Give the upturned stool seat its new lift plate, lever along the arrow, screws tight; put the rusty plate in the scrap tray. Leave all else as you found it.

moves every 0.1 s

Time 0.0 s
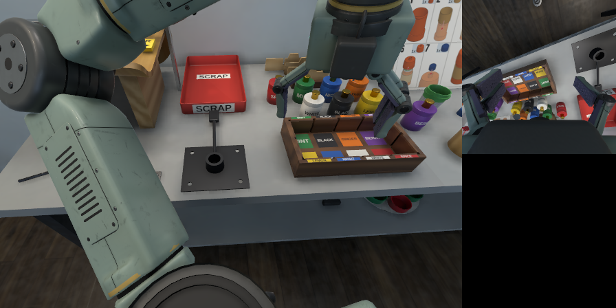C548 R535553314512599506406509532120e448534312

hold
R500498500
R500492500e500492500
R500484500e500484500
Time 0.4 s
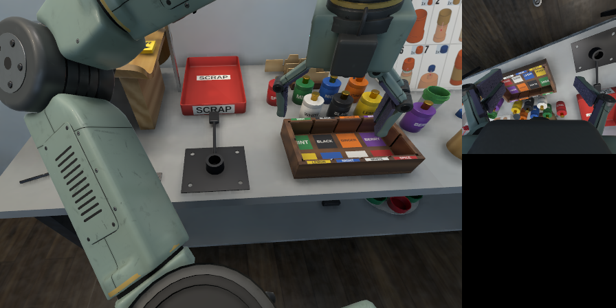C548 R535552314512599506406509532120e448535312

R500478500e500479500
R500473500e501476499
R500477500e501478499
R500481500e500481500
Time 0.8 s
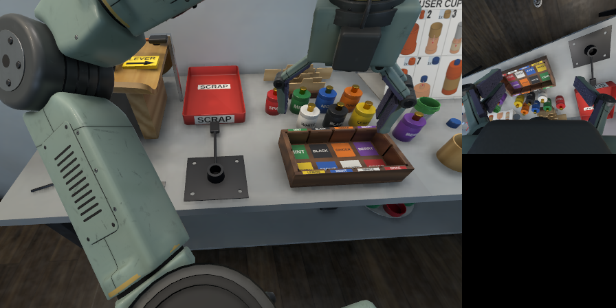C548 R535551314512599506406509532120e449534312

R500482500e500481500
R500481500e500480500
R500481500e500480500
R500480500e500480500
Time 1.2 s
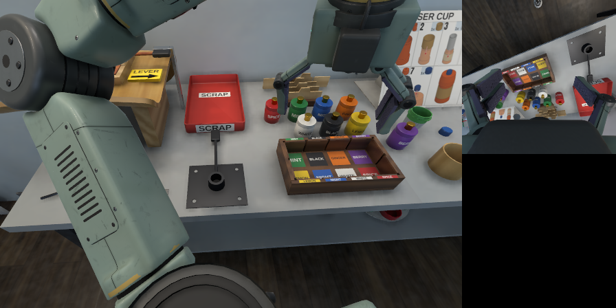C548 R535551314512599506406509532120e449534312

R500481500e500481501
R500487500e498483502
R500494500
hold
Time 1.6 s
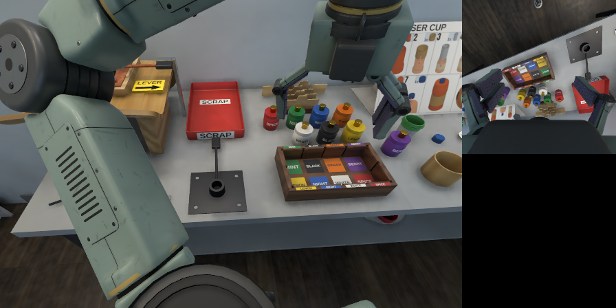C548 R535553314512599506406509532120e448534312

hold
hold
hold
R496498506502506500500
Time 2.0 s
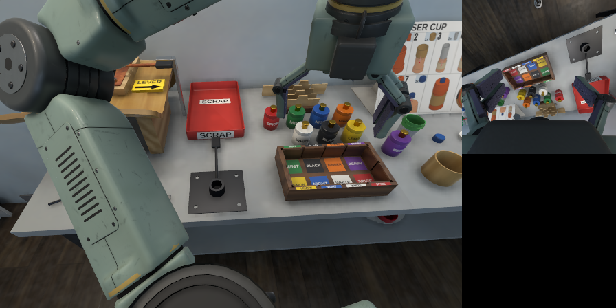C548 R535553314512599506406509533120e448534312

R490497515504514501494
R479496527507526503500e490513501
R470495536510536505490e480508490
R461493539512542507500e479513491
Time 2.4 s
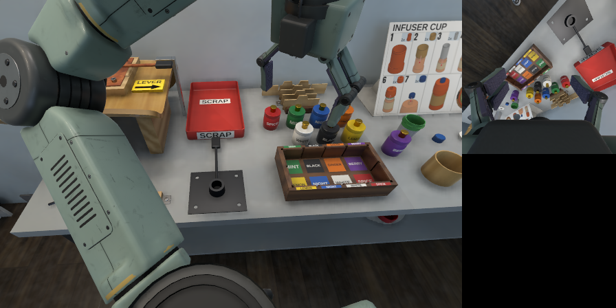C548 R525551327511599513429499571109e444539312

R457494538512543509492e479514490
R453496536512543511500e474507480
R449496532511541513492e471502472
R446496528510540514500e473501470
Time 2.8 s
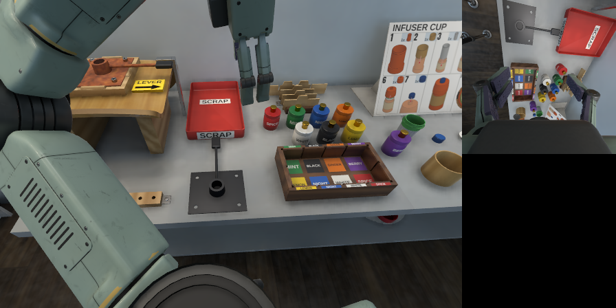C548 R504549342506597523488478597098e433543304

R444497526509541516494e474499467
R443498521507539517500e476492460
R440498517506538519494e477486451
R440498512504537520500e481486451
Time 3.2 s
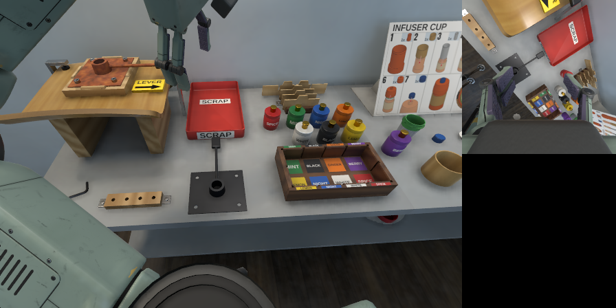C548 R478548350498595531550475583089e422541287

R439499509502536520494e485489454
R439499505501535520500e487497461
R439499501500534520495e489500464
R442499497498531520500e490504471
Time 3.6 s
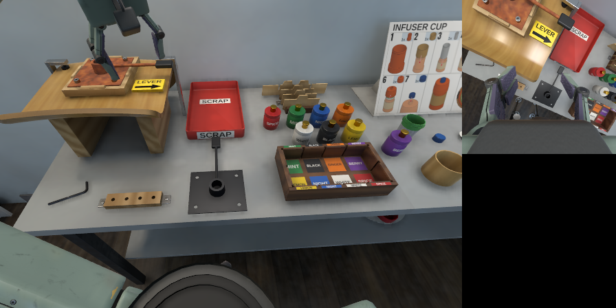C548 R452548352487593534589496545081e416539270

R445499494497529520500e491505473
R460500494497521514500e494503480
R475500495497513509500
R489500498499506505500
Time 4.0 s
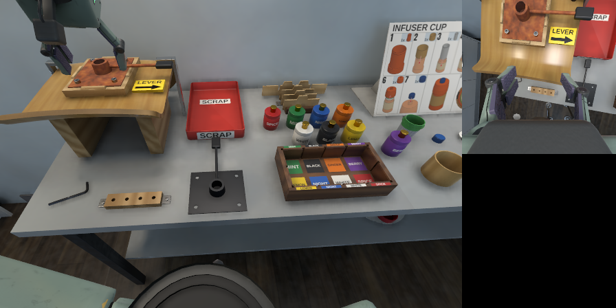C548 R436548349480592535597514518081e413541261

R497500500500502502500
hold
hold
B500501499
B501505497
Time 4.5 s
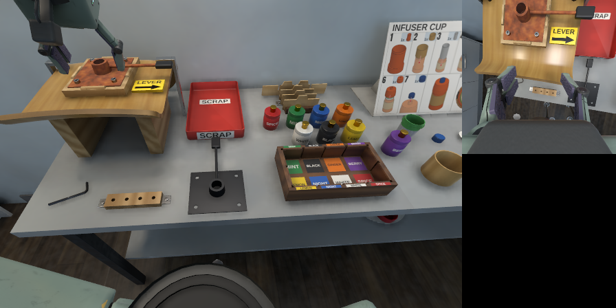C548 R436548349480591535597515518081e413541261

B503511493
B505518489
B506524485
B507528482
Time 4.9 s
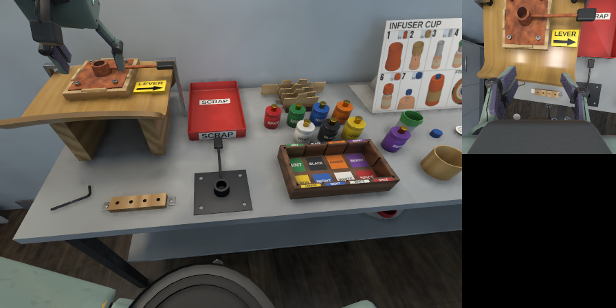C548 R436548349480591535597515518081e414541260

B509532479
B510536476
B510538475
B511540474
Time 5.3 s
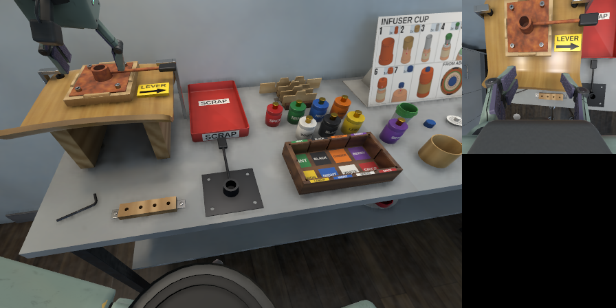C548 R436548349480591535597515518081e415541260

B511540474
B511539475
B511539475
B510537476
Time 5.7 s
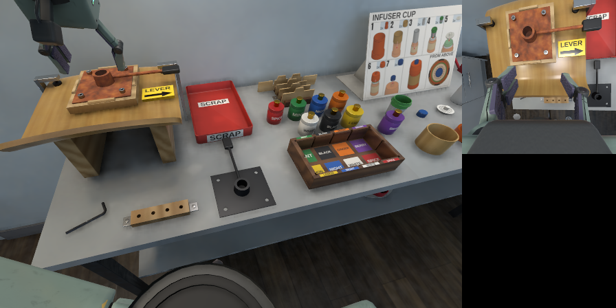C548 R436548349480591535597515518081e413541261

B509533478
B508529481
B506524484
B504519488
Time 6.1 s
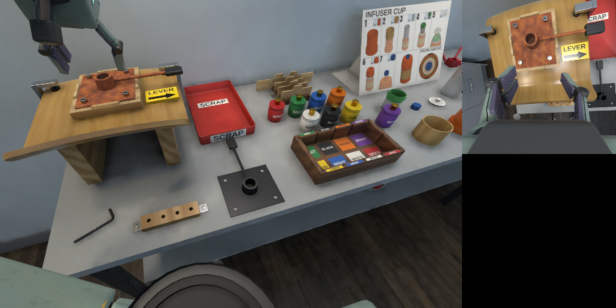C548 R436548349480591535597515518081e414541260

B503513492
B502506496
hold
R501500500
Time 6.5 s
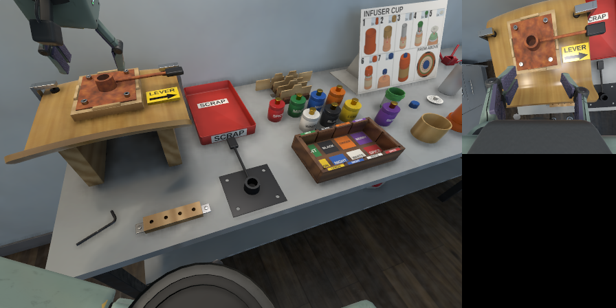C548 R436548349480591535597515518081e413541261

hold
hold
hold
hold
R501504505498501499495
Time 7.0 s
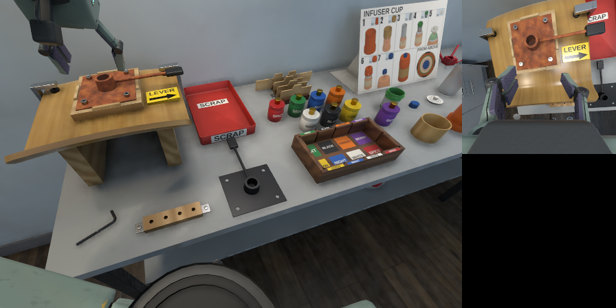C548 R436548349480591535597515518081e413541261

R502509511496502499483
R502512514493503498500
R502511513491504496477
R502511512490505496500
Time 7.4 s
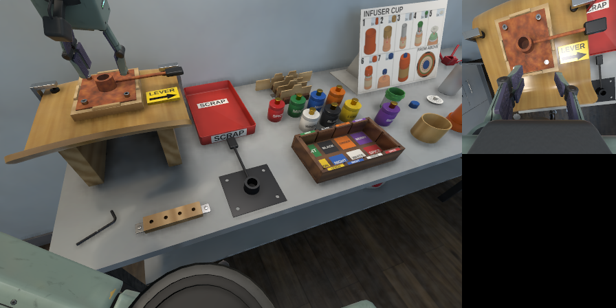C548 R437553355486596525599512510054e414541268

R502512511489505496481
R502512511489505496500
R503512510490505495479
R502514509490505495500e507499517
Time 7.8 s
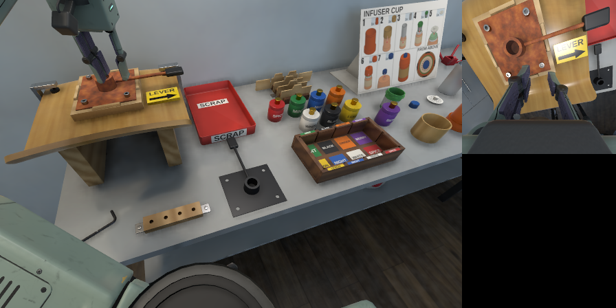C548 R438558360494599510600505501029e417542278

R502516508490505495490e508494513
R501519506493504496500e503501509
R501523504496503498500e498509506
R500521502
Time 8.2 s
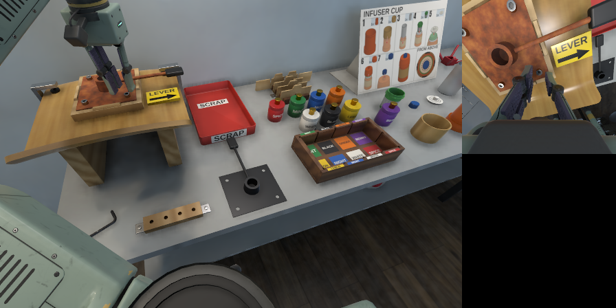C548 R439568362500600500600500495023e419543282

R500514501
R500507500
hold
hold
hold
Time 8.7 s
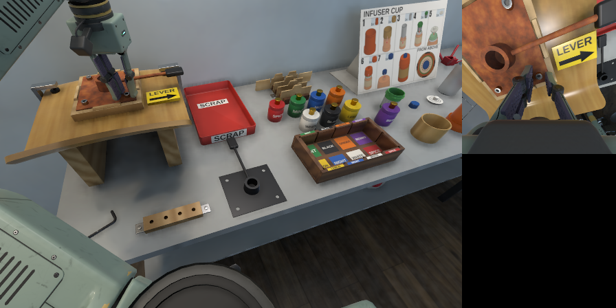C548 R439570362499600500600501495023e418545282

R500500500500505500500
R500501501500509500477
R500501501500507500500
hold
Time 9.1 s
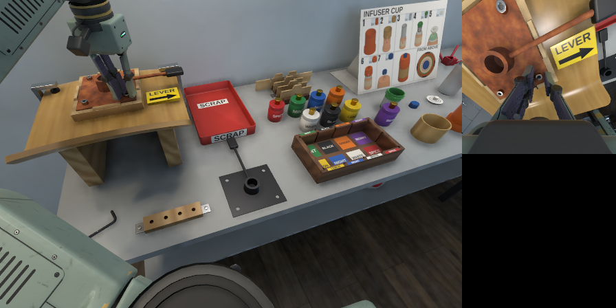C548 R439571363499600500599501487015e417546282

hold
hold
hold
R499500500500495500500
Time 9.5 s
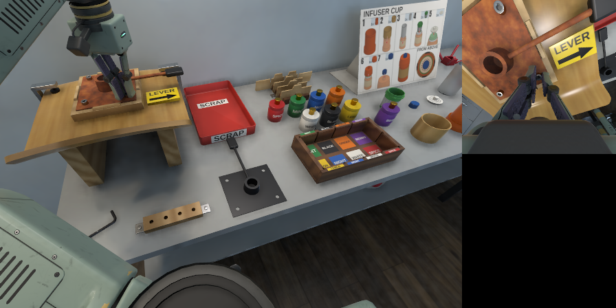C548 R439571363500600500599500486010e417546283

R499500500500475500500
R499500500500453500500
R499500501500443500500
R499500501500440500500
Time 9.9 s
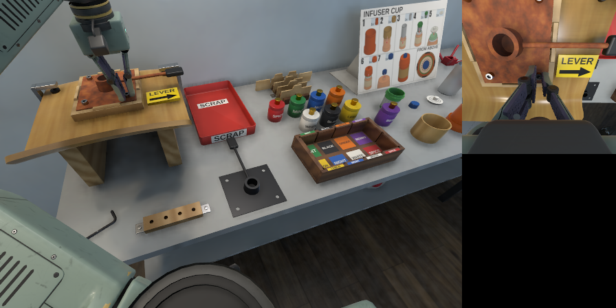C548 R439571363500600500595500532009e418543281

R499499501500439500500
R499499500500441500500e506482492
R499499500500441500500
R499499500500440500500
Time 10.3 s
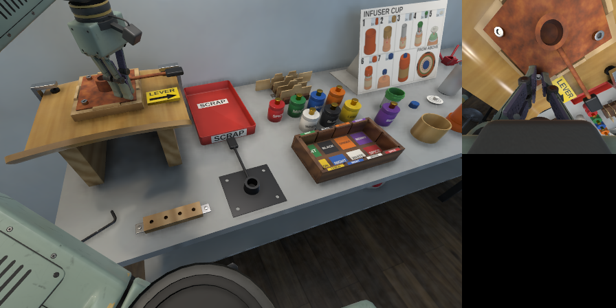C548 R439571363500600500522500597009e420536278

R499499500500441500500e502495498
R499499500500440500500e501499499
R499499500500441500500e500500500
R499499500500441500500e499502501
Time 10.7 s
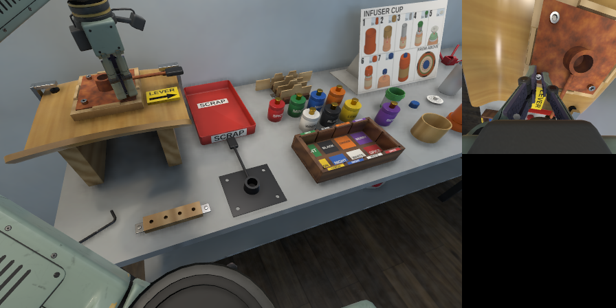C548 R438570363500600500438500578009e421534277

R500499500500441500500e500500500
R500499500500441500500e500500500
R500499500500440500500e500499499
R500499500500441500500e500500499
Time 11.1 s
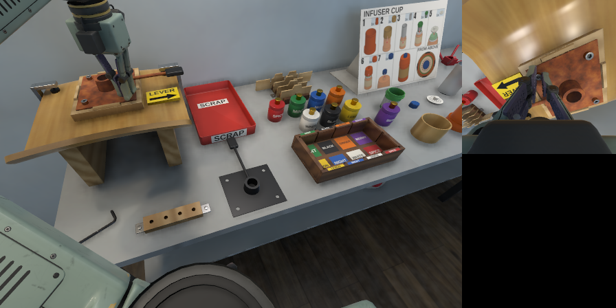C548 R438571363500600500400500500009e421534277

R500499500500442500500e501498499
R500499500500442500500e500500500
R500499500500441500500e501498500
R500499500500441500500e499502501
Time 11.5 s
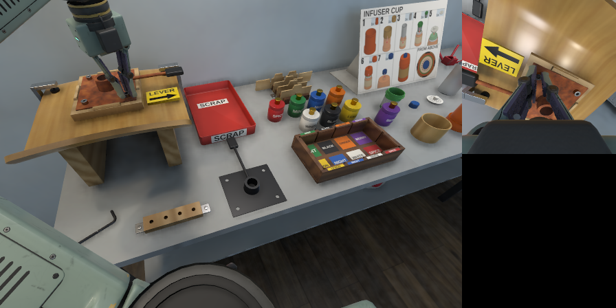C548 R438570362500600500437500422009e421534277

R500499500500442500500
R500499500500442500500e500500500
R500499501500440500500
R500499501500442500500e501500502
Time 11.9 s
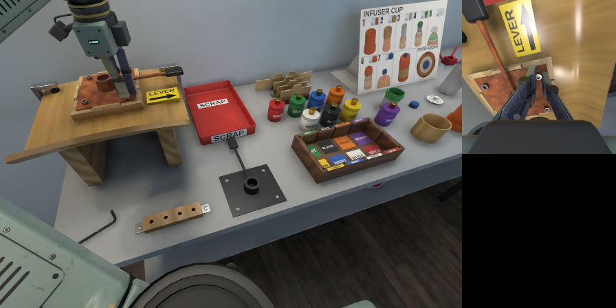C548 R439570362500600500521500402009e421533277

R500499501500441500500e501499500
R500500501500444500500
R500500501500465500500
R499500500500488500500
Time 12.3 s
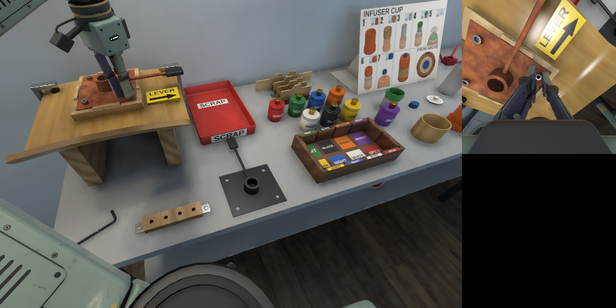C548 R439570362500600500581500441009e422531277

hold
hold
R499500500500525500510
R499500500500550500500
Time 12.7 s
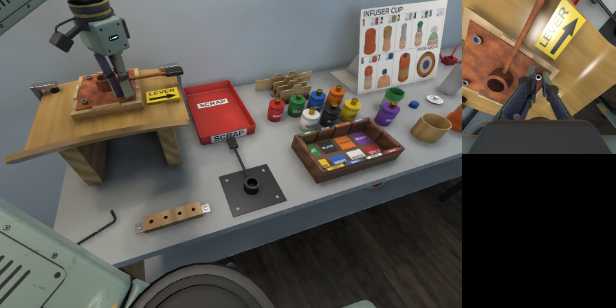C548 R439570362500600500573500431010e422532277

R500501500500557500500
R500501500500557500500e492520507
R500500500501558501500
R500500500500559500500
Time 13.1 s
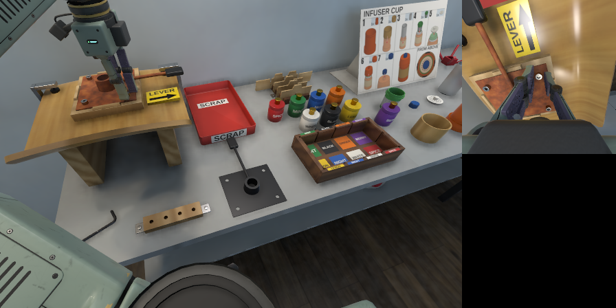C548 R438570362500600500506500400019e419540279

R500500500500559500500
R500500501500558500500e499506503
R500501500500558501500e500500500
R500500500500557501500e500500500
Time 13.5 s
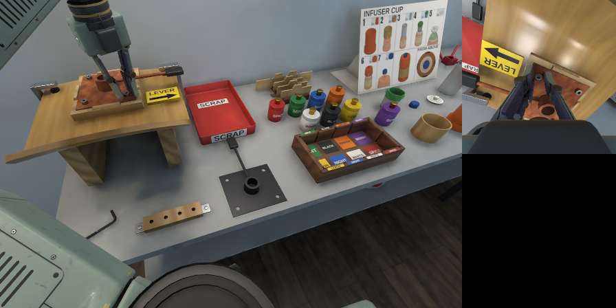C548 R439570363500600500419500441019e418543281

R499500500500558500500e500499499
R499500501500558500500
R500500500500558500500e500500499
R501500500500558500500e501498499
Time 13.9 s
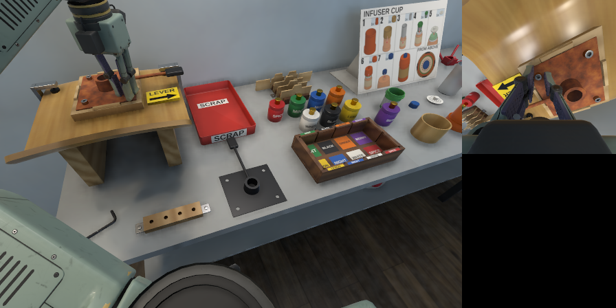C548 R438571363500600500403500526019e418543281

R500499500500557500500e501499500
R500500501500559500500e500499500
R500500501500558500500
R500500500500558500500e500500499
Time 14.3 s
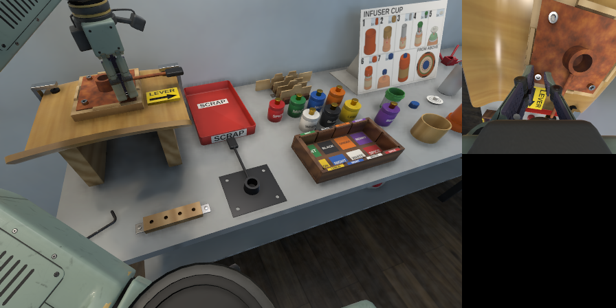C548 R438571363500600500458500591019e418544282

R500501500500558500500
R500500500500559500500e501498499
R501500500500558500500e501496498
R501499500501558500500
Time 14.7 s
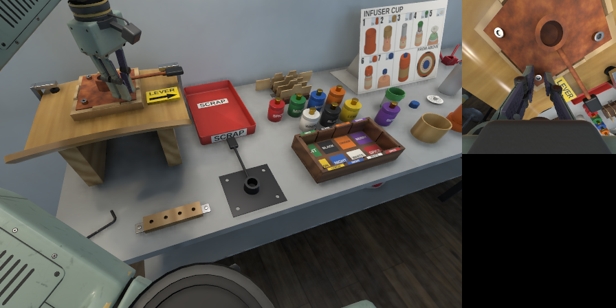C548 R438570363500600500533500594019e418542281

R501500500500558500500e500500499
R500501500500559501500
R500500499500559501500
R500500500500554500500
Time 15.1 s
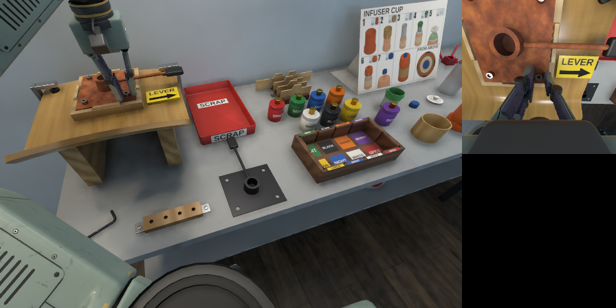C548 R439570363500600500597500523019e418545282

R500500500500533500500
R500500500500512500500
hold
hold
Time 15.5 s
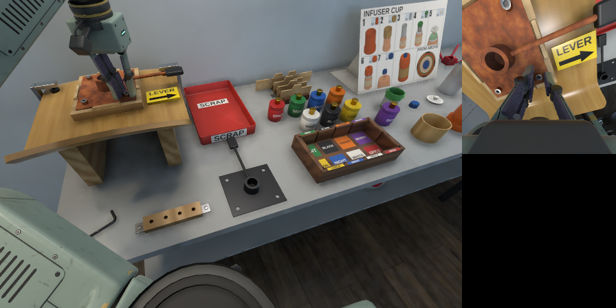C548 R439570363500600500600500494019e417547283

R500500500500495500481
R500500500500488500500e501494497
R500500500500470500500
R500500500500452500500
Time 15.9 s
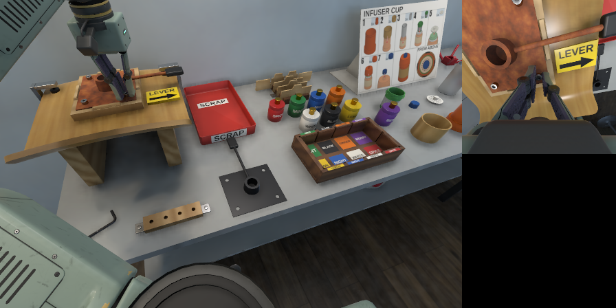C548 R439571363500600500599500517011e418545282

R500500500500443500500
R500500500500442500500
R500500500500442500500
R499500500500444499500
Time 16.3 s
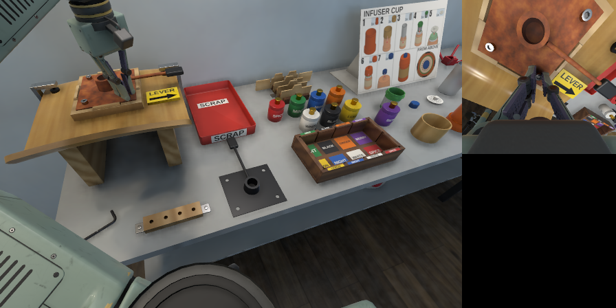C548 R439571363500600500551500586010e419539280

R499500500500442499500e506483492
R499500500500443500500
R500500500500441500500e502493497
R500500500500443500500e499501500
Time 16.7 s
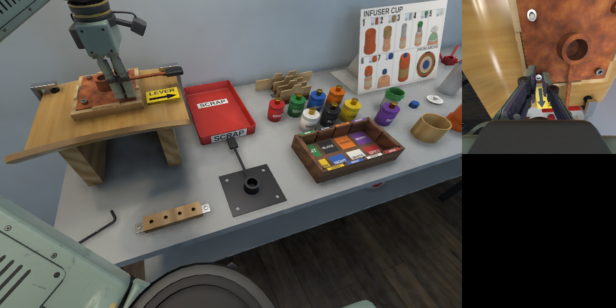C548 R438571363500600500467500594010e421534277

R500500500500443500500e499503501
R500500500500442500500e500500500
R500500500500443500500e500500500
R500500500500443500500e500499499
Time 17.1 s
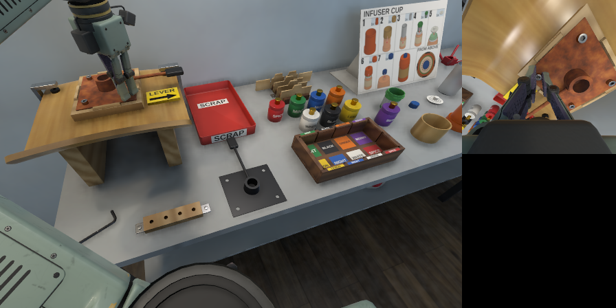C548 R438571363500600500406500535010e421534278

R500500500500443500500e499501499
R500500500500443500500e500500499
R500500500500441500500e500501499
R500500500500443500500e500499498
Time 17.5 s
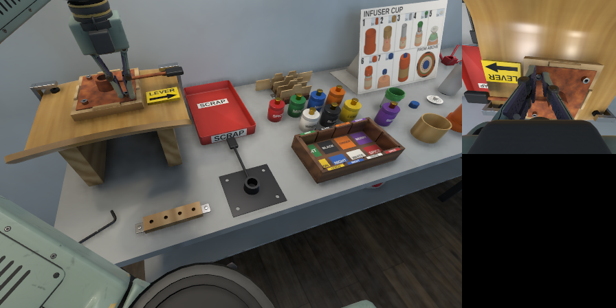C548 R438570362500600500413500450010e421534277

R500500500500443500500e499501498
R500500500500442500500e500499499
R500500500500443500500e500500500
R500500500500442500500e501498499
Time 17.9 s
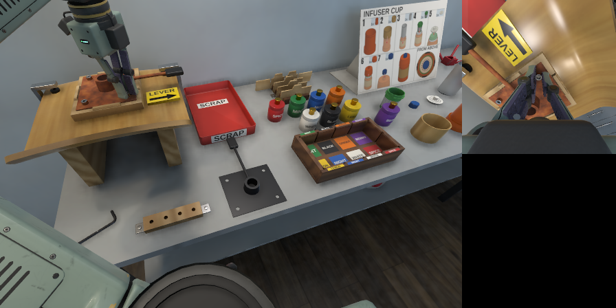C548 R439571362500600500481500402010e421534277

R500500500500442500500e500500500
R500500500500442500500
R500500500500442500500e501499500
R500500500500447500500
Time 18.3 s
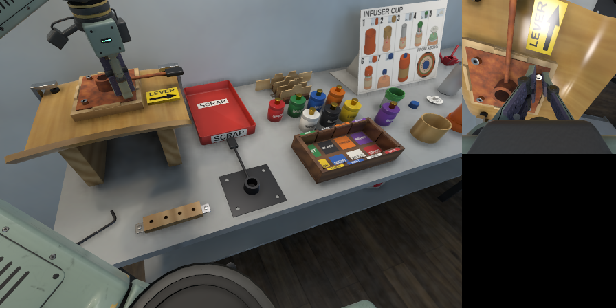C548 R439570362500600500564500423010e421533277

R500500500500467500500
hold
R500500500499498500500
hold
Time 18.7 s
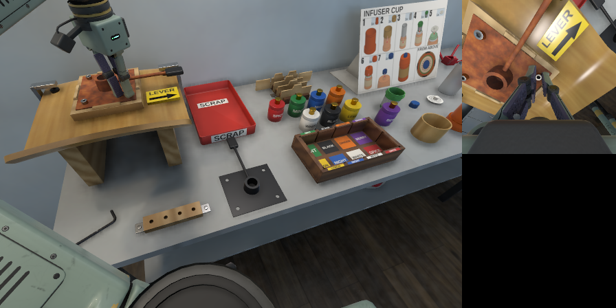C548 R439570362500600500584500445010e422531276

hold
R500500500500525500510e494511503
R499500500500550500509
R499500500500559500500
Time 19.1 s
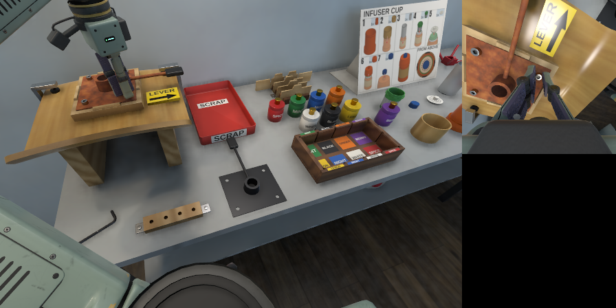C548 R439570362500600500558500419015e421535278

R500501500500558500500
R500500500500557500500
R500500500500559500500
R500500500500559501500
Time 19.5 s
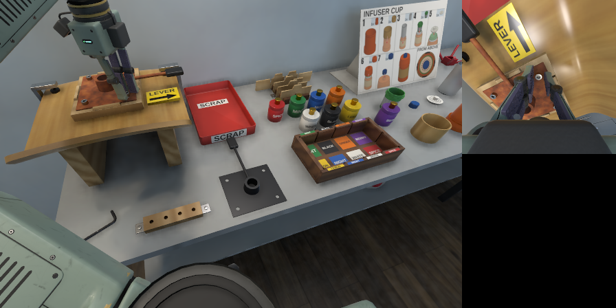C548 R438570362500600500474500403019e418542280

R500500500500558501500e499504501
R500500500500559500500
R499500500500559500500e501498499
R499501501500558500500
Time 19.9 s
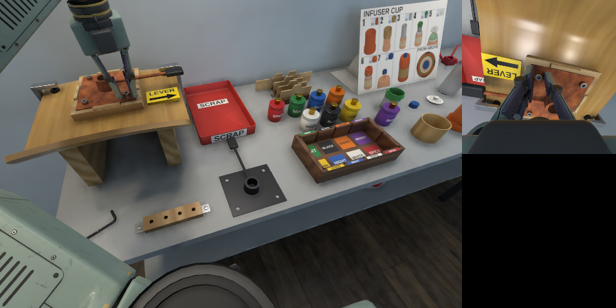C548 R438570362500600500409500459019e418543281

R500500500500559500500e500501502
R501500501500558500500e501496499
R500500500500558500500
R500500500500558500500e500499499
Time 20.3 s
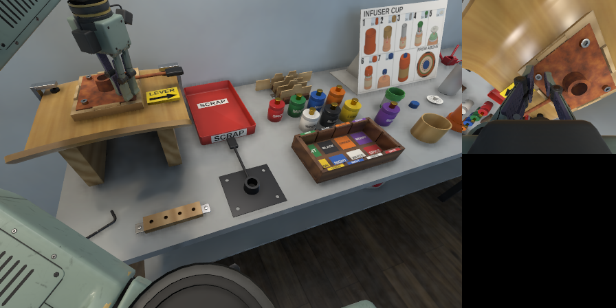C548 R438570363500600500411500545019e418543282

R500500501500557500500
R500499500500558500500e501497499
R500500500500559500500e500499497
R500500500501559500500
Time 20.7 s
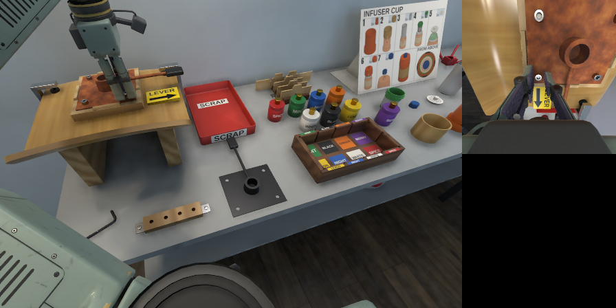C548 R438570363500600500479500598019e418543281

R501501500500557500500e500500500
R501500500500559500500
R500499500500560500500e501496498
R500500500500558500500
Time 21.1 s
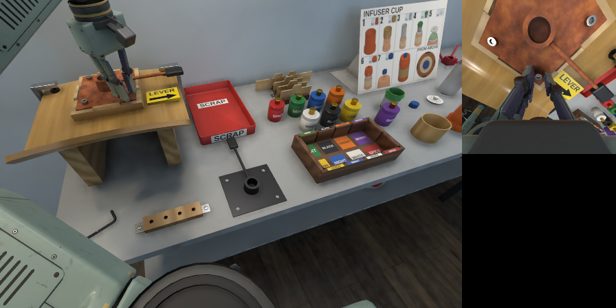C548 R439570363500600500561500579019e418543281

R500500500500559501500e499505502
R500501500500559500500e499504502
R500500500500555500500e500499499
R500500499500534500500
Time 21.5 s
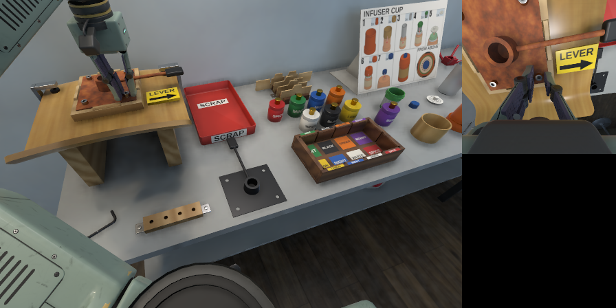C548 R439570363500600500600500505019e418544282

hold
hold
hold
R500500500500496500481
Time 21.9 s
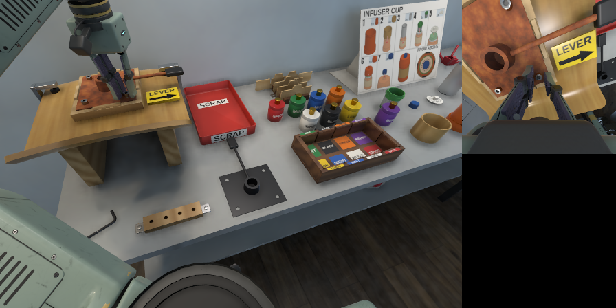C548 R439570362500600500600500494019e418544282

R500500501500488500500
R500500501500469500500
R500499500500452500500
R500499500500445500500e505483492
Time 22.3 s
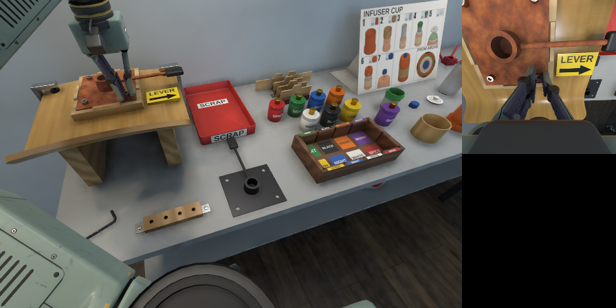C548 R439571363500600500593500537010e419542281

R500499500500442500500
R500499500500442500500
R499499500500443500500
R499499500500443500500e503494498
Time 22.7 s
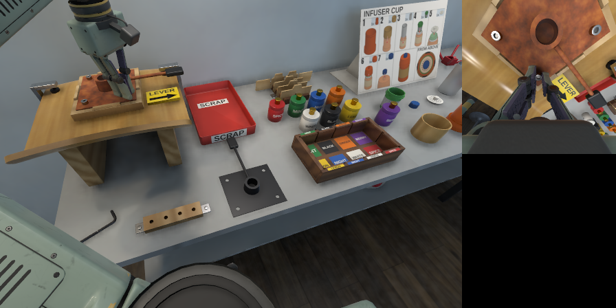C548 R439570363500600500530500595010e421534278

R500499500500443500500
R500499500500442500500e500500500
R500499500500442500500
R500499500500442500500e499502500
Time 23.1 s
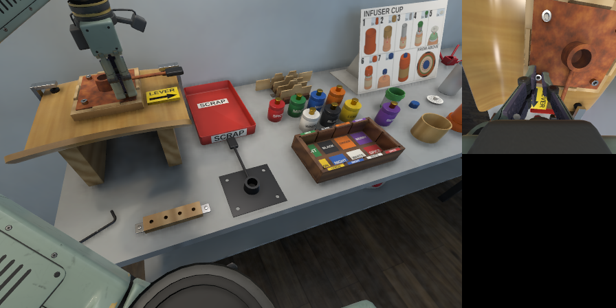C548 R439570363500600500447500585010e422533277

R500499500500442500500
R500499500500443499500e499502500
R500499500501441500500e498503500
R500499500500442500500e498503500
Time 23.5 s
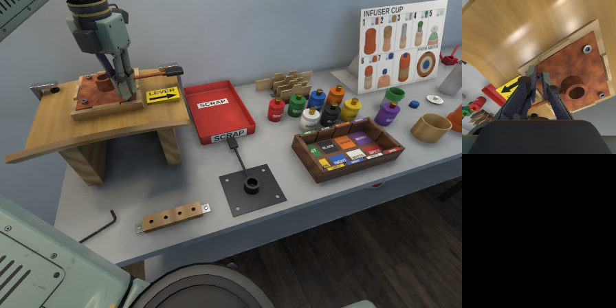C548 R438570363500600500401500514010e421534277

R500499500500443500500e500499499
R500499500500443500500e500500500
R500499500500441500500e501499499
R500499500500442500500e500500500
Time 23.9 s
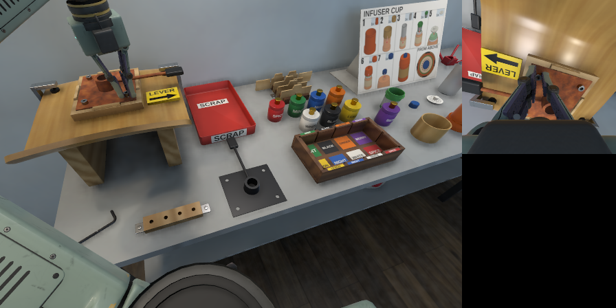C548 R438570362501600500426500433010e421534277

R500499500500442500500e500499499
R500499501500442500500e500499500
R500499501500441500500e501498500
R500499501500442500500e501500501
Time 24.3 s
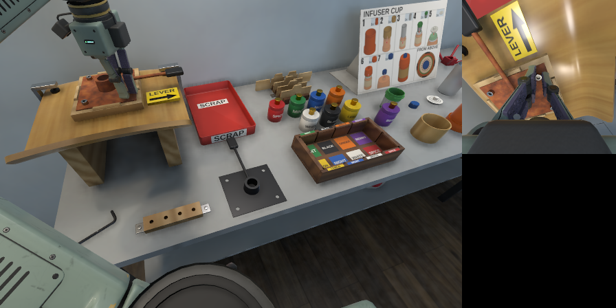C548 R439570362500600500505500400010e421534277

R500499501500443500500
R500499501500442500500e504493498
R500499501500446500500e501497500
R500499501500466500500
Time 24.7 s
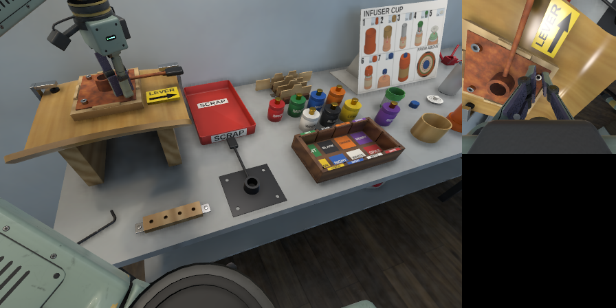C548 R439570362500600500577500437010e422532277

R500499500500487500500
hold
hold
R499500500500525501510
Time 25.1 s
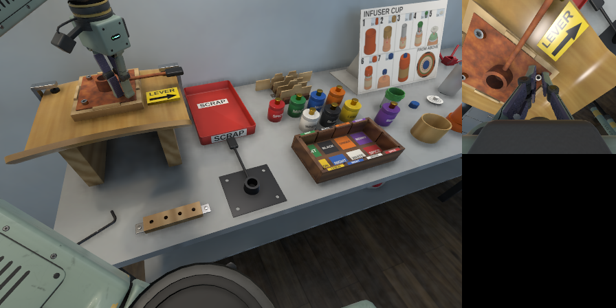C548 R439570362500600500584500446010e422532276

R499500500500550501509
R499500500500559500500e492520508
R500500500500558500500
R500501500500559500500
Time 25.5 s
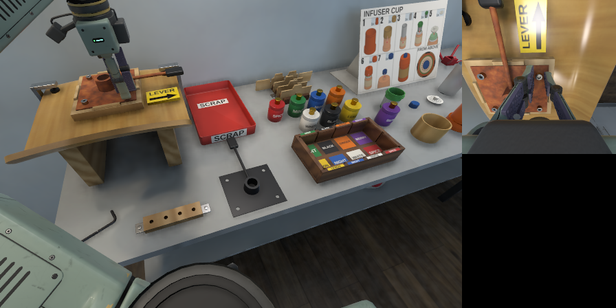C548 R439570362500600500519500402019e419539279

R500500500500558500500
R500500500500559501500
R500500500500558501500e500502502
R500500500500559500500
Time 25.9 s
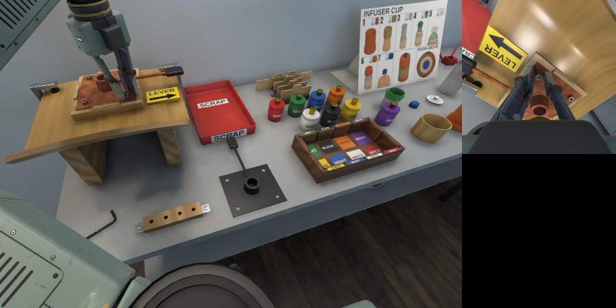C548 R439570362500600500436500423019e418543281

R499500500500558500500e500499499
R499501501500559500500e501498500
R500500501500560501500e501497499
R501500500500558500500e501498500
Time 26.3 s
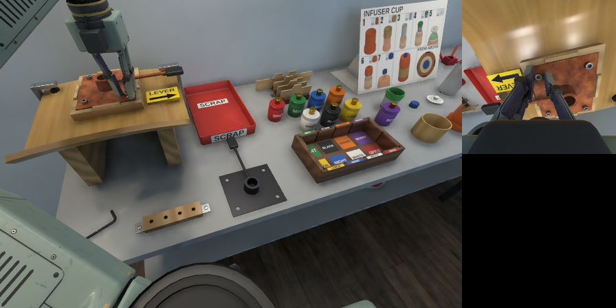C548 R438570363500600500400500502019e418542281

R500500500500558500500
R499500500500559500500e500500500
R500500501500559500500
R500499500500559500500e501497499
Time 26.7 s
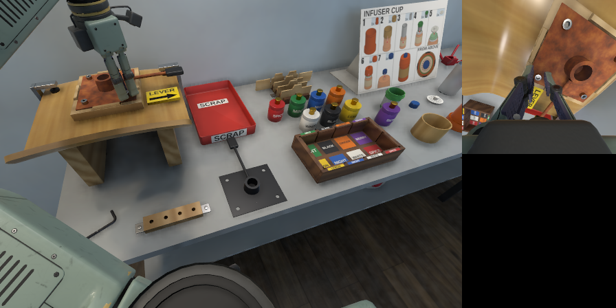C548 R438570363500600500438500579019e418543282

R501500500500558500500e501497499
R500500500500558500500
R501500500500559500500e500500500
R500500501500559500500
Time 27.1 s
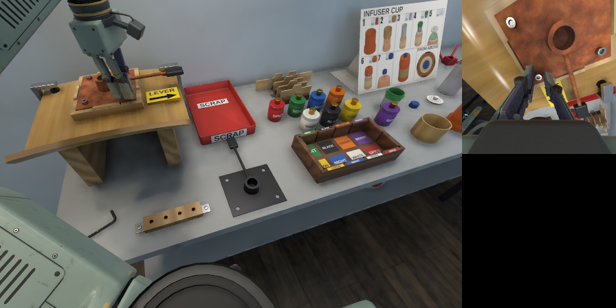C548 R439570363500600499521500598019e418543282

R500499500501559500500e500498498
R500501500500560500500e500499498
R500500499500560501500
R501500500500559500500e499503500
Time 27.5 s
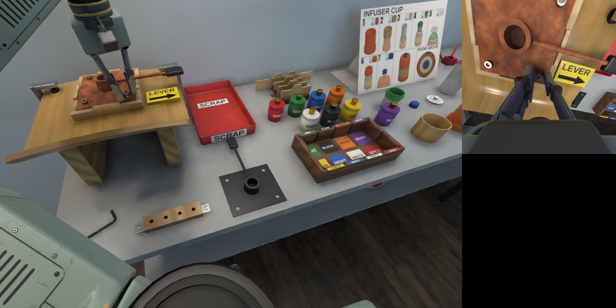C548 R439570363500600500589500545019e418544282

R500500500500555500500e500498499
R500500499500533500500
R500500500500512500500
hold
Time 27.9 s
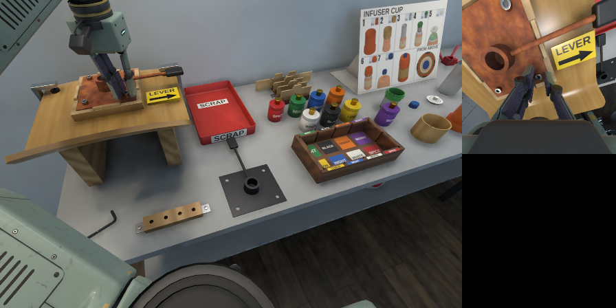C548 R439570363500600500600500493019e418544282

R500500500
R500500499500498500481
R500500499500495500500
R500500500500488500500
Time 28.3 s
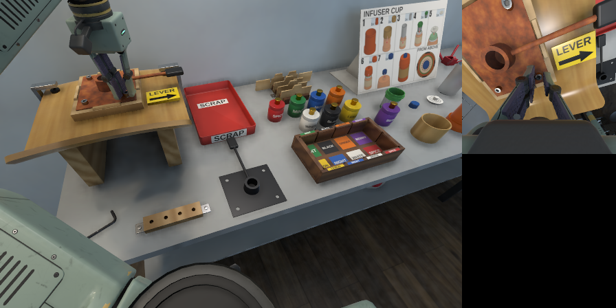C548 R439570362500600500600500497012e418544282

R500500500500470500500
R500500500500452500500
R500500500500443500500
R500500500500442500500
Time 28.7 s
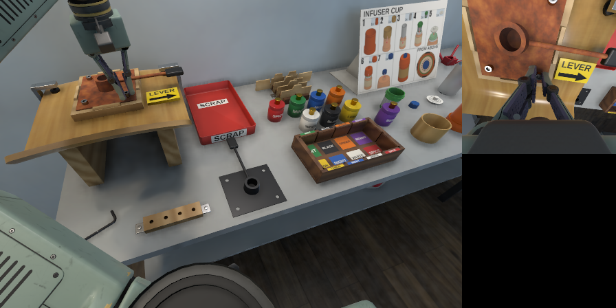C548 R439570363500600500583500556009e419540280

R500500500500442500500e507482493
R499500500500442500500
R499501500500442499500e502494497
R499501499500442499500e500498499
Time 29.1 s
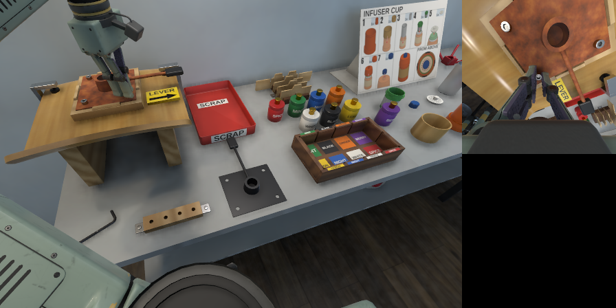C548 R438570363500600500510500599009e421534278

R500501499500442500500e499502500
R500501499500442500500
R500501499499442500500e500501501
R500501499499442500500
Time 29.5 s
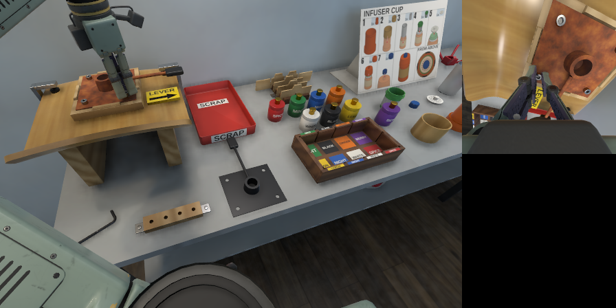C548 R438570363500600500438500579009e421533277

R500501499500442500500e499502500
R500501499500441500500
R500501499500442499500e498503501
R500501499500443500500e497504501
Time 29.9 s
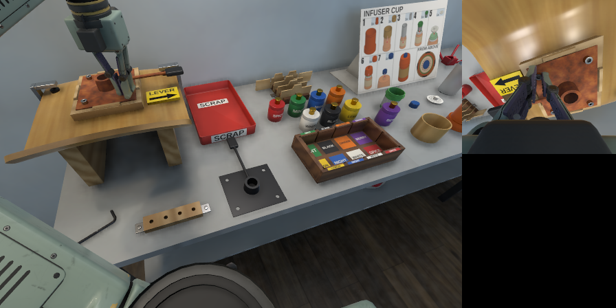C548 R438570362500600500400500491009e421533277

R500501499500442500500e498503501
R500501499500442500500e500500500
R500501500500442499500e500501500
R500501500500442499500e501499500
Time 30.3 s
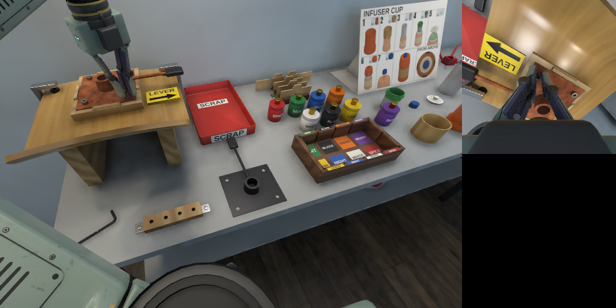C548 R438570362500600500443500418009e421534277

R500501500500443500500e500500501
R500501500499443500500e500499500
R500501500500443500500e500500501
R500501500500442500500
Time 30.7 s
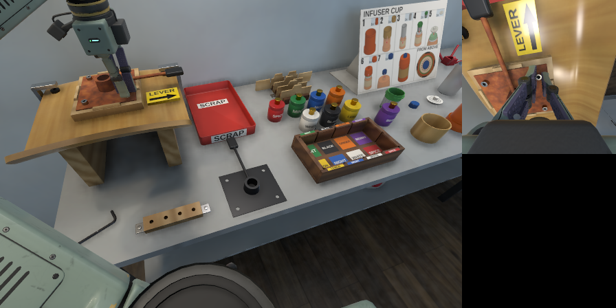C548 R439570362500600500526500403009e421533277

R500501500500441500500e503494498
R500501500500447500500e501499500
R500501500500467500500
R500501500500488500500
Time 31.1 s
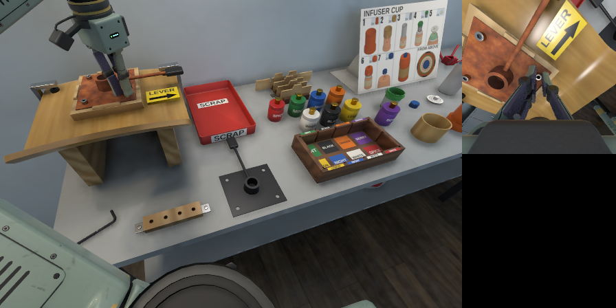C548 R439569362500600500584501445009e422531276

hold
hold
R500501500499525500510
R499501500499550500500
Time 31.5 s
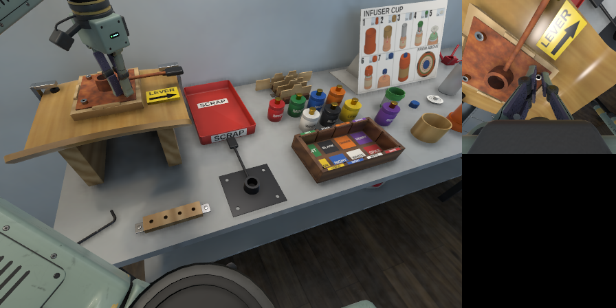C548 R439569362500600500576500435010e422532277

R499501500500558500500
R500500500500559500500e492519507
R500500500500559500500
R500500500500559500500
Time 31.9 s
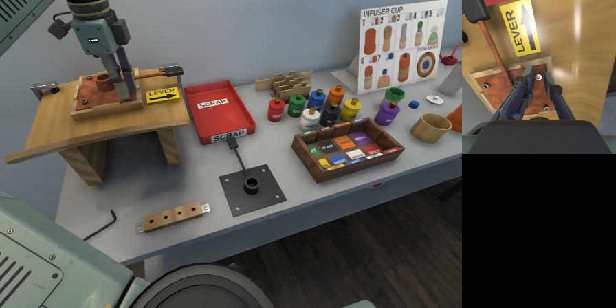C548 R439570362500600500510500401019e419540280

R500500500500559500500
R500500500500559500500e499503501
R500500500500558500500
R500500500500559501500e501497499
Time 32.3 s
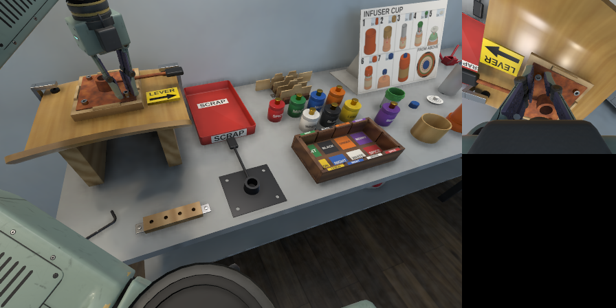C548 R438570362500600500421500439019e418543281

R500501501500557500500
R499500500500558500500e500502501
R500500501500559500500e501498499
R500499500500558500500
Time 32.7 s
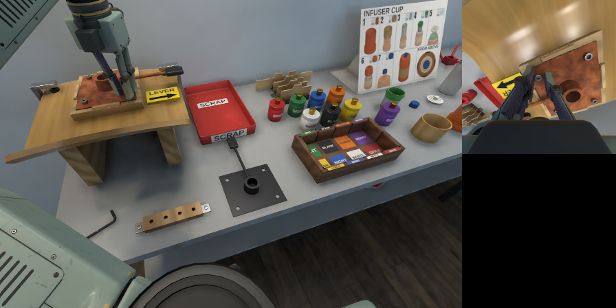C548 R438570362500600500402500521019e418543281

R500499500500559500500e501496499
R500501501500558500500
R500500500501559500500e500498499
R500501500500555500500e500498498
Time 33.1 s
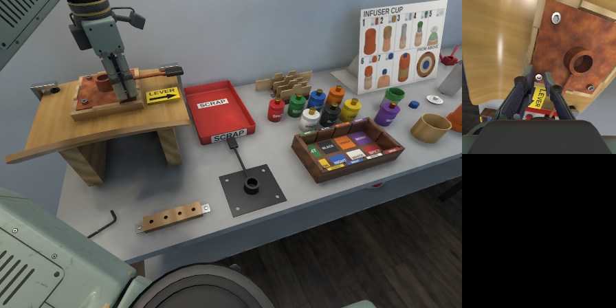C548 R439570363500600500455500589019e418543281

R500500500500533500500
hold
R500500500500502500500
hold
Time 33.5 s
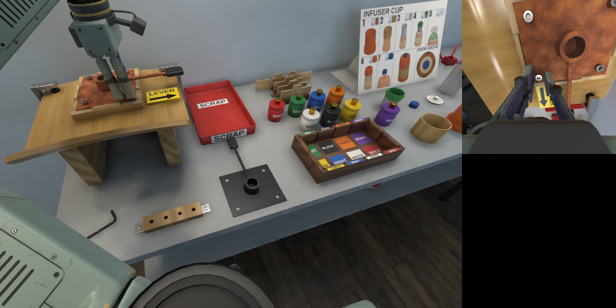C548 R439570363500600500484500599019e418543281

hold
R500500501500495500481
R500500501500487500500
R500500500500470500500
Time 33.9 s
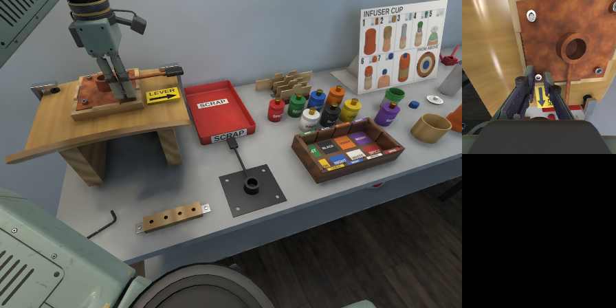C548 R439570363500600500475500597013e419542281

R500500499500453500500
R500500500500445500500
R500500500500443500500
R500500499500443500500
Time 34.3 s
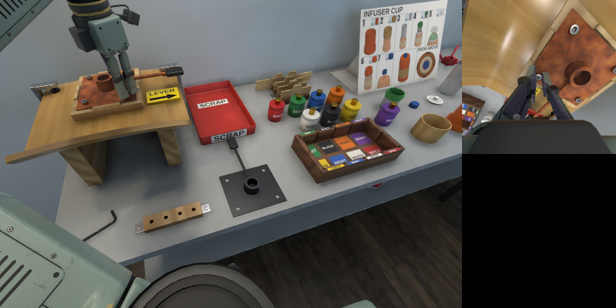C548 R438570363500600500420500560010e420536279

R500500499500442500500e504491495
R500500499500443500500e502495498
R500500500500444500500e500499499
R500500500500443500500e500499499
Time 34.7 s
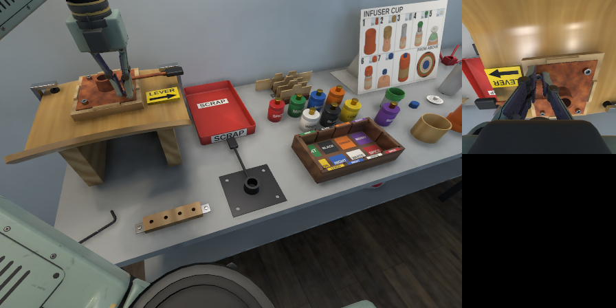C548 R438570362500600500403500478010e421534277

R501500500500443500500e500501500
R501499500500442500500e501499500
R501499500500443500500e499502501
R501498500500444500500e500499500
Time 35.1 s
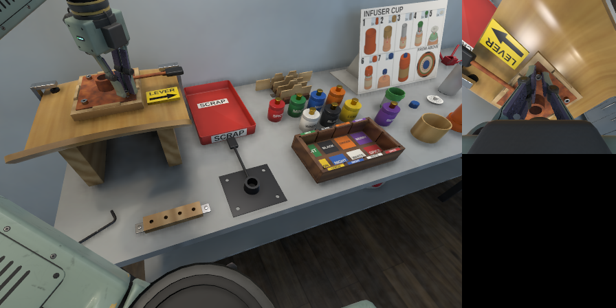C548 R439570362500600500454500411010e421534277

R501498500500443500500e500501501
R500497500500442500500
R500497501501442500500e501499501
R500496501501444500500e500499500
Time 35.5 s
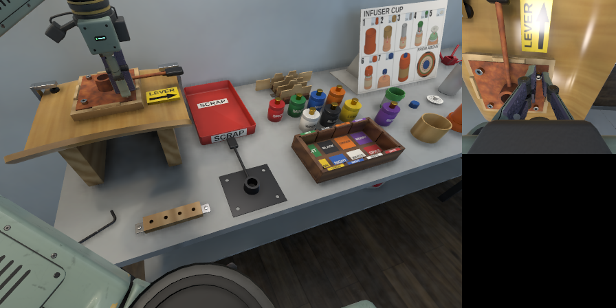C548 R439569362499600500548500412010e422533277

R500498500500446499500e504493498
R500500500500467500500
hold
hold
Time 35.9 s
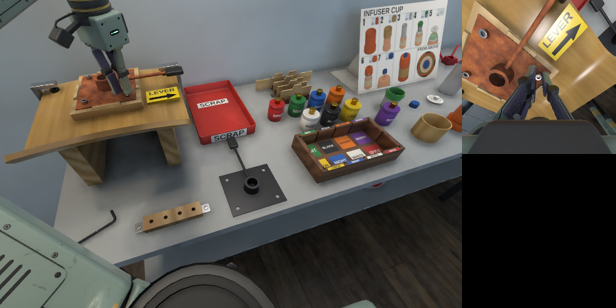C548 R439568363499600500585501447010e423530277

hold
R500492499
R502484497
R509481489502503501500
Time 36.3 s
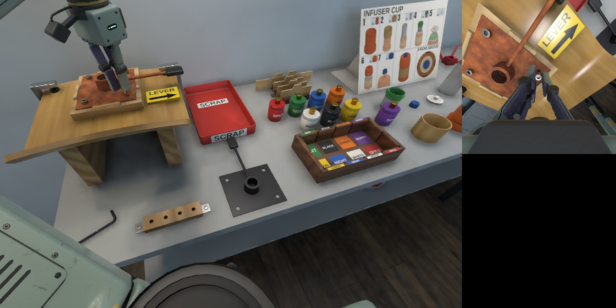C548 R439566362500600500585500447010e424529276

R517484479505510503500
R523489471508526506500
R525496468510540509500e484509464
R523500471508547511500e482518471
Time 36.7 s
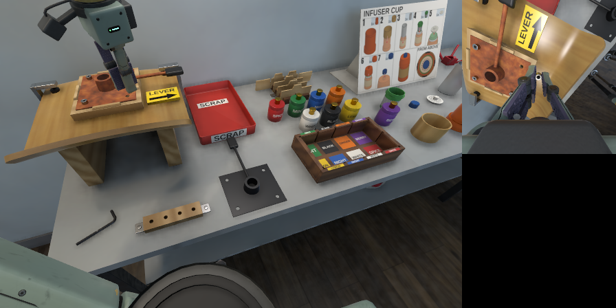C548 R448560351493599514560515421010e420528263

R520501474505550512500e484521481
R518501477503551514500e486521488
R518500478503551516500e488521491
R518500478501550517500e490520495
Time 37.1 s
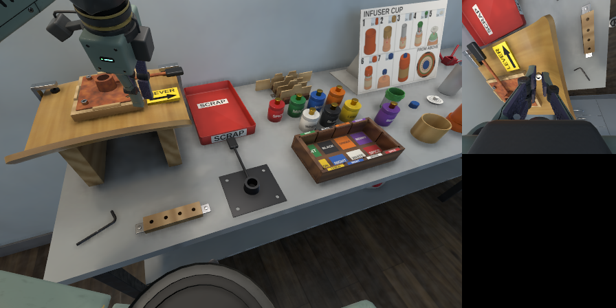C548 R457560340488595529484527405010e414537256

R517500479500549517500e491520499
R517502479498548517500e494512495
R518506478495549518500e497505493
R517510479494549518500e500500490
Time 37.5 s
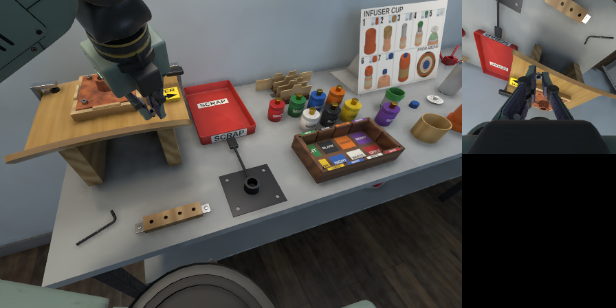C548 R464561331487592536419511442010e412543254

R516514480493549517500e497507495
R514518482492549517500e497507495
R512521485491549516500e497508498
R510523487490549515500e497508499
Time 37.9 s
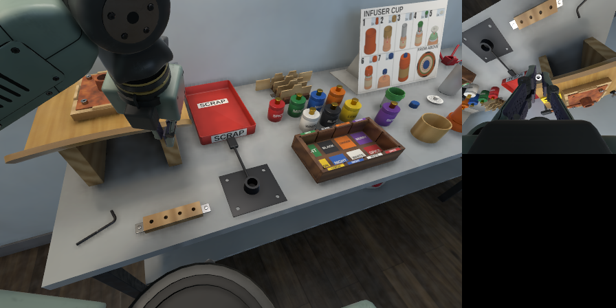C548 R471569323489593534402484512010e410545251

R509526489488550514500e499503498
R508529490486549511500e498506503
R508533490485548509500e497509508
R506543491484541504500e495519514
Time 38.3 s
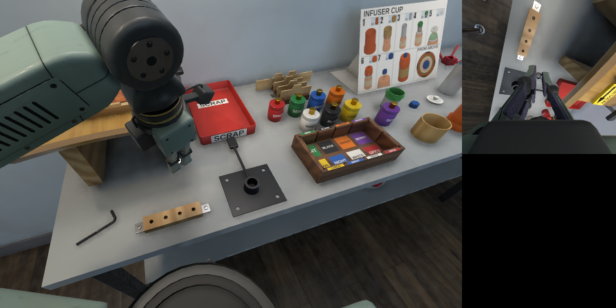C548 R474580318493597524434478572010e409548253

R505552492483532500500e496516512
R504558494485519498500e497514510
R503555496490507498500e496516508
R502539498496501498500
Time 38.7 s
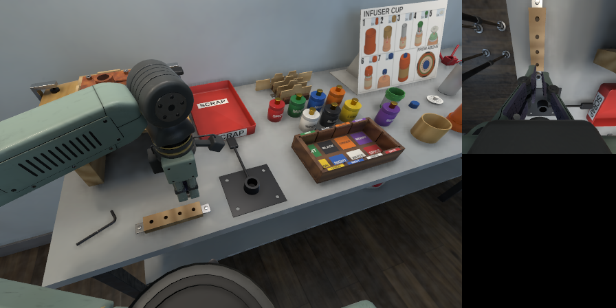C548 R476603315499600502468498595010e408556257

R500525499
R500511500
R500503500
hold
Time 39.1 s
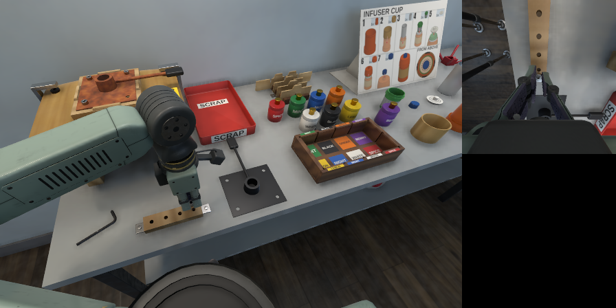C548 R477613315500600500468500595010e407560258

hold
R500506501
R501513501
R501514501
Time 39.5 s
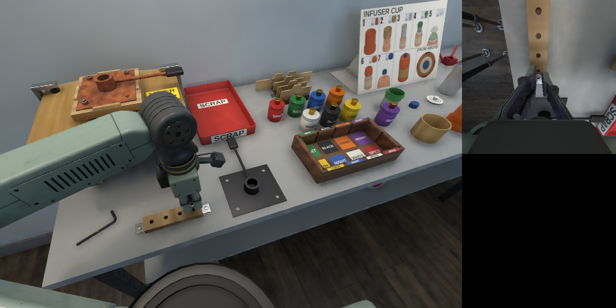C548 R477616315500600500468500595010e407561258

R500512500
R500509500
R500507500
R500504500
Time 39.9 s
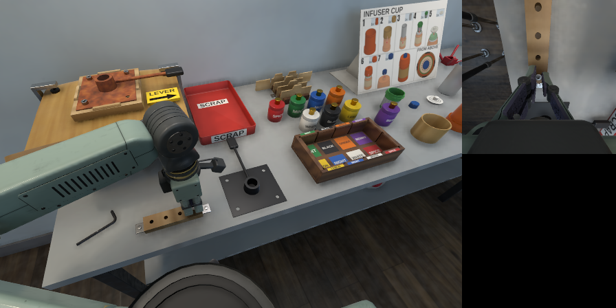C548 R477620315500600500468500595010e406563258

hold
hold
R500500500500500500513
hold
hold
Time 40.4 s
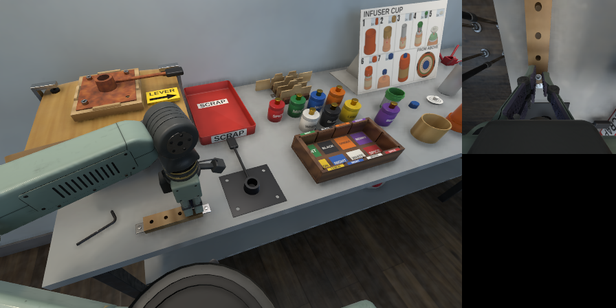C548 R477620315500600500468500595011e406563258

hold
hold
hold
R500495500
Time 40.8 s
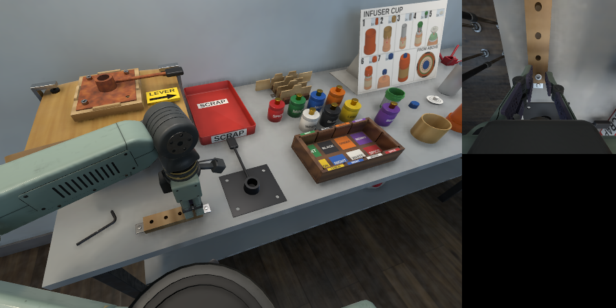C548 R477620315500600500468500595023e406563258

R500487500
R500472500501500501500
R499456501504500502500
R498445503510501503500
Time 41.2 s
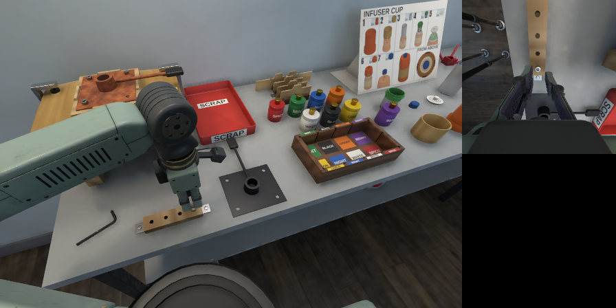C548 R477608315499600503468497595023e407557257

R496439505515502504500
R493436507518505506500
R490437510518510509500
R485440516513515510500
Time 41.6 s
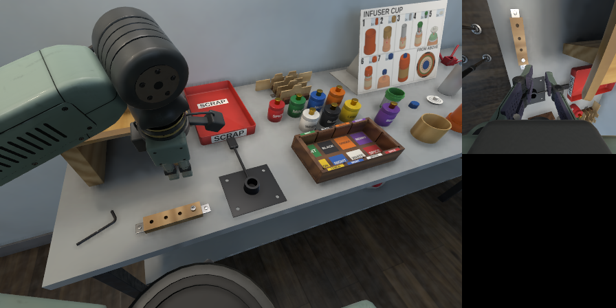C548 R474581319491595529478470593023e409549250

R479445521505521511500e507481498
R472455528500524513500e507482503
R463468536498525514500e504492512
R457483542496526514500e503494509
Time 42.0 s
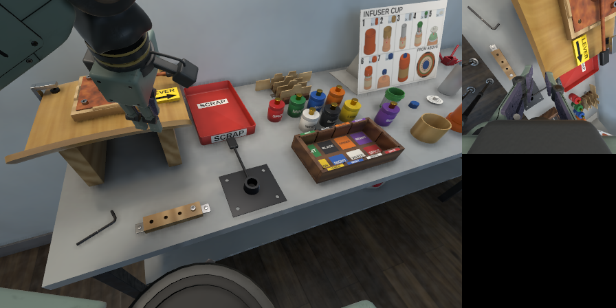C548 R464562328487593535511466593023e411543252

R454494545496526514500e502497509
R454498545497526514500
R452500546496527514500
R453502545493526512500
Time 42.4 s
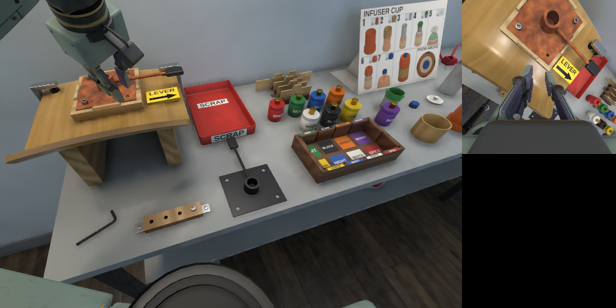C548 R442559350482592535557480580023e412544259

R452501546489527508500
R455501543485524503500
R461502537484519499500
R466502533484516497500
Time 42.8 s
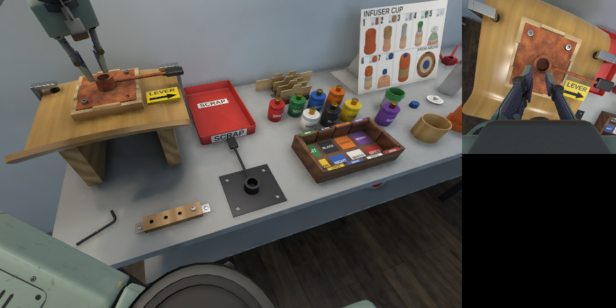C548 R423559367489597520582497557023e416543277

R470503529487512497500
R475505524490507497500
R478506521491504496500
R482509518493503497500
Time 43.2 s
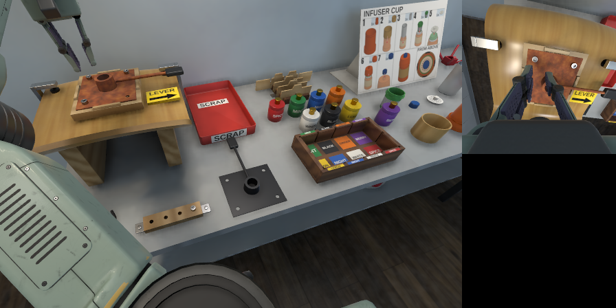C548 R412560378499600504589500546023e429541298

R487518512496502499500
R492524507
R496522503
R499515500
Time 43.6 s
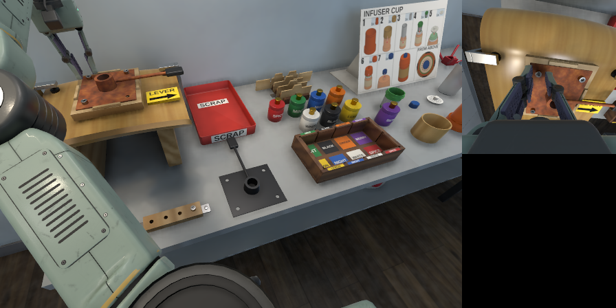C548 R408569382500600500590500544023e431544303

hold
hold
hold
R499501501500505500500
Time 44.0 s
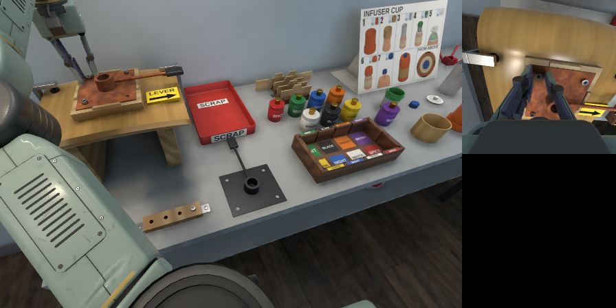C548 R408570382500600500590500544023e429545302

R499502501500509500477
R500501500500507500500
hold
R500500500
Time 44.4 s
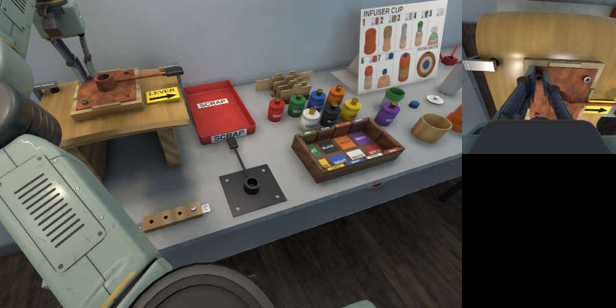C548 R408571382500600500593500536010e429546302

hold
hold
R499500500500495500500
R499500501500475500500
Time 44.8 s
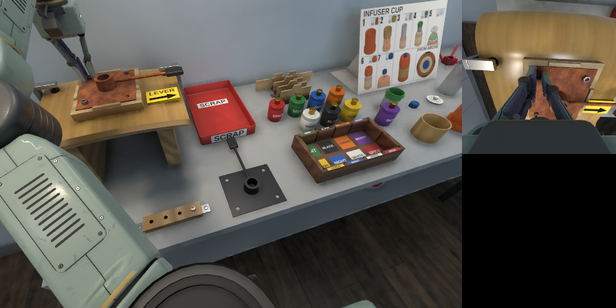C548 R408571382500600500593500537009e429546302

R499500501500453500500
R499500501500442500500
R499500501500441500500
R499500500500441500500
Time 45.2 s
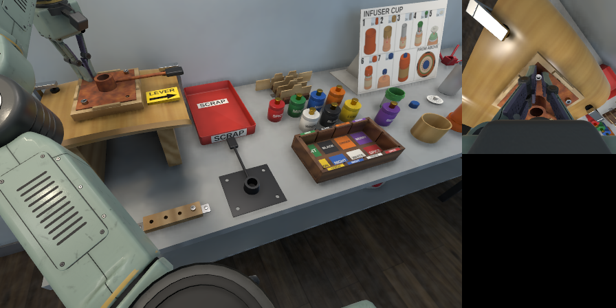C548 R408571382500600499539500592009e430545302

R499500500500440500500
R499500500500441500500
R499500500500441500500
R499500500500441500500
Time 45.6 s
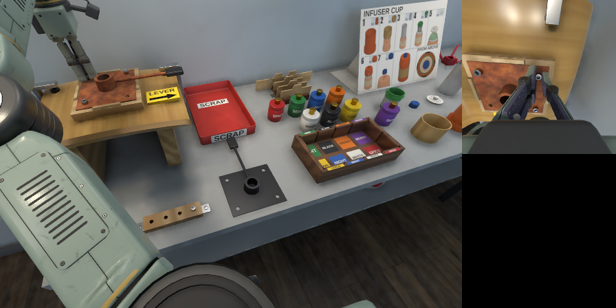C548 R408571382500600500452501588009e430544302

R499500500500441500500
R499500500500441500500
R499500500500441501500
R499500500500441501500
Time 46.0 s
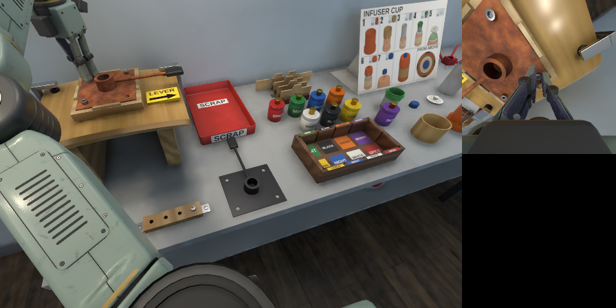C548 R408570382500600500401500517009e430544302

R499500500500441500500
R500500500500441500500
R500500500500441500500
R500500500500441500500
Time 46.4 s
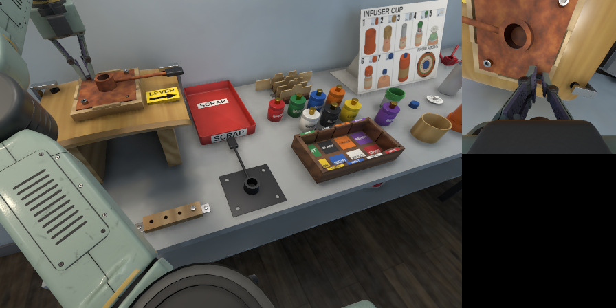C548 R408570382501600500424500434009e430543301

R500500500500440501500
R500500501500442501500
R500500501500440500500
R500500501500440500500
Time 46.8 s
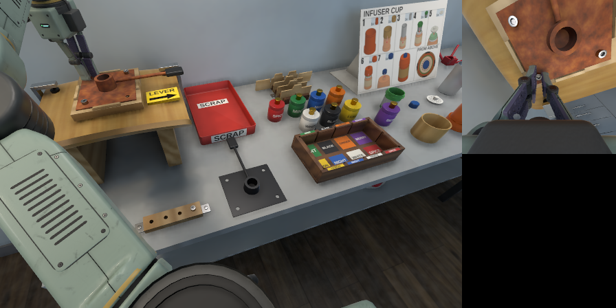C548 R408570382500600500505500400009e430542301

R499500501500441500500
R499500501500441500500
R499500501500441500500
R499500501500441500500
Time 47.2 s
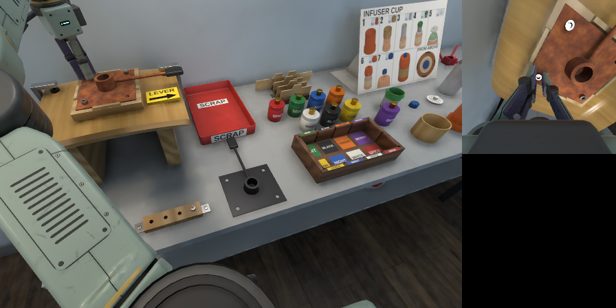C548 R408570382500600500580500440009e431541300

R499500501500444501500
R499500501500465501500
R499500501500488500500
hold
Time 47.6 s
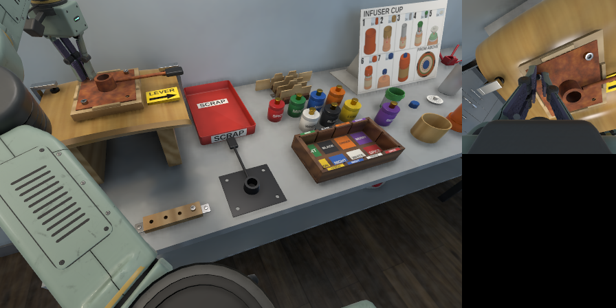C548 R408570382500600500599500490009e431540300

hold
R499501500501525501510
R499501500501550501500
R499501500500558500500
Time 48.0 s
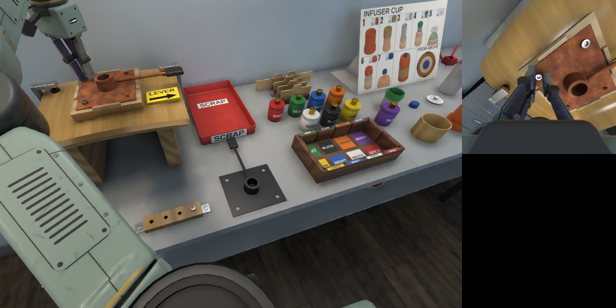C548 R408570382500600500594500466011e430541300

R500501500500559500500
R500500500500559500500
R499500500500559501500
R500500500500559501500
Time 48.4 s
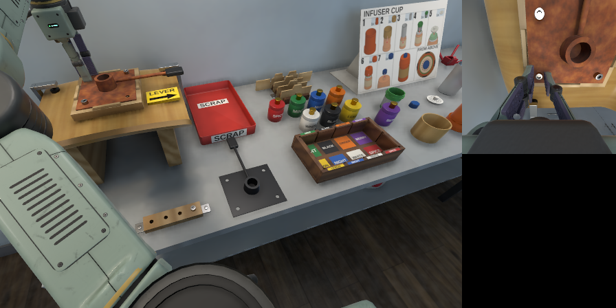C548 R408571382500600500532500405019e430542300

R500500500500558500500
R500500500500558500500
R500500500500559500500
R500500500500560500500
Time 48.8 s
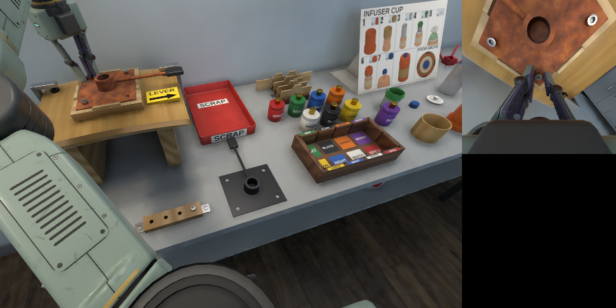C548 R408571382500600500438500422019e430543301

R499500501500559501500
R500500501500558501500
R500500501500559500500
R500500500500560500500
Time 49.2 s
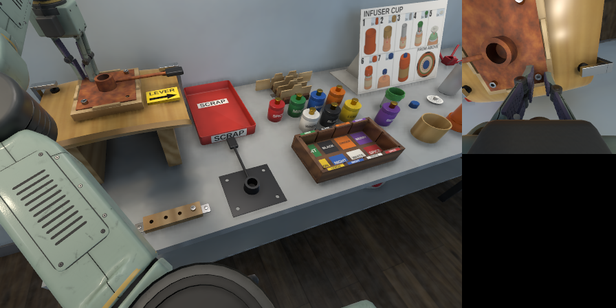C548 R408570382500600500400500500019e430543301

R500500500500558500500
R500500500500559500500
R501500501500559500500
R501500500500559500500
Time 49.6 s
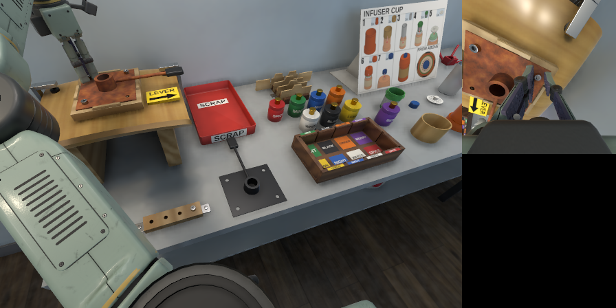C548 R408571382500600500437500578019e430544302

R500500500500558501500
R500500500500558501500
R500500500500558500500
R500500500500559500500
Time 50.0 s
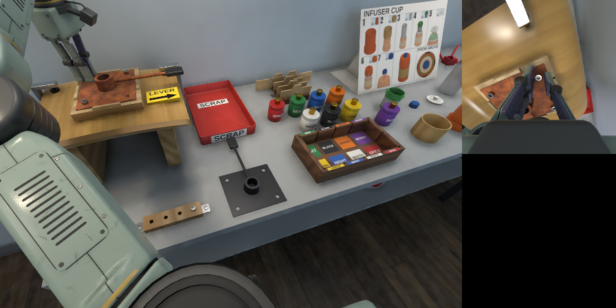C548 R408571382500600500520500598019e430544302

R500500500500559500500
R501500500500558500500
R501500500500556500500
R500500500500533500500
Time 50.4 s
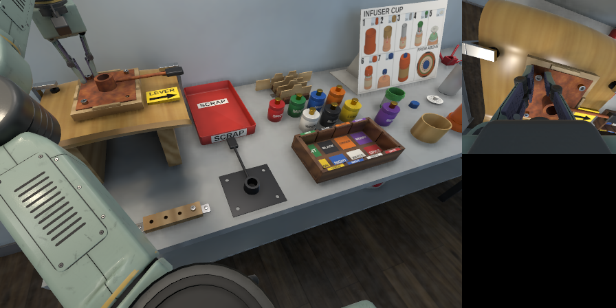C548 R408571382500600500588500548019e430545302

R500500500500512500500
hold
hold
R500500499500496500481
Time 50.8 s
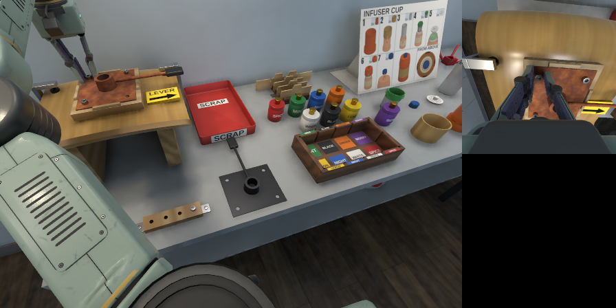C548 R408571382500600500592500539019e430545302

R500500499500488500500
R500500500500469500500
R500500500500451500500
R499500500500443500500
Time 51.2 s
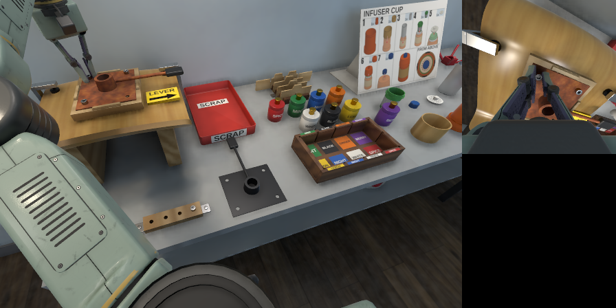C548 R408571382500600500567500574011e430544301

R499500500500441500500
R499500500500441500500
R499500500500442500500
R499500500500441500500
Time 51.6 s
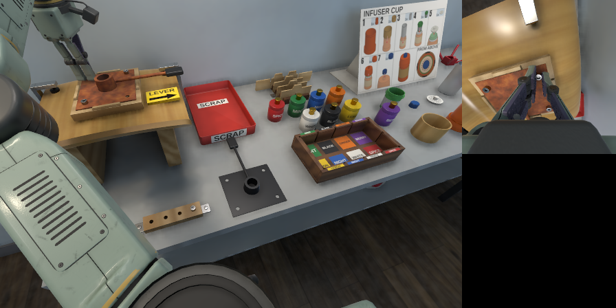C548 R408571382500600500496500600010e430544301

R499500499500443500500
R499500499500442500500
R499501499500442499500
R499501499500442500500
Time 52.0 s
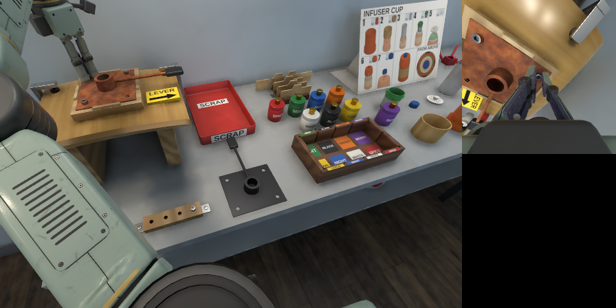C548 R408570382500600500414500550009e430543301

R500501499500443500500
R500501499500442500500
R500501499500441500500
R500501499499442500500
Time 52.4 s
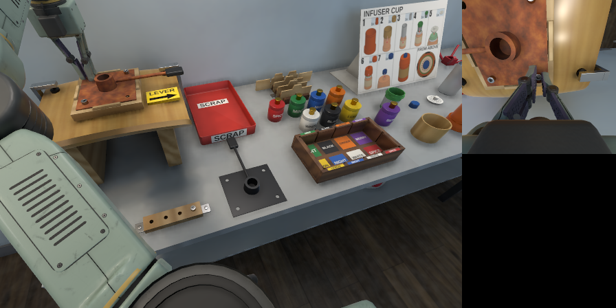C548 R408570382500600500403500476009e430542300

R500501500500442499500
R500501500500442500500e499502500
R500501500500443500500
R500501500500441500500
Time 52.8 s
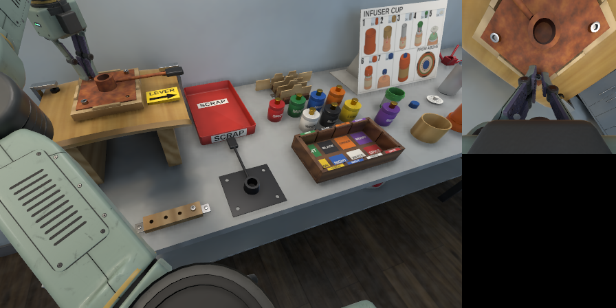C548 R408570382500600500466500406009e430542300

R500501500500441500500
R500501500500442500500
R500501500500442499500
R500501500500442499500
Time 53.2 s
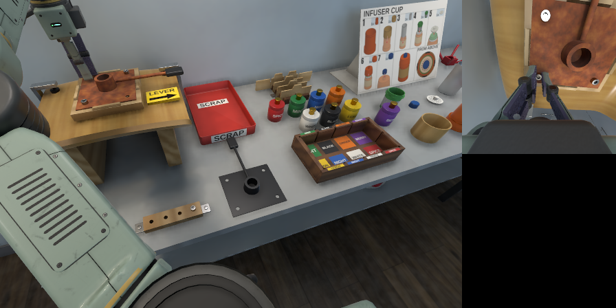C548 R408570382500600500551500414009e430541300

R500501500500440500500
R499501500500440500500
R499501500499446500500
R499501500499467500500
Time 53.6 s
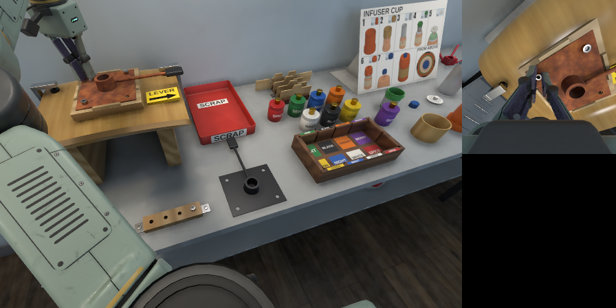C548 R408570382500600500599500483009e431539300

R499501500500488500500
hold
hold
R499501500500525500510
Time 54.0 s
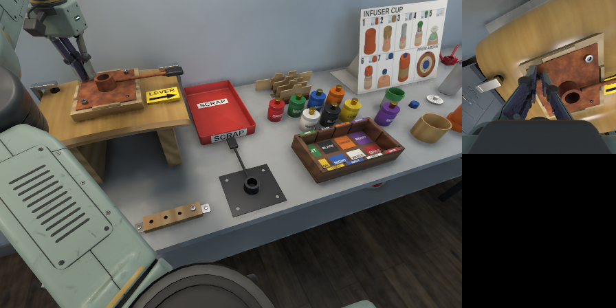C548 R408570382500600500600500494009e431539300

R499501499500550500500
R499501499500558500500
R500500500500560500500
R500499500500560501500
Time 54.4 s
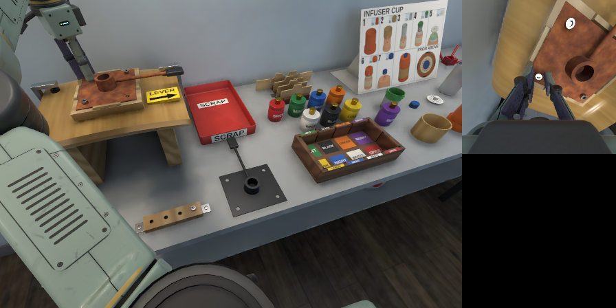C548 R408570381500600500564500423019e430540300

R500500500500559501500
R500501500500558500500
R500501500500560500500
R500500501500560500500
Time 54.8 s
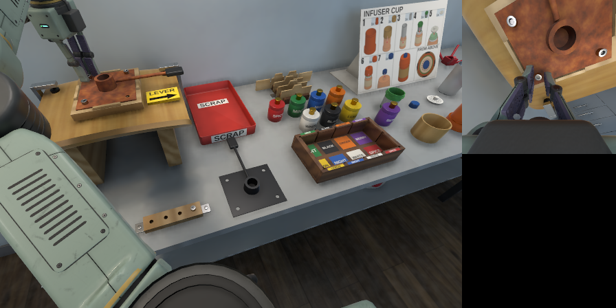C548 R408571381500600500481500402019e430542300

R499499500500559500500
R499500500500558500500
R500500500500559500500
R501500501500559500500
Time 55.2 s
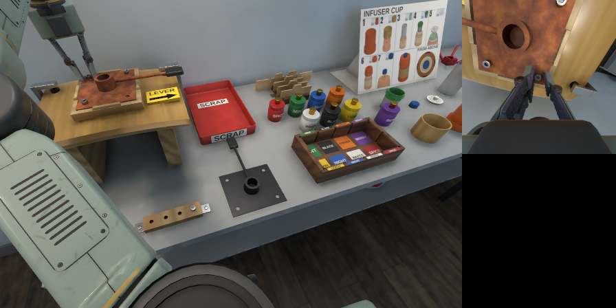C548 R408570381501600500417500444019e430542301

R500500501500558501500
R500500501500558501500
R500500500500559500500
R500500500500559500500
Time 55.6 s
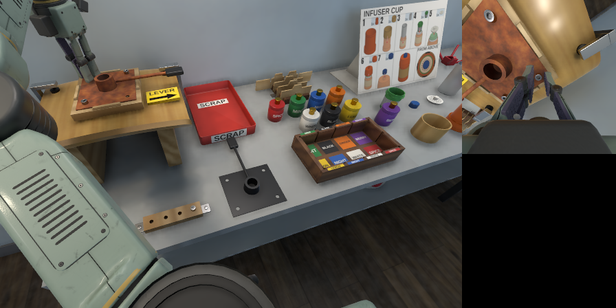C548 R408570382500600500408500540019e430543301

R500500500500559500500
R501500500500558500500
R501500501500559500500
R500500500500559500500
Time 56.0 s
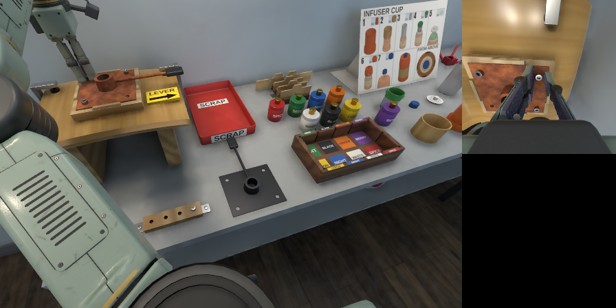C548 R408570382500600500474500597019e430544301

R500500500500559500500
R500500500500559500500
R501500500500559501500
R500500500500559501500
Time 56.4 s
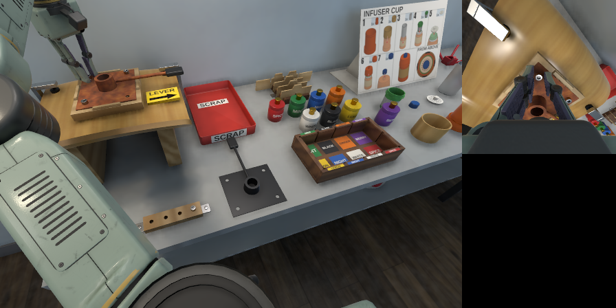C548 R408570382500600500549500587019e430544301

R500500500500556500500
R500500500500533500500
R500500500500512500500
hold
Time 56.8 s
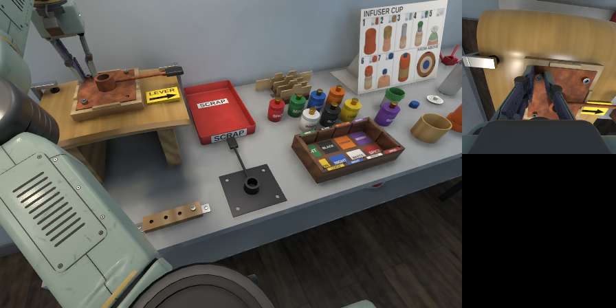C548 R408570382500600500592500540019e430544301

hold
R501500500500495500481
R501500500500488500500
R500500500500470500500
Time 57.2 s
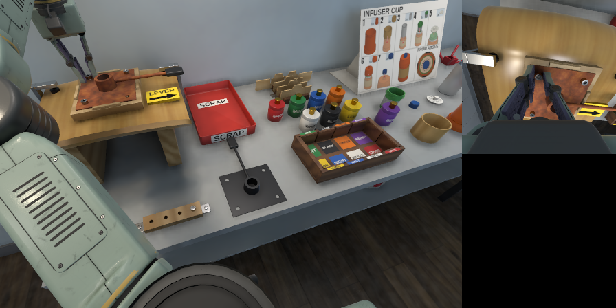C548 R408570382500600500588500547013e430544301

R500500500500451500500
R500500500500443500500
R500500500500443500500
R499500500500441500500
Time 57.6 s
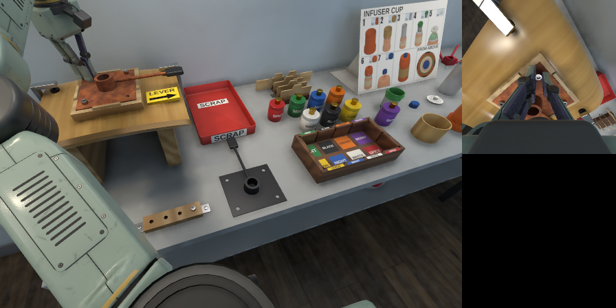C548 R408570382500600500538500593010e430544301

R499500500500442499500
R500500500500442499500
R500501500500442500500
R500501499500442500500
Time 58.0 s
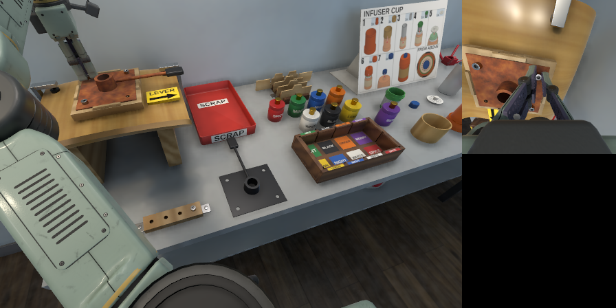C548 R408570382500600500452500588009e431543301

R500501499500442500500
R500501499500443500500
R500501499500442500500e498502500
R500501499500442499500
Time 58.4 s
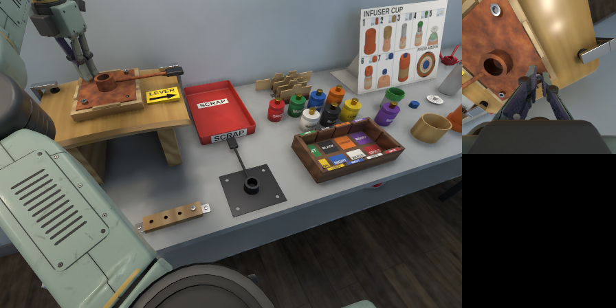C548 R408570382500600500400500509009e430543301

R501501500500442499500
R501501500500441500500
R501501500500442500500
R501501500500441499500
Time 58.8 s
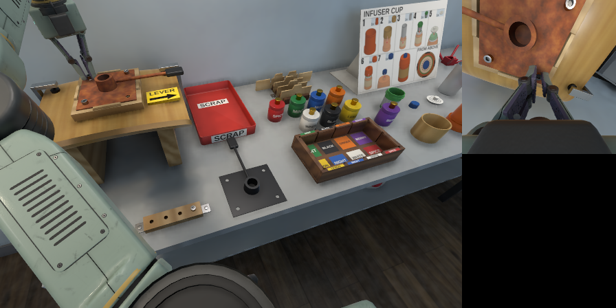C548 R408570382500600500430500428009e430542300

R501501500500442499500
R501501500500441500500
R501501500500442500500
R501501500500442499500
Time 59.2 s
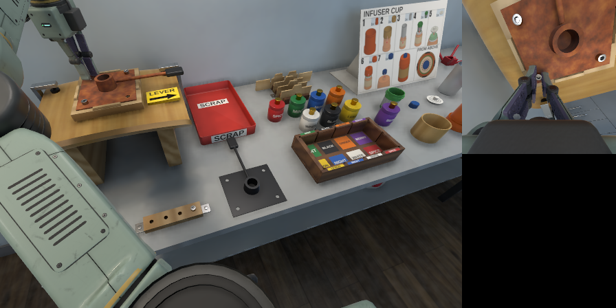C548 R408570382500600500511501401009e430541300

R500501500500442499500
R500501500500442500500
R500501501500441500500
R500501501500442499500
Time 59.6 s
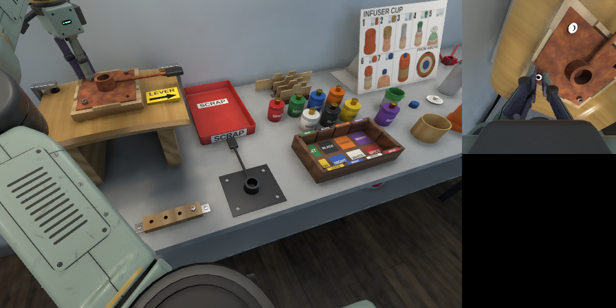C548 R408570382500600500584501446009e431540300

R500501501500446499500
R500501500500467500500
R500501500500488500500
hold
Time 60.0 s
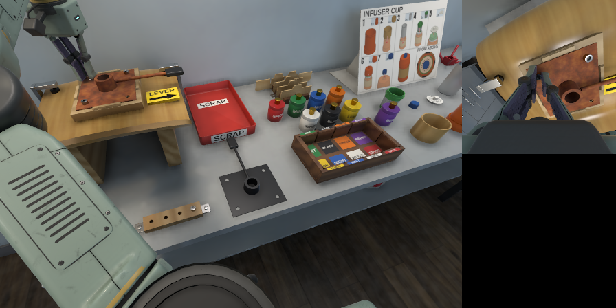C548 R408570382500600500600500494009e431539300

hold
R500501500500525500510
R500501500500550500500
R500501500500559500500
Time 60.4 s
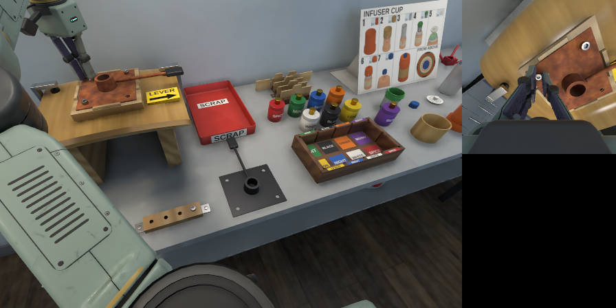C548 R408570382500600500592500460013e431540300

R500501500500560500500
R499500499500559501500
R499500500500559501500
R500500500500559500500
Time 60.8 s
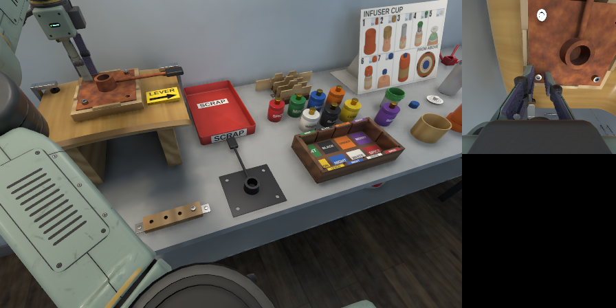C548 R408570382500600500526500403019e430541300

R500500500500560500500
R499500500500558500500
R499500500500558500500
R500500500500560501500
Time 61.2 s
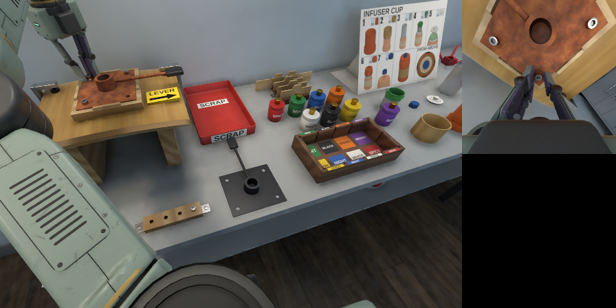C548 R408570382501600500450501413019e430542300

R500500501500559501500
R500500501500559500500
R500500501500559500500
R500500500500560500500
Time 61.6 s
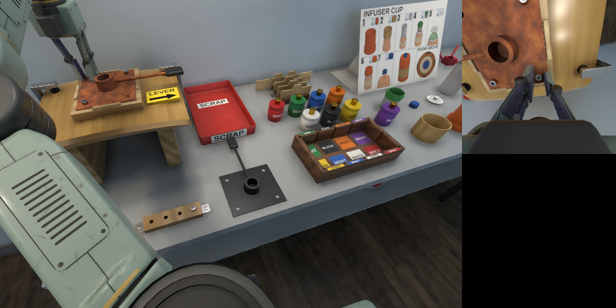C548 R408570382500600500400500496019e430543301

R500500500500559500500
R500500500500558500500
R501500500500560500500
R501500501500558501500
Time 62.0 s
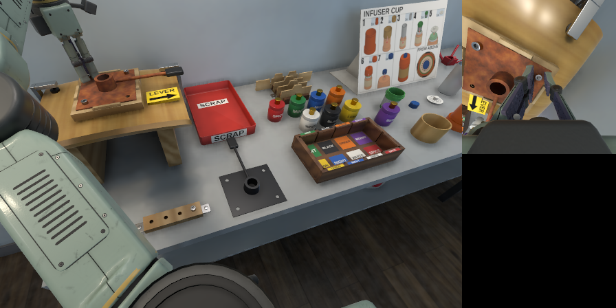C548 R408570382501600500435500576019e430543301

R500500501500558501500
R500500500500560500500
R500500500500559500500
R500500500500560500500
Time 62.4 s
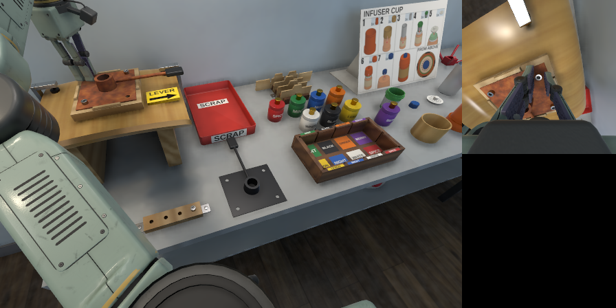C548 R408570382500600500519500598019e430544302

R501500500500558500500
R501500500500558500500
R500500499500555500500
R500500500500534500500
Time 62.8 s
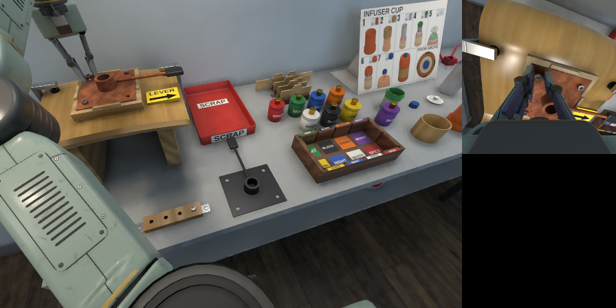C548 R408570382500600500582500558019e430544302

R500500500
R500500500
hold
R500500500500499500481
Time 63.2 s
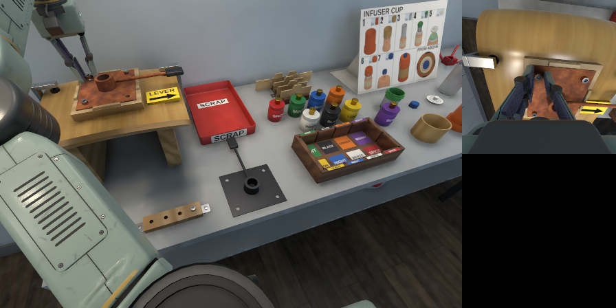C548 R408570382500600500591500541019e430544302

R500500500500496500500
R499500500500488500500
R499499500500470500500
R499499500500452500500
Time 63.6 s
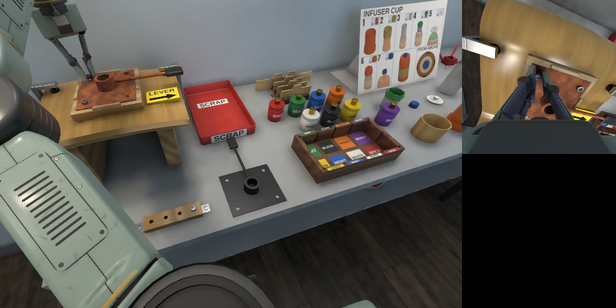C548 R408570382500600500574500567010e430544302

R499499500500444500500
R499499500500441500500
R499499500500442500500
R499499500500441500500
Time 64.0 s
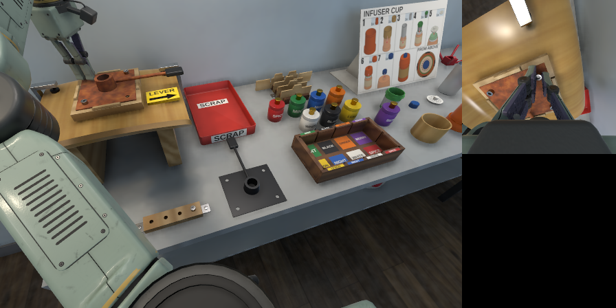C548 R408570382500600500495500600010e430543302

R499499499500442500500
R499499499500441500500
R499499499500441500500
R499499499500442500500e500502501
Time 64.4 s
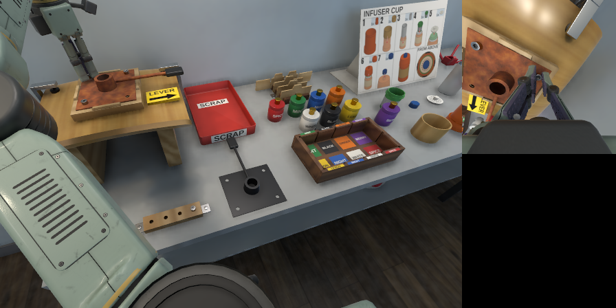C548 R408570382500600500420500560010e430543301

R499499499500441500500
R500499499500441500500
R500499499500442500500
R500499499500442500500
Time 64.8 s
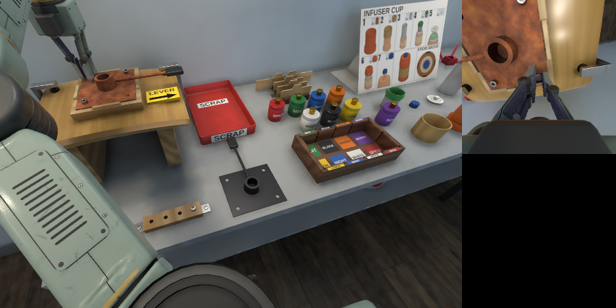C548 R408570382500600500403500476010e430543301

R500499499500441500500
R500499499500442500500
R500499500500443500500
R500499500500442500500
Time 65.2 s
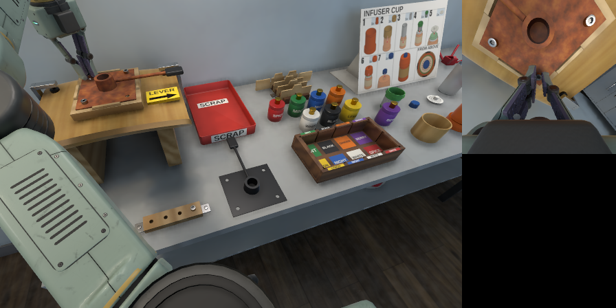C548 R408570382500600500456500410010e430542301

R500499500500441500500
R500499500500441500500
R500499500500442500500
R500499500500442500500
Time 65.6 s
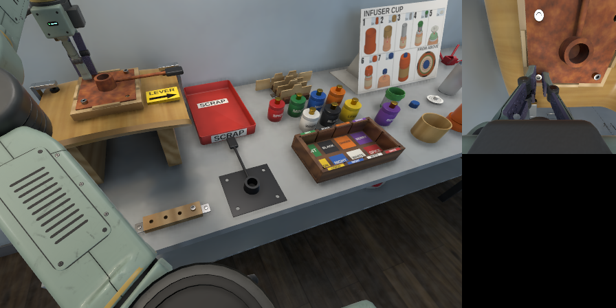C548 R408570382500600500542500409010e431541300

R500499500500442500500
R500499500500442500500
R500499500500442500500
R500499500500446500500
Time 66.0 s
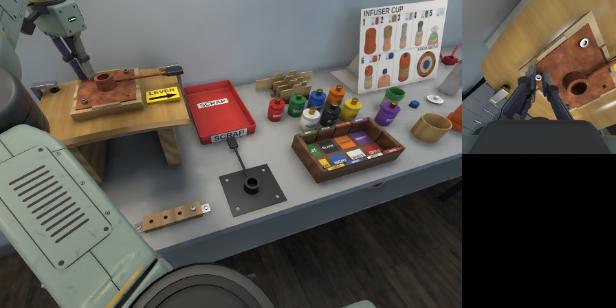C548 R408570382500600500597500474010e431540300

R499500500500466500500
R499500500500488500500
hold
hold
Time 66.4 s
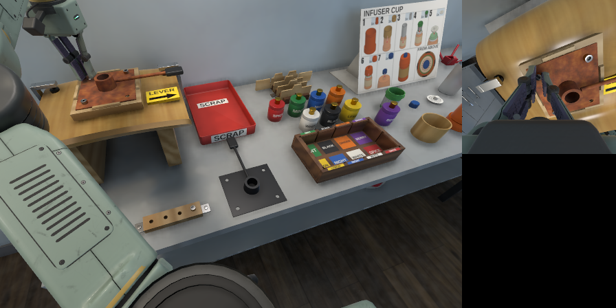C548 R408570382500600500600500494010e431539300

R499500500500524500510
R499500499500548500509
R499500499500557500500
R500500500500557501500
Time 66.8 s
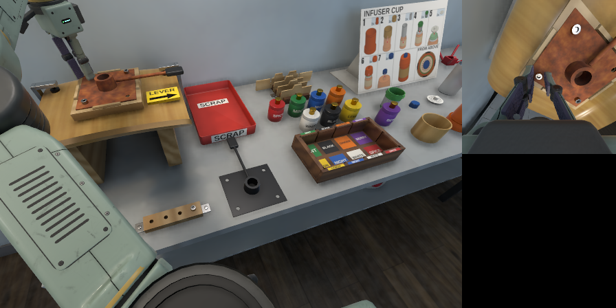C548 R408570381500600500575500433019e431540300

R501500500500557501500
R500500500500557500500
R499500500500555500500
R500500500500556500500
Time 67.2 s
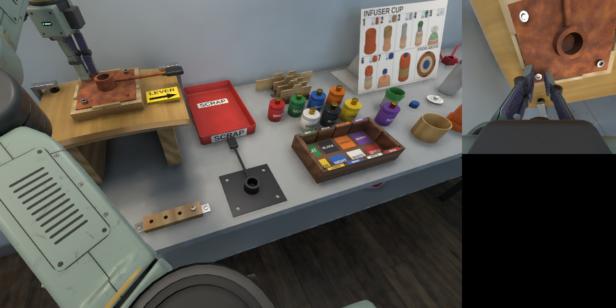C548 R408569382500600500500500400019e431541300

R500500500500557500500
R500500500500558500500
R500500501500557501500
R500500501500556501500
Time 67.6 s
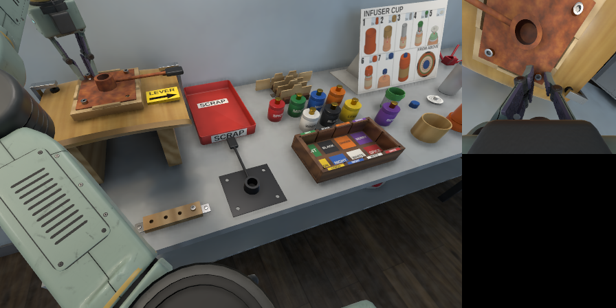C548 R408569382500600500424500435019e431542301

R500500500500556500500
R500500500500557500500
R500500500500556500500
R500500501500557500500
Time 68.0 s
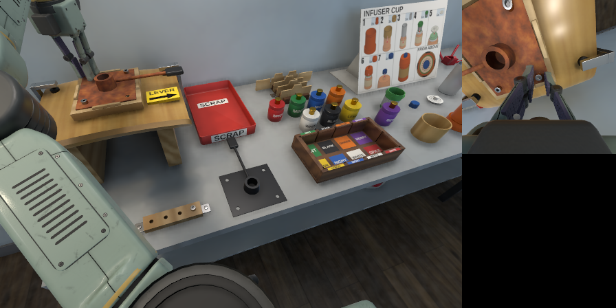C548 R408569382500600500401500515019e430542301

R500500501500556500500
R500500500500552500500
R500500500500532500500
R499500500500511500500
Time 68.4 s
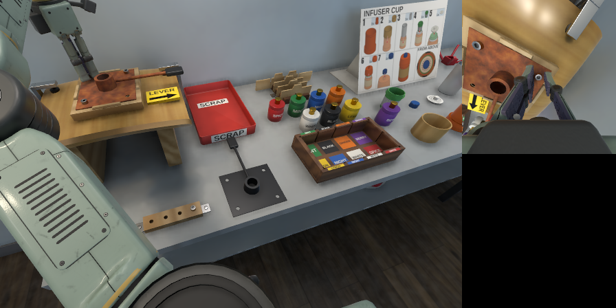C548 R408569382500600500427500569019e431543302

hold
hold
R501501500500495500481
R501501500500488500500
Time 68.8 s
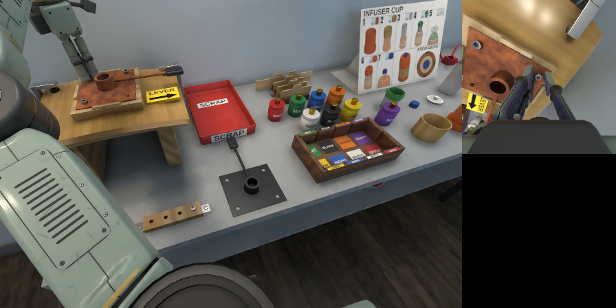C548 R408570382500600500424500565017e431543302

R500500500500471500500
R500500499500454500500
R500499499500446500500
R500499499500445500500
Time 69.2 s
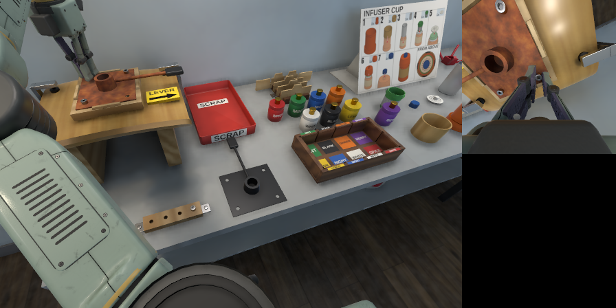C548 R408570382500600500400500503011e430542301

R500499499500444500500
R500499499500444500500
R501499499500444500500
R501500499499444500500
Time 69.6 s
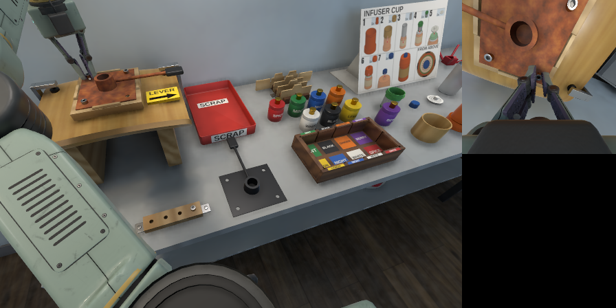C548 R408570382500600501432501426010e430541300

R501500500499445500500
R501499500500446500500
R501499500500445500500
R501499500500445499500
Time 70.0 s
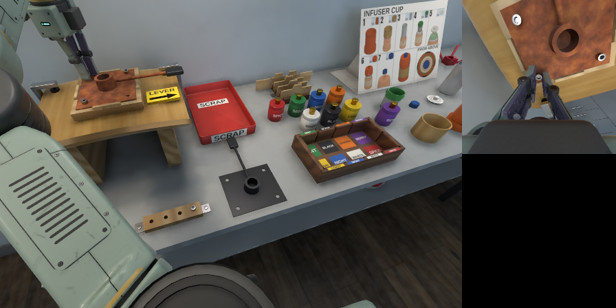C548 R408570382500600500509500400010e431540300

R500498500500445499500
R500498500500445500500e500500501
R501497500500444500500
R501496500500446500500
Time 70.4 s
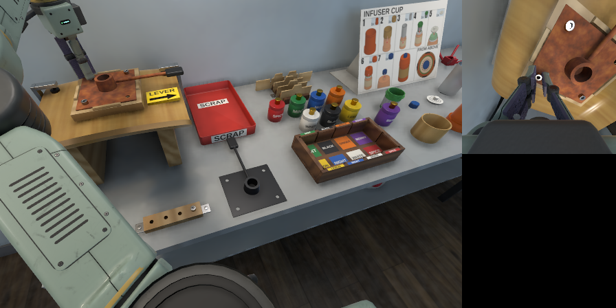C548 R408570382500600500580500440010e431540300

R500496500500445500500
R500496500500448500500
R501498500500468500500
R500501500500489500500
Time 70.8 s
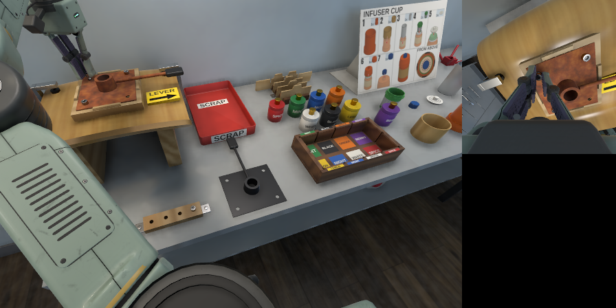C548 R408569382500600500600500495010e432539301

hold
hold
R500492500
R501484499
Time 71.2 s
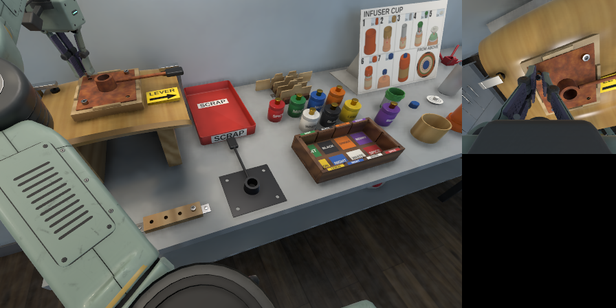C548 R408566382500600500600500496010e433539301

R506477492502502502500
R511476484505505504500
R515483478507512505500
R518494475508519507500
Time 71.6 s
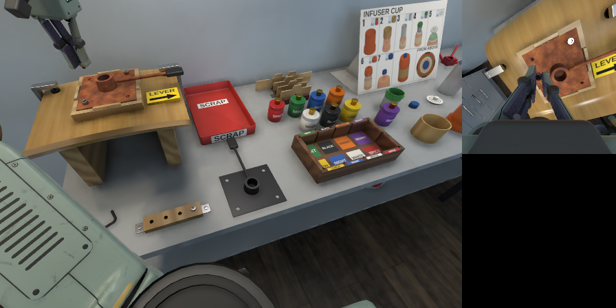C548 R413559375493599508598508483010e428533289

R519499474509522508500
R521499471508530511500e479500447
R524500468506541514500e477516454
R523500469503547517500e479522461
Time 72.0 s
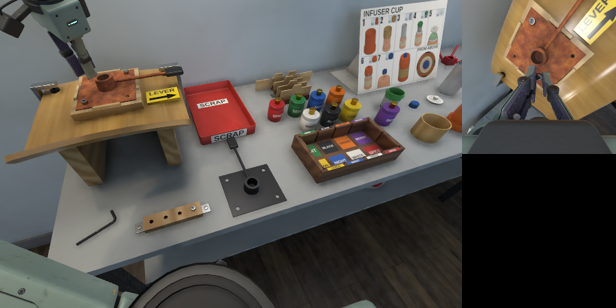C548 R423558361483595526574530439010e418533266

R519500472500547519500e485517468
R520500472497548519500
R521500472493548519500
R520500472490548518500
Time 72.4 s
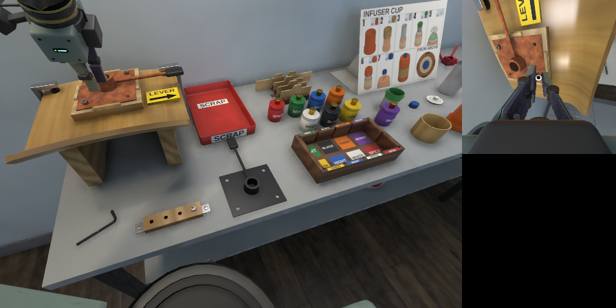C548 R431558351478591535515539409010e413539253

R521500472488548517500e498503484
R521500471488547517500e498504487
R520500471488548517500
R520501472488548516500
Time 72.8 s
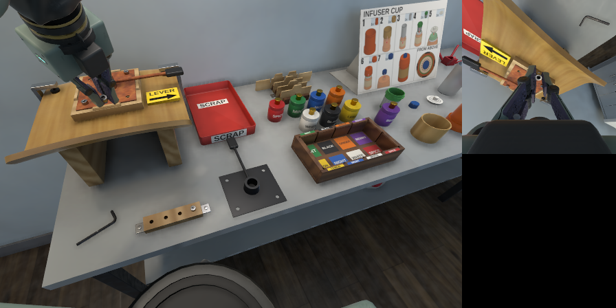C548 R441558337479591535434513426010e412542247

R520501473488547516500e500502489
R520503472488547517500e504494482
R521506471488548517500e504494480
R519511475489547516500e500503485
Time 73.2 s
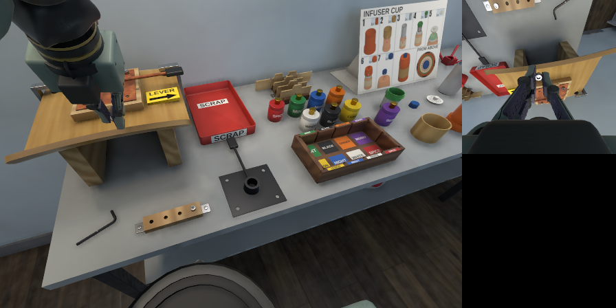C548 R450560324480592534402483489010e412542240

R517517477489548516500e500505485
R515523480488548514500e498509488
R514528481486549513500e497511491
R511535484484547510500e498509492
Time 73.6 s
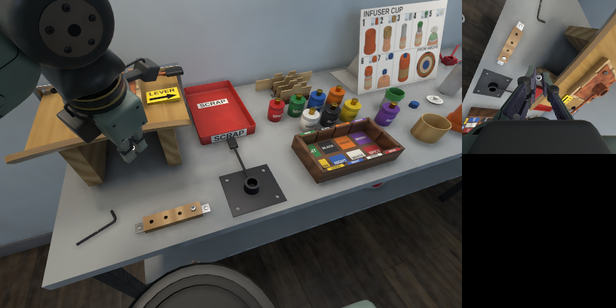C548 R457571315483594529427468560010e412545234

R510543486482546506500e496512499
R508551488481537500500e495513503
R507558490481527495500e493519510
R505558493484515494500e490525513
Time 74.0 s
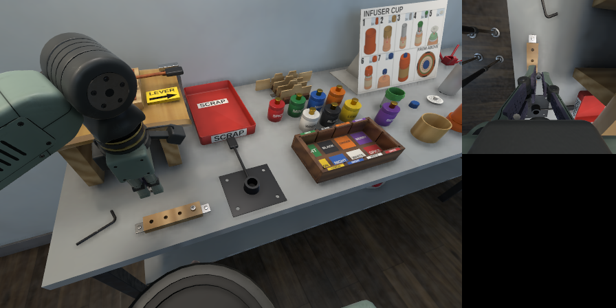C548 R460595310496600507466492594010e409552235

R503555496489506494500e492526510
R502544498495501497500
R501528499499500499500
R500514500
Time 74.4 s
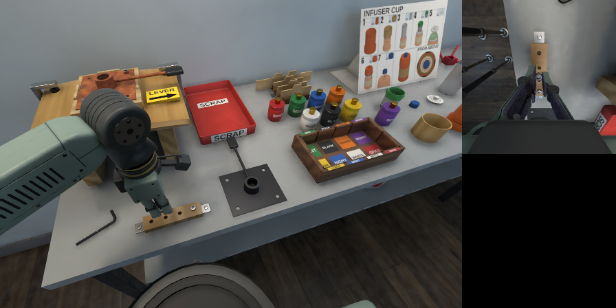C548 R461611310500600500469501595010e407561238

R499505500
hold
hold
R500506501
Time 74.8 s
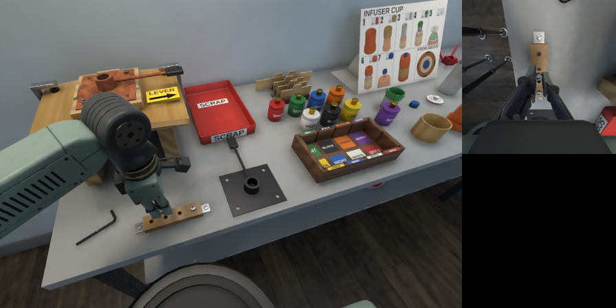C548 R461612310500600500468500595010e407562238

R501513501
R501514501
R501511500
R500509500
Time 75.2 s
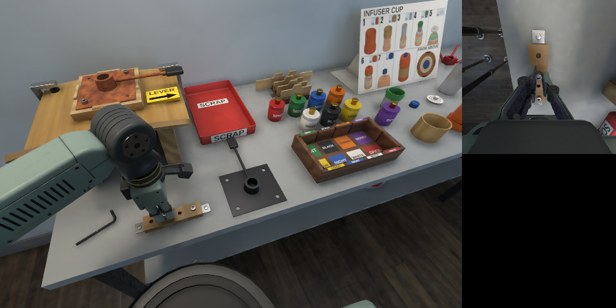C548 R461618310500600500469500595010e406564238

R500507500
R500504500
hold
hold
R500500500500500500513
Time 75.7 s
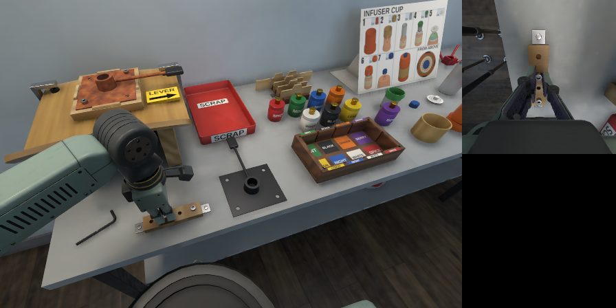C548 R461620310500600500468500595010e406565238

hold
hold
hold
hold
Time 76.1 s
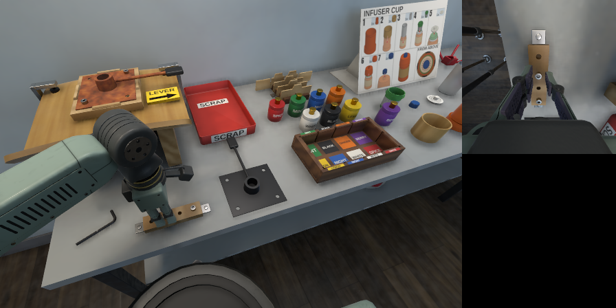C548 R461620310500600500468500595023e406565238

hold
R500498500
R500492500
R500483501
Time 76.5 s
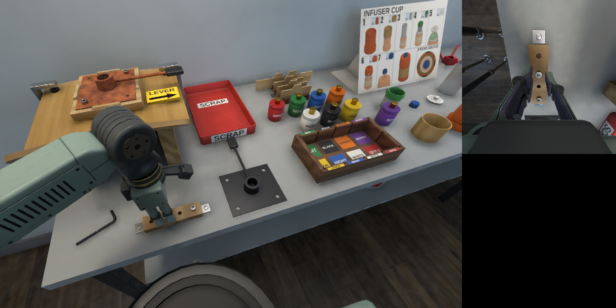C548 R461617310500600500468500595023e406564238

R499467501502500501500
R499453501505500503500
R498445504510500506500
R497441506514502508500
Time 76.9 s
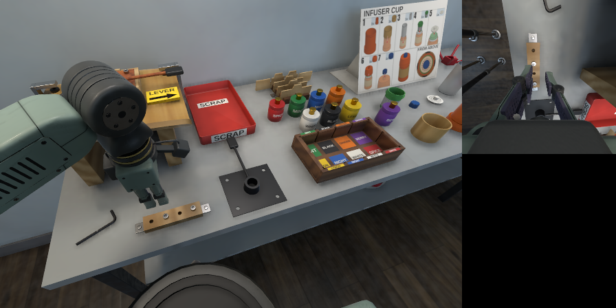C548 R460596311494599511469487594023e408555236

R496441509516508510500
R495442513514514512500
R493444519509521512500e506479508
R490447526503527512500e508473511
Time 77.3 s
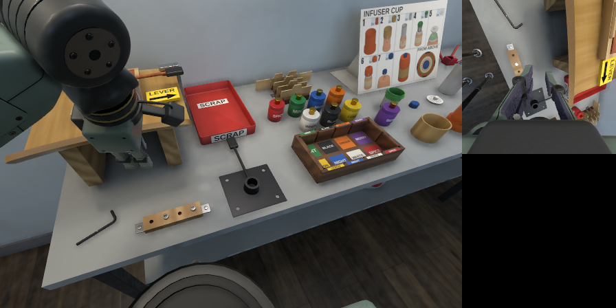C548 R458571318484594531497468595023e411547236

R485455536499530513500e506478523
R482466546497532513500e502489537
R480483552496532512500
R478494555496532513500
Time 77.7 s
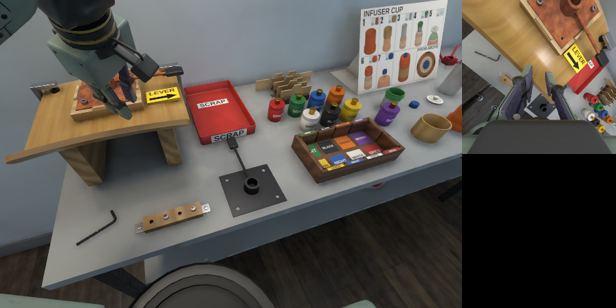C548 R450559338483592534546477586023e412542249

R478499557496532513500
R478500559495533512500
R477501558490533508500
R477502556484532505500
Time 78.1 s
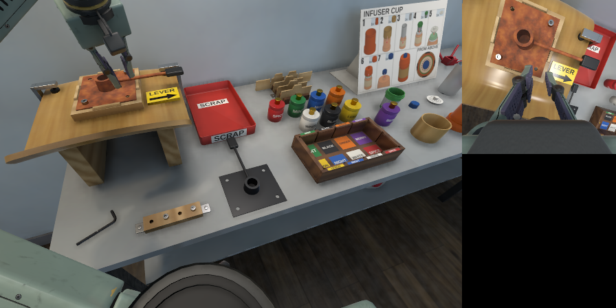C548 R440559362487595529583495555023e414543269

R480502550483526501500
R482502546483521498500
R484503541485516497500
R486507538488511497500
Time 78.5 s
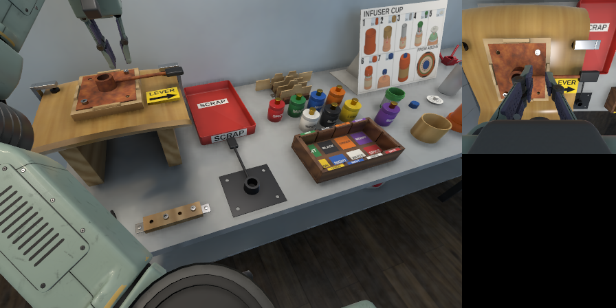C548 R433560381498600507596500528023e427541295

R488511532491507498500
R491518521495503499500
R495523510499501500500
R497521504
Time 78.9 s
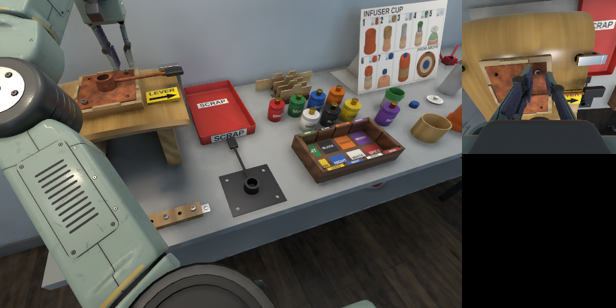C548 R430568389501600500597499524023e436543307

R499515501500500501500
R500507500
hold
hold
hold
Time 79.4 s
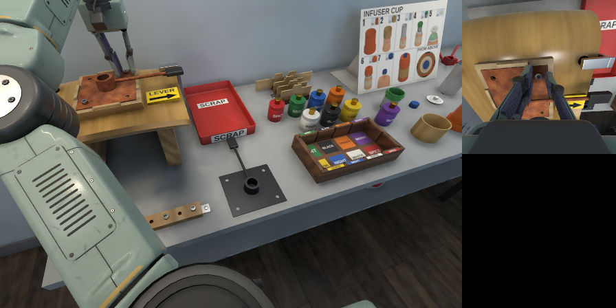C548 R430570389500600500597500524023e434545307

R500501500500504500500
R500502500500508500477
R499502500500506500500
hold
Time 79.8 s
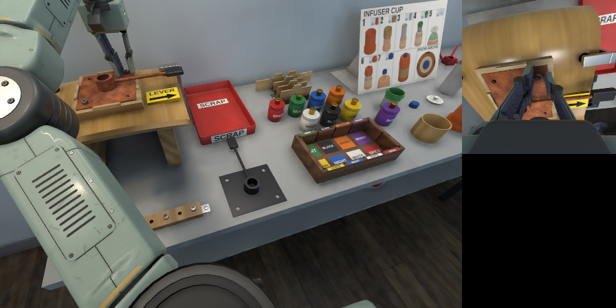C548 R430571389500600500599500516018e433545306

hold
hold
hold
R500500500500496500500
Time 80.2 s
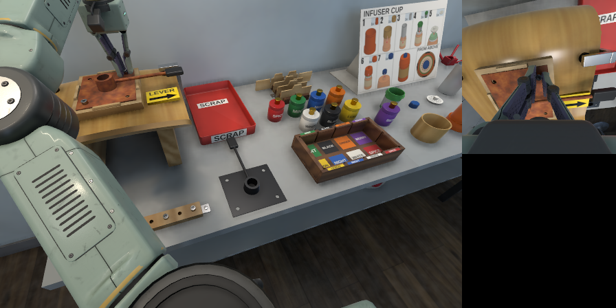C548 R430571389500600500599500516010e433546306

R500500500500475500500
R500500500500453500500
R499500501500443500500
R499500501500441500500
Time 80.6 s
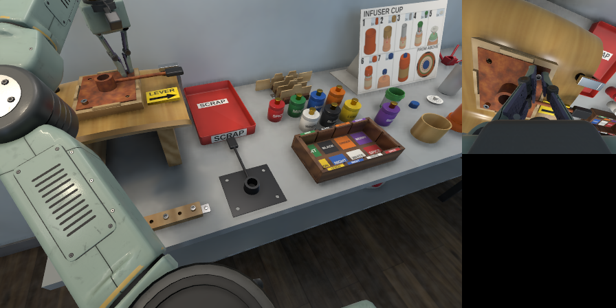C548 R430571389500600500573500568009e434545306

R499500501500441500500
R499500500500440500500
R499500500500441500500
R499500500500441500500
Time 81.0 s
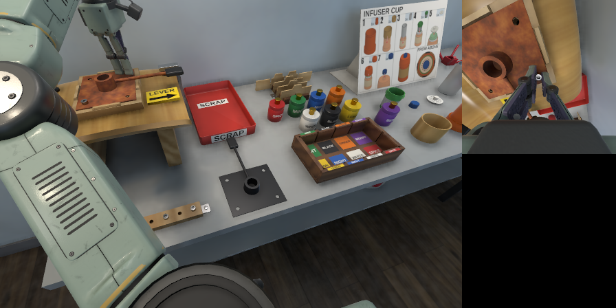C548 R430571389500600499492501600009e434544306

R499500500500442500500
R499500500500441500500
R499500500500442500500
R499500500500441500500
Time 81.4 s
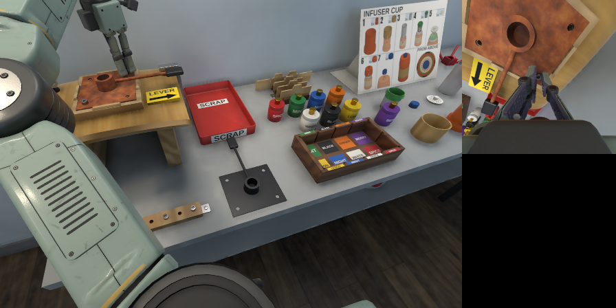C548 R429571389501600500417501556009e434543306

R500500500500442501500
R500500500500441501500
R500500500500440500500
R500500500500440500500
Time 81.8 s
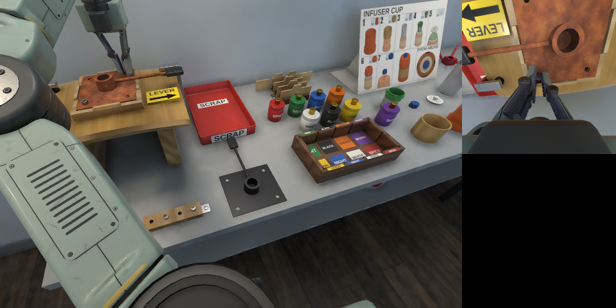C548 R430571389500600500404500471009e434541305

R500500500500442500500
R500500500500442500500
R500500501500441500500
R500500501500440500500
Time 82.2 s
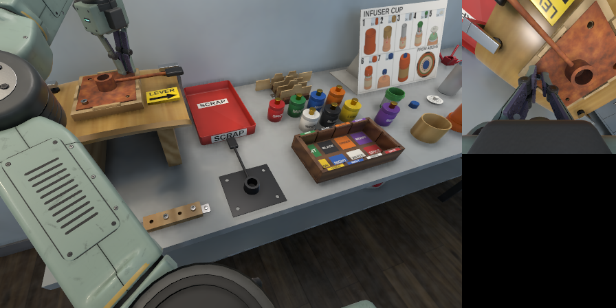C548 R430571389500600500462500408009e435539304

R500500501500441500500
R500500501500442500500
R500500501500441500500
R500500501500441500500
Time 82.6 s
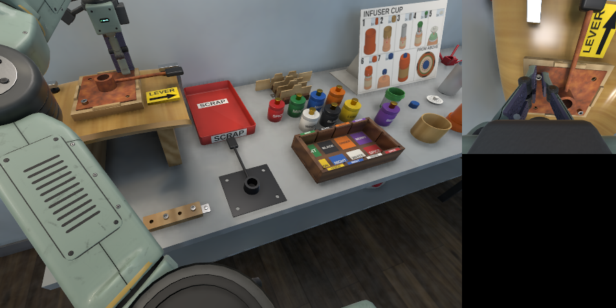C548 R430570389500600500549500413009e435537303

R500500501500442500500
R499500501500445500500
R499500501500466500500
R499500501500487500500
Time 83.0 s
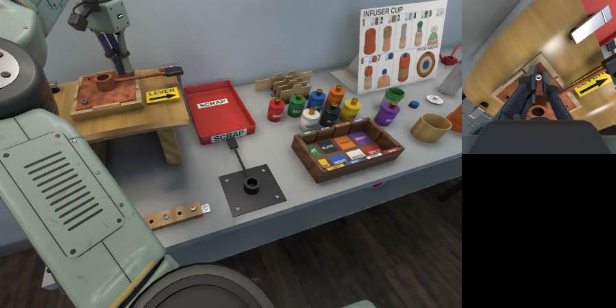C548 R430570389500600500595500468009e436535303

hold
hold
R499501500500525501510
R499501500500550501500
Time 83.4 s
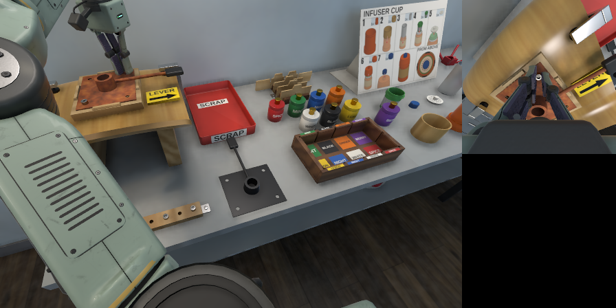C548 R430570389500600500590500457010e436535303

R499502500500559500500
R500501500500558500500
R500500500500558500500
R500500500500559500500
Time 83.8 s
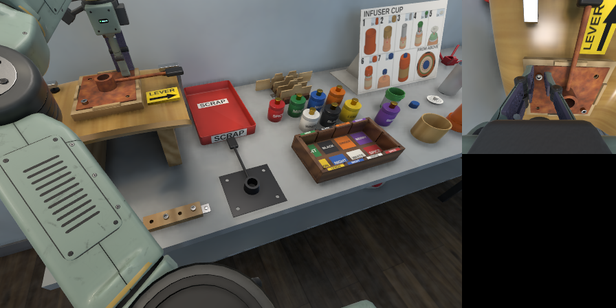C548 R430571389500600500523500403019e435538303

R500500500500559500500
R500500501500558500500
R500500501500559500500
R500500500500560500500
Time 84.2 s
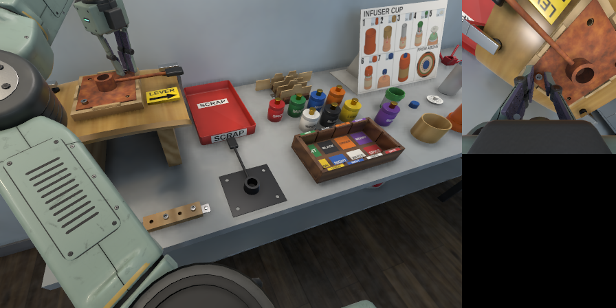C548 R429571389500600500440500420019e435540304

R500500500500560500500
R500500500500558500500
R500500501500559500500
R500500501500558500500
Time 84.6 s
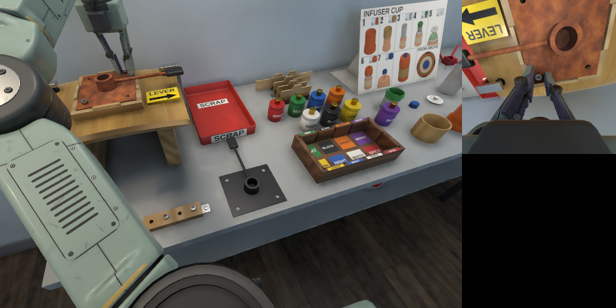C548 R430571389501600500400501497019e435541305

R500500500501558500500
R500500500501558500500
R500500500500560501500
R500500501500559501500
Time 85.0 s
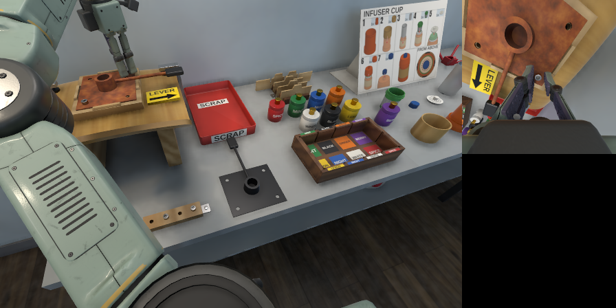C548 R430571389500600500434500576019e434543305

R500500500500559500500
R500500500500559500500
R500501500500558500500
R501500500500559500500
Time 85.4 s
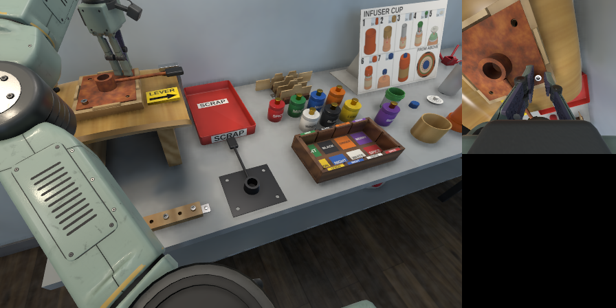C548 R430571390500600500517500599019e434544306

R501500500500560500500
R500500499500558501500
R500500499500557501500
R500500500500555500500
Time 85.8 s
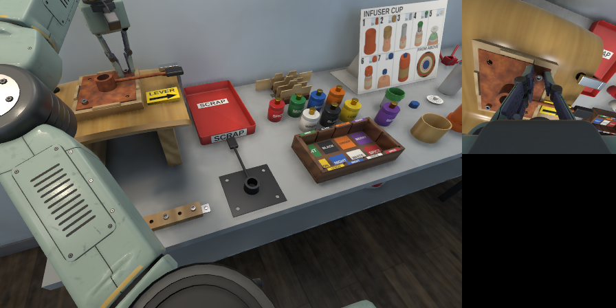C548 R430571389500600500588500548019e433545306

R500500500500533500500
R500501501500512500500
hold
hold
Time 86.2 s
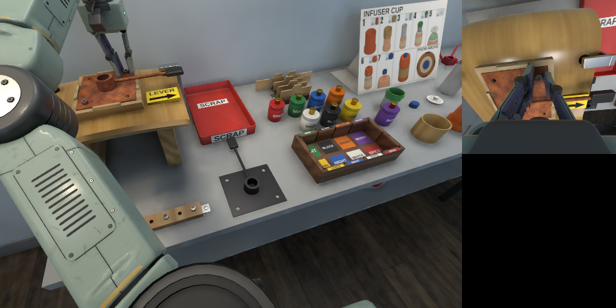C548 R430571389500600500598500520019e434545306

R501500499500495500481
R501499499500487500500
R500499499500469500500
R500500500500452500500
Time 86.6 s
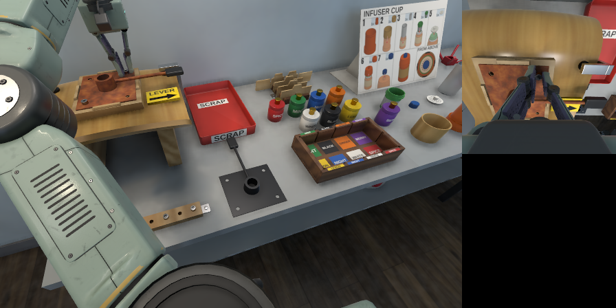C548 R430571389500600500591500542011e433545306

R500500500500444500500
R500500500500443500500
R499500500500441499500
R499500500500441499500
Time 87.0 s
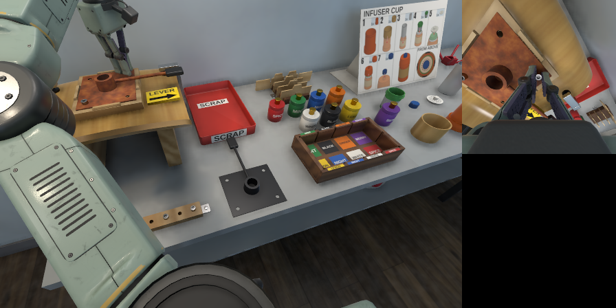C548 R430570389500600500526500596009e434543306

R499500500500442500500
R500500499500443500500
R500500499500443500500
R500500499499443499500
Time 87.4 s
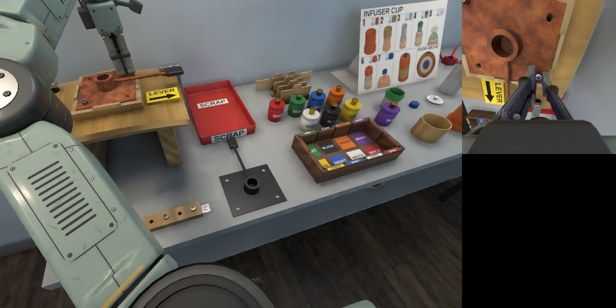C548 R430570389500600500443500582009e434542305

R500500499500441499500
R500500499500442500500
R500500499500441500500
R500500499499442500500
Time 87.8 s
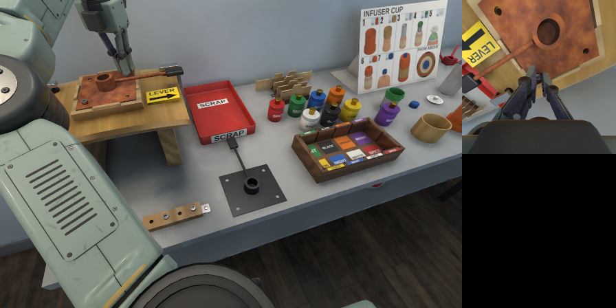C548 R430570389500600500400500508009e434541304

R500500499499441500500
R500500499500441500500
R501500499500442500500
R501500500500441500500
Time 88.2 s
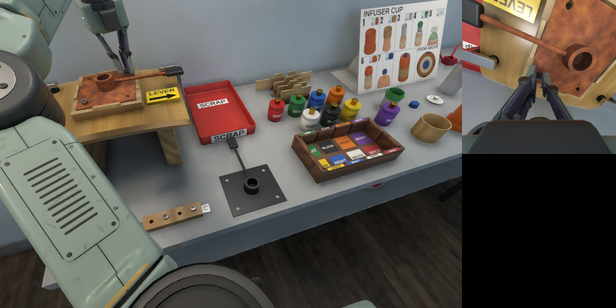C548 R430570389500600500431500428009e435539303

R501500500500443500500
R500500500500442500500e500499500
R500501500500441500500
R500501500500441500500
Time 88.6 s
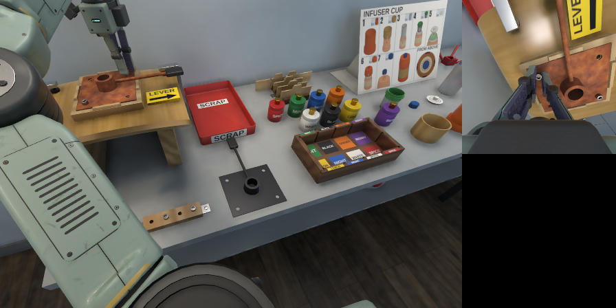C548 R430570389500600500511500401009e435538303

R500501500500442499500
R500501500500442499500
R500501500500441500500
R500501500500445500500
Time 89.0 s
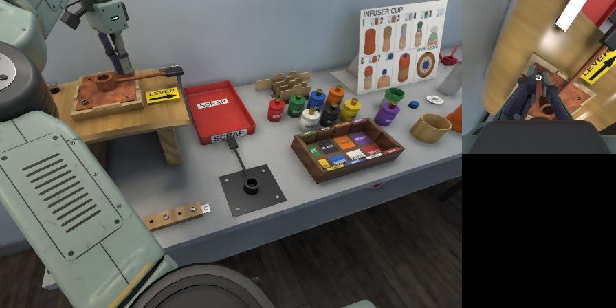C548 R430570389500600500584500446009e436535302

R500501500500467500500
R500501500499488500500
hold
hold
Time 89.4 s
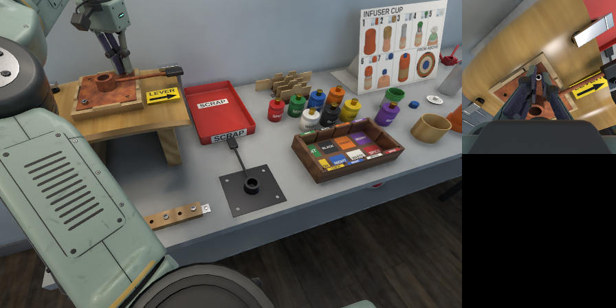C548 R430570389500600500596500473009e437535303

R500501500500525500510
R500501499500550500500
R500501500500560500500
R500500500500559500500
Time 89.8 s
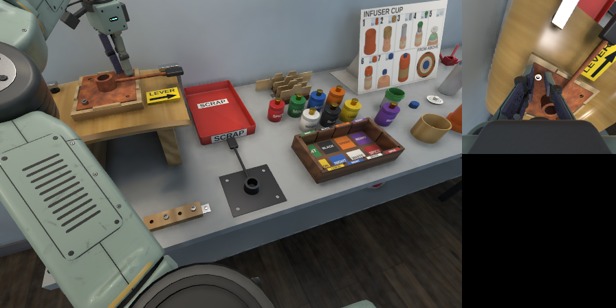C548 R430571389500600500565500424019e436536303

R500499500500559500500
R499500500500558500500
R499500500500558500500
R500500500500558501500
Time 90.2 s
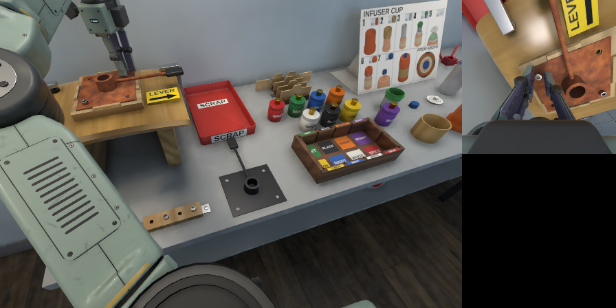C548 R430571389500600500481500402019e435539303

R500500500500559500500
R500500500500558500500
R500500501500558500500
R500500501500558500500
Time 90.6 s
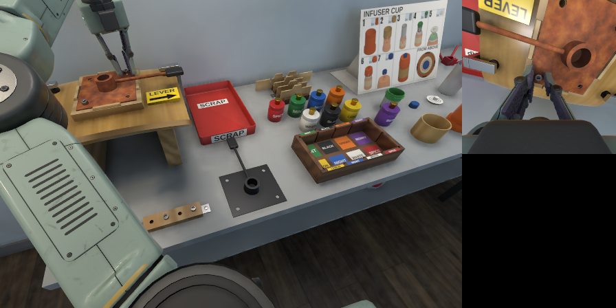C548 R430570389500600500412500452019e434540304

R500500501500560500500
R500500500500560500500
R500500500500559500500
R500500500500558500500
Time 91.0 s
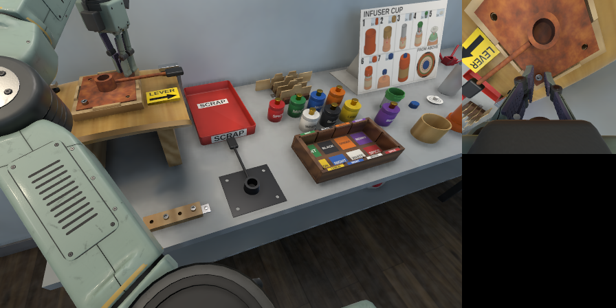C548 R430570389500600500408500538019e434542305

R500500501500560500500
R500500501501559500500
R500500500500560500500
R500500499500559500500
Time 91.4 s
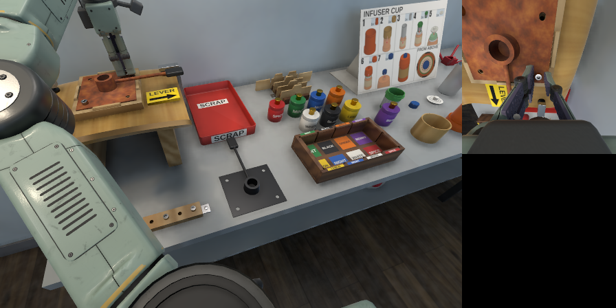C548 R430570389500600500474500596019e434543306

R501500500500558500500
R500500500500559500500
R500500500500559500500
R500501500500559500500
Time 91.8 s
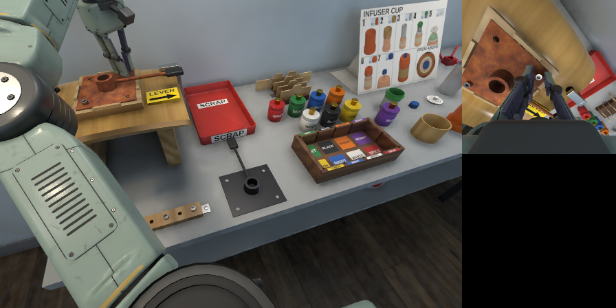C548 R430570389500600500548500588019e434544306

R500500500500559501500
R501500500500554501500
R501500499500534500500
R500500500500512500500
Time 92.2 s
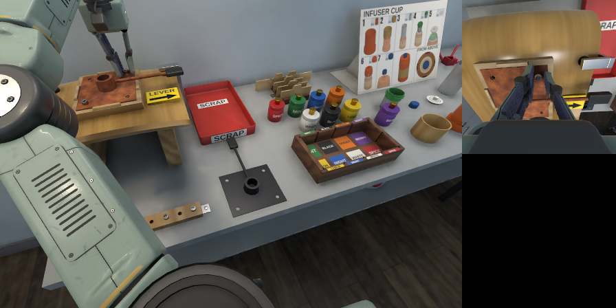C548 R430570389500600500598500522019e434545306

R499500500500502500500
hold
R500500500500499500481
R500501500500495500500
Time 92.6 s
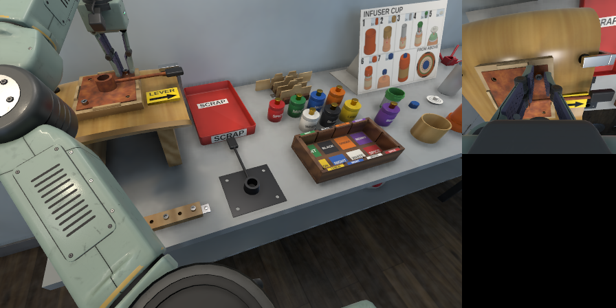C548 R430570389500600500598500520018e434545306

R500501500500488500500
R500500500500470500500
R499500500500452500500
R499500500500444499500
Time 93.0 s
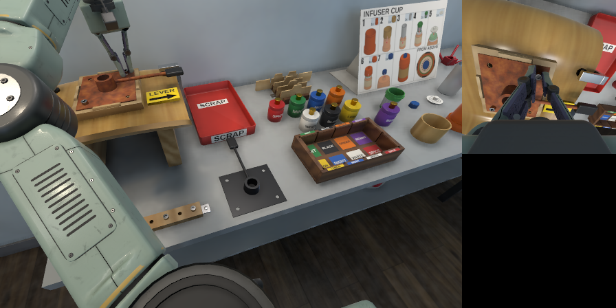C548 R430571389500600500581501559010e434544306

R499500500500441499500
R499500500500442500500
R499500500500442500500
R499500500500443500500
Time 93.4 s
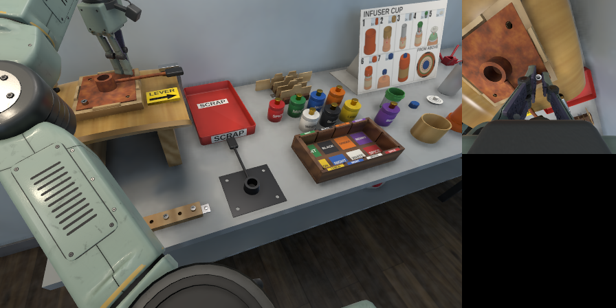C548 R430570389500600500506500600010e434543306

R499500500500441500500
R499500499500442500500
R499500499500443500500
R499500499500442500500
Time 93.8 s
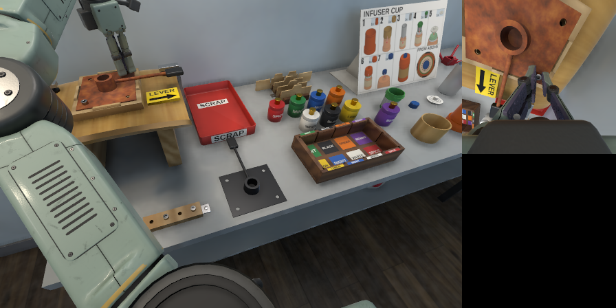C548 R430570389500600500434500575010e434542305

R500500499500442500500
R500500499500441500500
R500500499500443500500
R500500499500443500500
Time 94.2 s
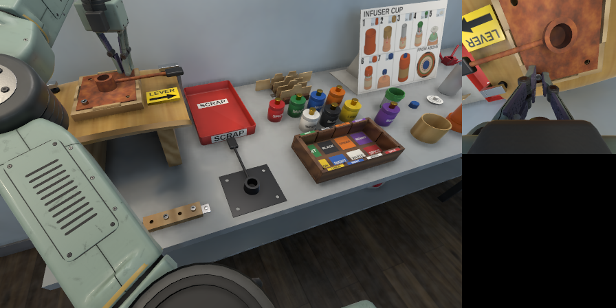C548 R429570389500600500401500486010e434540304

R500500499500442500500e500499500
R500500500500442500500
R500500500500443500500
R500500500500443500500
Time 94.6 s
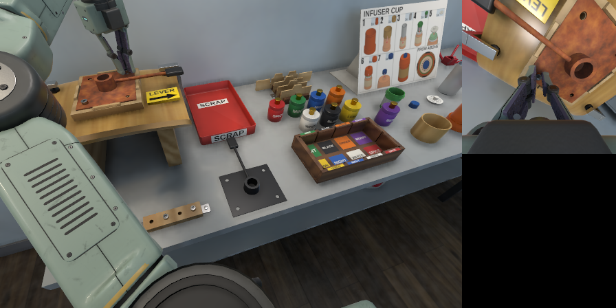C548 R430570389500600500439500421010e434539304

R500500500500443500500
R500500500500443500500
R500500500500442499500
R500500501500443500500
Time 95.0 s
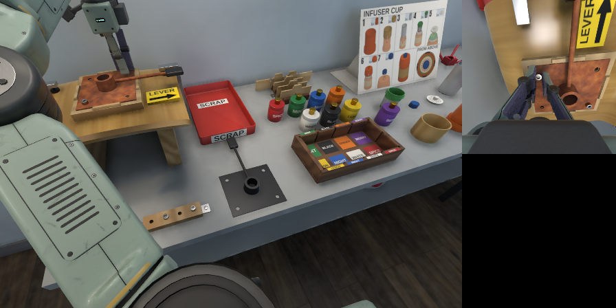C548 R430570389500600500533500405010e435537303

R500500501500443500500
R500500501500441500500
R500500501500445500500
R500500501500467500500
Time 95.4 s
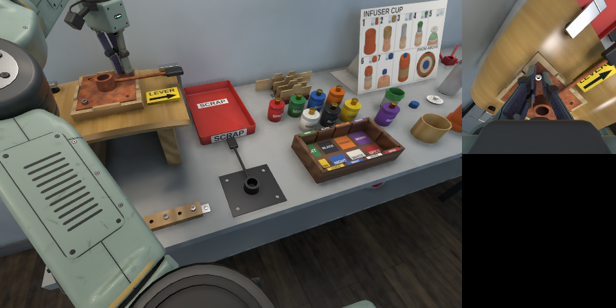C548 R430570389500600500592500462010e436535303

R499500501500488500500
hold
hold
R499500500500525500510
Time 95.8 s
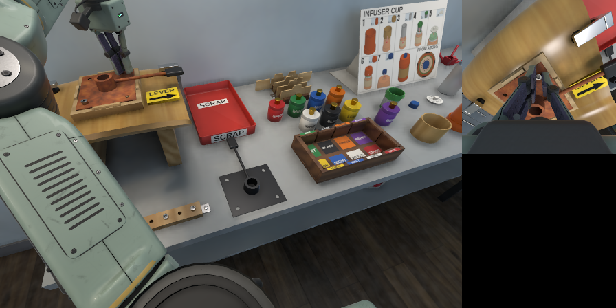C548 R430570389500600500596500472010e437535303

R499500500500550500509
R499500500500559500500
R500501500500560500500
R500500500500559500500
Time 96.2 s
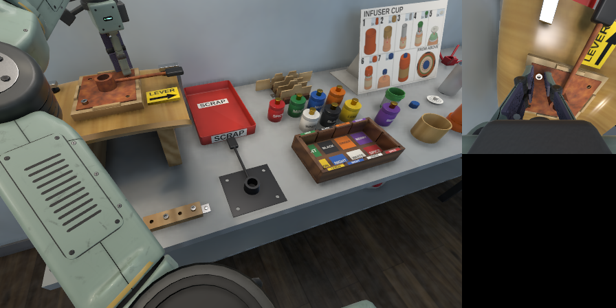C548 R430570389500600500546500411019e436537303

R500500500500559500500
R500500500501558500500
R500500500501559500500
R500500500500559501500
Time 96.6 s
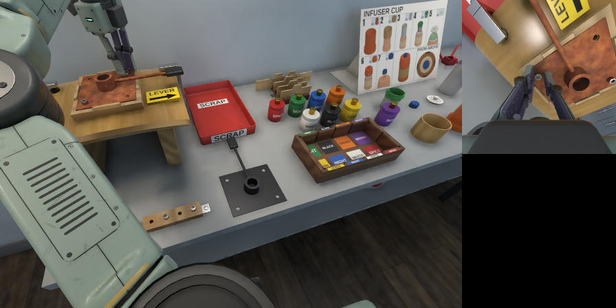C548 R430570389500600501460501408019e435539303

R500501501500559501500
R500501501500558500500
R500500500500560500500
R500499500500560500500
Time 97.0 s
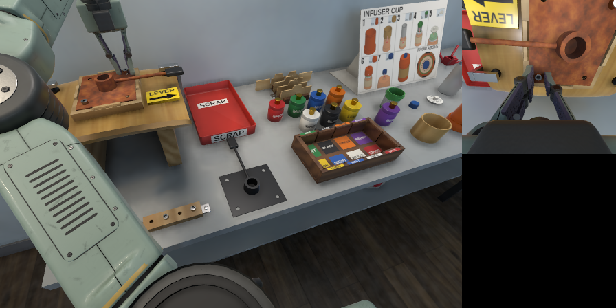C548 R430570389500600500404500473019e434541304

R500500500500559500500
R500501501500559500500
R500500501500559501500
R500500500500559501500
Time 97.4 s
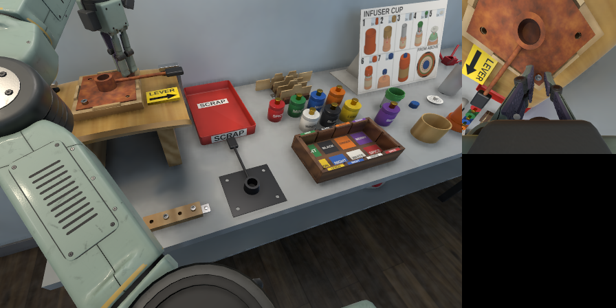C548 R430570389500600500413500549019e434542305

R500500500500558500500
R500500500500559500500
R501500500500559500500
R500500500500558500500
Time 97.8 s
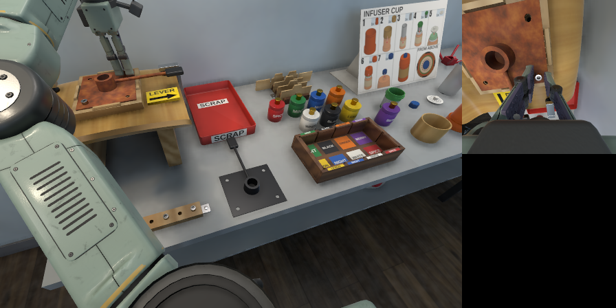C548 R430570389500600500495500600019e434543306

R500500500500558500500
R500500500500559500500
R501500500500559501500
R501500500500560501500
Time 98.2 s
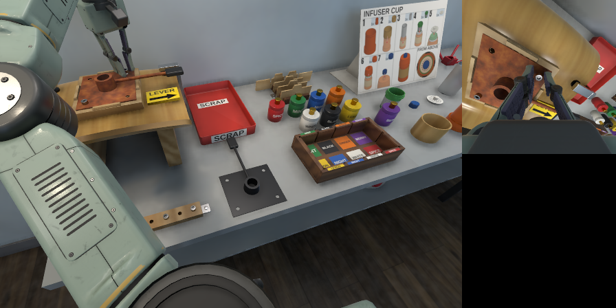C548 R430570389500600500574500567019e434544306

R500500500500555500500
R500500500500535500500
R500500500500511500500
hold
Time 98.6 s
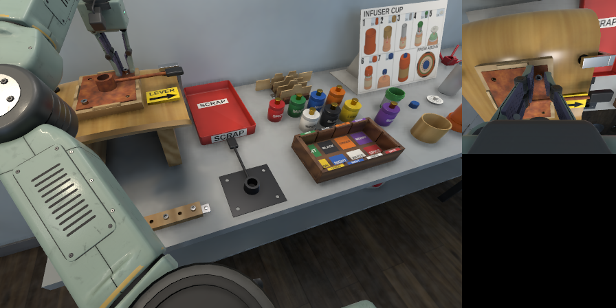C548 R430570389500600500598500520019e434545306

hold
R500500500500496500481
R500500500500488500500
R500500500500469500500
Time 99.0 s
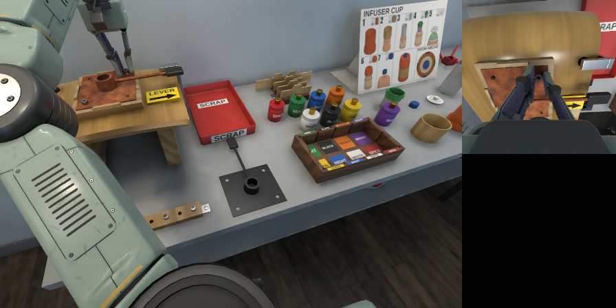C548 R430570389500600500596500529012e434545306

R500500500500452500500
R499500500500443500500
R499500500500442500500
R499500500500441500500
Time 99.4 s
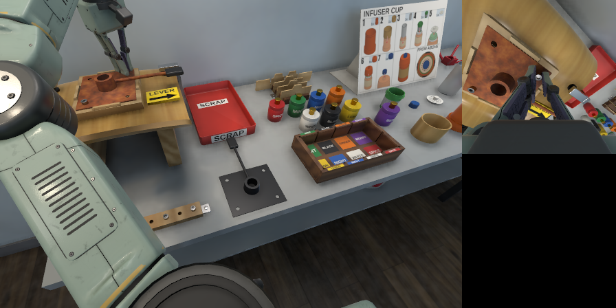C548 R430570389500600500546500589010e434543306

R499500500500443499500
R500500500500442500500
R500500499500442500500
R500500499500443500500
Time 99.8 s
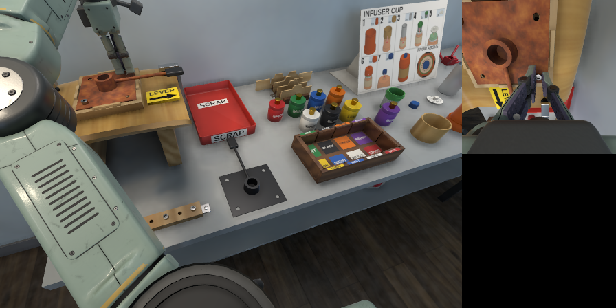C548 R430570389500600500461500592010e435542306

R500500499500443500500
R500500500500441500500
R500500500500442500500
R500501500500442500500
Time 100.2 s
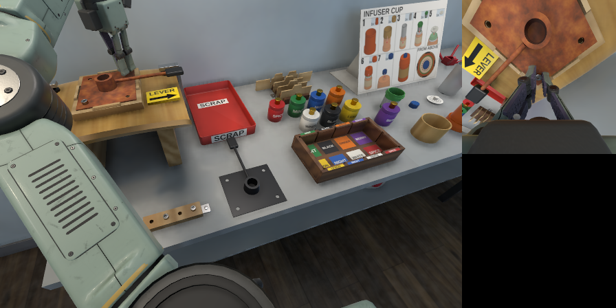C548 R430570389501600500405501530010e435541305

R500501500500441501500
R500501500499442500500e501499500
R500501500500443500500
R500501500500441500500
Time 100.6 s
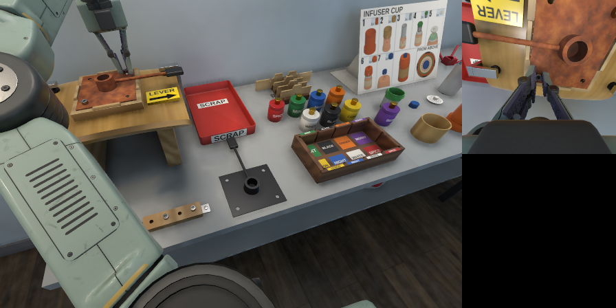C548 R430570389500600500416500445010e434540304

R500501500500442500500
R500501500499441500500
R500501500499441500500
R500501500500442500500
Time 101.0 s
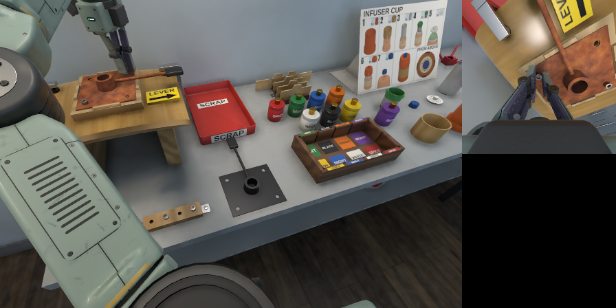C548 R430570389500600500489500401010e435538304

R500501500500442500500
R500501500500442500500
R500501500500442499500
R499501500500441499500
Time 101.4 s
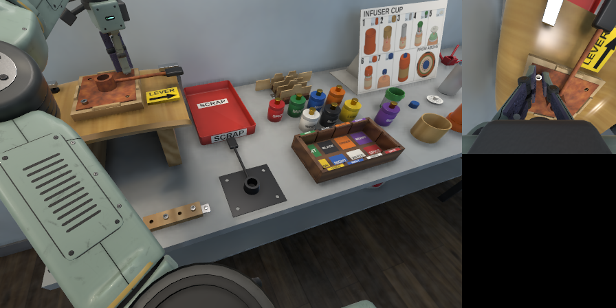C548 R430570389500600500569500428010e436536303

R499501500500445500500
R499501500499467500500
R499501500499488500500
hold
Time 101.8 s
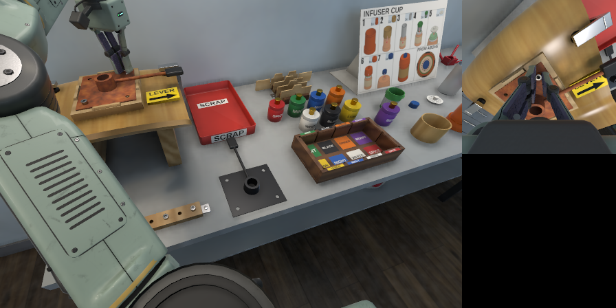C548 R430570389500600500596500472010e437534303

hold
R499501500500525500510
R499501499500549500509
R499501500500556500500
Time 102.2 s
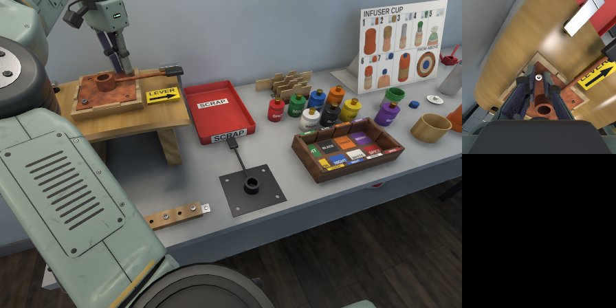C548 R430570389500600500581500441018e436535303

R500500500500557500500
R500499500500557500500
R500500500500558500500
R500500500500557500500
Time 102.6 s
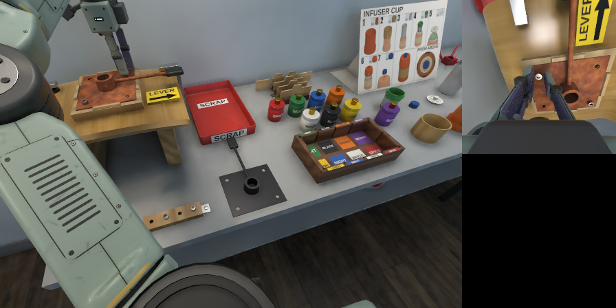C548 R430570389500600500507500400019e435537303

R500500500500556500500
R500500500500557500500
R500500500500558500500
R499500500500557500500
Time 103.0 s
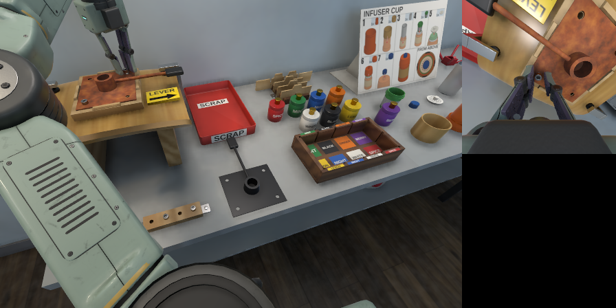C548 R430570389500600500437500422019e435539304

R500500501500557500500
R500500501500556500500
R500500500500557500500
R500501500500557500500
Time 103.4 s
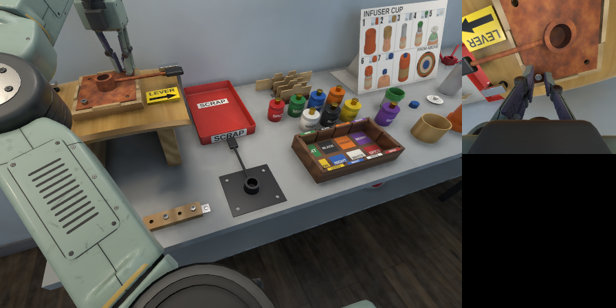C548 R430570389500600500400500507019e435541305

R500501500500558500500
R500500501500558500500
R500499501501552500500
R500500500501533500500
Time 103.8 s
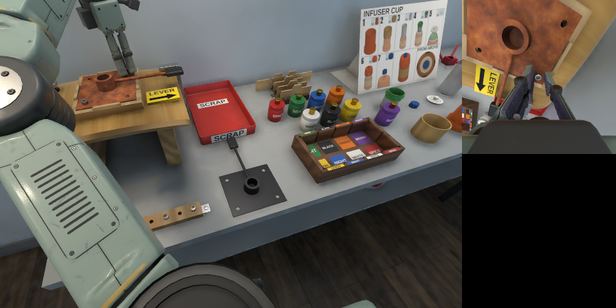C548 R430570389500600500439500579019e435542306

R500500499500512500500
R500500500
hold
R500500500500499500481
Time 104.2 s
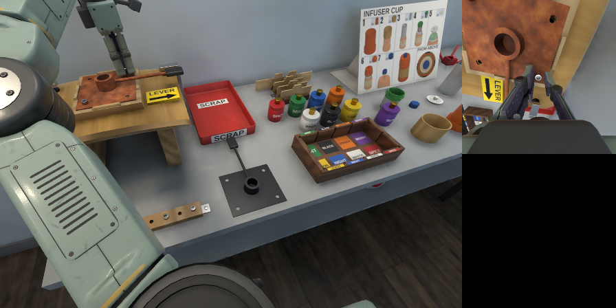C548 R430570389500600500448500585019e434542306

R500500500500496500500
R500500501500488500500
R501500501500470500500
R500500501500453500500
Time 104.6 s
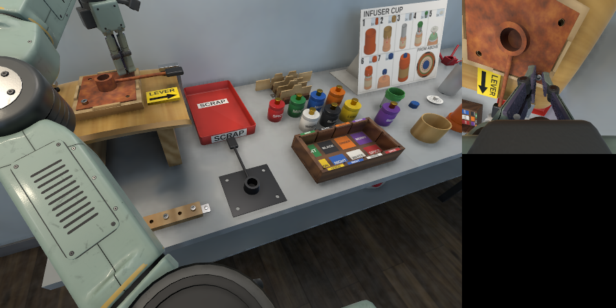C548 R430570389500600500430501571011e435542306

R500500500500446500500
R500500500500444500500
R500500500500443500500
R500500501500443500500
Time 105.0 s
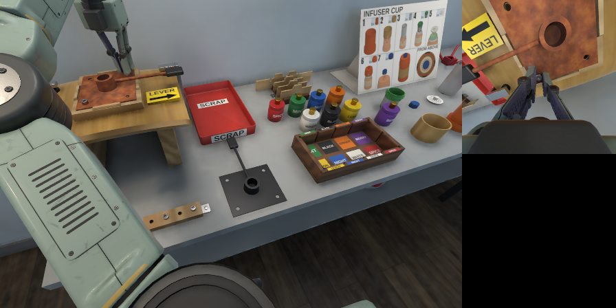C548 R430570389501600500400501496010e435541305

R500500501500444500500
R500500501500444500500
R500500501500444501500
R500500501500444501500
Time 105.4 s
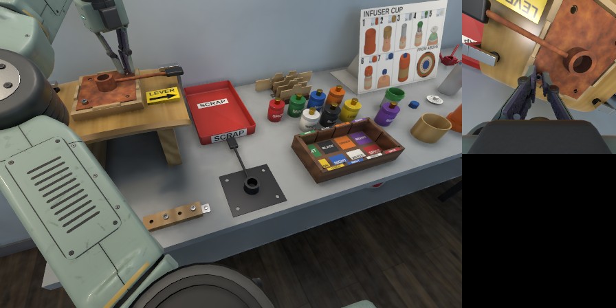C548 R430570389500600500436500423010e435539304

R500500501501443500500
R500499501501444500500
R500499501500445500500
R500498501500444500500
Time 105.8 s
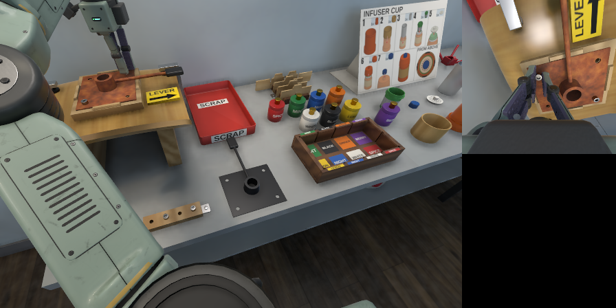C548 R430570389500600500517500401010e436537303

R500497501500444500500e502498501
R500497501500443500500
R500497501500444500500
R500499500500448500500
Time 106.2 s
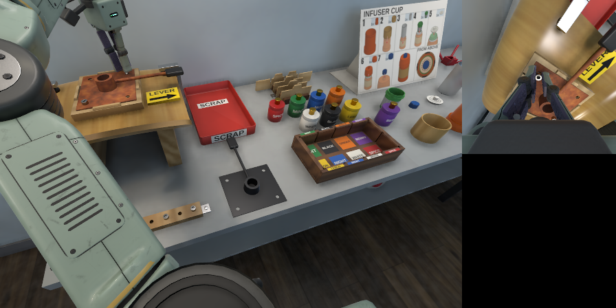C548 R430569389500600500585500447010e437536304

R501500500500467500500
R500500500
hold
hold
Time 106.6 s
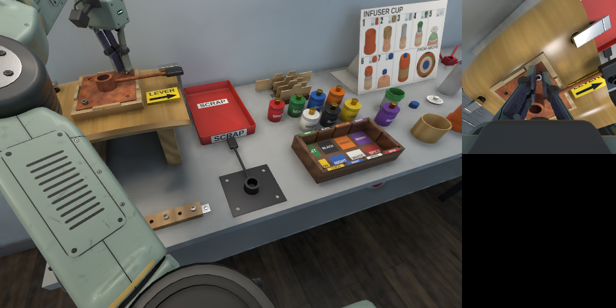C548 R430569389500600500597500474010e437535303

R500493500
R501484498
R505477492502501501500
R508476484504504503500
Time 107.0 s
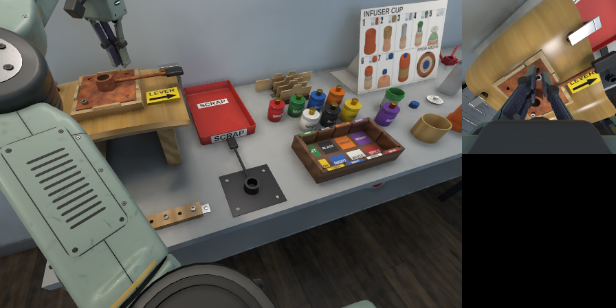C548 R431563388499600501596501473010e438532302

R510483476507512505500
R514493470510519506500e471490448
R517499467510524507500e465507450
R518500466509534510500e465520457
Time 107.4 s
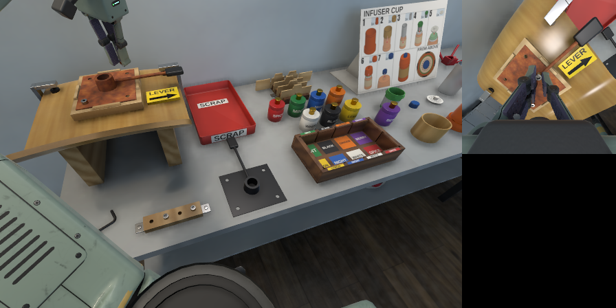C548 R437558376492598516586515451010e427528282

R517499466508543514500e470520458
R516499468506545517500e479514463
R516499469503546518500e484513469
R515500470499546519500
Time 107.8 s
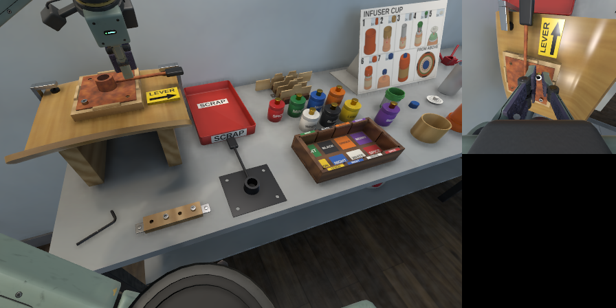C548 R444558361484593534531537413010e417535265

R514501470496546519500
R515501469493547519500
R516500469491547518500e495507487
R516500469490547518500e496506490
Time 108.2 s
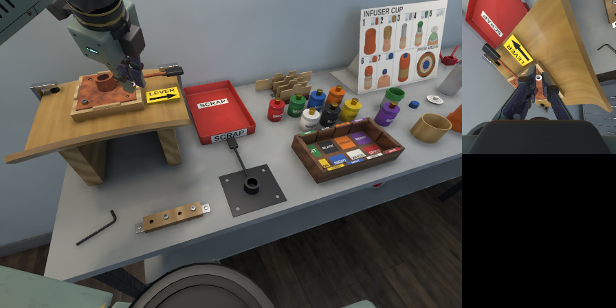C548 R450558350483591538467531411010e414539257

R516501469490546517500
R516501469490547517500
R515501469490547518500e498502488
R514505471491546517500e500499484
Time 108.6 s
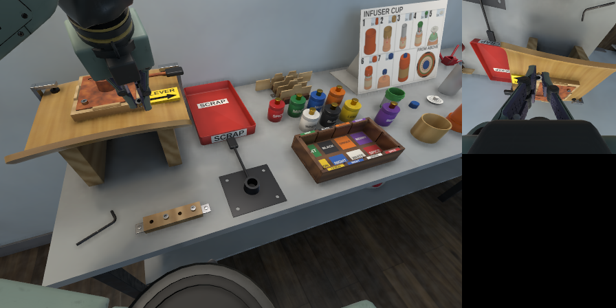C548 R458559334484592536408500461010e412542253

R515509471491546517500e500499480
R514516474491546517500e497505484
R512521477491546516500e497507485
R510526480489546514500e496510489
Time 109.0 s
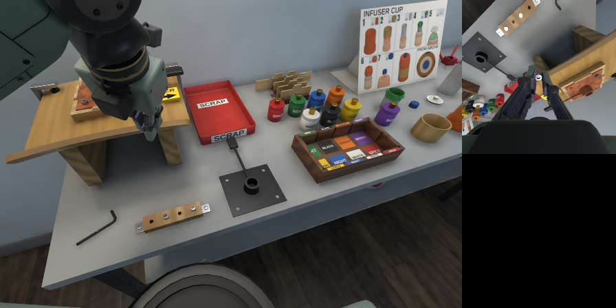C548 R464565323485593535408474530010e411543245

R509532482487547512500e496512493
R508539485484545508500e496510495
R507547486482541505500e494516505
R506554488481531500500e495513506
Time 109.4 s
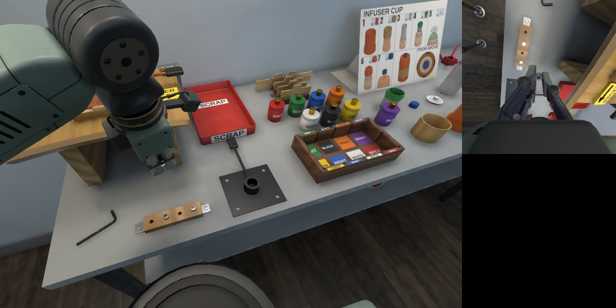C548 R468583315492598520452478585010e409549244

R504556492482519496500e496512507
R502555494487509496500e495517508
R501550497492503497500
R501535499
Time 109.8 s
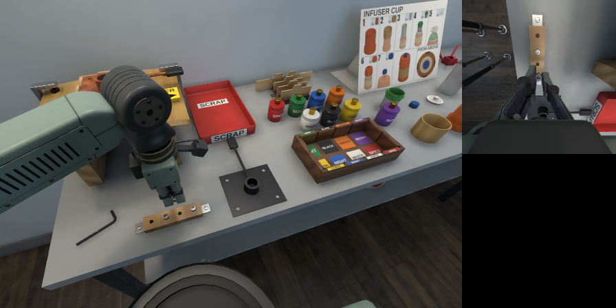C548 R469606313500600500468500595010e407556248

R501521499
R500509500
hold
hold
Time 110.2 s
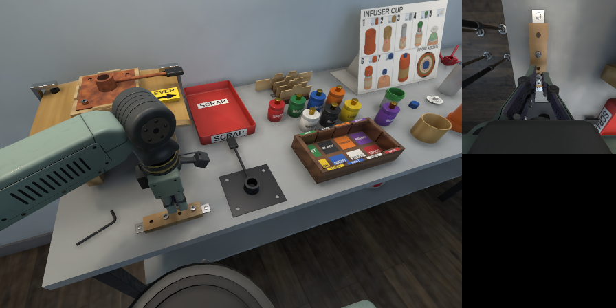C548 R469612313500600500468500595010e406559248

R500500500
R500507499
R499513499
R499514500
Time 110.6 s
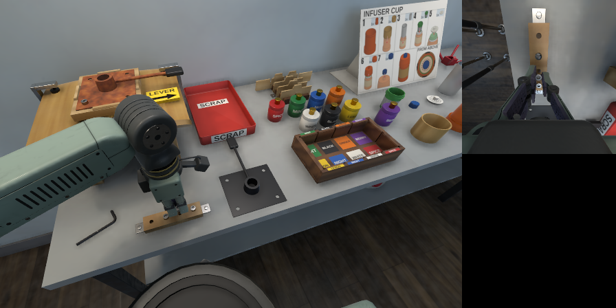C548 R469616312500600500468500595010e406560248

R500512500
R500510500
R500508500
hold
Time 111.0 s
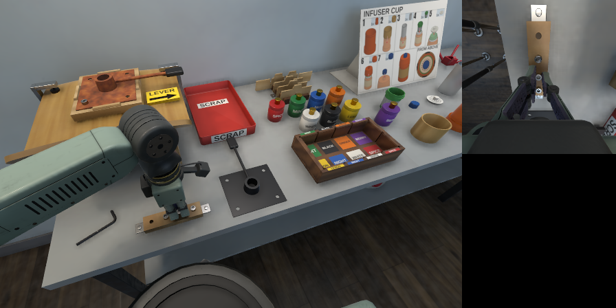C548 R469620312500600500468500595010e406562248

R500501500
hold
hold
R500500500500500500513
hold
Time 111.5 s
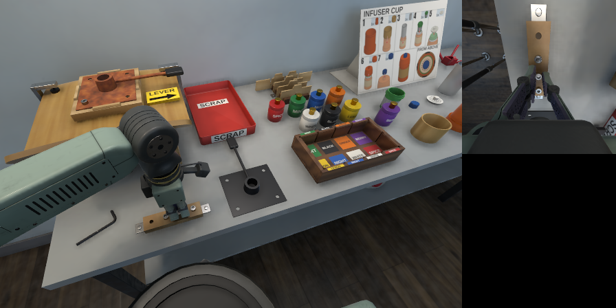C548 R469620312500600500468500595014e406563248

hold
hold
hold
hold
R500496500
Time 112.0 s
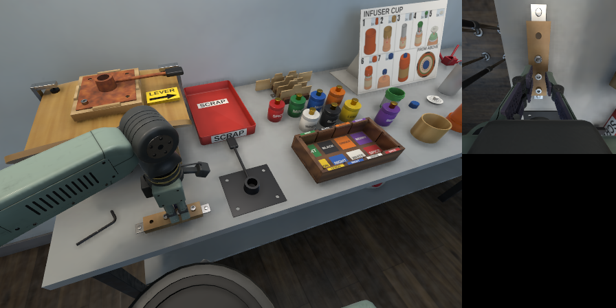C548 R469620312500600500468500595023e406562248

R500488500
R500474500501500500500
R499458501503500501500
R497446503508501503500
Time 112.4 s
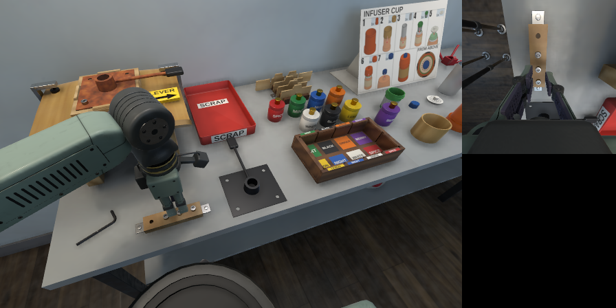C548 R469609313499600502468497595023e407557246

R496441504514502506500
R493439507516509509500
R489440510515519513500
R484441514511530515500e507483491
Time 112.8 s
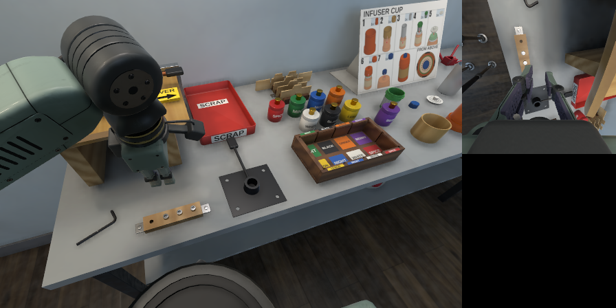C548 R466586315490597522479476595023e409550241

R478445519504538517500e506484498
R470455525498541518500e506484504
R463470532494541519500e502493513
R457482536490541517500e497504524
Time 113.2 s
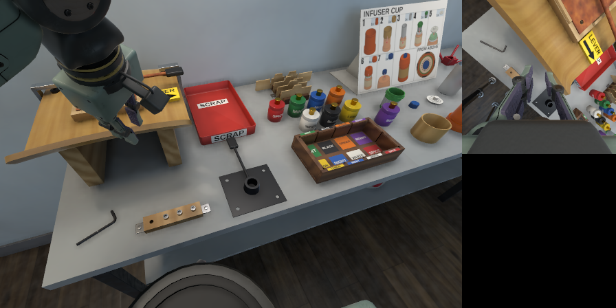C548 R453563326482593533546478586023e411544243

R453493538485542512500
R451500540481543507500e500502535
R452502540479542502500e509483532
R453501538480536498500e513481537
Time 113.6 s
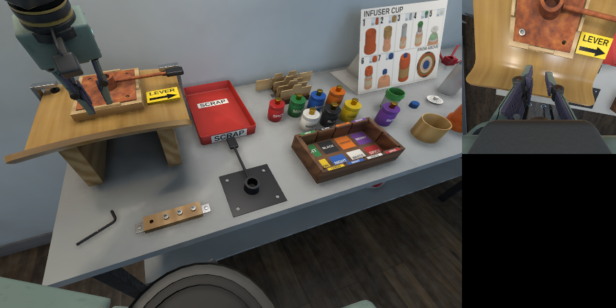C548 R433561343491598516590502543023e412543257

R456503535485525495500e511493545
R463509530489516495500
R478517518495507498500
R489520509
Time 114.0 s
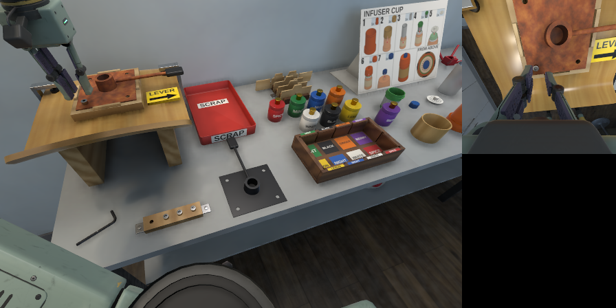C548 R418565354501600500598499518023e415543273

R495518503500500501500
R498512501
R500506500
hold
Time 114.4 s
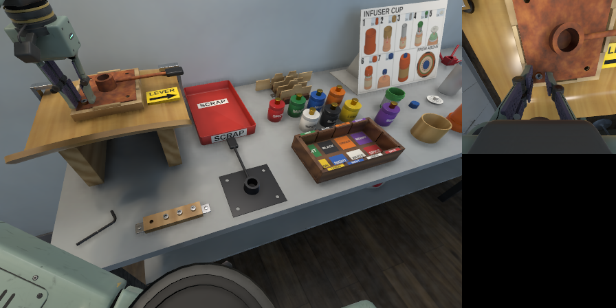C548 R417570355500600500598500518023e414546273

hold
hold
R499500501500506500500
R499501501500510500477
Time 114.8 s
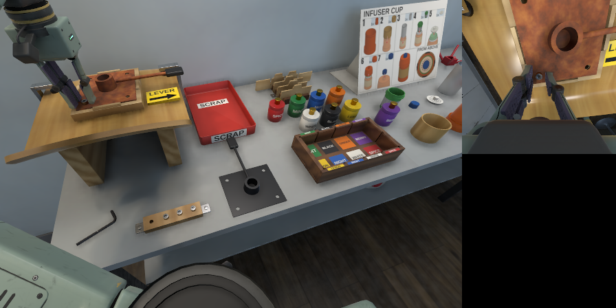C548 R417570355500600500599500512023e414546273

R500501501500507500500
hold
hold
hold
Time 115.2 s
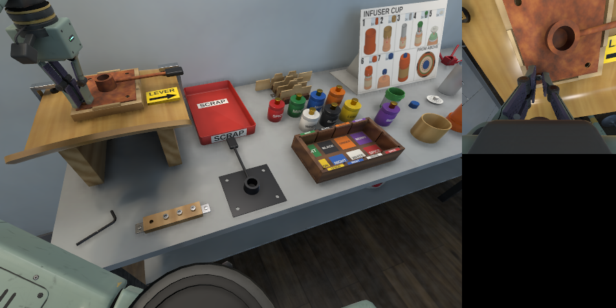C548 R417571355500600500600500508011e414547273

hold
R499500500500496500500
R499500500500476500500
R499500500500453500500
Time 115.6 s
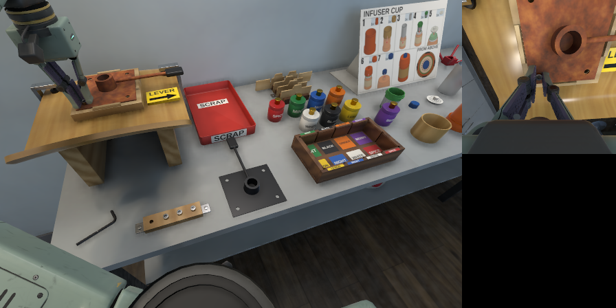C548 R417571355500600500595500532010e414546273

R499500501500442500500
R499500501500440500500
R499500501500440501500
R499500501500440501500
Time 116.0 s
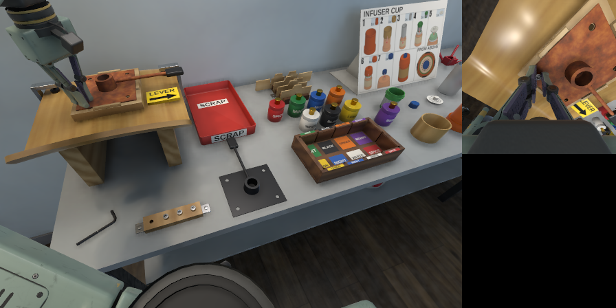C548 R417571356500600499535501594009e415542271

R499500501500440500500e506485494
R499500501500441500500
R499500500500442500500
R499500500500440500500
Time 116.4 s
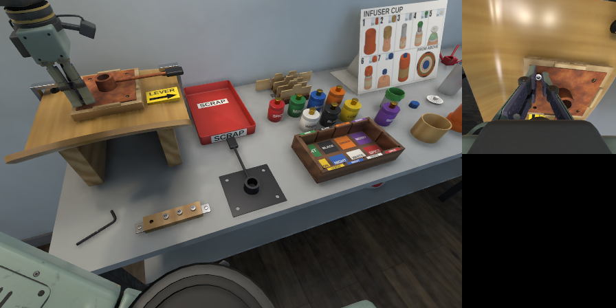C548 R417571355501600499448501585009e418536269

R499500500500440501500e502495497
R499500500500442501500
R499500500500440500500e499501500
R499500500500441500500
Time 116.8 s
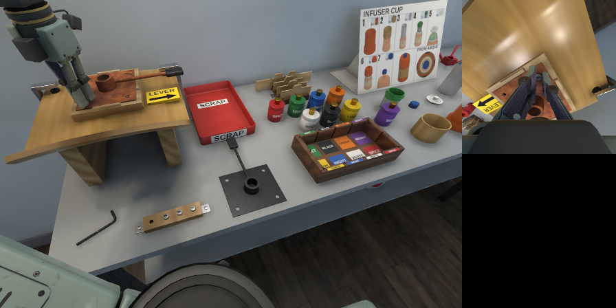C548 R416571355500600499403500524009e418534269

R499500500500441500500e499503500
R500500500500442500500
R500500501500441500500e500500499
R500500501500441501500e500500499
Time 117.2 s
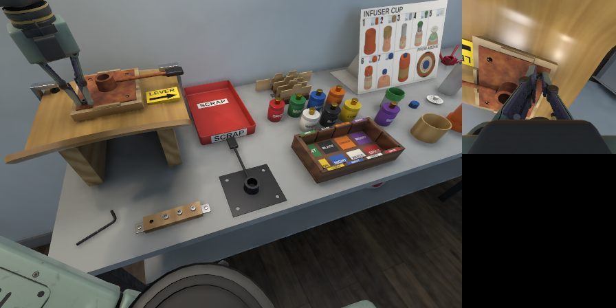C548 R417570355501600500421500439009e418534268

R500500501500442501500e499502500
R500500501500442500500e500499499
R499500501501440500500e499501500
R499500501500440500500e501499499
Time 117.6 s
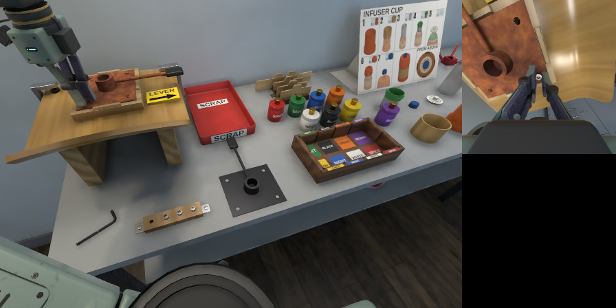C548 R417570355500600500509500400009e418534268

R499500501500441500500e500501501
R500500501500441501500e500500500
R499500501500441501500
R499500501500444500500
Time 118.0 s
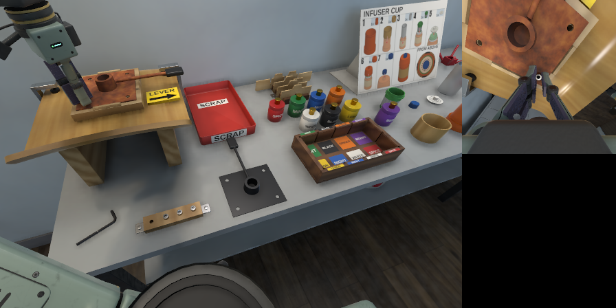C548 R417570355500600500583500444009e419533268

R499500501500465500500
hold
hold
hold
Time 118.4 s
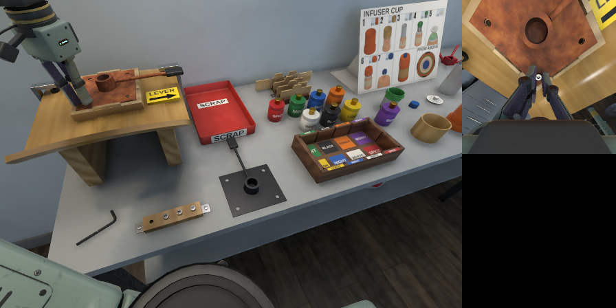C548 R417570355500600500592500461009e420530268

R499500501501524501510
R499501501501549501500
R499501500500558500500
R500500500499558500500
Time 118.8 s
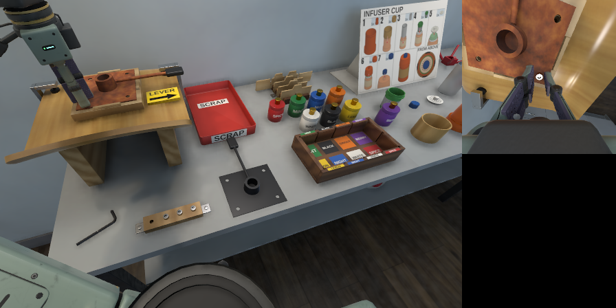C548 R417571355500600500547500412019e418535268

R500500500500559500500
R500500500500558500500
R499500500500559501500
R499500500500559501500
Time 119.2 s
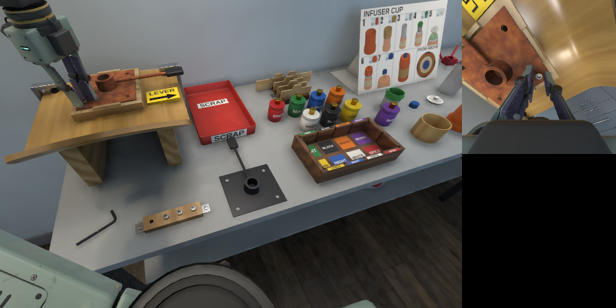C548 R416570355500600500461500408019e416540270

R500501500500559500500
R500500501500557500500e498507503
R500500500500557500500e500501501
R500500500500558500500
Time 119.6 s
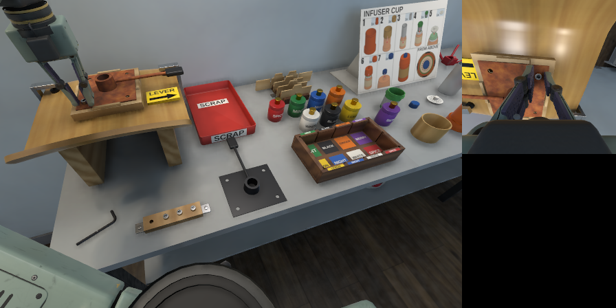C548 R416571355500600500408500461019e415543271

R500500500500557500500e500500501
R500500501500559500500e501498500
R500500500500558501500
R500500500500559501500e500500500
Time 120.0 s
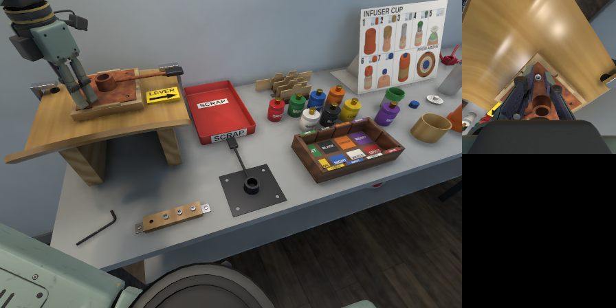C548 R416571356500600500417500556019e414544272

R500500501500557500500e501497499
R501500500500557500500
R501500500500558500500e500500500
R500500500500557500500e501497500
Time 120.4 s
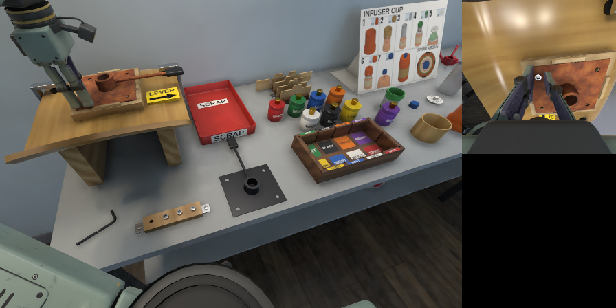C548 R417571356500600500490500599019e415544272

R500500500500557500500
R500500500500557500500e501498499
R500500500500559500500
R500499500500558500500
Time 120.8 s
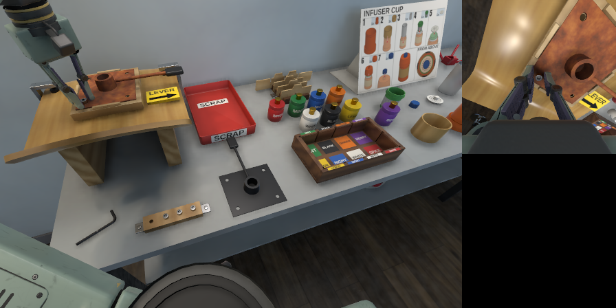C548 R417570356500600500569500572019e415543272

R501500500500558500500e499503501
R500501500500554501500e501495497
R500500499500535501500
R500500499500512500500
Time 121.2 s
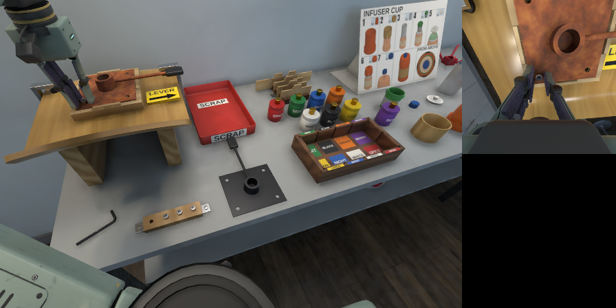C548 R417570355500600500599500517019e414544272

hold
hold
R500500500500495500481
R500500500500488500500
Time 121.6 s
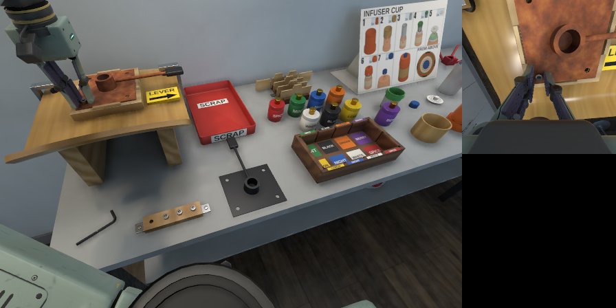C548 R417570355500600500598500520018e414544272

R500500500500470500500
R501500501500452500500
R500500501500443500500
R500500500500442500500
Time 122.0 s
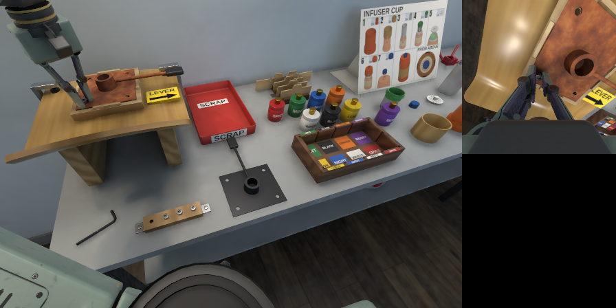C548 R417570356500600500560500580010e416540271

R500500500500442500500e506485495
R500500500500442499500
R500500500500443500500
R500500500500442500500e502495498
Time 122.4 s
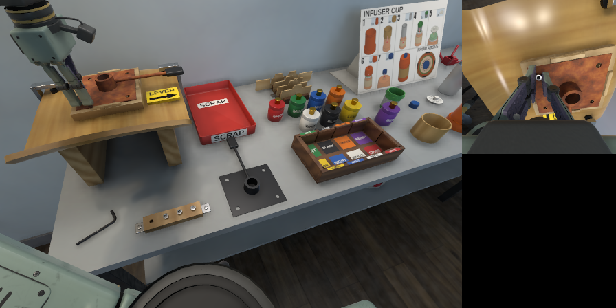C548 R417570355500600499476500597010e418534269

R500500500500443500500
R500500500500443500500e500499499
R500500500500442500500e499501500
R500500500501442500500e498503500
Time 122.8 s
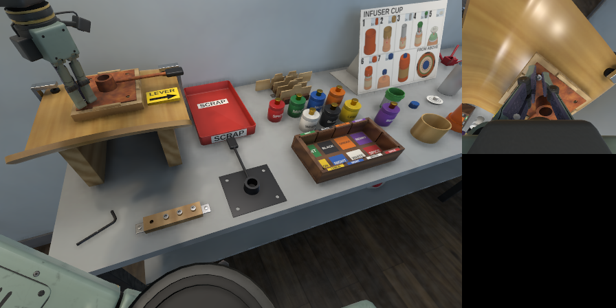C548 R417571355500600499410500544010e418534269

R500500500501442500500e500500499
R500500501500442500500e501499499
R500500501500441500500e500500500
R500500501501442500500e500500499
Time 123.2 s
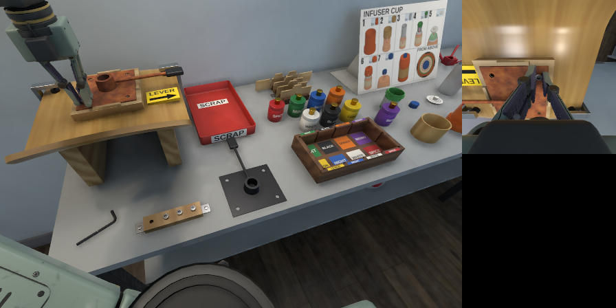C548 R417571355500600500409500459010e418534269

R500500500501443500500e499501499
R500500501500443500500e500500500
R500500501500443500500e499502500
R500500501500442500500
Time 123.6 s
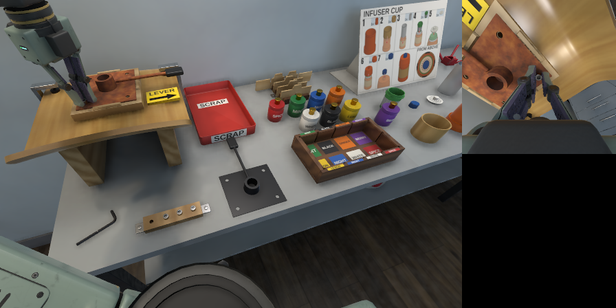C548 R417570355500600500461500408010e418534268

R500500501500442500500e500500499
R500500501500443500500e500500499
R500500501500442500500e499502500
R500500501500442500500
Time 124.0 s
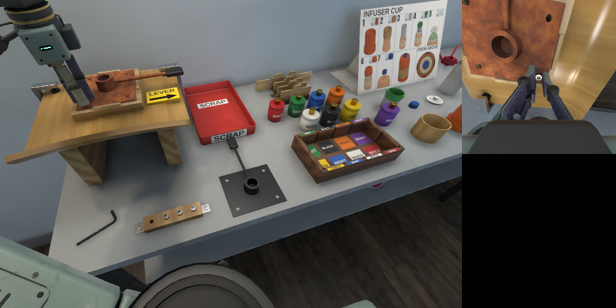C548 R417571355500600500556500417010e418534268

R500500501500442500500e505491497
R500500501500446500500
R500500500500466500500
hold
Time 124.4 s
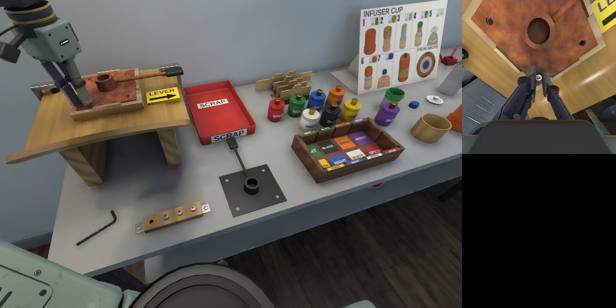C548 R417570355500600500594500466010e420530267

hold
hold
R500500500500525500510
R499500500500549501509
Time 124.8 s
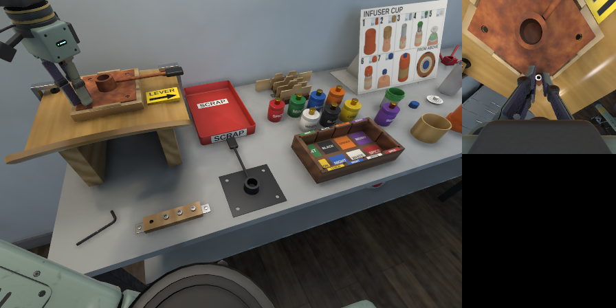C548 R417570355500600500582500443013e420531267

R499500500500558500500
R500501500500558500500
R500501500500558500500
R500500500500559500500e493517506
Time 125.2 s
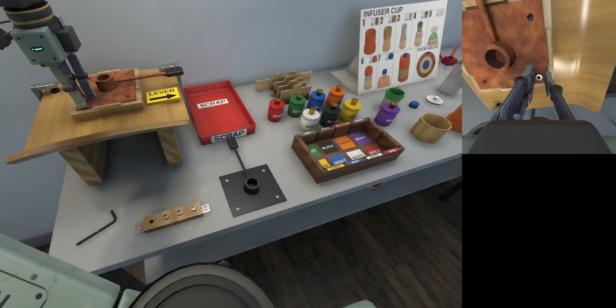C548 R417570355500600500508500400019e417537269

R500500500500557500500
R499500500500558501500
R500500500500559501500
R500500500500558500500e499504502
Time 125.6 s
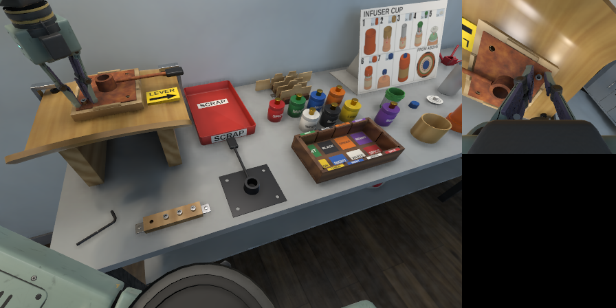C548 R417571355500600500428500430019e415543271

R500500500500558500500e500501501
R499500501500559500500
R500500501500558500500e501499501
R500500500500558500500e501496499
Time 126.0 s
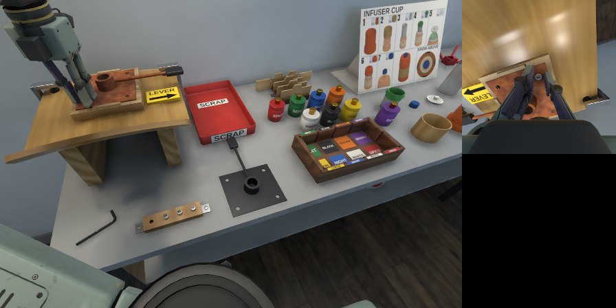C548 R417570355500600500401500512019e415543272

R500500500500558501500
R500500501500558500500e501499500
R500501501500559500500
R500499500500558500500e500500500
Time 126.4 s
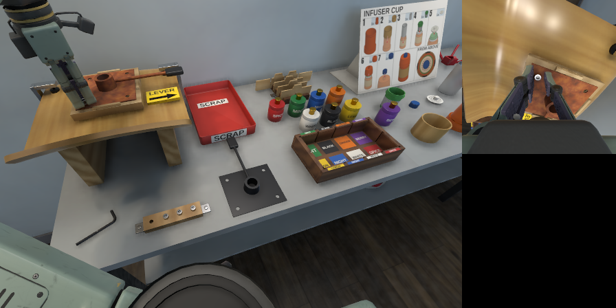C548 R417570356500600500446500584019e415543272

R501500500500559500500e501496498
R501500500500559500500
R500500500500559500500e500501500
R500500500500557500500e501497498
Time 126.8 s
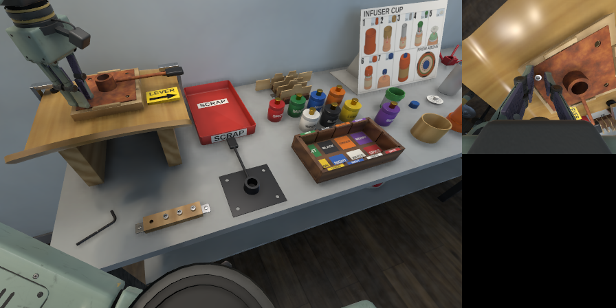C548 R417570356500600500531500595019e415543272

R500500499500558500500
R501500500500559500500e498506501
R500501500500559500500e500499499
R500500500500554500500
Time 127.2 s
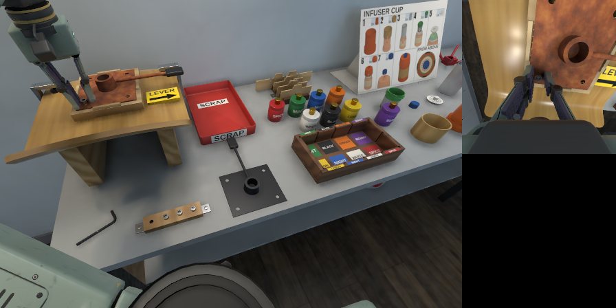C548 R417571355500600500593500537019e415544272

R500499499500534500500
R500500500
hold
R500500500500500500500
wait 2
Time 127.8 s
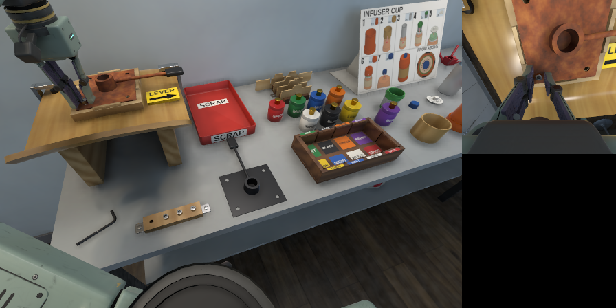C548 R417570355500600500599500517019e414544272

R500500500500495500481
R501500500500488500500
R500500500500470500500
R500500500500452500500
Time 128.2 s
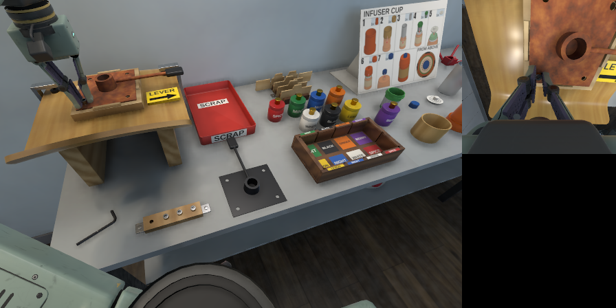C548 R417570355500600500588500548011e415543272

R499500500500444500500e505486494
R499500500500443500500
R499500500500443500500
R499500500500443500500
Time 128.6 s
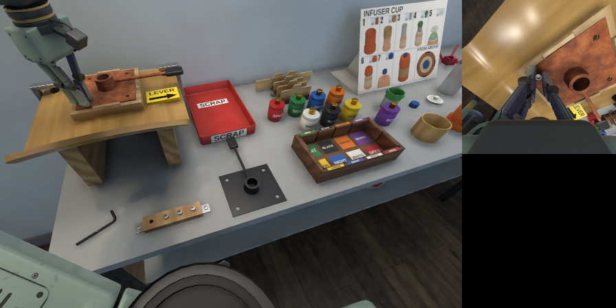C548 R417570355500600500519500598010e417537270

R500500500500443500500
R500500500500443500500e503492497
R500500500500442500500e501497499
R500500500500442500500
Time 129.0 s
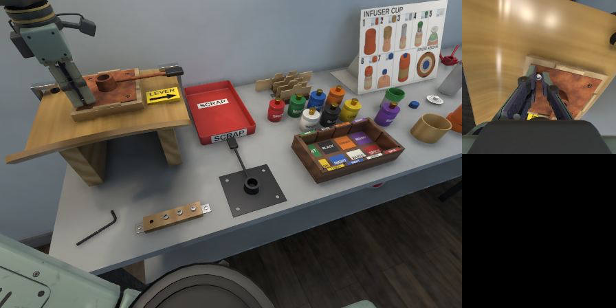C548 R417570356500600500438500578010e418534269

R500500499500441500500e500500499
R500500499500442500500e499502499
R500500499500443499500e499502500
R500500500500441500500e499502499
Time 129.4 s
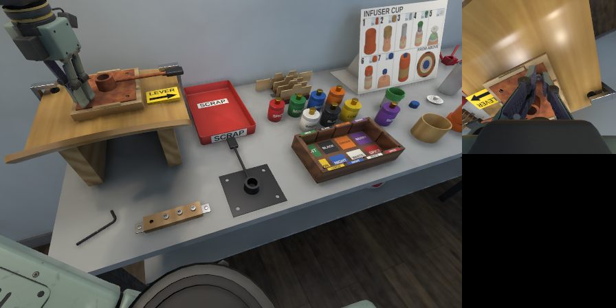C548 R417570355500600500400500501010e418534268

R500500500500443500500e499502500
R501500500500444500500
R501500500500442500500e500500499
R501500500500442500500
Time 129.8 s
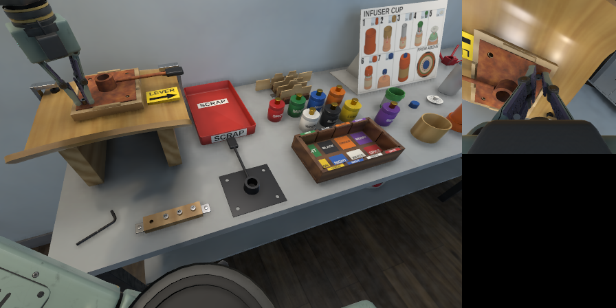C548 R417570355500600500434500424010e418533268

R501500500500443499500e498503500
R501500500501443500500e498503499
R501500500500442500500e498504501
R501500501500441500500
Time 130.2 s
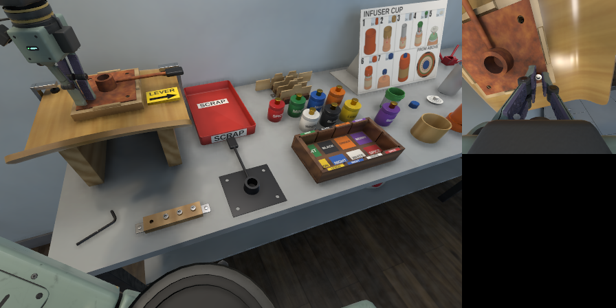C548 R417570355500600500515500401010e418534268

R501500501500442500500e500500500
R500500501500442500500e500501500
R500500501500442499500
R500500501500446500500
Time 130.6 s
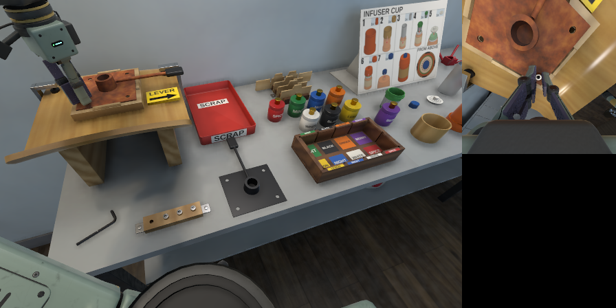C548 R417570355500600500580500440010e419533268

R500501501500467500500
R500501501500489500500
R500501501500498500500
hold
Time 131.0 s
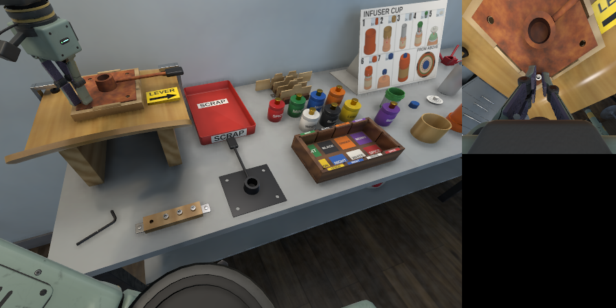C548 R417570355500600500594500466010e420530268

hold
R500501500500525500510
R500501500500550500509
R499501500500559500500
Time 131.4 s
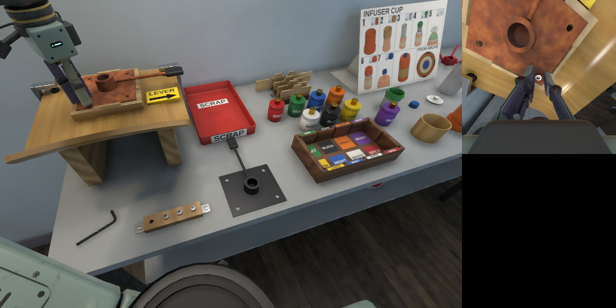C548 R417570355500600500568500426019e419533268

R499500500500559500500
R500500500500558500500
R500500500500559500500
R499500500500559500500
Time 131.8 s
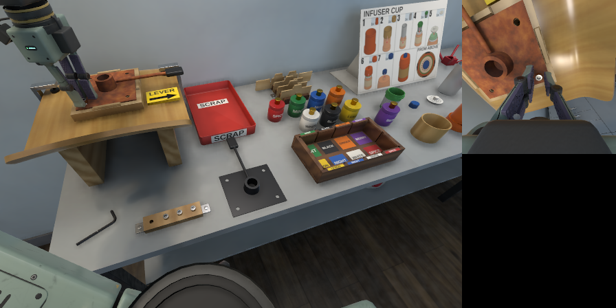C548 R417570355500600500486500401019e416539270

R499500500500558500500e495515505
R500500500500559500500
R500500500500557500500e499502501
R500500500500558500500
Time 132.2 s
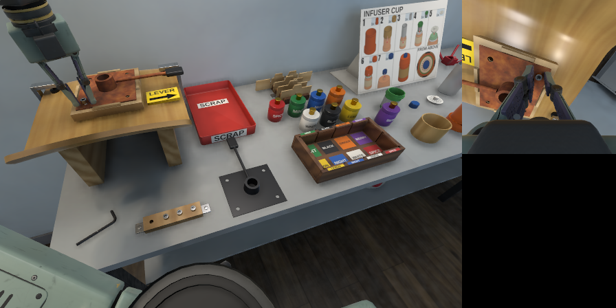C548 R417570355500600500414500448019e415543271

R500500500500559501500
R500501501500558500500e501498499
R500501501500559500500
R500499500500559500500e500502501
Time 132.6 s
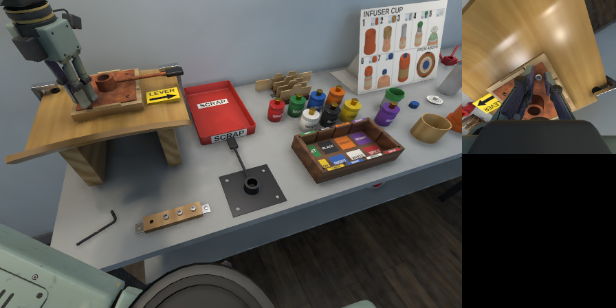C548 R417570355500600500406500534019e414543272

R500500500500558500500e501497499
R500500500500559500500
R500499500500558500500e501499499
R500500501500558500500e502496499
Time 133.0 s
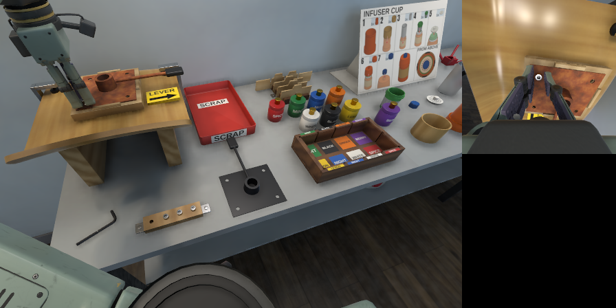C548 R417570355500600499466501594019e415543272

R500500500500559500500
R501500500500559500500e500500499
R501501500500559500500e500499498
R500500500500559500500
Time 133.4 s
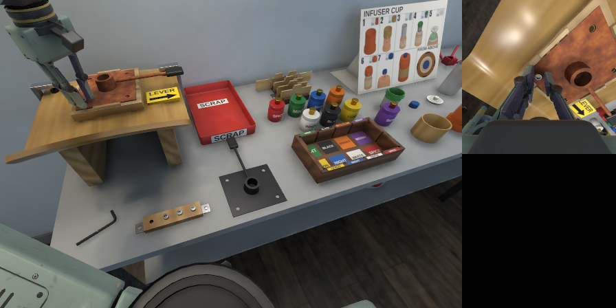C548 R417570355500600500552500585019e415543272

R500500500500558500500e500500499
R500500500500559500500
R500499499500554500500e499503500
R500500500500534500500
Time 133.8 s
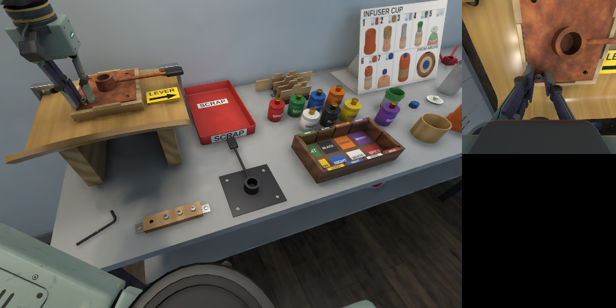C548 R417570355500600500598500521019e414544272

hold
R500500500500502500500
R500500500
hold
R500500500500499500481
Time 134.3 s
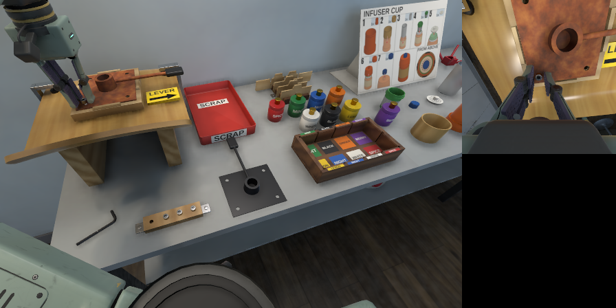C548 R417570355500600500599500516019e414544272

R500500500500495500500
R500500500500488500500
R500500500500470500500
R500501500500452500500
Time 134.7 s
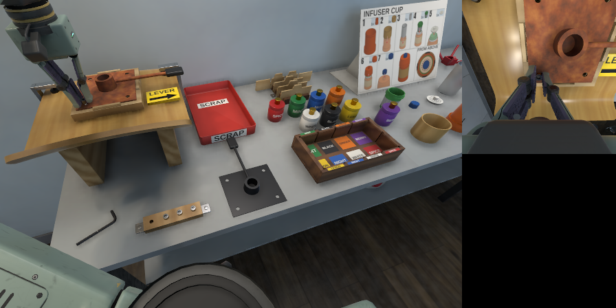C548 R417570355500600500592500539010e415543272

R500501500500444500500
R500501500500443500500
R500501500500443500500
R500501500500442500500
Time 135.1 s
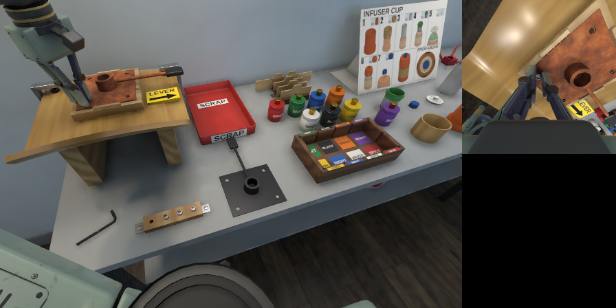C548 R417570356500600500530500595009e416538270

R500501500500443500500e507485495
R500501500500443499500
R500501500500442499500e501497499
R500501500500442500500
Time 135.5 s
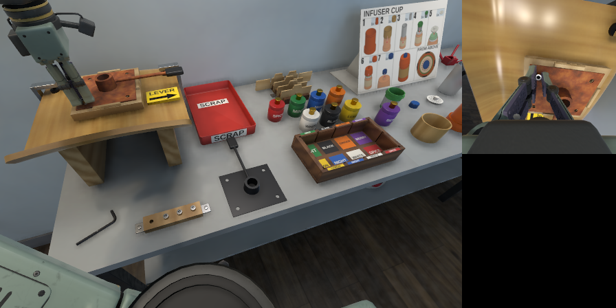C548 R417570355500600500446500584009e418534269

R500501500500443500500e499502500
R500501499500443500500
R500501500500443500500e498503500
R500501500500443500500
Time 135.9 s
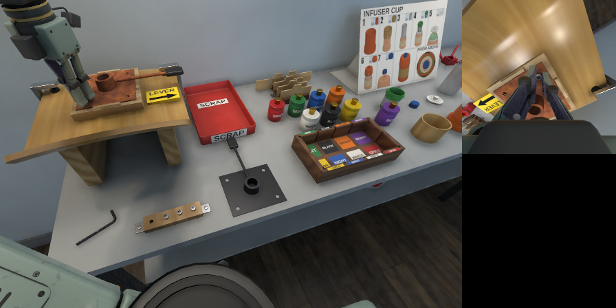C548 R417570355500600500401500514009e418534268

R500501500500442499500e499502500
R500501500500443500500e500501499
R501501500500442500500e498503500
R501501500500441500500e499501499
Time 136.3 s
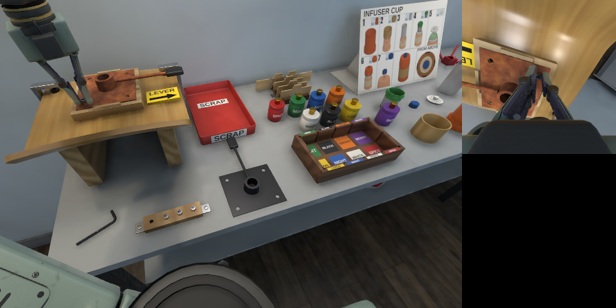C548 R417570355500600500419500442009e418534268

R501501500500441500500e499502500
R500501500500442500500e500500500
R500501500500443499500e500499500
R500501500500442499500e500500500
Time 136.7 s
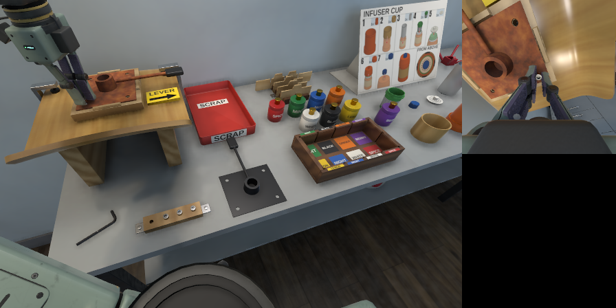C548 R417570355500600500505500400009e418534268

R500501500500442500500e500501500
R500501500500443500500e500501501
R500501501500443500500
R500501501500446500500
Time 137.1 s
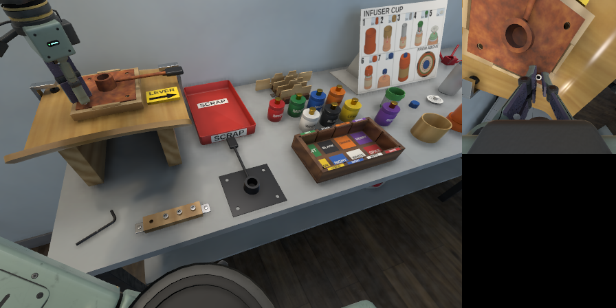C548 R417569355500600500579500439009e419532268

R500501500500466500500
R500501500500488500500
hold
hold
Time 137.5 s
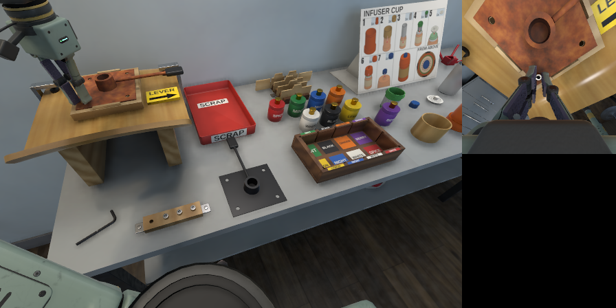C548 R417569355500600500594501466009e420530267

R500501500500525500510
R500501500500550500500
R500501500500558500500
R500500500500559500500e491518506
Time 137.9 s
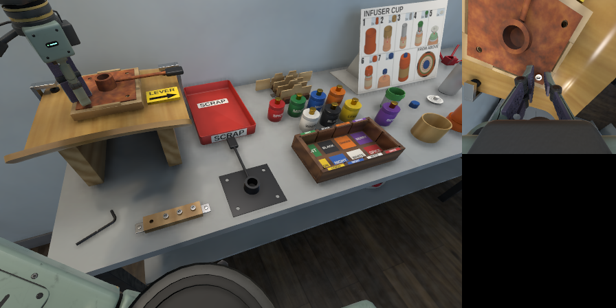C548 R417570355500600501560500420019e418534268

R499500500500559500500
R499501500500558501500
R500500500500558501500
R500500500500559500500
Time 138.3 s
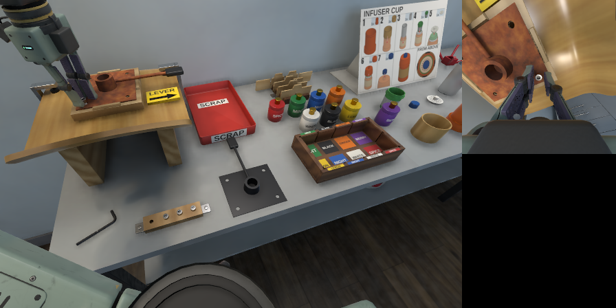C548 R417570355500600500475500403019e415541270

R500500500500558500500
R499500500500558501500e500501501
R500500501500558501500
R500500500500558500500e499503502
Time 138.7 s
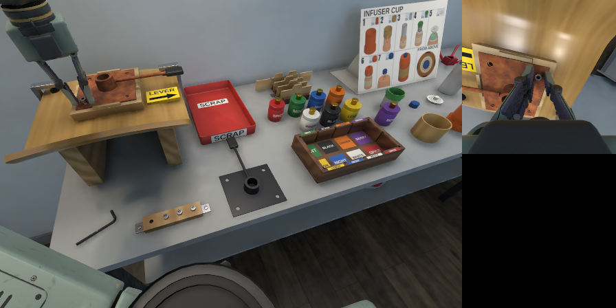C548 R417570355500600500410500457019e415543272

R500500501500560500500e501497500
R499500500500559500500
R500500500500558500500e501498500
R500501501500558500500
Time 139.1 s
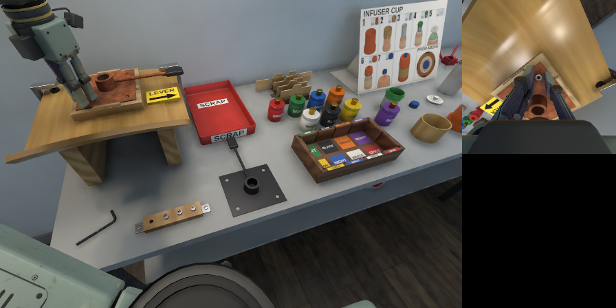C548 R417570355501600500406501534019e415543272

R500500500500559501500e499503502
R501500500500555500500e501496498
R501500500500535500500
hold
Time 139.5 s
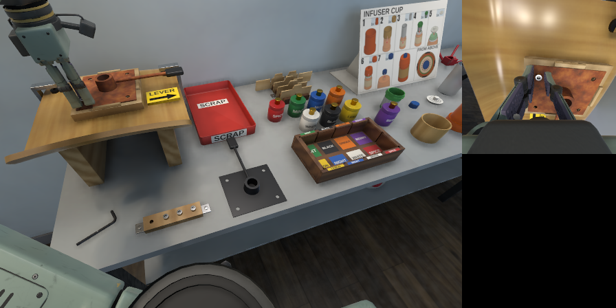C548 R417570355500600500463500593019e415542272

hold
R500500500500500500500
hold
R500500500500499500481
R499500500500495500500
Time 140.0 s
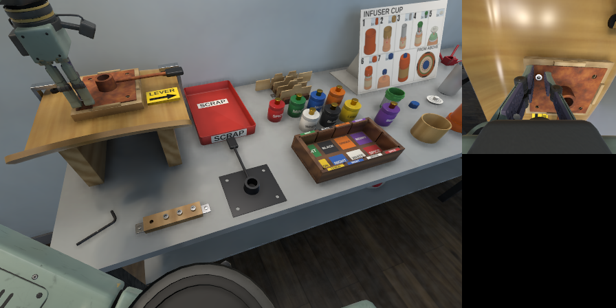C548 R417570355500600500464500593019e415542272

R499499500500488500500
R499499500500470500500
R500500500500453500500e505487495
R500500500500445500500
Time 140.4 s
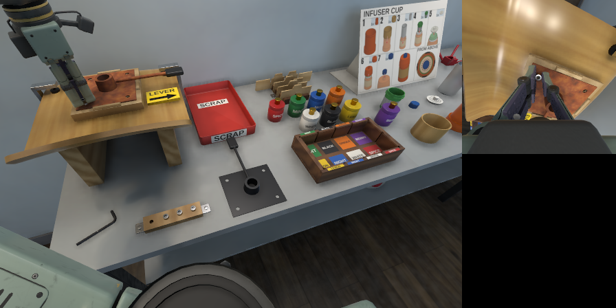C548 R417570355500600500428500570010e416539271

R500500500500442500500
R500500500500442500500
R500500500500442500500
R500500500500443500500e501497498
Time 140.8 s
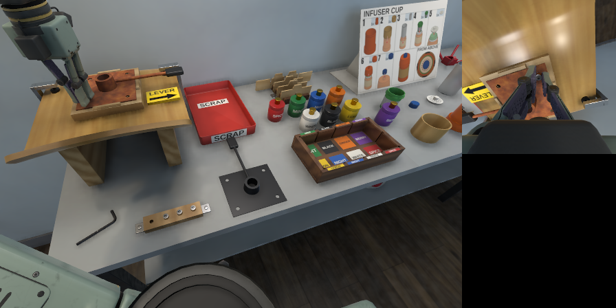C548 R417570355501600500401501489010e419533268

R500500500500444500500e499501500
R500500500500442500500e499502500
R500500500500442500500
R500499500500443500500e500500500
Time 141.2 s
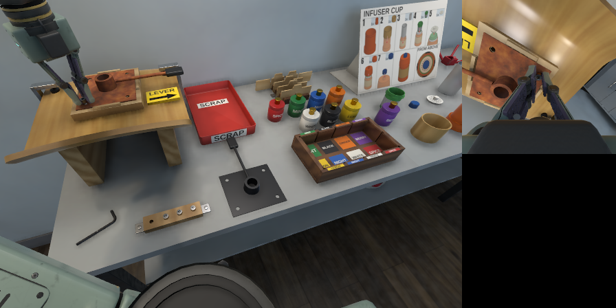C548 R417570355501600500443501418010e419533268

R500499500500442500500
R500498501500442500500e499502502
R500498501500442500500
R500497501500443500500e500501502
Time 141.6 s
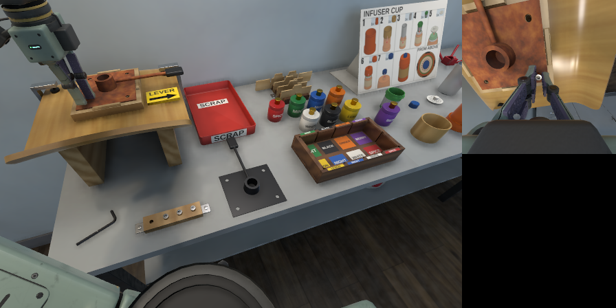C548 R417570355500600500526500404010e419533268

R500496500500442500500
R500499500500443500500e505491499
R500499500500446500500
R500500500500468500500
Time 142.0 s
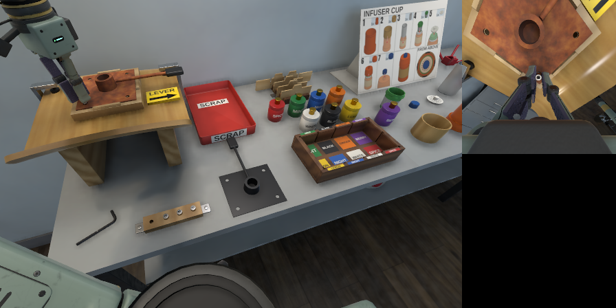C548 R417568355500600500590500457010e420530268

R500500500500489500500
hold
R500500500
R500499500
R500493500
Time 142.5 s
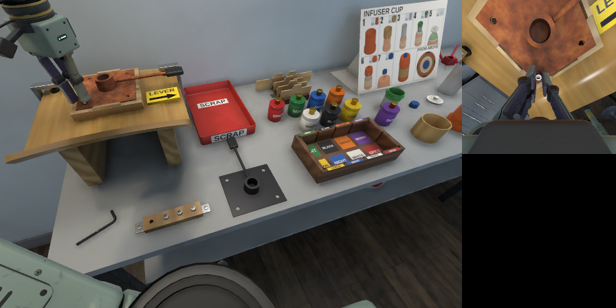C548 R417568355500600500594500466010e421529267

R502485498
R508482490502503501500e500495490
R515483480504509503500e493502477
R520490471506523507500e486512466
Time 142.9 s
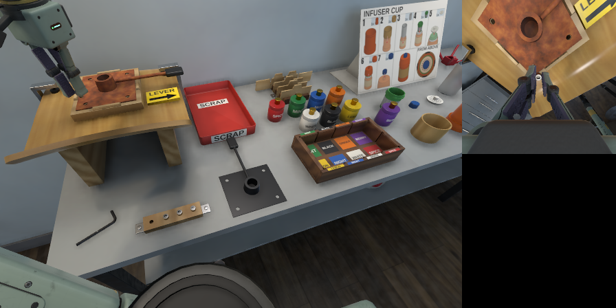C548 R419563352498600503593503462010e420528262

R522497468507538510500e484518460
R520500472505545511500e487518465
R518500476503548512500e490518473
R516500479500549514500e491519480
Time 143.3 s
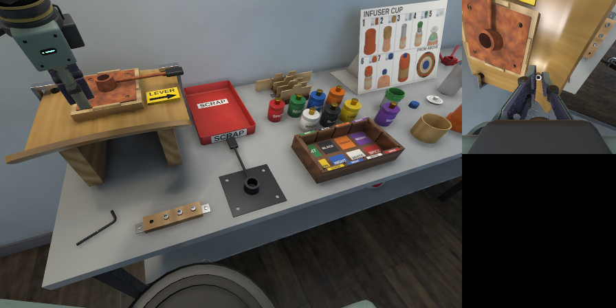C548 R428561340488598516557520420010e415536247

R515500479499550515500e491519484
R515500480497548516500e492518487
R515500480496547517500e497510482
R515501479495547517500e500505480
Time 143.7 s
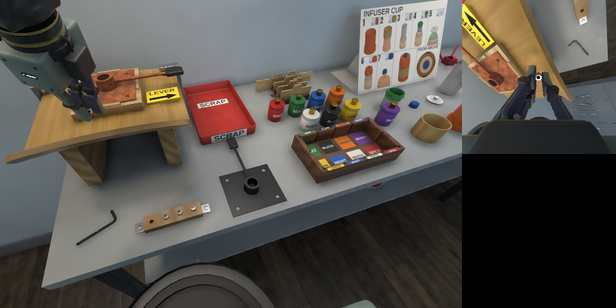C548 R436560329479594528472522406010e412542239

R515502480493546517500e500504482
R515506480491547516500e503501482
R515509481489548516500e502503484
R513512482488547516500e503501484
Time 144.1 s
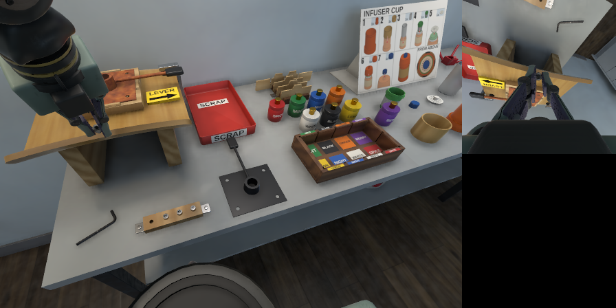C548 R443563321478592532415498447010e413544231

R512515483487547515500e501504487
R511518484486548513500e501505489
R510521487486548512500e500506490
R508523489485548511500e498508496
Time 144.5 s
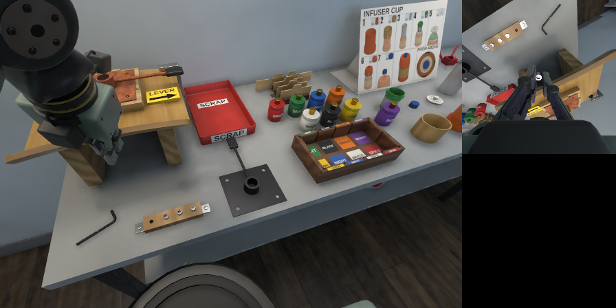C548 R447569314479593529403476508010e413546226

R508524490484548509500e498506498
R507527491484546506500e500502497
R506532491484546503500e497508501
R506542492484539498500e492517506
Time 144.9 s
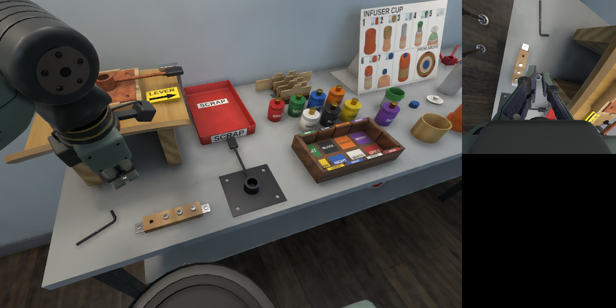C548 R451583310488598517445479580010e412549226

R505551493484529494500e493515507
R504555494488517493500e495516505
R503551496493505495500
R501538498497500498500
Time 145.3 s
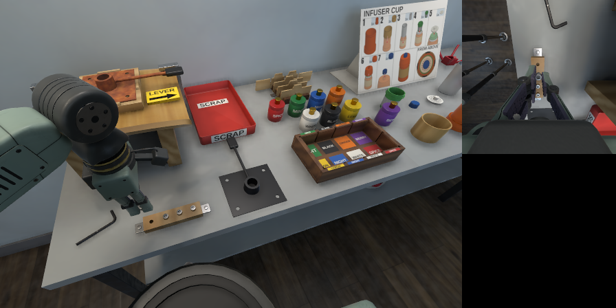C548 R453606307500600501468499595010e409557228

R500523500499500499500
R500510500
hold
hold
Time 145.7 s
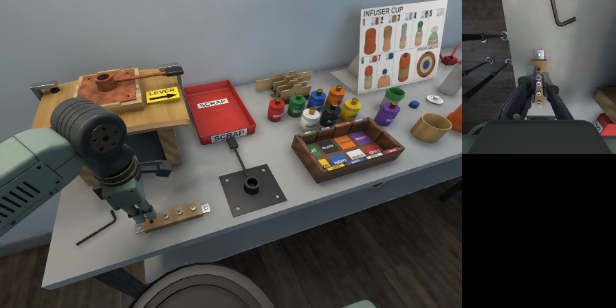C548 R453612307501600500468500595010e408560228

hold
R500500500
R500504500
R501511501
R501514501
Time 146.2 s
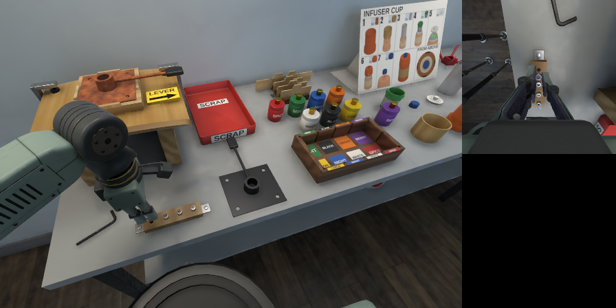C548 R453614307501600500468500595010e408561229

R500513500
R500511500
R500509500
R500506500
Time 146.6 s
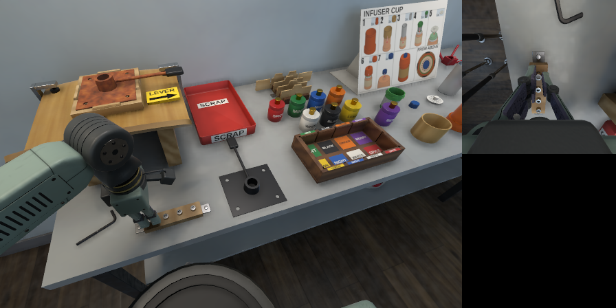C548 R453620307501600500468500595010e408563229

hold
hold
hold
R500500500500500501513
hold
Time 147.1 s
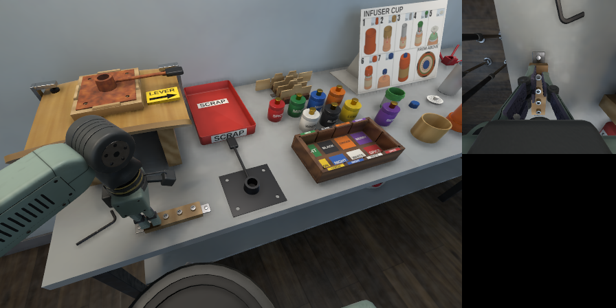C548 R453620307500600500468500595010e408563229

R500500500500500500500
hold
hold
hold
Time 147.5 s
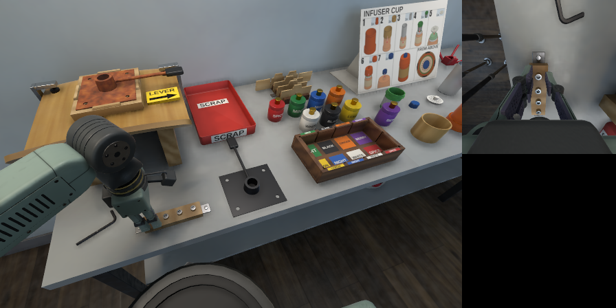C548 R453620307500600500468500595023e408563229

R500496500
R500489500
R500475500501500501500
R499460501503500502500
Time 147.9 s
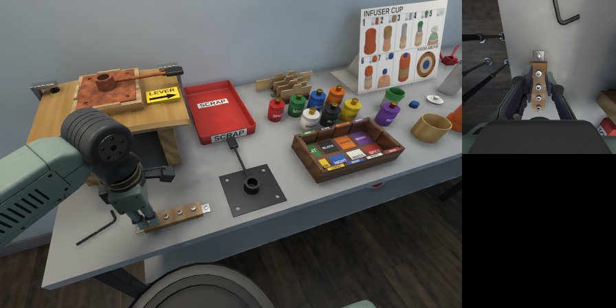C548 R453617307500600500468500595023e408560229

R499448502507500504500
R498444504511500508500
R498442507514500510503
R497441510516500511500
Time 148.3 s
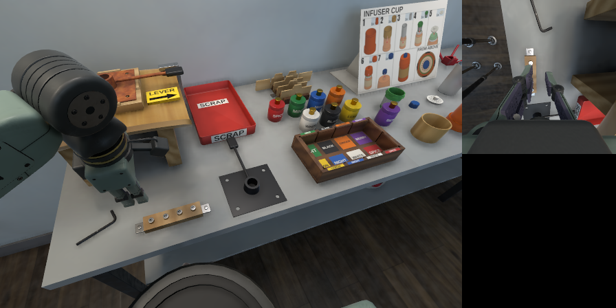C548 R452590309489598516469481593023e412550225

R496442515514500509504
R495443520510500506500
R493449527506500502503
R490455536e501481533
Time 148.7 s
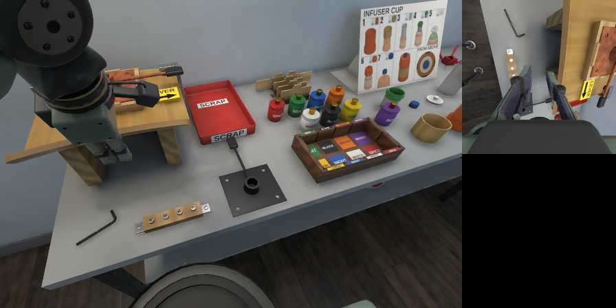C548 R450566317480593531472464589030e415541228

R488468545502501500500
R486483554502501499500
R485494559498500497500
R485499559492500494500
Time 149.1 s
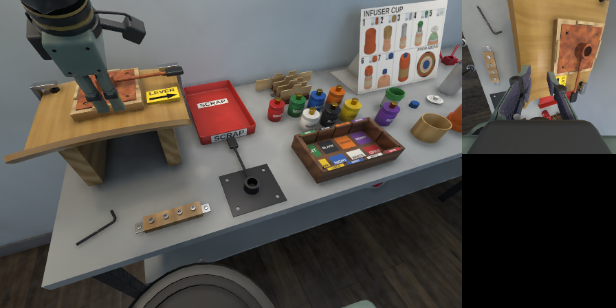C548 R444556339483594531471465589030e415534247

R485501559487500492500
R485502558484500491500
R485502556484500492503
R486503553487500494500
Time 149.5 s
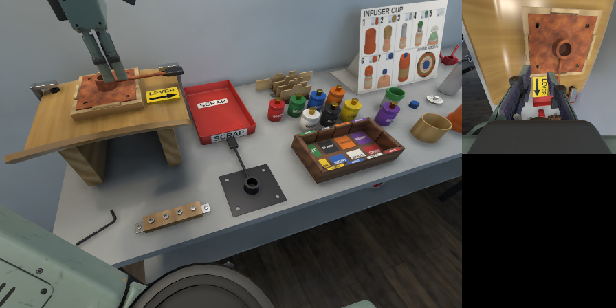C548 R438556364496600508468491594031e423532278

R490507542491500496500
R494512524
R497511510
R498505503
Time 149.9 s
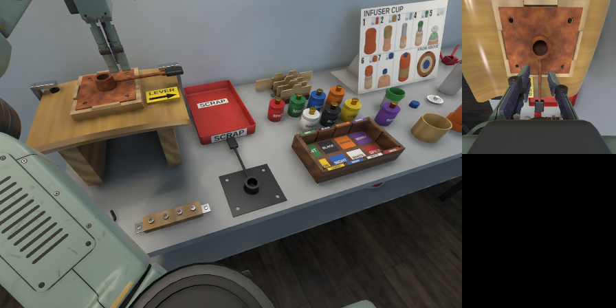C548 R435560376501600500468501595033e429534293

R499502501500500501500
hold
hold
R500506500
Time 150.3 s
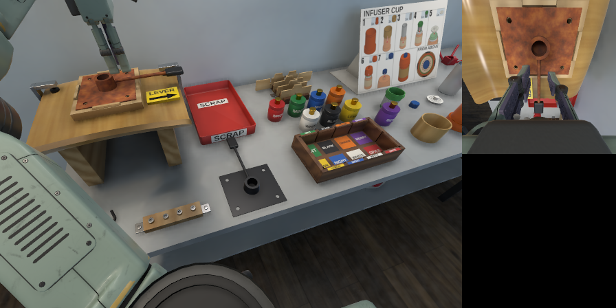C548 R434560376500600500468500595033e429534293

R500513500
R499519501
R499520501
R500515500
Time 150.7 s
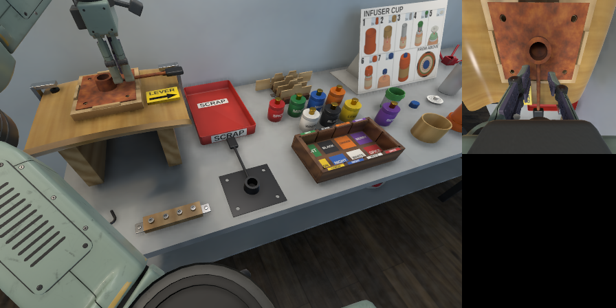C548 R434568376500600500468500595033e427537292

R500511500
hold
hold
hold
R500500500500500500467
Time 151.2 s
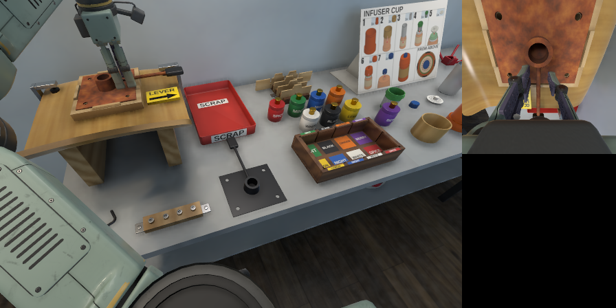C548 R434570376500600500468500595033e425539291

hold
hold
hold
hold
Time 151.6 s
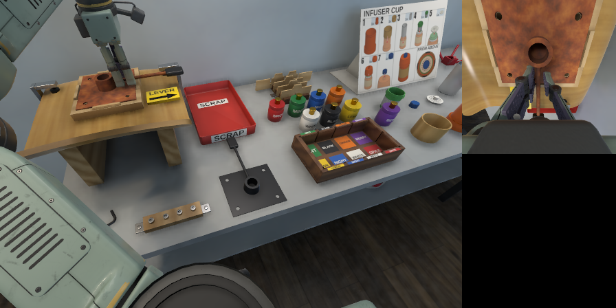C548 R434570376500600500468500595016e425539291

hold
R500500500
hold
hold
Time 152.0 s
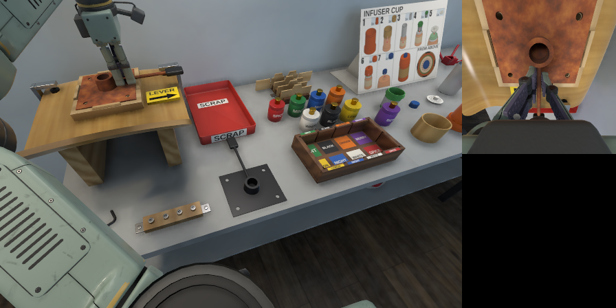C548 R434570376500600500468500595007e425539291

hold
R500493500
R501485501
R507477504501499500500
R515474508501495500500
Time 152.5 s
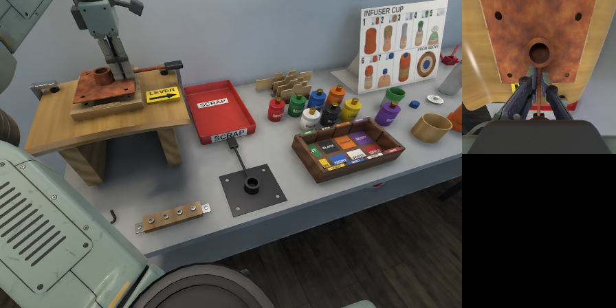C548 R435565377501600500467500595007e428537293

R526479515500483501500
R534489520499471501500
R535496521500464500500
R534497521501461500500
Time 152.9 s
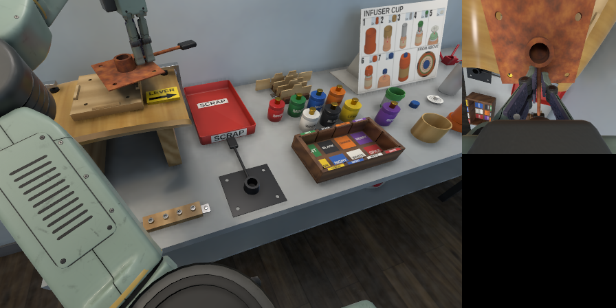C548 R448560385500600499434501575007e437533302

R532497519500461500500
R533498519500461500500
R532498519500461500500
R531498519500462501500
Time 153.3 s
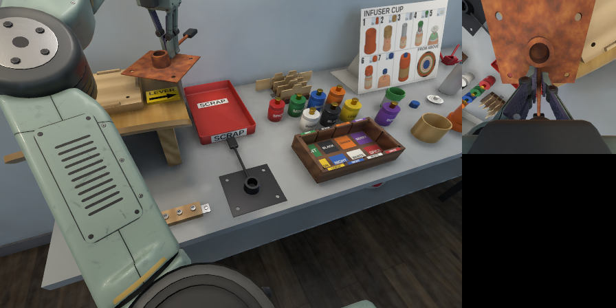C548 R463560394501600499403501524007e448531310

R534498520500461501500
R537498522501464500500
R538501523501474500500
R536508522500486500500
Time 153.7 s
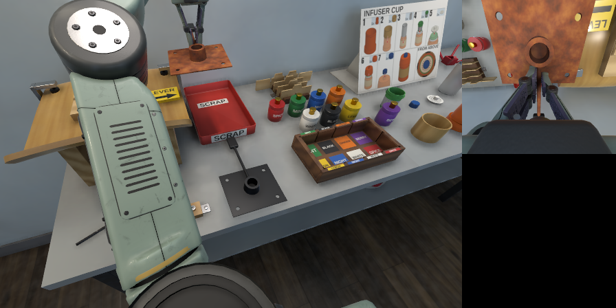C548 R478561403500600500404500473007e464532320

R530527517500495500500
R520544512
R509555507500500500500
R503559504
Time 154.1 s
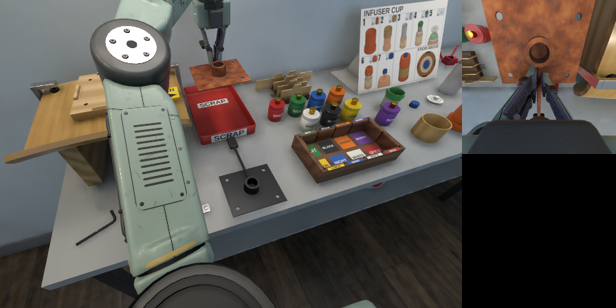C548 R488579410499600500405500468007e465540325

R501560501
R500554500
R499539499
R499523499
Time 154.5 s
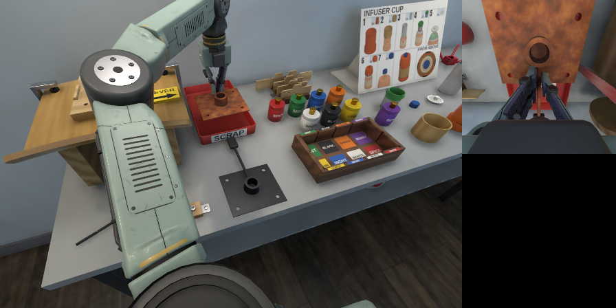C548 R488603410500600500405500468007e457549325

R500509499
hold
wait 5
R500497499
hold
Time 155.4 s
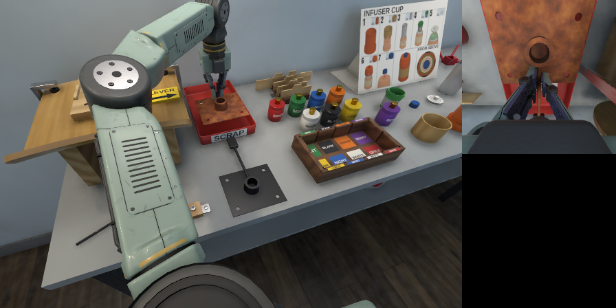C548 R488606410500600500405500468007e456550325

hold
hold
Re504490499
Re508482498
Re510479497
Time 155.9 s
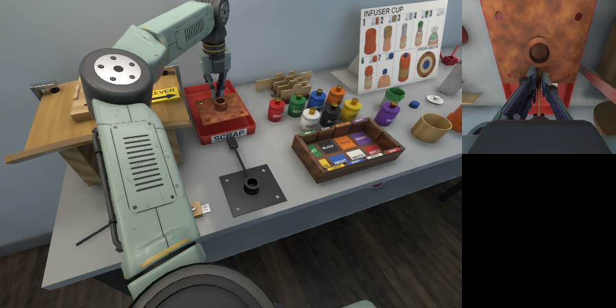C548 R488606410500600500405500468007e458547325

Re511480497
Re512481497
Re513483497
Re512486498
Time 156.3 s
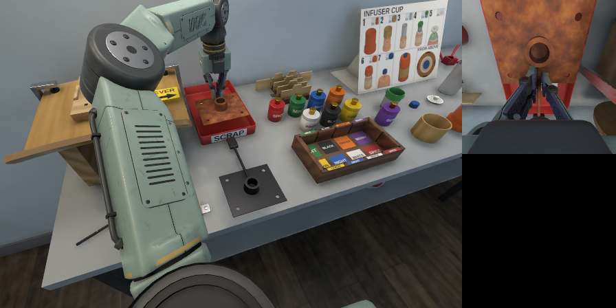C548 R488606410500600500405500468007e463539323

hold
hold
hold
R500505500
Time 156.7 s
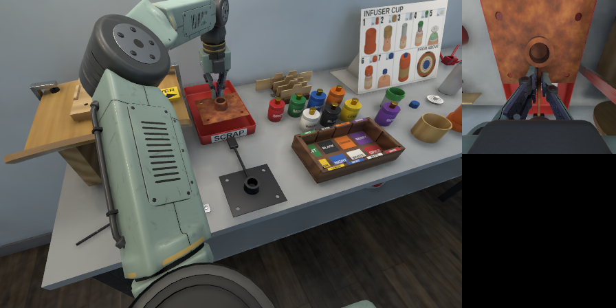C548 R488606410500600500405500468007e464537323

R500514501499499500500e494514504
R500522501e489522505
R499526500500499499500e486523505
R500523500e487521503
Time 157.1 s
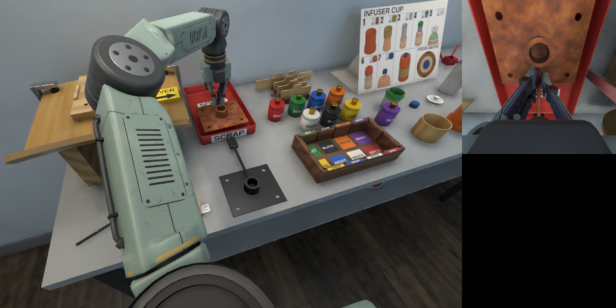C548 R488616410500600500406500467007e460545325

R500516500
R500511499
R500506499
R500502499
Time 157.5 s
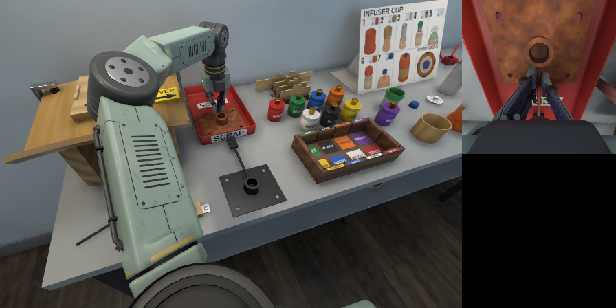C548 R488622410500600500406500467007e458549326

hold
R500498500
hold
R500500500500500501524
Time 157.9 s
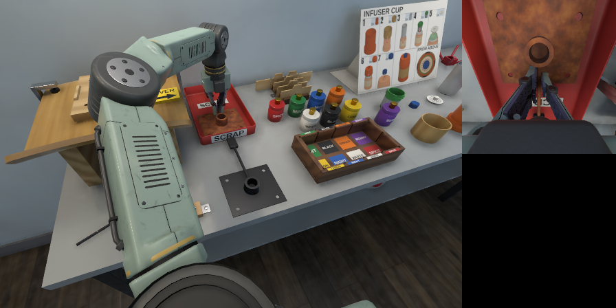C548 R488622411501600500406500467007e458550326

hold
R500500499500500500500
hold
hold
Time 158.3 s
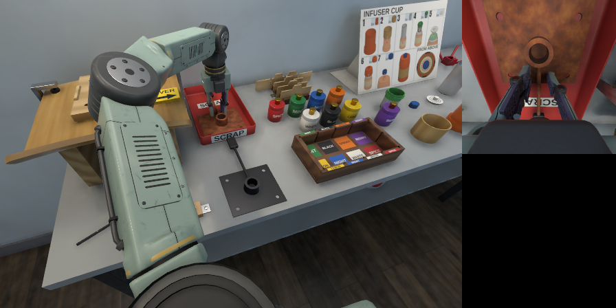C548 R488622410500600500406500467031e458550326

hold
R500499500
R500492500
R500483500501500500500
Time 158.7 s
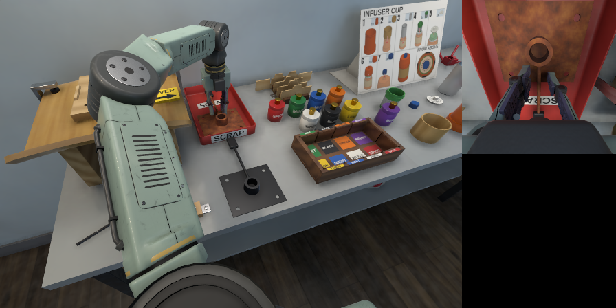C548 R488620410500600500406500467031e458549326

R501469498503500500500e495488493
R503458494505500500500e487487488
R505461484510500500500e471485477
R508472474515500501500e458487467
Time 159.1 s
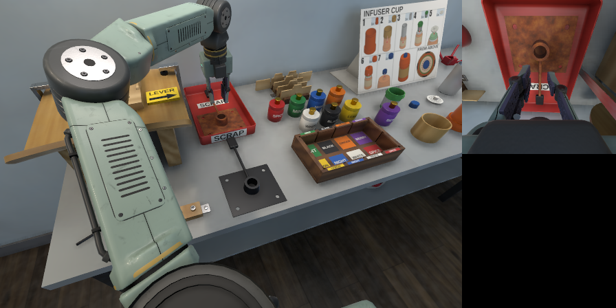C548 R489604405500599512406504467031e451543319

R512485464518500500500e451496462
R515495459518500499500e452510464
R516500454516501499500e458518468
R519501447513501498500e465521472
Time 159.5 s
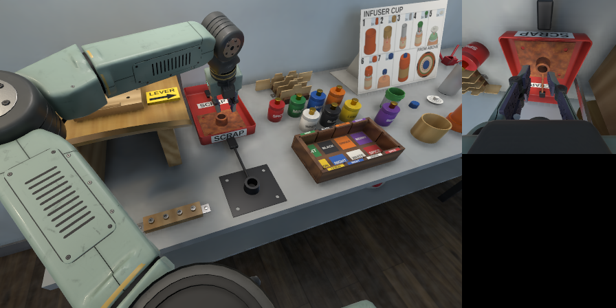C548 R496601387500592538405512470031e431545304

R519500444502501498500e479516483
R519502442489501499500e493506494
R519503443480501500500
R520503442476500500500
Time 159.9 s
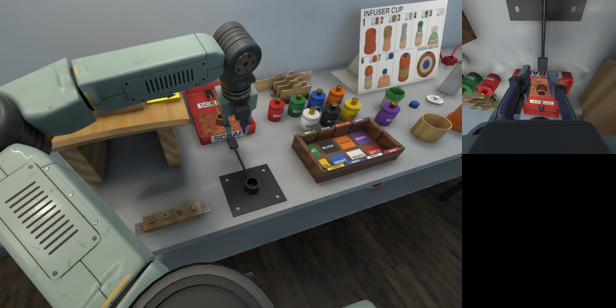C548 R504601361502597524405509469031e426548299

R518508445477500501500
R515516454481501501500
R511520467487501501500
R506520483493500501500
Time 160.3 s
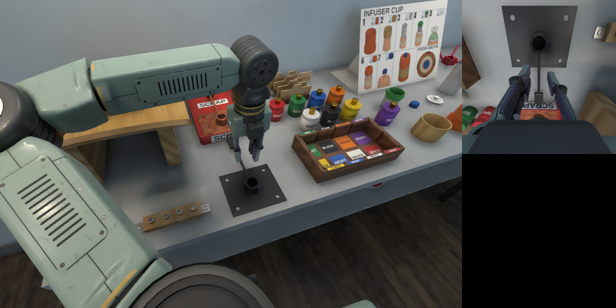C548 R510608344500600502405501468031e429547302

R503514494
hold
R500501500
hold
hold
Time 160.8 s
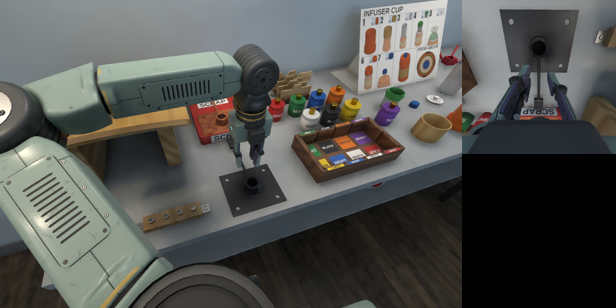C548 R510610344500600501405500468031e429548303

hold
hold
R500501500
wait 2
R500501501
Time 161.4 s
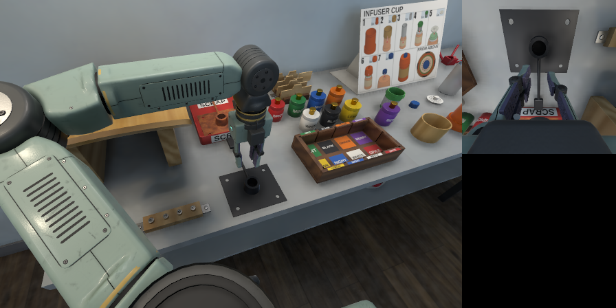C548 R510611344500600500405500468031e429548303

R500508501
R500516500
R500522500
R500525500
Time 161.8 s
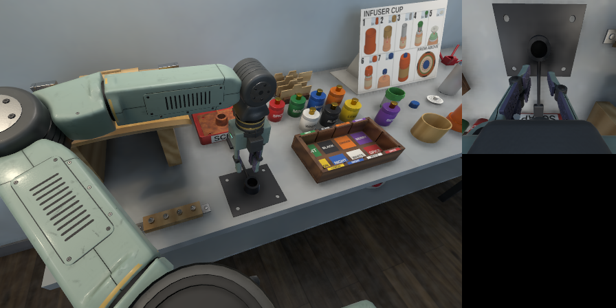C548 R510618344500600500405500468031e429551304

R500520500
R500513500e499510503
R500506500
hold
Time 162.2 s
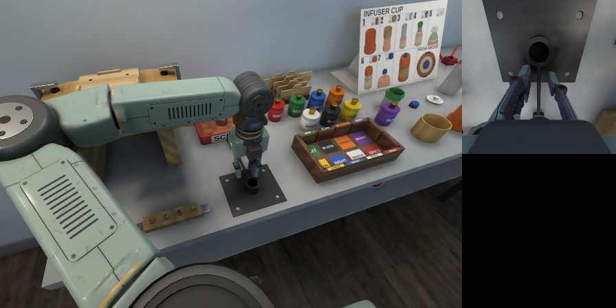C548 R510623344500600500405500468031e429555305

hold
R500500500500500500469
hold
hold
hold
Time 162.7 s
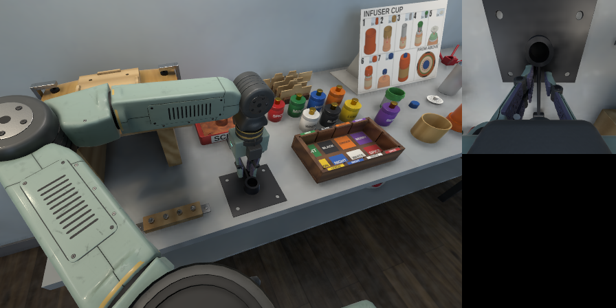C548 R510623344500600500405500468016e429555305

hold
hold
hold
hold
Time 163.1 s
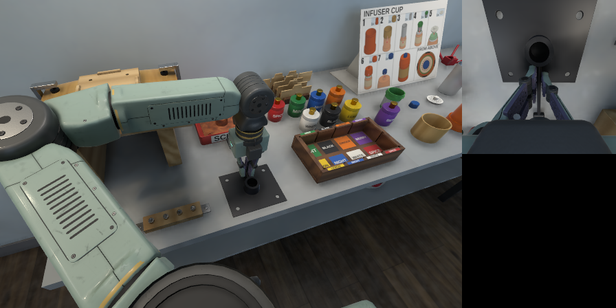C548 R510623344500600500405500468007e429555305

hold
hold
R500494500
R500485500
R500469500
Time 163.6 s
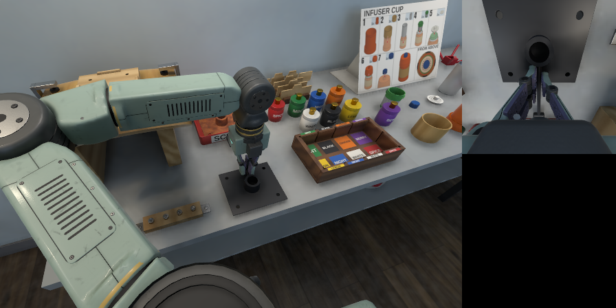C548 R510619344500600500405500468007e429554305

R500454500
R499444500
R498440501
R497438502
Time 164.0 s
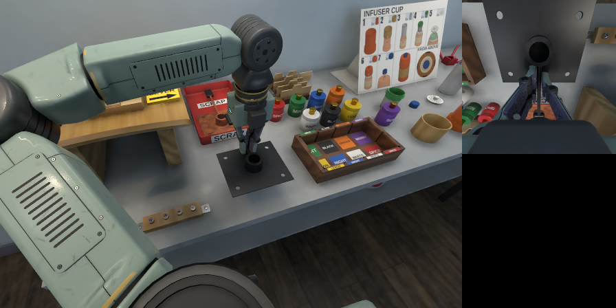C548 R510599344500600500405500468007e430544301

R496437502e507479494
R494439502e507481494
R491441504
R486446506500501500500
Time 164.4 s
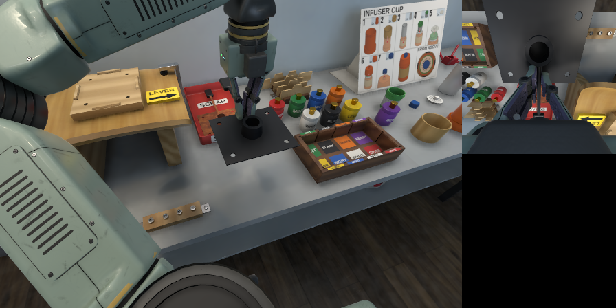C548 R506569346500600500405500468007e433534298

R480452509500503500500
R473469512500507500500
R467486514500513500500
R460495517500523500500
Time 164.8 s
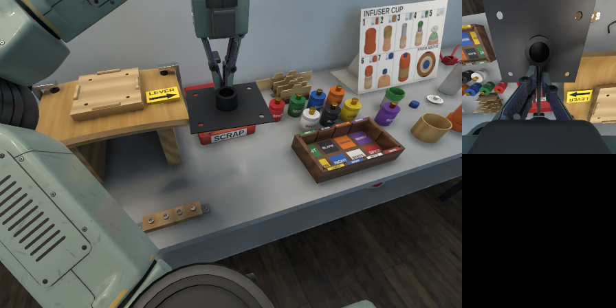C548 R493558351500600500401500485007e432533296

R456498519500531500500e487516498
R456499519500535501500e490510495
R455499518500537501500e492507494
R456499518500536500500e493503492
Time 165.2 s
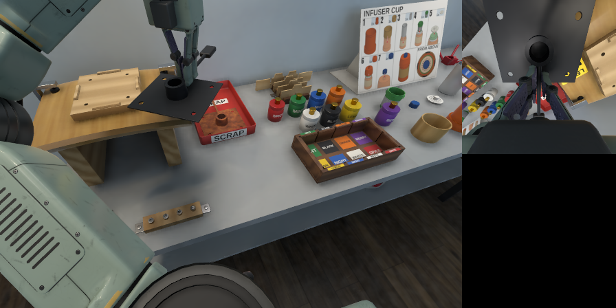C548 R474558359501600500407501537007e427539295

R455499519500537501500e495499491
R455499519501537501500e498496494
R456498519501536501500e500496496
R453498520500535501500e502496499
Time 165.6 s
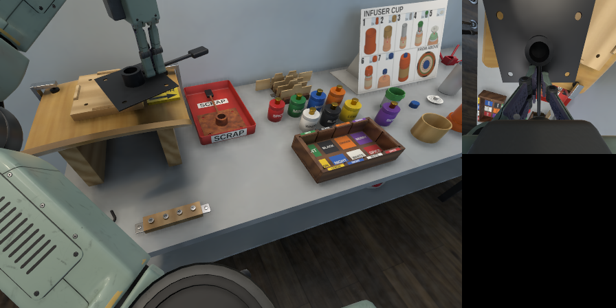C548 R454558367501600500442501581007e426539292

R451499521500532501500e504497503
R455504520501522501500e503502505
R461510517501512501500e501506506
R475514511
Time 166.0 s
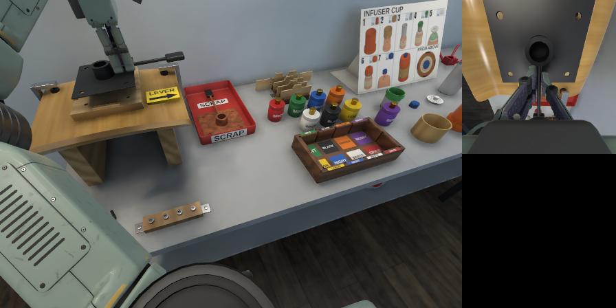C548 R436562375501600500468501595007e427540294

R490513505500501501500
R497507501
R500501500
hold
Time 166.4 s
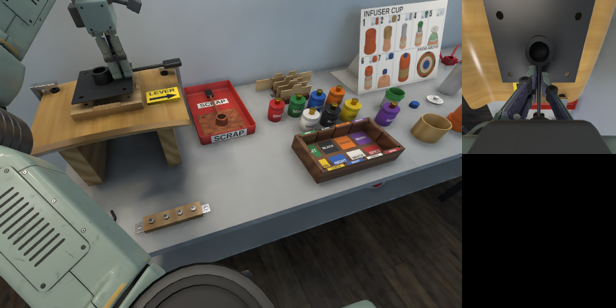C548 R434566376501600500468501595007e426542294

R501498500500500501500
hold
R500502500
R500506500500499500500
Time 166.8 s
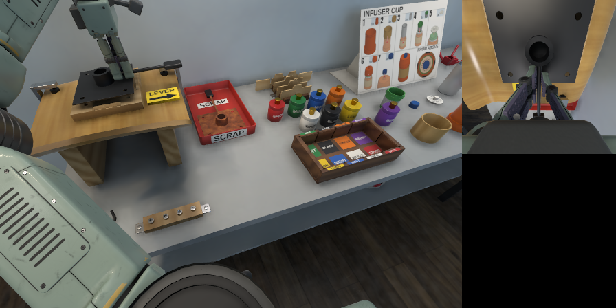C548 R434567376500600500468500595007e425543294

R499507500
R500506500
R500504499
R500503499500499501500
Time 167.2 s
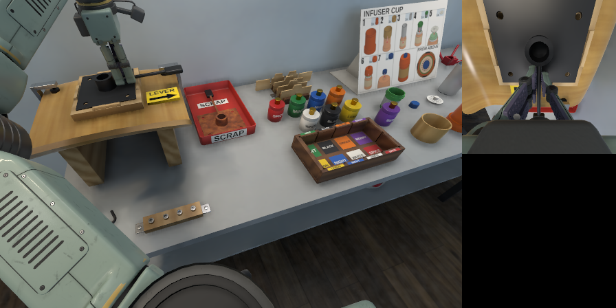C548 R434570376500600500468500595007e424544294

hold
R500500500
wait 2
R500502500500500499524
hold
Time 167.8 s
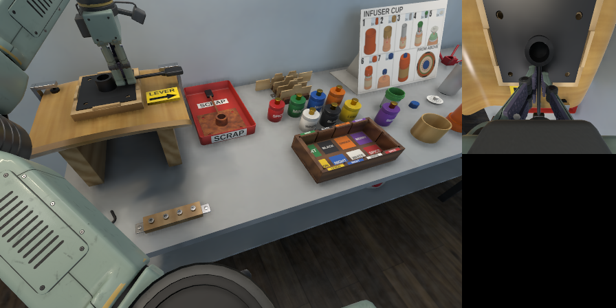C548 R434570376499600500467500594008e424545294

hold
R500500500
hold
hold
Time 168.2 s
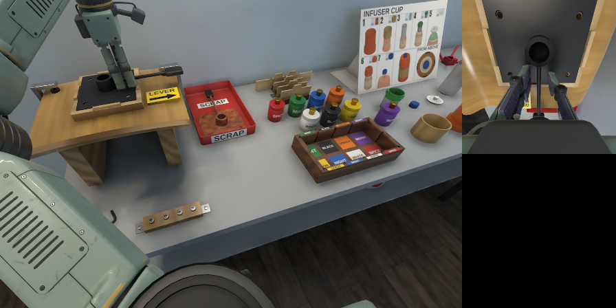C548 R434571376500600500467500594031e424545294

R500496500
R500489500
R502480497
R505474492501500501500
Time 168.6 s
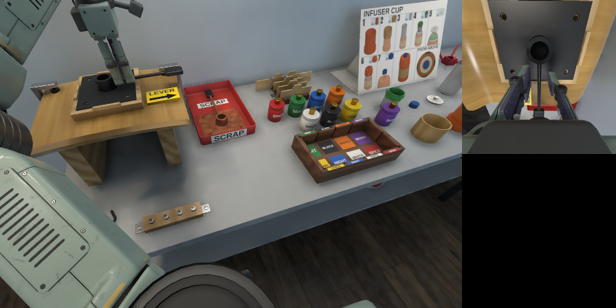C548 R435566376500600500467500594031e425542294

R510477481505500503500
R517487467511500505500
R523495456515500506500
R526498451517500507500
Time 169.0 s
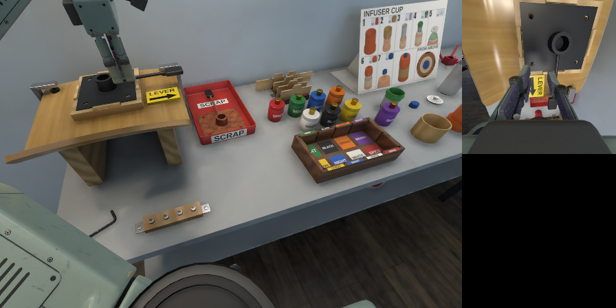C548 R442559363493599515468484593031e418539278

R528499449516500507497
R529500447514501505500
R529502447509501503495
R528505447
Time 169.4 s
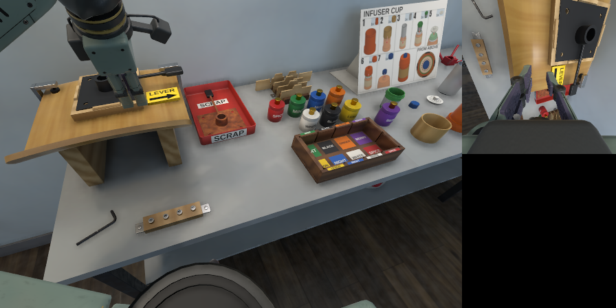C548 R454559340484592536471461587026e412541255

R528514450499500499500
R524528455498500498500
R519541464495500497497e495513478
R515552473491501495500e498509480
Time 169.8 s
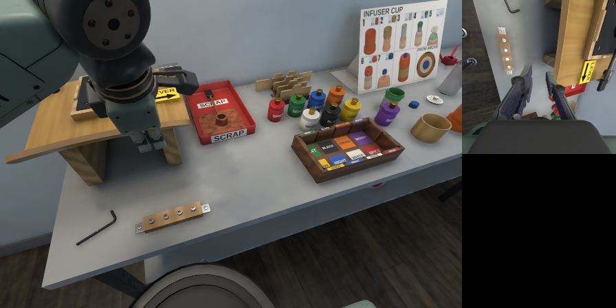C548 R465571320485593534470463588024e411545243

R511556481486501493500e496511492
R508561485483500492500e494517505
R505561490482500492500e493521514
R504560493483500493500e492523516
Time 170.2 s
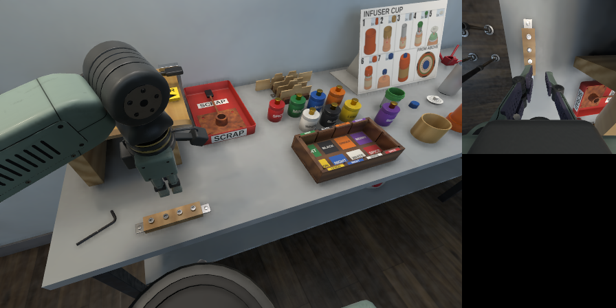C548 R468597314495599511468488594023e408552244

R502553495488500495500
R501544498494500498500
R500532499
R500520500500500500500
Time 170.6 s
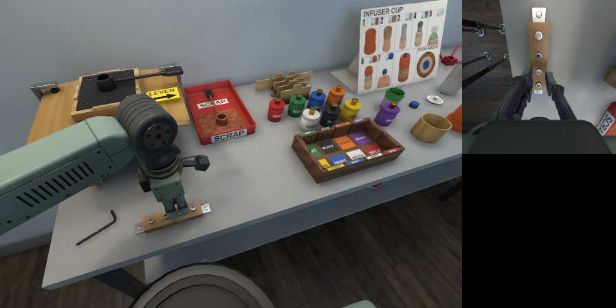C548 R469617312500600500468500595023e406560248

R500511500
R501504500
R500501500
hold
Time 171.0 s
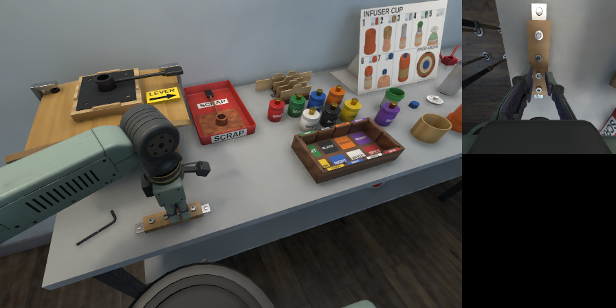C548 R469620312500600500468500595023e406562248

hold
R500500500
R500501500500500500477
hold
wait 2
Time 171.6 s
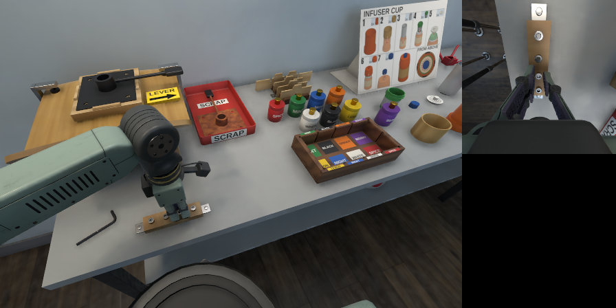C548 R469620312500600500468500595015e406562248

hold
hold
hold
R500496500
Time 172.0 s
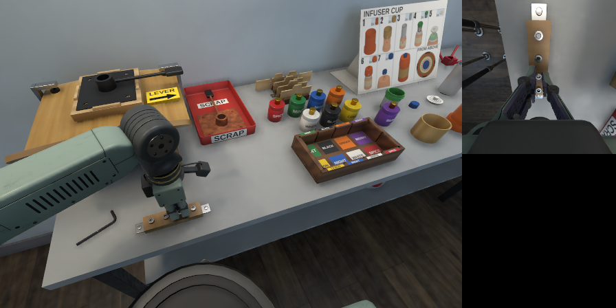C548 R469620312500600500468500595010e406562248

R500492500
R500485500
R500477501501500500500
R499463502505500502500
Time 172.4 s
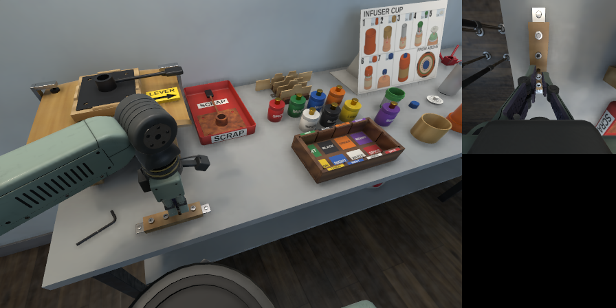C548 R469613313500600501468499595010e406559248

R498450503509499504500
R497442505513495505500
R496441507517488504500
R495442510519475501500
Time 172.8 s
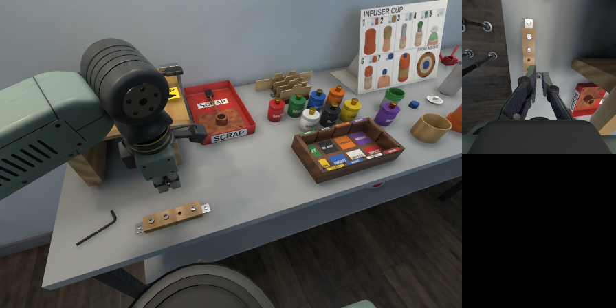C548 R468589315492598519460479589010e410548241

R494446513518462496500
R493455515515456490500e513475489
R492461517512453486500e505488507
R490469519509453484500e501494516
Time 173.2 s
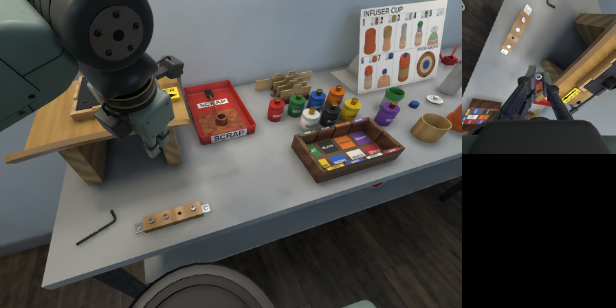C548 R465570320486593534419470550010e414538237

R488474522508452483500e501493518
R487479526508452483500e499497522
R486485529509453483500e501496520
R484493531509453483500e501498518
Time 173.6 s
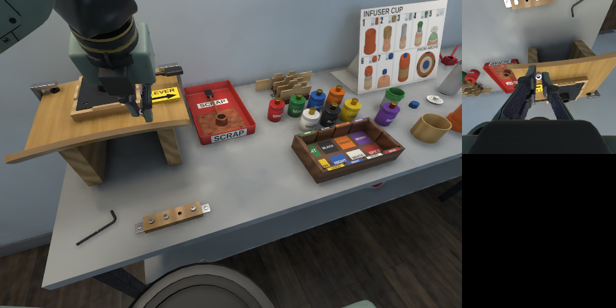C548 R459559332485593535404496471010e415536246

R483497533509452483500e502495514
R483499534510452482500e500500518
R484500532510454483500e500501518
R483501533509453482500e499505522
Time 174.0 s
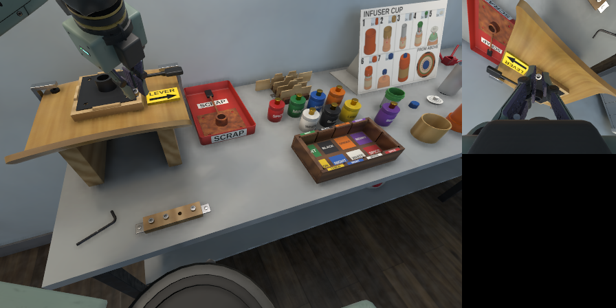C548 R452558346484592536449524417010e415535254

R483500534508452481500e502503524
R484500533505453481500e503503528
R484500532502452481500e505503534
R484501532498452481500e510497535
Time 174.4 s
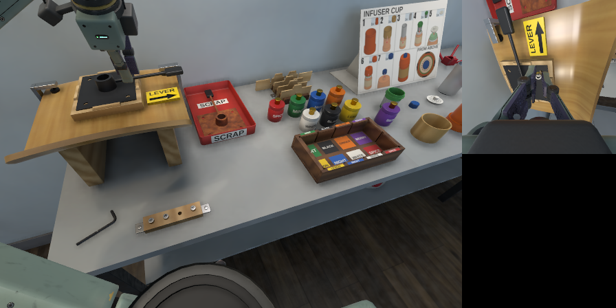C548 R444558360486594532525534409010e416537267

R483502533495452482500e516491536
R482501536492453485500e523490544
R481500539490456487500
R482502537490467490500
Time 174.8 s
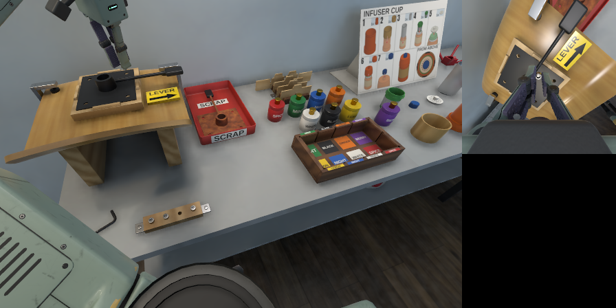C548 R436558376494599512584512446010e426533287

R483504534491478494500
R485506529493485496500
R491510520496492498500
R495512510
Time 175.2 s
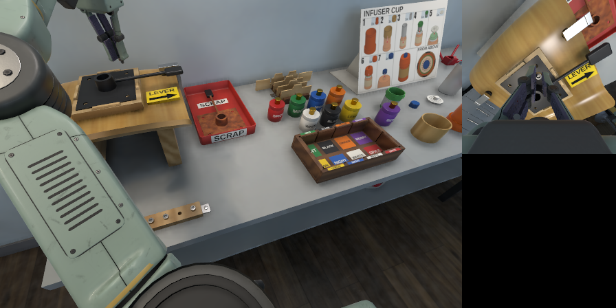C548 R430561388501600500595499468010e439536305

R497508504500500501500
hold
hold
R501501500500499500500
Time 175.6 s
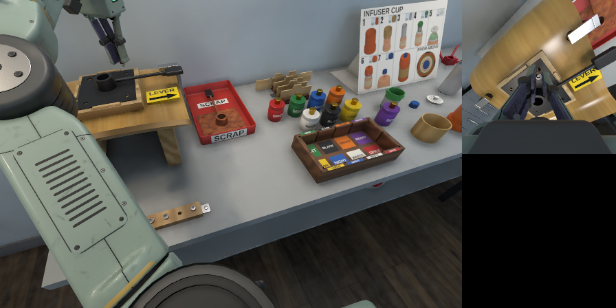C548 R430563389500600500595500469010e439537306

R501506500500495500500
R500511500500492500500
R500513500500493500500
R500512500500496499500
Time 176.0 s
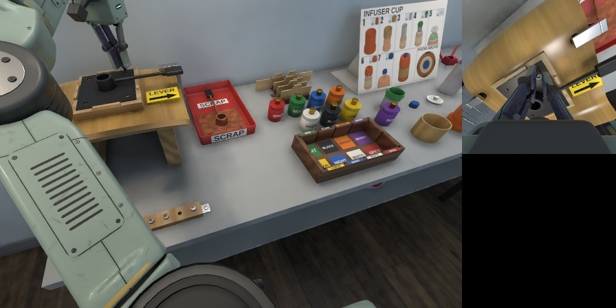C548 R430567389499600500597501477010e437538305

R501510500
R500507500500501500500
R500505501501508501500
R500505501500518500500
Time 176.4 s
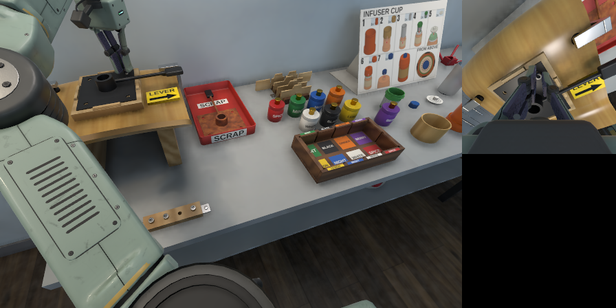C548 R430569389499600501597501474010e435539304

R499505501499535500500
R499505501500550500500
R500505501500557500500
R500505501500559500500
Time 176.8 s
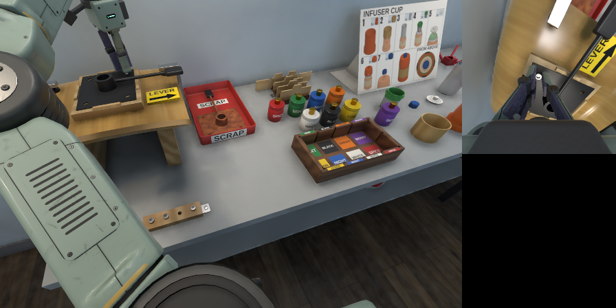C548 R430569389500600501559500420010e435540305

R500505501500557500500
R500505501500557500500
R500505501500559500500
R500505501500558500500
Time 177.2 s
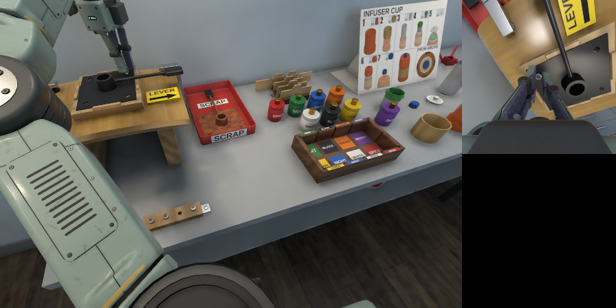C548 R430569389500600501488501401010e434541305

R500505501500558500500
R500505501500559500500
R500505501499559500500
R500505501499559500500
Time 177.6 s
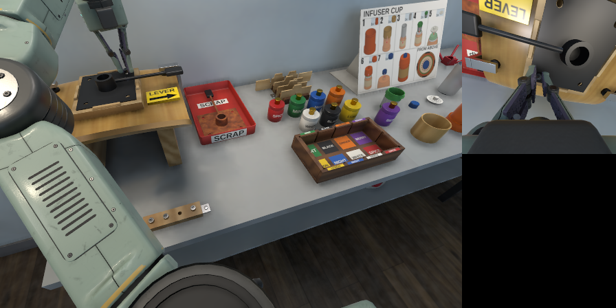C548 R429569389500600500411500454010e434543306

R500505501500559500500
R500505500500558500500
R500505500500558500500
R500505500499558500500
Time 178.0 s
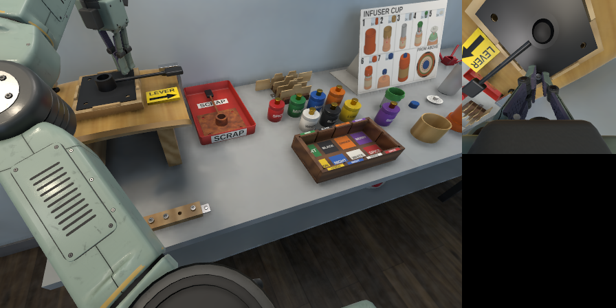C548 R429569389500600501408500539010e434544306

R500505500499558500500
R500505500499558500500
R500505500499558500500
R500505500499559500500
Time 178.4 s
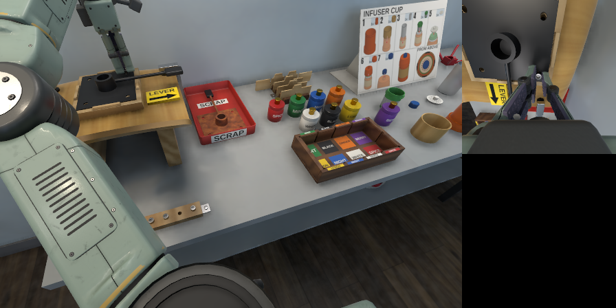C548 R430569389500600500471500596010e434544307

R500505500499557500500
R500505500500559501500
R500505500500559501500
R500505500499558500500
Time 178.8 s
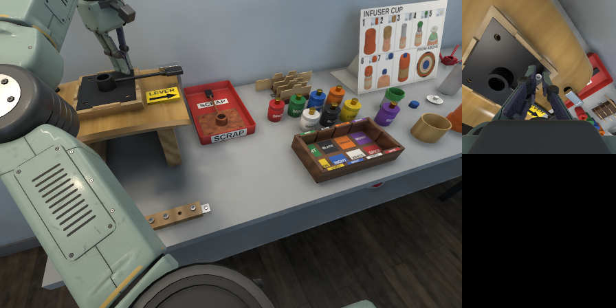C548 R430569390500600501554499584010e434545307

R500505500499558500500
R500505500499554500500
R499505500499534500500
hold
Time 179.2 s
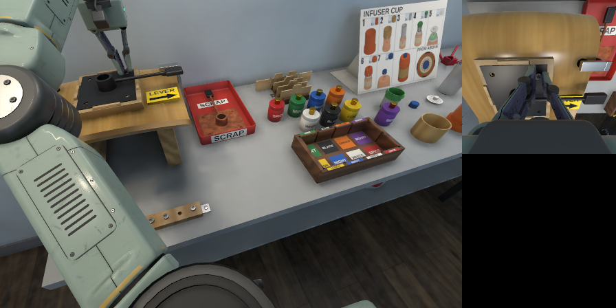C548 R430569389500600500596500528010e434545307

hold
hold
R500503500500476500510
R500502500500451500509
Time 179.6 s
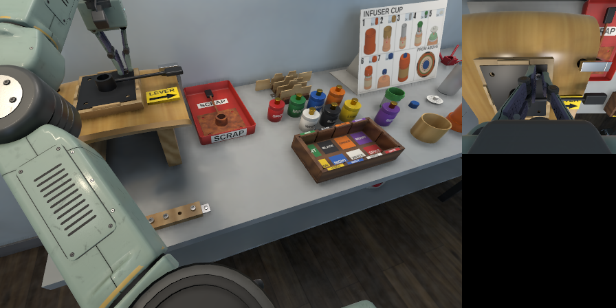C548 R430569389500600500595500531010e434545307

R500501500500443500500
R500499500500443500500
R499499500500442500500
R499500500500442500500
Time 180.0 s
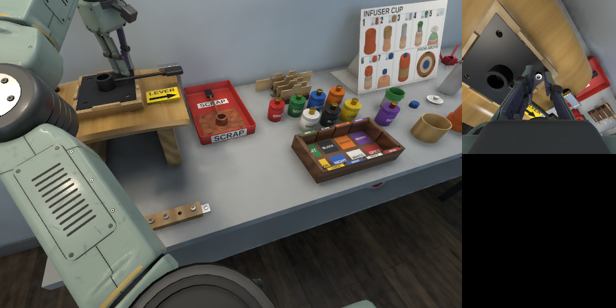C548 R430570389500600500529500596019e434544306

R500500500500441499500e500501502
R500500500500442499500
R499500500500442500500
R499500500500442500500
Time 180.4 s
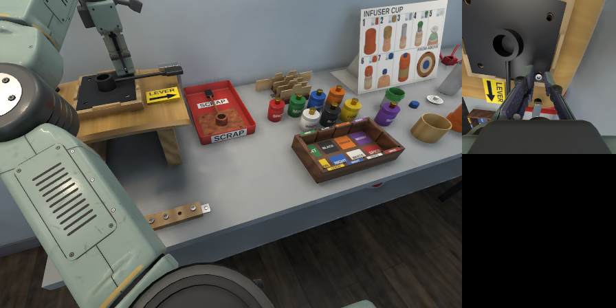C548 R430570389500600500443500582019e434544306

R500500500500443500500
R500500500500441500500
R500500500500441500500
R500500499500442500500
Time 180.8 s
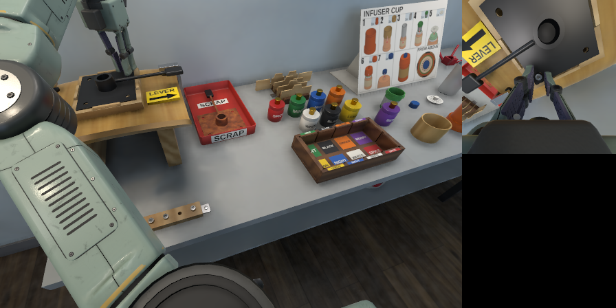C548 R430570389500600500402500520019e434543306

R500500499500442500500
R500500499500441500500
R500500500500441499500
R500500500500441499500
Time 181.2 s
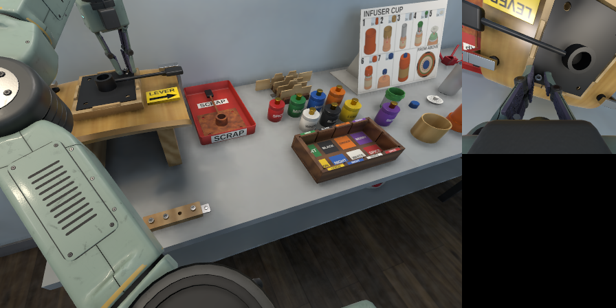C548 R430570389500600500430500429019e434542305

R501500500500442500500
R501500500500441500500
R500500500500442500500
R500500500500442500500
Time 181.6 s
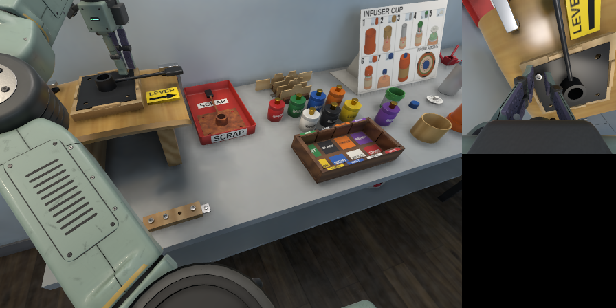C548 R430570389500600500510500401019e434540304

R501500500500441500500
R501500500500441500500e500499500
R500500500500442500500
R500500501500447500500
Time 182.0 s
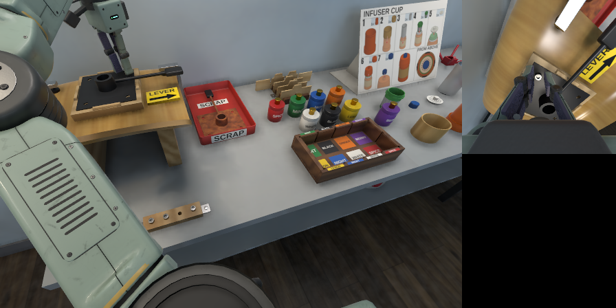C548 R430570389500600500584500445019e435539304

R500500500500467500500
R501500500500488500500
hold
hold
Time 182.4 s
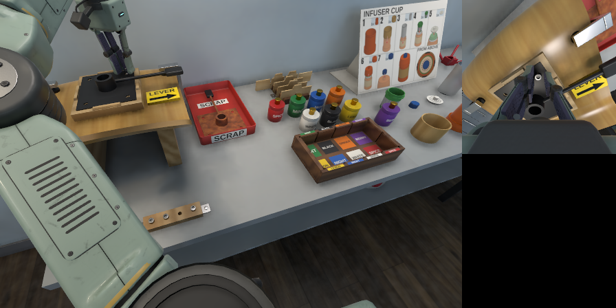C548 R430570389499600500596501473019e435538304

R499500500500505500481
R499500500500513500500
R499500500500530500500
R499500500500548500500
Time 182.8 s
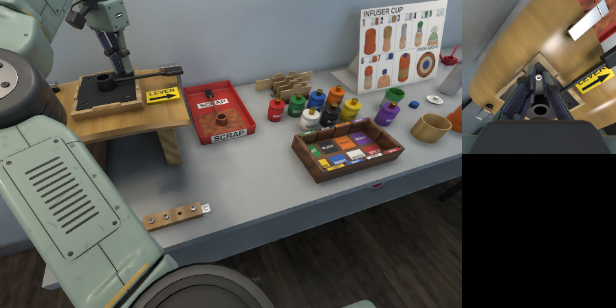C548 R430570389500600500587500451011e435539304

R499500500500557500500
R499500500500558500500
R499500500500558500500
R499500500500559500500
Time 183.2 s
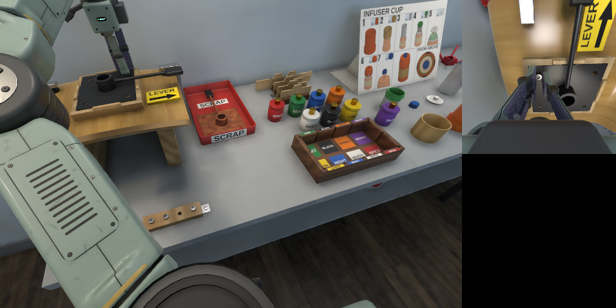C548 R430570389500600500518500402010e434541305

R499500500500558500500
R499500500501558500500
R499500500501559500500
R499500501500559501500
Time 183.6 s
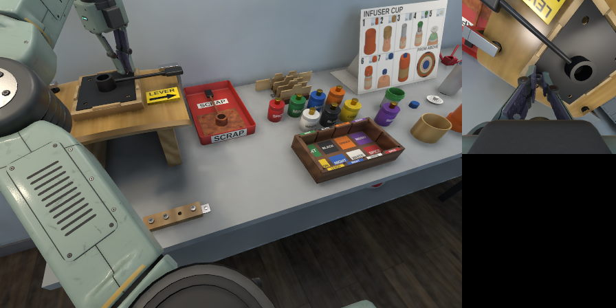C548 R430570389501600500436501424010e434542305

R500500501500558501500
R500500500500558500500
R499500500500559500500
R499500500500558500500
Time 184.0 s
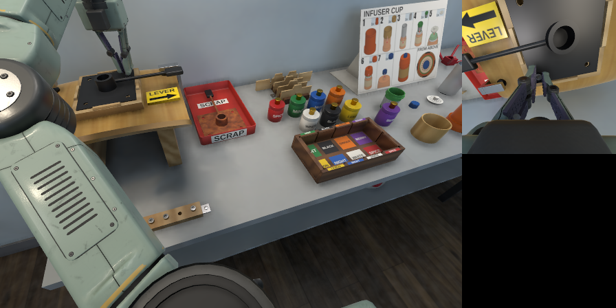C548 R430570389500600500400500501010e434543306

R500500500500558500500
R500500500500559500500
R500500500500558500500
R500500500500558500500
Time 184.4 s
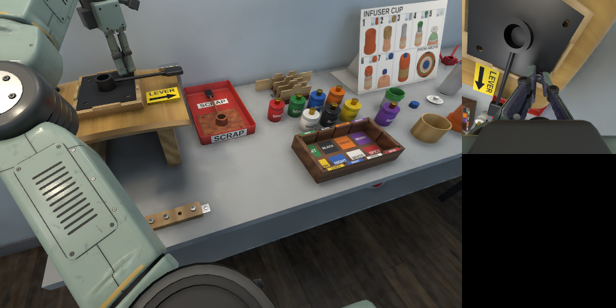C548 R430570389500600500438500579010e434544306

R500500500500557500500
R500500500500558500500
R499500500500559500500
R499500500500559500500
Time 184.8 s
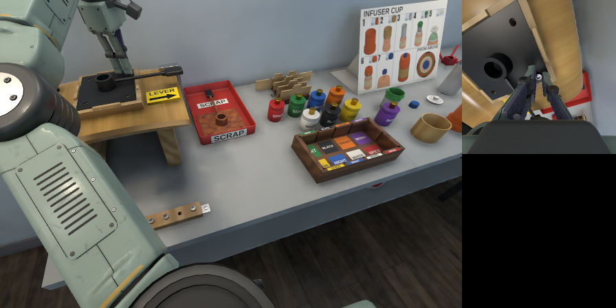C548 R430570389500600500520500598010e434545307

R499500500500559500500
R499500500500559500500
R499500500501558501500
R499500500501555501500
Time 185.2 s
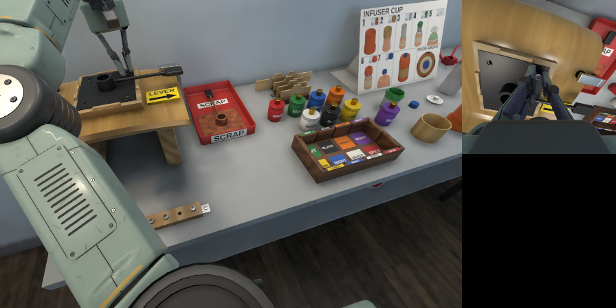C548 R430570389500600500589500546010e434545307

R499500500500533500500
R499500500500512500500
hold
hold
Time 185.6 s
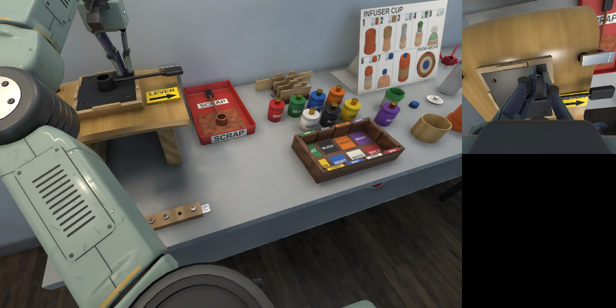C548 R430570389500600500599500517010e434546307

R499500501500474500510
R499500501500449500509
R499501500500440500500e500502502
R500500500500442500500
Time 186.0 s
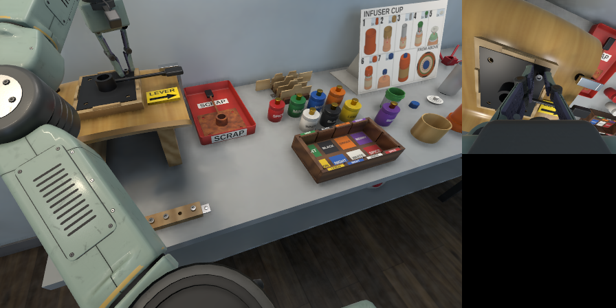C548 R430570389500600500572500569019e434546307

R500500500500441500500
R500500500500442500500
R500500500500441500500
R500500500500440500500
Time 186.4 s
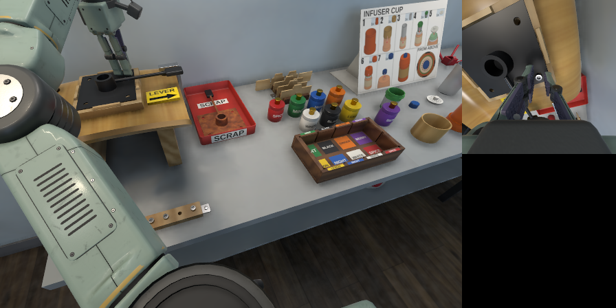C548 R430570389500600500491500600019e434545307

R500500500500442500500
R499500500500442500500
R499500500500441500500
R500500500501440500500
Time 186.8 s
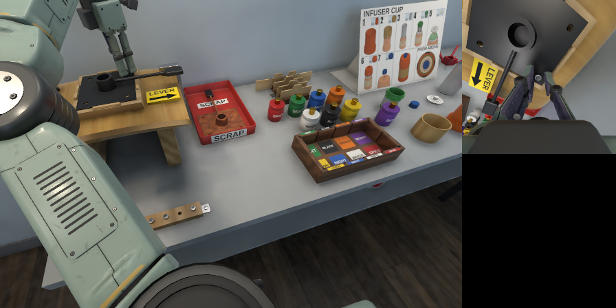C548 R429570389500600499417500556019e435544307

R500500500501440500500
R500500499500440500500
R500500499500442499500
R500500500500441500500
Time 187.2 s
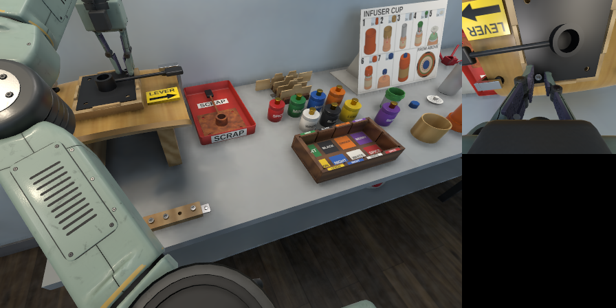C548 R429570389500600500404500471019e434543305

R500500500500440500500
R501500500500440500500
R500500500500442500500
R500499500500442500500
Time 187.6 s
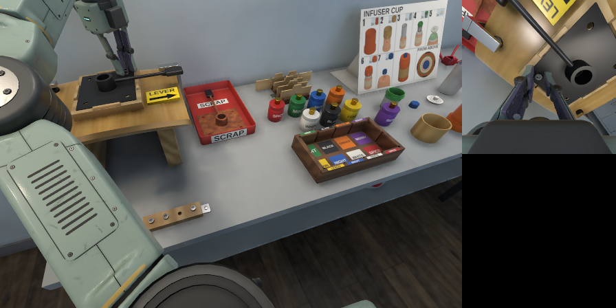C548 R430570389500600500463500407019e434541305

R501499500500441500500
R501500500500440500500
R500501500500441500500
R500500500501442500500e498501499
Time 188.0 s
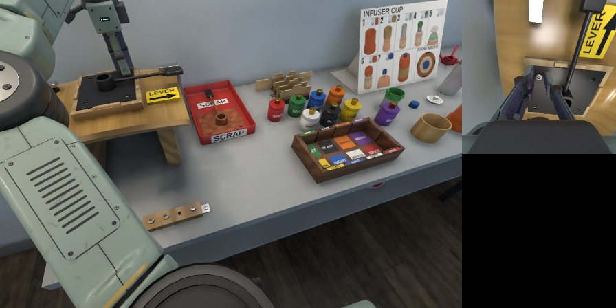C548 R430570389500600500550500414019e435540304

R500499500501442500500
R500500500500444499500
R500500500500466499500
R500500500500488500500
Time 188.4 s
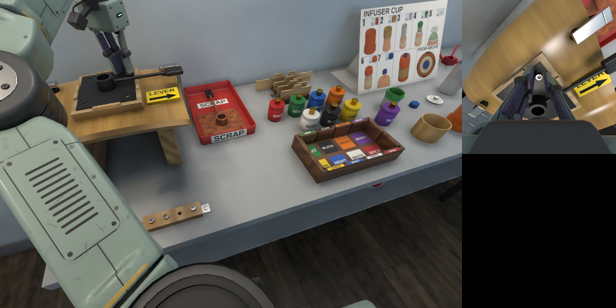C548 R430570389500600500595500469019e435539304

R500500500
hold
R500500500500501500481
R501500500500505500500
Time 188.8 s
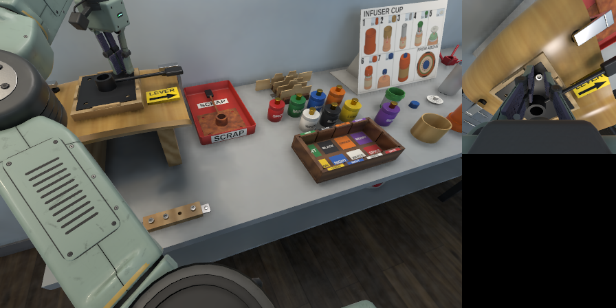C548 R430570389500600500595500469015e435539304

R501500500500512500500
R501500500500530500500
R500500500500548500500
R500500500500556500500
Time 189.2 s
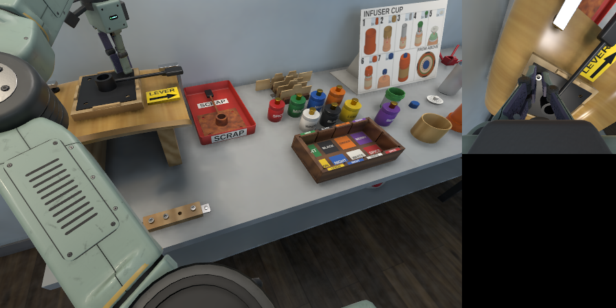C548 R430570389500600500566500425009e435540304

R500500500500559500500
R500500500500558500500
R500500500500559500500
R500500501500558500500
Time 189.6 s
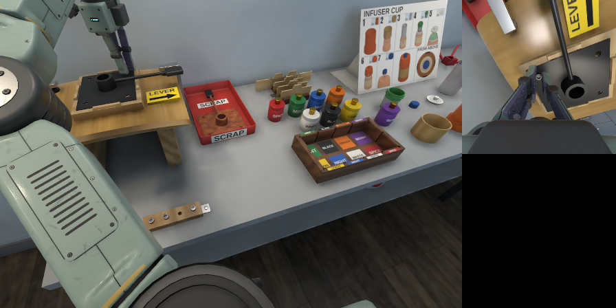C548 R430570389500600500484500401009e434542305

R500500501500557500500
R500500501501557500500
R500500501501559500500
R500500501500559500500
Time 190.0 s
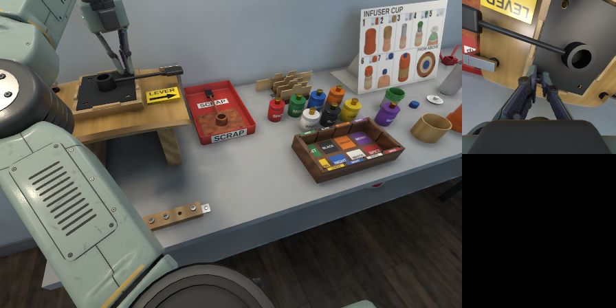C548 R430570389500600500414500449009e434543305

R500500501500558500500
R500500501500558500500
R500500501500558500500
R501500501500559500500
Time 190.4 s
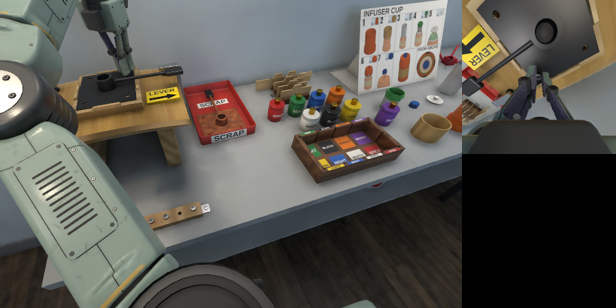C548 R430570389500600499406500534009e434544306

R501500501501558500500
R501501501500559500500
R500501500500559500500
R500501500500558500500
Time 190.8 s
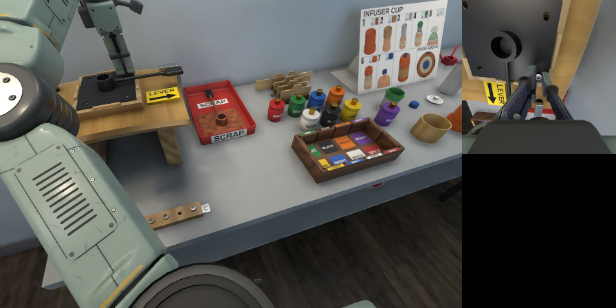C548 R430570389500600500466500594009e434544306

R501501500500557500500
R501501500500558500500
R501500500500558500500
R500500500500559500500
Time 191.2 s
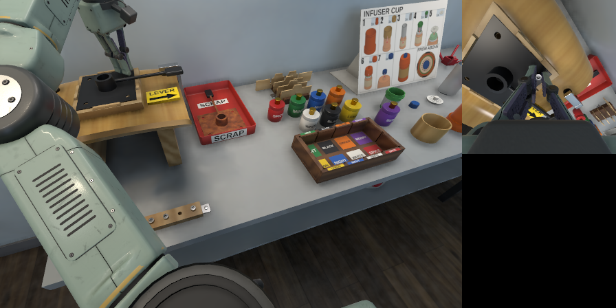C548 R430570389500600500552500586009e434545307

R500500500500558500500
R500500500500557500500
R500500500500553500500
R500500500500534500500
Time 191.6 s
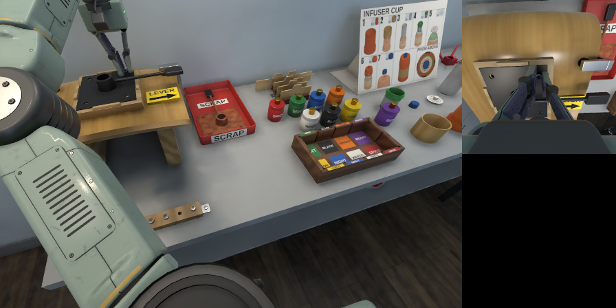C548 R430570389500600500598500522009e434546307

hold
hold
hold
R500500501500475500510
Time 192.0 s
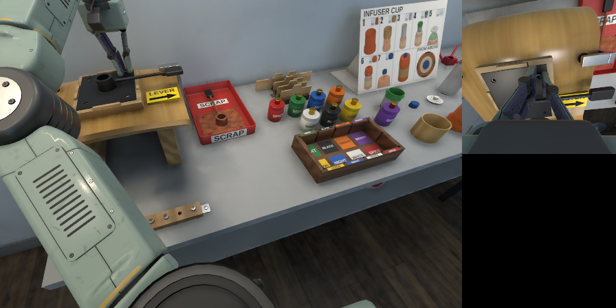C548 R430570389500600500597500523009e434546307

R500500501500450500500
R500500501500442500500
R500500500500441500500
R500501500500441500500e500501502
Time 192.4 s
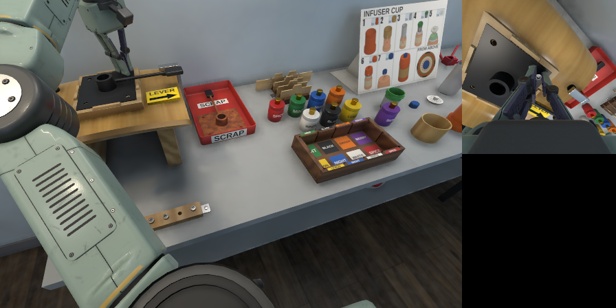C548 R430570389500600500544500590009e434545306

R500501500500442500500
R500501500500442500500
R500500500500440500500
R499500500500440500500
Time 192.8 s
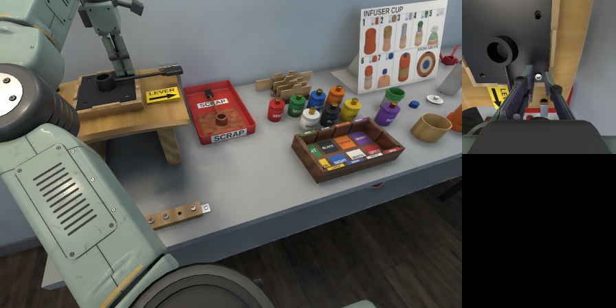C548 R430570389500600500458500591019e434545307

R499500500500441499500
R500500500500442499500
R500499500500441500500
R500499499500441500500
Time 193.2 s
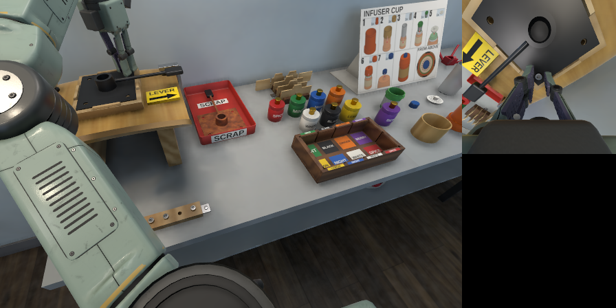C548 R430570389500600500406501535019e434544306

R500500499500442500500
R499500500500441500500
R500500500500442500500
R500500499500442500500
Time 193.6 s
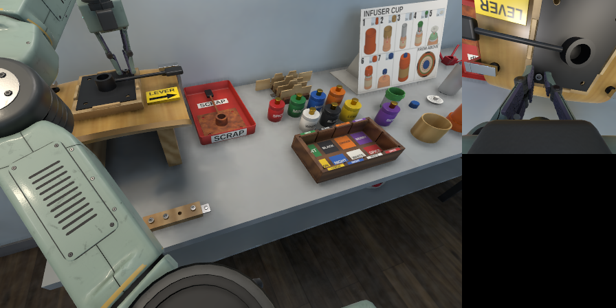C548 R430570389500600500420500440019e434542305

R500500499500442500500e499500499
R501500500500442500500
R501500501500442500500
R501500500500441500500
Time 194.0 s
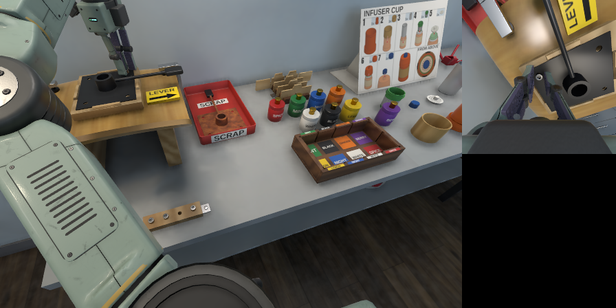C548 R430570389500600500496500400019e434541305

R500500500500442500500
R500500500500440500500
R501500500500441499500
R500500500500442499500
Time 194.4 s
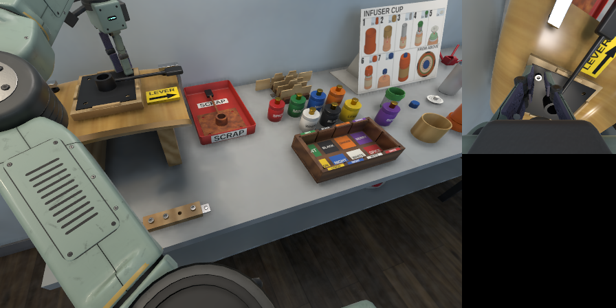C548 R430570389500600500568500426019e435540304

R500500500500445500500
R500500500500466500500
R500500500500488500500
hold
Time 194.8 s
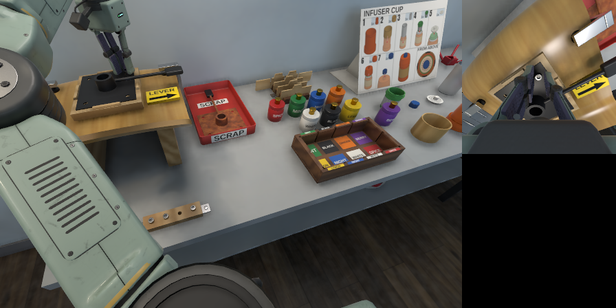C548 R430570389500600500596500471019e435539304

hold
R500500500500505500481
R500500500500512500500
R500500500500530500500
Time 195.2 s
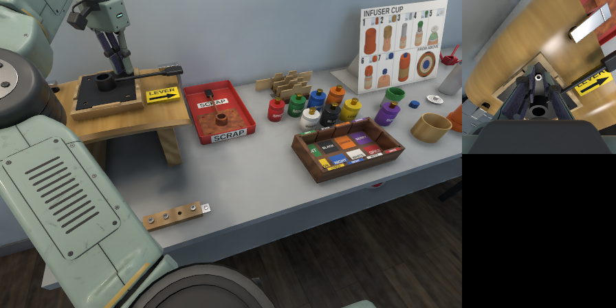C548 R430570389500600500593500463014e435539304

R499500500500548500500
R499500500500557500500
R499500500500558500500
R499500500500559500500
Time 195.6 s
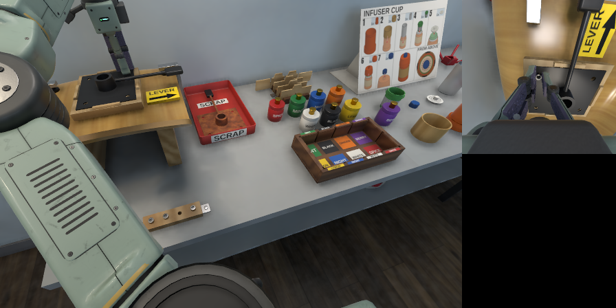C548 R430570389500600500539500408010e435540304

R499500501501558500500
R499500501501559500500
R499500501500557500500
R499500501500558500500
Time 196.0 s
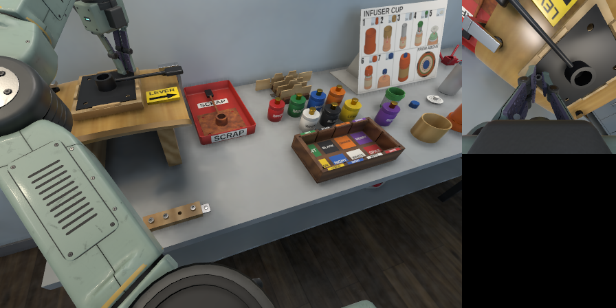C548 R430570389500600499445500417010e434542305

R499500501501559500500
R500500501501559500500
R500500501500558500500
R500500501500558500500
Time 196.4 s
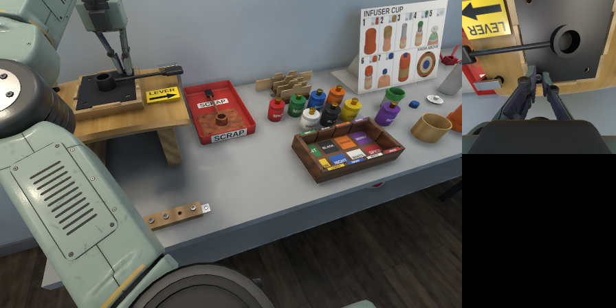C548 R430570389500600499400500491010e434543306

R500500501501558500500
R500500501501558500500
R500500501500559500500
R500501501500559501500
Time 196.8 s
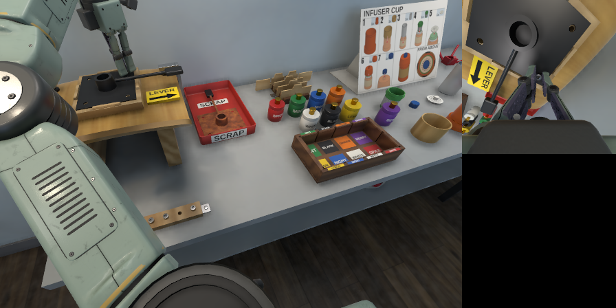C548 R430570389500600500429501571010e434544306

R501501501500558500500
R501501501500558500500
R501500500500559500500
R500500500500559500500
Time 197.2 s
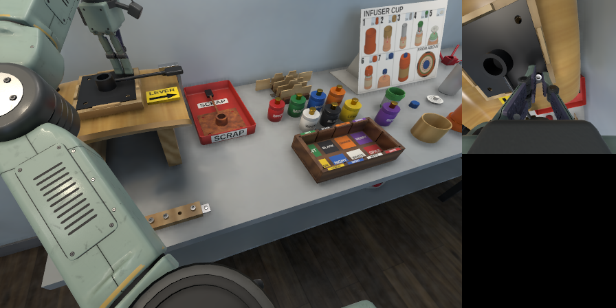C548 R430570389500600500510500599010e434545307

R500500500500557500500
R500501500500557500500
R500501500500558500500
R500501500500559500500
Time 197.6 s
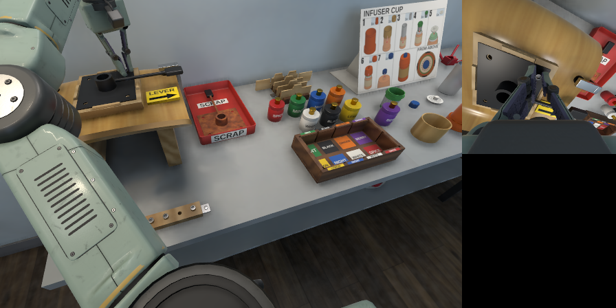C548 R430570389500600500583500556010e434545307

R500501500501555500500
R500500500501535500500
hold
hold
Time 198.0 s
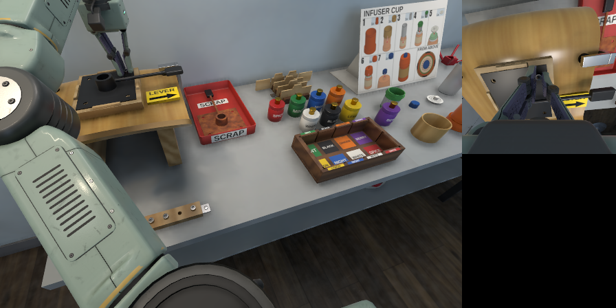C548 R430570389500600500598500518010e434546307

R500500500500500500500
hold
R500500500500496500510
R500500500500475500509
R499500500500454500500
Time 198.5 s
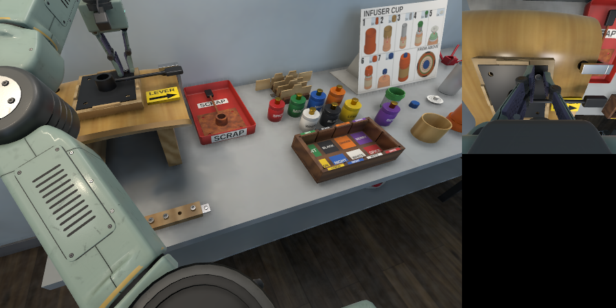C548 R430570389500600500591500542019e434545307

R499500501500445500500e500502502
R500500501500442500500
R500501500500441500500
R499500500500442500500
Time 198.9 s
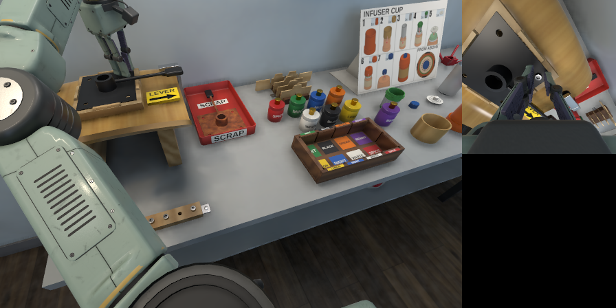C548 R430571389499600500526500597019e434546307

R500499500500442499500
R500500500500442499500
R500500500500442500500
R499500500500441500500
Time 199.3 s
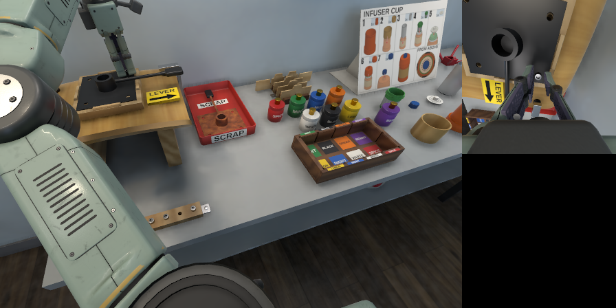C548 R430571389500600500443500582019e434545307

R500500500500441500500
R500500499500441500500
R500500499500442500500
R499500500500442500500
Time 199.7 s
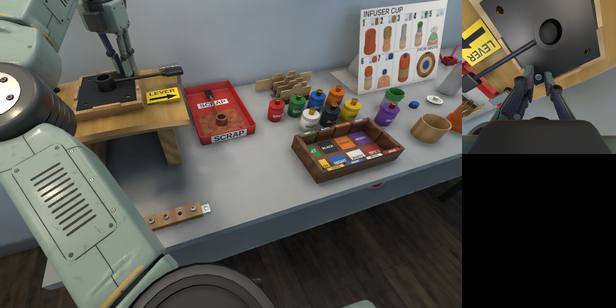C548 R430571389500600500400500507019e434544306

R500500500500443500500
R501500500500441500500
R500500499500441500500
R500500499500443500500
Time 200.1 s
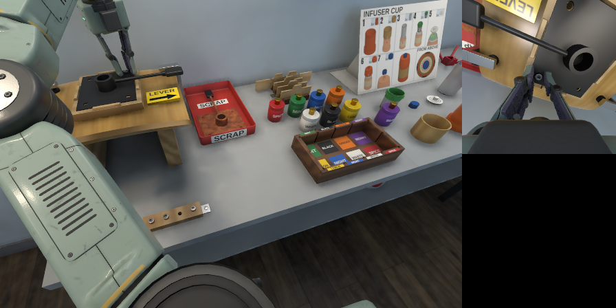C548 R430571389500600500431500428019e434543305

R500500500500443500500
R501500500501441500500
R501500500501441500500
R500500500500447499500
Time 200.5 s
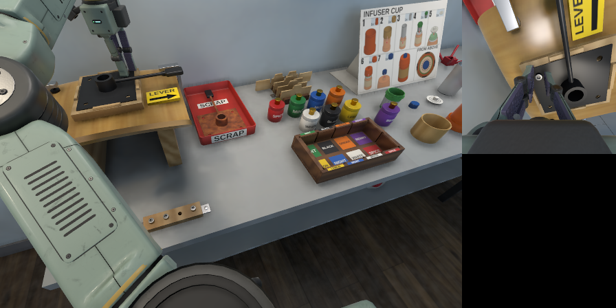C548 R430571389500600500511501401019e434541304

R500500500500467499500e500503502
R500500500500488500500
hold
hold
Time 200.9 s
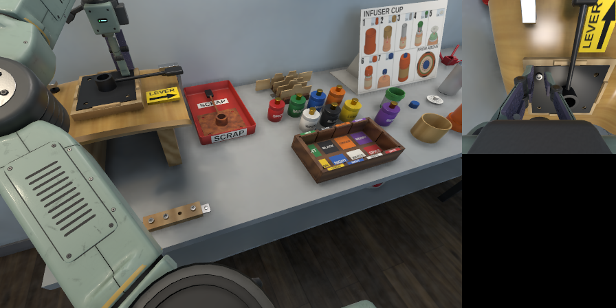C548 R430570389500600501531501405019e434542304

R501500500500505500481
R501500500500512500500
R500500500500529500500
R499500500500546500500
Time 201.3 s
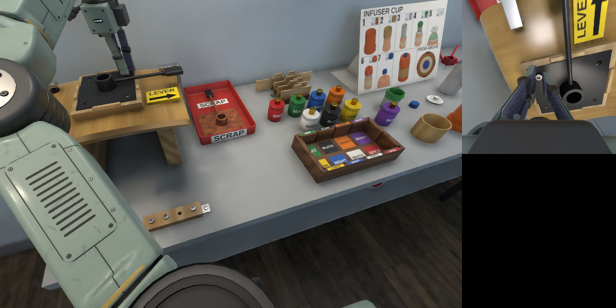C548 R430570389500600500498500400011e434542304

R499500500500554500500
R499500500500554500500
R500500500500554500500
R500500501500555501500
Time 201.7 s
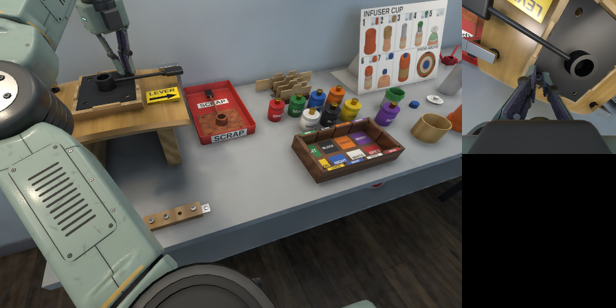C548 R430570389500600500426500433010e434543305

R500499501500556501500
R500499500500556500500
R500500500500556499500
R500500500500554500500
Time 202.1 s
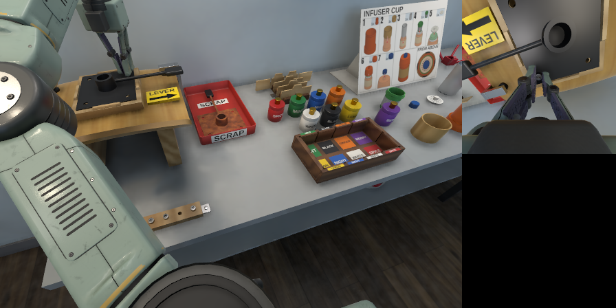C548 R430570389500600500400500500010e434544306

R500499500500555500500
R500499500500555500500
R500499500500556500500
R500499500500556500500
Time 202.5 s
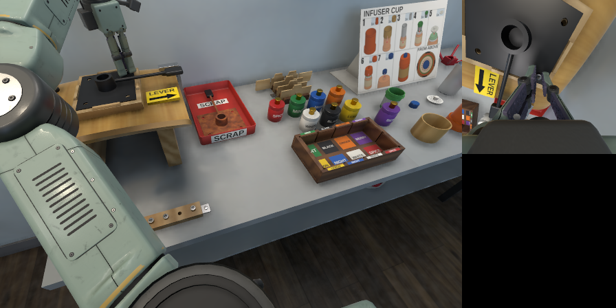C548 R430571389500600500441500581010e434545306

R501499500500556500500
R501499500500556500500
R500499500500556500500
R500499500500551500500
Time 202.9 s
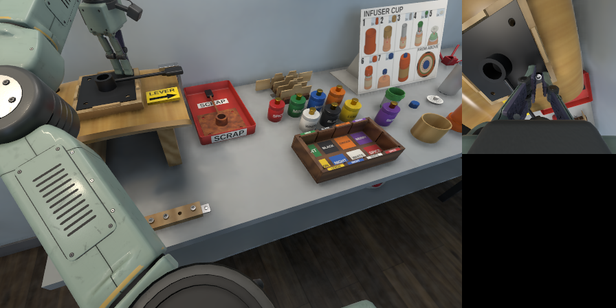C548 R430571389500600500510500599010e434545307

R500499500500532500500
R500499500500512500500
hold
hold
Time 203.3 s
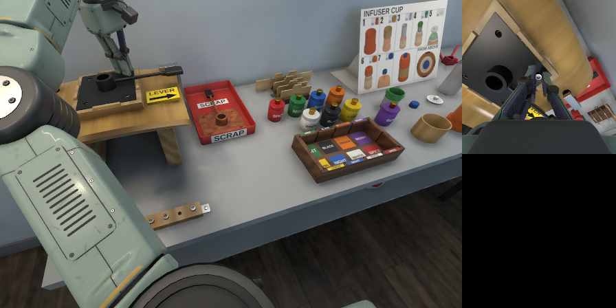C548 R430571389500600500538500592010e434545307

R500499500500514500500
R500499500500529500500
R500499500500533500500
R500500500500532500500
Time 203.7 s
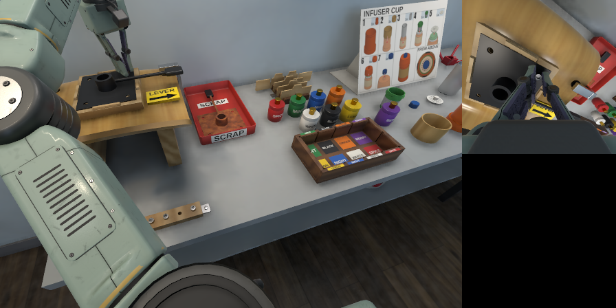C548 R430570389500600500567500575010e434546307

R500500500500520500500
R500500500500508500500
hold
hold
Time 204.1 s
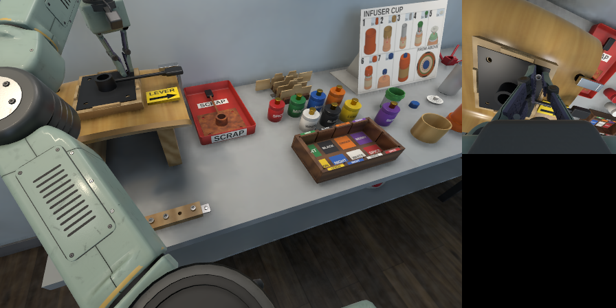C548 R430570389500600500579500561010e434546307

R500500500500513500500
R500500500500527500500
R500500500500532500500
R500500500500531500500
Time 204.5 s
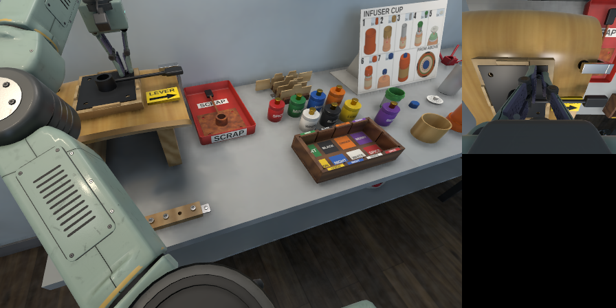C548 R430571389500600500595500533009e434546307

R500500500500519500500
hold
hold
R500500500500501501514
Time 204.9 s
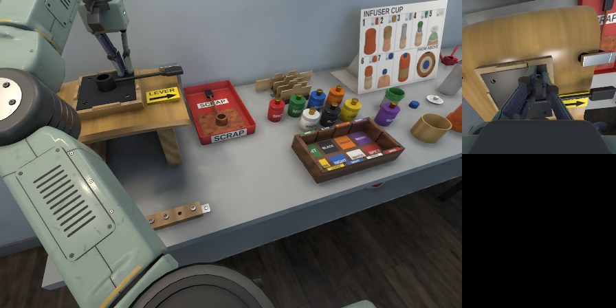C548 R430571389500600500599500517009e433546307

hold
hold
hold
R500498500
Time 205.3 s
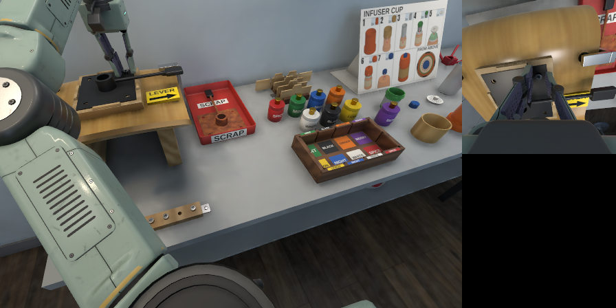C548 R430570389499600500599501516023e434546307

R500492500
R500484499
R502476492502499501500
R505474484505497502500
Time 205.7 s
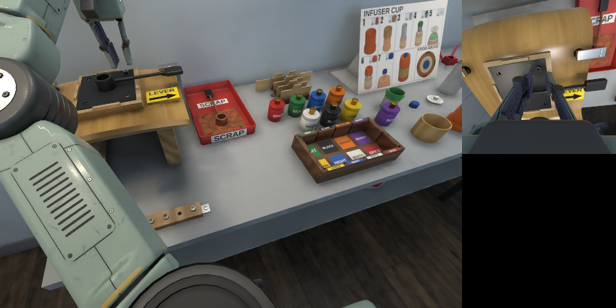C548 R431563387498600502598501517023e435543306

R507482475509493503500
R508493468511490504500
R509498463513487504500
R512498455517480503500e468496432
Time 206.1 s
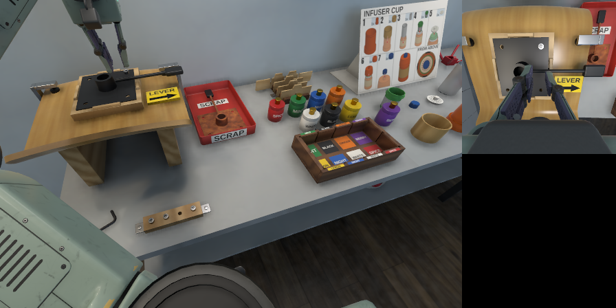C548 R435559372489597520594503535023e421542286

R513499450519474500500e475492426
R515500444517469496500
R516501442513466493500
R516501442509466490500
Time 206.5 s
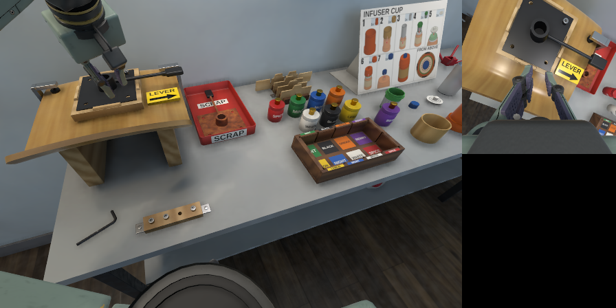C548 R441559348480591536567487573023e413539257

R516501441506466487500
R516504442504466486500
R515510443504465487500
R513524450504466488500
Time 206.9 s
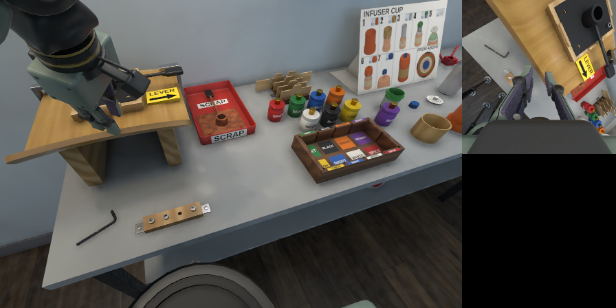C548 R448562323478592534520470593023e414539235

R511538459503467488500e502513463
R509550468498470486500e499517475
R507556476493475485500
R505559483488483486500
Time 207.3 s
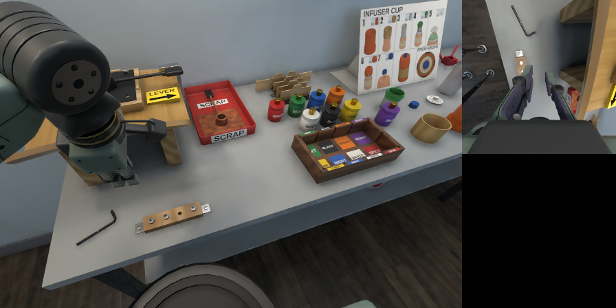C548 R452585310485597521475476594023e414545223

R504559488485491488500
R503558492486496489500
R502556495488499491500
R501548497492500495500
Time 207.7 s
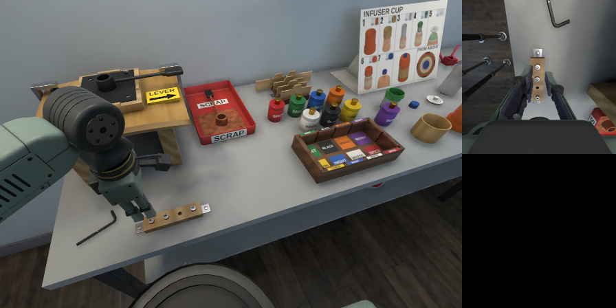C548 R453610307500600501467499595023e410554227

R501535499
R501524499
R500515500
R499507500
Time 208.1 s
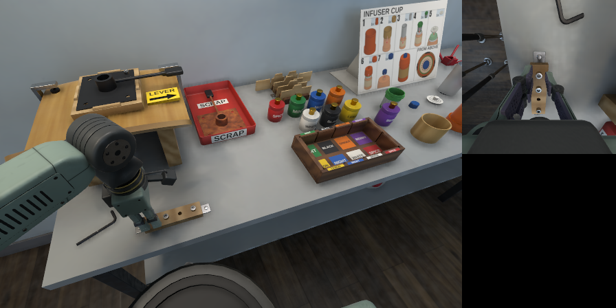C548 R453620307500600500467500595023e409559228

hold
hold
hold
R501501501
R501502501500500499477
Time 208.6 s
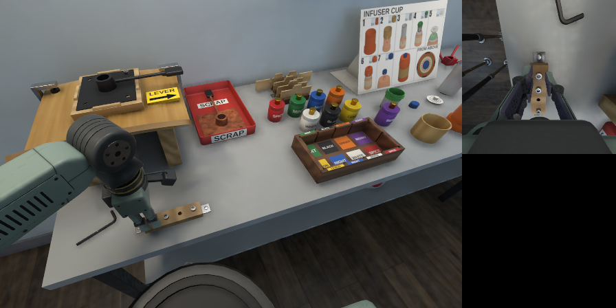C548 R453620307499600500467500595023e409559228

hold
R500500500500500500500
hold
R500500500
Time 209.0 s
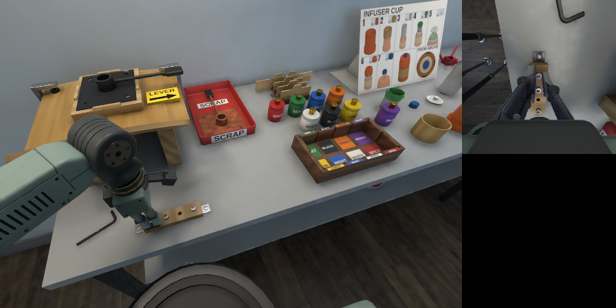C548 R453620307500600500467500595011e409559229

hold
hold
R500496500
R500491500
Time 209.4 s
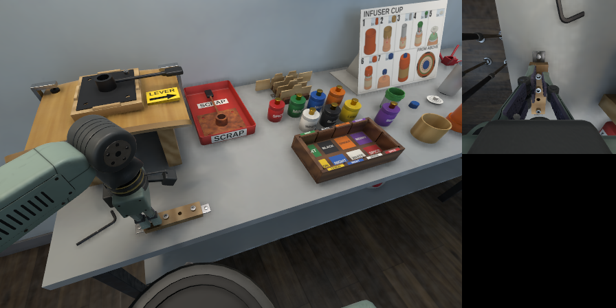C548 R453620307500600500468500595010e409559228

R500485500
R500477500
R498462502504500503500
R497449503509499506500
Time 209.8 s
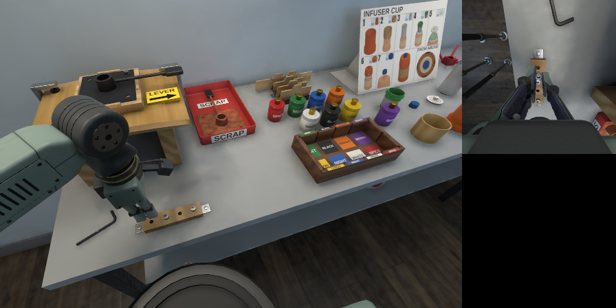C548 R453608307498600503467497595010e410554227

R497442504513491508500
R495442507516480507500
R494450509517467503500
R494459509518457497500e514480487
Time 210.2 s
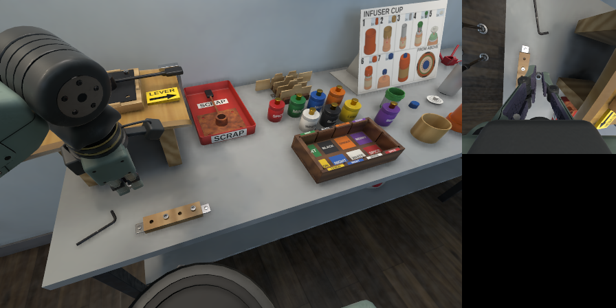C548 R451584310485596522444473578010e417542219

R493467509517452493500e505492497
R492473509515451489500e501496504
R492475511513451487500e498496509
R491476512512452486500e496498515
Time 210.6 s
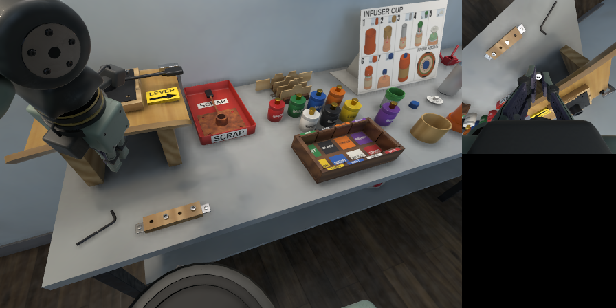C548 R448571314479593530404474513010e418539220

R490478515512451485500e492502520
R488481516512451484500e493502521
R486485518511452484500e495499518
R485489520510452484500e497497519
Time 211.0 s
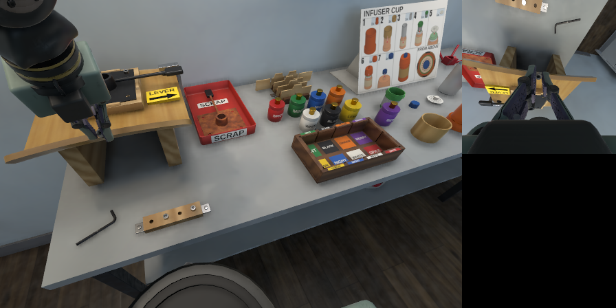C548 R443562321479593530419501442010e415539229

R485493521508451484500e497497521
R484497522506452483500e497498523
R484499522504452483500e497498524
R484500521503451484500e499497525
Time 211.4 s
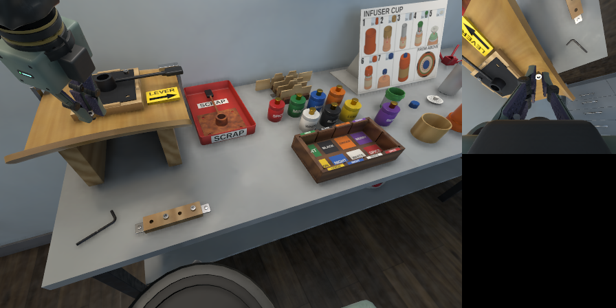C548 R435560331483596524483521404010e414538239

R484500521501450485500e501494525
R484500522500450485500e502495527
R483500524498450486500e503494530
R481501525496452488500e507490531
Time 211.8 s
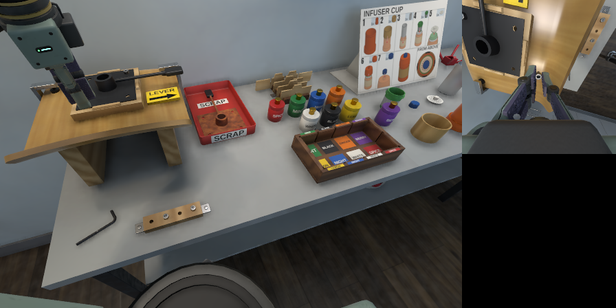C548 R428560341491599512558515420010e415536252

R477501530494456490500e510489538
R475502534493463492500e512493544
R481505527495478496500e508499534
R488508517498491499500
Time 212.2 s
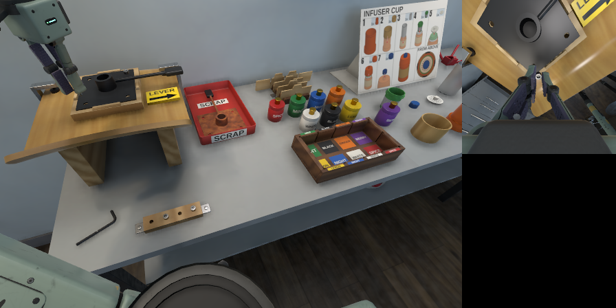C548 R419562353500600500592500461010e419533269

R494506507
hold
hold
hold
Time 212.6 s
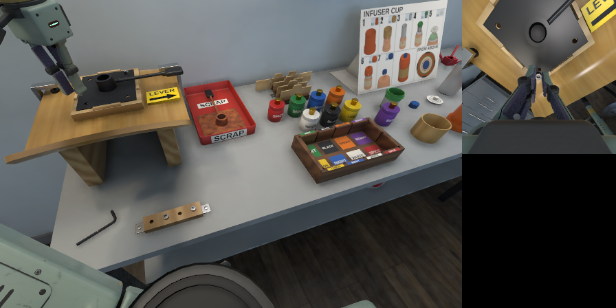C548 R417563355500600500593500462010e419534271

R500506500500496500500
R501511500500492500500
R501512500500494500500
R501511500500496500500
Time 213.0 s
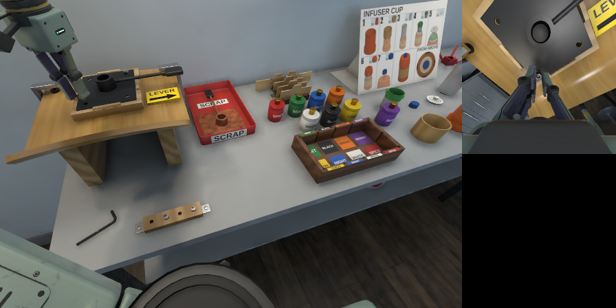C548 R417566355500600500595500469010e418535270

R500509500
R499507500500501500500
R500504500501509499500
R500503500500519499500
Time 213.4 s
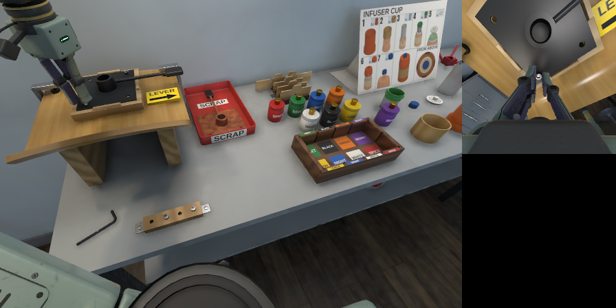C548 R417569355500600500594500466010e417536269

R500503500500535500500
R500503500500550500500
R500503500500557500500
R500503500500559500500
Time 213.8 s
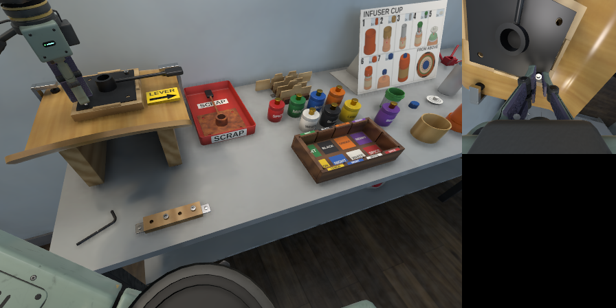C548 R417569355500600501554500416010e416540270

R500503500500559500500
R500503500500558500500e498505502
R500503500500558500500
R500503500500558501500
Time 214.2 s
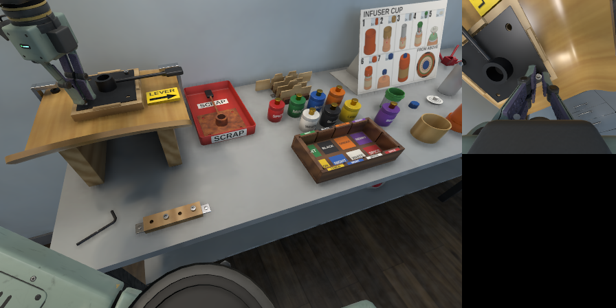C548 R417569355500600501470501405010e415543271

R500503500500559501500e500500500
R500503500499559500500
R500503500499558500500e499503502
R500503500499559500500e501497499
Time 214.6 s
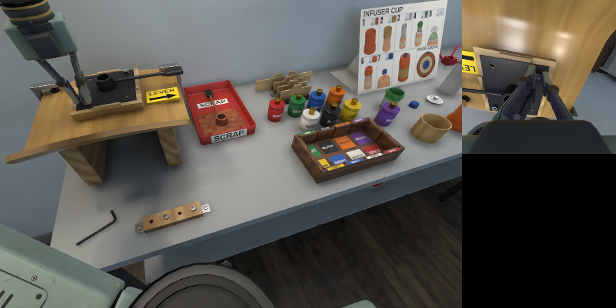C548 R417569355500600500408500462010e415544272

R500503500500558500500
R500503500500558500500e500500499
R501503500499558500500e501498499
R501503500499558500500
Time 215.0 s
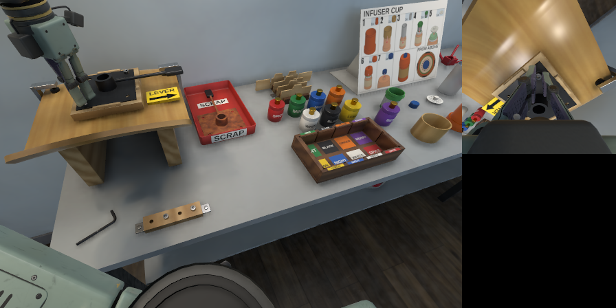C548 R417569355500600500411500546010e415542272

R501503500499558500500e500500500
R500503500499558500500
R500503500500558500500e498505501
R501503500500558500500e500499498
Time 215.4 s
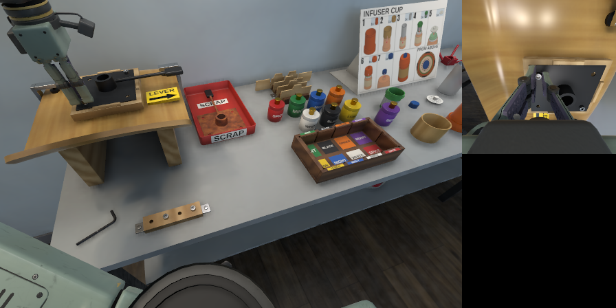C548 R417569356500600500477500597010e415543272

R501503500499559500500
R500503500499559500500e498506502
R500503500499559500500e500498498
R500503500500558500500
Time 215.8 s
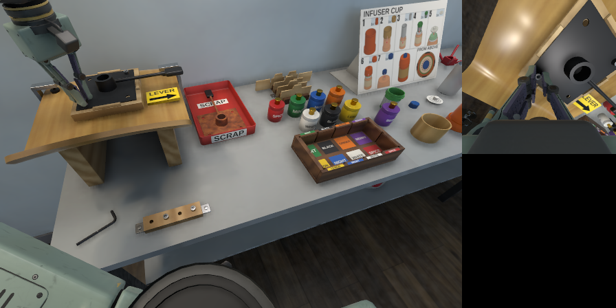C548 R417570356500600500561500579010e415543272

R500503500500558500500
R500503500499554500500
R500503500500535500500
hold
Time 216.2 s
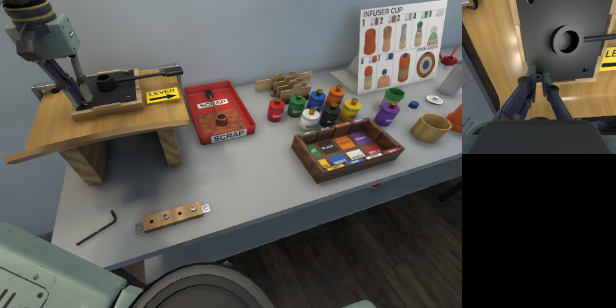C548 R417570355500600500598500520010e414546273

R500503500
hold
R500503500499497500510
R500502500499476500509
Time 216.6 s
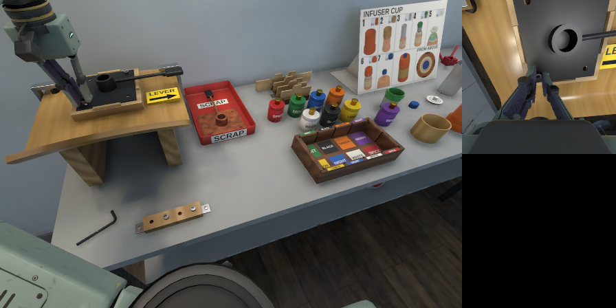C548 R417570355500600500598500520010e414546273

R500501500500454500500e503489495
R500499500500445500500
R500499500500443500500
R499499501500441500500
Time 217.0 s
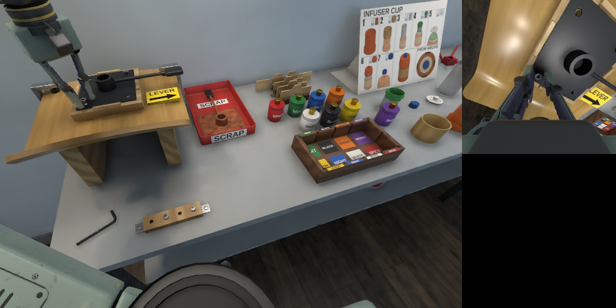C548 R417570356500600500556500583019e415541271

R499500500500441500500
R500500500500441500500
R500500500500442500500e507485494
R500500500501442500500
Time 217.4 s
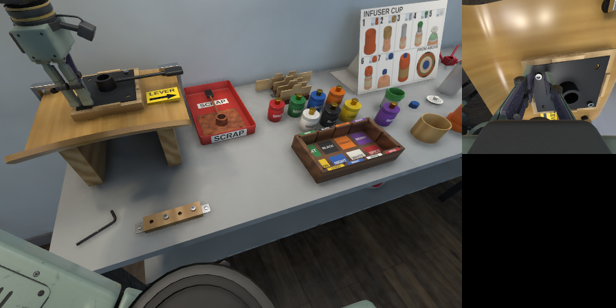C548 R417570356500600499470501596019e418535270

R500499499501443500500e502495497
R499500499500442499500
R499501500500442499500e498503500
R500500500500441500500
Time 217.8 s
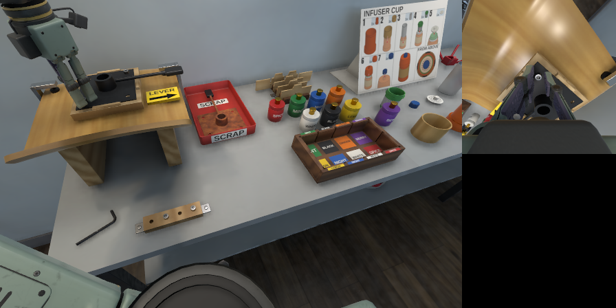C548 R417570355500600500408500539019e418534269

R500500500500441500500e500500499
R500499499500441500500e500500499
R500500500500442500500e498503500
R500500500500442500500e499501500
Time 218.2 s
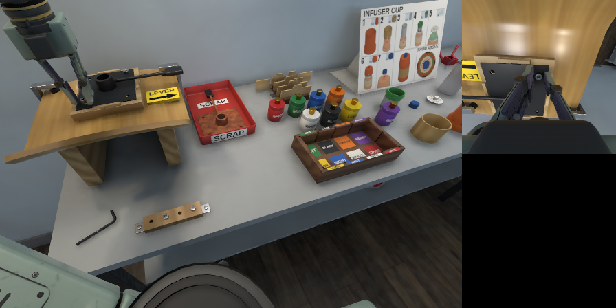C548 R417569355500600500412500453019e418534268

R501501500500442500500e499501500
R500500499500441500500e500499499
R500500500500442500500e500501500
R500500500500442500500e500501500
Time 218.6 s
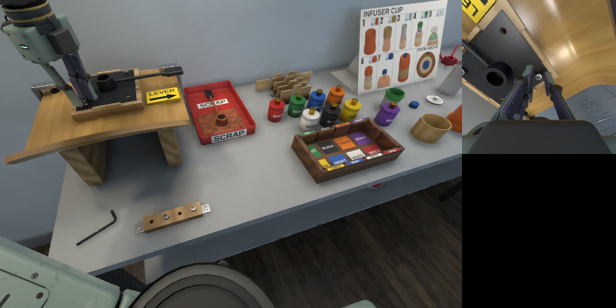C548 R417570355500600500470500405019e418534268

R501500500500443499500e501498499
R501500500500443499500e501499500
R500500500500441500500
R500500501500443500500
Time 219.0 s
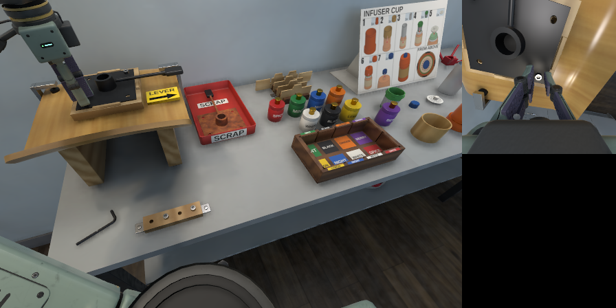C548 R417570355500600500554500416019e419532268

R501499500500446500500e501497500
R500500500500467500500
R499501500500489500500
R500500500
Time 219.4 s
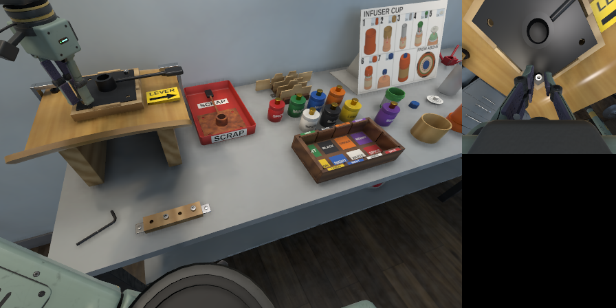C548 R417570355500600500593500464019e420531268

hold
R500500500500501500481
R500500500500504500500
R500500500500512500500e497507502
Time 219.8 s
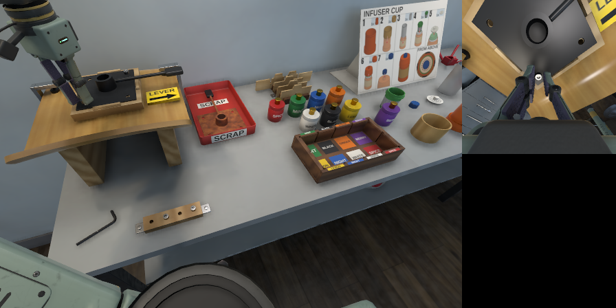C548 R417570355500600500592500462012e419532268

R500500500500530500500
R500500500500548500500
R500501500500557500500
R500500500500557500500
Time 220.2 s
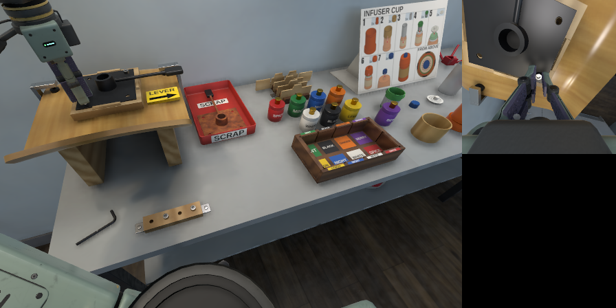C548 R417569355500600500552500415010e417536269

R500500500500558500500
R500500500500557500500
R500501501500558500500
R500501501500558500500
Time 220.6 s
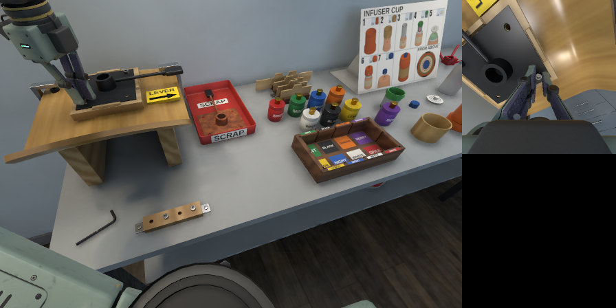C548 R417569355500600500468500405010e415542271

R500501501500558500500e499502501
R500501500500557500500
R500501500500557500500e499502500
R500501501500559500500e501498500
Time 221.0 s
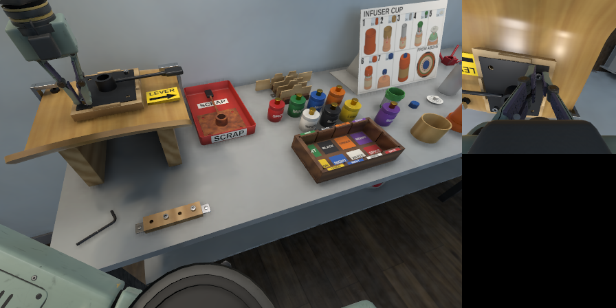C548 R417570355500600500407500464010e415543272

R501501500500557500500
R501501500500556500500e499502501
R501501500499557500500e501498501
R501501500499557500500
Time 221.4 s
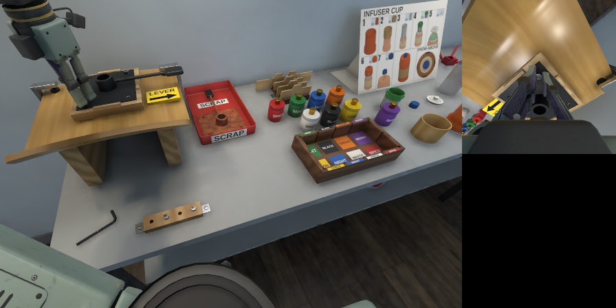C548 R417570355500600500412500548010e415543272

R501501500500558500500e500499500
R501500500500558500500
R501500500500557500500e499503502
R500500500499558500500e502496499
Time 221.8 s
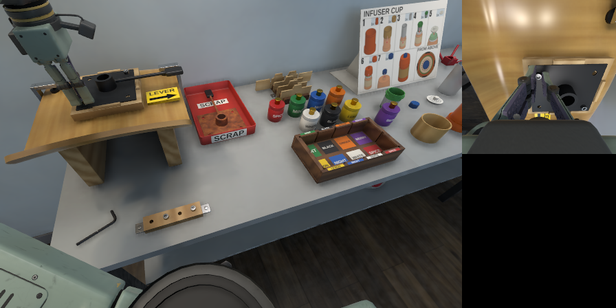C548 R417570355500600500480500598010e415544272

R500501500499558500500
R500500500500558500500e499502501
R500500500500559500500e500498498
R500501500500559500500
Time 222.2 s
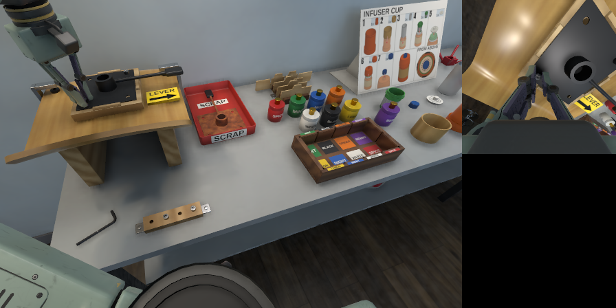C548 R417570355500600500554500584010e415543272

R500501500500558501500
R500501500500554500500
R500500500500533500500
R500500500500512500500
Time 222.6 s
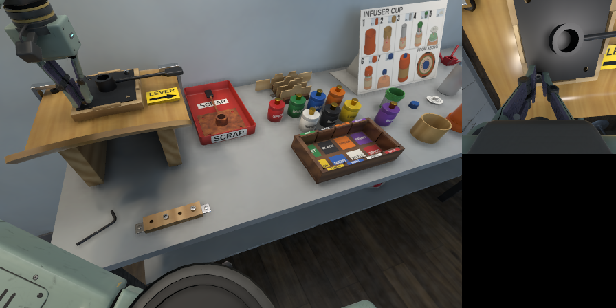C548 R417570355500600500598500518010e414546273

hold
hold
R500500501500475500510
R500500501500451500509
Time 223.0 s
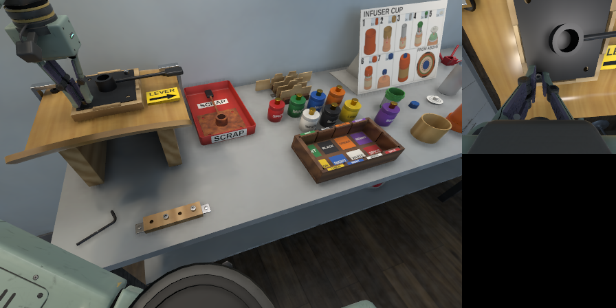C548 R417570355500600500595500530010e414546273

R500500501500442500500e504487494
R500500500500441500500
R499500500500442500500
R499500500500443500500
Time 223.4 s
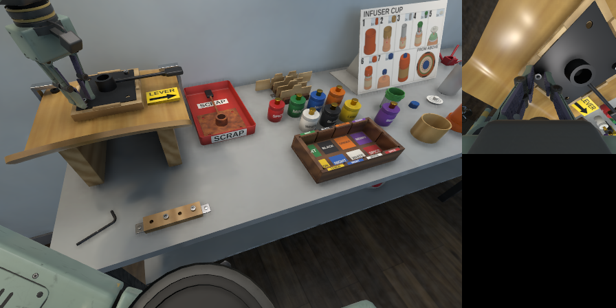C548 R417570356500600499538501593019e416540271

R500500500500442500500
R500500500500442500500
R500500500501441500500
R499500500501441500500e504491496
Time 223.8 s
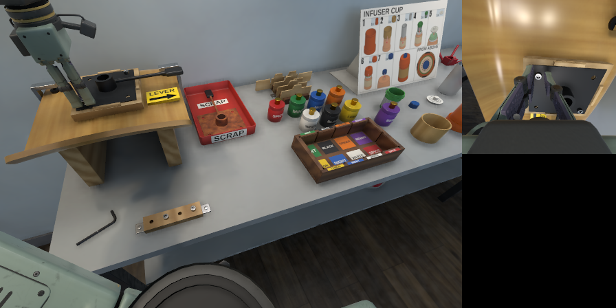C548 R417570356500600500452500587019e418535269

R499499499500442500500e502496498
R500500499500442499500e500500500
R500500500500442500500e500500499
R500500500500442500500e501498499
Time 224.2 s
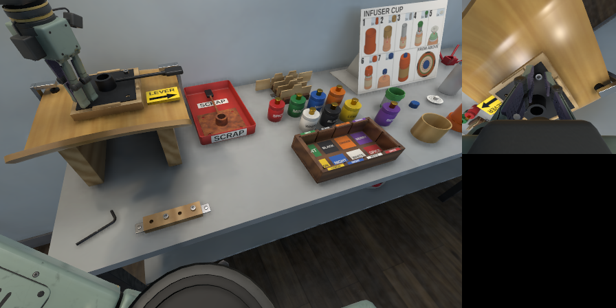C548 R417570355500600500402500519019e418534269

R500500500500441500500e500500499
R500500499500442500500e500500499
R500500499500442500500e499501499
R500500500500442500500e499501499
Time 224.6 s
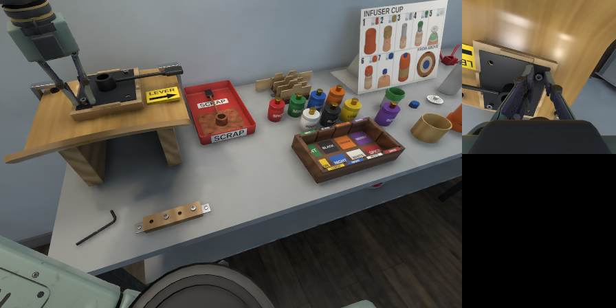C548 R417570355500600500424500435019e418534268

R500500500500442500500e499501500
R501500500500442500500e500500500
R501500500500442500500e500501500
R500500500500442500500e500500500
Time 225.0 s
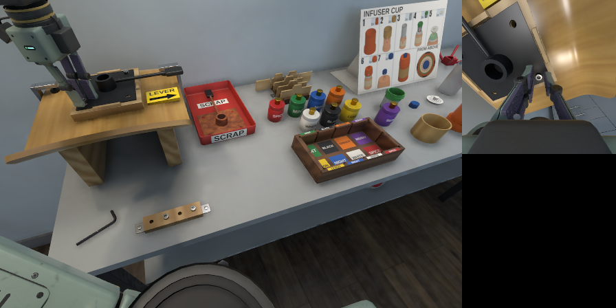C548 R417570355500600500501500400019e418534268

R500500500500441499500e499502500
R500500500500441499500
R500500500500441500500
R500499501500446501500
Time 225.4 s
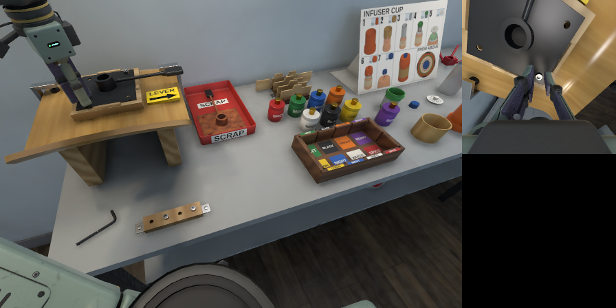C548 R417570355500600500579500438019e420531268

R501500500500467500500
R500500500500489500500
hold
hold
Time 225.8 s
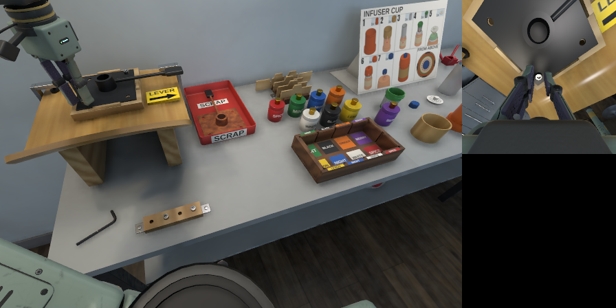C548 R417570355499600500593500464019e421529267

R501500500500505500481
R501501500500512500500
R500501500500530500500
R500500500500548500500
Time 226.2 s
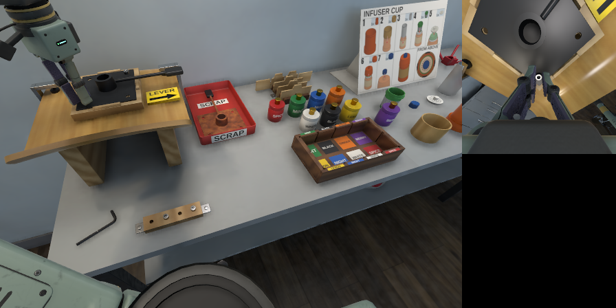C548 R417570355499600500583500444011e420530267

R500500500500556500500e491518504
R500500500500557500500
R500500500500557500500
R500500501500558500500
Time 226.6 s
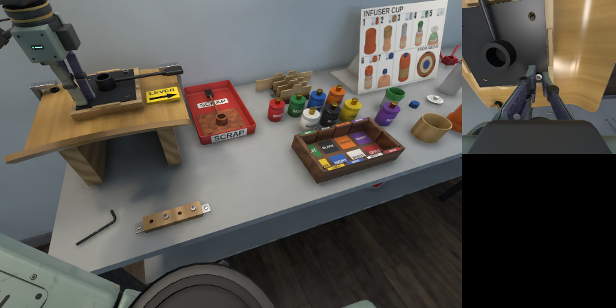C548 R417570355500600500512500401010e417537269

R500500501500558500500
R500500501500558500500
R500500501500557500500
R500500501500558500500e498506502
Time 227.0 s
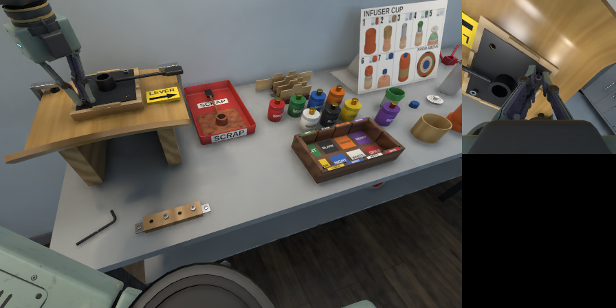C548 R417570355500600500431500427010e415542271

R501500501500557500500e500500500
R501500500500557500500
R501500500500557500500e500500500
R501500500500557500500e500499500
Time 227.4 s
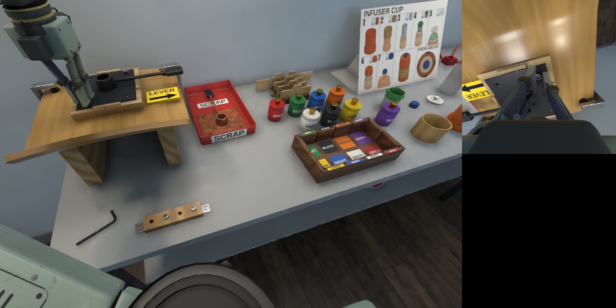C548 R417570355500600500400500506010e415543272

R501500500500557500500
R501500500500557500500e500500500
R501500500500558500500e501497500
R501500500499557500500
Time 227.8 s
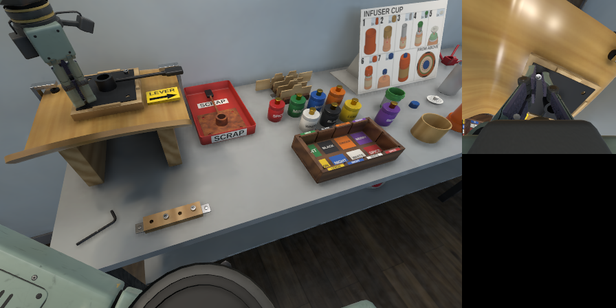C548 R417570355500600500439500579010e415543272

R501500500499558500500e501498501
R501500500500557500500
R500500500500558500500e499503501
R500500500500558500500e501497499
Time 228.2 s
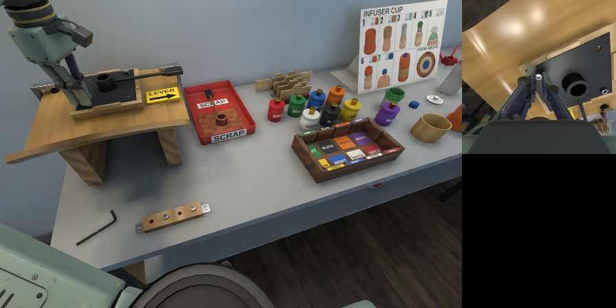C548 R417570355500600500522500598010e415544272

R500500500500557500500
R500500500500558500500
R500500500500558500500e499503501
R500500500500553500500e501495498
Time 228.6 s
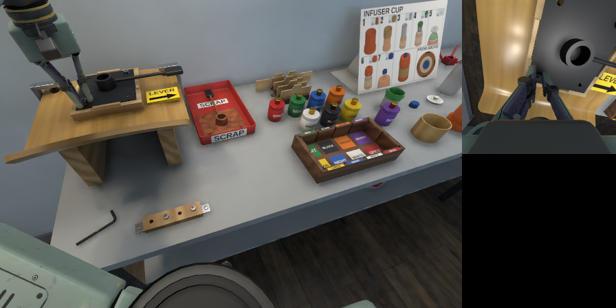C548 R417570355500600500589500546010e414544272

R500500500500534500500
hold
hold
hold
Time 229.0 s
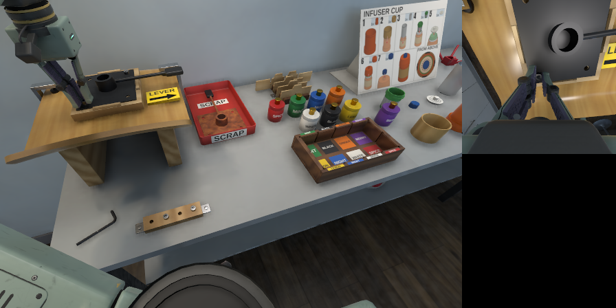C548 R417570355500600500598500518010e414544272

R500500501500475500510
R500500501500451500509
R500500501500444500500
R500500500500441500500
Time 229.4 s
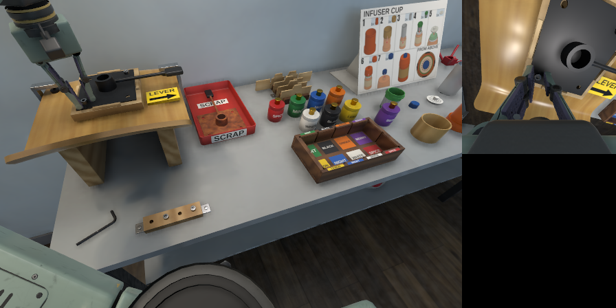C548 R417570356500600500572500569019e415541271

R499500500500442500500e506485494
R500500500500441500500
R500499500500441500500
R500500500500441500500e503493497
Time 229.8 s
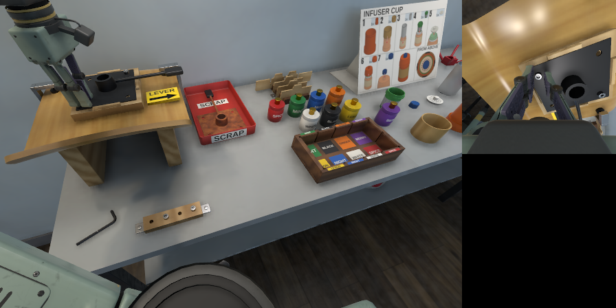C548 R417570356500600499493501600019e418535269

R499500500500441500500e501498498
R499500500500442500500e500501499
R500500499501441500500e499501498
R500500499501441500500
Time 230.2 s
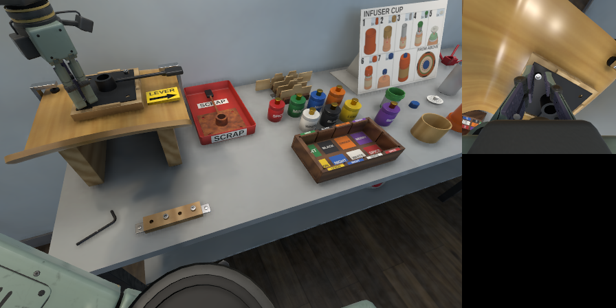C548 R417570355500600500418500557019e418534269

R500500500500442499500e500500499
R500499500500442499500e499502501
R500501500500441500500e499502500
R500500499500442500500e500500499
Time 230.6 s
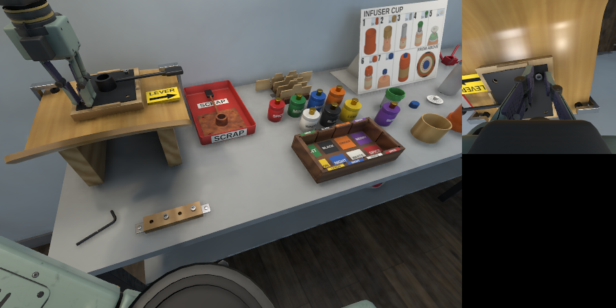C548 R417570355500600500404500473019e418534268

R500500500500442500500e499502500
R500500500500442500500
R501500500500441500500e500500500
R500499499500442500500
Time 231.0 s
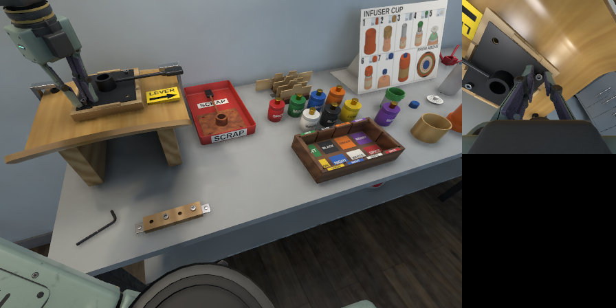C548 R417570355500600500459500409019e418533268

R500500500500441499500e499502501
R500500500500441500500e499501501
R501501501500442500500e498504501
R500500500500442500500
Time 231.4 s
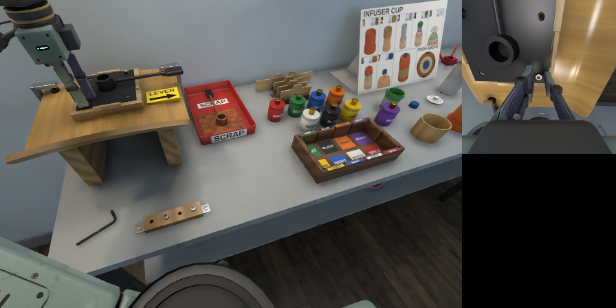C548 R417570355500600500546500411019e418534268

R500500500500443499500
R500499500500445500500e507488498
R501500500500466500500
hold
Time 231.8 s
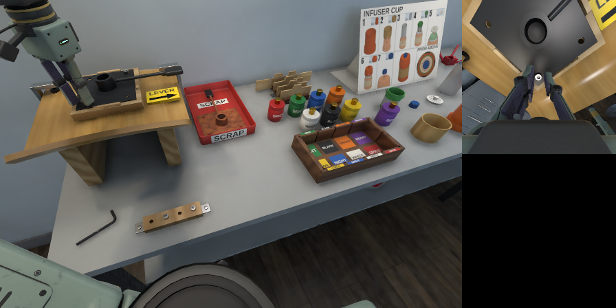C548 R417570355500600500592500461019e420530267

R500500500500498500500
hold
hold
R499500500500505500481
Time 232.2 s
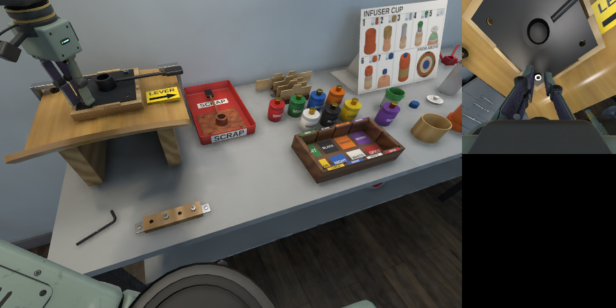C548 R417570355500600500594500466019e420530267

R499500500500513500500
R499500500500530500500
R500500500500548500500
R499500500500556500500
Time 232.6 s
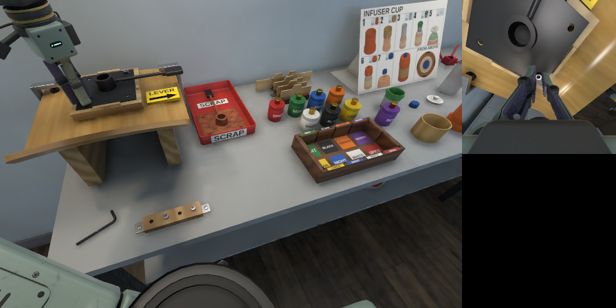C548 R417570355500600500570500428010e419533268

R499500500500557500500
R499500500500558500500
R499500500500558500500
R499500501501558500500
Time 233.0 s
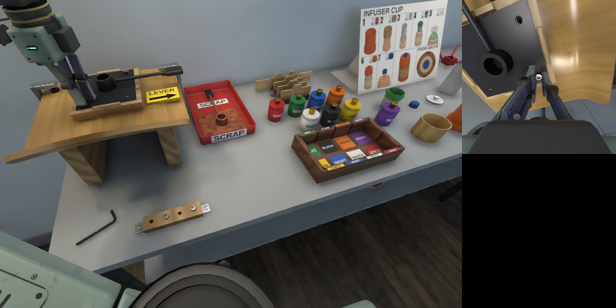C548 R417570355500600500491500400009e416539270

R499500501501559500500
R499500501501558500500
R500500501500558500500e498506503
R500500501500557501500e500501501
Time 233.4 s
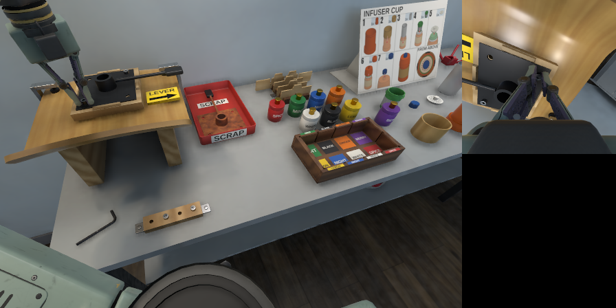C548 R417570355501600500417500444009e415543272

R500500501501557500500
R500500501500558500500e501498499
R500500501500558500500
R500500500500557500500e499503501
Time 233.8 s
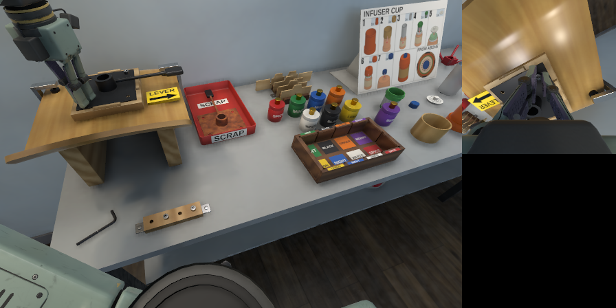C548 R417570355500600500404500527009e415543272

R500500500500558500500e501497498
R500500500500559500500
R500500500500557500500e500502501
R500500500500558500500e501497499
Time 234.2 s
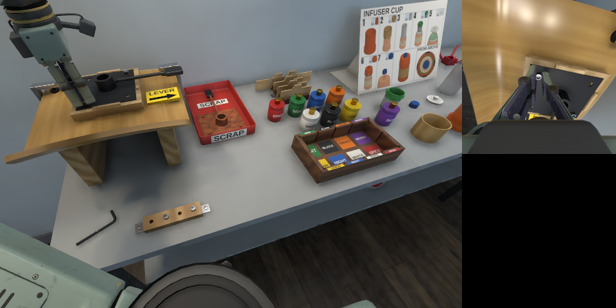C548 R417570355500600500459500591009e415543272

R500500500500558500500
R500500500500559500500e499502500
R500500500500557500500e501497498
R500500500500556500500
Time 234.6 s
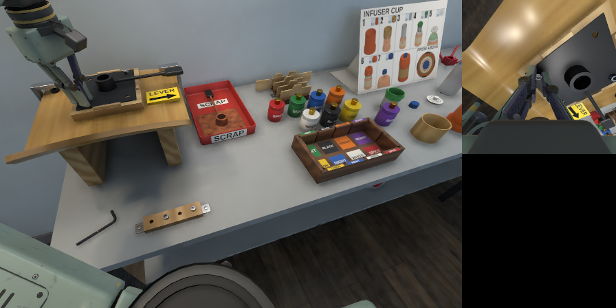C548 R417570355500600500544500590009e415543272

R500500500500558500500e499504500
R500500500500559500500e501497498
R499500500501553500500
R499500500501534500500
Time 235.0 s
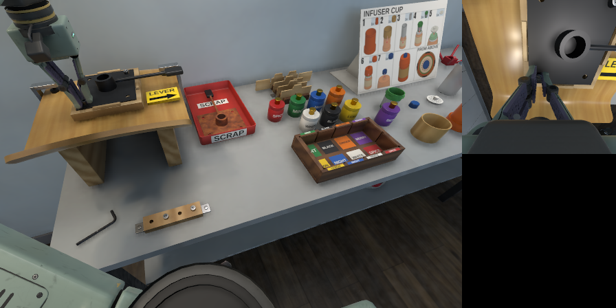C548 R417570355500600500596500527009e414544272

hold
R499500500500502501500
hold
hold
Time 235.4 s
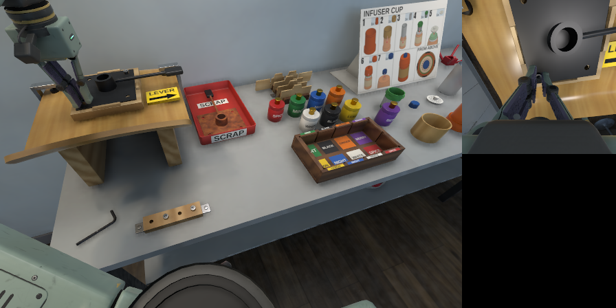C548 R417570355500600500599500515009e414544272

R499500500500476500510
R499500501500452500500
R499500501500444500500
R500500500500445500500
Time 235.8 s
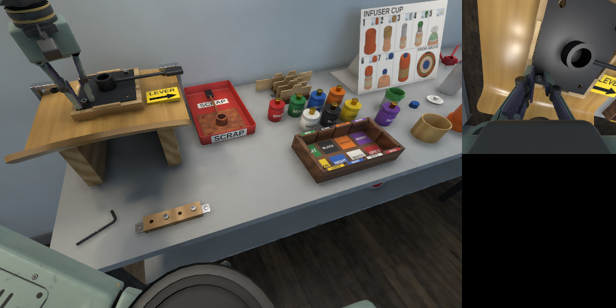C548 R417570356500600500576500565019e415541271

R500500500500445500500
R500500500500445500500e506485495
R500500500500445500500
R500499500500444500500
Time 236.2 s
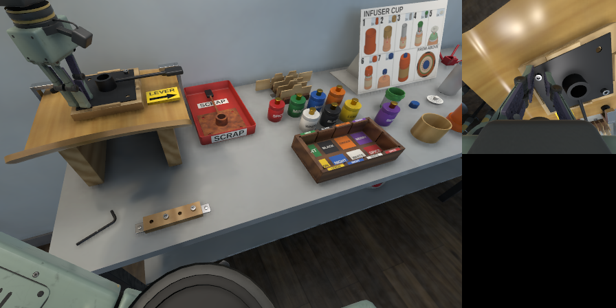C548 R417571355500600499501501600019e418535269

R500499500501445500500e501497498
R499500500500444500500
R499501500500445499500e500500499
R500500500500445500500e499501499
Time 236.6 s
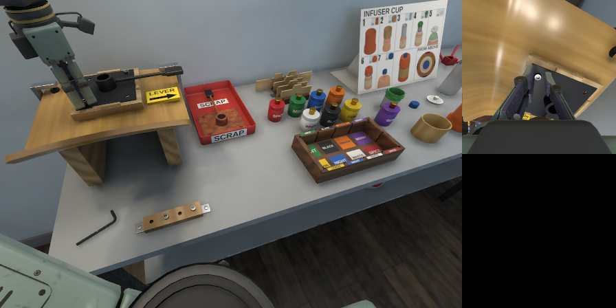C548 R417570356500600500427500568019e418534269

R500500499500445500500
R500500499500444500500e500500499
R500499500500445500500e499503500
R500500500500445500500e498504500
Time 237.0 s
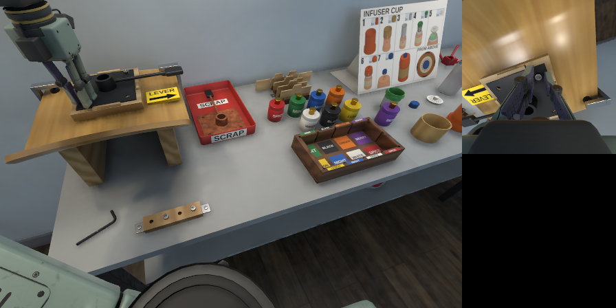C548 R417570355500600500400500492019e418534269

R500500500500444500500
R500500499500445500500e499501499
R500500500500445500500
R500501500500446500500e500500499
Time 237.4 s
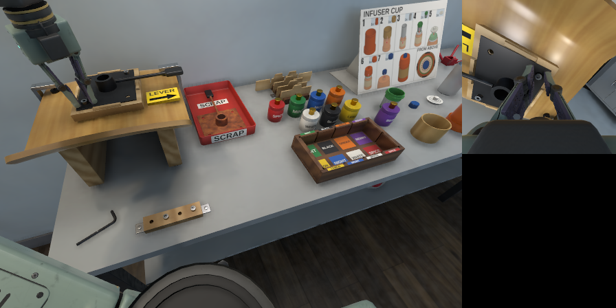C548 R417571355500600500439500421019e418534268

R501500500500444500500e500501499
R501500500500444500500e499503500
R500500500500444500500e500501500
R500500500500449500500
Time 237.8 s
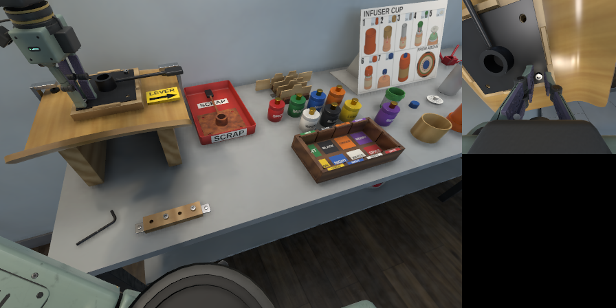C548 R417570355500600500518500402019e418534268

R500499500500467500500
R500499500
hold
hold
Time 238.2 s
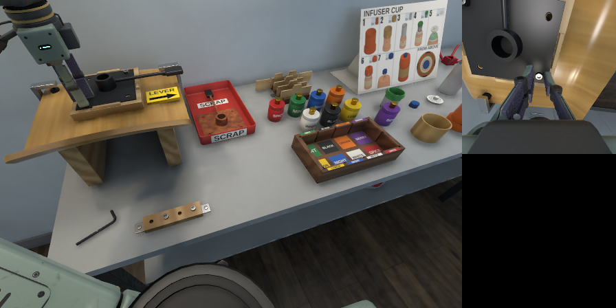C548 R417570355500600500546500411019e419532268

R501500500500504500481
R501500500500512500500
R500500500500531500500
R500500500500548500500
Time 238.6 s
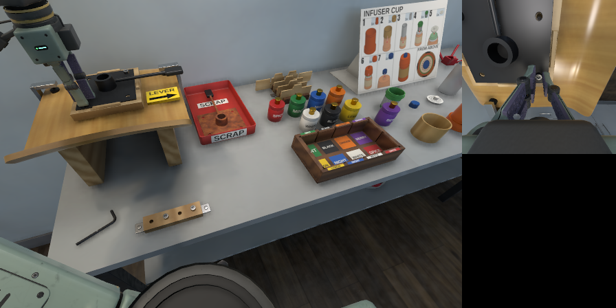C548 R417570355500600500524500403011e418534268

R499501501500556500500
R499501501500559500500
R500501501500558500500
R500500501500559500500
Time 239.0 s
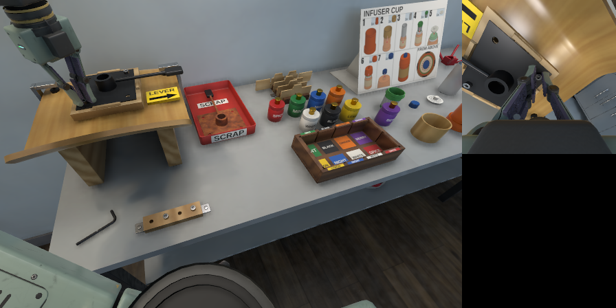C548 R417570355500600500442500418010e416539270

R500500501501558500500
R500500501501558500500
R500500501500558500500e499503501
R500500501500558500500
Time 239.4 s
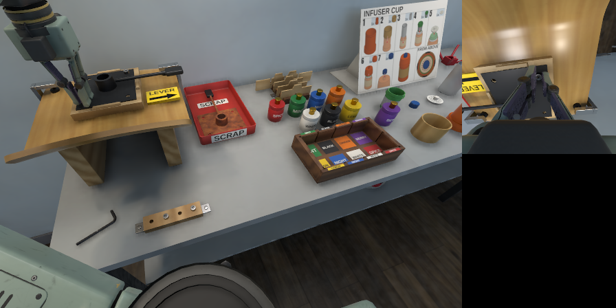C548 R417570355500600500402500481010e415543272

R500500501500558500500e500501501
R500500501500558500500e501497499
R501500500500557500500
R501500500500558500500e500500501
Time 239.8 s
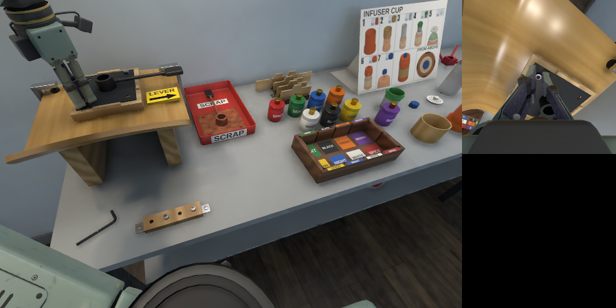C548 R417571355500600500430500571010e414544272

R501500500500559500500e501498500
R501500500500558500500
R501500500500558500500e501497500
R501500500499554500500
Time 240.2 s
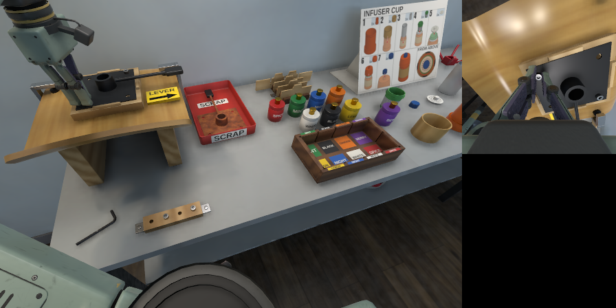C548 R417570355500600500511500599009e415543272

R500500500500533500500
R500500500500513500500
hold
hold
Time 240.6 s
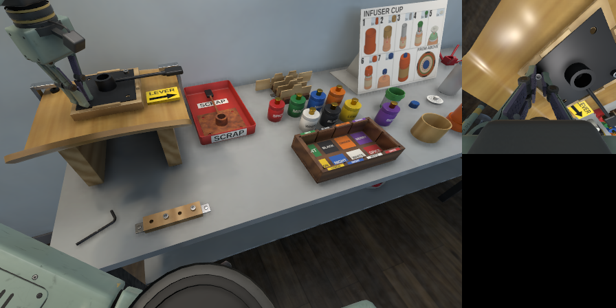C548 R417570355500600500539500592009e414544272

R500500500500515500500
R500500500500529500500e500500500
R500500500500534500500e502492497
R499500500500533501500
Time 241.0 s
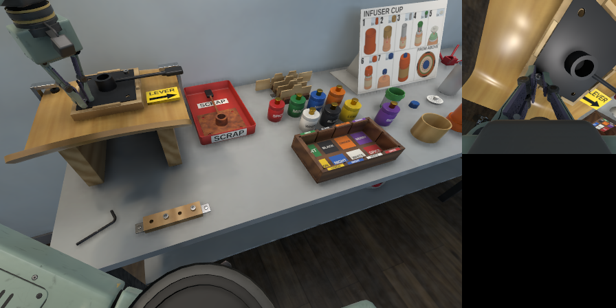C548 R417571355500600500568500573011e415543272

R499500501500520501500
hold
hold
R499500501501500500512
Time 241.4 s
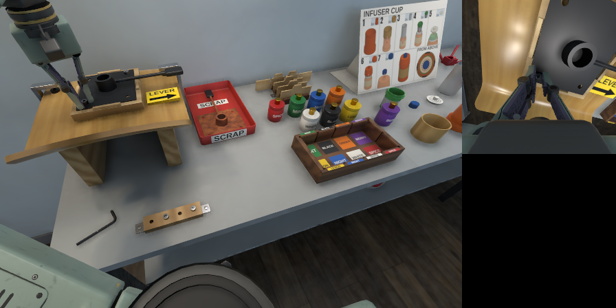C548 R417571355500600499580501560010e415543272

hold
hold
hold
R500499500
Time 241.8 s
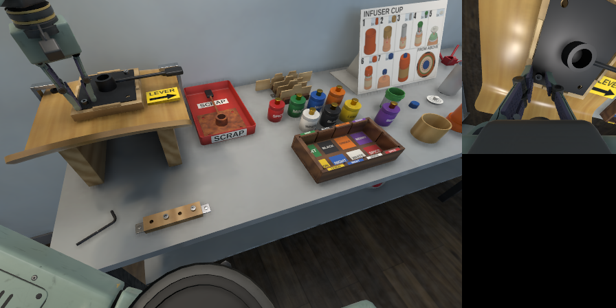C548 R417571355500600500580500560022e414543272

R500492500
R502484499
R508480492501498501500
R516481484504496503500
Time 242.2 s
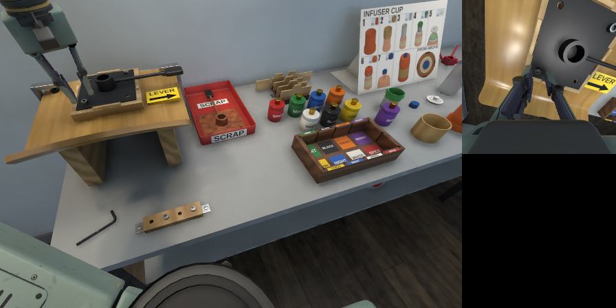C548 R418565354499600501580500561022e416540271

R526487473510489506500
R535495463515482507500e495491441
R539499458518475505500e498493435
R542500457520469503500e497505444
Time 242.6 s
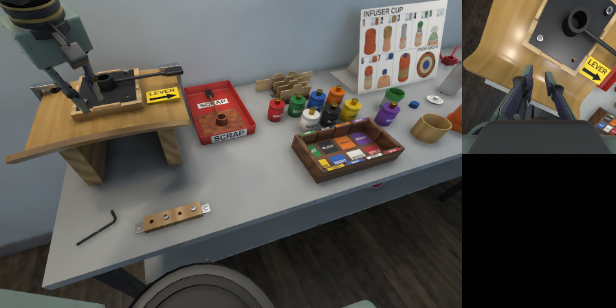C548 R432562340486597520562493578022e414536248

R541502457518467498500e499509456
R540507458514468493500e502505462
R538519461510468489500e502507471
R533533466506468486500e498513481
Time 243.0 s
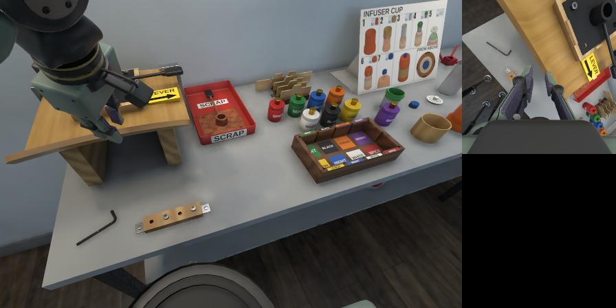C548 R450565322479592533517470594023e415539231

R525546474499469484500
R519554480493473483500
R513557486488481485500
R509558490485489488500
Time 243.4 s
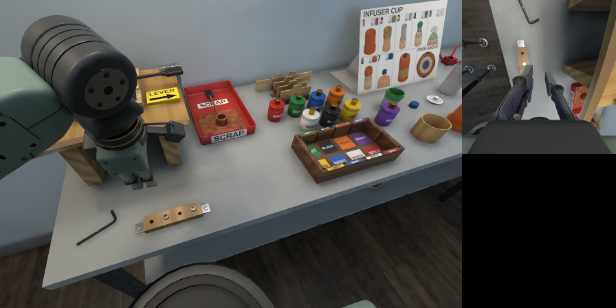C548 R459588312489598519473479594023e414543228

R507558493485495490500
R505557495487498492500
R502547497493500496500
R501536499498501499500
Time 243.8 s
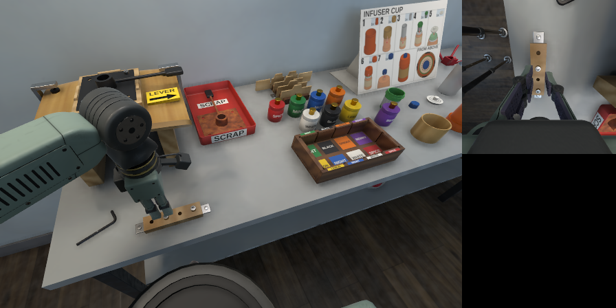C548 R461612310500600500467500595022e410550235

R500523500
R500514500500500500500
R500507500
hold
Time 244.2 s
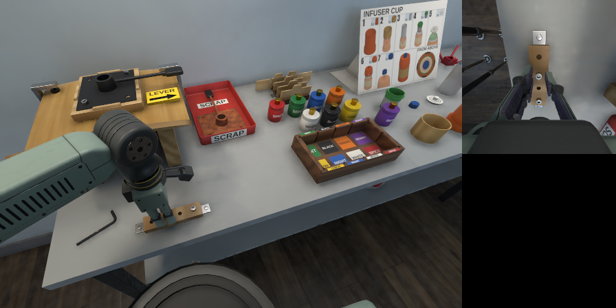C548 R461620310500600500468500595022e409553236

hold
hold
hold
R501500501500500500477
hold
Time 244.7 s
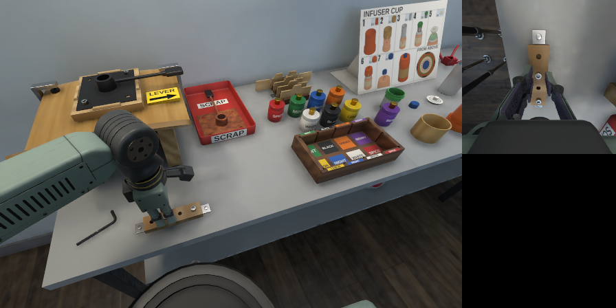C548 R461620310500600500468500595021e409553237

hold
hold
hold
hold
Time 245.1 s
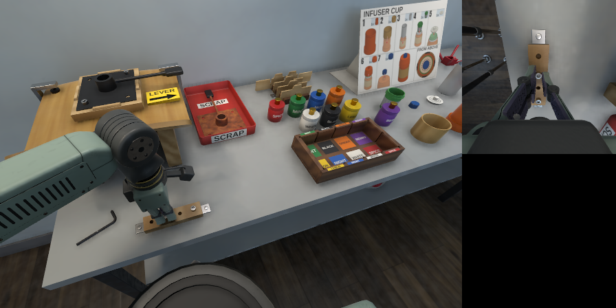C548 R461620310500600500468500595010e409553237

hold
R500497500
R500492500
R500486500
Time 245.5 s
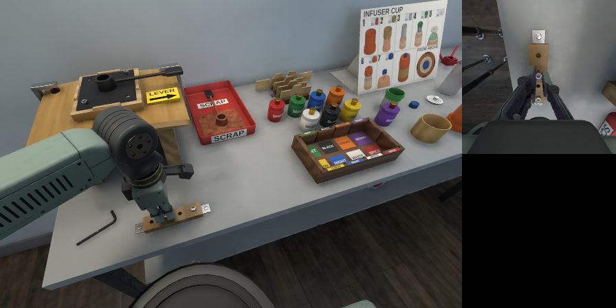C548 R461618310500600500468500595010e409553237

R500479500
R499465501504500502500
R499452502508499504500
R497444503512496506500
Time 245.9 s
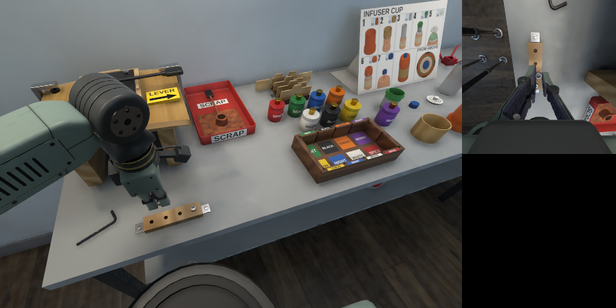C548 R461603310497600506467493594010e411547233

R495441506516491507500
R494443509518478504500e514480479
R493447511518465499500e509487490
R491453513516457494500e502494504
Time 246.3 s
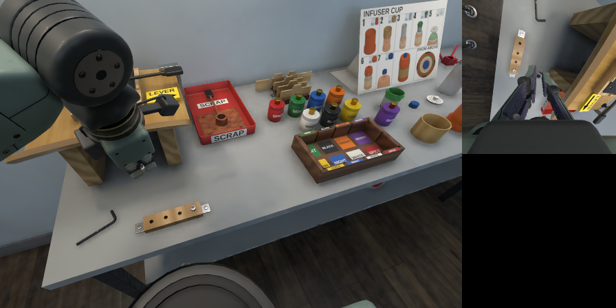C548 R458576315484594529435467569010e416539225

R489461514513455489500e498497513
R488467516511454486500e496498518
R487472518510454485500e496499522
R485478522510453484500e497498522
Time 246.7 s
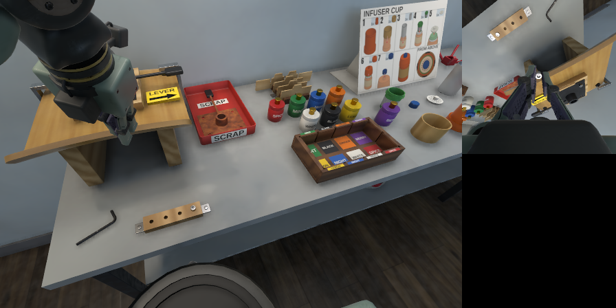C548 R453562322482593532402480504010e415539233

R482483525510453485500e499495518
R481489526511453485500e499497516
R480495528511453485500e498500516
R479498529511454484500e499500515
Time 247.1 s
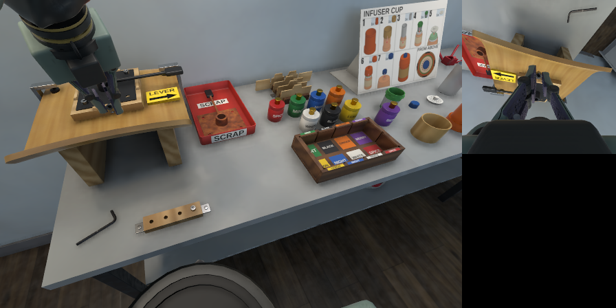C548 R444558334480592533422506437010e414537241

R479500528511455485500e497503517
R479500528512454485500e499500515
R479501529512454484500e503494512
R479500528511454483500e501498516
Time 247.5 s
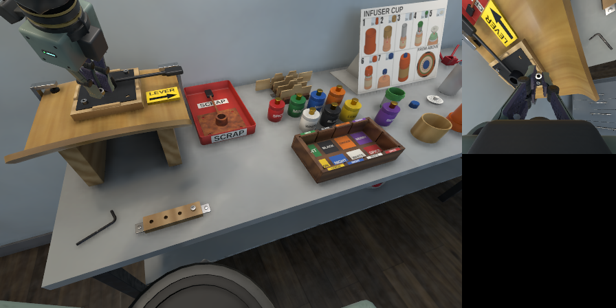C548 R436558344479592534475529408010e414536247

R479500528510454483500e499504523
R479501529507454482500e502499526
R480501528503454481500e507492528
R481500527500454482500e511488532
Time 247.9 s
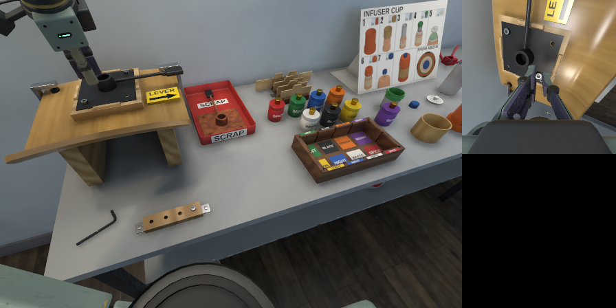C548 R426558358483595527557532424010e415536259

R480500528498454483500e513490538
R478500530495457485500
R475501533492460486500
R478502531492469489500
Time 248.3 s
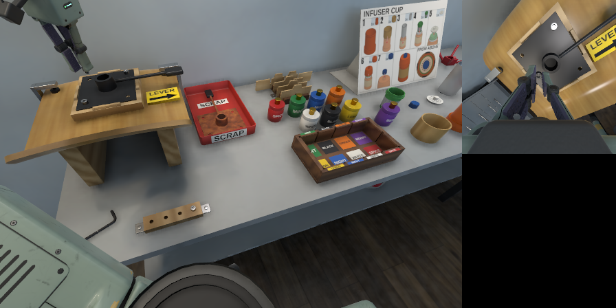C548 R417558370492599512593511466010e423533279

R481503527493480493500
R482504524494487496500
R486506519495491498500
R492511512497496499500
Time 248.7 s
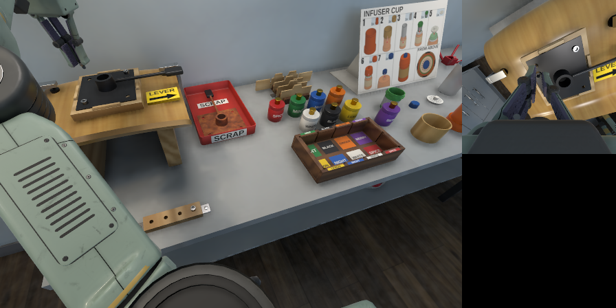C548 R409560380500600501599500489010e435535301

R495511506499499500500
R498506503
R500501501
hold
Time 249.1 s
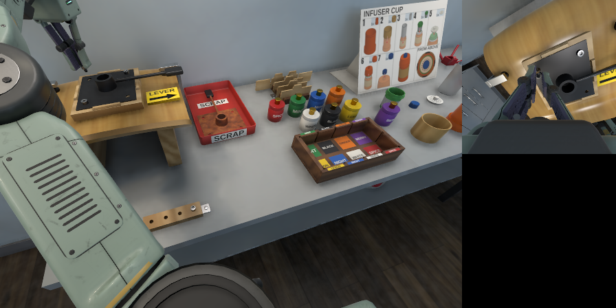C548 R408563382500600500599500490010e436537304

hold
R500506500500495500500
R500512500500490500500
R500514500500492500500
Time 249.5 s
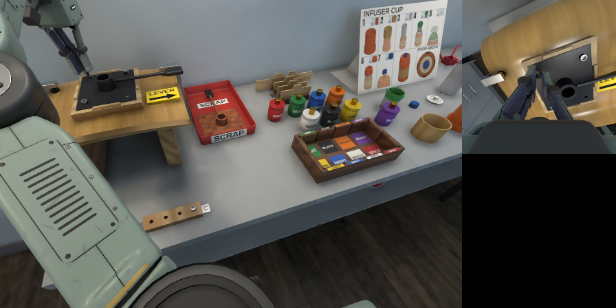C548 R408565382500600500600500497010e434538302

R500512499500495500500
R500509500
R500506500500501500500
R500504500500508500500
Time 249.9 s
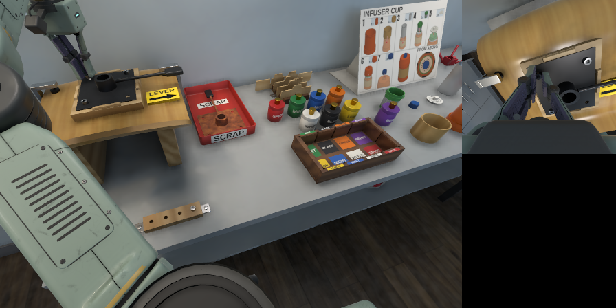C548 R408569382499600500600501500010e432539301

R500504500500518500500
R499504500500535500500
R499505499499550500500
R499505499499557500500
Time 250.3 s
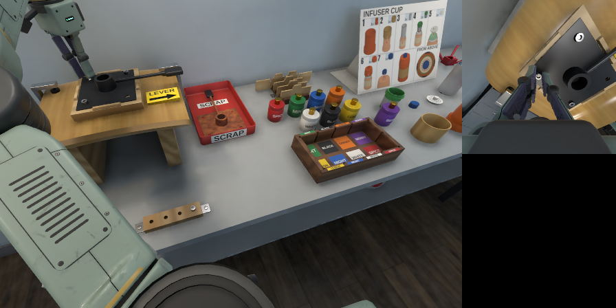C548 R408569382500600501583501444010e431540300

R499505500499558500500
R499505500499558500500
R499505500500559500500
R499505500500558500500
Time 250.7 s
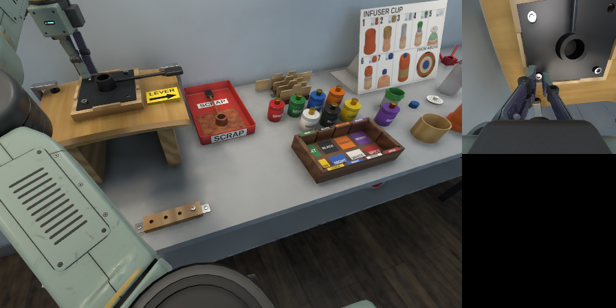C548 R408569382500600501522501402010e430541300

R499505500499558500500
R499505500499558501500
R499505500500558501500
R499504500500559500500
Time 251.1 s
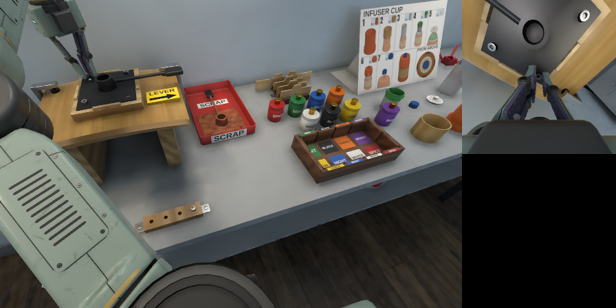C548 R408569382500600501431501427010e430542300

R499504500499558500500
R500504500499559500500
R500504500499558500500
R500504500499558500500
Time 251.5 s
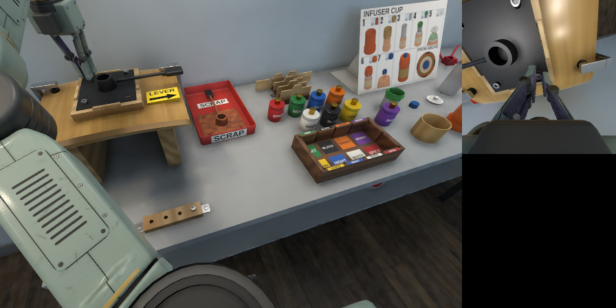C548 R408569382500600501400500505010e430542301

R500504500499558500500
R500504500499559500500
R500504500499559500500
R500504500500558500500
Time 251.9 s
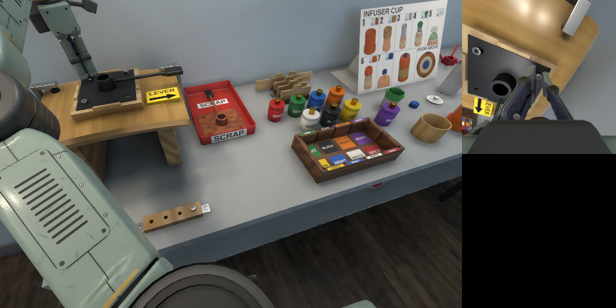C548 R408569382500600500440500580010e431543302

R500504500500557500500
R500504500499558500500
R500504500499558500500
R500504500499559500500
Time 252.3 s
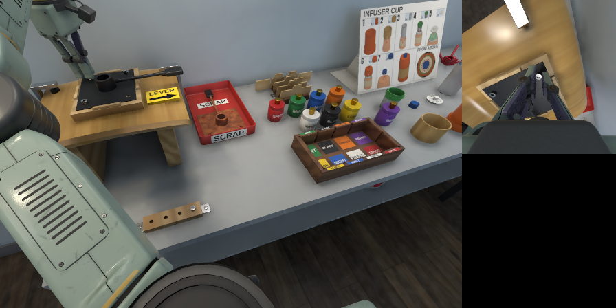C548 R408569382500600501523499597010e430543302

R500504499499559500500
R500504499499558500500
R500504499499555500500
R500504499499535500500
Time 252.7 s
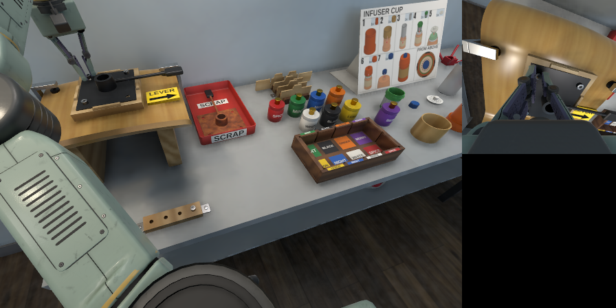C548 R408569382500600500585500552010e430544302

R500504499499513500500
hold
hold
R499503500499476500510
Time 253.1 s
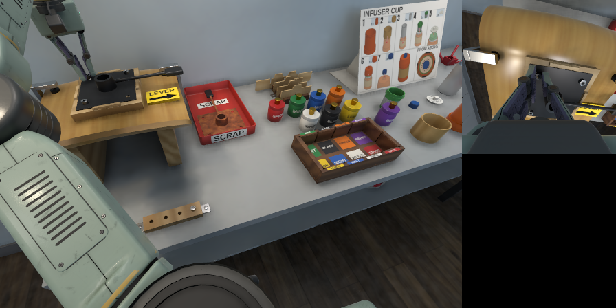C548 R408569382500600500588500548010e430544302

R499502500499452500509
R499502500500442500500
R500500499500442500500
R500499499500442500500
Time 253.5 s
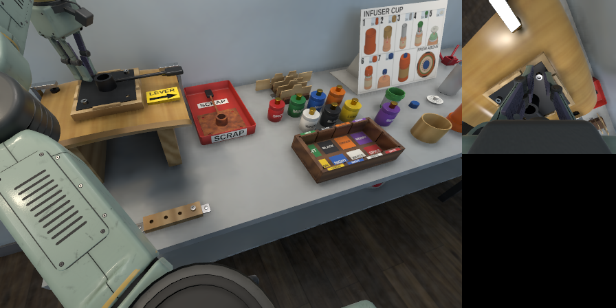C548 R408570382500600500517500599019e430544302

R500500500500443500500
R499501501500441500500
R499500500501442500500
R500500500501441500500
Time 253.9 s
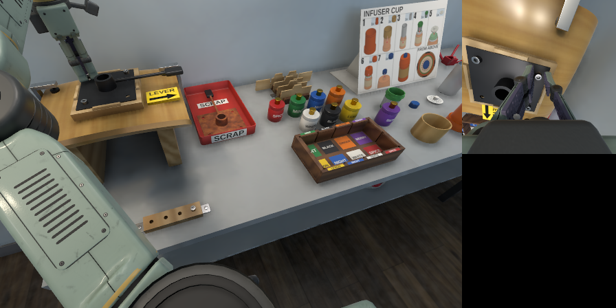C548 R408570382500600500434500576019e431543302

R500500499500442499500
R500500500500442499500
R500500500500441500500
R500500499500443500500
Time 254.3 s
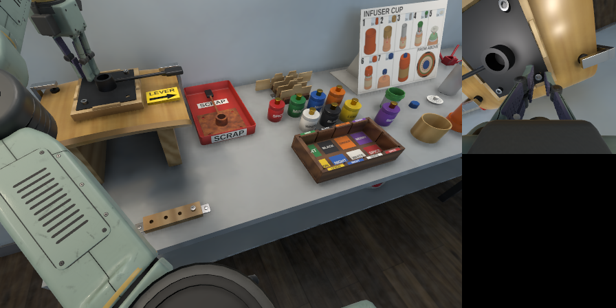C548 R408570382500600500400500497019e431542301

R500500499500442500500
R500500500500442500500
R500500500500442500500
R501500500500441500500
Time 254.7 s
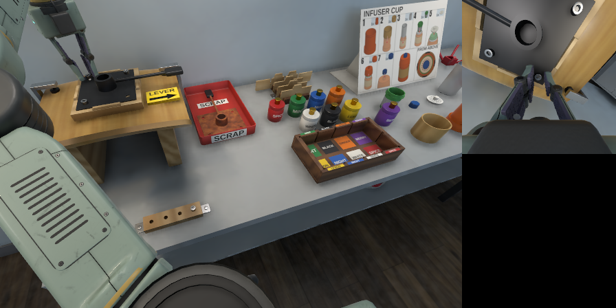C548 R408570382500600500438500421019e431541301

R501500500500443500500
R500500500500442500500
R500500500500441500500e500501500
R500500500500441500500
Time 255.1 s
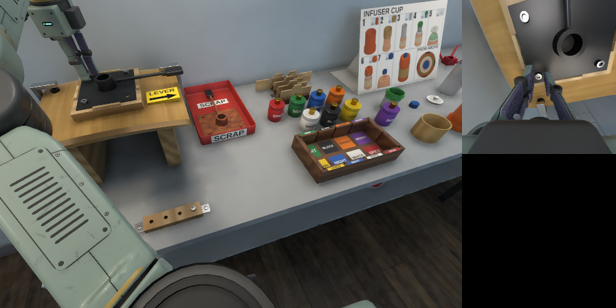C548 R408570382500600500522500402019e431541300

R501500500500443500500
R501500500500443500500
R500500500501441500500
R500500500501442500500
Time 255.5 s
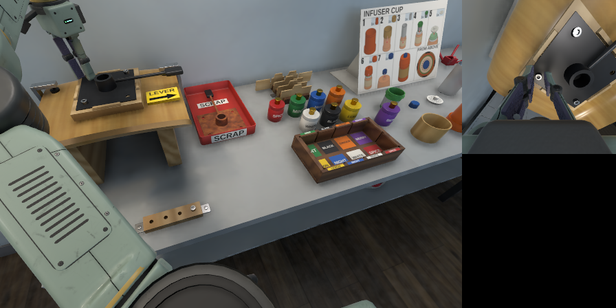C548 R408570382499600500583501445019e431540300

R500500500500446499500
R500500500500466499500
R500500500500487500500
hold
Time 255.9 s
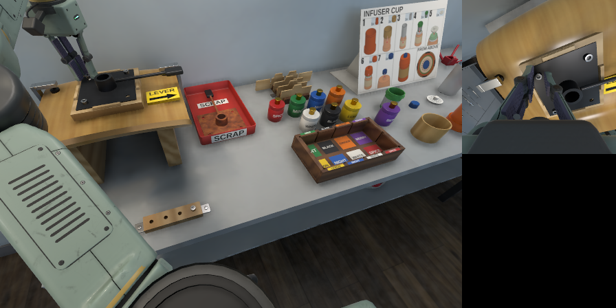C548 R408570382500600500600500494019e431539300

hold
R500501501500505500481
R500501501500513500500
R500500501500531500500
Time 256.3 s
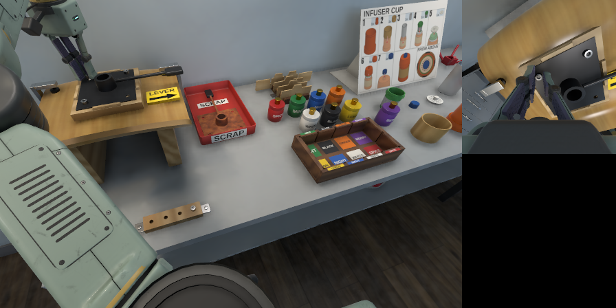C548 R408570382500600500598500479012e431539300

R500500500500548500500
R499500500500557500500
R499500500500559500500
R499500500500558500500
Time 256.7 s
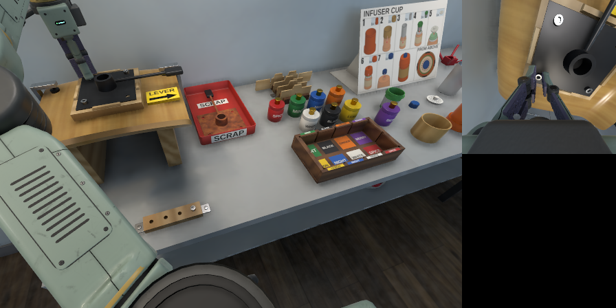C548 R408570382500600500550500413010e431540300

R499500500500559500500
R499500500501559500500
R499500501501558500500
R499500501500558501500
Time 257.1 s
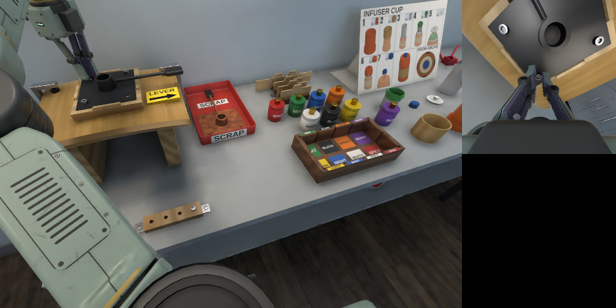C548 R408570382501600500474500403010e431541301

R499500501500558501500
R499500501500559500500
R500500501500558500500
R500500501501558500500
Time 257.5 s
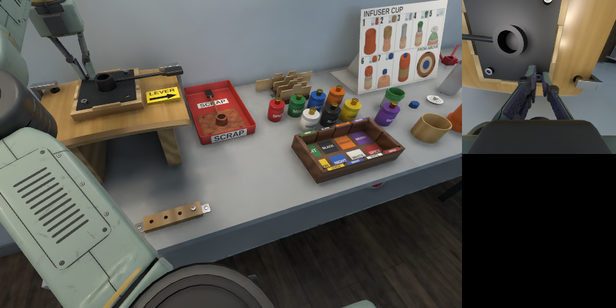C548 R408570382500600500405500469010e431542301

R500500501501559500500
R500500501500558500500
R500500501500558500500
R500500501500558500500
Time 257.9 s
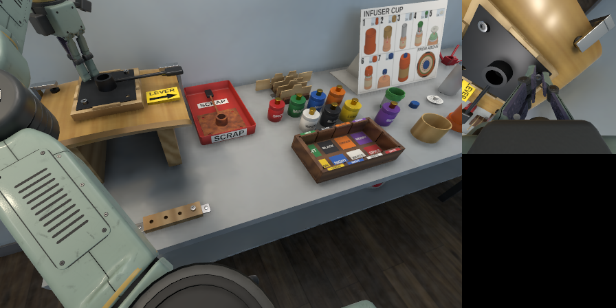C548 R408570382500600500410500545010e431543302

R500500501500558500500
R500500500500559500500
R501500500500559500500
R501500500500559500500
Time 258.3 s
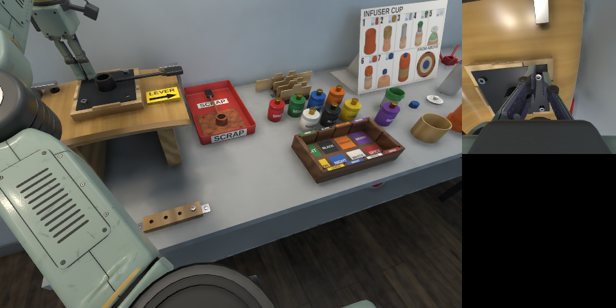C548 R408570382500600499488501599010e431543302

R501500500501558500500
R500500500501559500500
R500500500500560500500
R500500500500559501500
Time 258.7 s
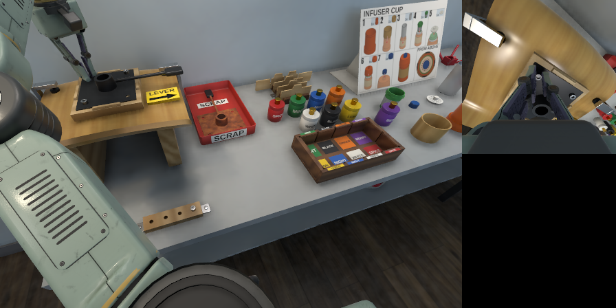C548 R408570382500600500570500572010e430544302

R500500500500554501500
R500500500500534500500
hold
R500500500500502500500
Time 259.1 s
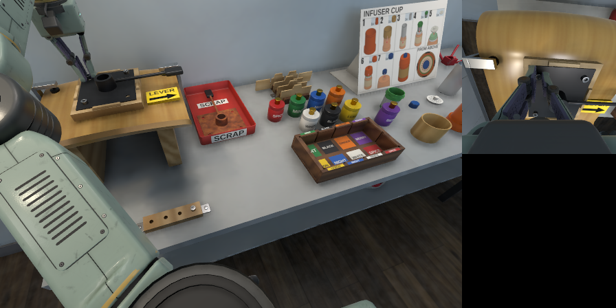C548 R408570382500600500592500538010e430544302

hold
R499500500500496500510
R499500500500475500509
R499501500500453500500
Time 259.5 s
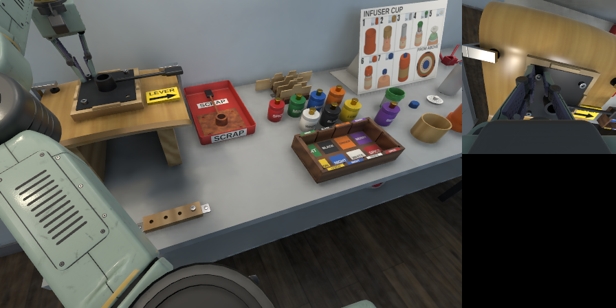C548 R408570382500600500579500561018e430544302

R500501500500443500500
R500500500500442500500
R500499500500442500500
R500500500500442500500
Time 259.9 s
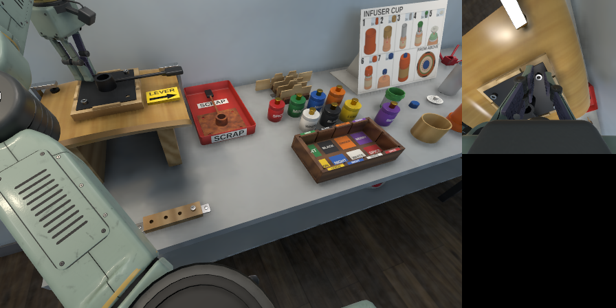C548 R408570382500600500503500600019e431543302

R500500500500441500500
R499500500500442500500
R499500500500441500500
R500500500500441500500
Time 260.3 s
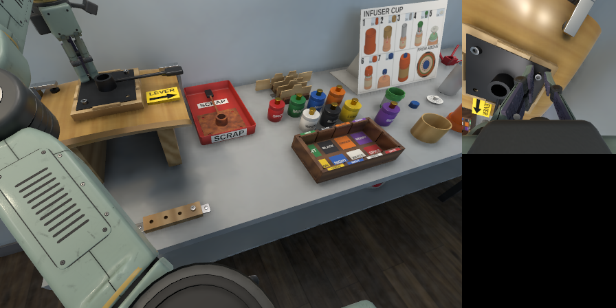C548 R408570382500600500424500565019e431543302

R500500500500441500500
R500500499500441500500
R500500499500441500500e498502499
R500500500501441500500
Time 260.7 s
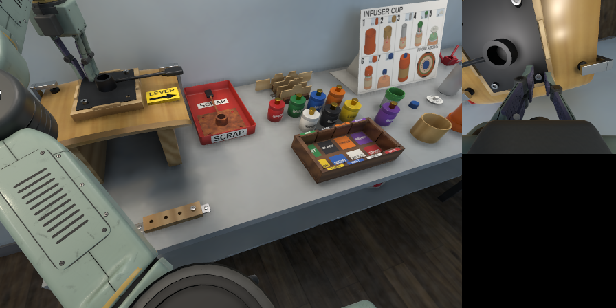C548 R408570382500600500402500481019e431543301

R500500500501441500500
R500500499500441500500
R501500500500440499500
R500500500500442500500
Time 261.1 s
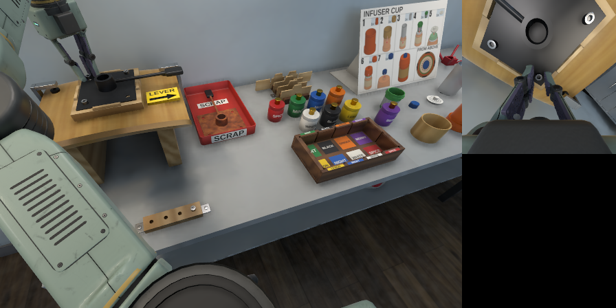C548 R408570382500600500444500417019e430542300

R500500500500442500500
R501500500500441500500
R500500500500441500500
R500500500500440499500
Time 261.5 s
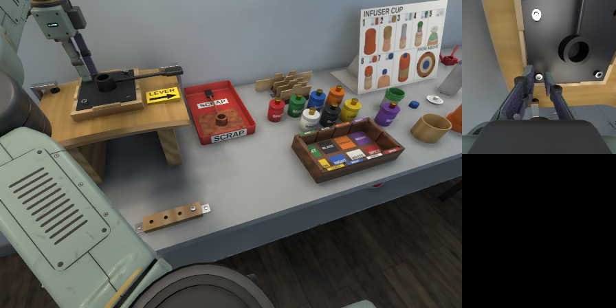C548 R408570382500600500539500408019e430541300

R501500500500441499500
R501500500500441500500
R500500501500440500500
R500500501500444500500
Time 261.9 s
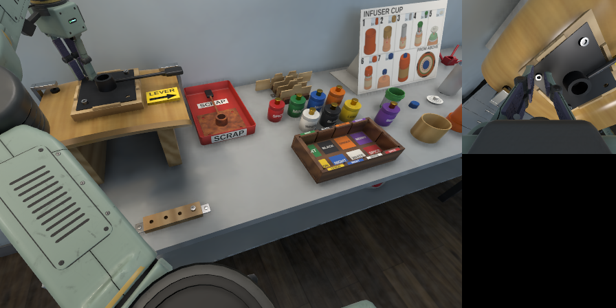C548 R408570382500600500596500472019e431540300

R500499500500466500500
R500500500500488500500
hold
hold
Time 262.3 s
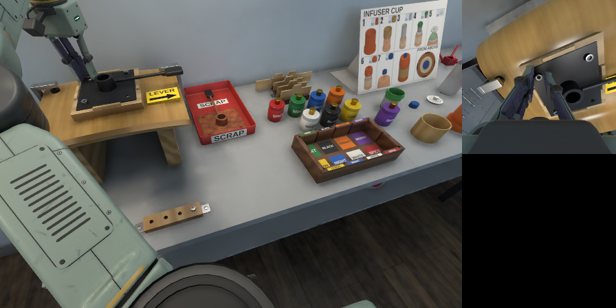C548 R408570382500600500600500492019e431539300

R501500499500505500481
R501499499500512500500
R500499499500530500500
R500500500500548500500
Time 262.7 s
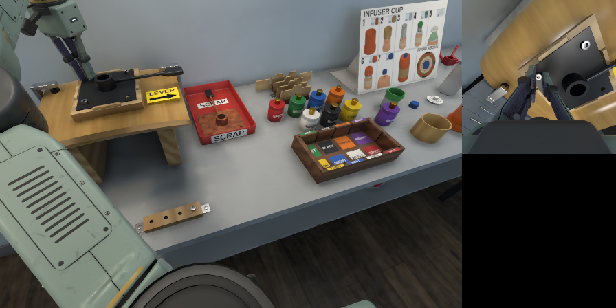C548 R408570382500600500592500460010e431539300

R500501500500557500500
R500500500500558500500
R500500500500557500500
R500500500500558500500
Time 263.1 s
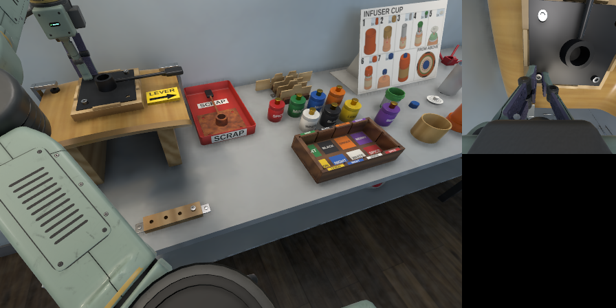C548 R408570382500600500527500404009e431541300

R500500500500557500500
R500500500500557500500
R500500500500558500500
R500500500500558500500
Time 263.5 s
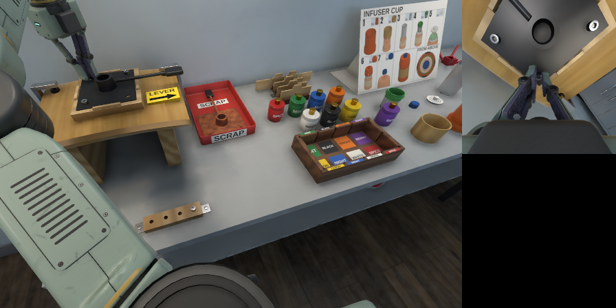C548 R408570382500600500453500411009e430542301

R500500500500559500500
R500500500500558500500
R500500500500558500500
R500500500500558500500
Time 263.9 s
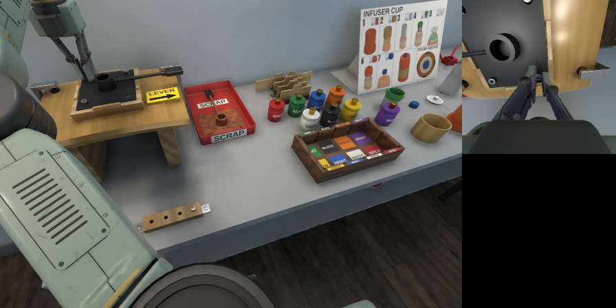C548 R408570382500600500400500491009e430542301

R500500500500558500500
R500500500500559500500
R501500500500558500500
R501500500500558500500
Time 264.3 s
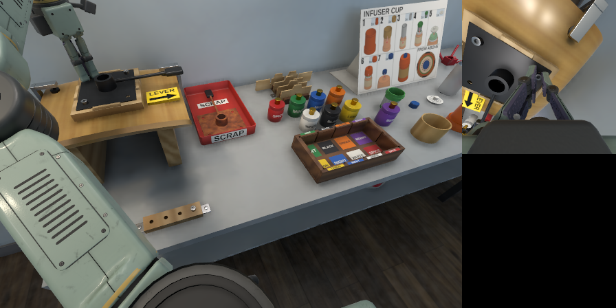C548 R408570382500600500430500571009e431543301

R501500500500558500500
R500500500500558500500
R500500500500558500500
R500500499500558500500
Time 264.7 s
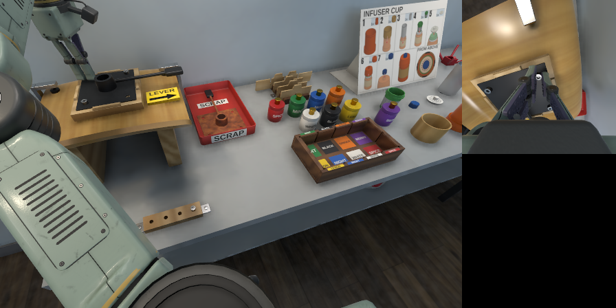C548 R408570382500600500511500599009e430544302

R501500499500558500500
R500500499500557500500
R500500499500558500500
R500500499500554500500
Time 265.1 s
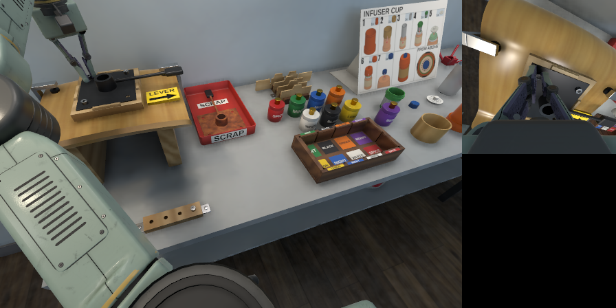C548 R408570382500600500583500556009e430544302

R500500500500534500500
R500500500500512500500
hold
hold
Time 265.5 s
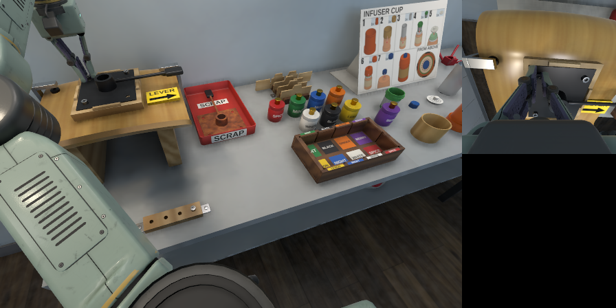C548 R408570382500600500592500538009e430544302

R500500500500475500510
R500500500500450500500
R500500500500441500500
R499500500500440500500
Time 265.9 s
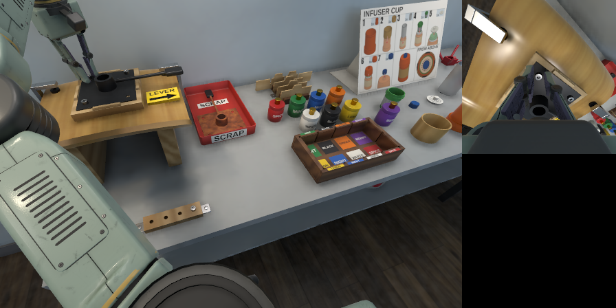C548 R408570382500600500555500584019e430544302

R499500500500442500500
R500500500500441500500
R500500500500441500500
R500500500500441500500
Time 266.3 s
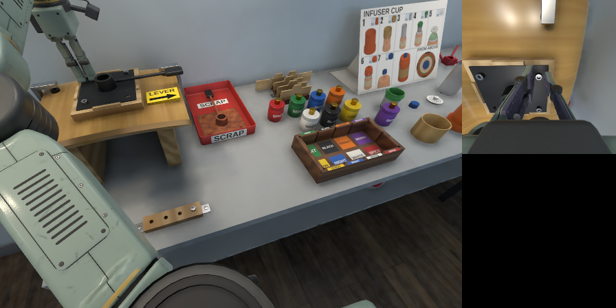C548 R408570382500600500459500591019e430543301

R500500500500442500500
R500500500500442500500e500502500
R500500499500442500500
R499501499500441500500
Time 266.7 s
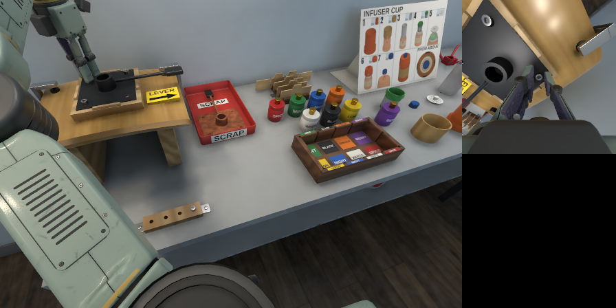C548 R408570382500600499403500525019e430543301

R499500500500441500500
R500500500500442500500
R501500500500442500500
R500500499501442500500
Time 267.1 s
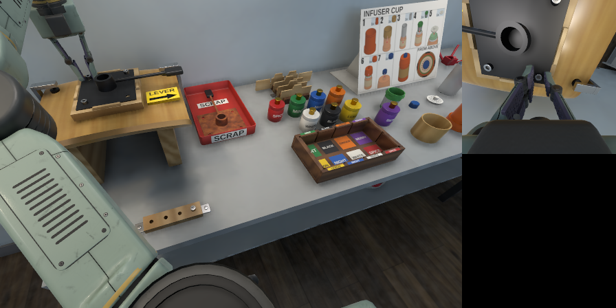C548 R408570382500600500419500441019e430542301

R500500499501440500500
R500500500500440500500
R501500500500442500500
R501500500500441500500
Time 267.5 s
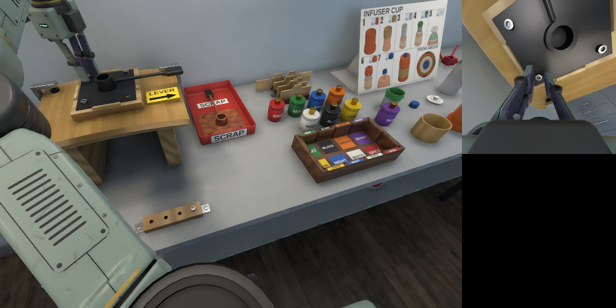C548 R408570382500600500496500400019e430541300

R500499500500442499500
R500500500500441499500
R500500500500441500500
R500500500500441500500
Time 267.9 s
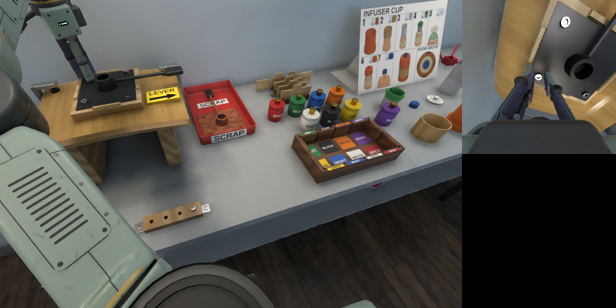C548 R408570382500600500575500434019e431540300

R500500501500440500500
R500500501500445500500
R501500500500467500500
R501500500500488500500
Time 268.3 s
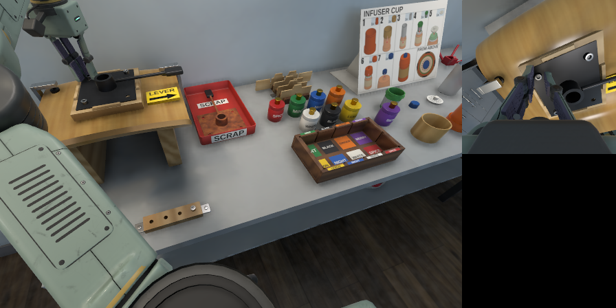C548 R408570382500600500600500492019e431539300

R500500500
hold
R500500500500501500481
R499500500500504500500
R499500500500512500500
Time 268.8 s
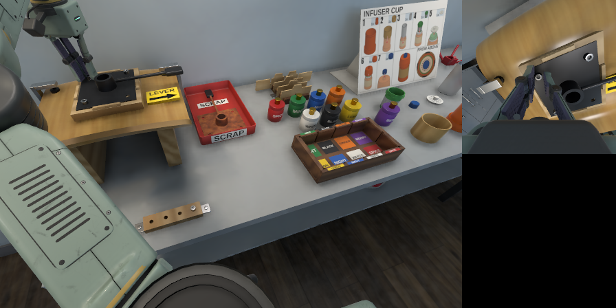C548 R408570382500600500600500491017e431539300

R500500499500531500500
R499500499500548500500
R499500499500556500500
R499500500500557500500
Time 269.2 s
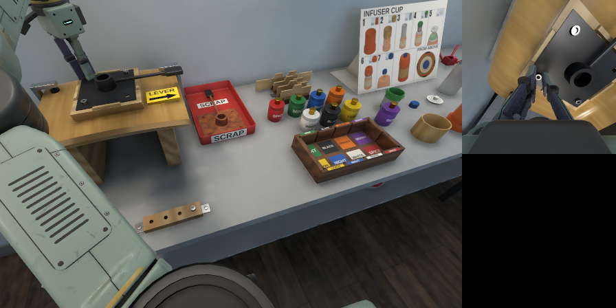C548 R408570382500600500574500432010e431540300

R499500500500557500500
R499500500500558500500
R499500500500558500500
R499500500500559500500
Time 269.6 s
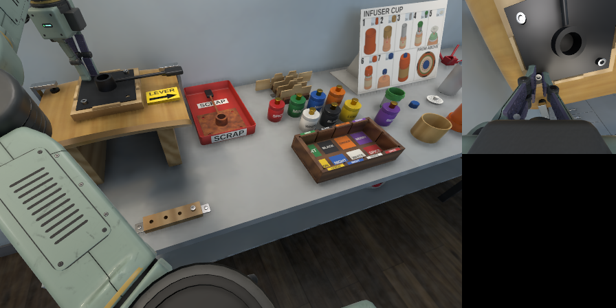C548 R408570382500600500495500400010e430541300

R499500500500558500500
R499500500500559500500
R499500500501558500500
R499500500501558500500
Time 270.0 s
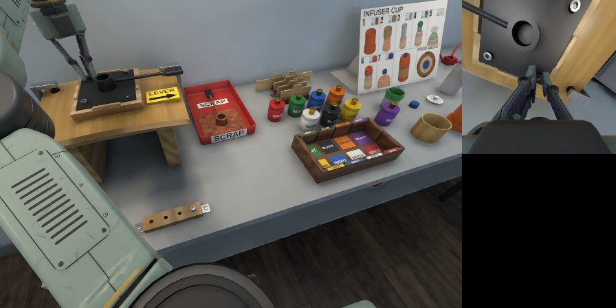C548 R408570382501600500420500440010e430542300

R500500500500558501500
R500500500500558501500
R500500500500558500500
R500500500499557500500
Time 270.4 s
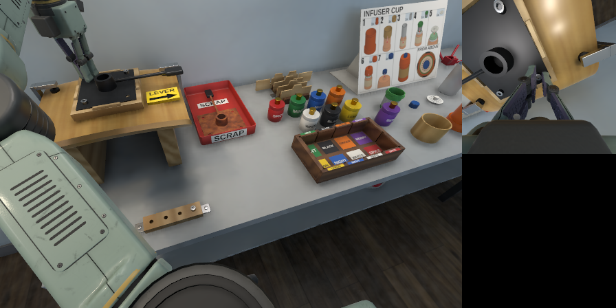C548 R408570382500600500403500524010e430543301

R500500500499558500500
R500500500500559500500
R500500500500558500500
R500500499500558500500
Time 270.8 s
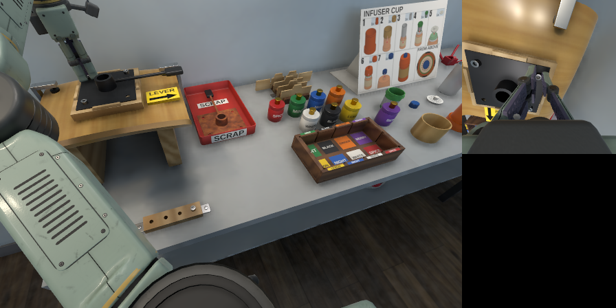C548 R408570382500600500457500590010e430543302

R500500499500558500500
R500500499500557501500
R500500499500557501500
R500500499500559500500
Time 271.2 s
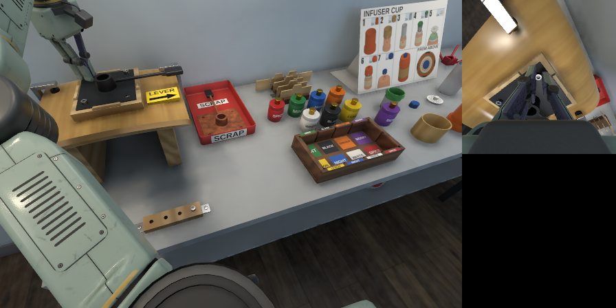C548 R408570382500600500542500591010e430544301

R500500499499559500500
R500500499500553501500
R499500499500533500500
R499500499500511500500
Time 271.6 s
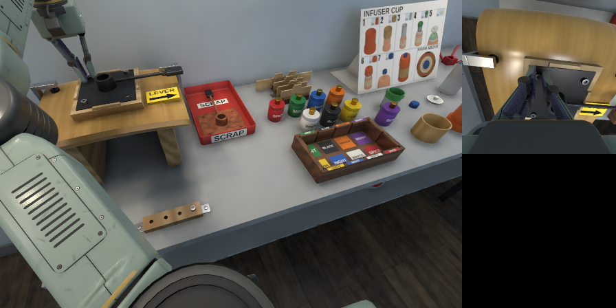C548 R408570382500600500592500540010e429544301

hold
hold
R499500500499475500510
R499500500499451500509
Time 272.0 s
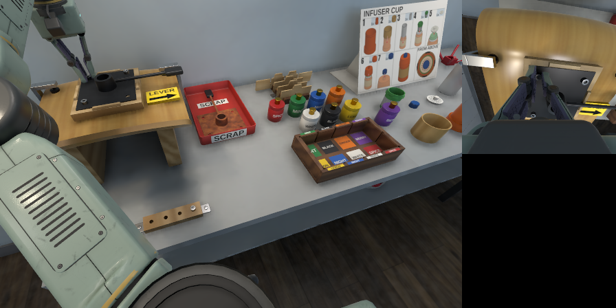C548 R408570382500600500586500551011e430544302

R499500500500443500500
R500500500500442500500
R500499500500442500500
R500500500500443500500
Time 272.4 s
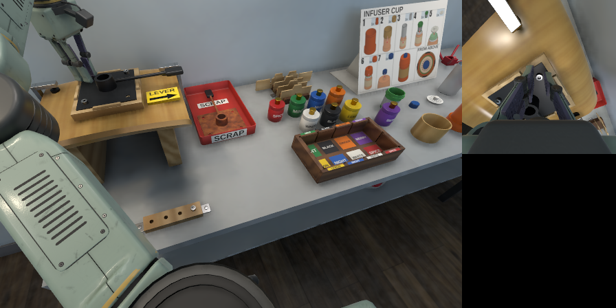C548 R408570382500600500515500599019e430544302

R500500500500443500500
R500500500500442500500
R500500500500442500500e499502501
R499500500500442500500
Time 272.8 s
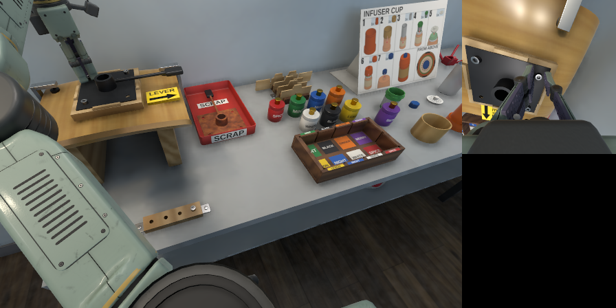C548 R408570382500600500434500575019e430544301

R500501500500443500500
R500500500500441500500
R500499499500442500500
R500500499500442500500
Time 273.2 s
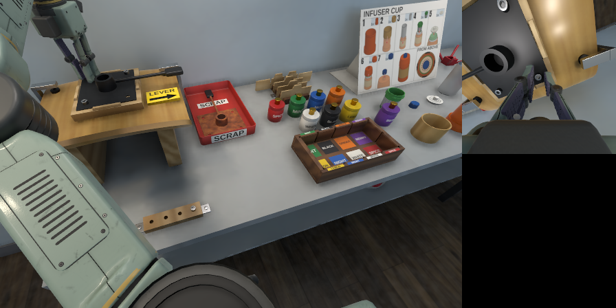C548 R408571382500600500400500498019e430543301

R500500500500442500500
R500500500500441500500
R501500500500442500500
R500500500500442500500
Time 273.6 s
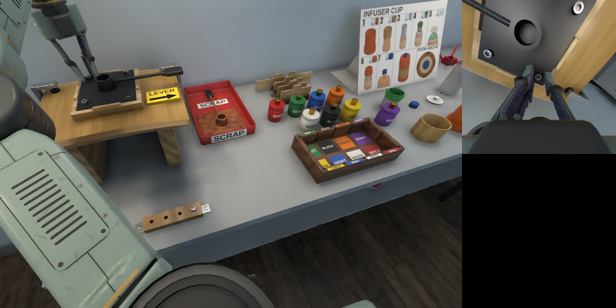C548 R408571382500600500438500421019e430542301

R500500500501442500500
R501500500501443500500
R500500499500442500500
R500500500500447500500
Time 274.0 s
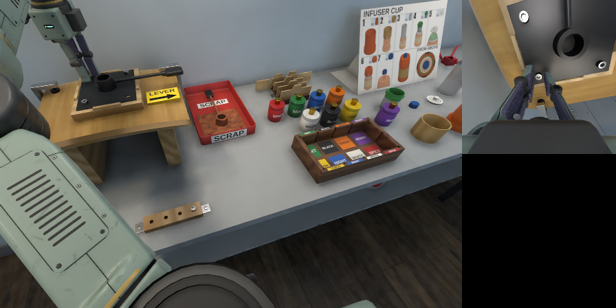C548 R408571382500600500521500402019e430541300

R500500500500466499500
hold
R500500500
hold
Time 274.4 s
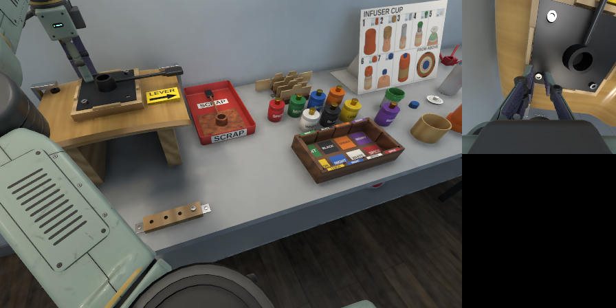C548 R408571382500600500549500413019e430541300

R500500500500501500481
R500500500500504500500
R500500500500511500500
R500500500500529501500
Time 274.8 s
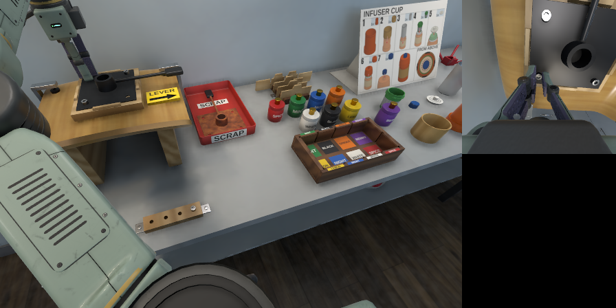C548 R408571382500600500537500407010e430541300

R500500500500546501500
R500500500500554500500
R500500500500556500500
R500500501500555500500
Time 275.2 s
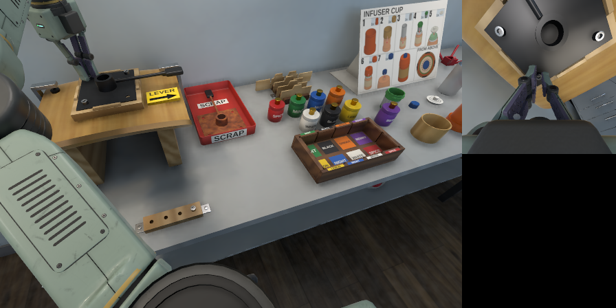C548 R408571382500600500458500409009e430542300

R500500501500554500500
R500500501500555500500
R500500500500555500500
R500500500500554500500
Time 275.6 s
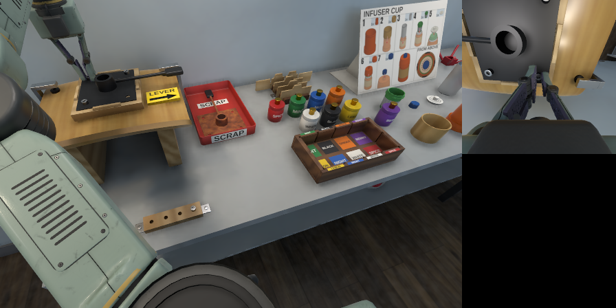C548 R408571382500600500408500461009e430543301

R500500500500554500500
R500500501500554500500
R500500500500555500500
R500500500500555500500
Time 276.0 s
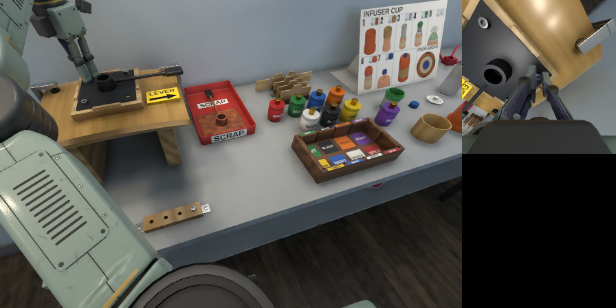C548 R408571382500600500413500550009e430543301

R501500500500556500500
R500500500500556500500
R500500499500557500500
R499500499500556500500
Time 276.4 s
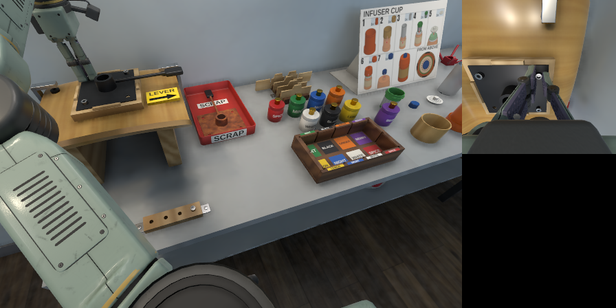C548 R408571382500600500478500598010e430544301

R500500500500552500500
R500500500500533500500
hold
R499500500500502500500
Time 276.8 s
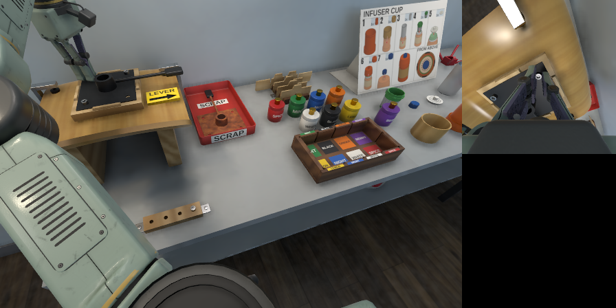C548 R408571382500600500517500598010e430544301

hold
R499500500500503501500
R500500500500515501500
R499500500500527500500
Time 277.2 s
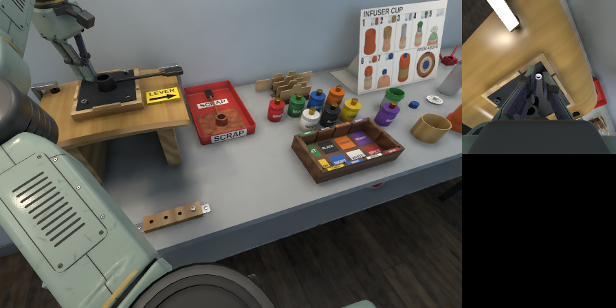C548 R408571382500600500533500595010e430544301

R499500500500533500500
R499500500500532500500
R499500501500520501500
R499500501500507501500
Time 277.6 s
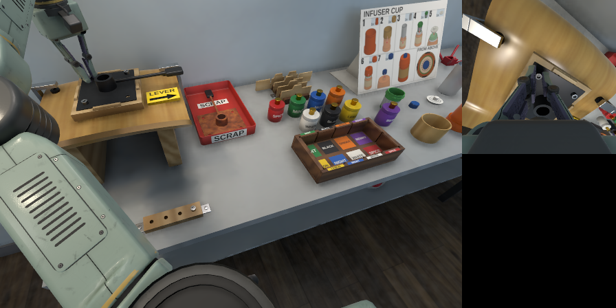C548 R408571382500600500564500577010e430544301

hold
hold
R500500501500499500513
hold
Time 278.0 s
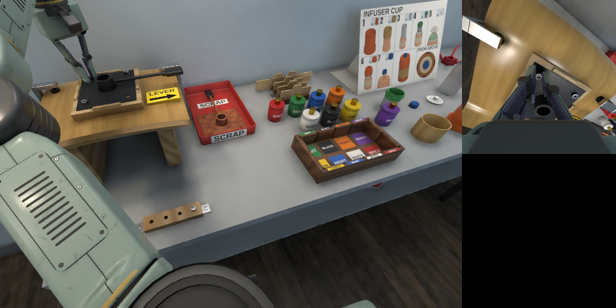C548 R408571382500600500565500576010e430544302

hold
R500500500
hold
hold
R500499500
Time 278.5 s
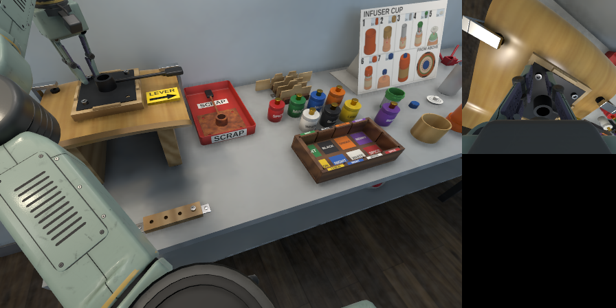C548 R408571382500600500564500577023e430544302

R500491500
R501482499501500500500
R508475493503499502500
R514475486505498503500
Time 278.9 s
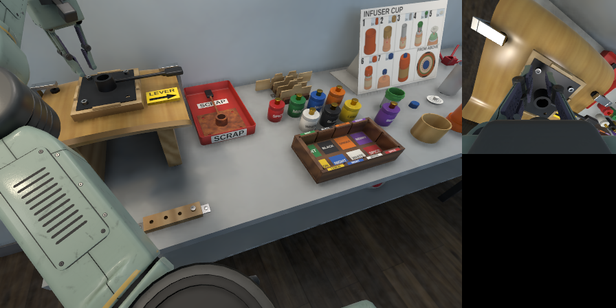C548 R410564381499600502564499577023e431541300

R518482481508497504500
R522493478510495505500e471502454
R523500477511495505500
R528500473513492505500
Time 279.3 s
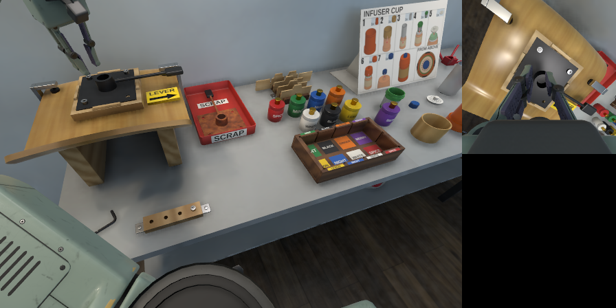C548 R419559372490598516559493580023e420540282

R535499467516488504500
R540499462517485502500
R543500458513483497500
R545501457508482493500
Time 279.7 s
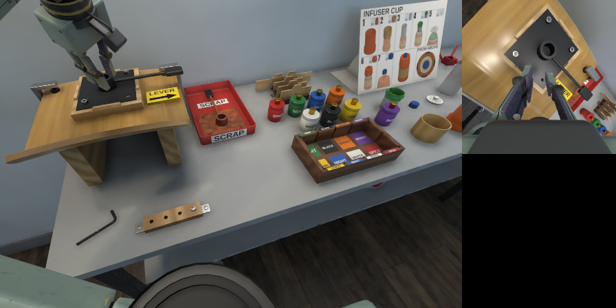C548 R435559356480592535542476588023e413540260

R547501455505481490500
R546501455503481488500
R546502455502481488500
R545506457502481488500
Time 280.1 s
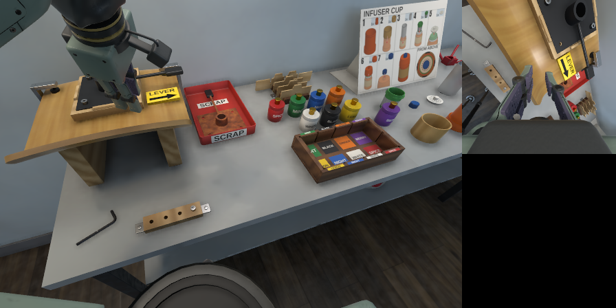C548 R456559336483592536511465593023e414537249

R542519459502481488500
R537533464500482488500
R529548472496483488500
R521557479491486489500e493514504
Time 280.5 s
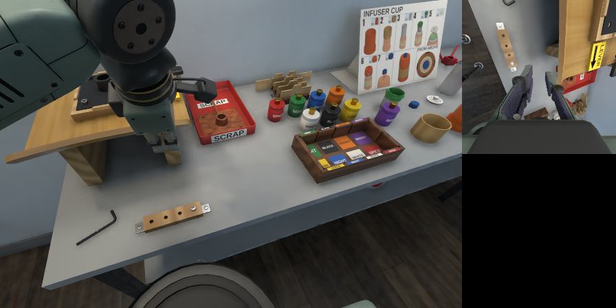C548 R471573321488594533480465592023e414537241

R515562485486490491500e488524522
R511563490482494492500e488524529
R507562493481498493500e493519527
R504558495484500495500
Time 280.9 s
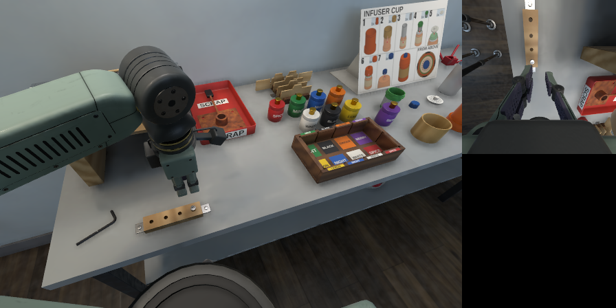C548 R477600316497600508468491594023e410546251

R502550497491500497500
R500538499497500499500
R500525499
R500514500
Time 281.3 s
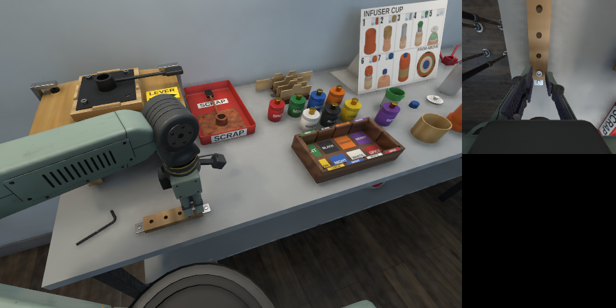C548 R477617315500600499468501595023e409552257

R500506500
R500501500
hold
hold
R500500500500500500476
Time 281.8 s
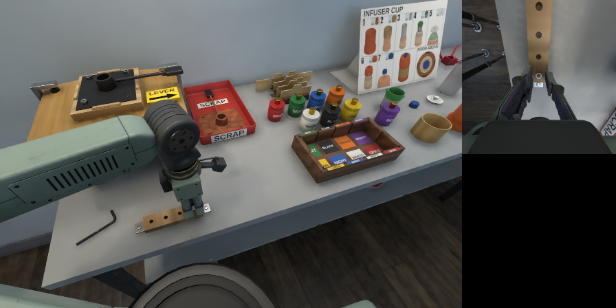C548 R477620315500600500468500595023e408553257

hold
hold
hold
hold
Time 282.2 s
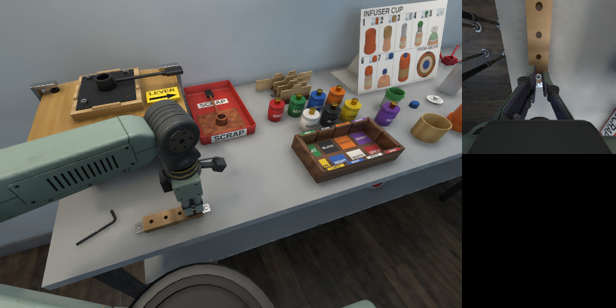C548 R477620315500600500468500595010e408553257

hold
R500499500
R500495500
R500491500
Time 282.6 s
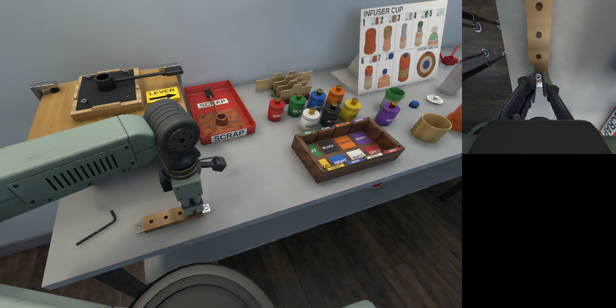C548 R477619315500600500468500595010e408552257

R500485500
R499476500501500500500
R499461501505500501500
R499449503510498503500
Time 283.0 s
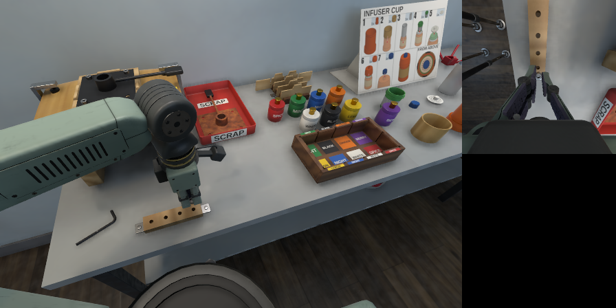C548 R477610315500600502468498595010e409548253

R497443505514492503500
R495443507517483502500
R494450508517469498500e505487479
R494460509515459493500e504491487
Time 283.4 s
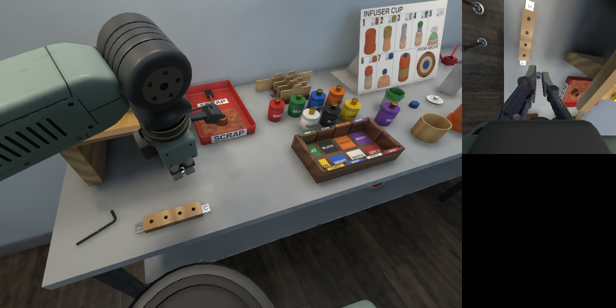C548 R475584318493596526444475579010e412540244

R493468510513455489500e503494493
R493471510511453486500e503494497
R491474511508453484500e504492500
R490476512507453484500e503493505
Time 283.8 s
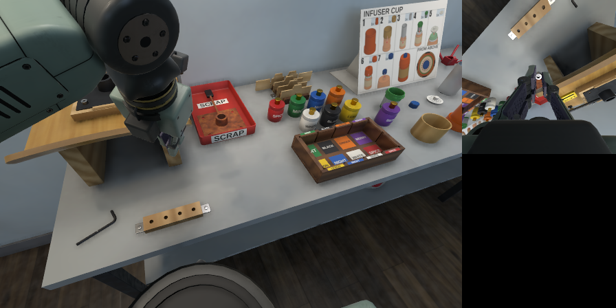C548 R472570322490593535403482519010e414537242

R489478514506453484500e501496510
R487481517506453483500e502495509
R485485519506453483500e501497511
R484489520505453484500e502495510
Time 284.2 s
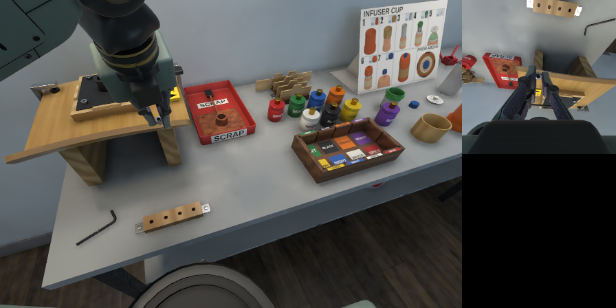C548 R466562329488593535414508450010e415536246

R482493521503453483500e501498515
R482497522501452483500e503495515
R482500522499452483500e503497520
R483500521497453485500e505493518
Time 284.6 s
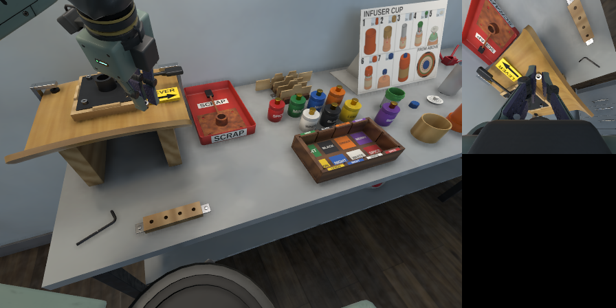C548 R459560338489595529464523410010e416534253

R482500521496452486500e504496522
R482500522496451487500e506496523
R481501524495452488500e510490522
R479500526493455490500e514485524
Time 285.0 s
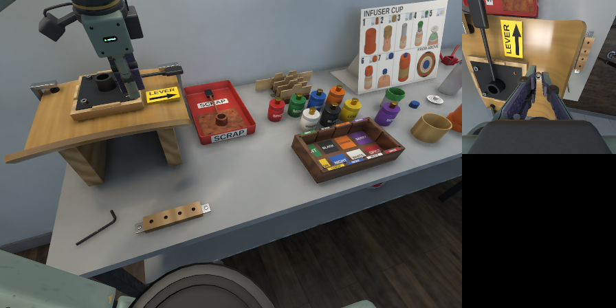C548 R450560349494599513547514413010e419531263

R475500531491460492500e515489532
R474503532492469495500
R481507524495483498500
R489507513499494500500
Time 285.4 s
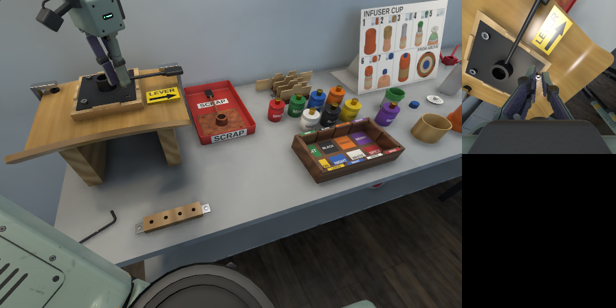C548 R440562361500600500582500442010e425528276

R495504505
hold
hold
R501506500500495500500
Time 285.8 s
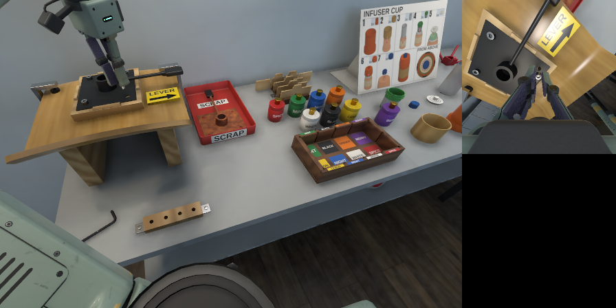C548 R439563362500600500582500443010e424529277

R501512501500490500500
R501514501500491500500
R501512500500495499500
R501509500
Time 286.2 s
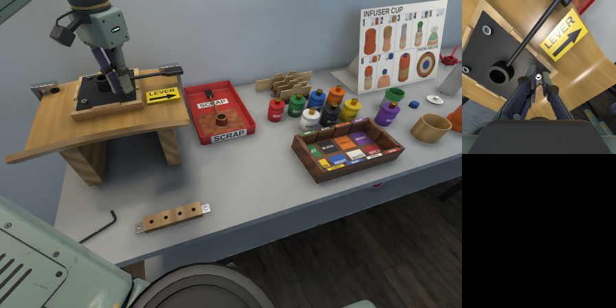C548 R439567363500600500588500453010e423530276

R500506500500501500500
R500504501500508500500
R500505501500518500500
R500505501500535500500
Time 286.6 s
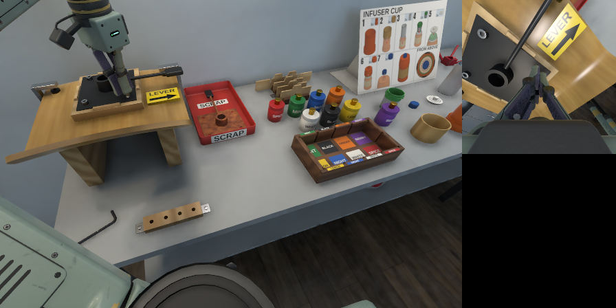C548 R439569363500600500582500443000e422531277

R500505501500550500500
R500505501500557500500
R500505501500559500500e492521507
R500505501500559500500e492522507
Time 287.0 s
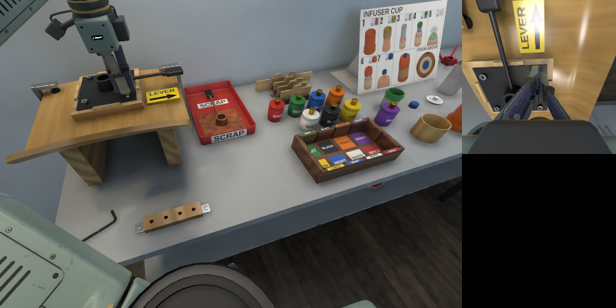C548 R439569363500600500517500401000e420537279

R500505501500559500500
R500505501500558500500
R500505501499559500500e499504501
R500505500499558500500e499503500
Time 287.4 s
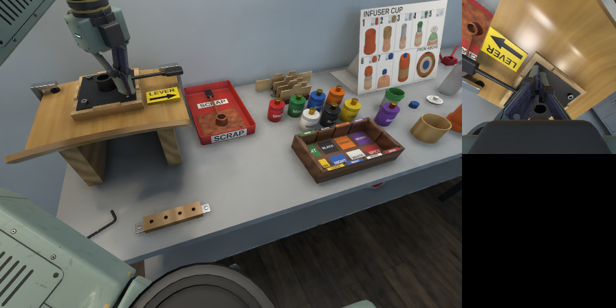C548 R439569362500600500435500424000e419542281

R500505501500559500500e499502500
R500505501500559500500e499502500
R500505501500559500500e499502501
R500505501499559500500e499502499
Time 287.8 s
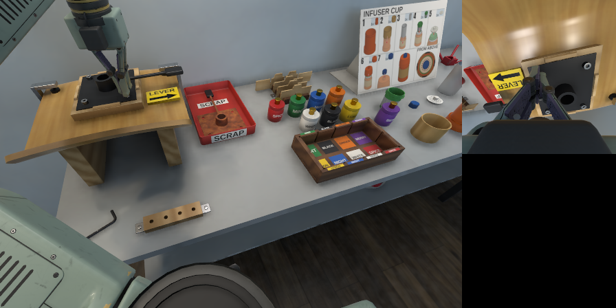C548 R439569363500600500400500500000e418542281

R500505501499559500500e499505502
R500505501499558500500e499502500
R500505501499559500500e499501500
R500505501500559500500e499501500
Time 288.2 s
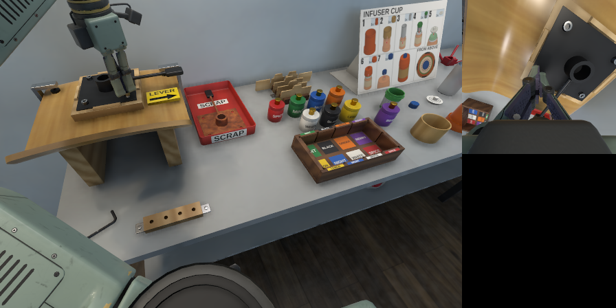C548 R438569363499600500436500577000e419542282

R500505501500559499500e499502499
R501505501499559500500e499505502
R501505501499559500500e500501500
R501505501500558500500e499501500
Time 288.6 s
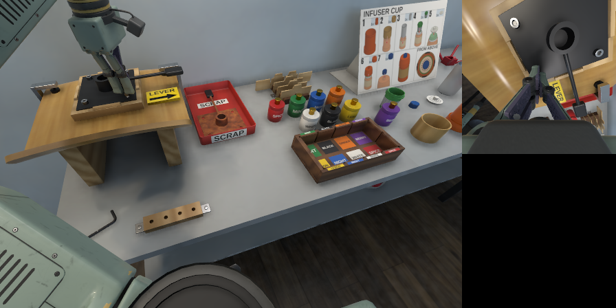C548 R439569363499600500518500598000e419542282

R501505501500559500500e498505501
R501505501499559500500e499502500
R500505501499557500500e499504501
R500505500500558500500e497511503
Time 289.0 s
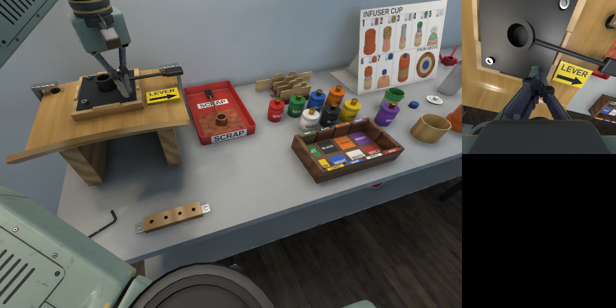C548 R439569363499600500587500550000e418543282

R500505500500555500500e497509502
R500505501500534500500e499502500
R500505501500513500500
hold
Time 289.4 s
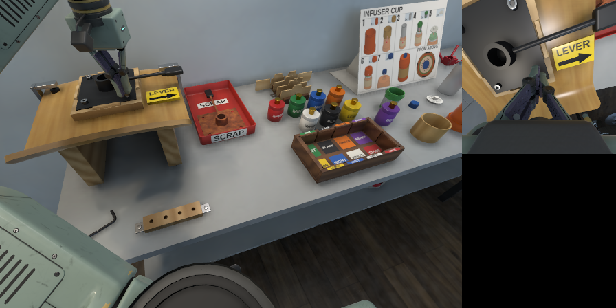C548 R439569363499600501600501500000e418544283

hold
R500501501
R500498501500497499513
R500497500500476499500
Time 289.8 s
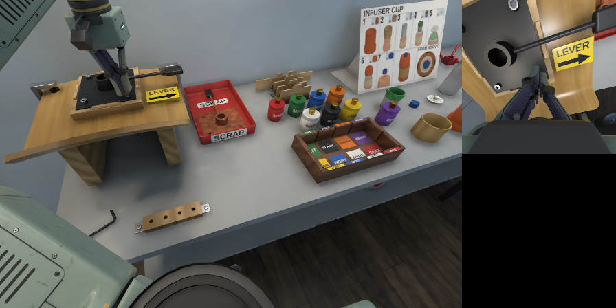C548 R439568363500600500600500507002e418543282

R500498499500454500500
R500499499500444500500
R500500500500442500500
R499500501500443500500
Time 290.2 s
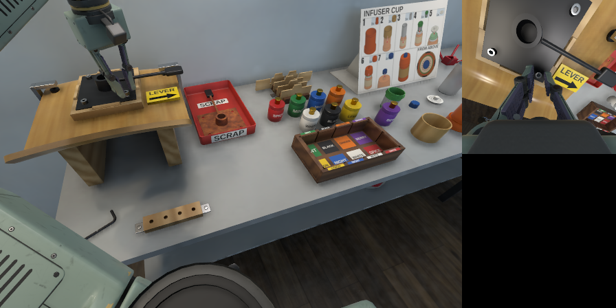C548 R439568363500600500562500578019e420538280

R500500501500443500500e506483493
R500500500500442499500
R499500500500442499500e502495497
R499501500500441500500e500500498
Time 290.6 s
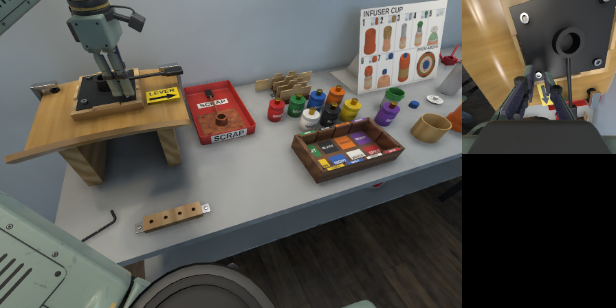C548 R439568363500600500490500599019e422533278

R500502500500442500500e499502500
R500501499500441500500e500499498
R499501499500443500500e499501499
R499501500500443500500e500499499
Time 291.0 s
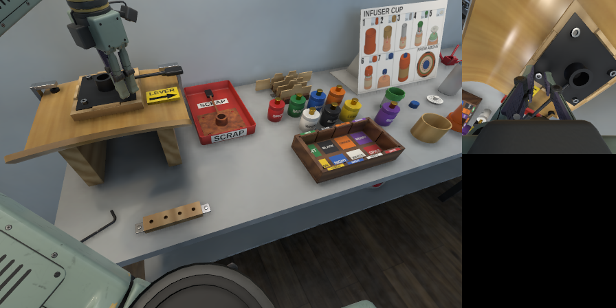C548 R438569363500600500411500546019e422533278

R500502500500443500500e499502500
R500501499500443500500e500499499
R500501500500443500500e499501499
R500501500500441500500e500499499
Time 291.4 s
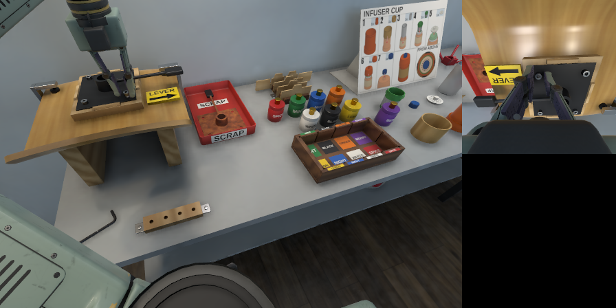C548 R438569363500600500407500462019e422533278

R501502500500442499500e499502499
R501501499500442500500e498503500
R500501500500442500500e499502500
R500500500500442500500e500500500
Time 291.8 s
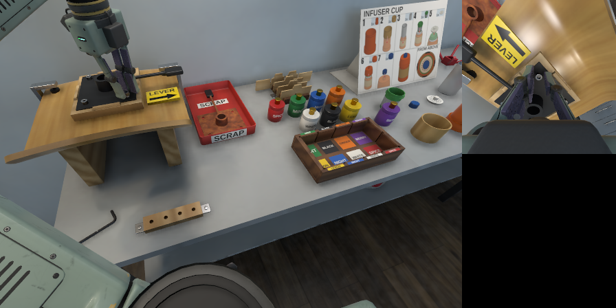C548 R439570362500600500471500404019e421534277

R500500500500443500500e500500500
R501500500500442500500e500499500
R501501500500441500500e500499500
R501500500500441500500
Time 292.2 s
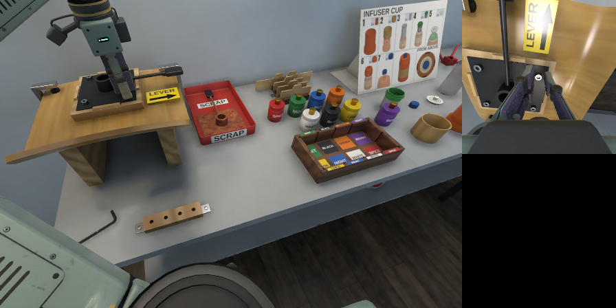C548 R439570362500600500555500417019e421534277

R500500500500445500500
R500500500500467500500
hold
hold
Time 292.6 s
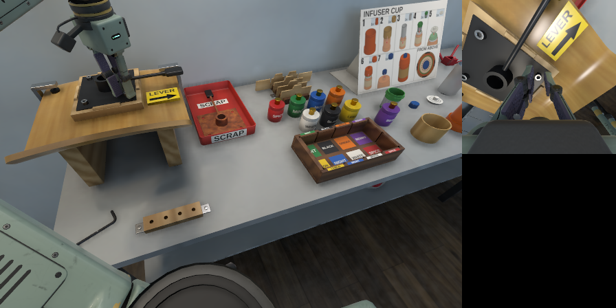C548 R439570362500600500584500445019e423529276

hold
R500499500500504500481
R499499500500512500500
R499500500500531500500
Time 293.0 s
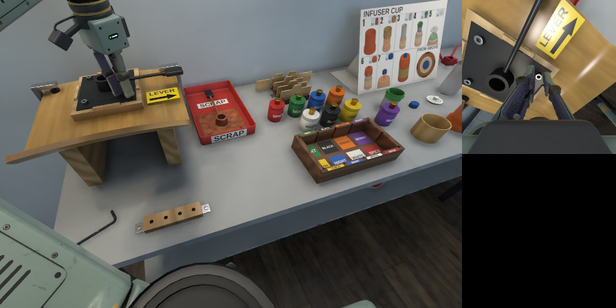C548 R439570362500600500575500434012e423530276

R500500500500548500500e492517506
R500500500500556500500
R500500500500556500500
R500500500500557500500
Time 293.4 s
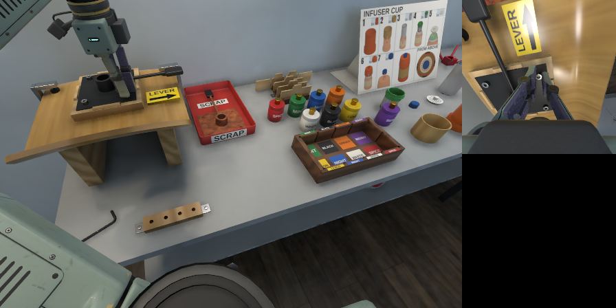C548 R439570362500600500501500400009e420537279

R499500500500558500500
R499500500500557500500
R499500500500558500500e498508504
R500500500500558500500e499503501
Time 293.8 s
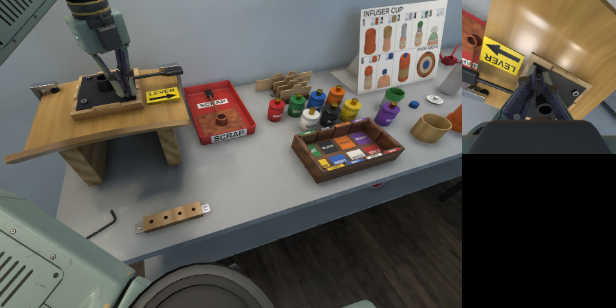C548 R438570362500600500424500435009e418542281

R500500500500557500500
R500500500500558500500e500500500
R500500500500558500500
R500500500500558500500e501497499
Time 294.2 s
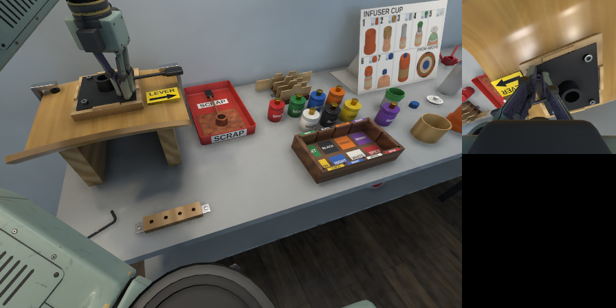C548 R438570363500600500401500516009e418543282

R500500500500557500500e501497499
R500500500500558500500
R500500500500558500500e501498500
R500500500500557500500
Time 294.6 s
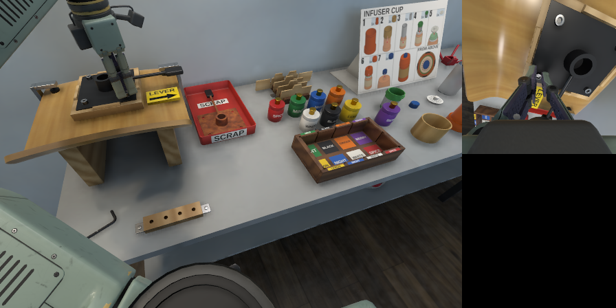C548 R439570363500600500449500586009e418543281

R500500500500558501500e501497499
R500500500500558500500e500499500
R500500500500558500500e499503501
R500500500500557500500e500500499
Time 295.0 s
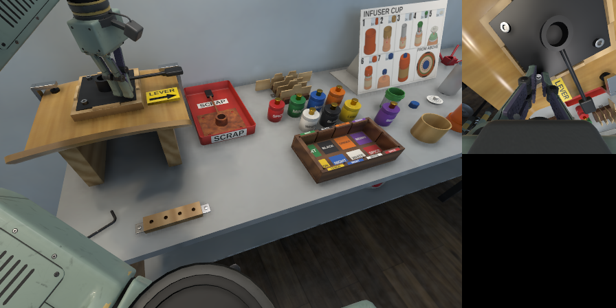C548 R439570363500600500522500597009e418543282

R500500500500558501500
R500500499500558501500e500499499
R500500499500556500500e500498498
R500500499500557500500
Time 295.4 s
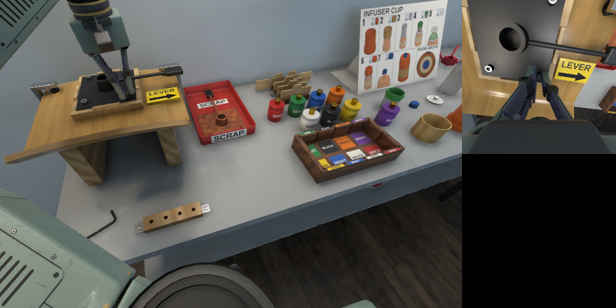C548 R439570363500600500594500535009e418543281

R500500499500555500500
R500500500500533500500
hold
hold
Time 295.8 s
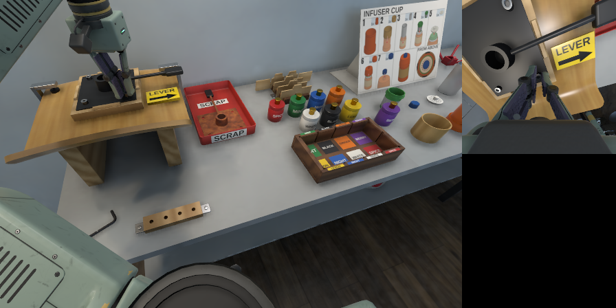C548 R439570363500600500600500496009e418546283

hold
R499500500500476500510
R499500500500451500500
R500500500500442500500
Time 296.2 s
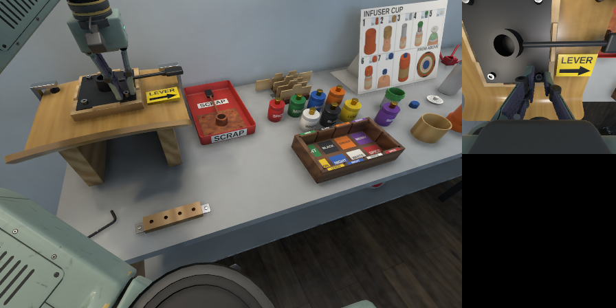C548 R439570363500600500591500541019e418544282

R500500500500441500500e505483493
R500500501500442500500
R500500500500442500500
R500500500500442500500
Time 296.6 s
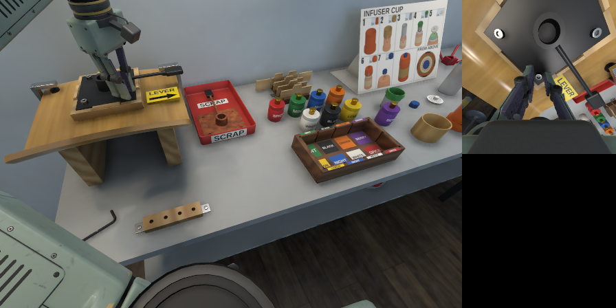C548 R439570363500600500537500593019e420537279

R499500500500441500500
R499499500500443500500e502494497
R499500500501441500500e499499499
R500500500501441500500e498502499
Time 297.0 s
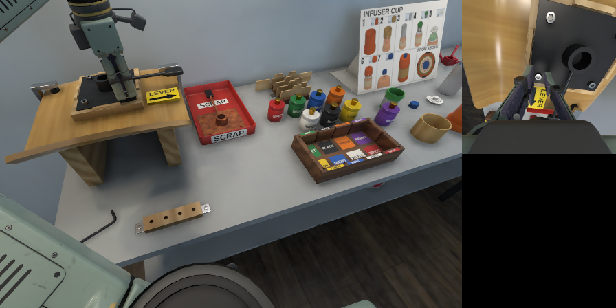C548 R438570363499600500442500582019e421534278

R500500499500441499500e500500499
R500500500500441499500e500501500
R499500500500441500500e500499499
R500500500500441500500e500500500
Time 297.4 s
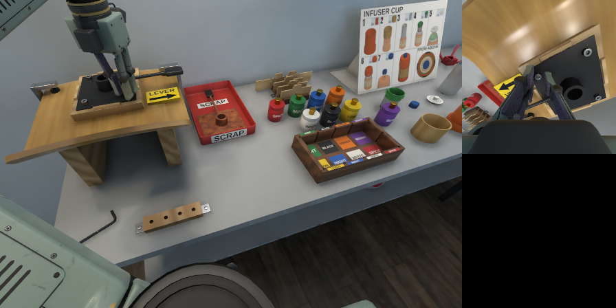C548 R438570363500600500400500506019e421534277

R500500499500442500500e500499499
R500500499500443500500e500500500
R501500500500441500500e501498499
R501500500500442500500e500500500
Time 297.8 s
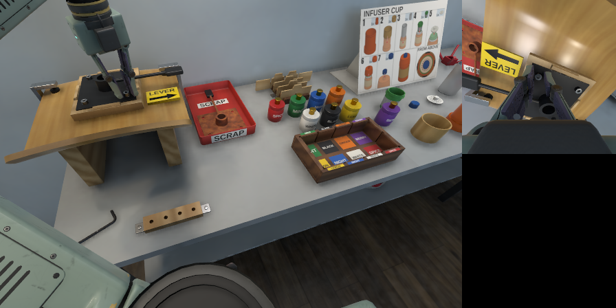C548 R438570362500600500432500427019e421533277

R500500500500442500500e498503501
R500500500500442499500e499501500
R501500500500441500500e500500500
R501500500500442500500e501499499
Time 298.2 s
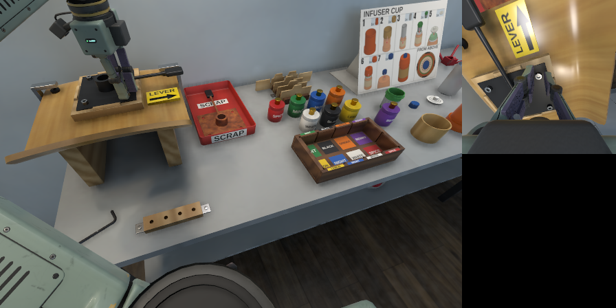C548 R439570362500600500513500401019e421534277

R501500500500441500500e500500500
R500500500500442500500e501499500
R500500500500445500500
R500500500500465500500
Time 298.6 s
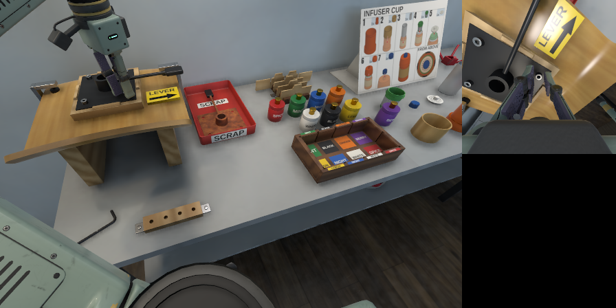C548 R439570362500600500581500441019e422532277

hold
hold
R500500500500500500500
hold
hold
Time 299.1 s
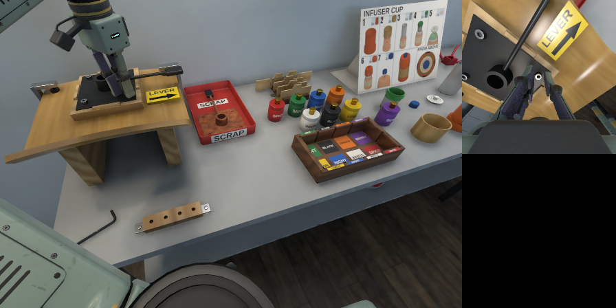C548 R439570362499600500583500445019e423531276

R500500500500505499481
R500501501500512500500
R499501501500530500500
R500500500500548500500
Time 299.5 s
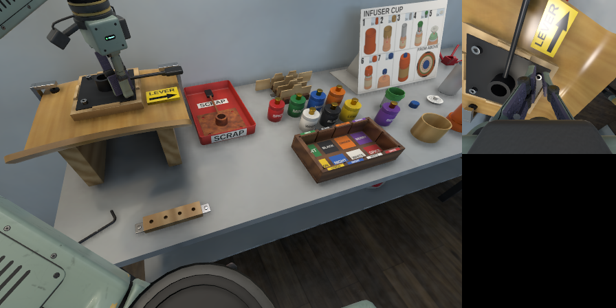C548 R439570362500600500561500421011e422533277

R499500500500556500500
R499500500500557500500e493518507
R499500500501557500500
R499500500501557500500
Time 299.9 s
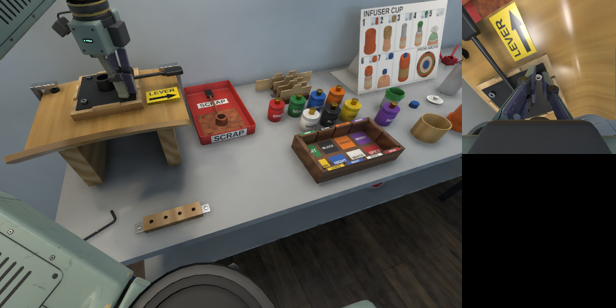C548 R439570362500600500479500402009e419540280

R499500501500558500500
R499500501500558501500e500502503
R499500501500558500500
R500500501500557500500e501497499
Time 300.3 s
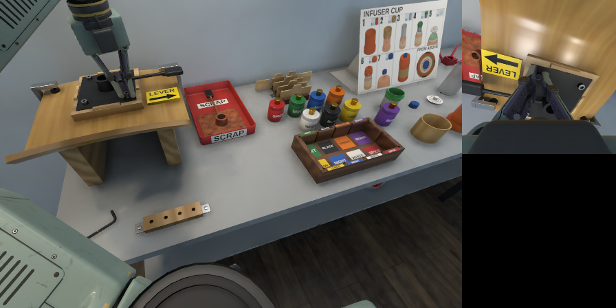C548 R438570362500600499412500453009e418543282

R500500501501558500500
R500500501501558500500e499502500
R500500501500557500500e501497499
R500500500500556500500
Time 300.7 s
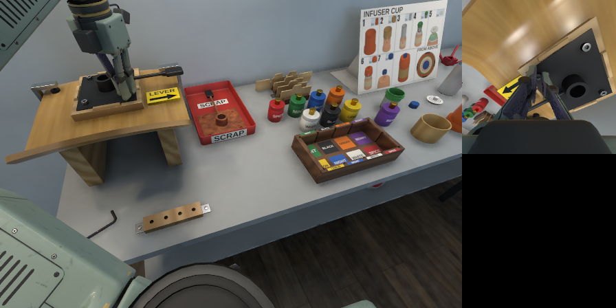C548 R438570363500600500407500538009e418543282

R500500500500557500500e501497499
R500500500500558500500
R500500500500558500500e500501500
R500500500500557500500e501497499
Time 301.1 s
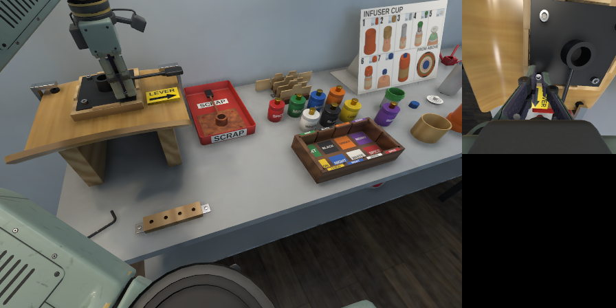C548 R439570363500600500470500595009e418543282

R500500500500556500500
R500500500500557501500e501498499
R500500500500557500500
R500500500500557500500e500499499
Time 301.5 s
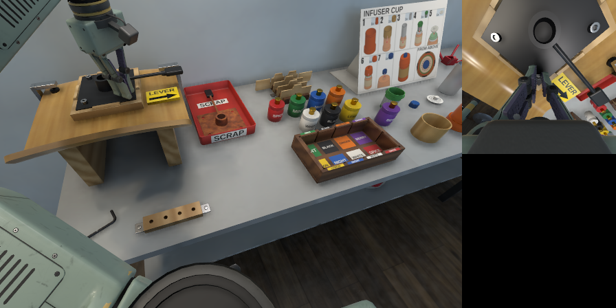C548 R439570363500600500553500585009e418543282

R500500500500557500500e500497498
R500500500501558500500
R500500500501558500500
R500500500500554500500e499506502
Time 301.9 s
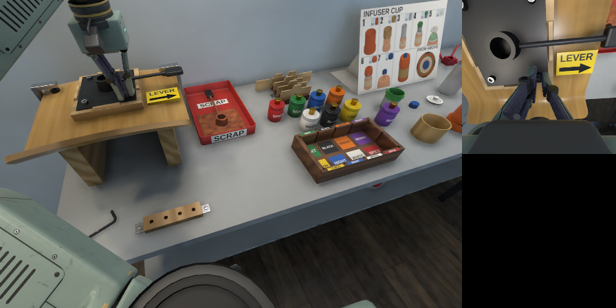C548 R439570363500600500599500514009e418545282

R499500500500533501500
R499500500500512501500
hold
hold
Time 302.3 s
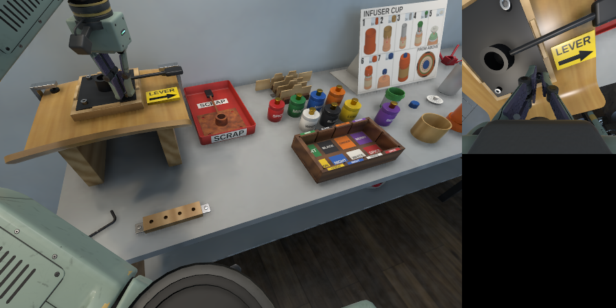C548 R439570363500600500600500494009e418545283

R499500500500475500510
R499500501500450500500
R500500501500441500500e504483492
R500500500500441500500
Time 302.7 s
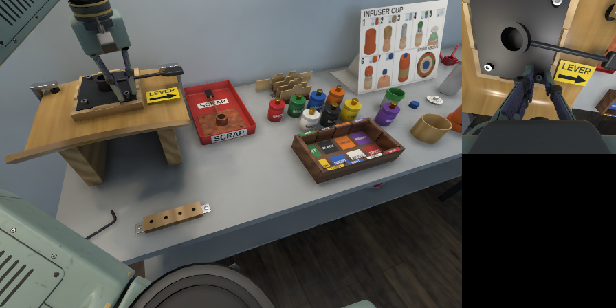C548 R439570363500600500580500560019e419541281

R500500499500442500500
R500500500500442500500
R500500501500441500500
R500500500500442500500e503494497
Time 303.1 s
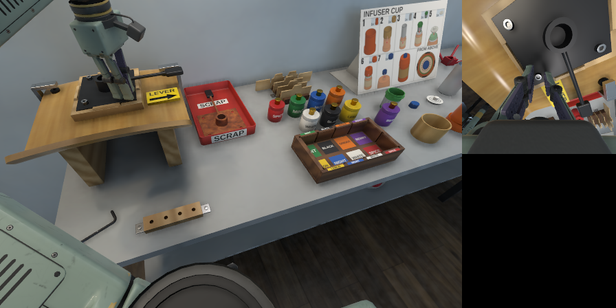C548 R439570363500600500505501600019e421535278

R499500500500442500500
R499500500500441500500e499501499
R500499499501442500500
R500500500501442500500e499502499
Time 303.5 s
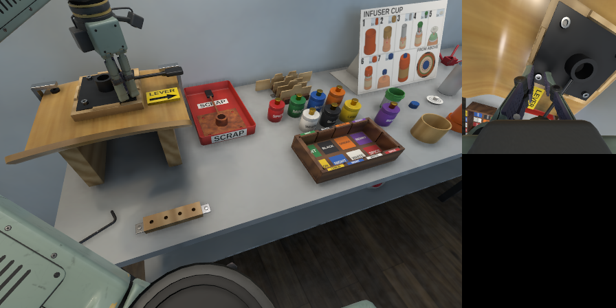C548 R438570363500600500425500567019e422533277

R500500500500443500500
R500501500500441499500e499503501
R500499499500441500500
R500500500500441500500e499502500
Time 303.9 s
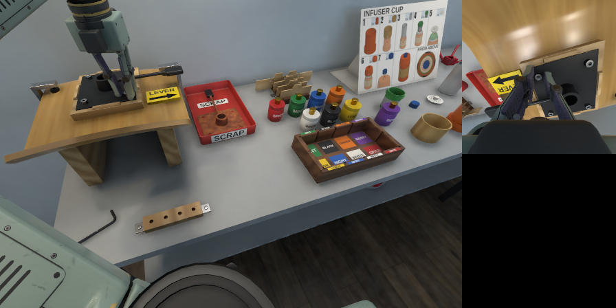C548 R438570362500600500401500485019e422533277

R500499500500441500500e499502500
R500501500500441499500e497505500
R500500499500441500500e500499499
R501500500500440500500e500500500
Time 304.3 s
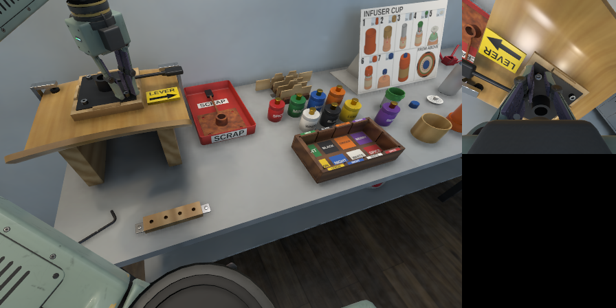C548 R438570362500600500441500419019e421534277

R501500500500442500500e501498499
R500500500500442500500e500500500
R500500500500442500500e499502501
R501500500500442499500e499502501
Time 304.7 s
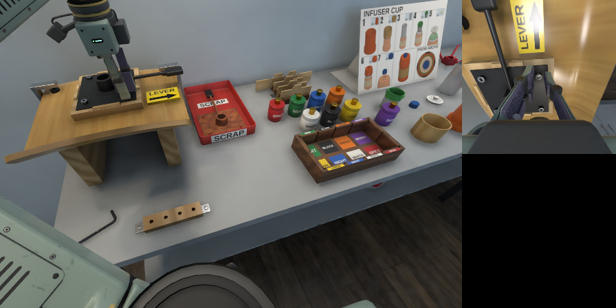C548 R439570362500600500536500407019e421534277

R501500500500442500500
R500500500500446500500
R500499500500466500500
R499500500500487500500
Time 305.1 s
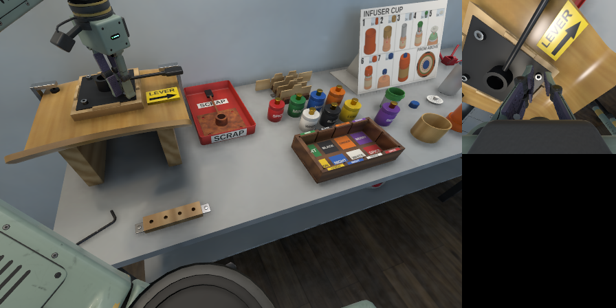C548 R439570362500600500584500445019e423530276

hold
R500500500
R501499500500502500481
R501500500500505500500
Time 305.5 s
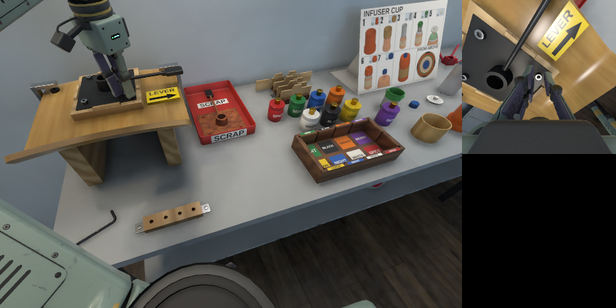C548 R439570362500600500583500444017e423530276

R500500500500512500500
R500500500500530500500
R499500500500548500500e492517507
R499500500500556500500
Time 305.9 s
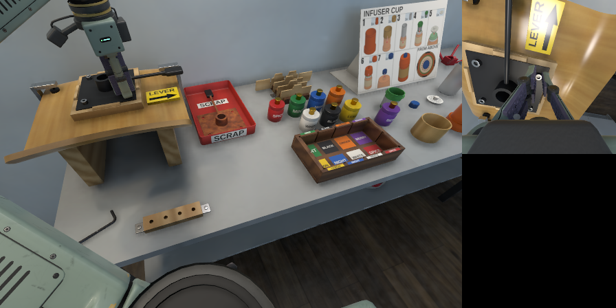C548 R439570362500600500543500410010e421534277

R499500500500557500500
R500500500500557500500
R500500500500556500500
R500500500500556500500
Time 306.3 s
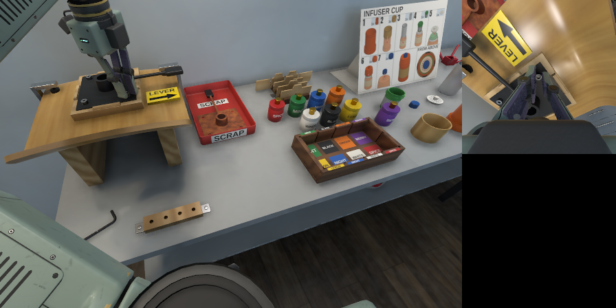C548 R439570362500600500469500405010e419540280

R500500501500558500500e498508504
R500500501500559500500e499504502
R500500501500558500500e500501501
R500500501500558500500e501498499
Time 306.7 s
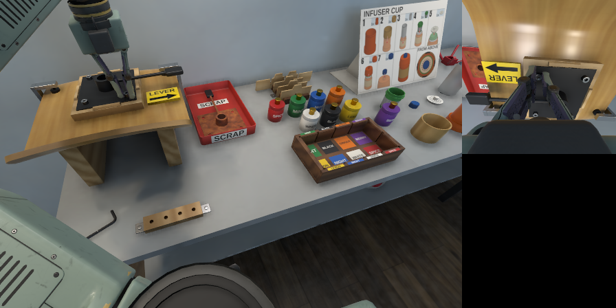C548 R438570362500600500404500473010e418543281

R500500501500558500500
R500500501500557500500e500500500
R500500501500558500500e500499499
R501500500500558500500e500499500
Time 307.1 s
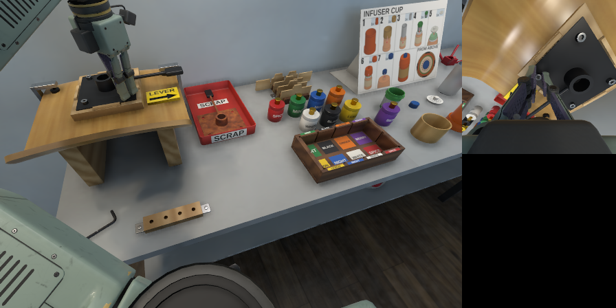C548 R438570363500600500411500546010e418543281

R501500500500559500500e500498499
R501500500500558500500
R501500500500557500500e501499500
R501500500500558500500
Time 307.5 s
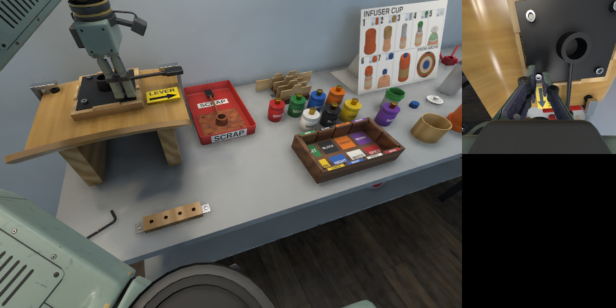C548 R439570363500600500491500600010e418543281

R501500500500558500500e501498500
R501500500499557500500e501496499
R501500500500558500500
R500500499500558500500e500500500
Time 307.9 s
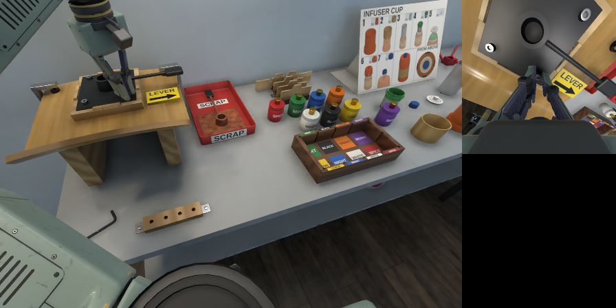C548 R439570363500600500570500572010e418543282

R500500499500559500500
R500500499500558500500e498506503
R500500499500554501500
R500500500500533501500
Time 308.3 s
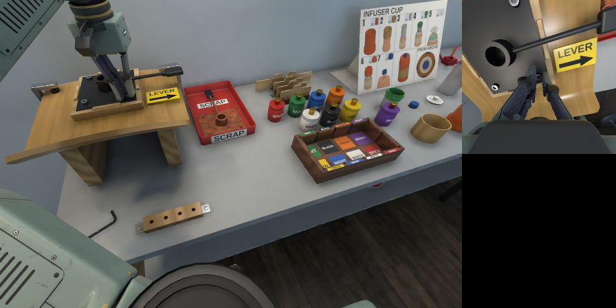C548 R439571363500600500600500505010e417546282

R500500500500511500500
hold
hold
R500500500500475500510
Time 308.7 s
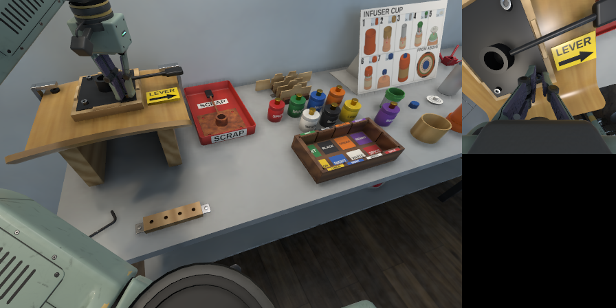C548 R439571363500600500600500500010e417546283

R500500500500451500509
R500500500500443500500
R500500500500442499500
R499499500500442499500
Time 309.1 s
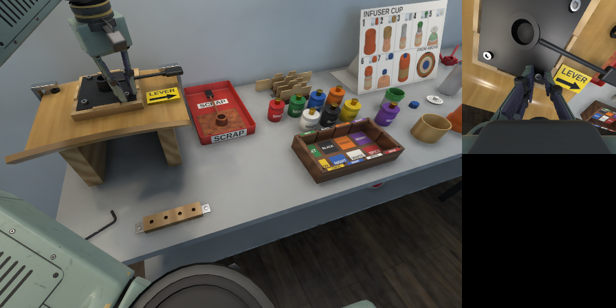C548 R439571363500600500566500576019e419541280

R499500501500441500500
R500500500500441500500e507482493
R500500500500442500500
R499499500500442500500e502495496
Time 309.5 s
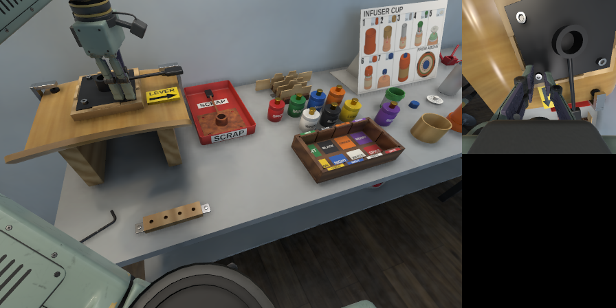C548 R439570363500600500483500599019e421534278

R499499500500442500500
R500500500500441500500e499502500
R500500500500442500500
R500501500500442500500e499502499
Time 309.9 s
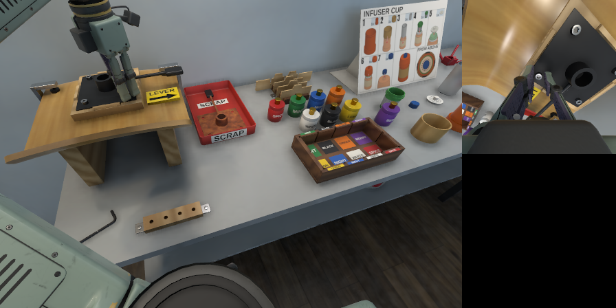C548 R438570363500600499413500549019e422534278

R499500499500441500500
R500500500501442500500e498502499
R500499500501441500500e498503500
R501501500500441499500e498504500
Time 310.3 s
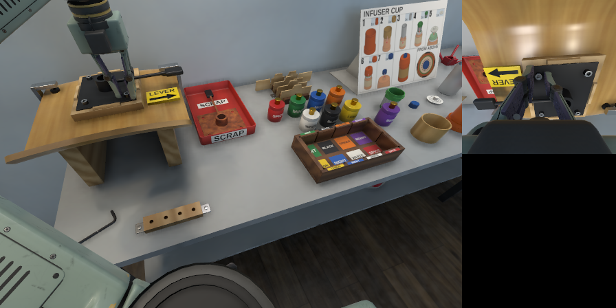C548 R438570363500600500407500463019e421534277

R500500499500441500500e500500500
R500500500500442500500e500500500
R500500500500443500500e501498499
R501500500500442499500e500500500
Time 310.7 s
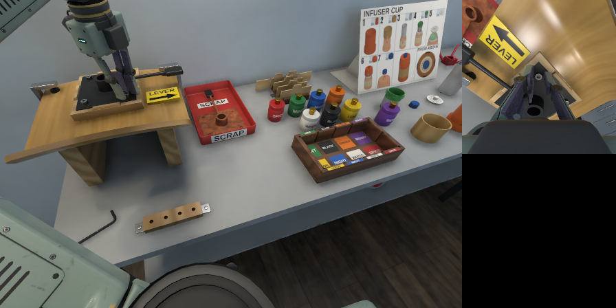C548 R439570362500600500468500405019e421534277

R501500500500442500500e500499499
R500500500500441500500e500500500
R500500500500441500500
R500500500500442499500e501498500
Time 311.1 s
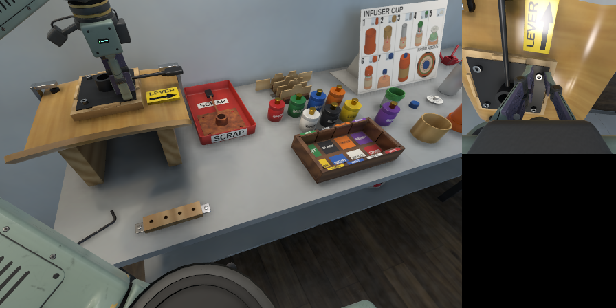C548 R439570362500600500554500416019e422533277

R501499500500445499500e500499500
R500500500500467500500
R500500500500488500500
R500500500
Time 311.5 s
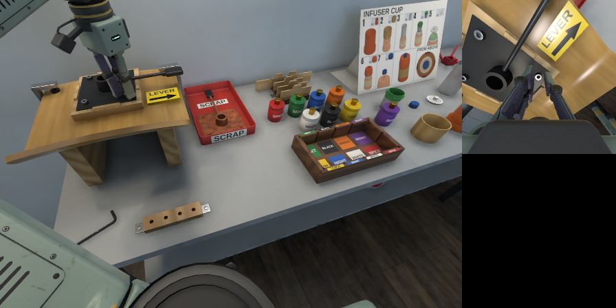C548 R439570362500600500583500445019e422532276

hold
R500500500500501500481
R500500500500505500500
R500501500500512500500
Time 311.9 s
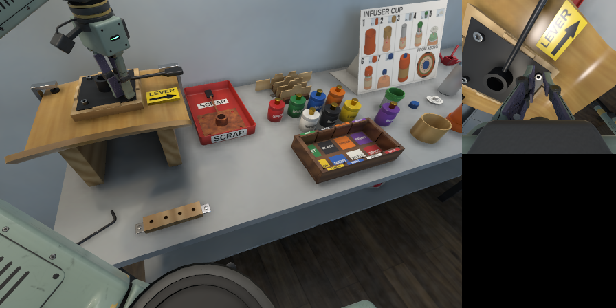C548 R439571362500600501580500440012e422532276

R499501500500529500500
R499501500500545501500
R499501500500553501500
R499501500500555500500
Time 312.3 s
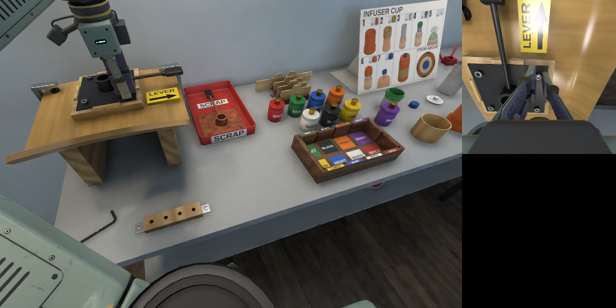C548 R439571362500600500525500403010e420537278

R499501500500555500500e494519508
R499501500500555500500
R499501500500553500500
R499501501500555500500e500501501
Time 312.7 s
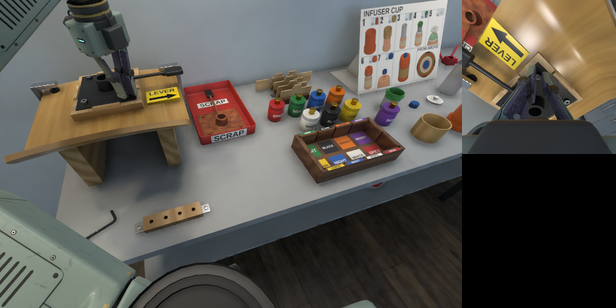C548 R438570362500600500446500416010e418543281

R499500501500555500500
R500500500500554500500e500499499
R500500500501554500500e500497498
R500500500501555500500
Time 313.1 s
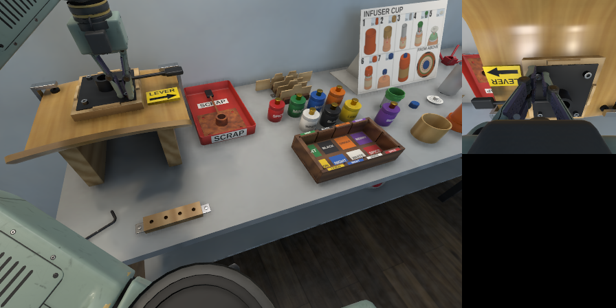C548 R438571362500600500402500483010e418543281

R500500500500555500500e501499500
R500500500500554500500
R500500500500554500500e500502502
R500500500500555501500e501497500
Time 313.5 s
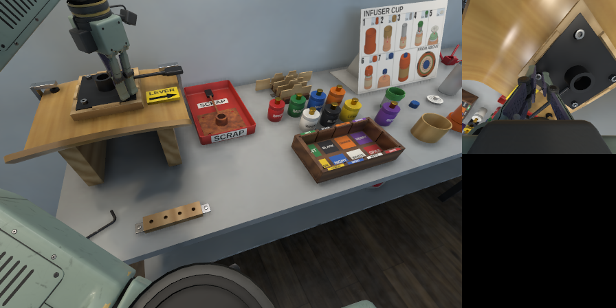C548 R438570363500600500421500561010e418543281

R500500500500555501500
R500500500500554500500e500500501
R500500500499555500500e501497499
R500500500500555500500
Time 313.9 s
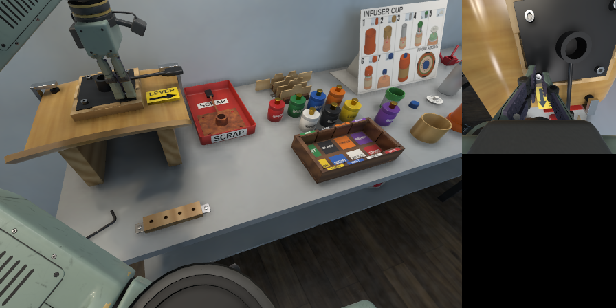C548 R438571363500600500480500598010e418543281

R500500500500554500500e500499499
R500500500500556500500
R500500500500554501500e501498499
R500500500500551501500e501496497
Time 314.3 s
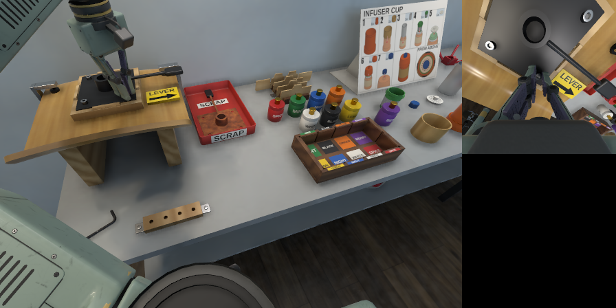C548 R439570363500600500566500575010e418543281

R499500500500532500500
hold
R499500501500502500500
hold
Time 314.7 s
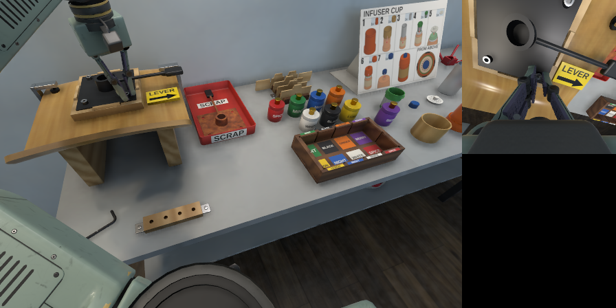C548 R439571362500600500579500561010e418543281

R499500501500503501500
R499500501501514501500
R499500501501527500500
R499500501500533500500
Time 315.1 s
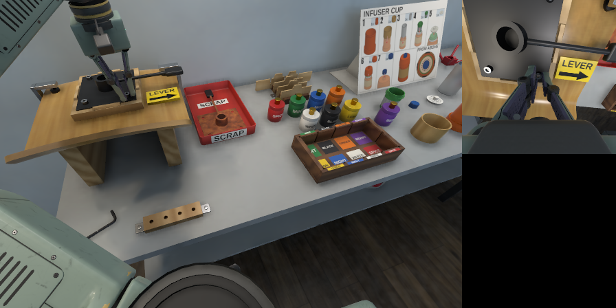C548 R439571362500600500593500537011e418544282

R499500501500532500500
R499500501500520500500
hold
hold
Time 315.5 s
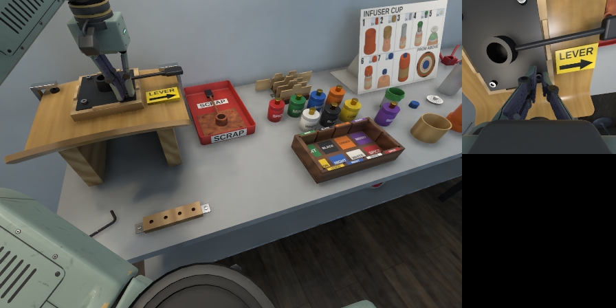C548 R439571363500600500599500513009e417546283

hold
R499500500500499501514
hold
hold
hold
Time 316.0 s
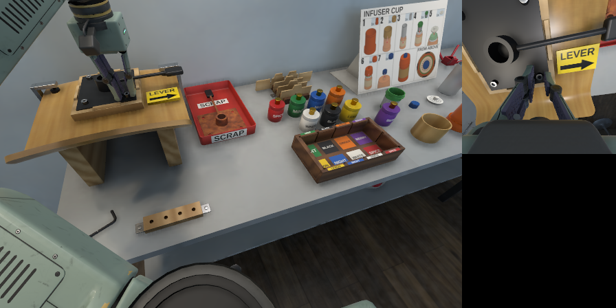C548 R438571363500600500599500514022e418546283

R501500500
hold
R501496500
R500488500
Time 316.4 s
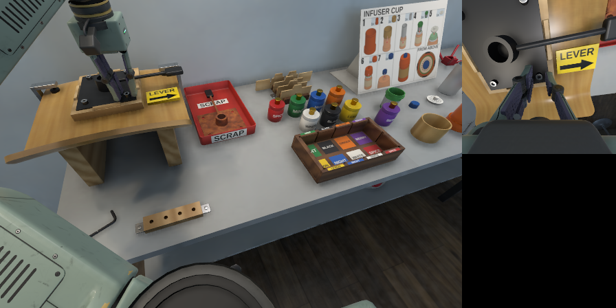C548 R439570363500600500599501514023e418546283

R500476498504494501505
R501464495511484504500
R502460490516472504516
R503465484518463502500
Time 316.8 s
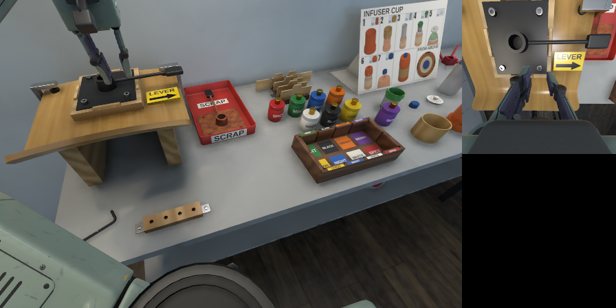C548 R439558361495599510595502531029e418538276

R503474478516458499519
R505480472513455495500e501480459
R507486467513455492500
R508492463514457491500e495501460
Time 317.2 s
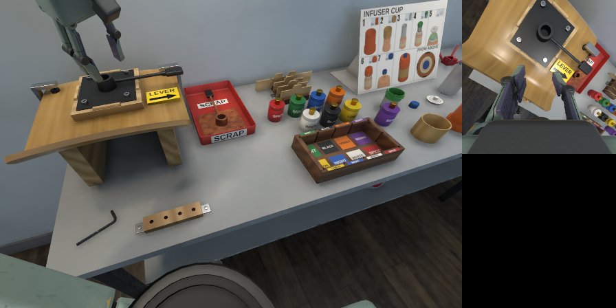C548 R441547348484595528550483585050e418530258

R507497465512466493500e493509468
R505499474507482496500e493510481
R503500484502493498500e494509493
R501501493500498499500
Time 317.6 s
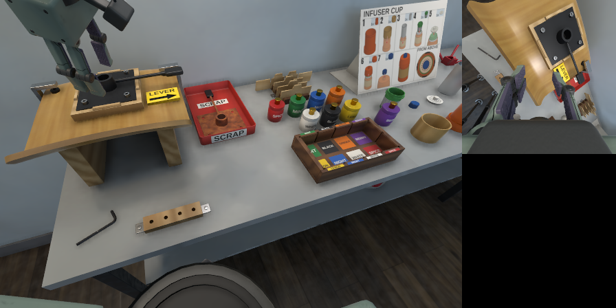C548 R444546337479592534518469593050e416534248

hold
hold
hold
hold
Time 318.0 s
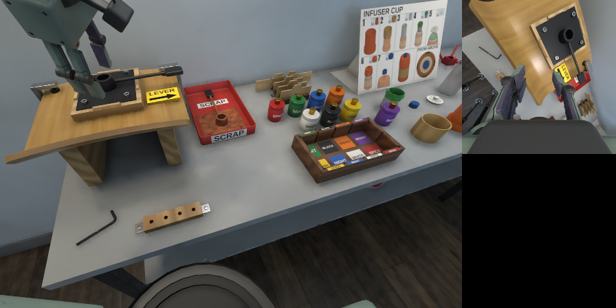C548 R444546336480592534518469593050e415534248

hold
hold
hold
hold
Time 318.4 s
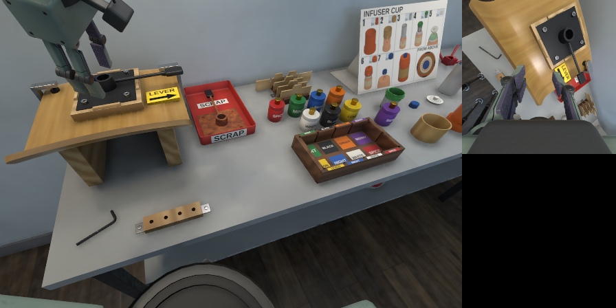C548 R444546336480592534518470593050e415534248

hold
hold
hold
hold
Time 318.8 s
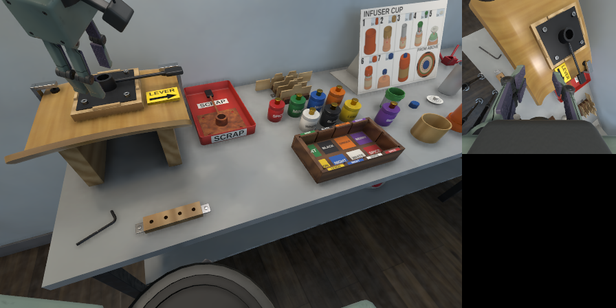C548 R444546336480592534518470593050e415534248

done
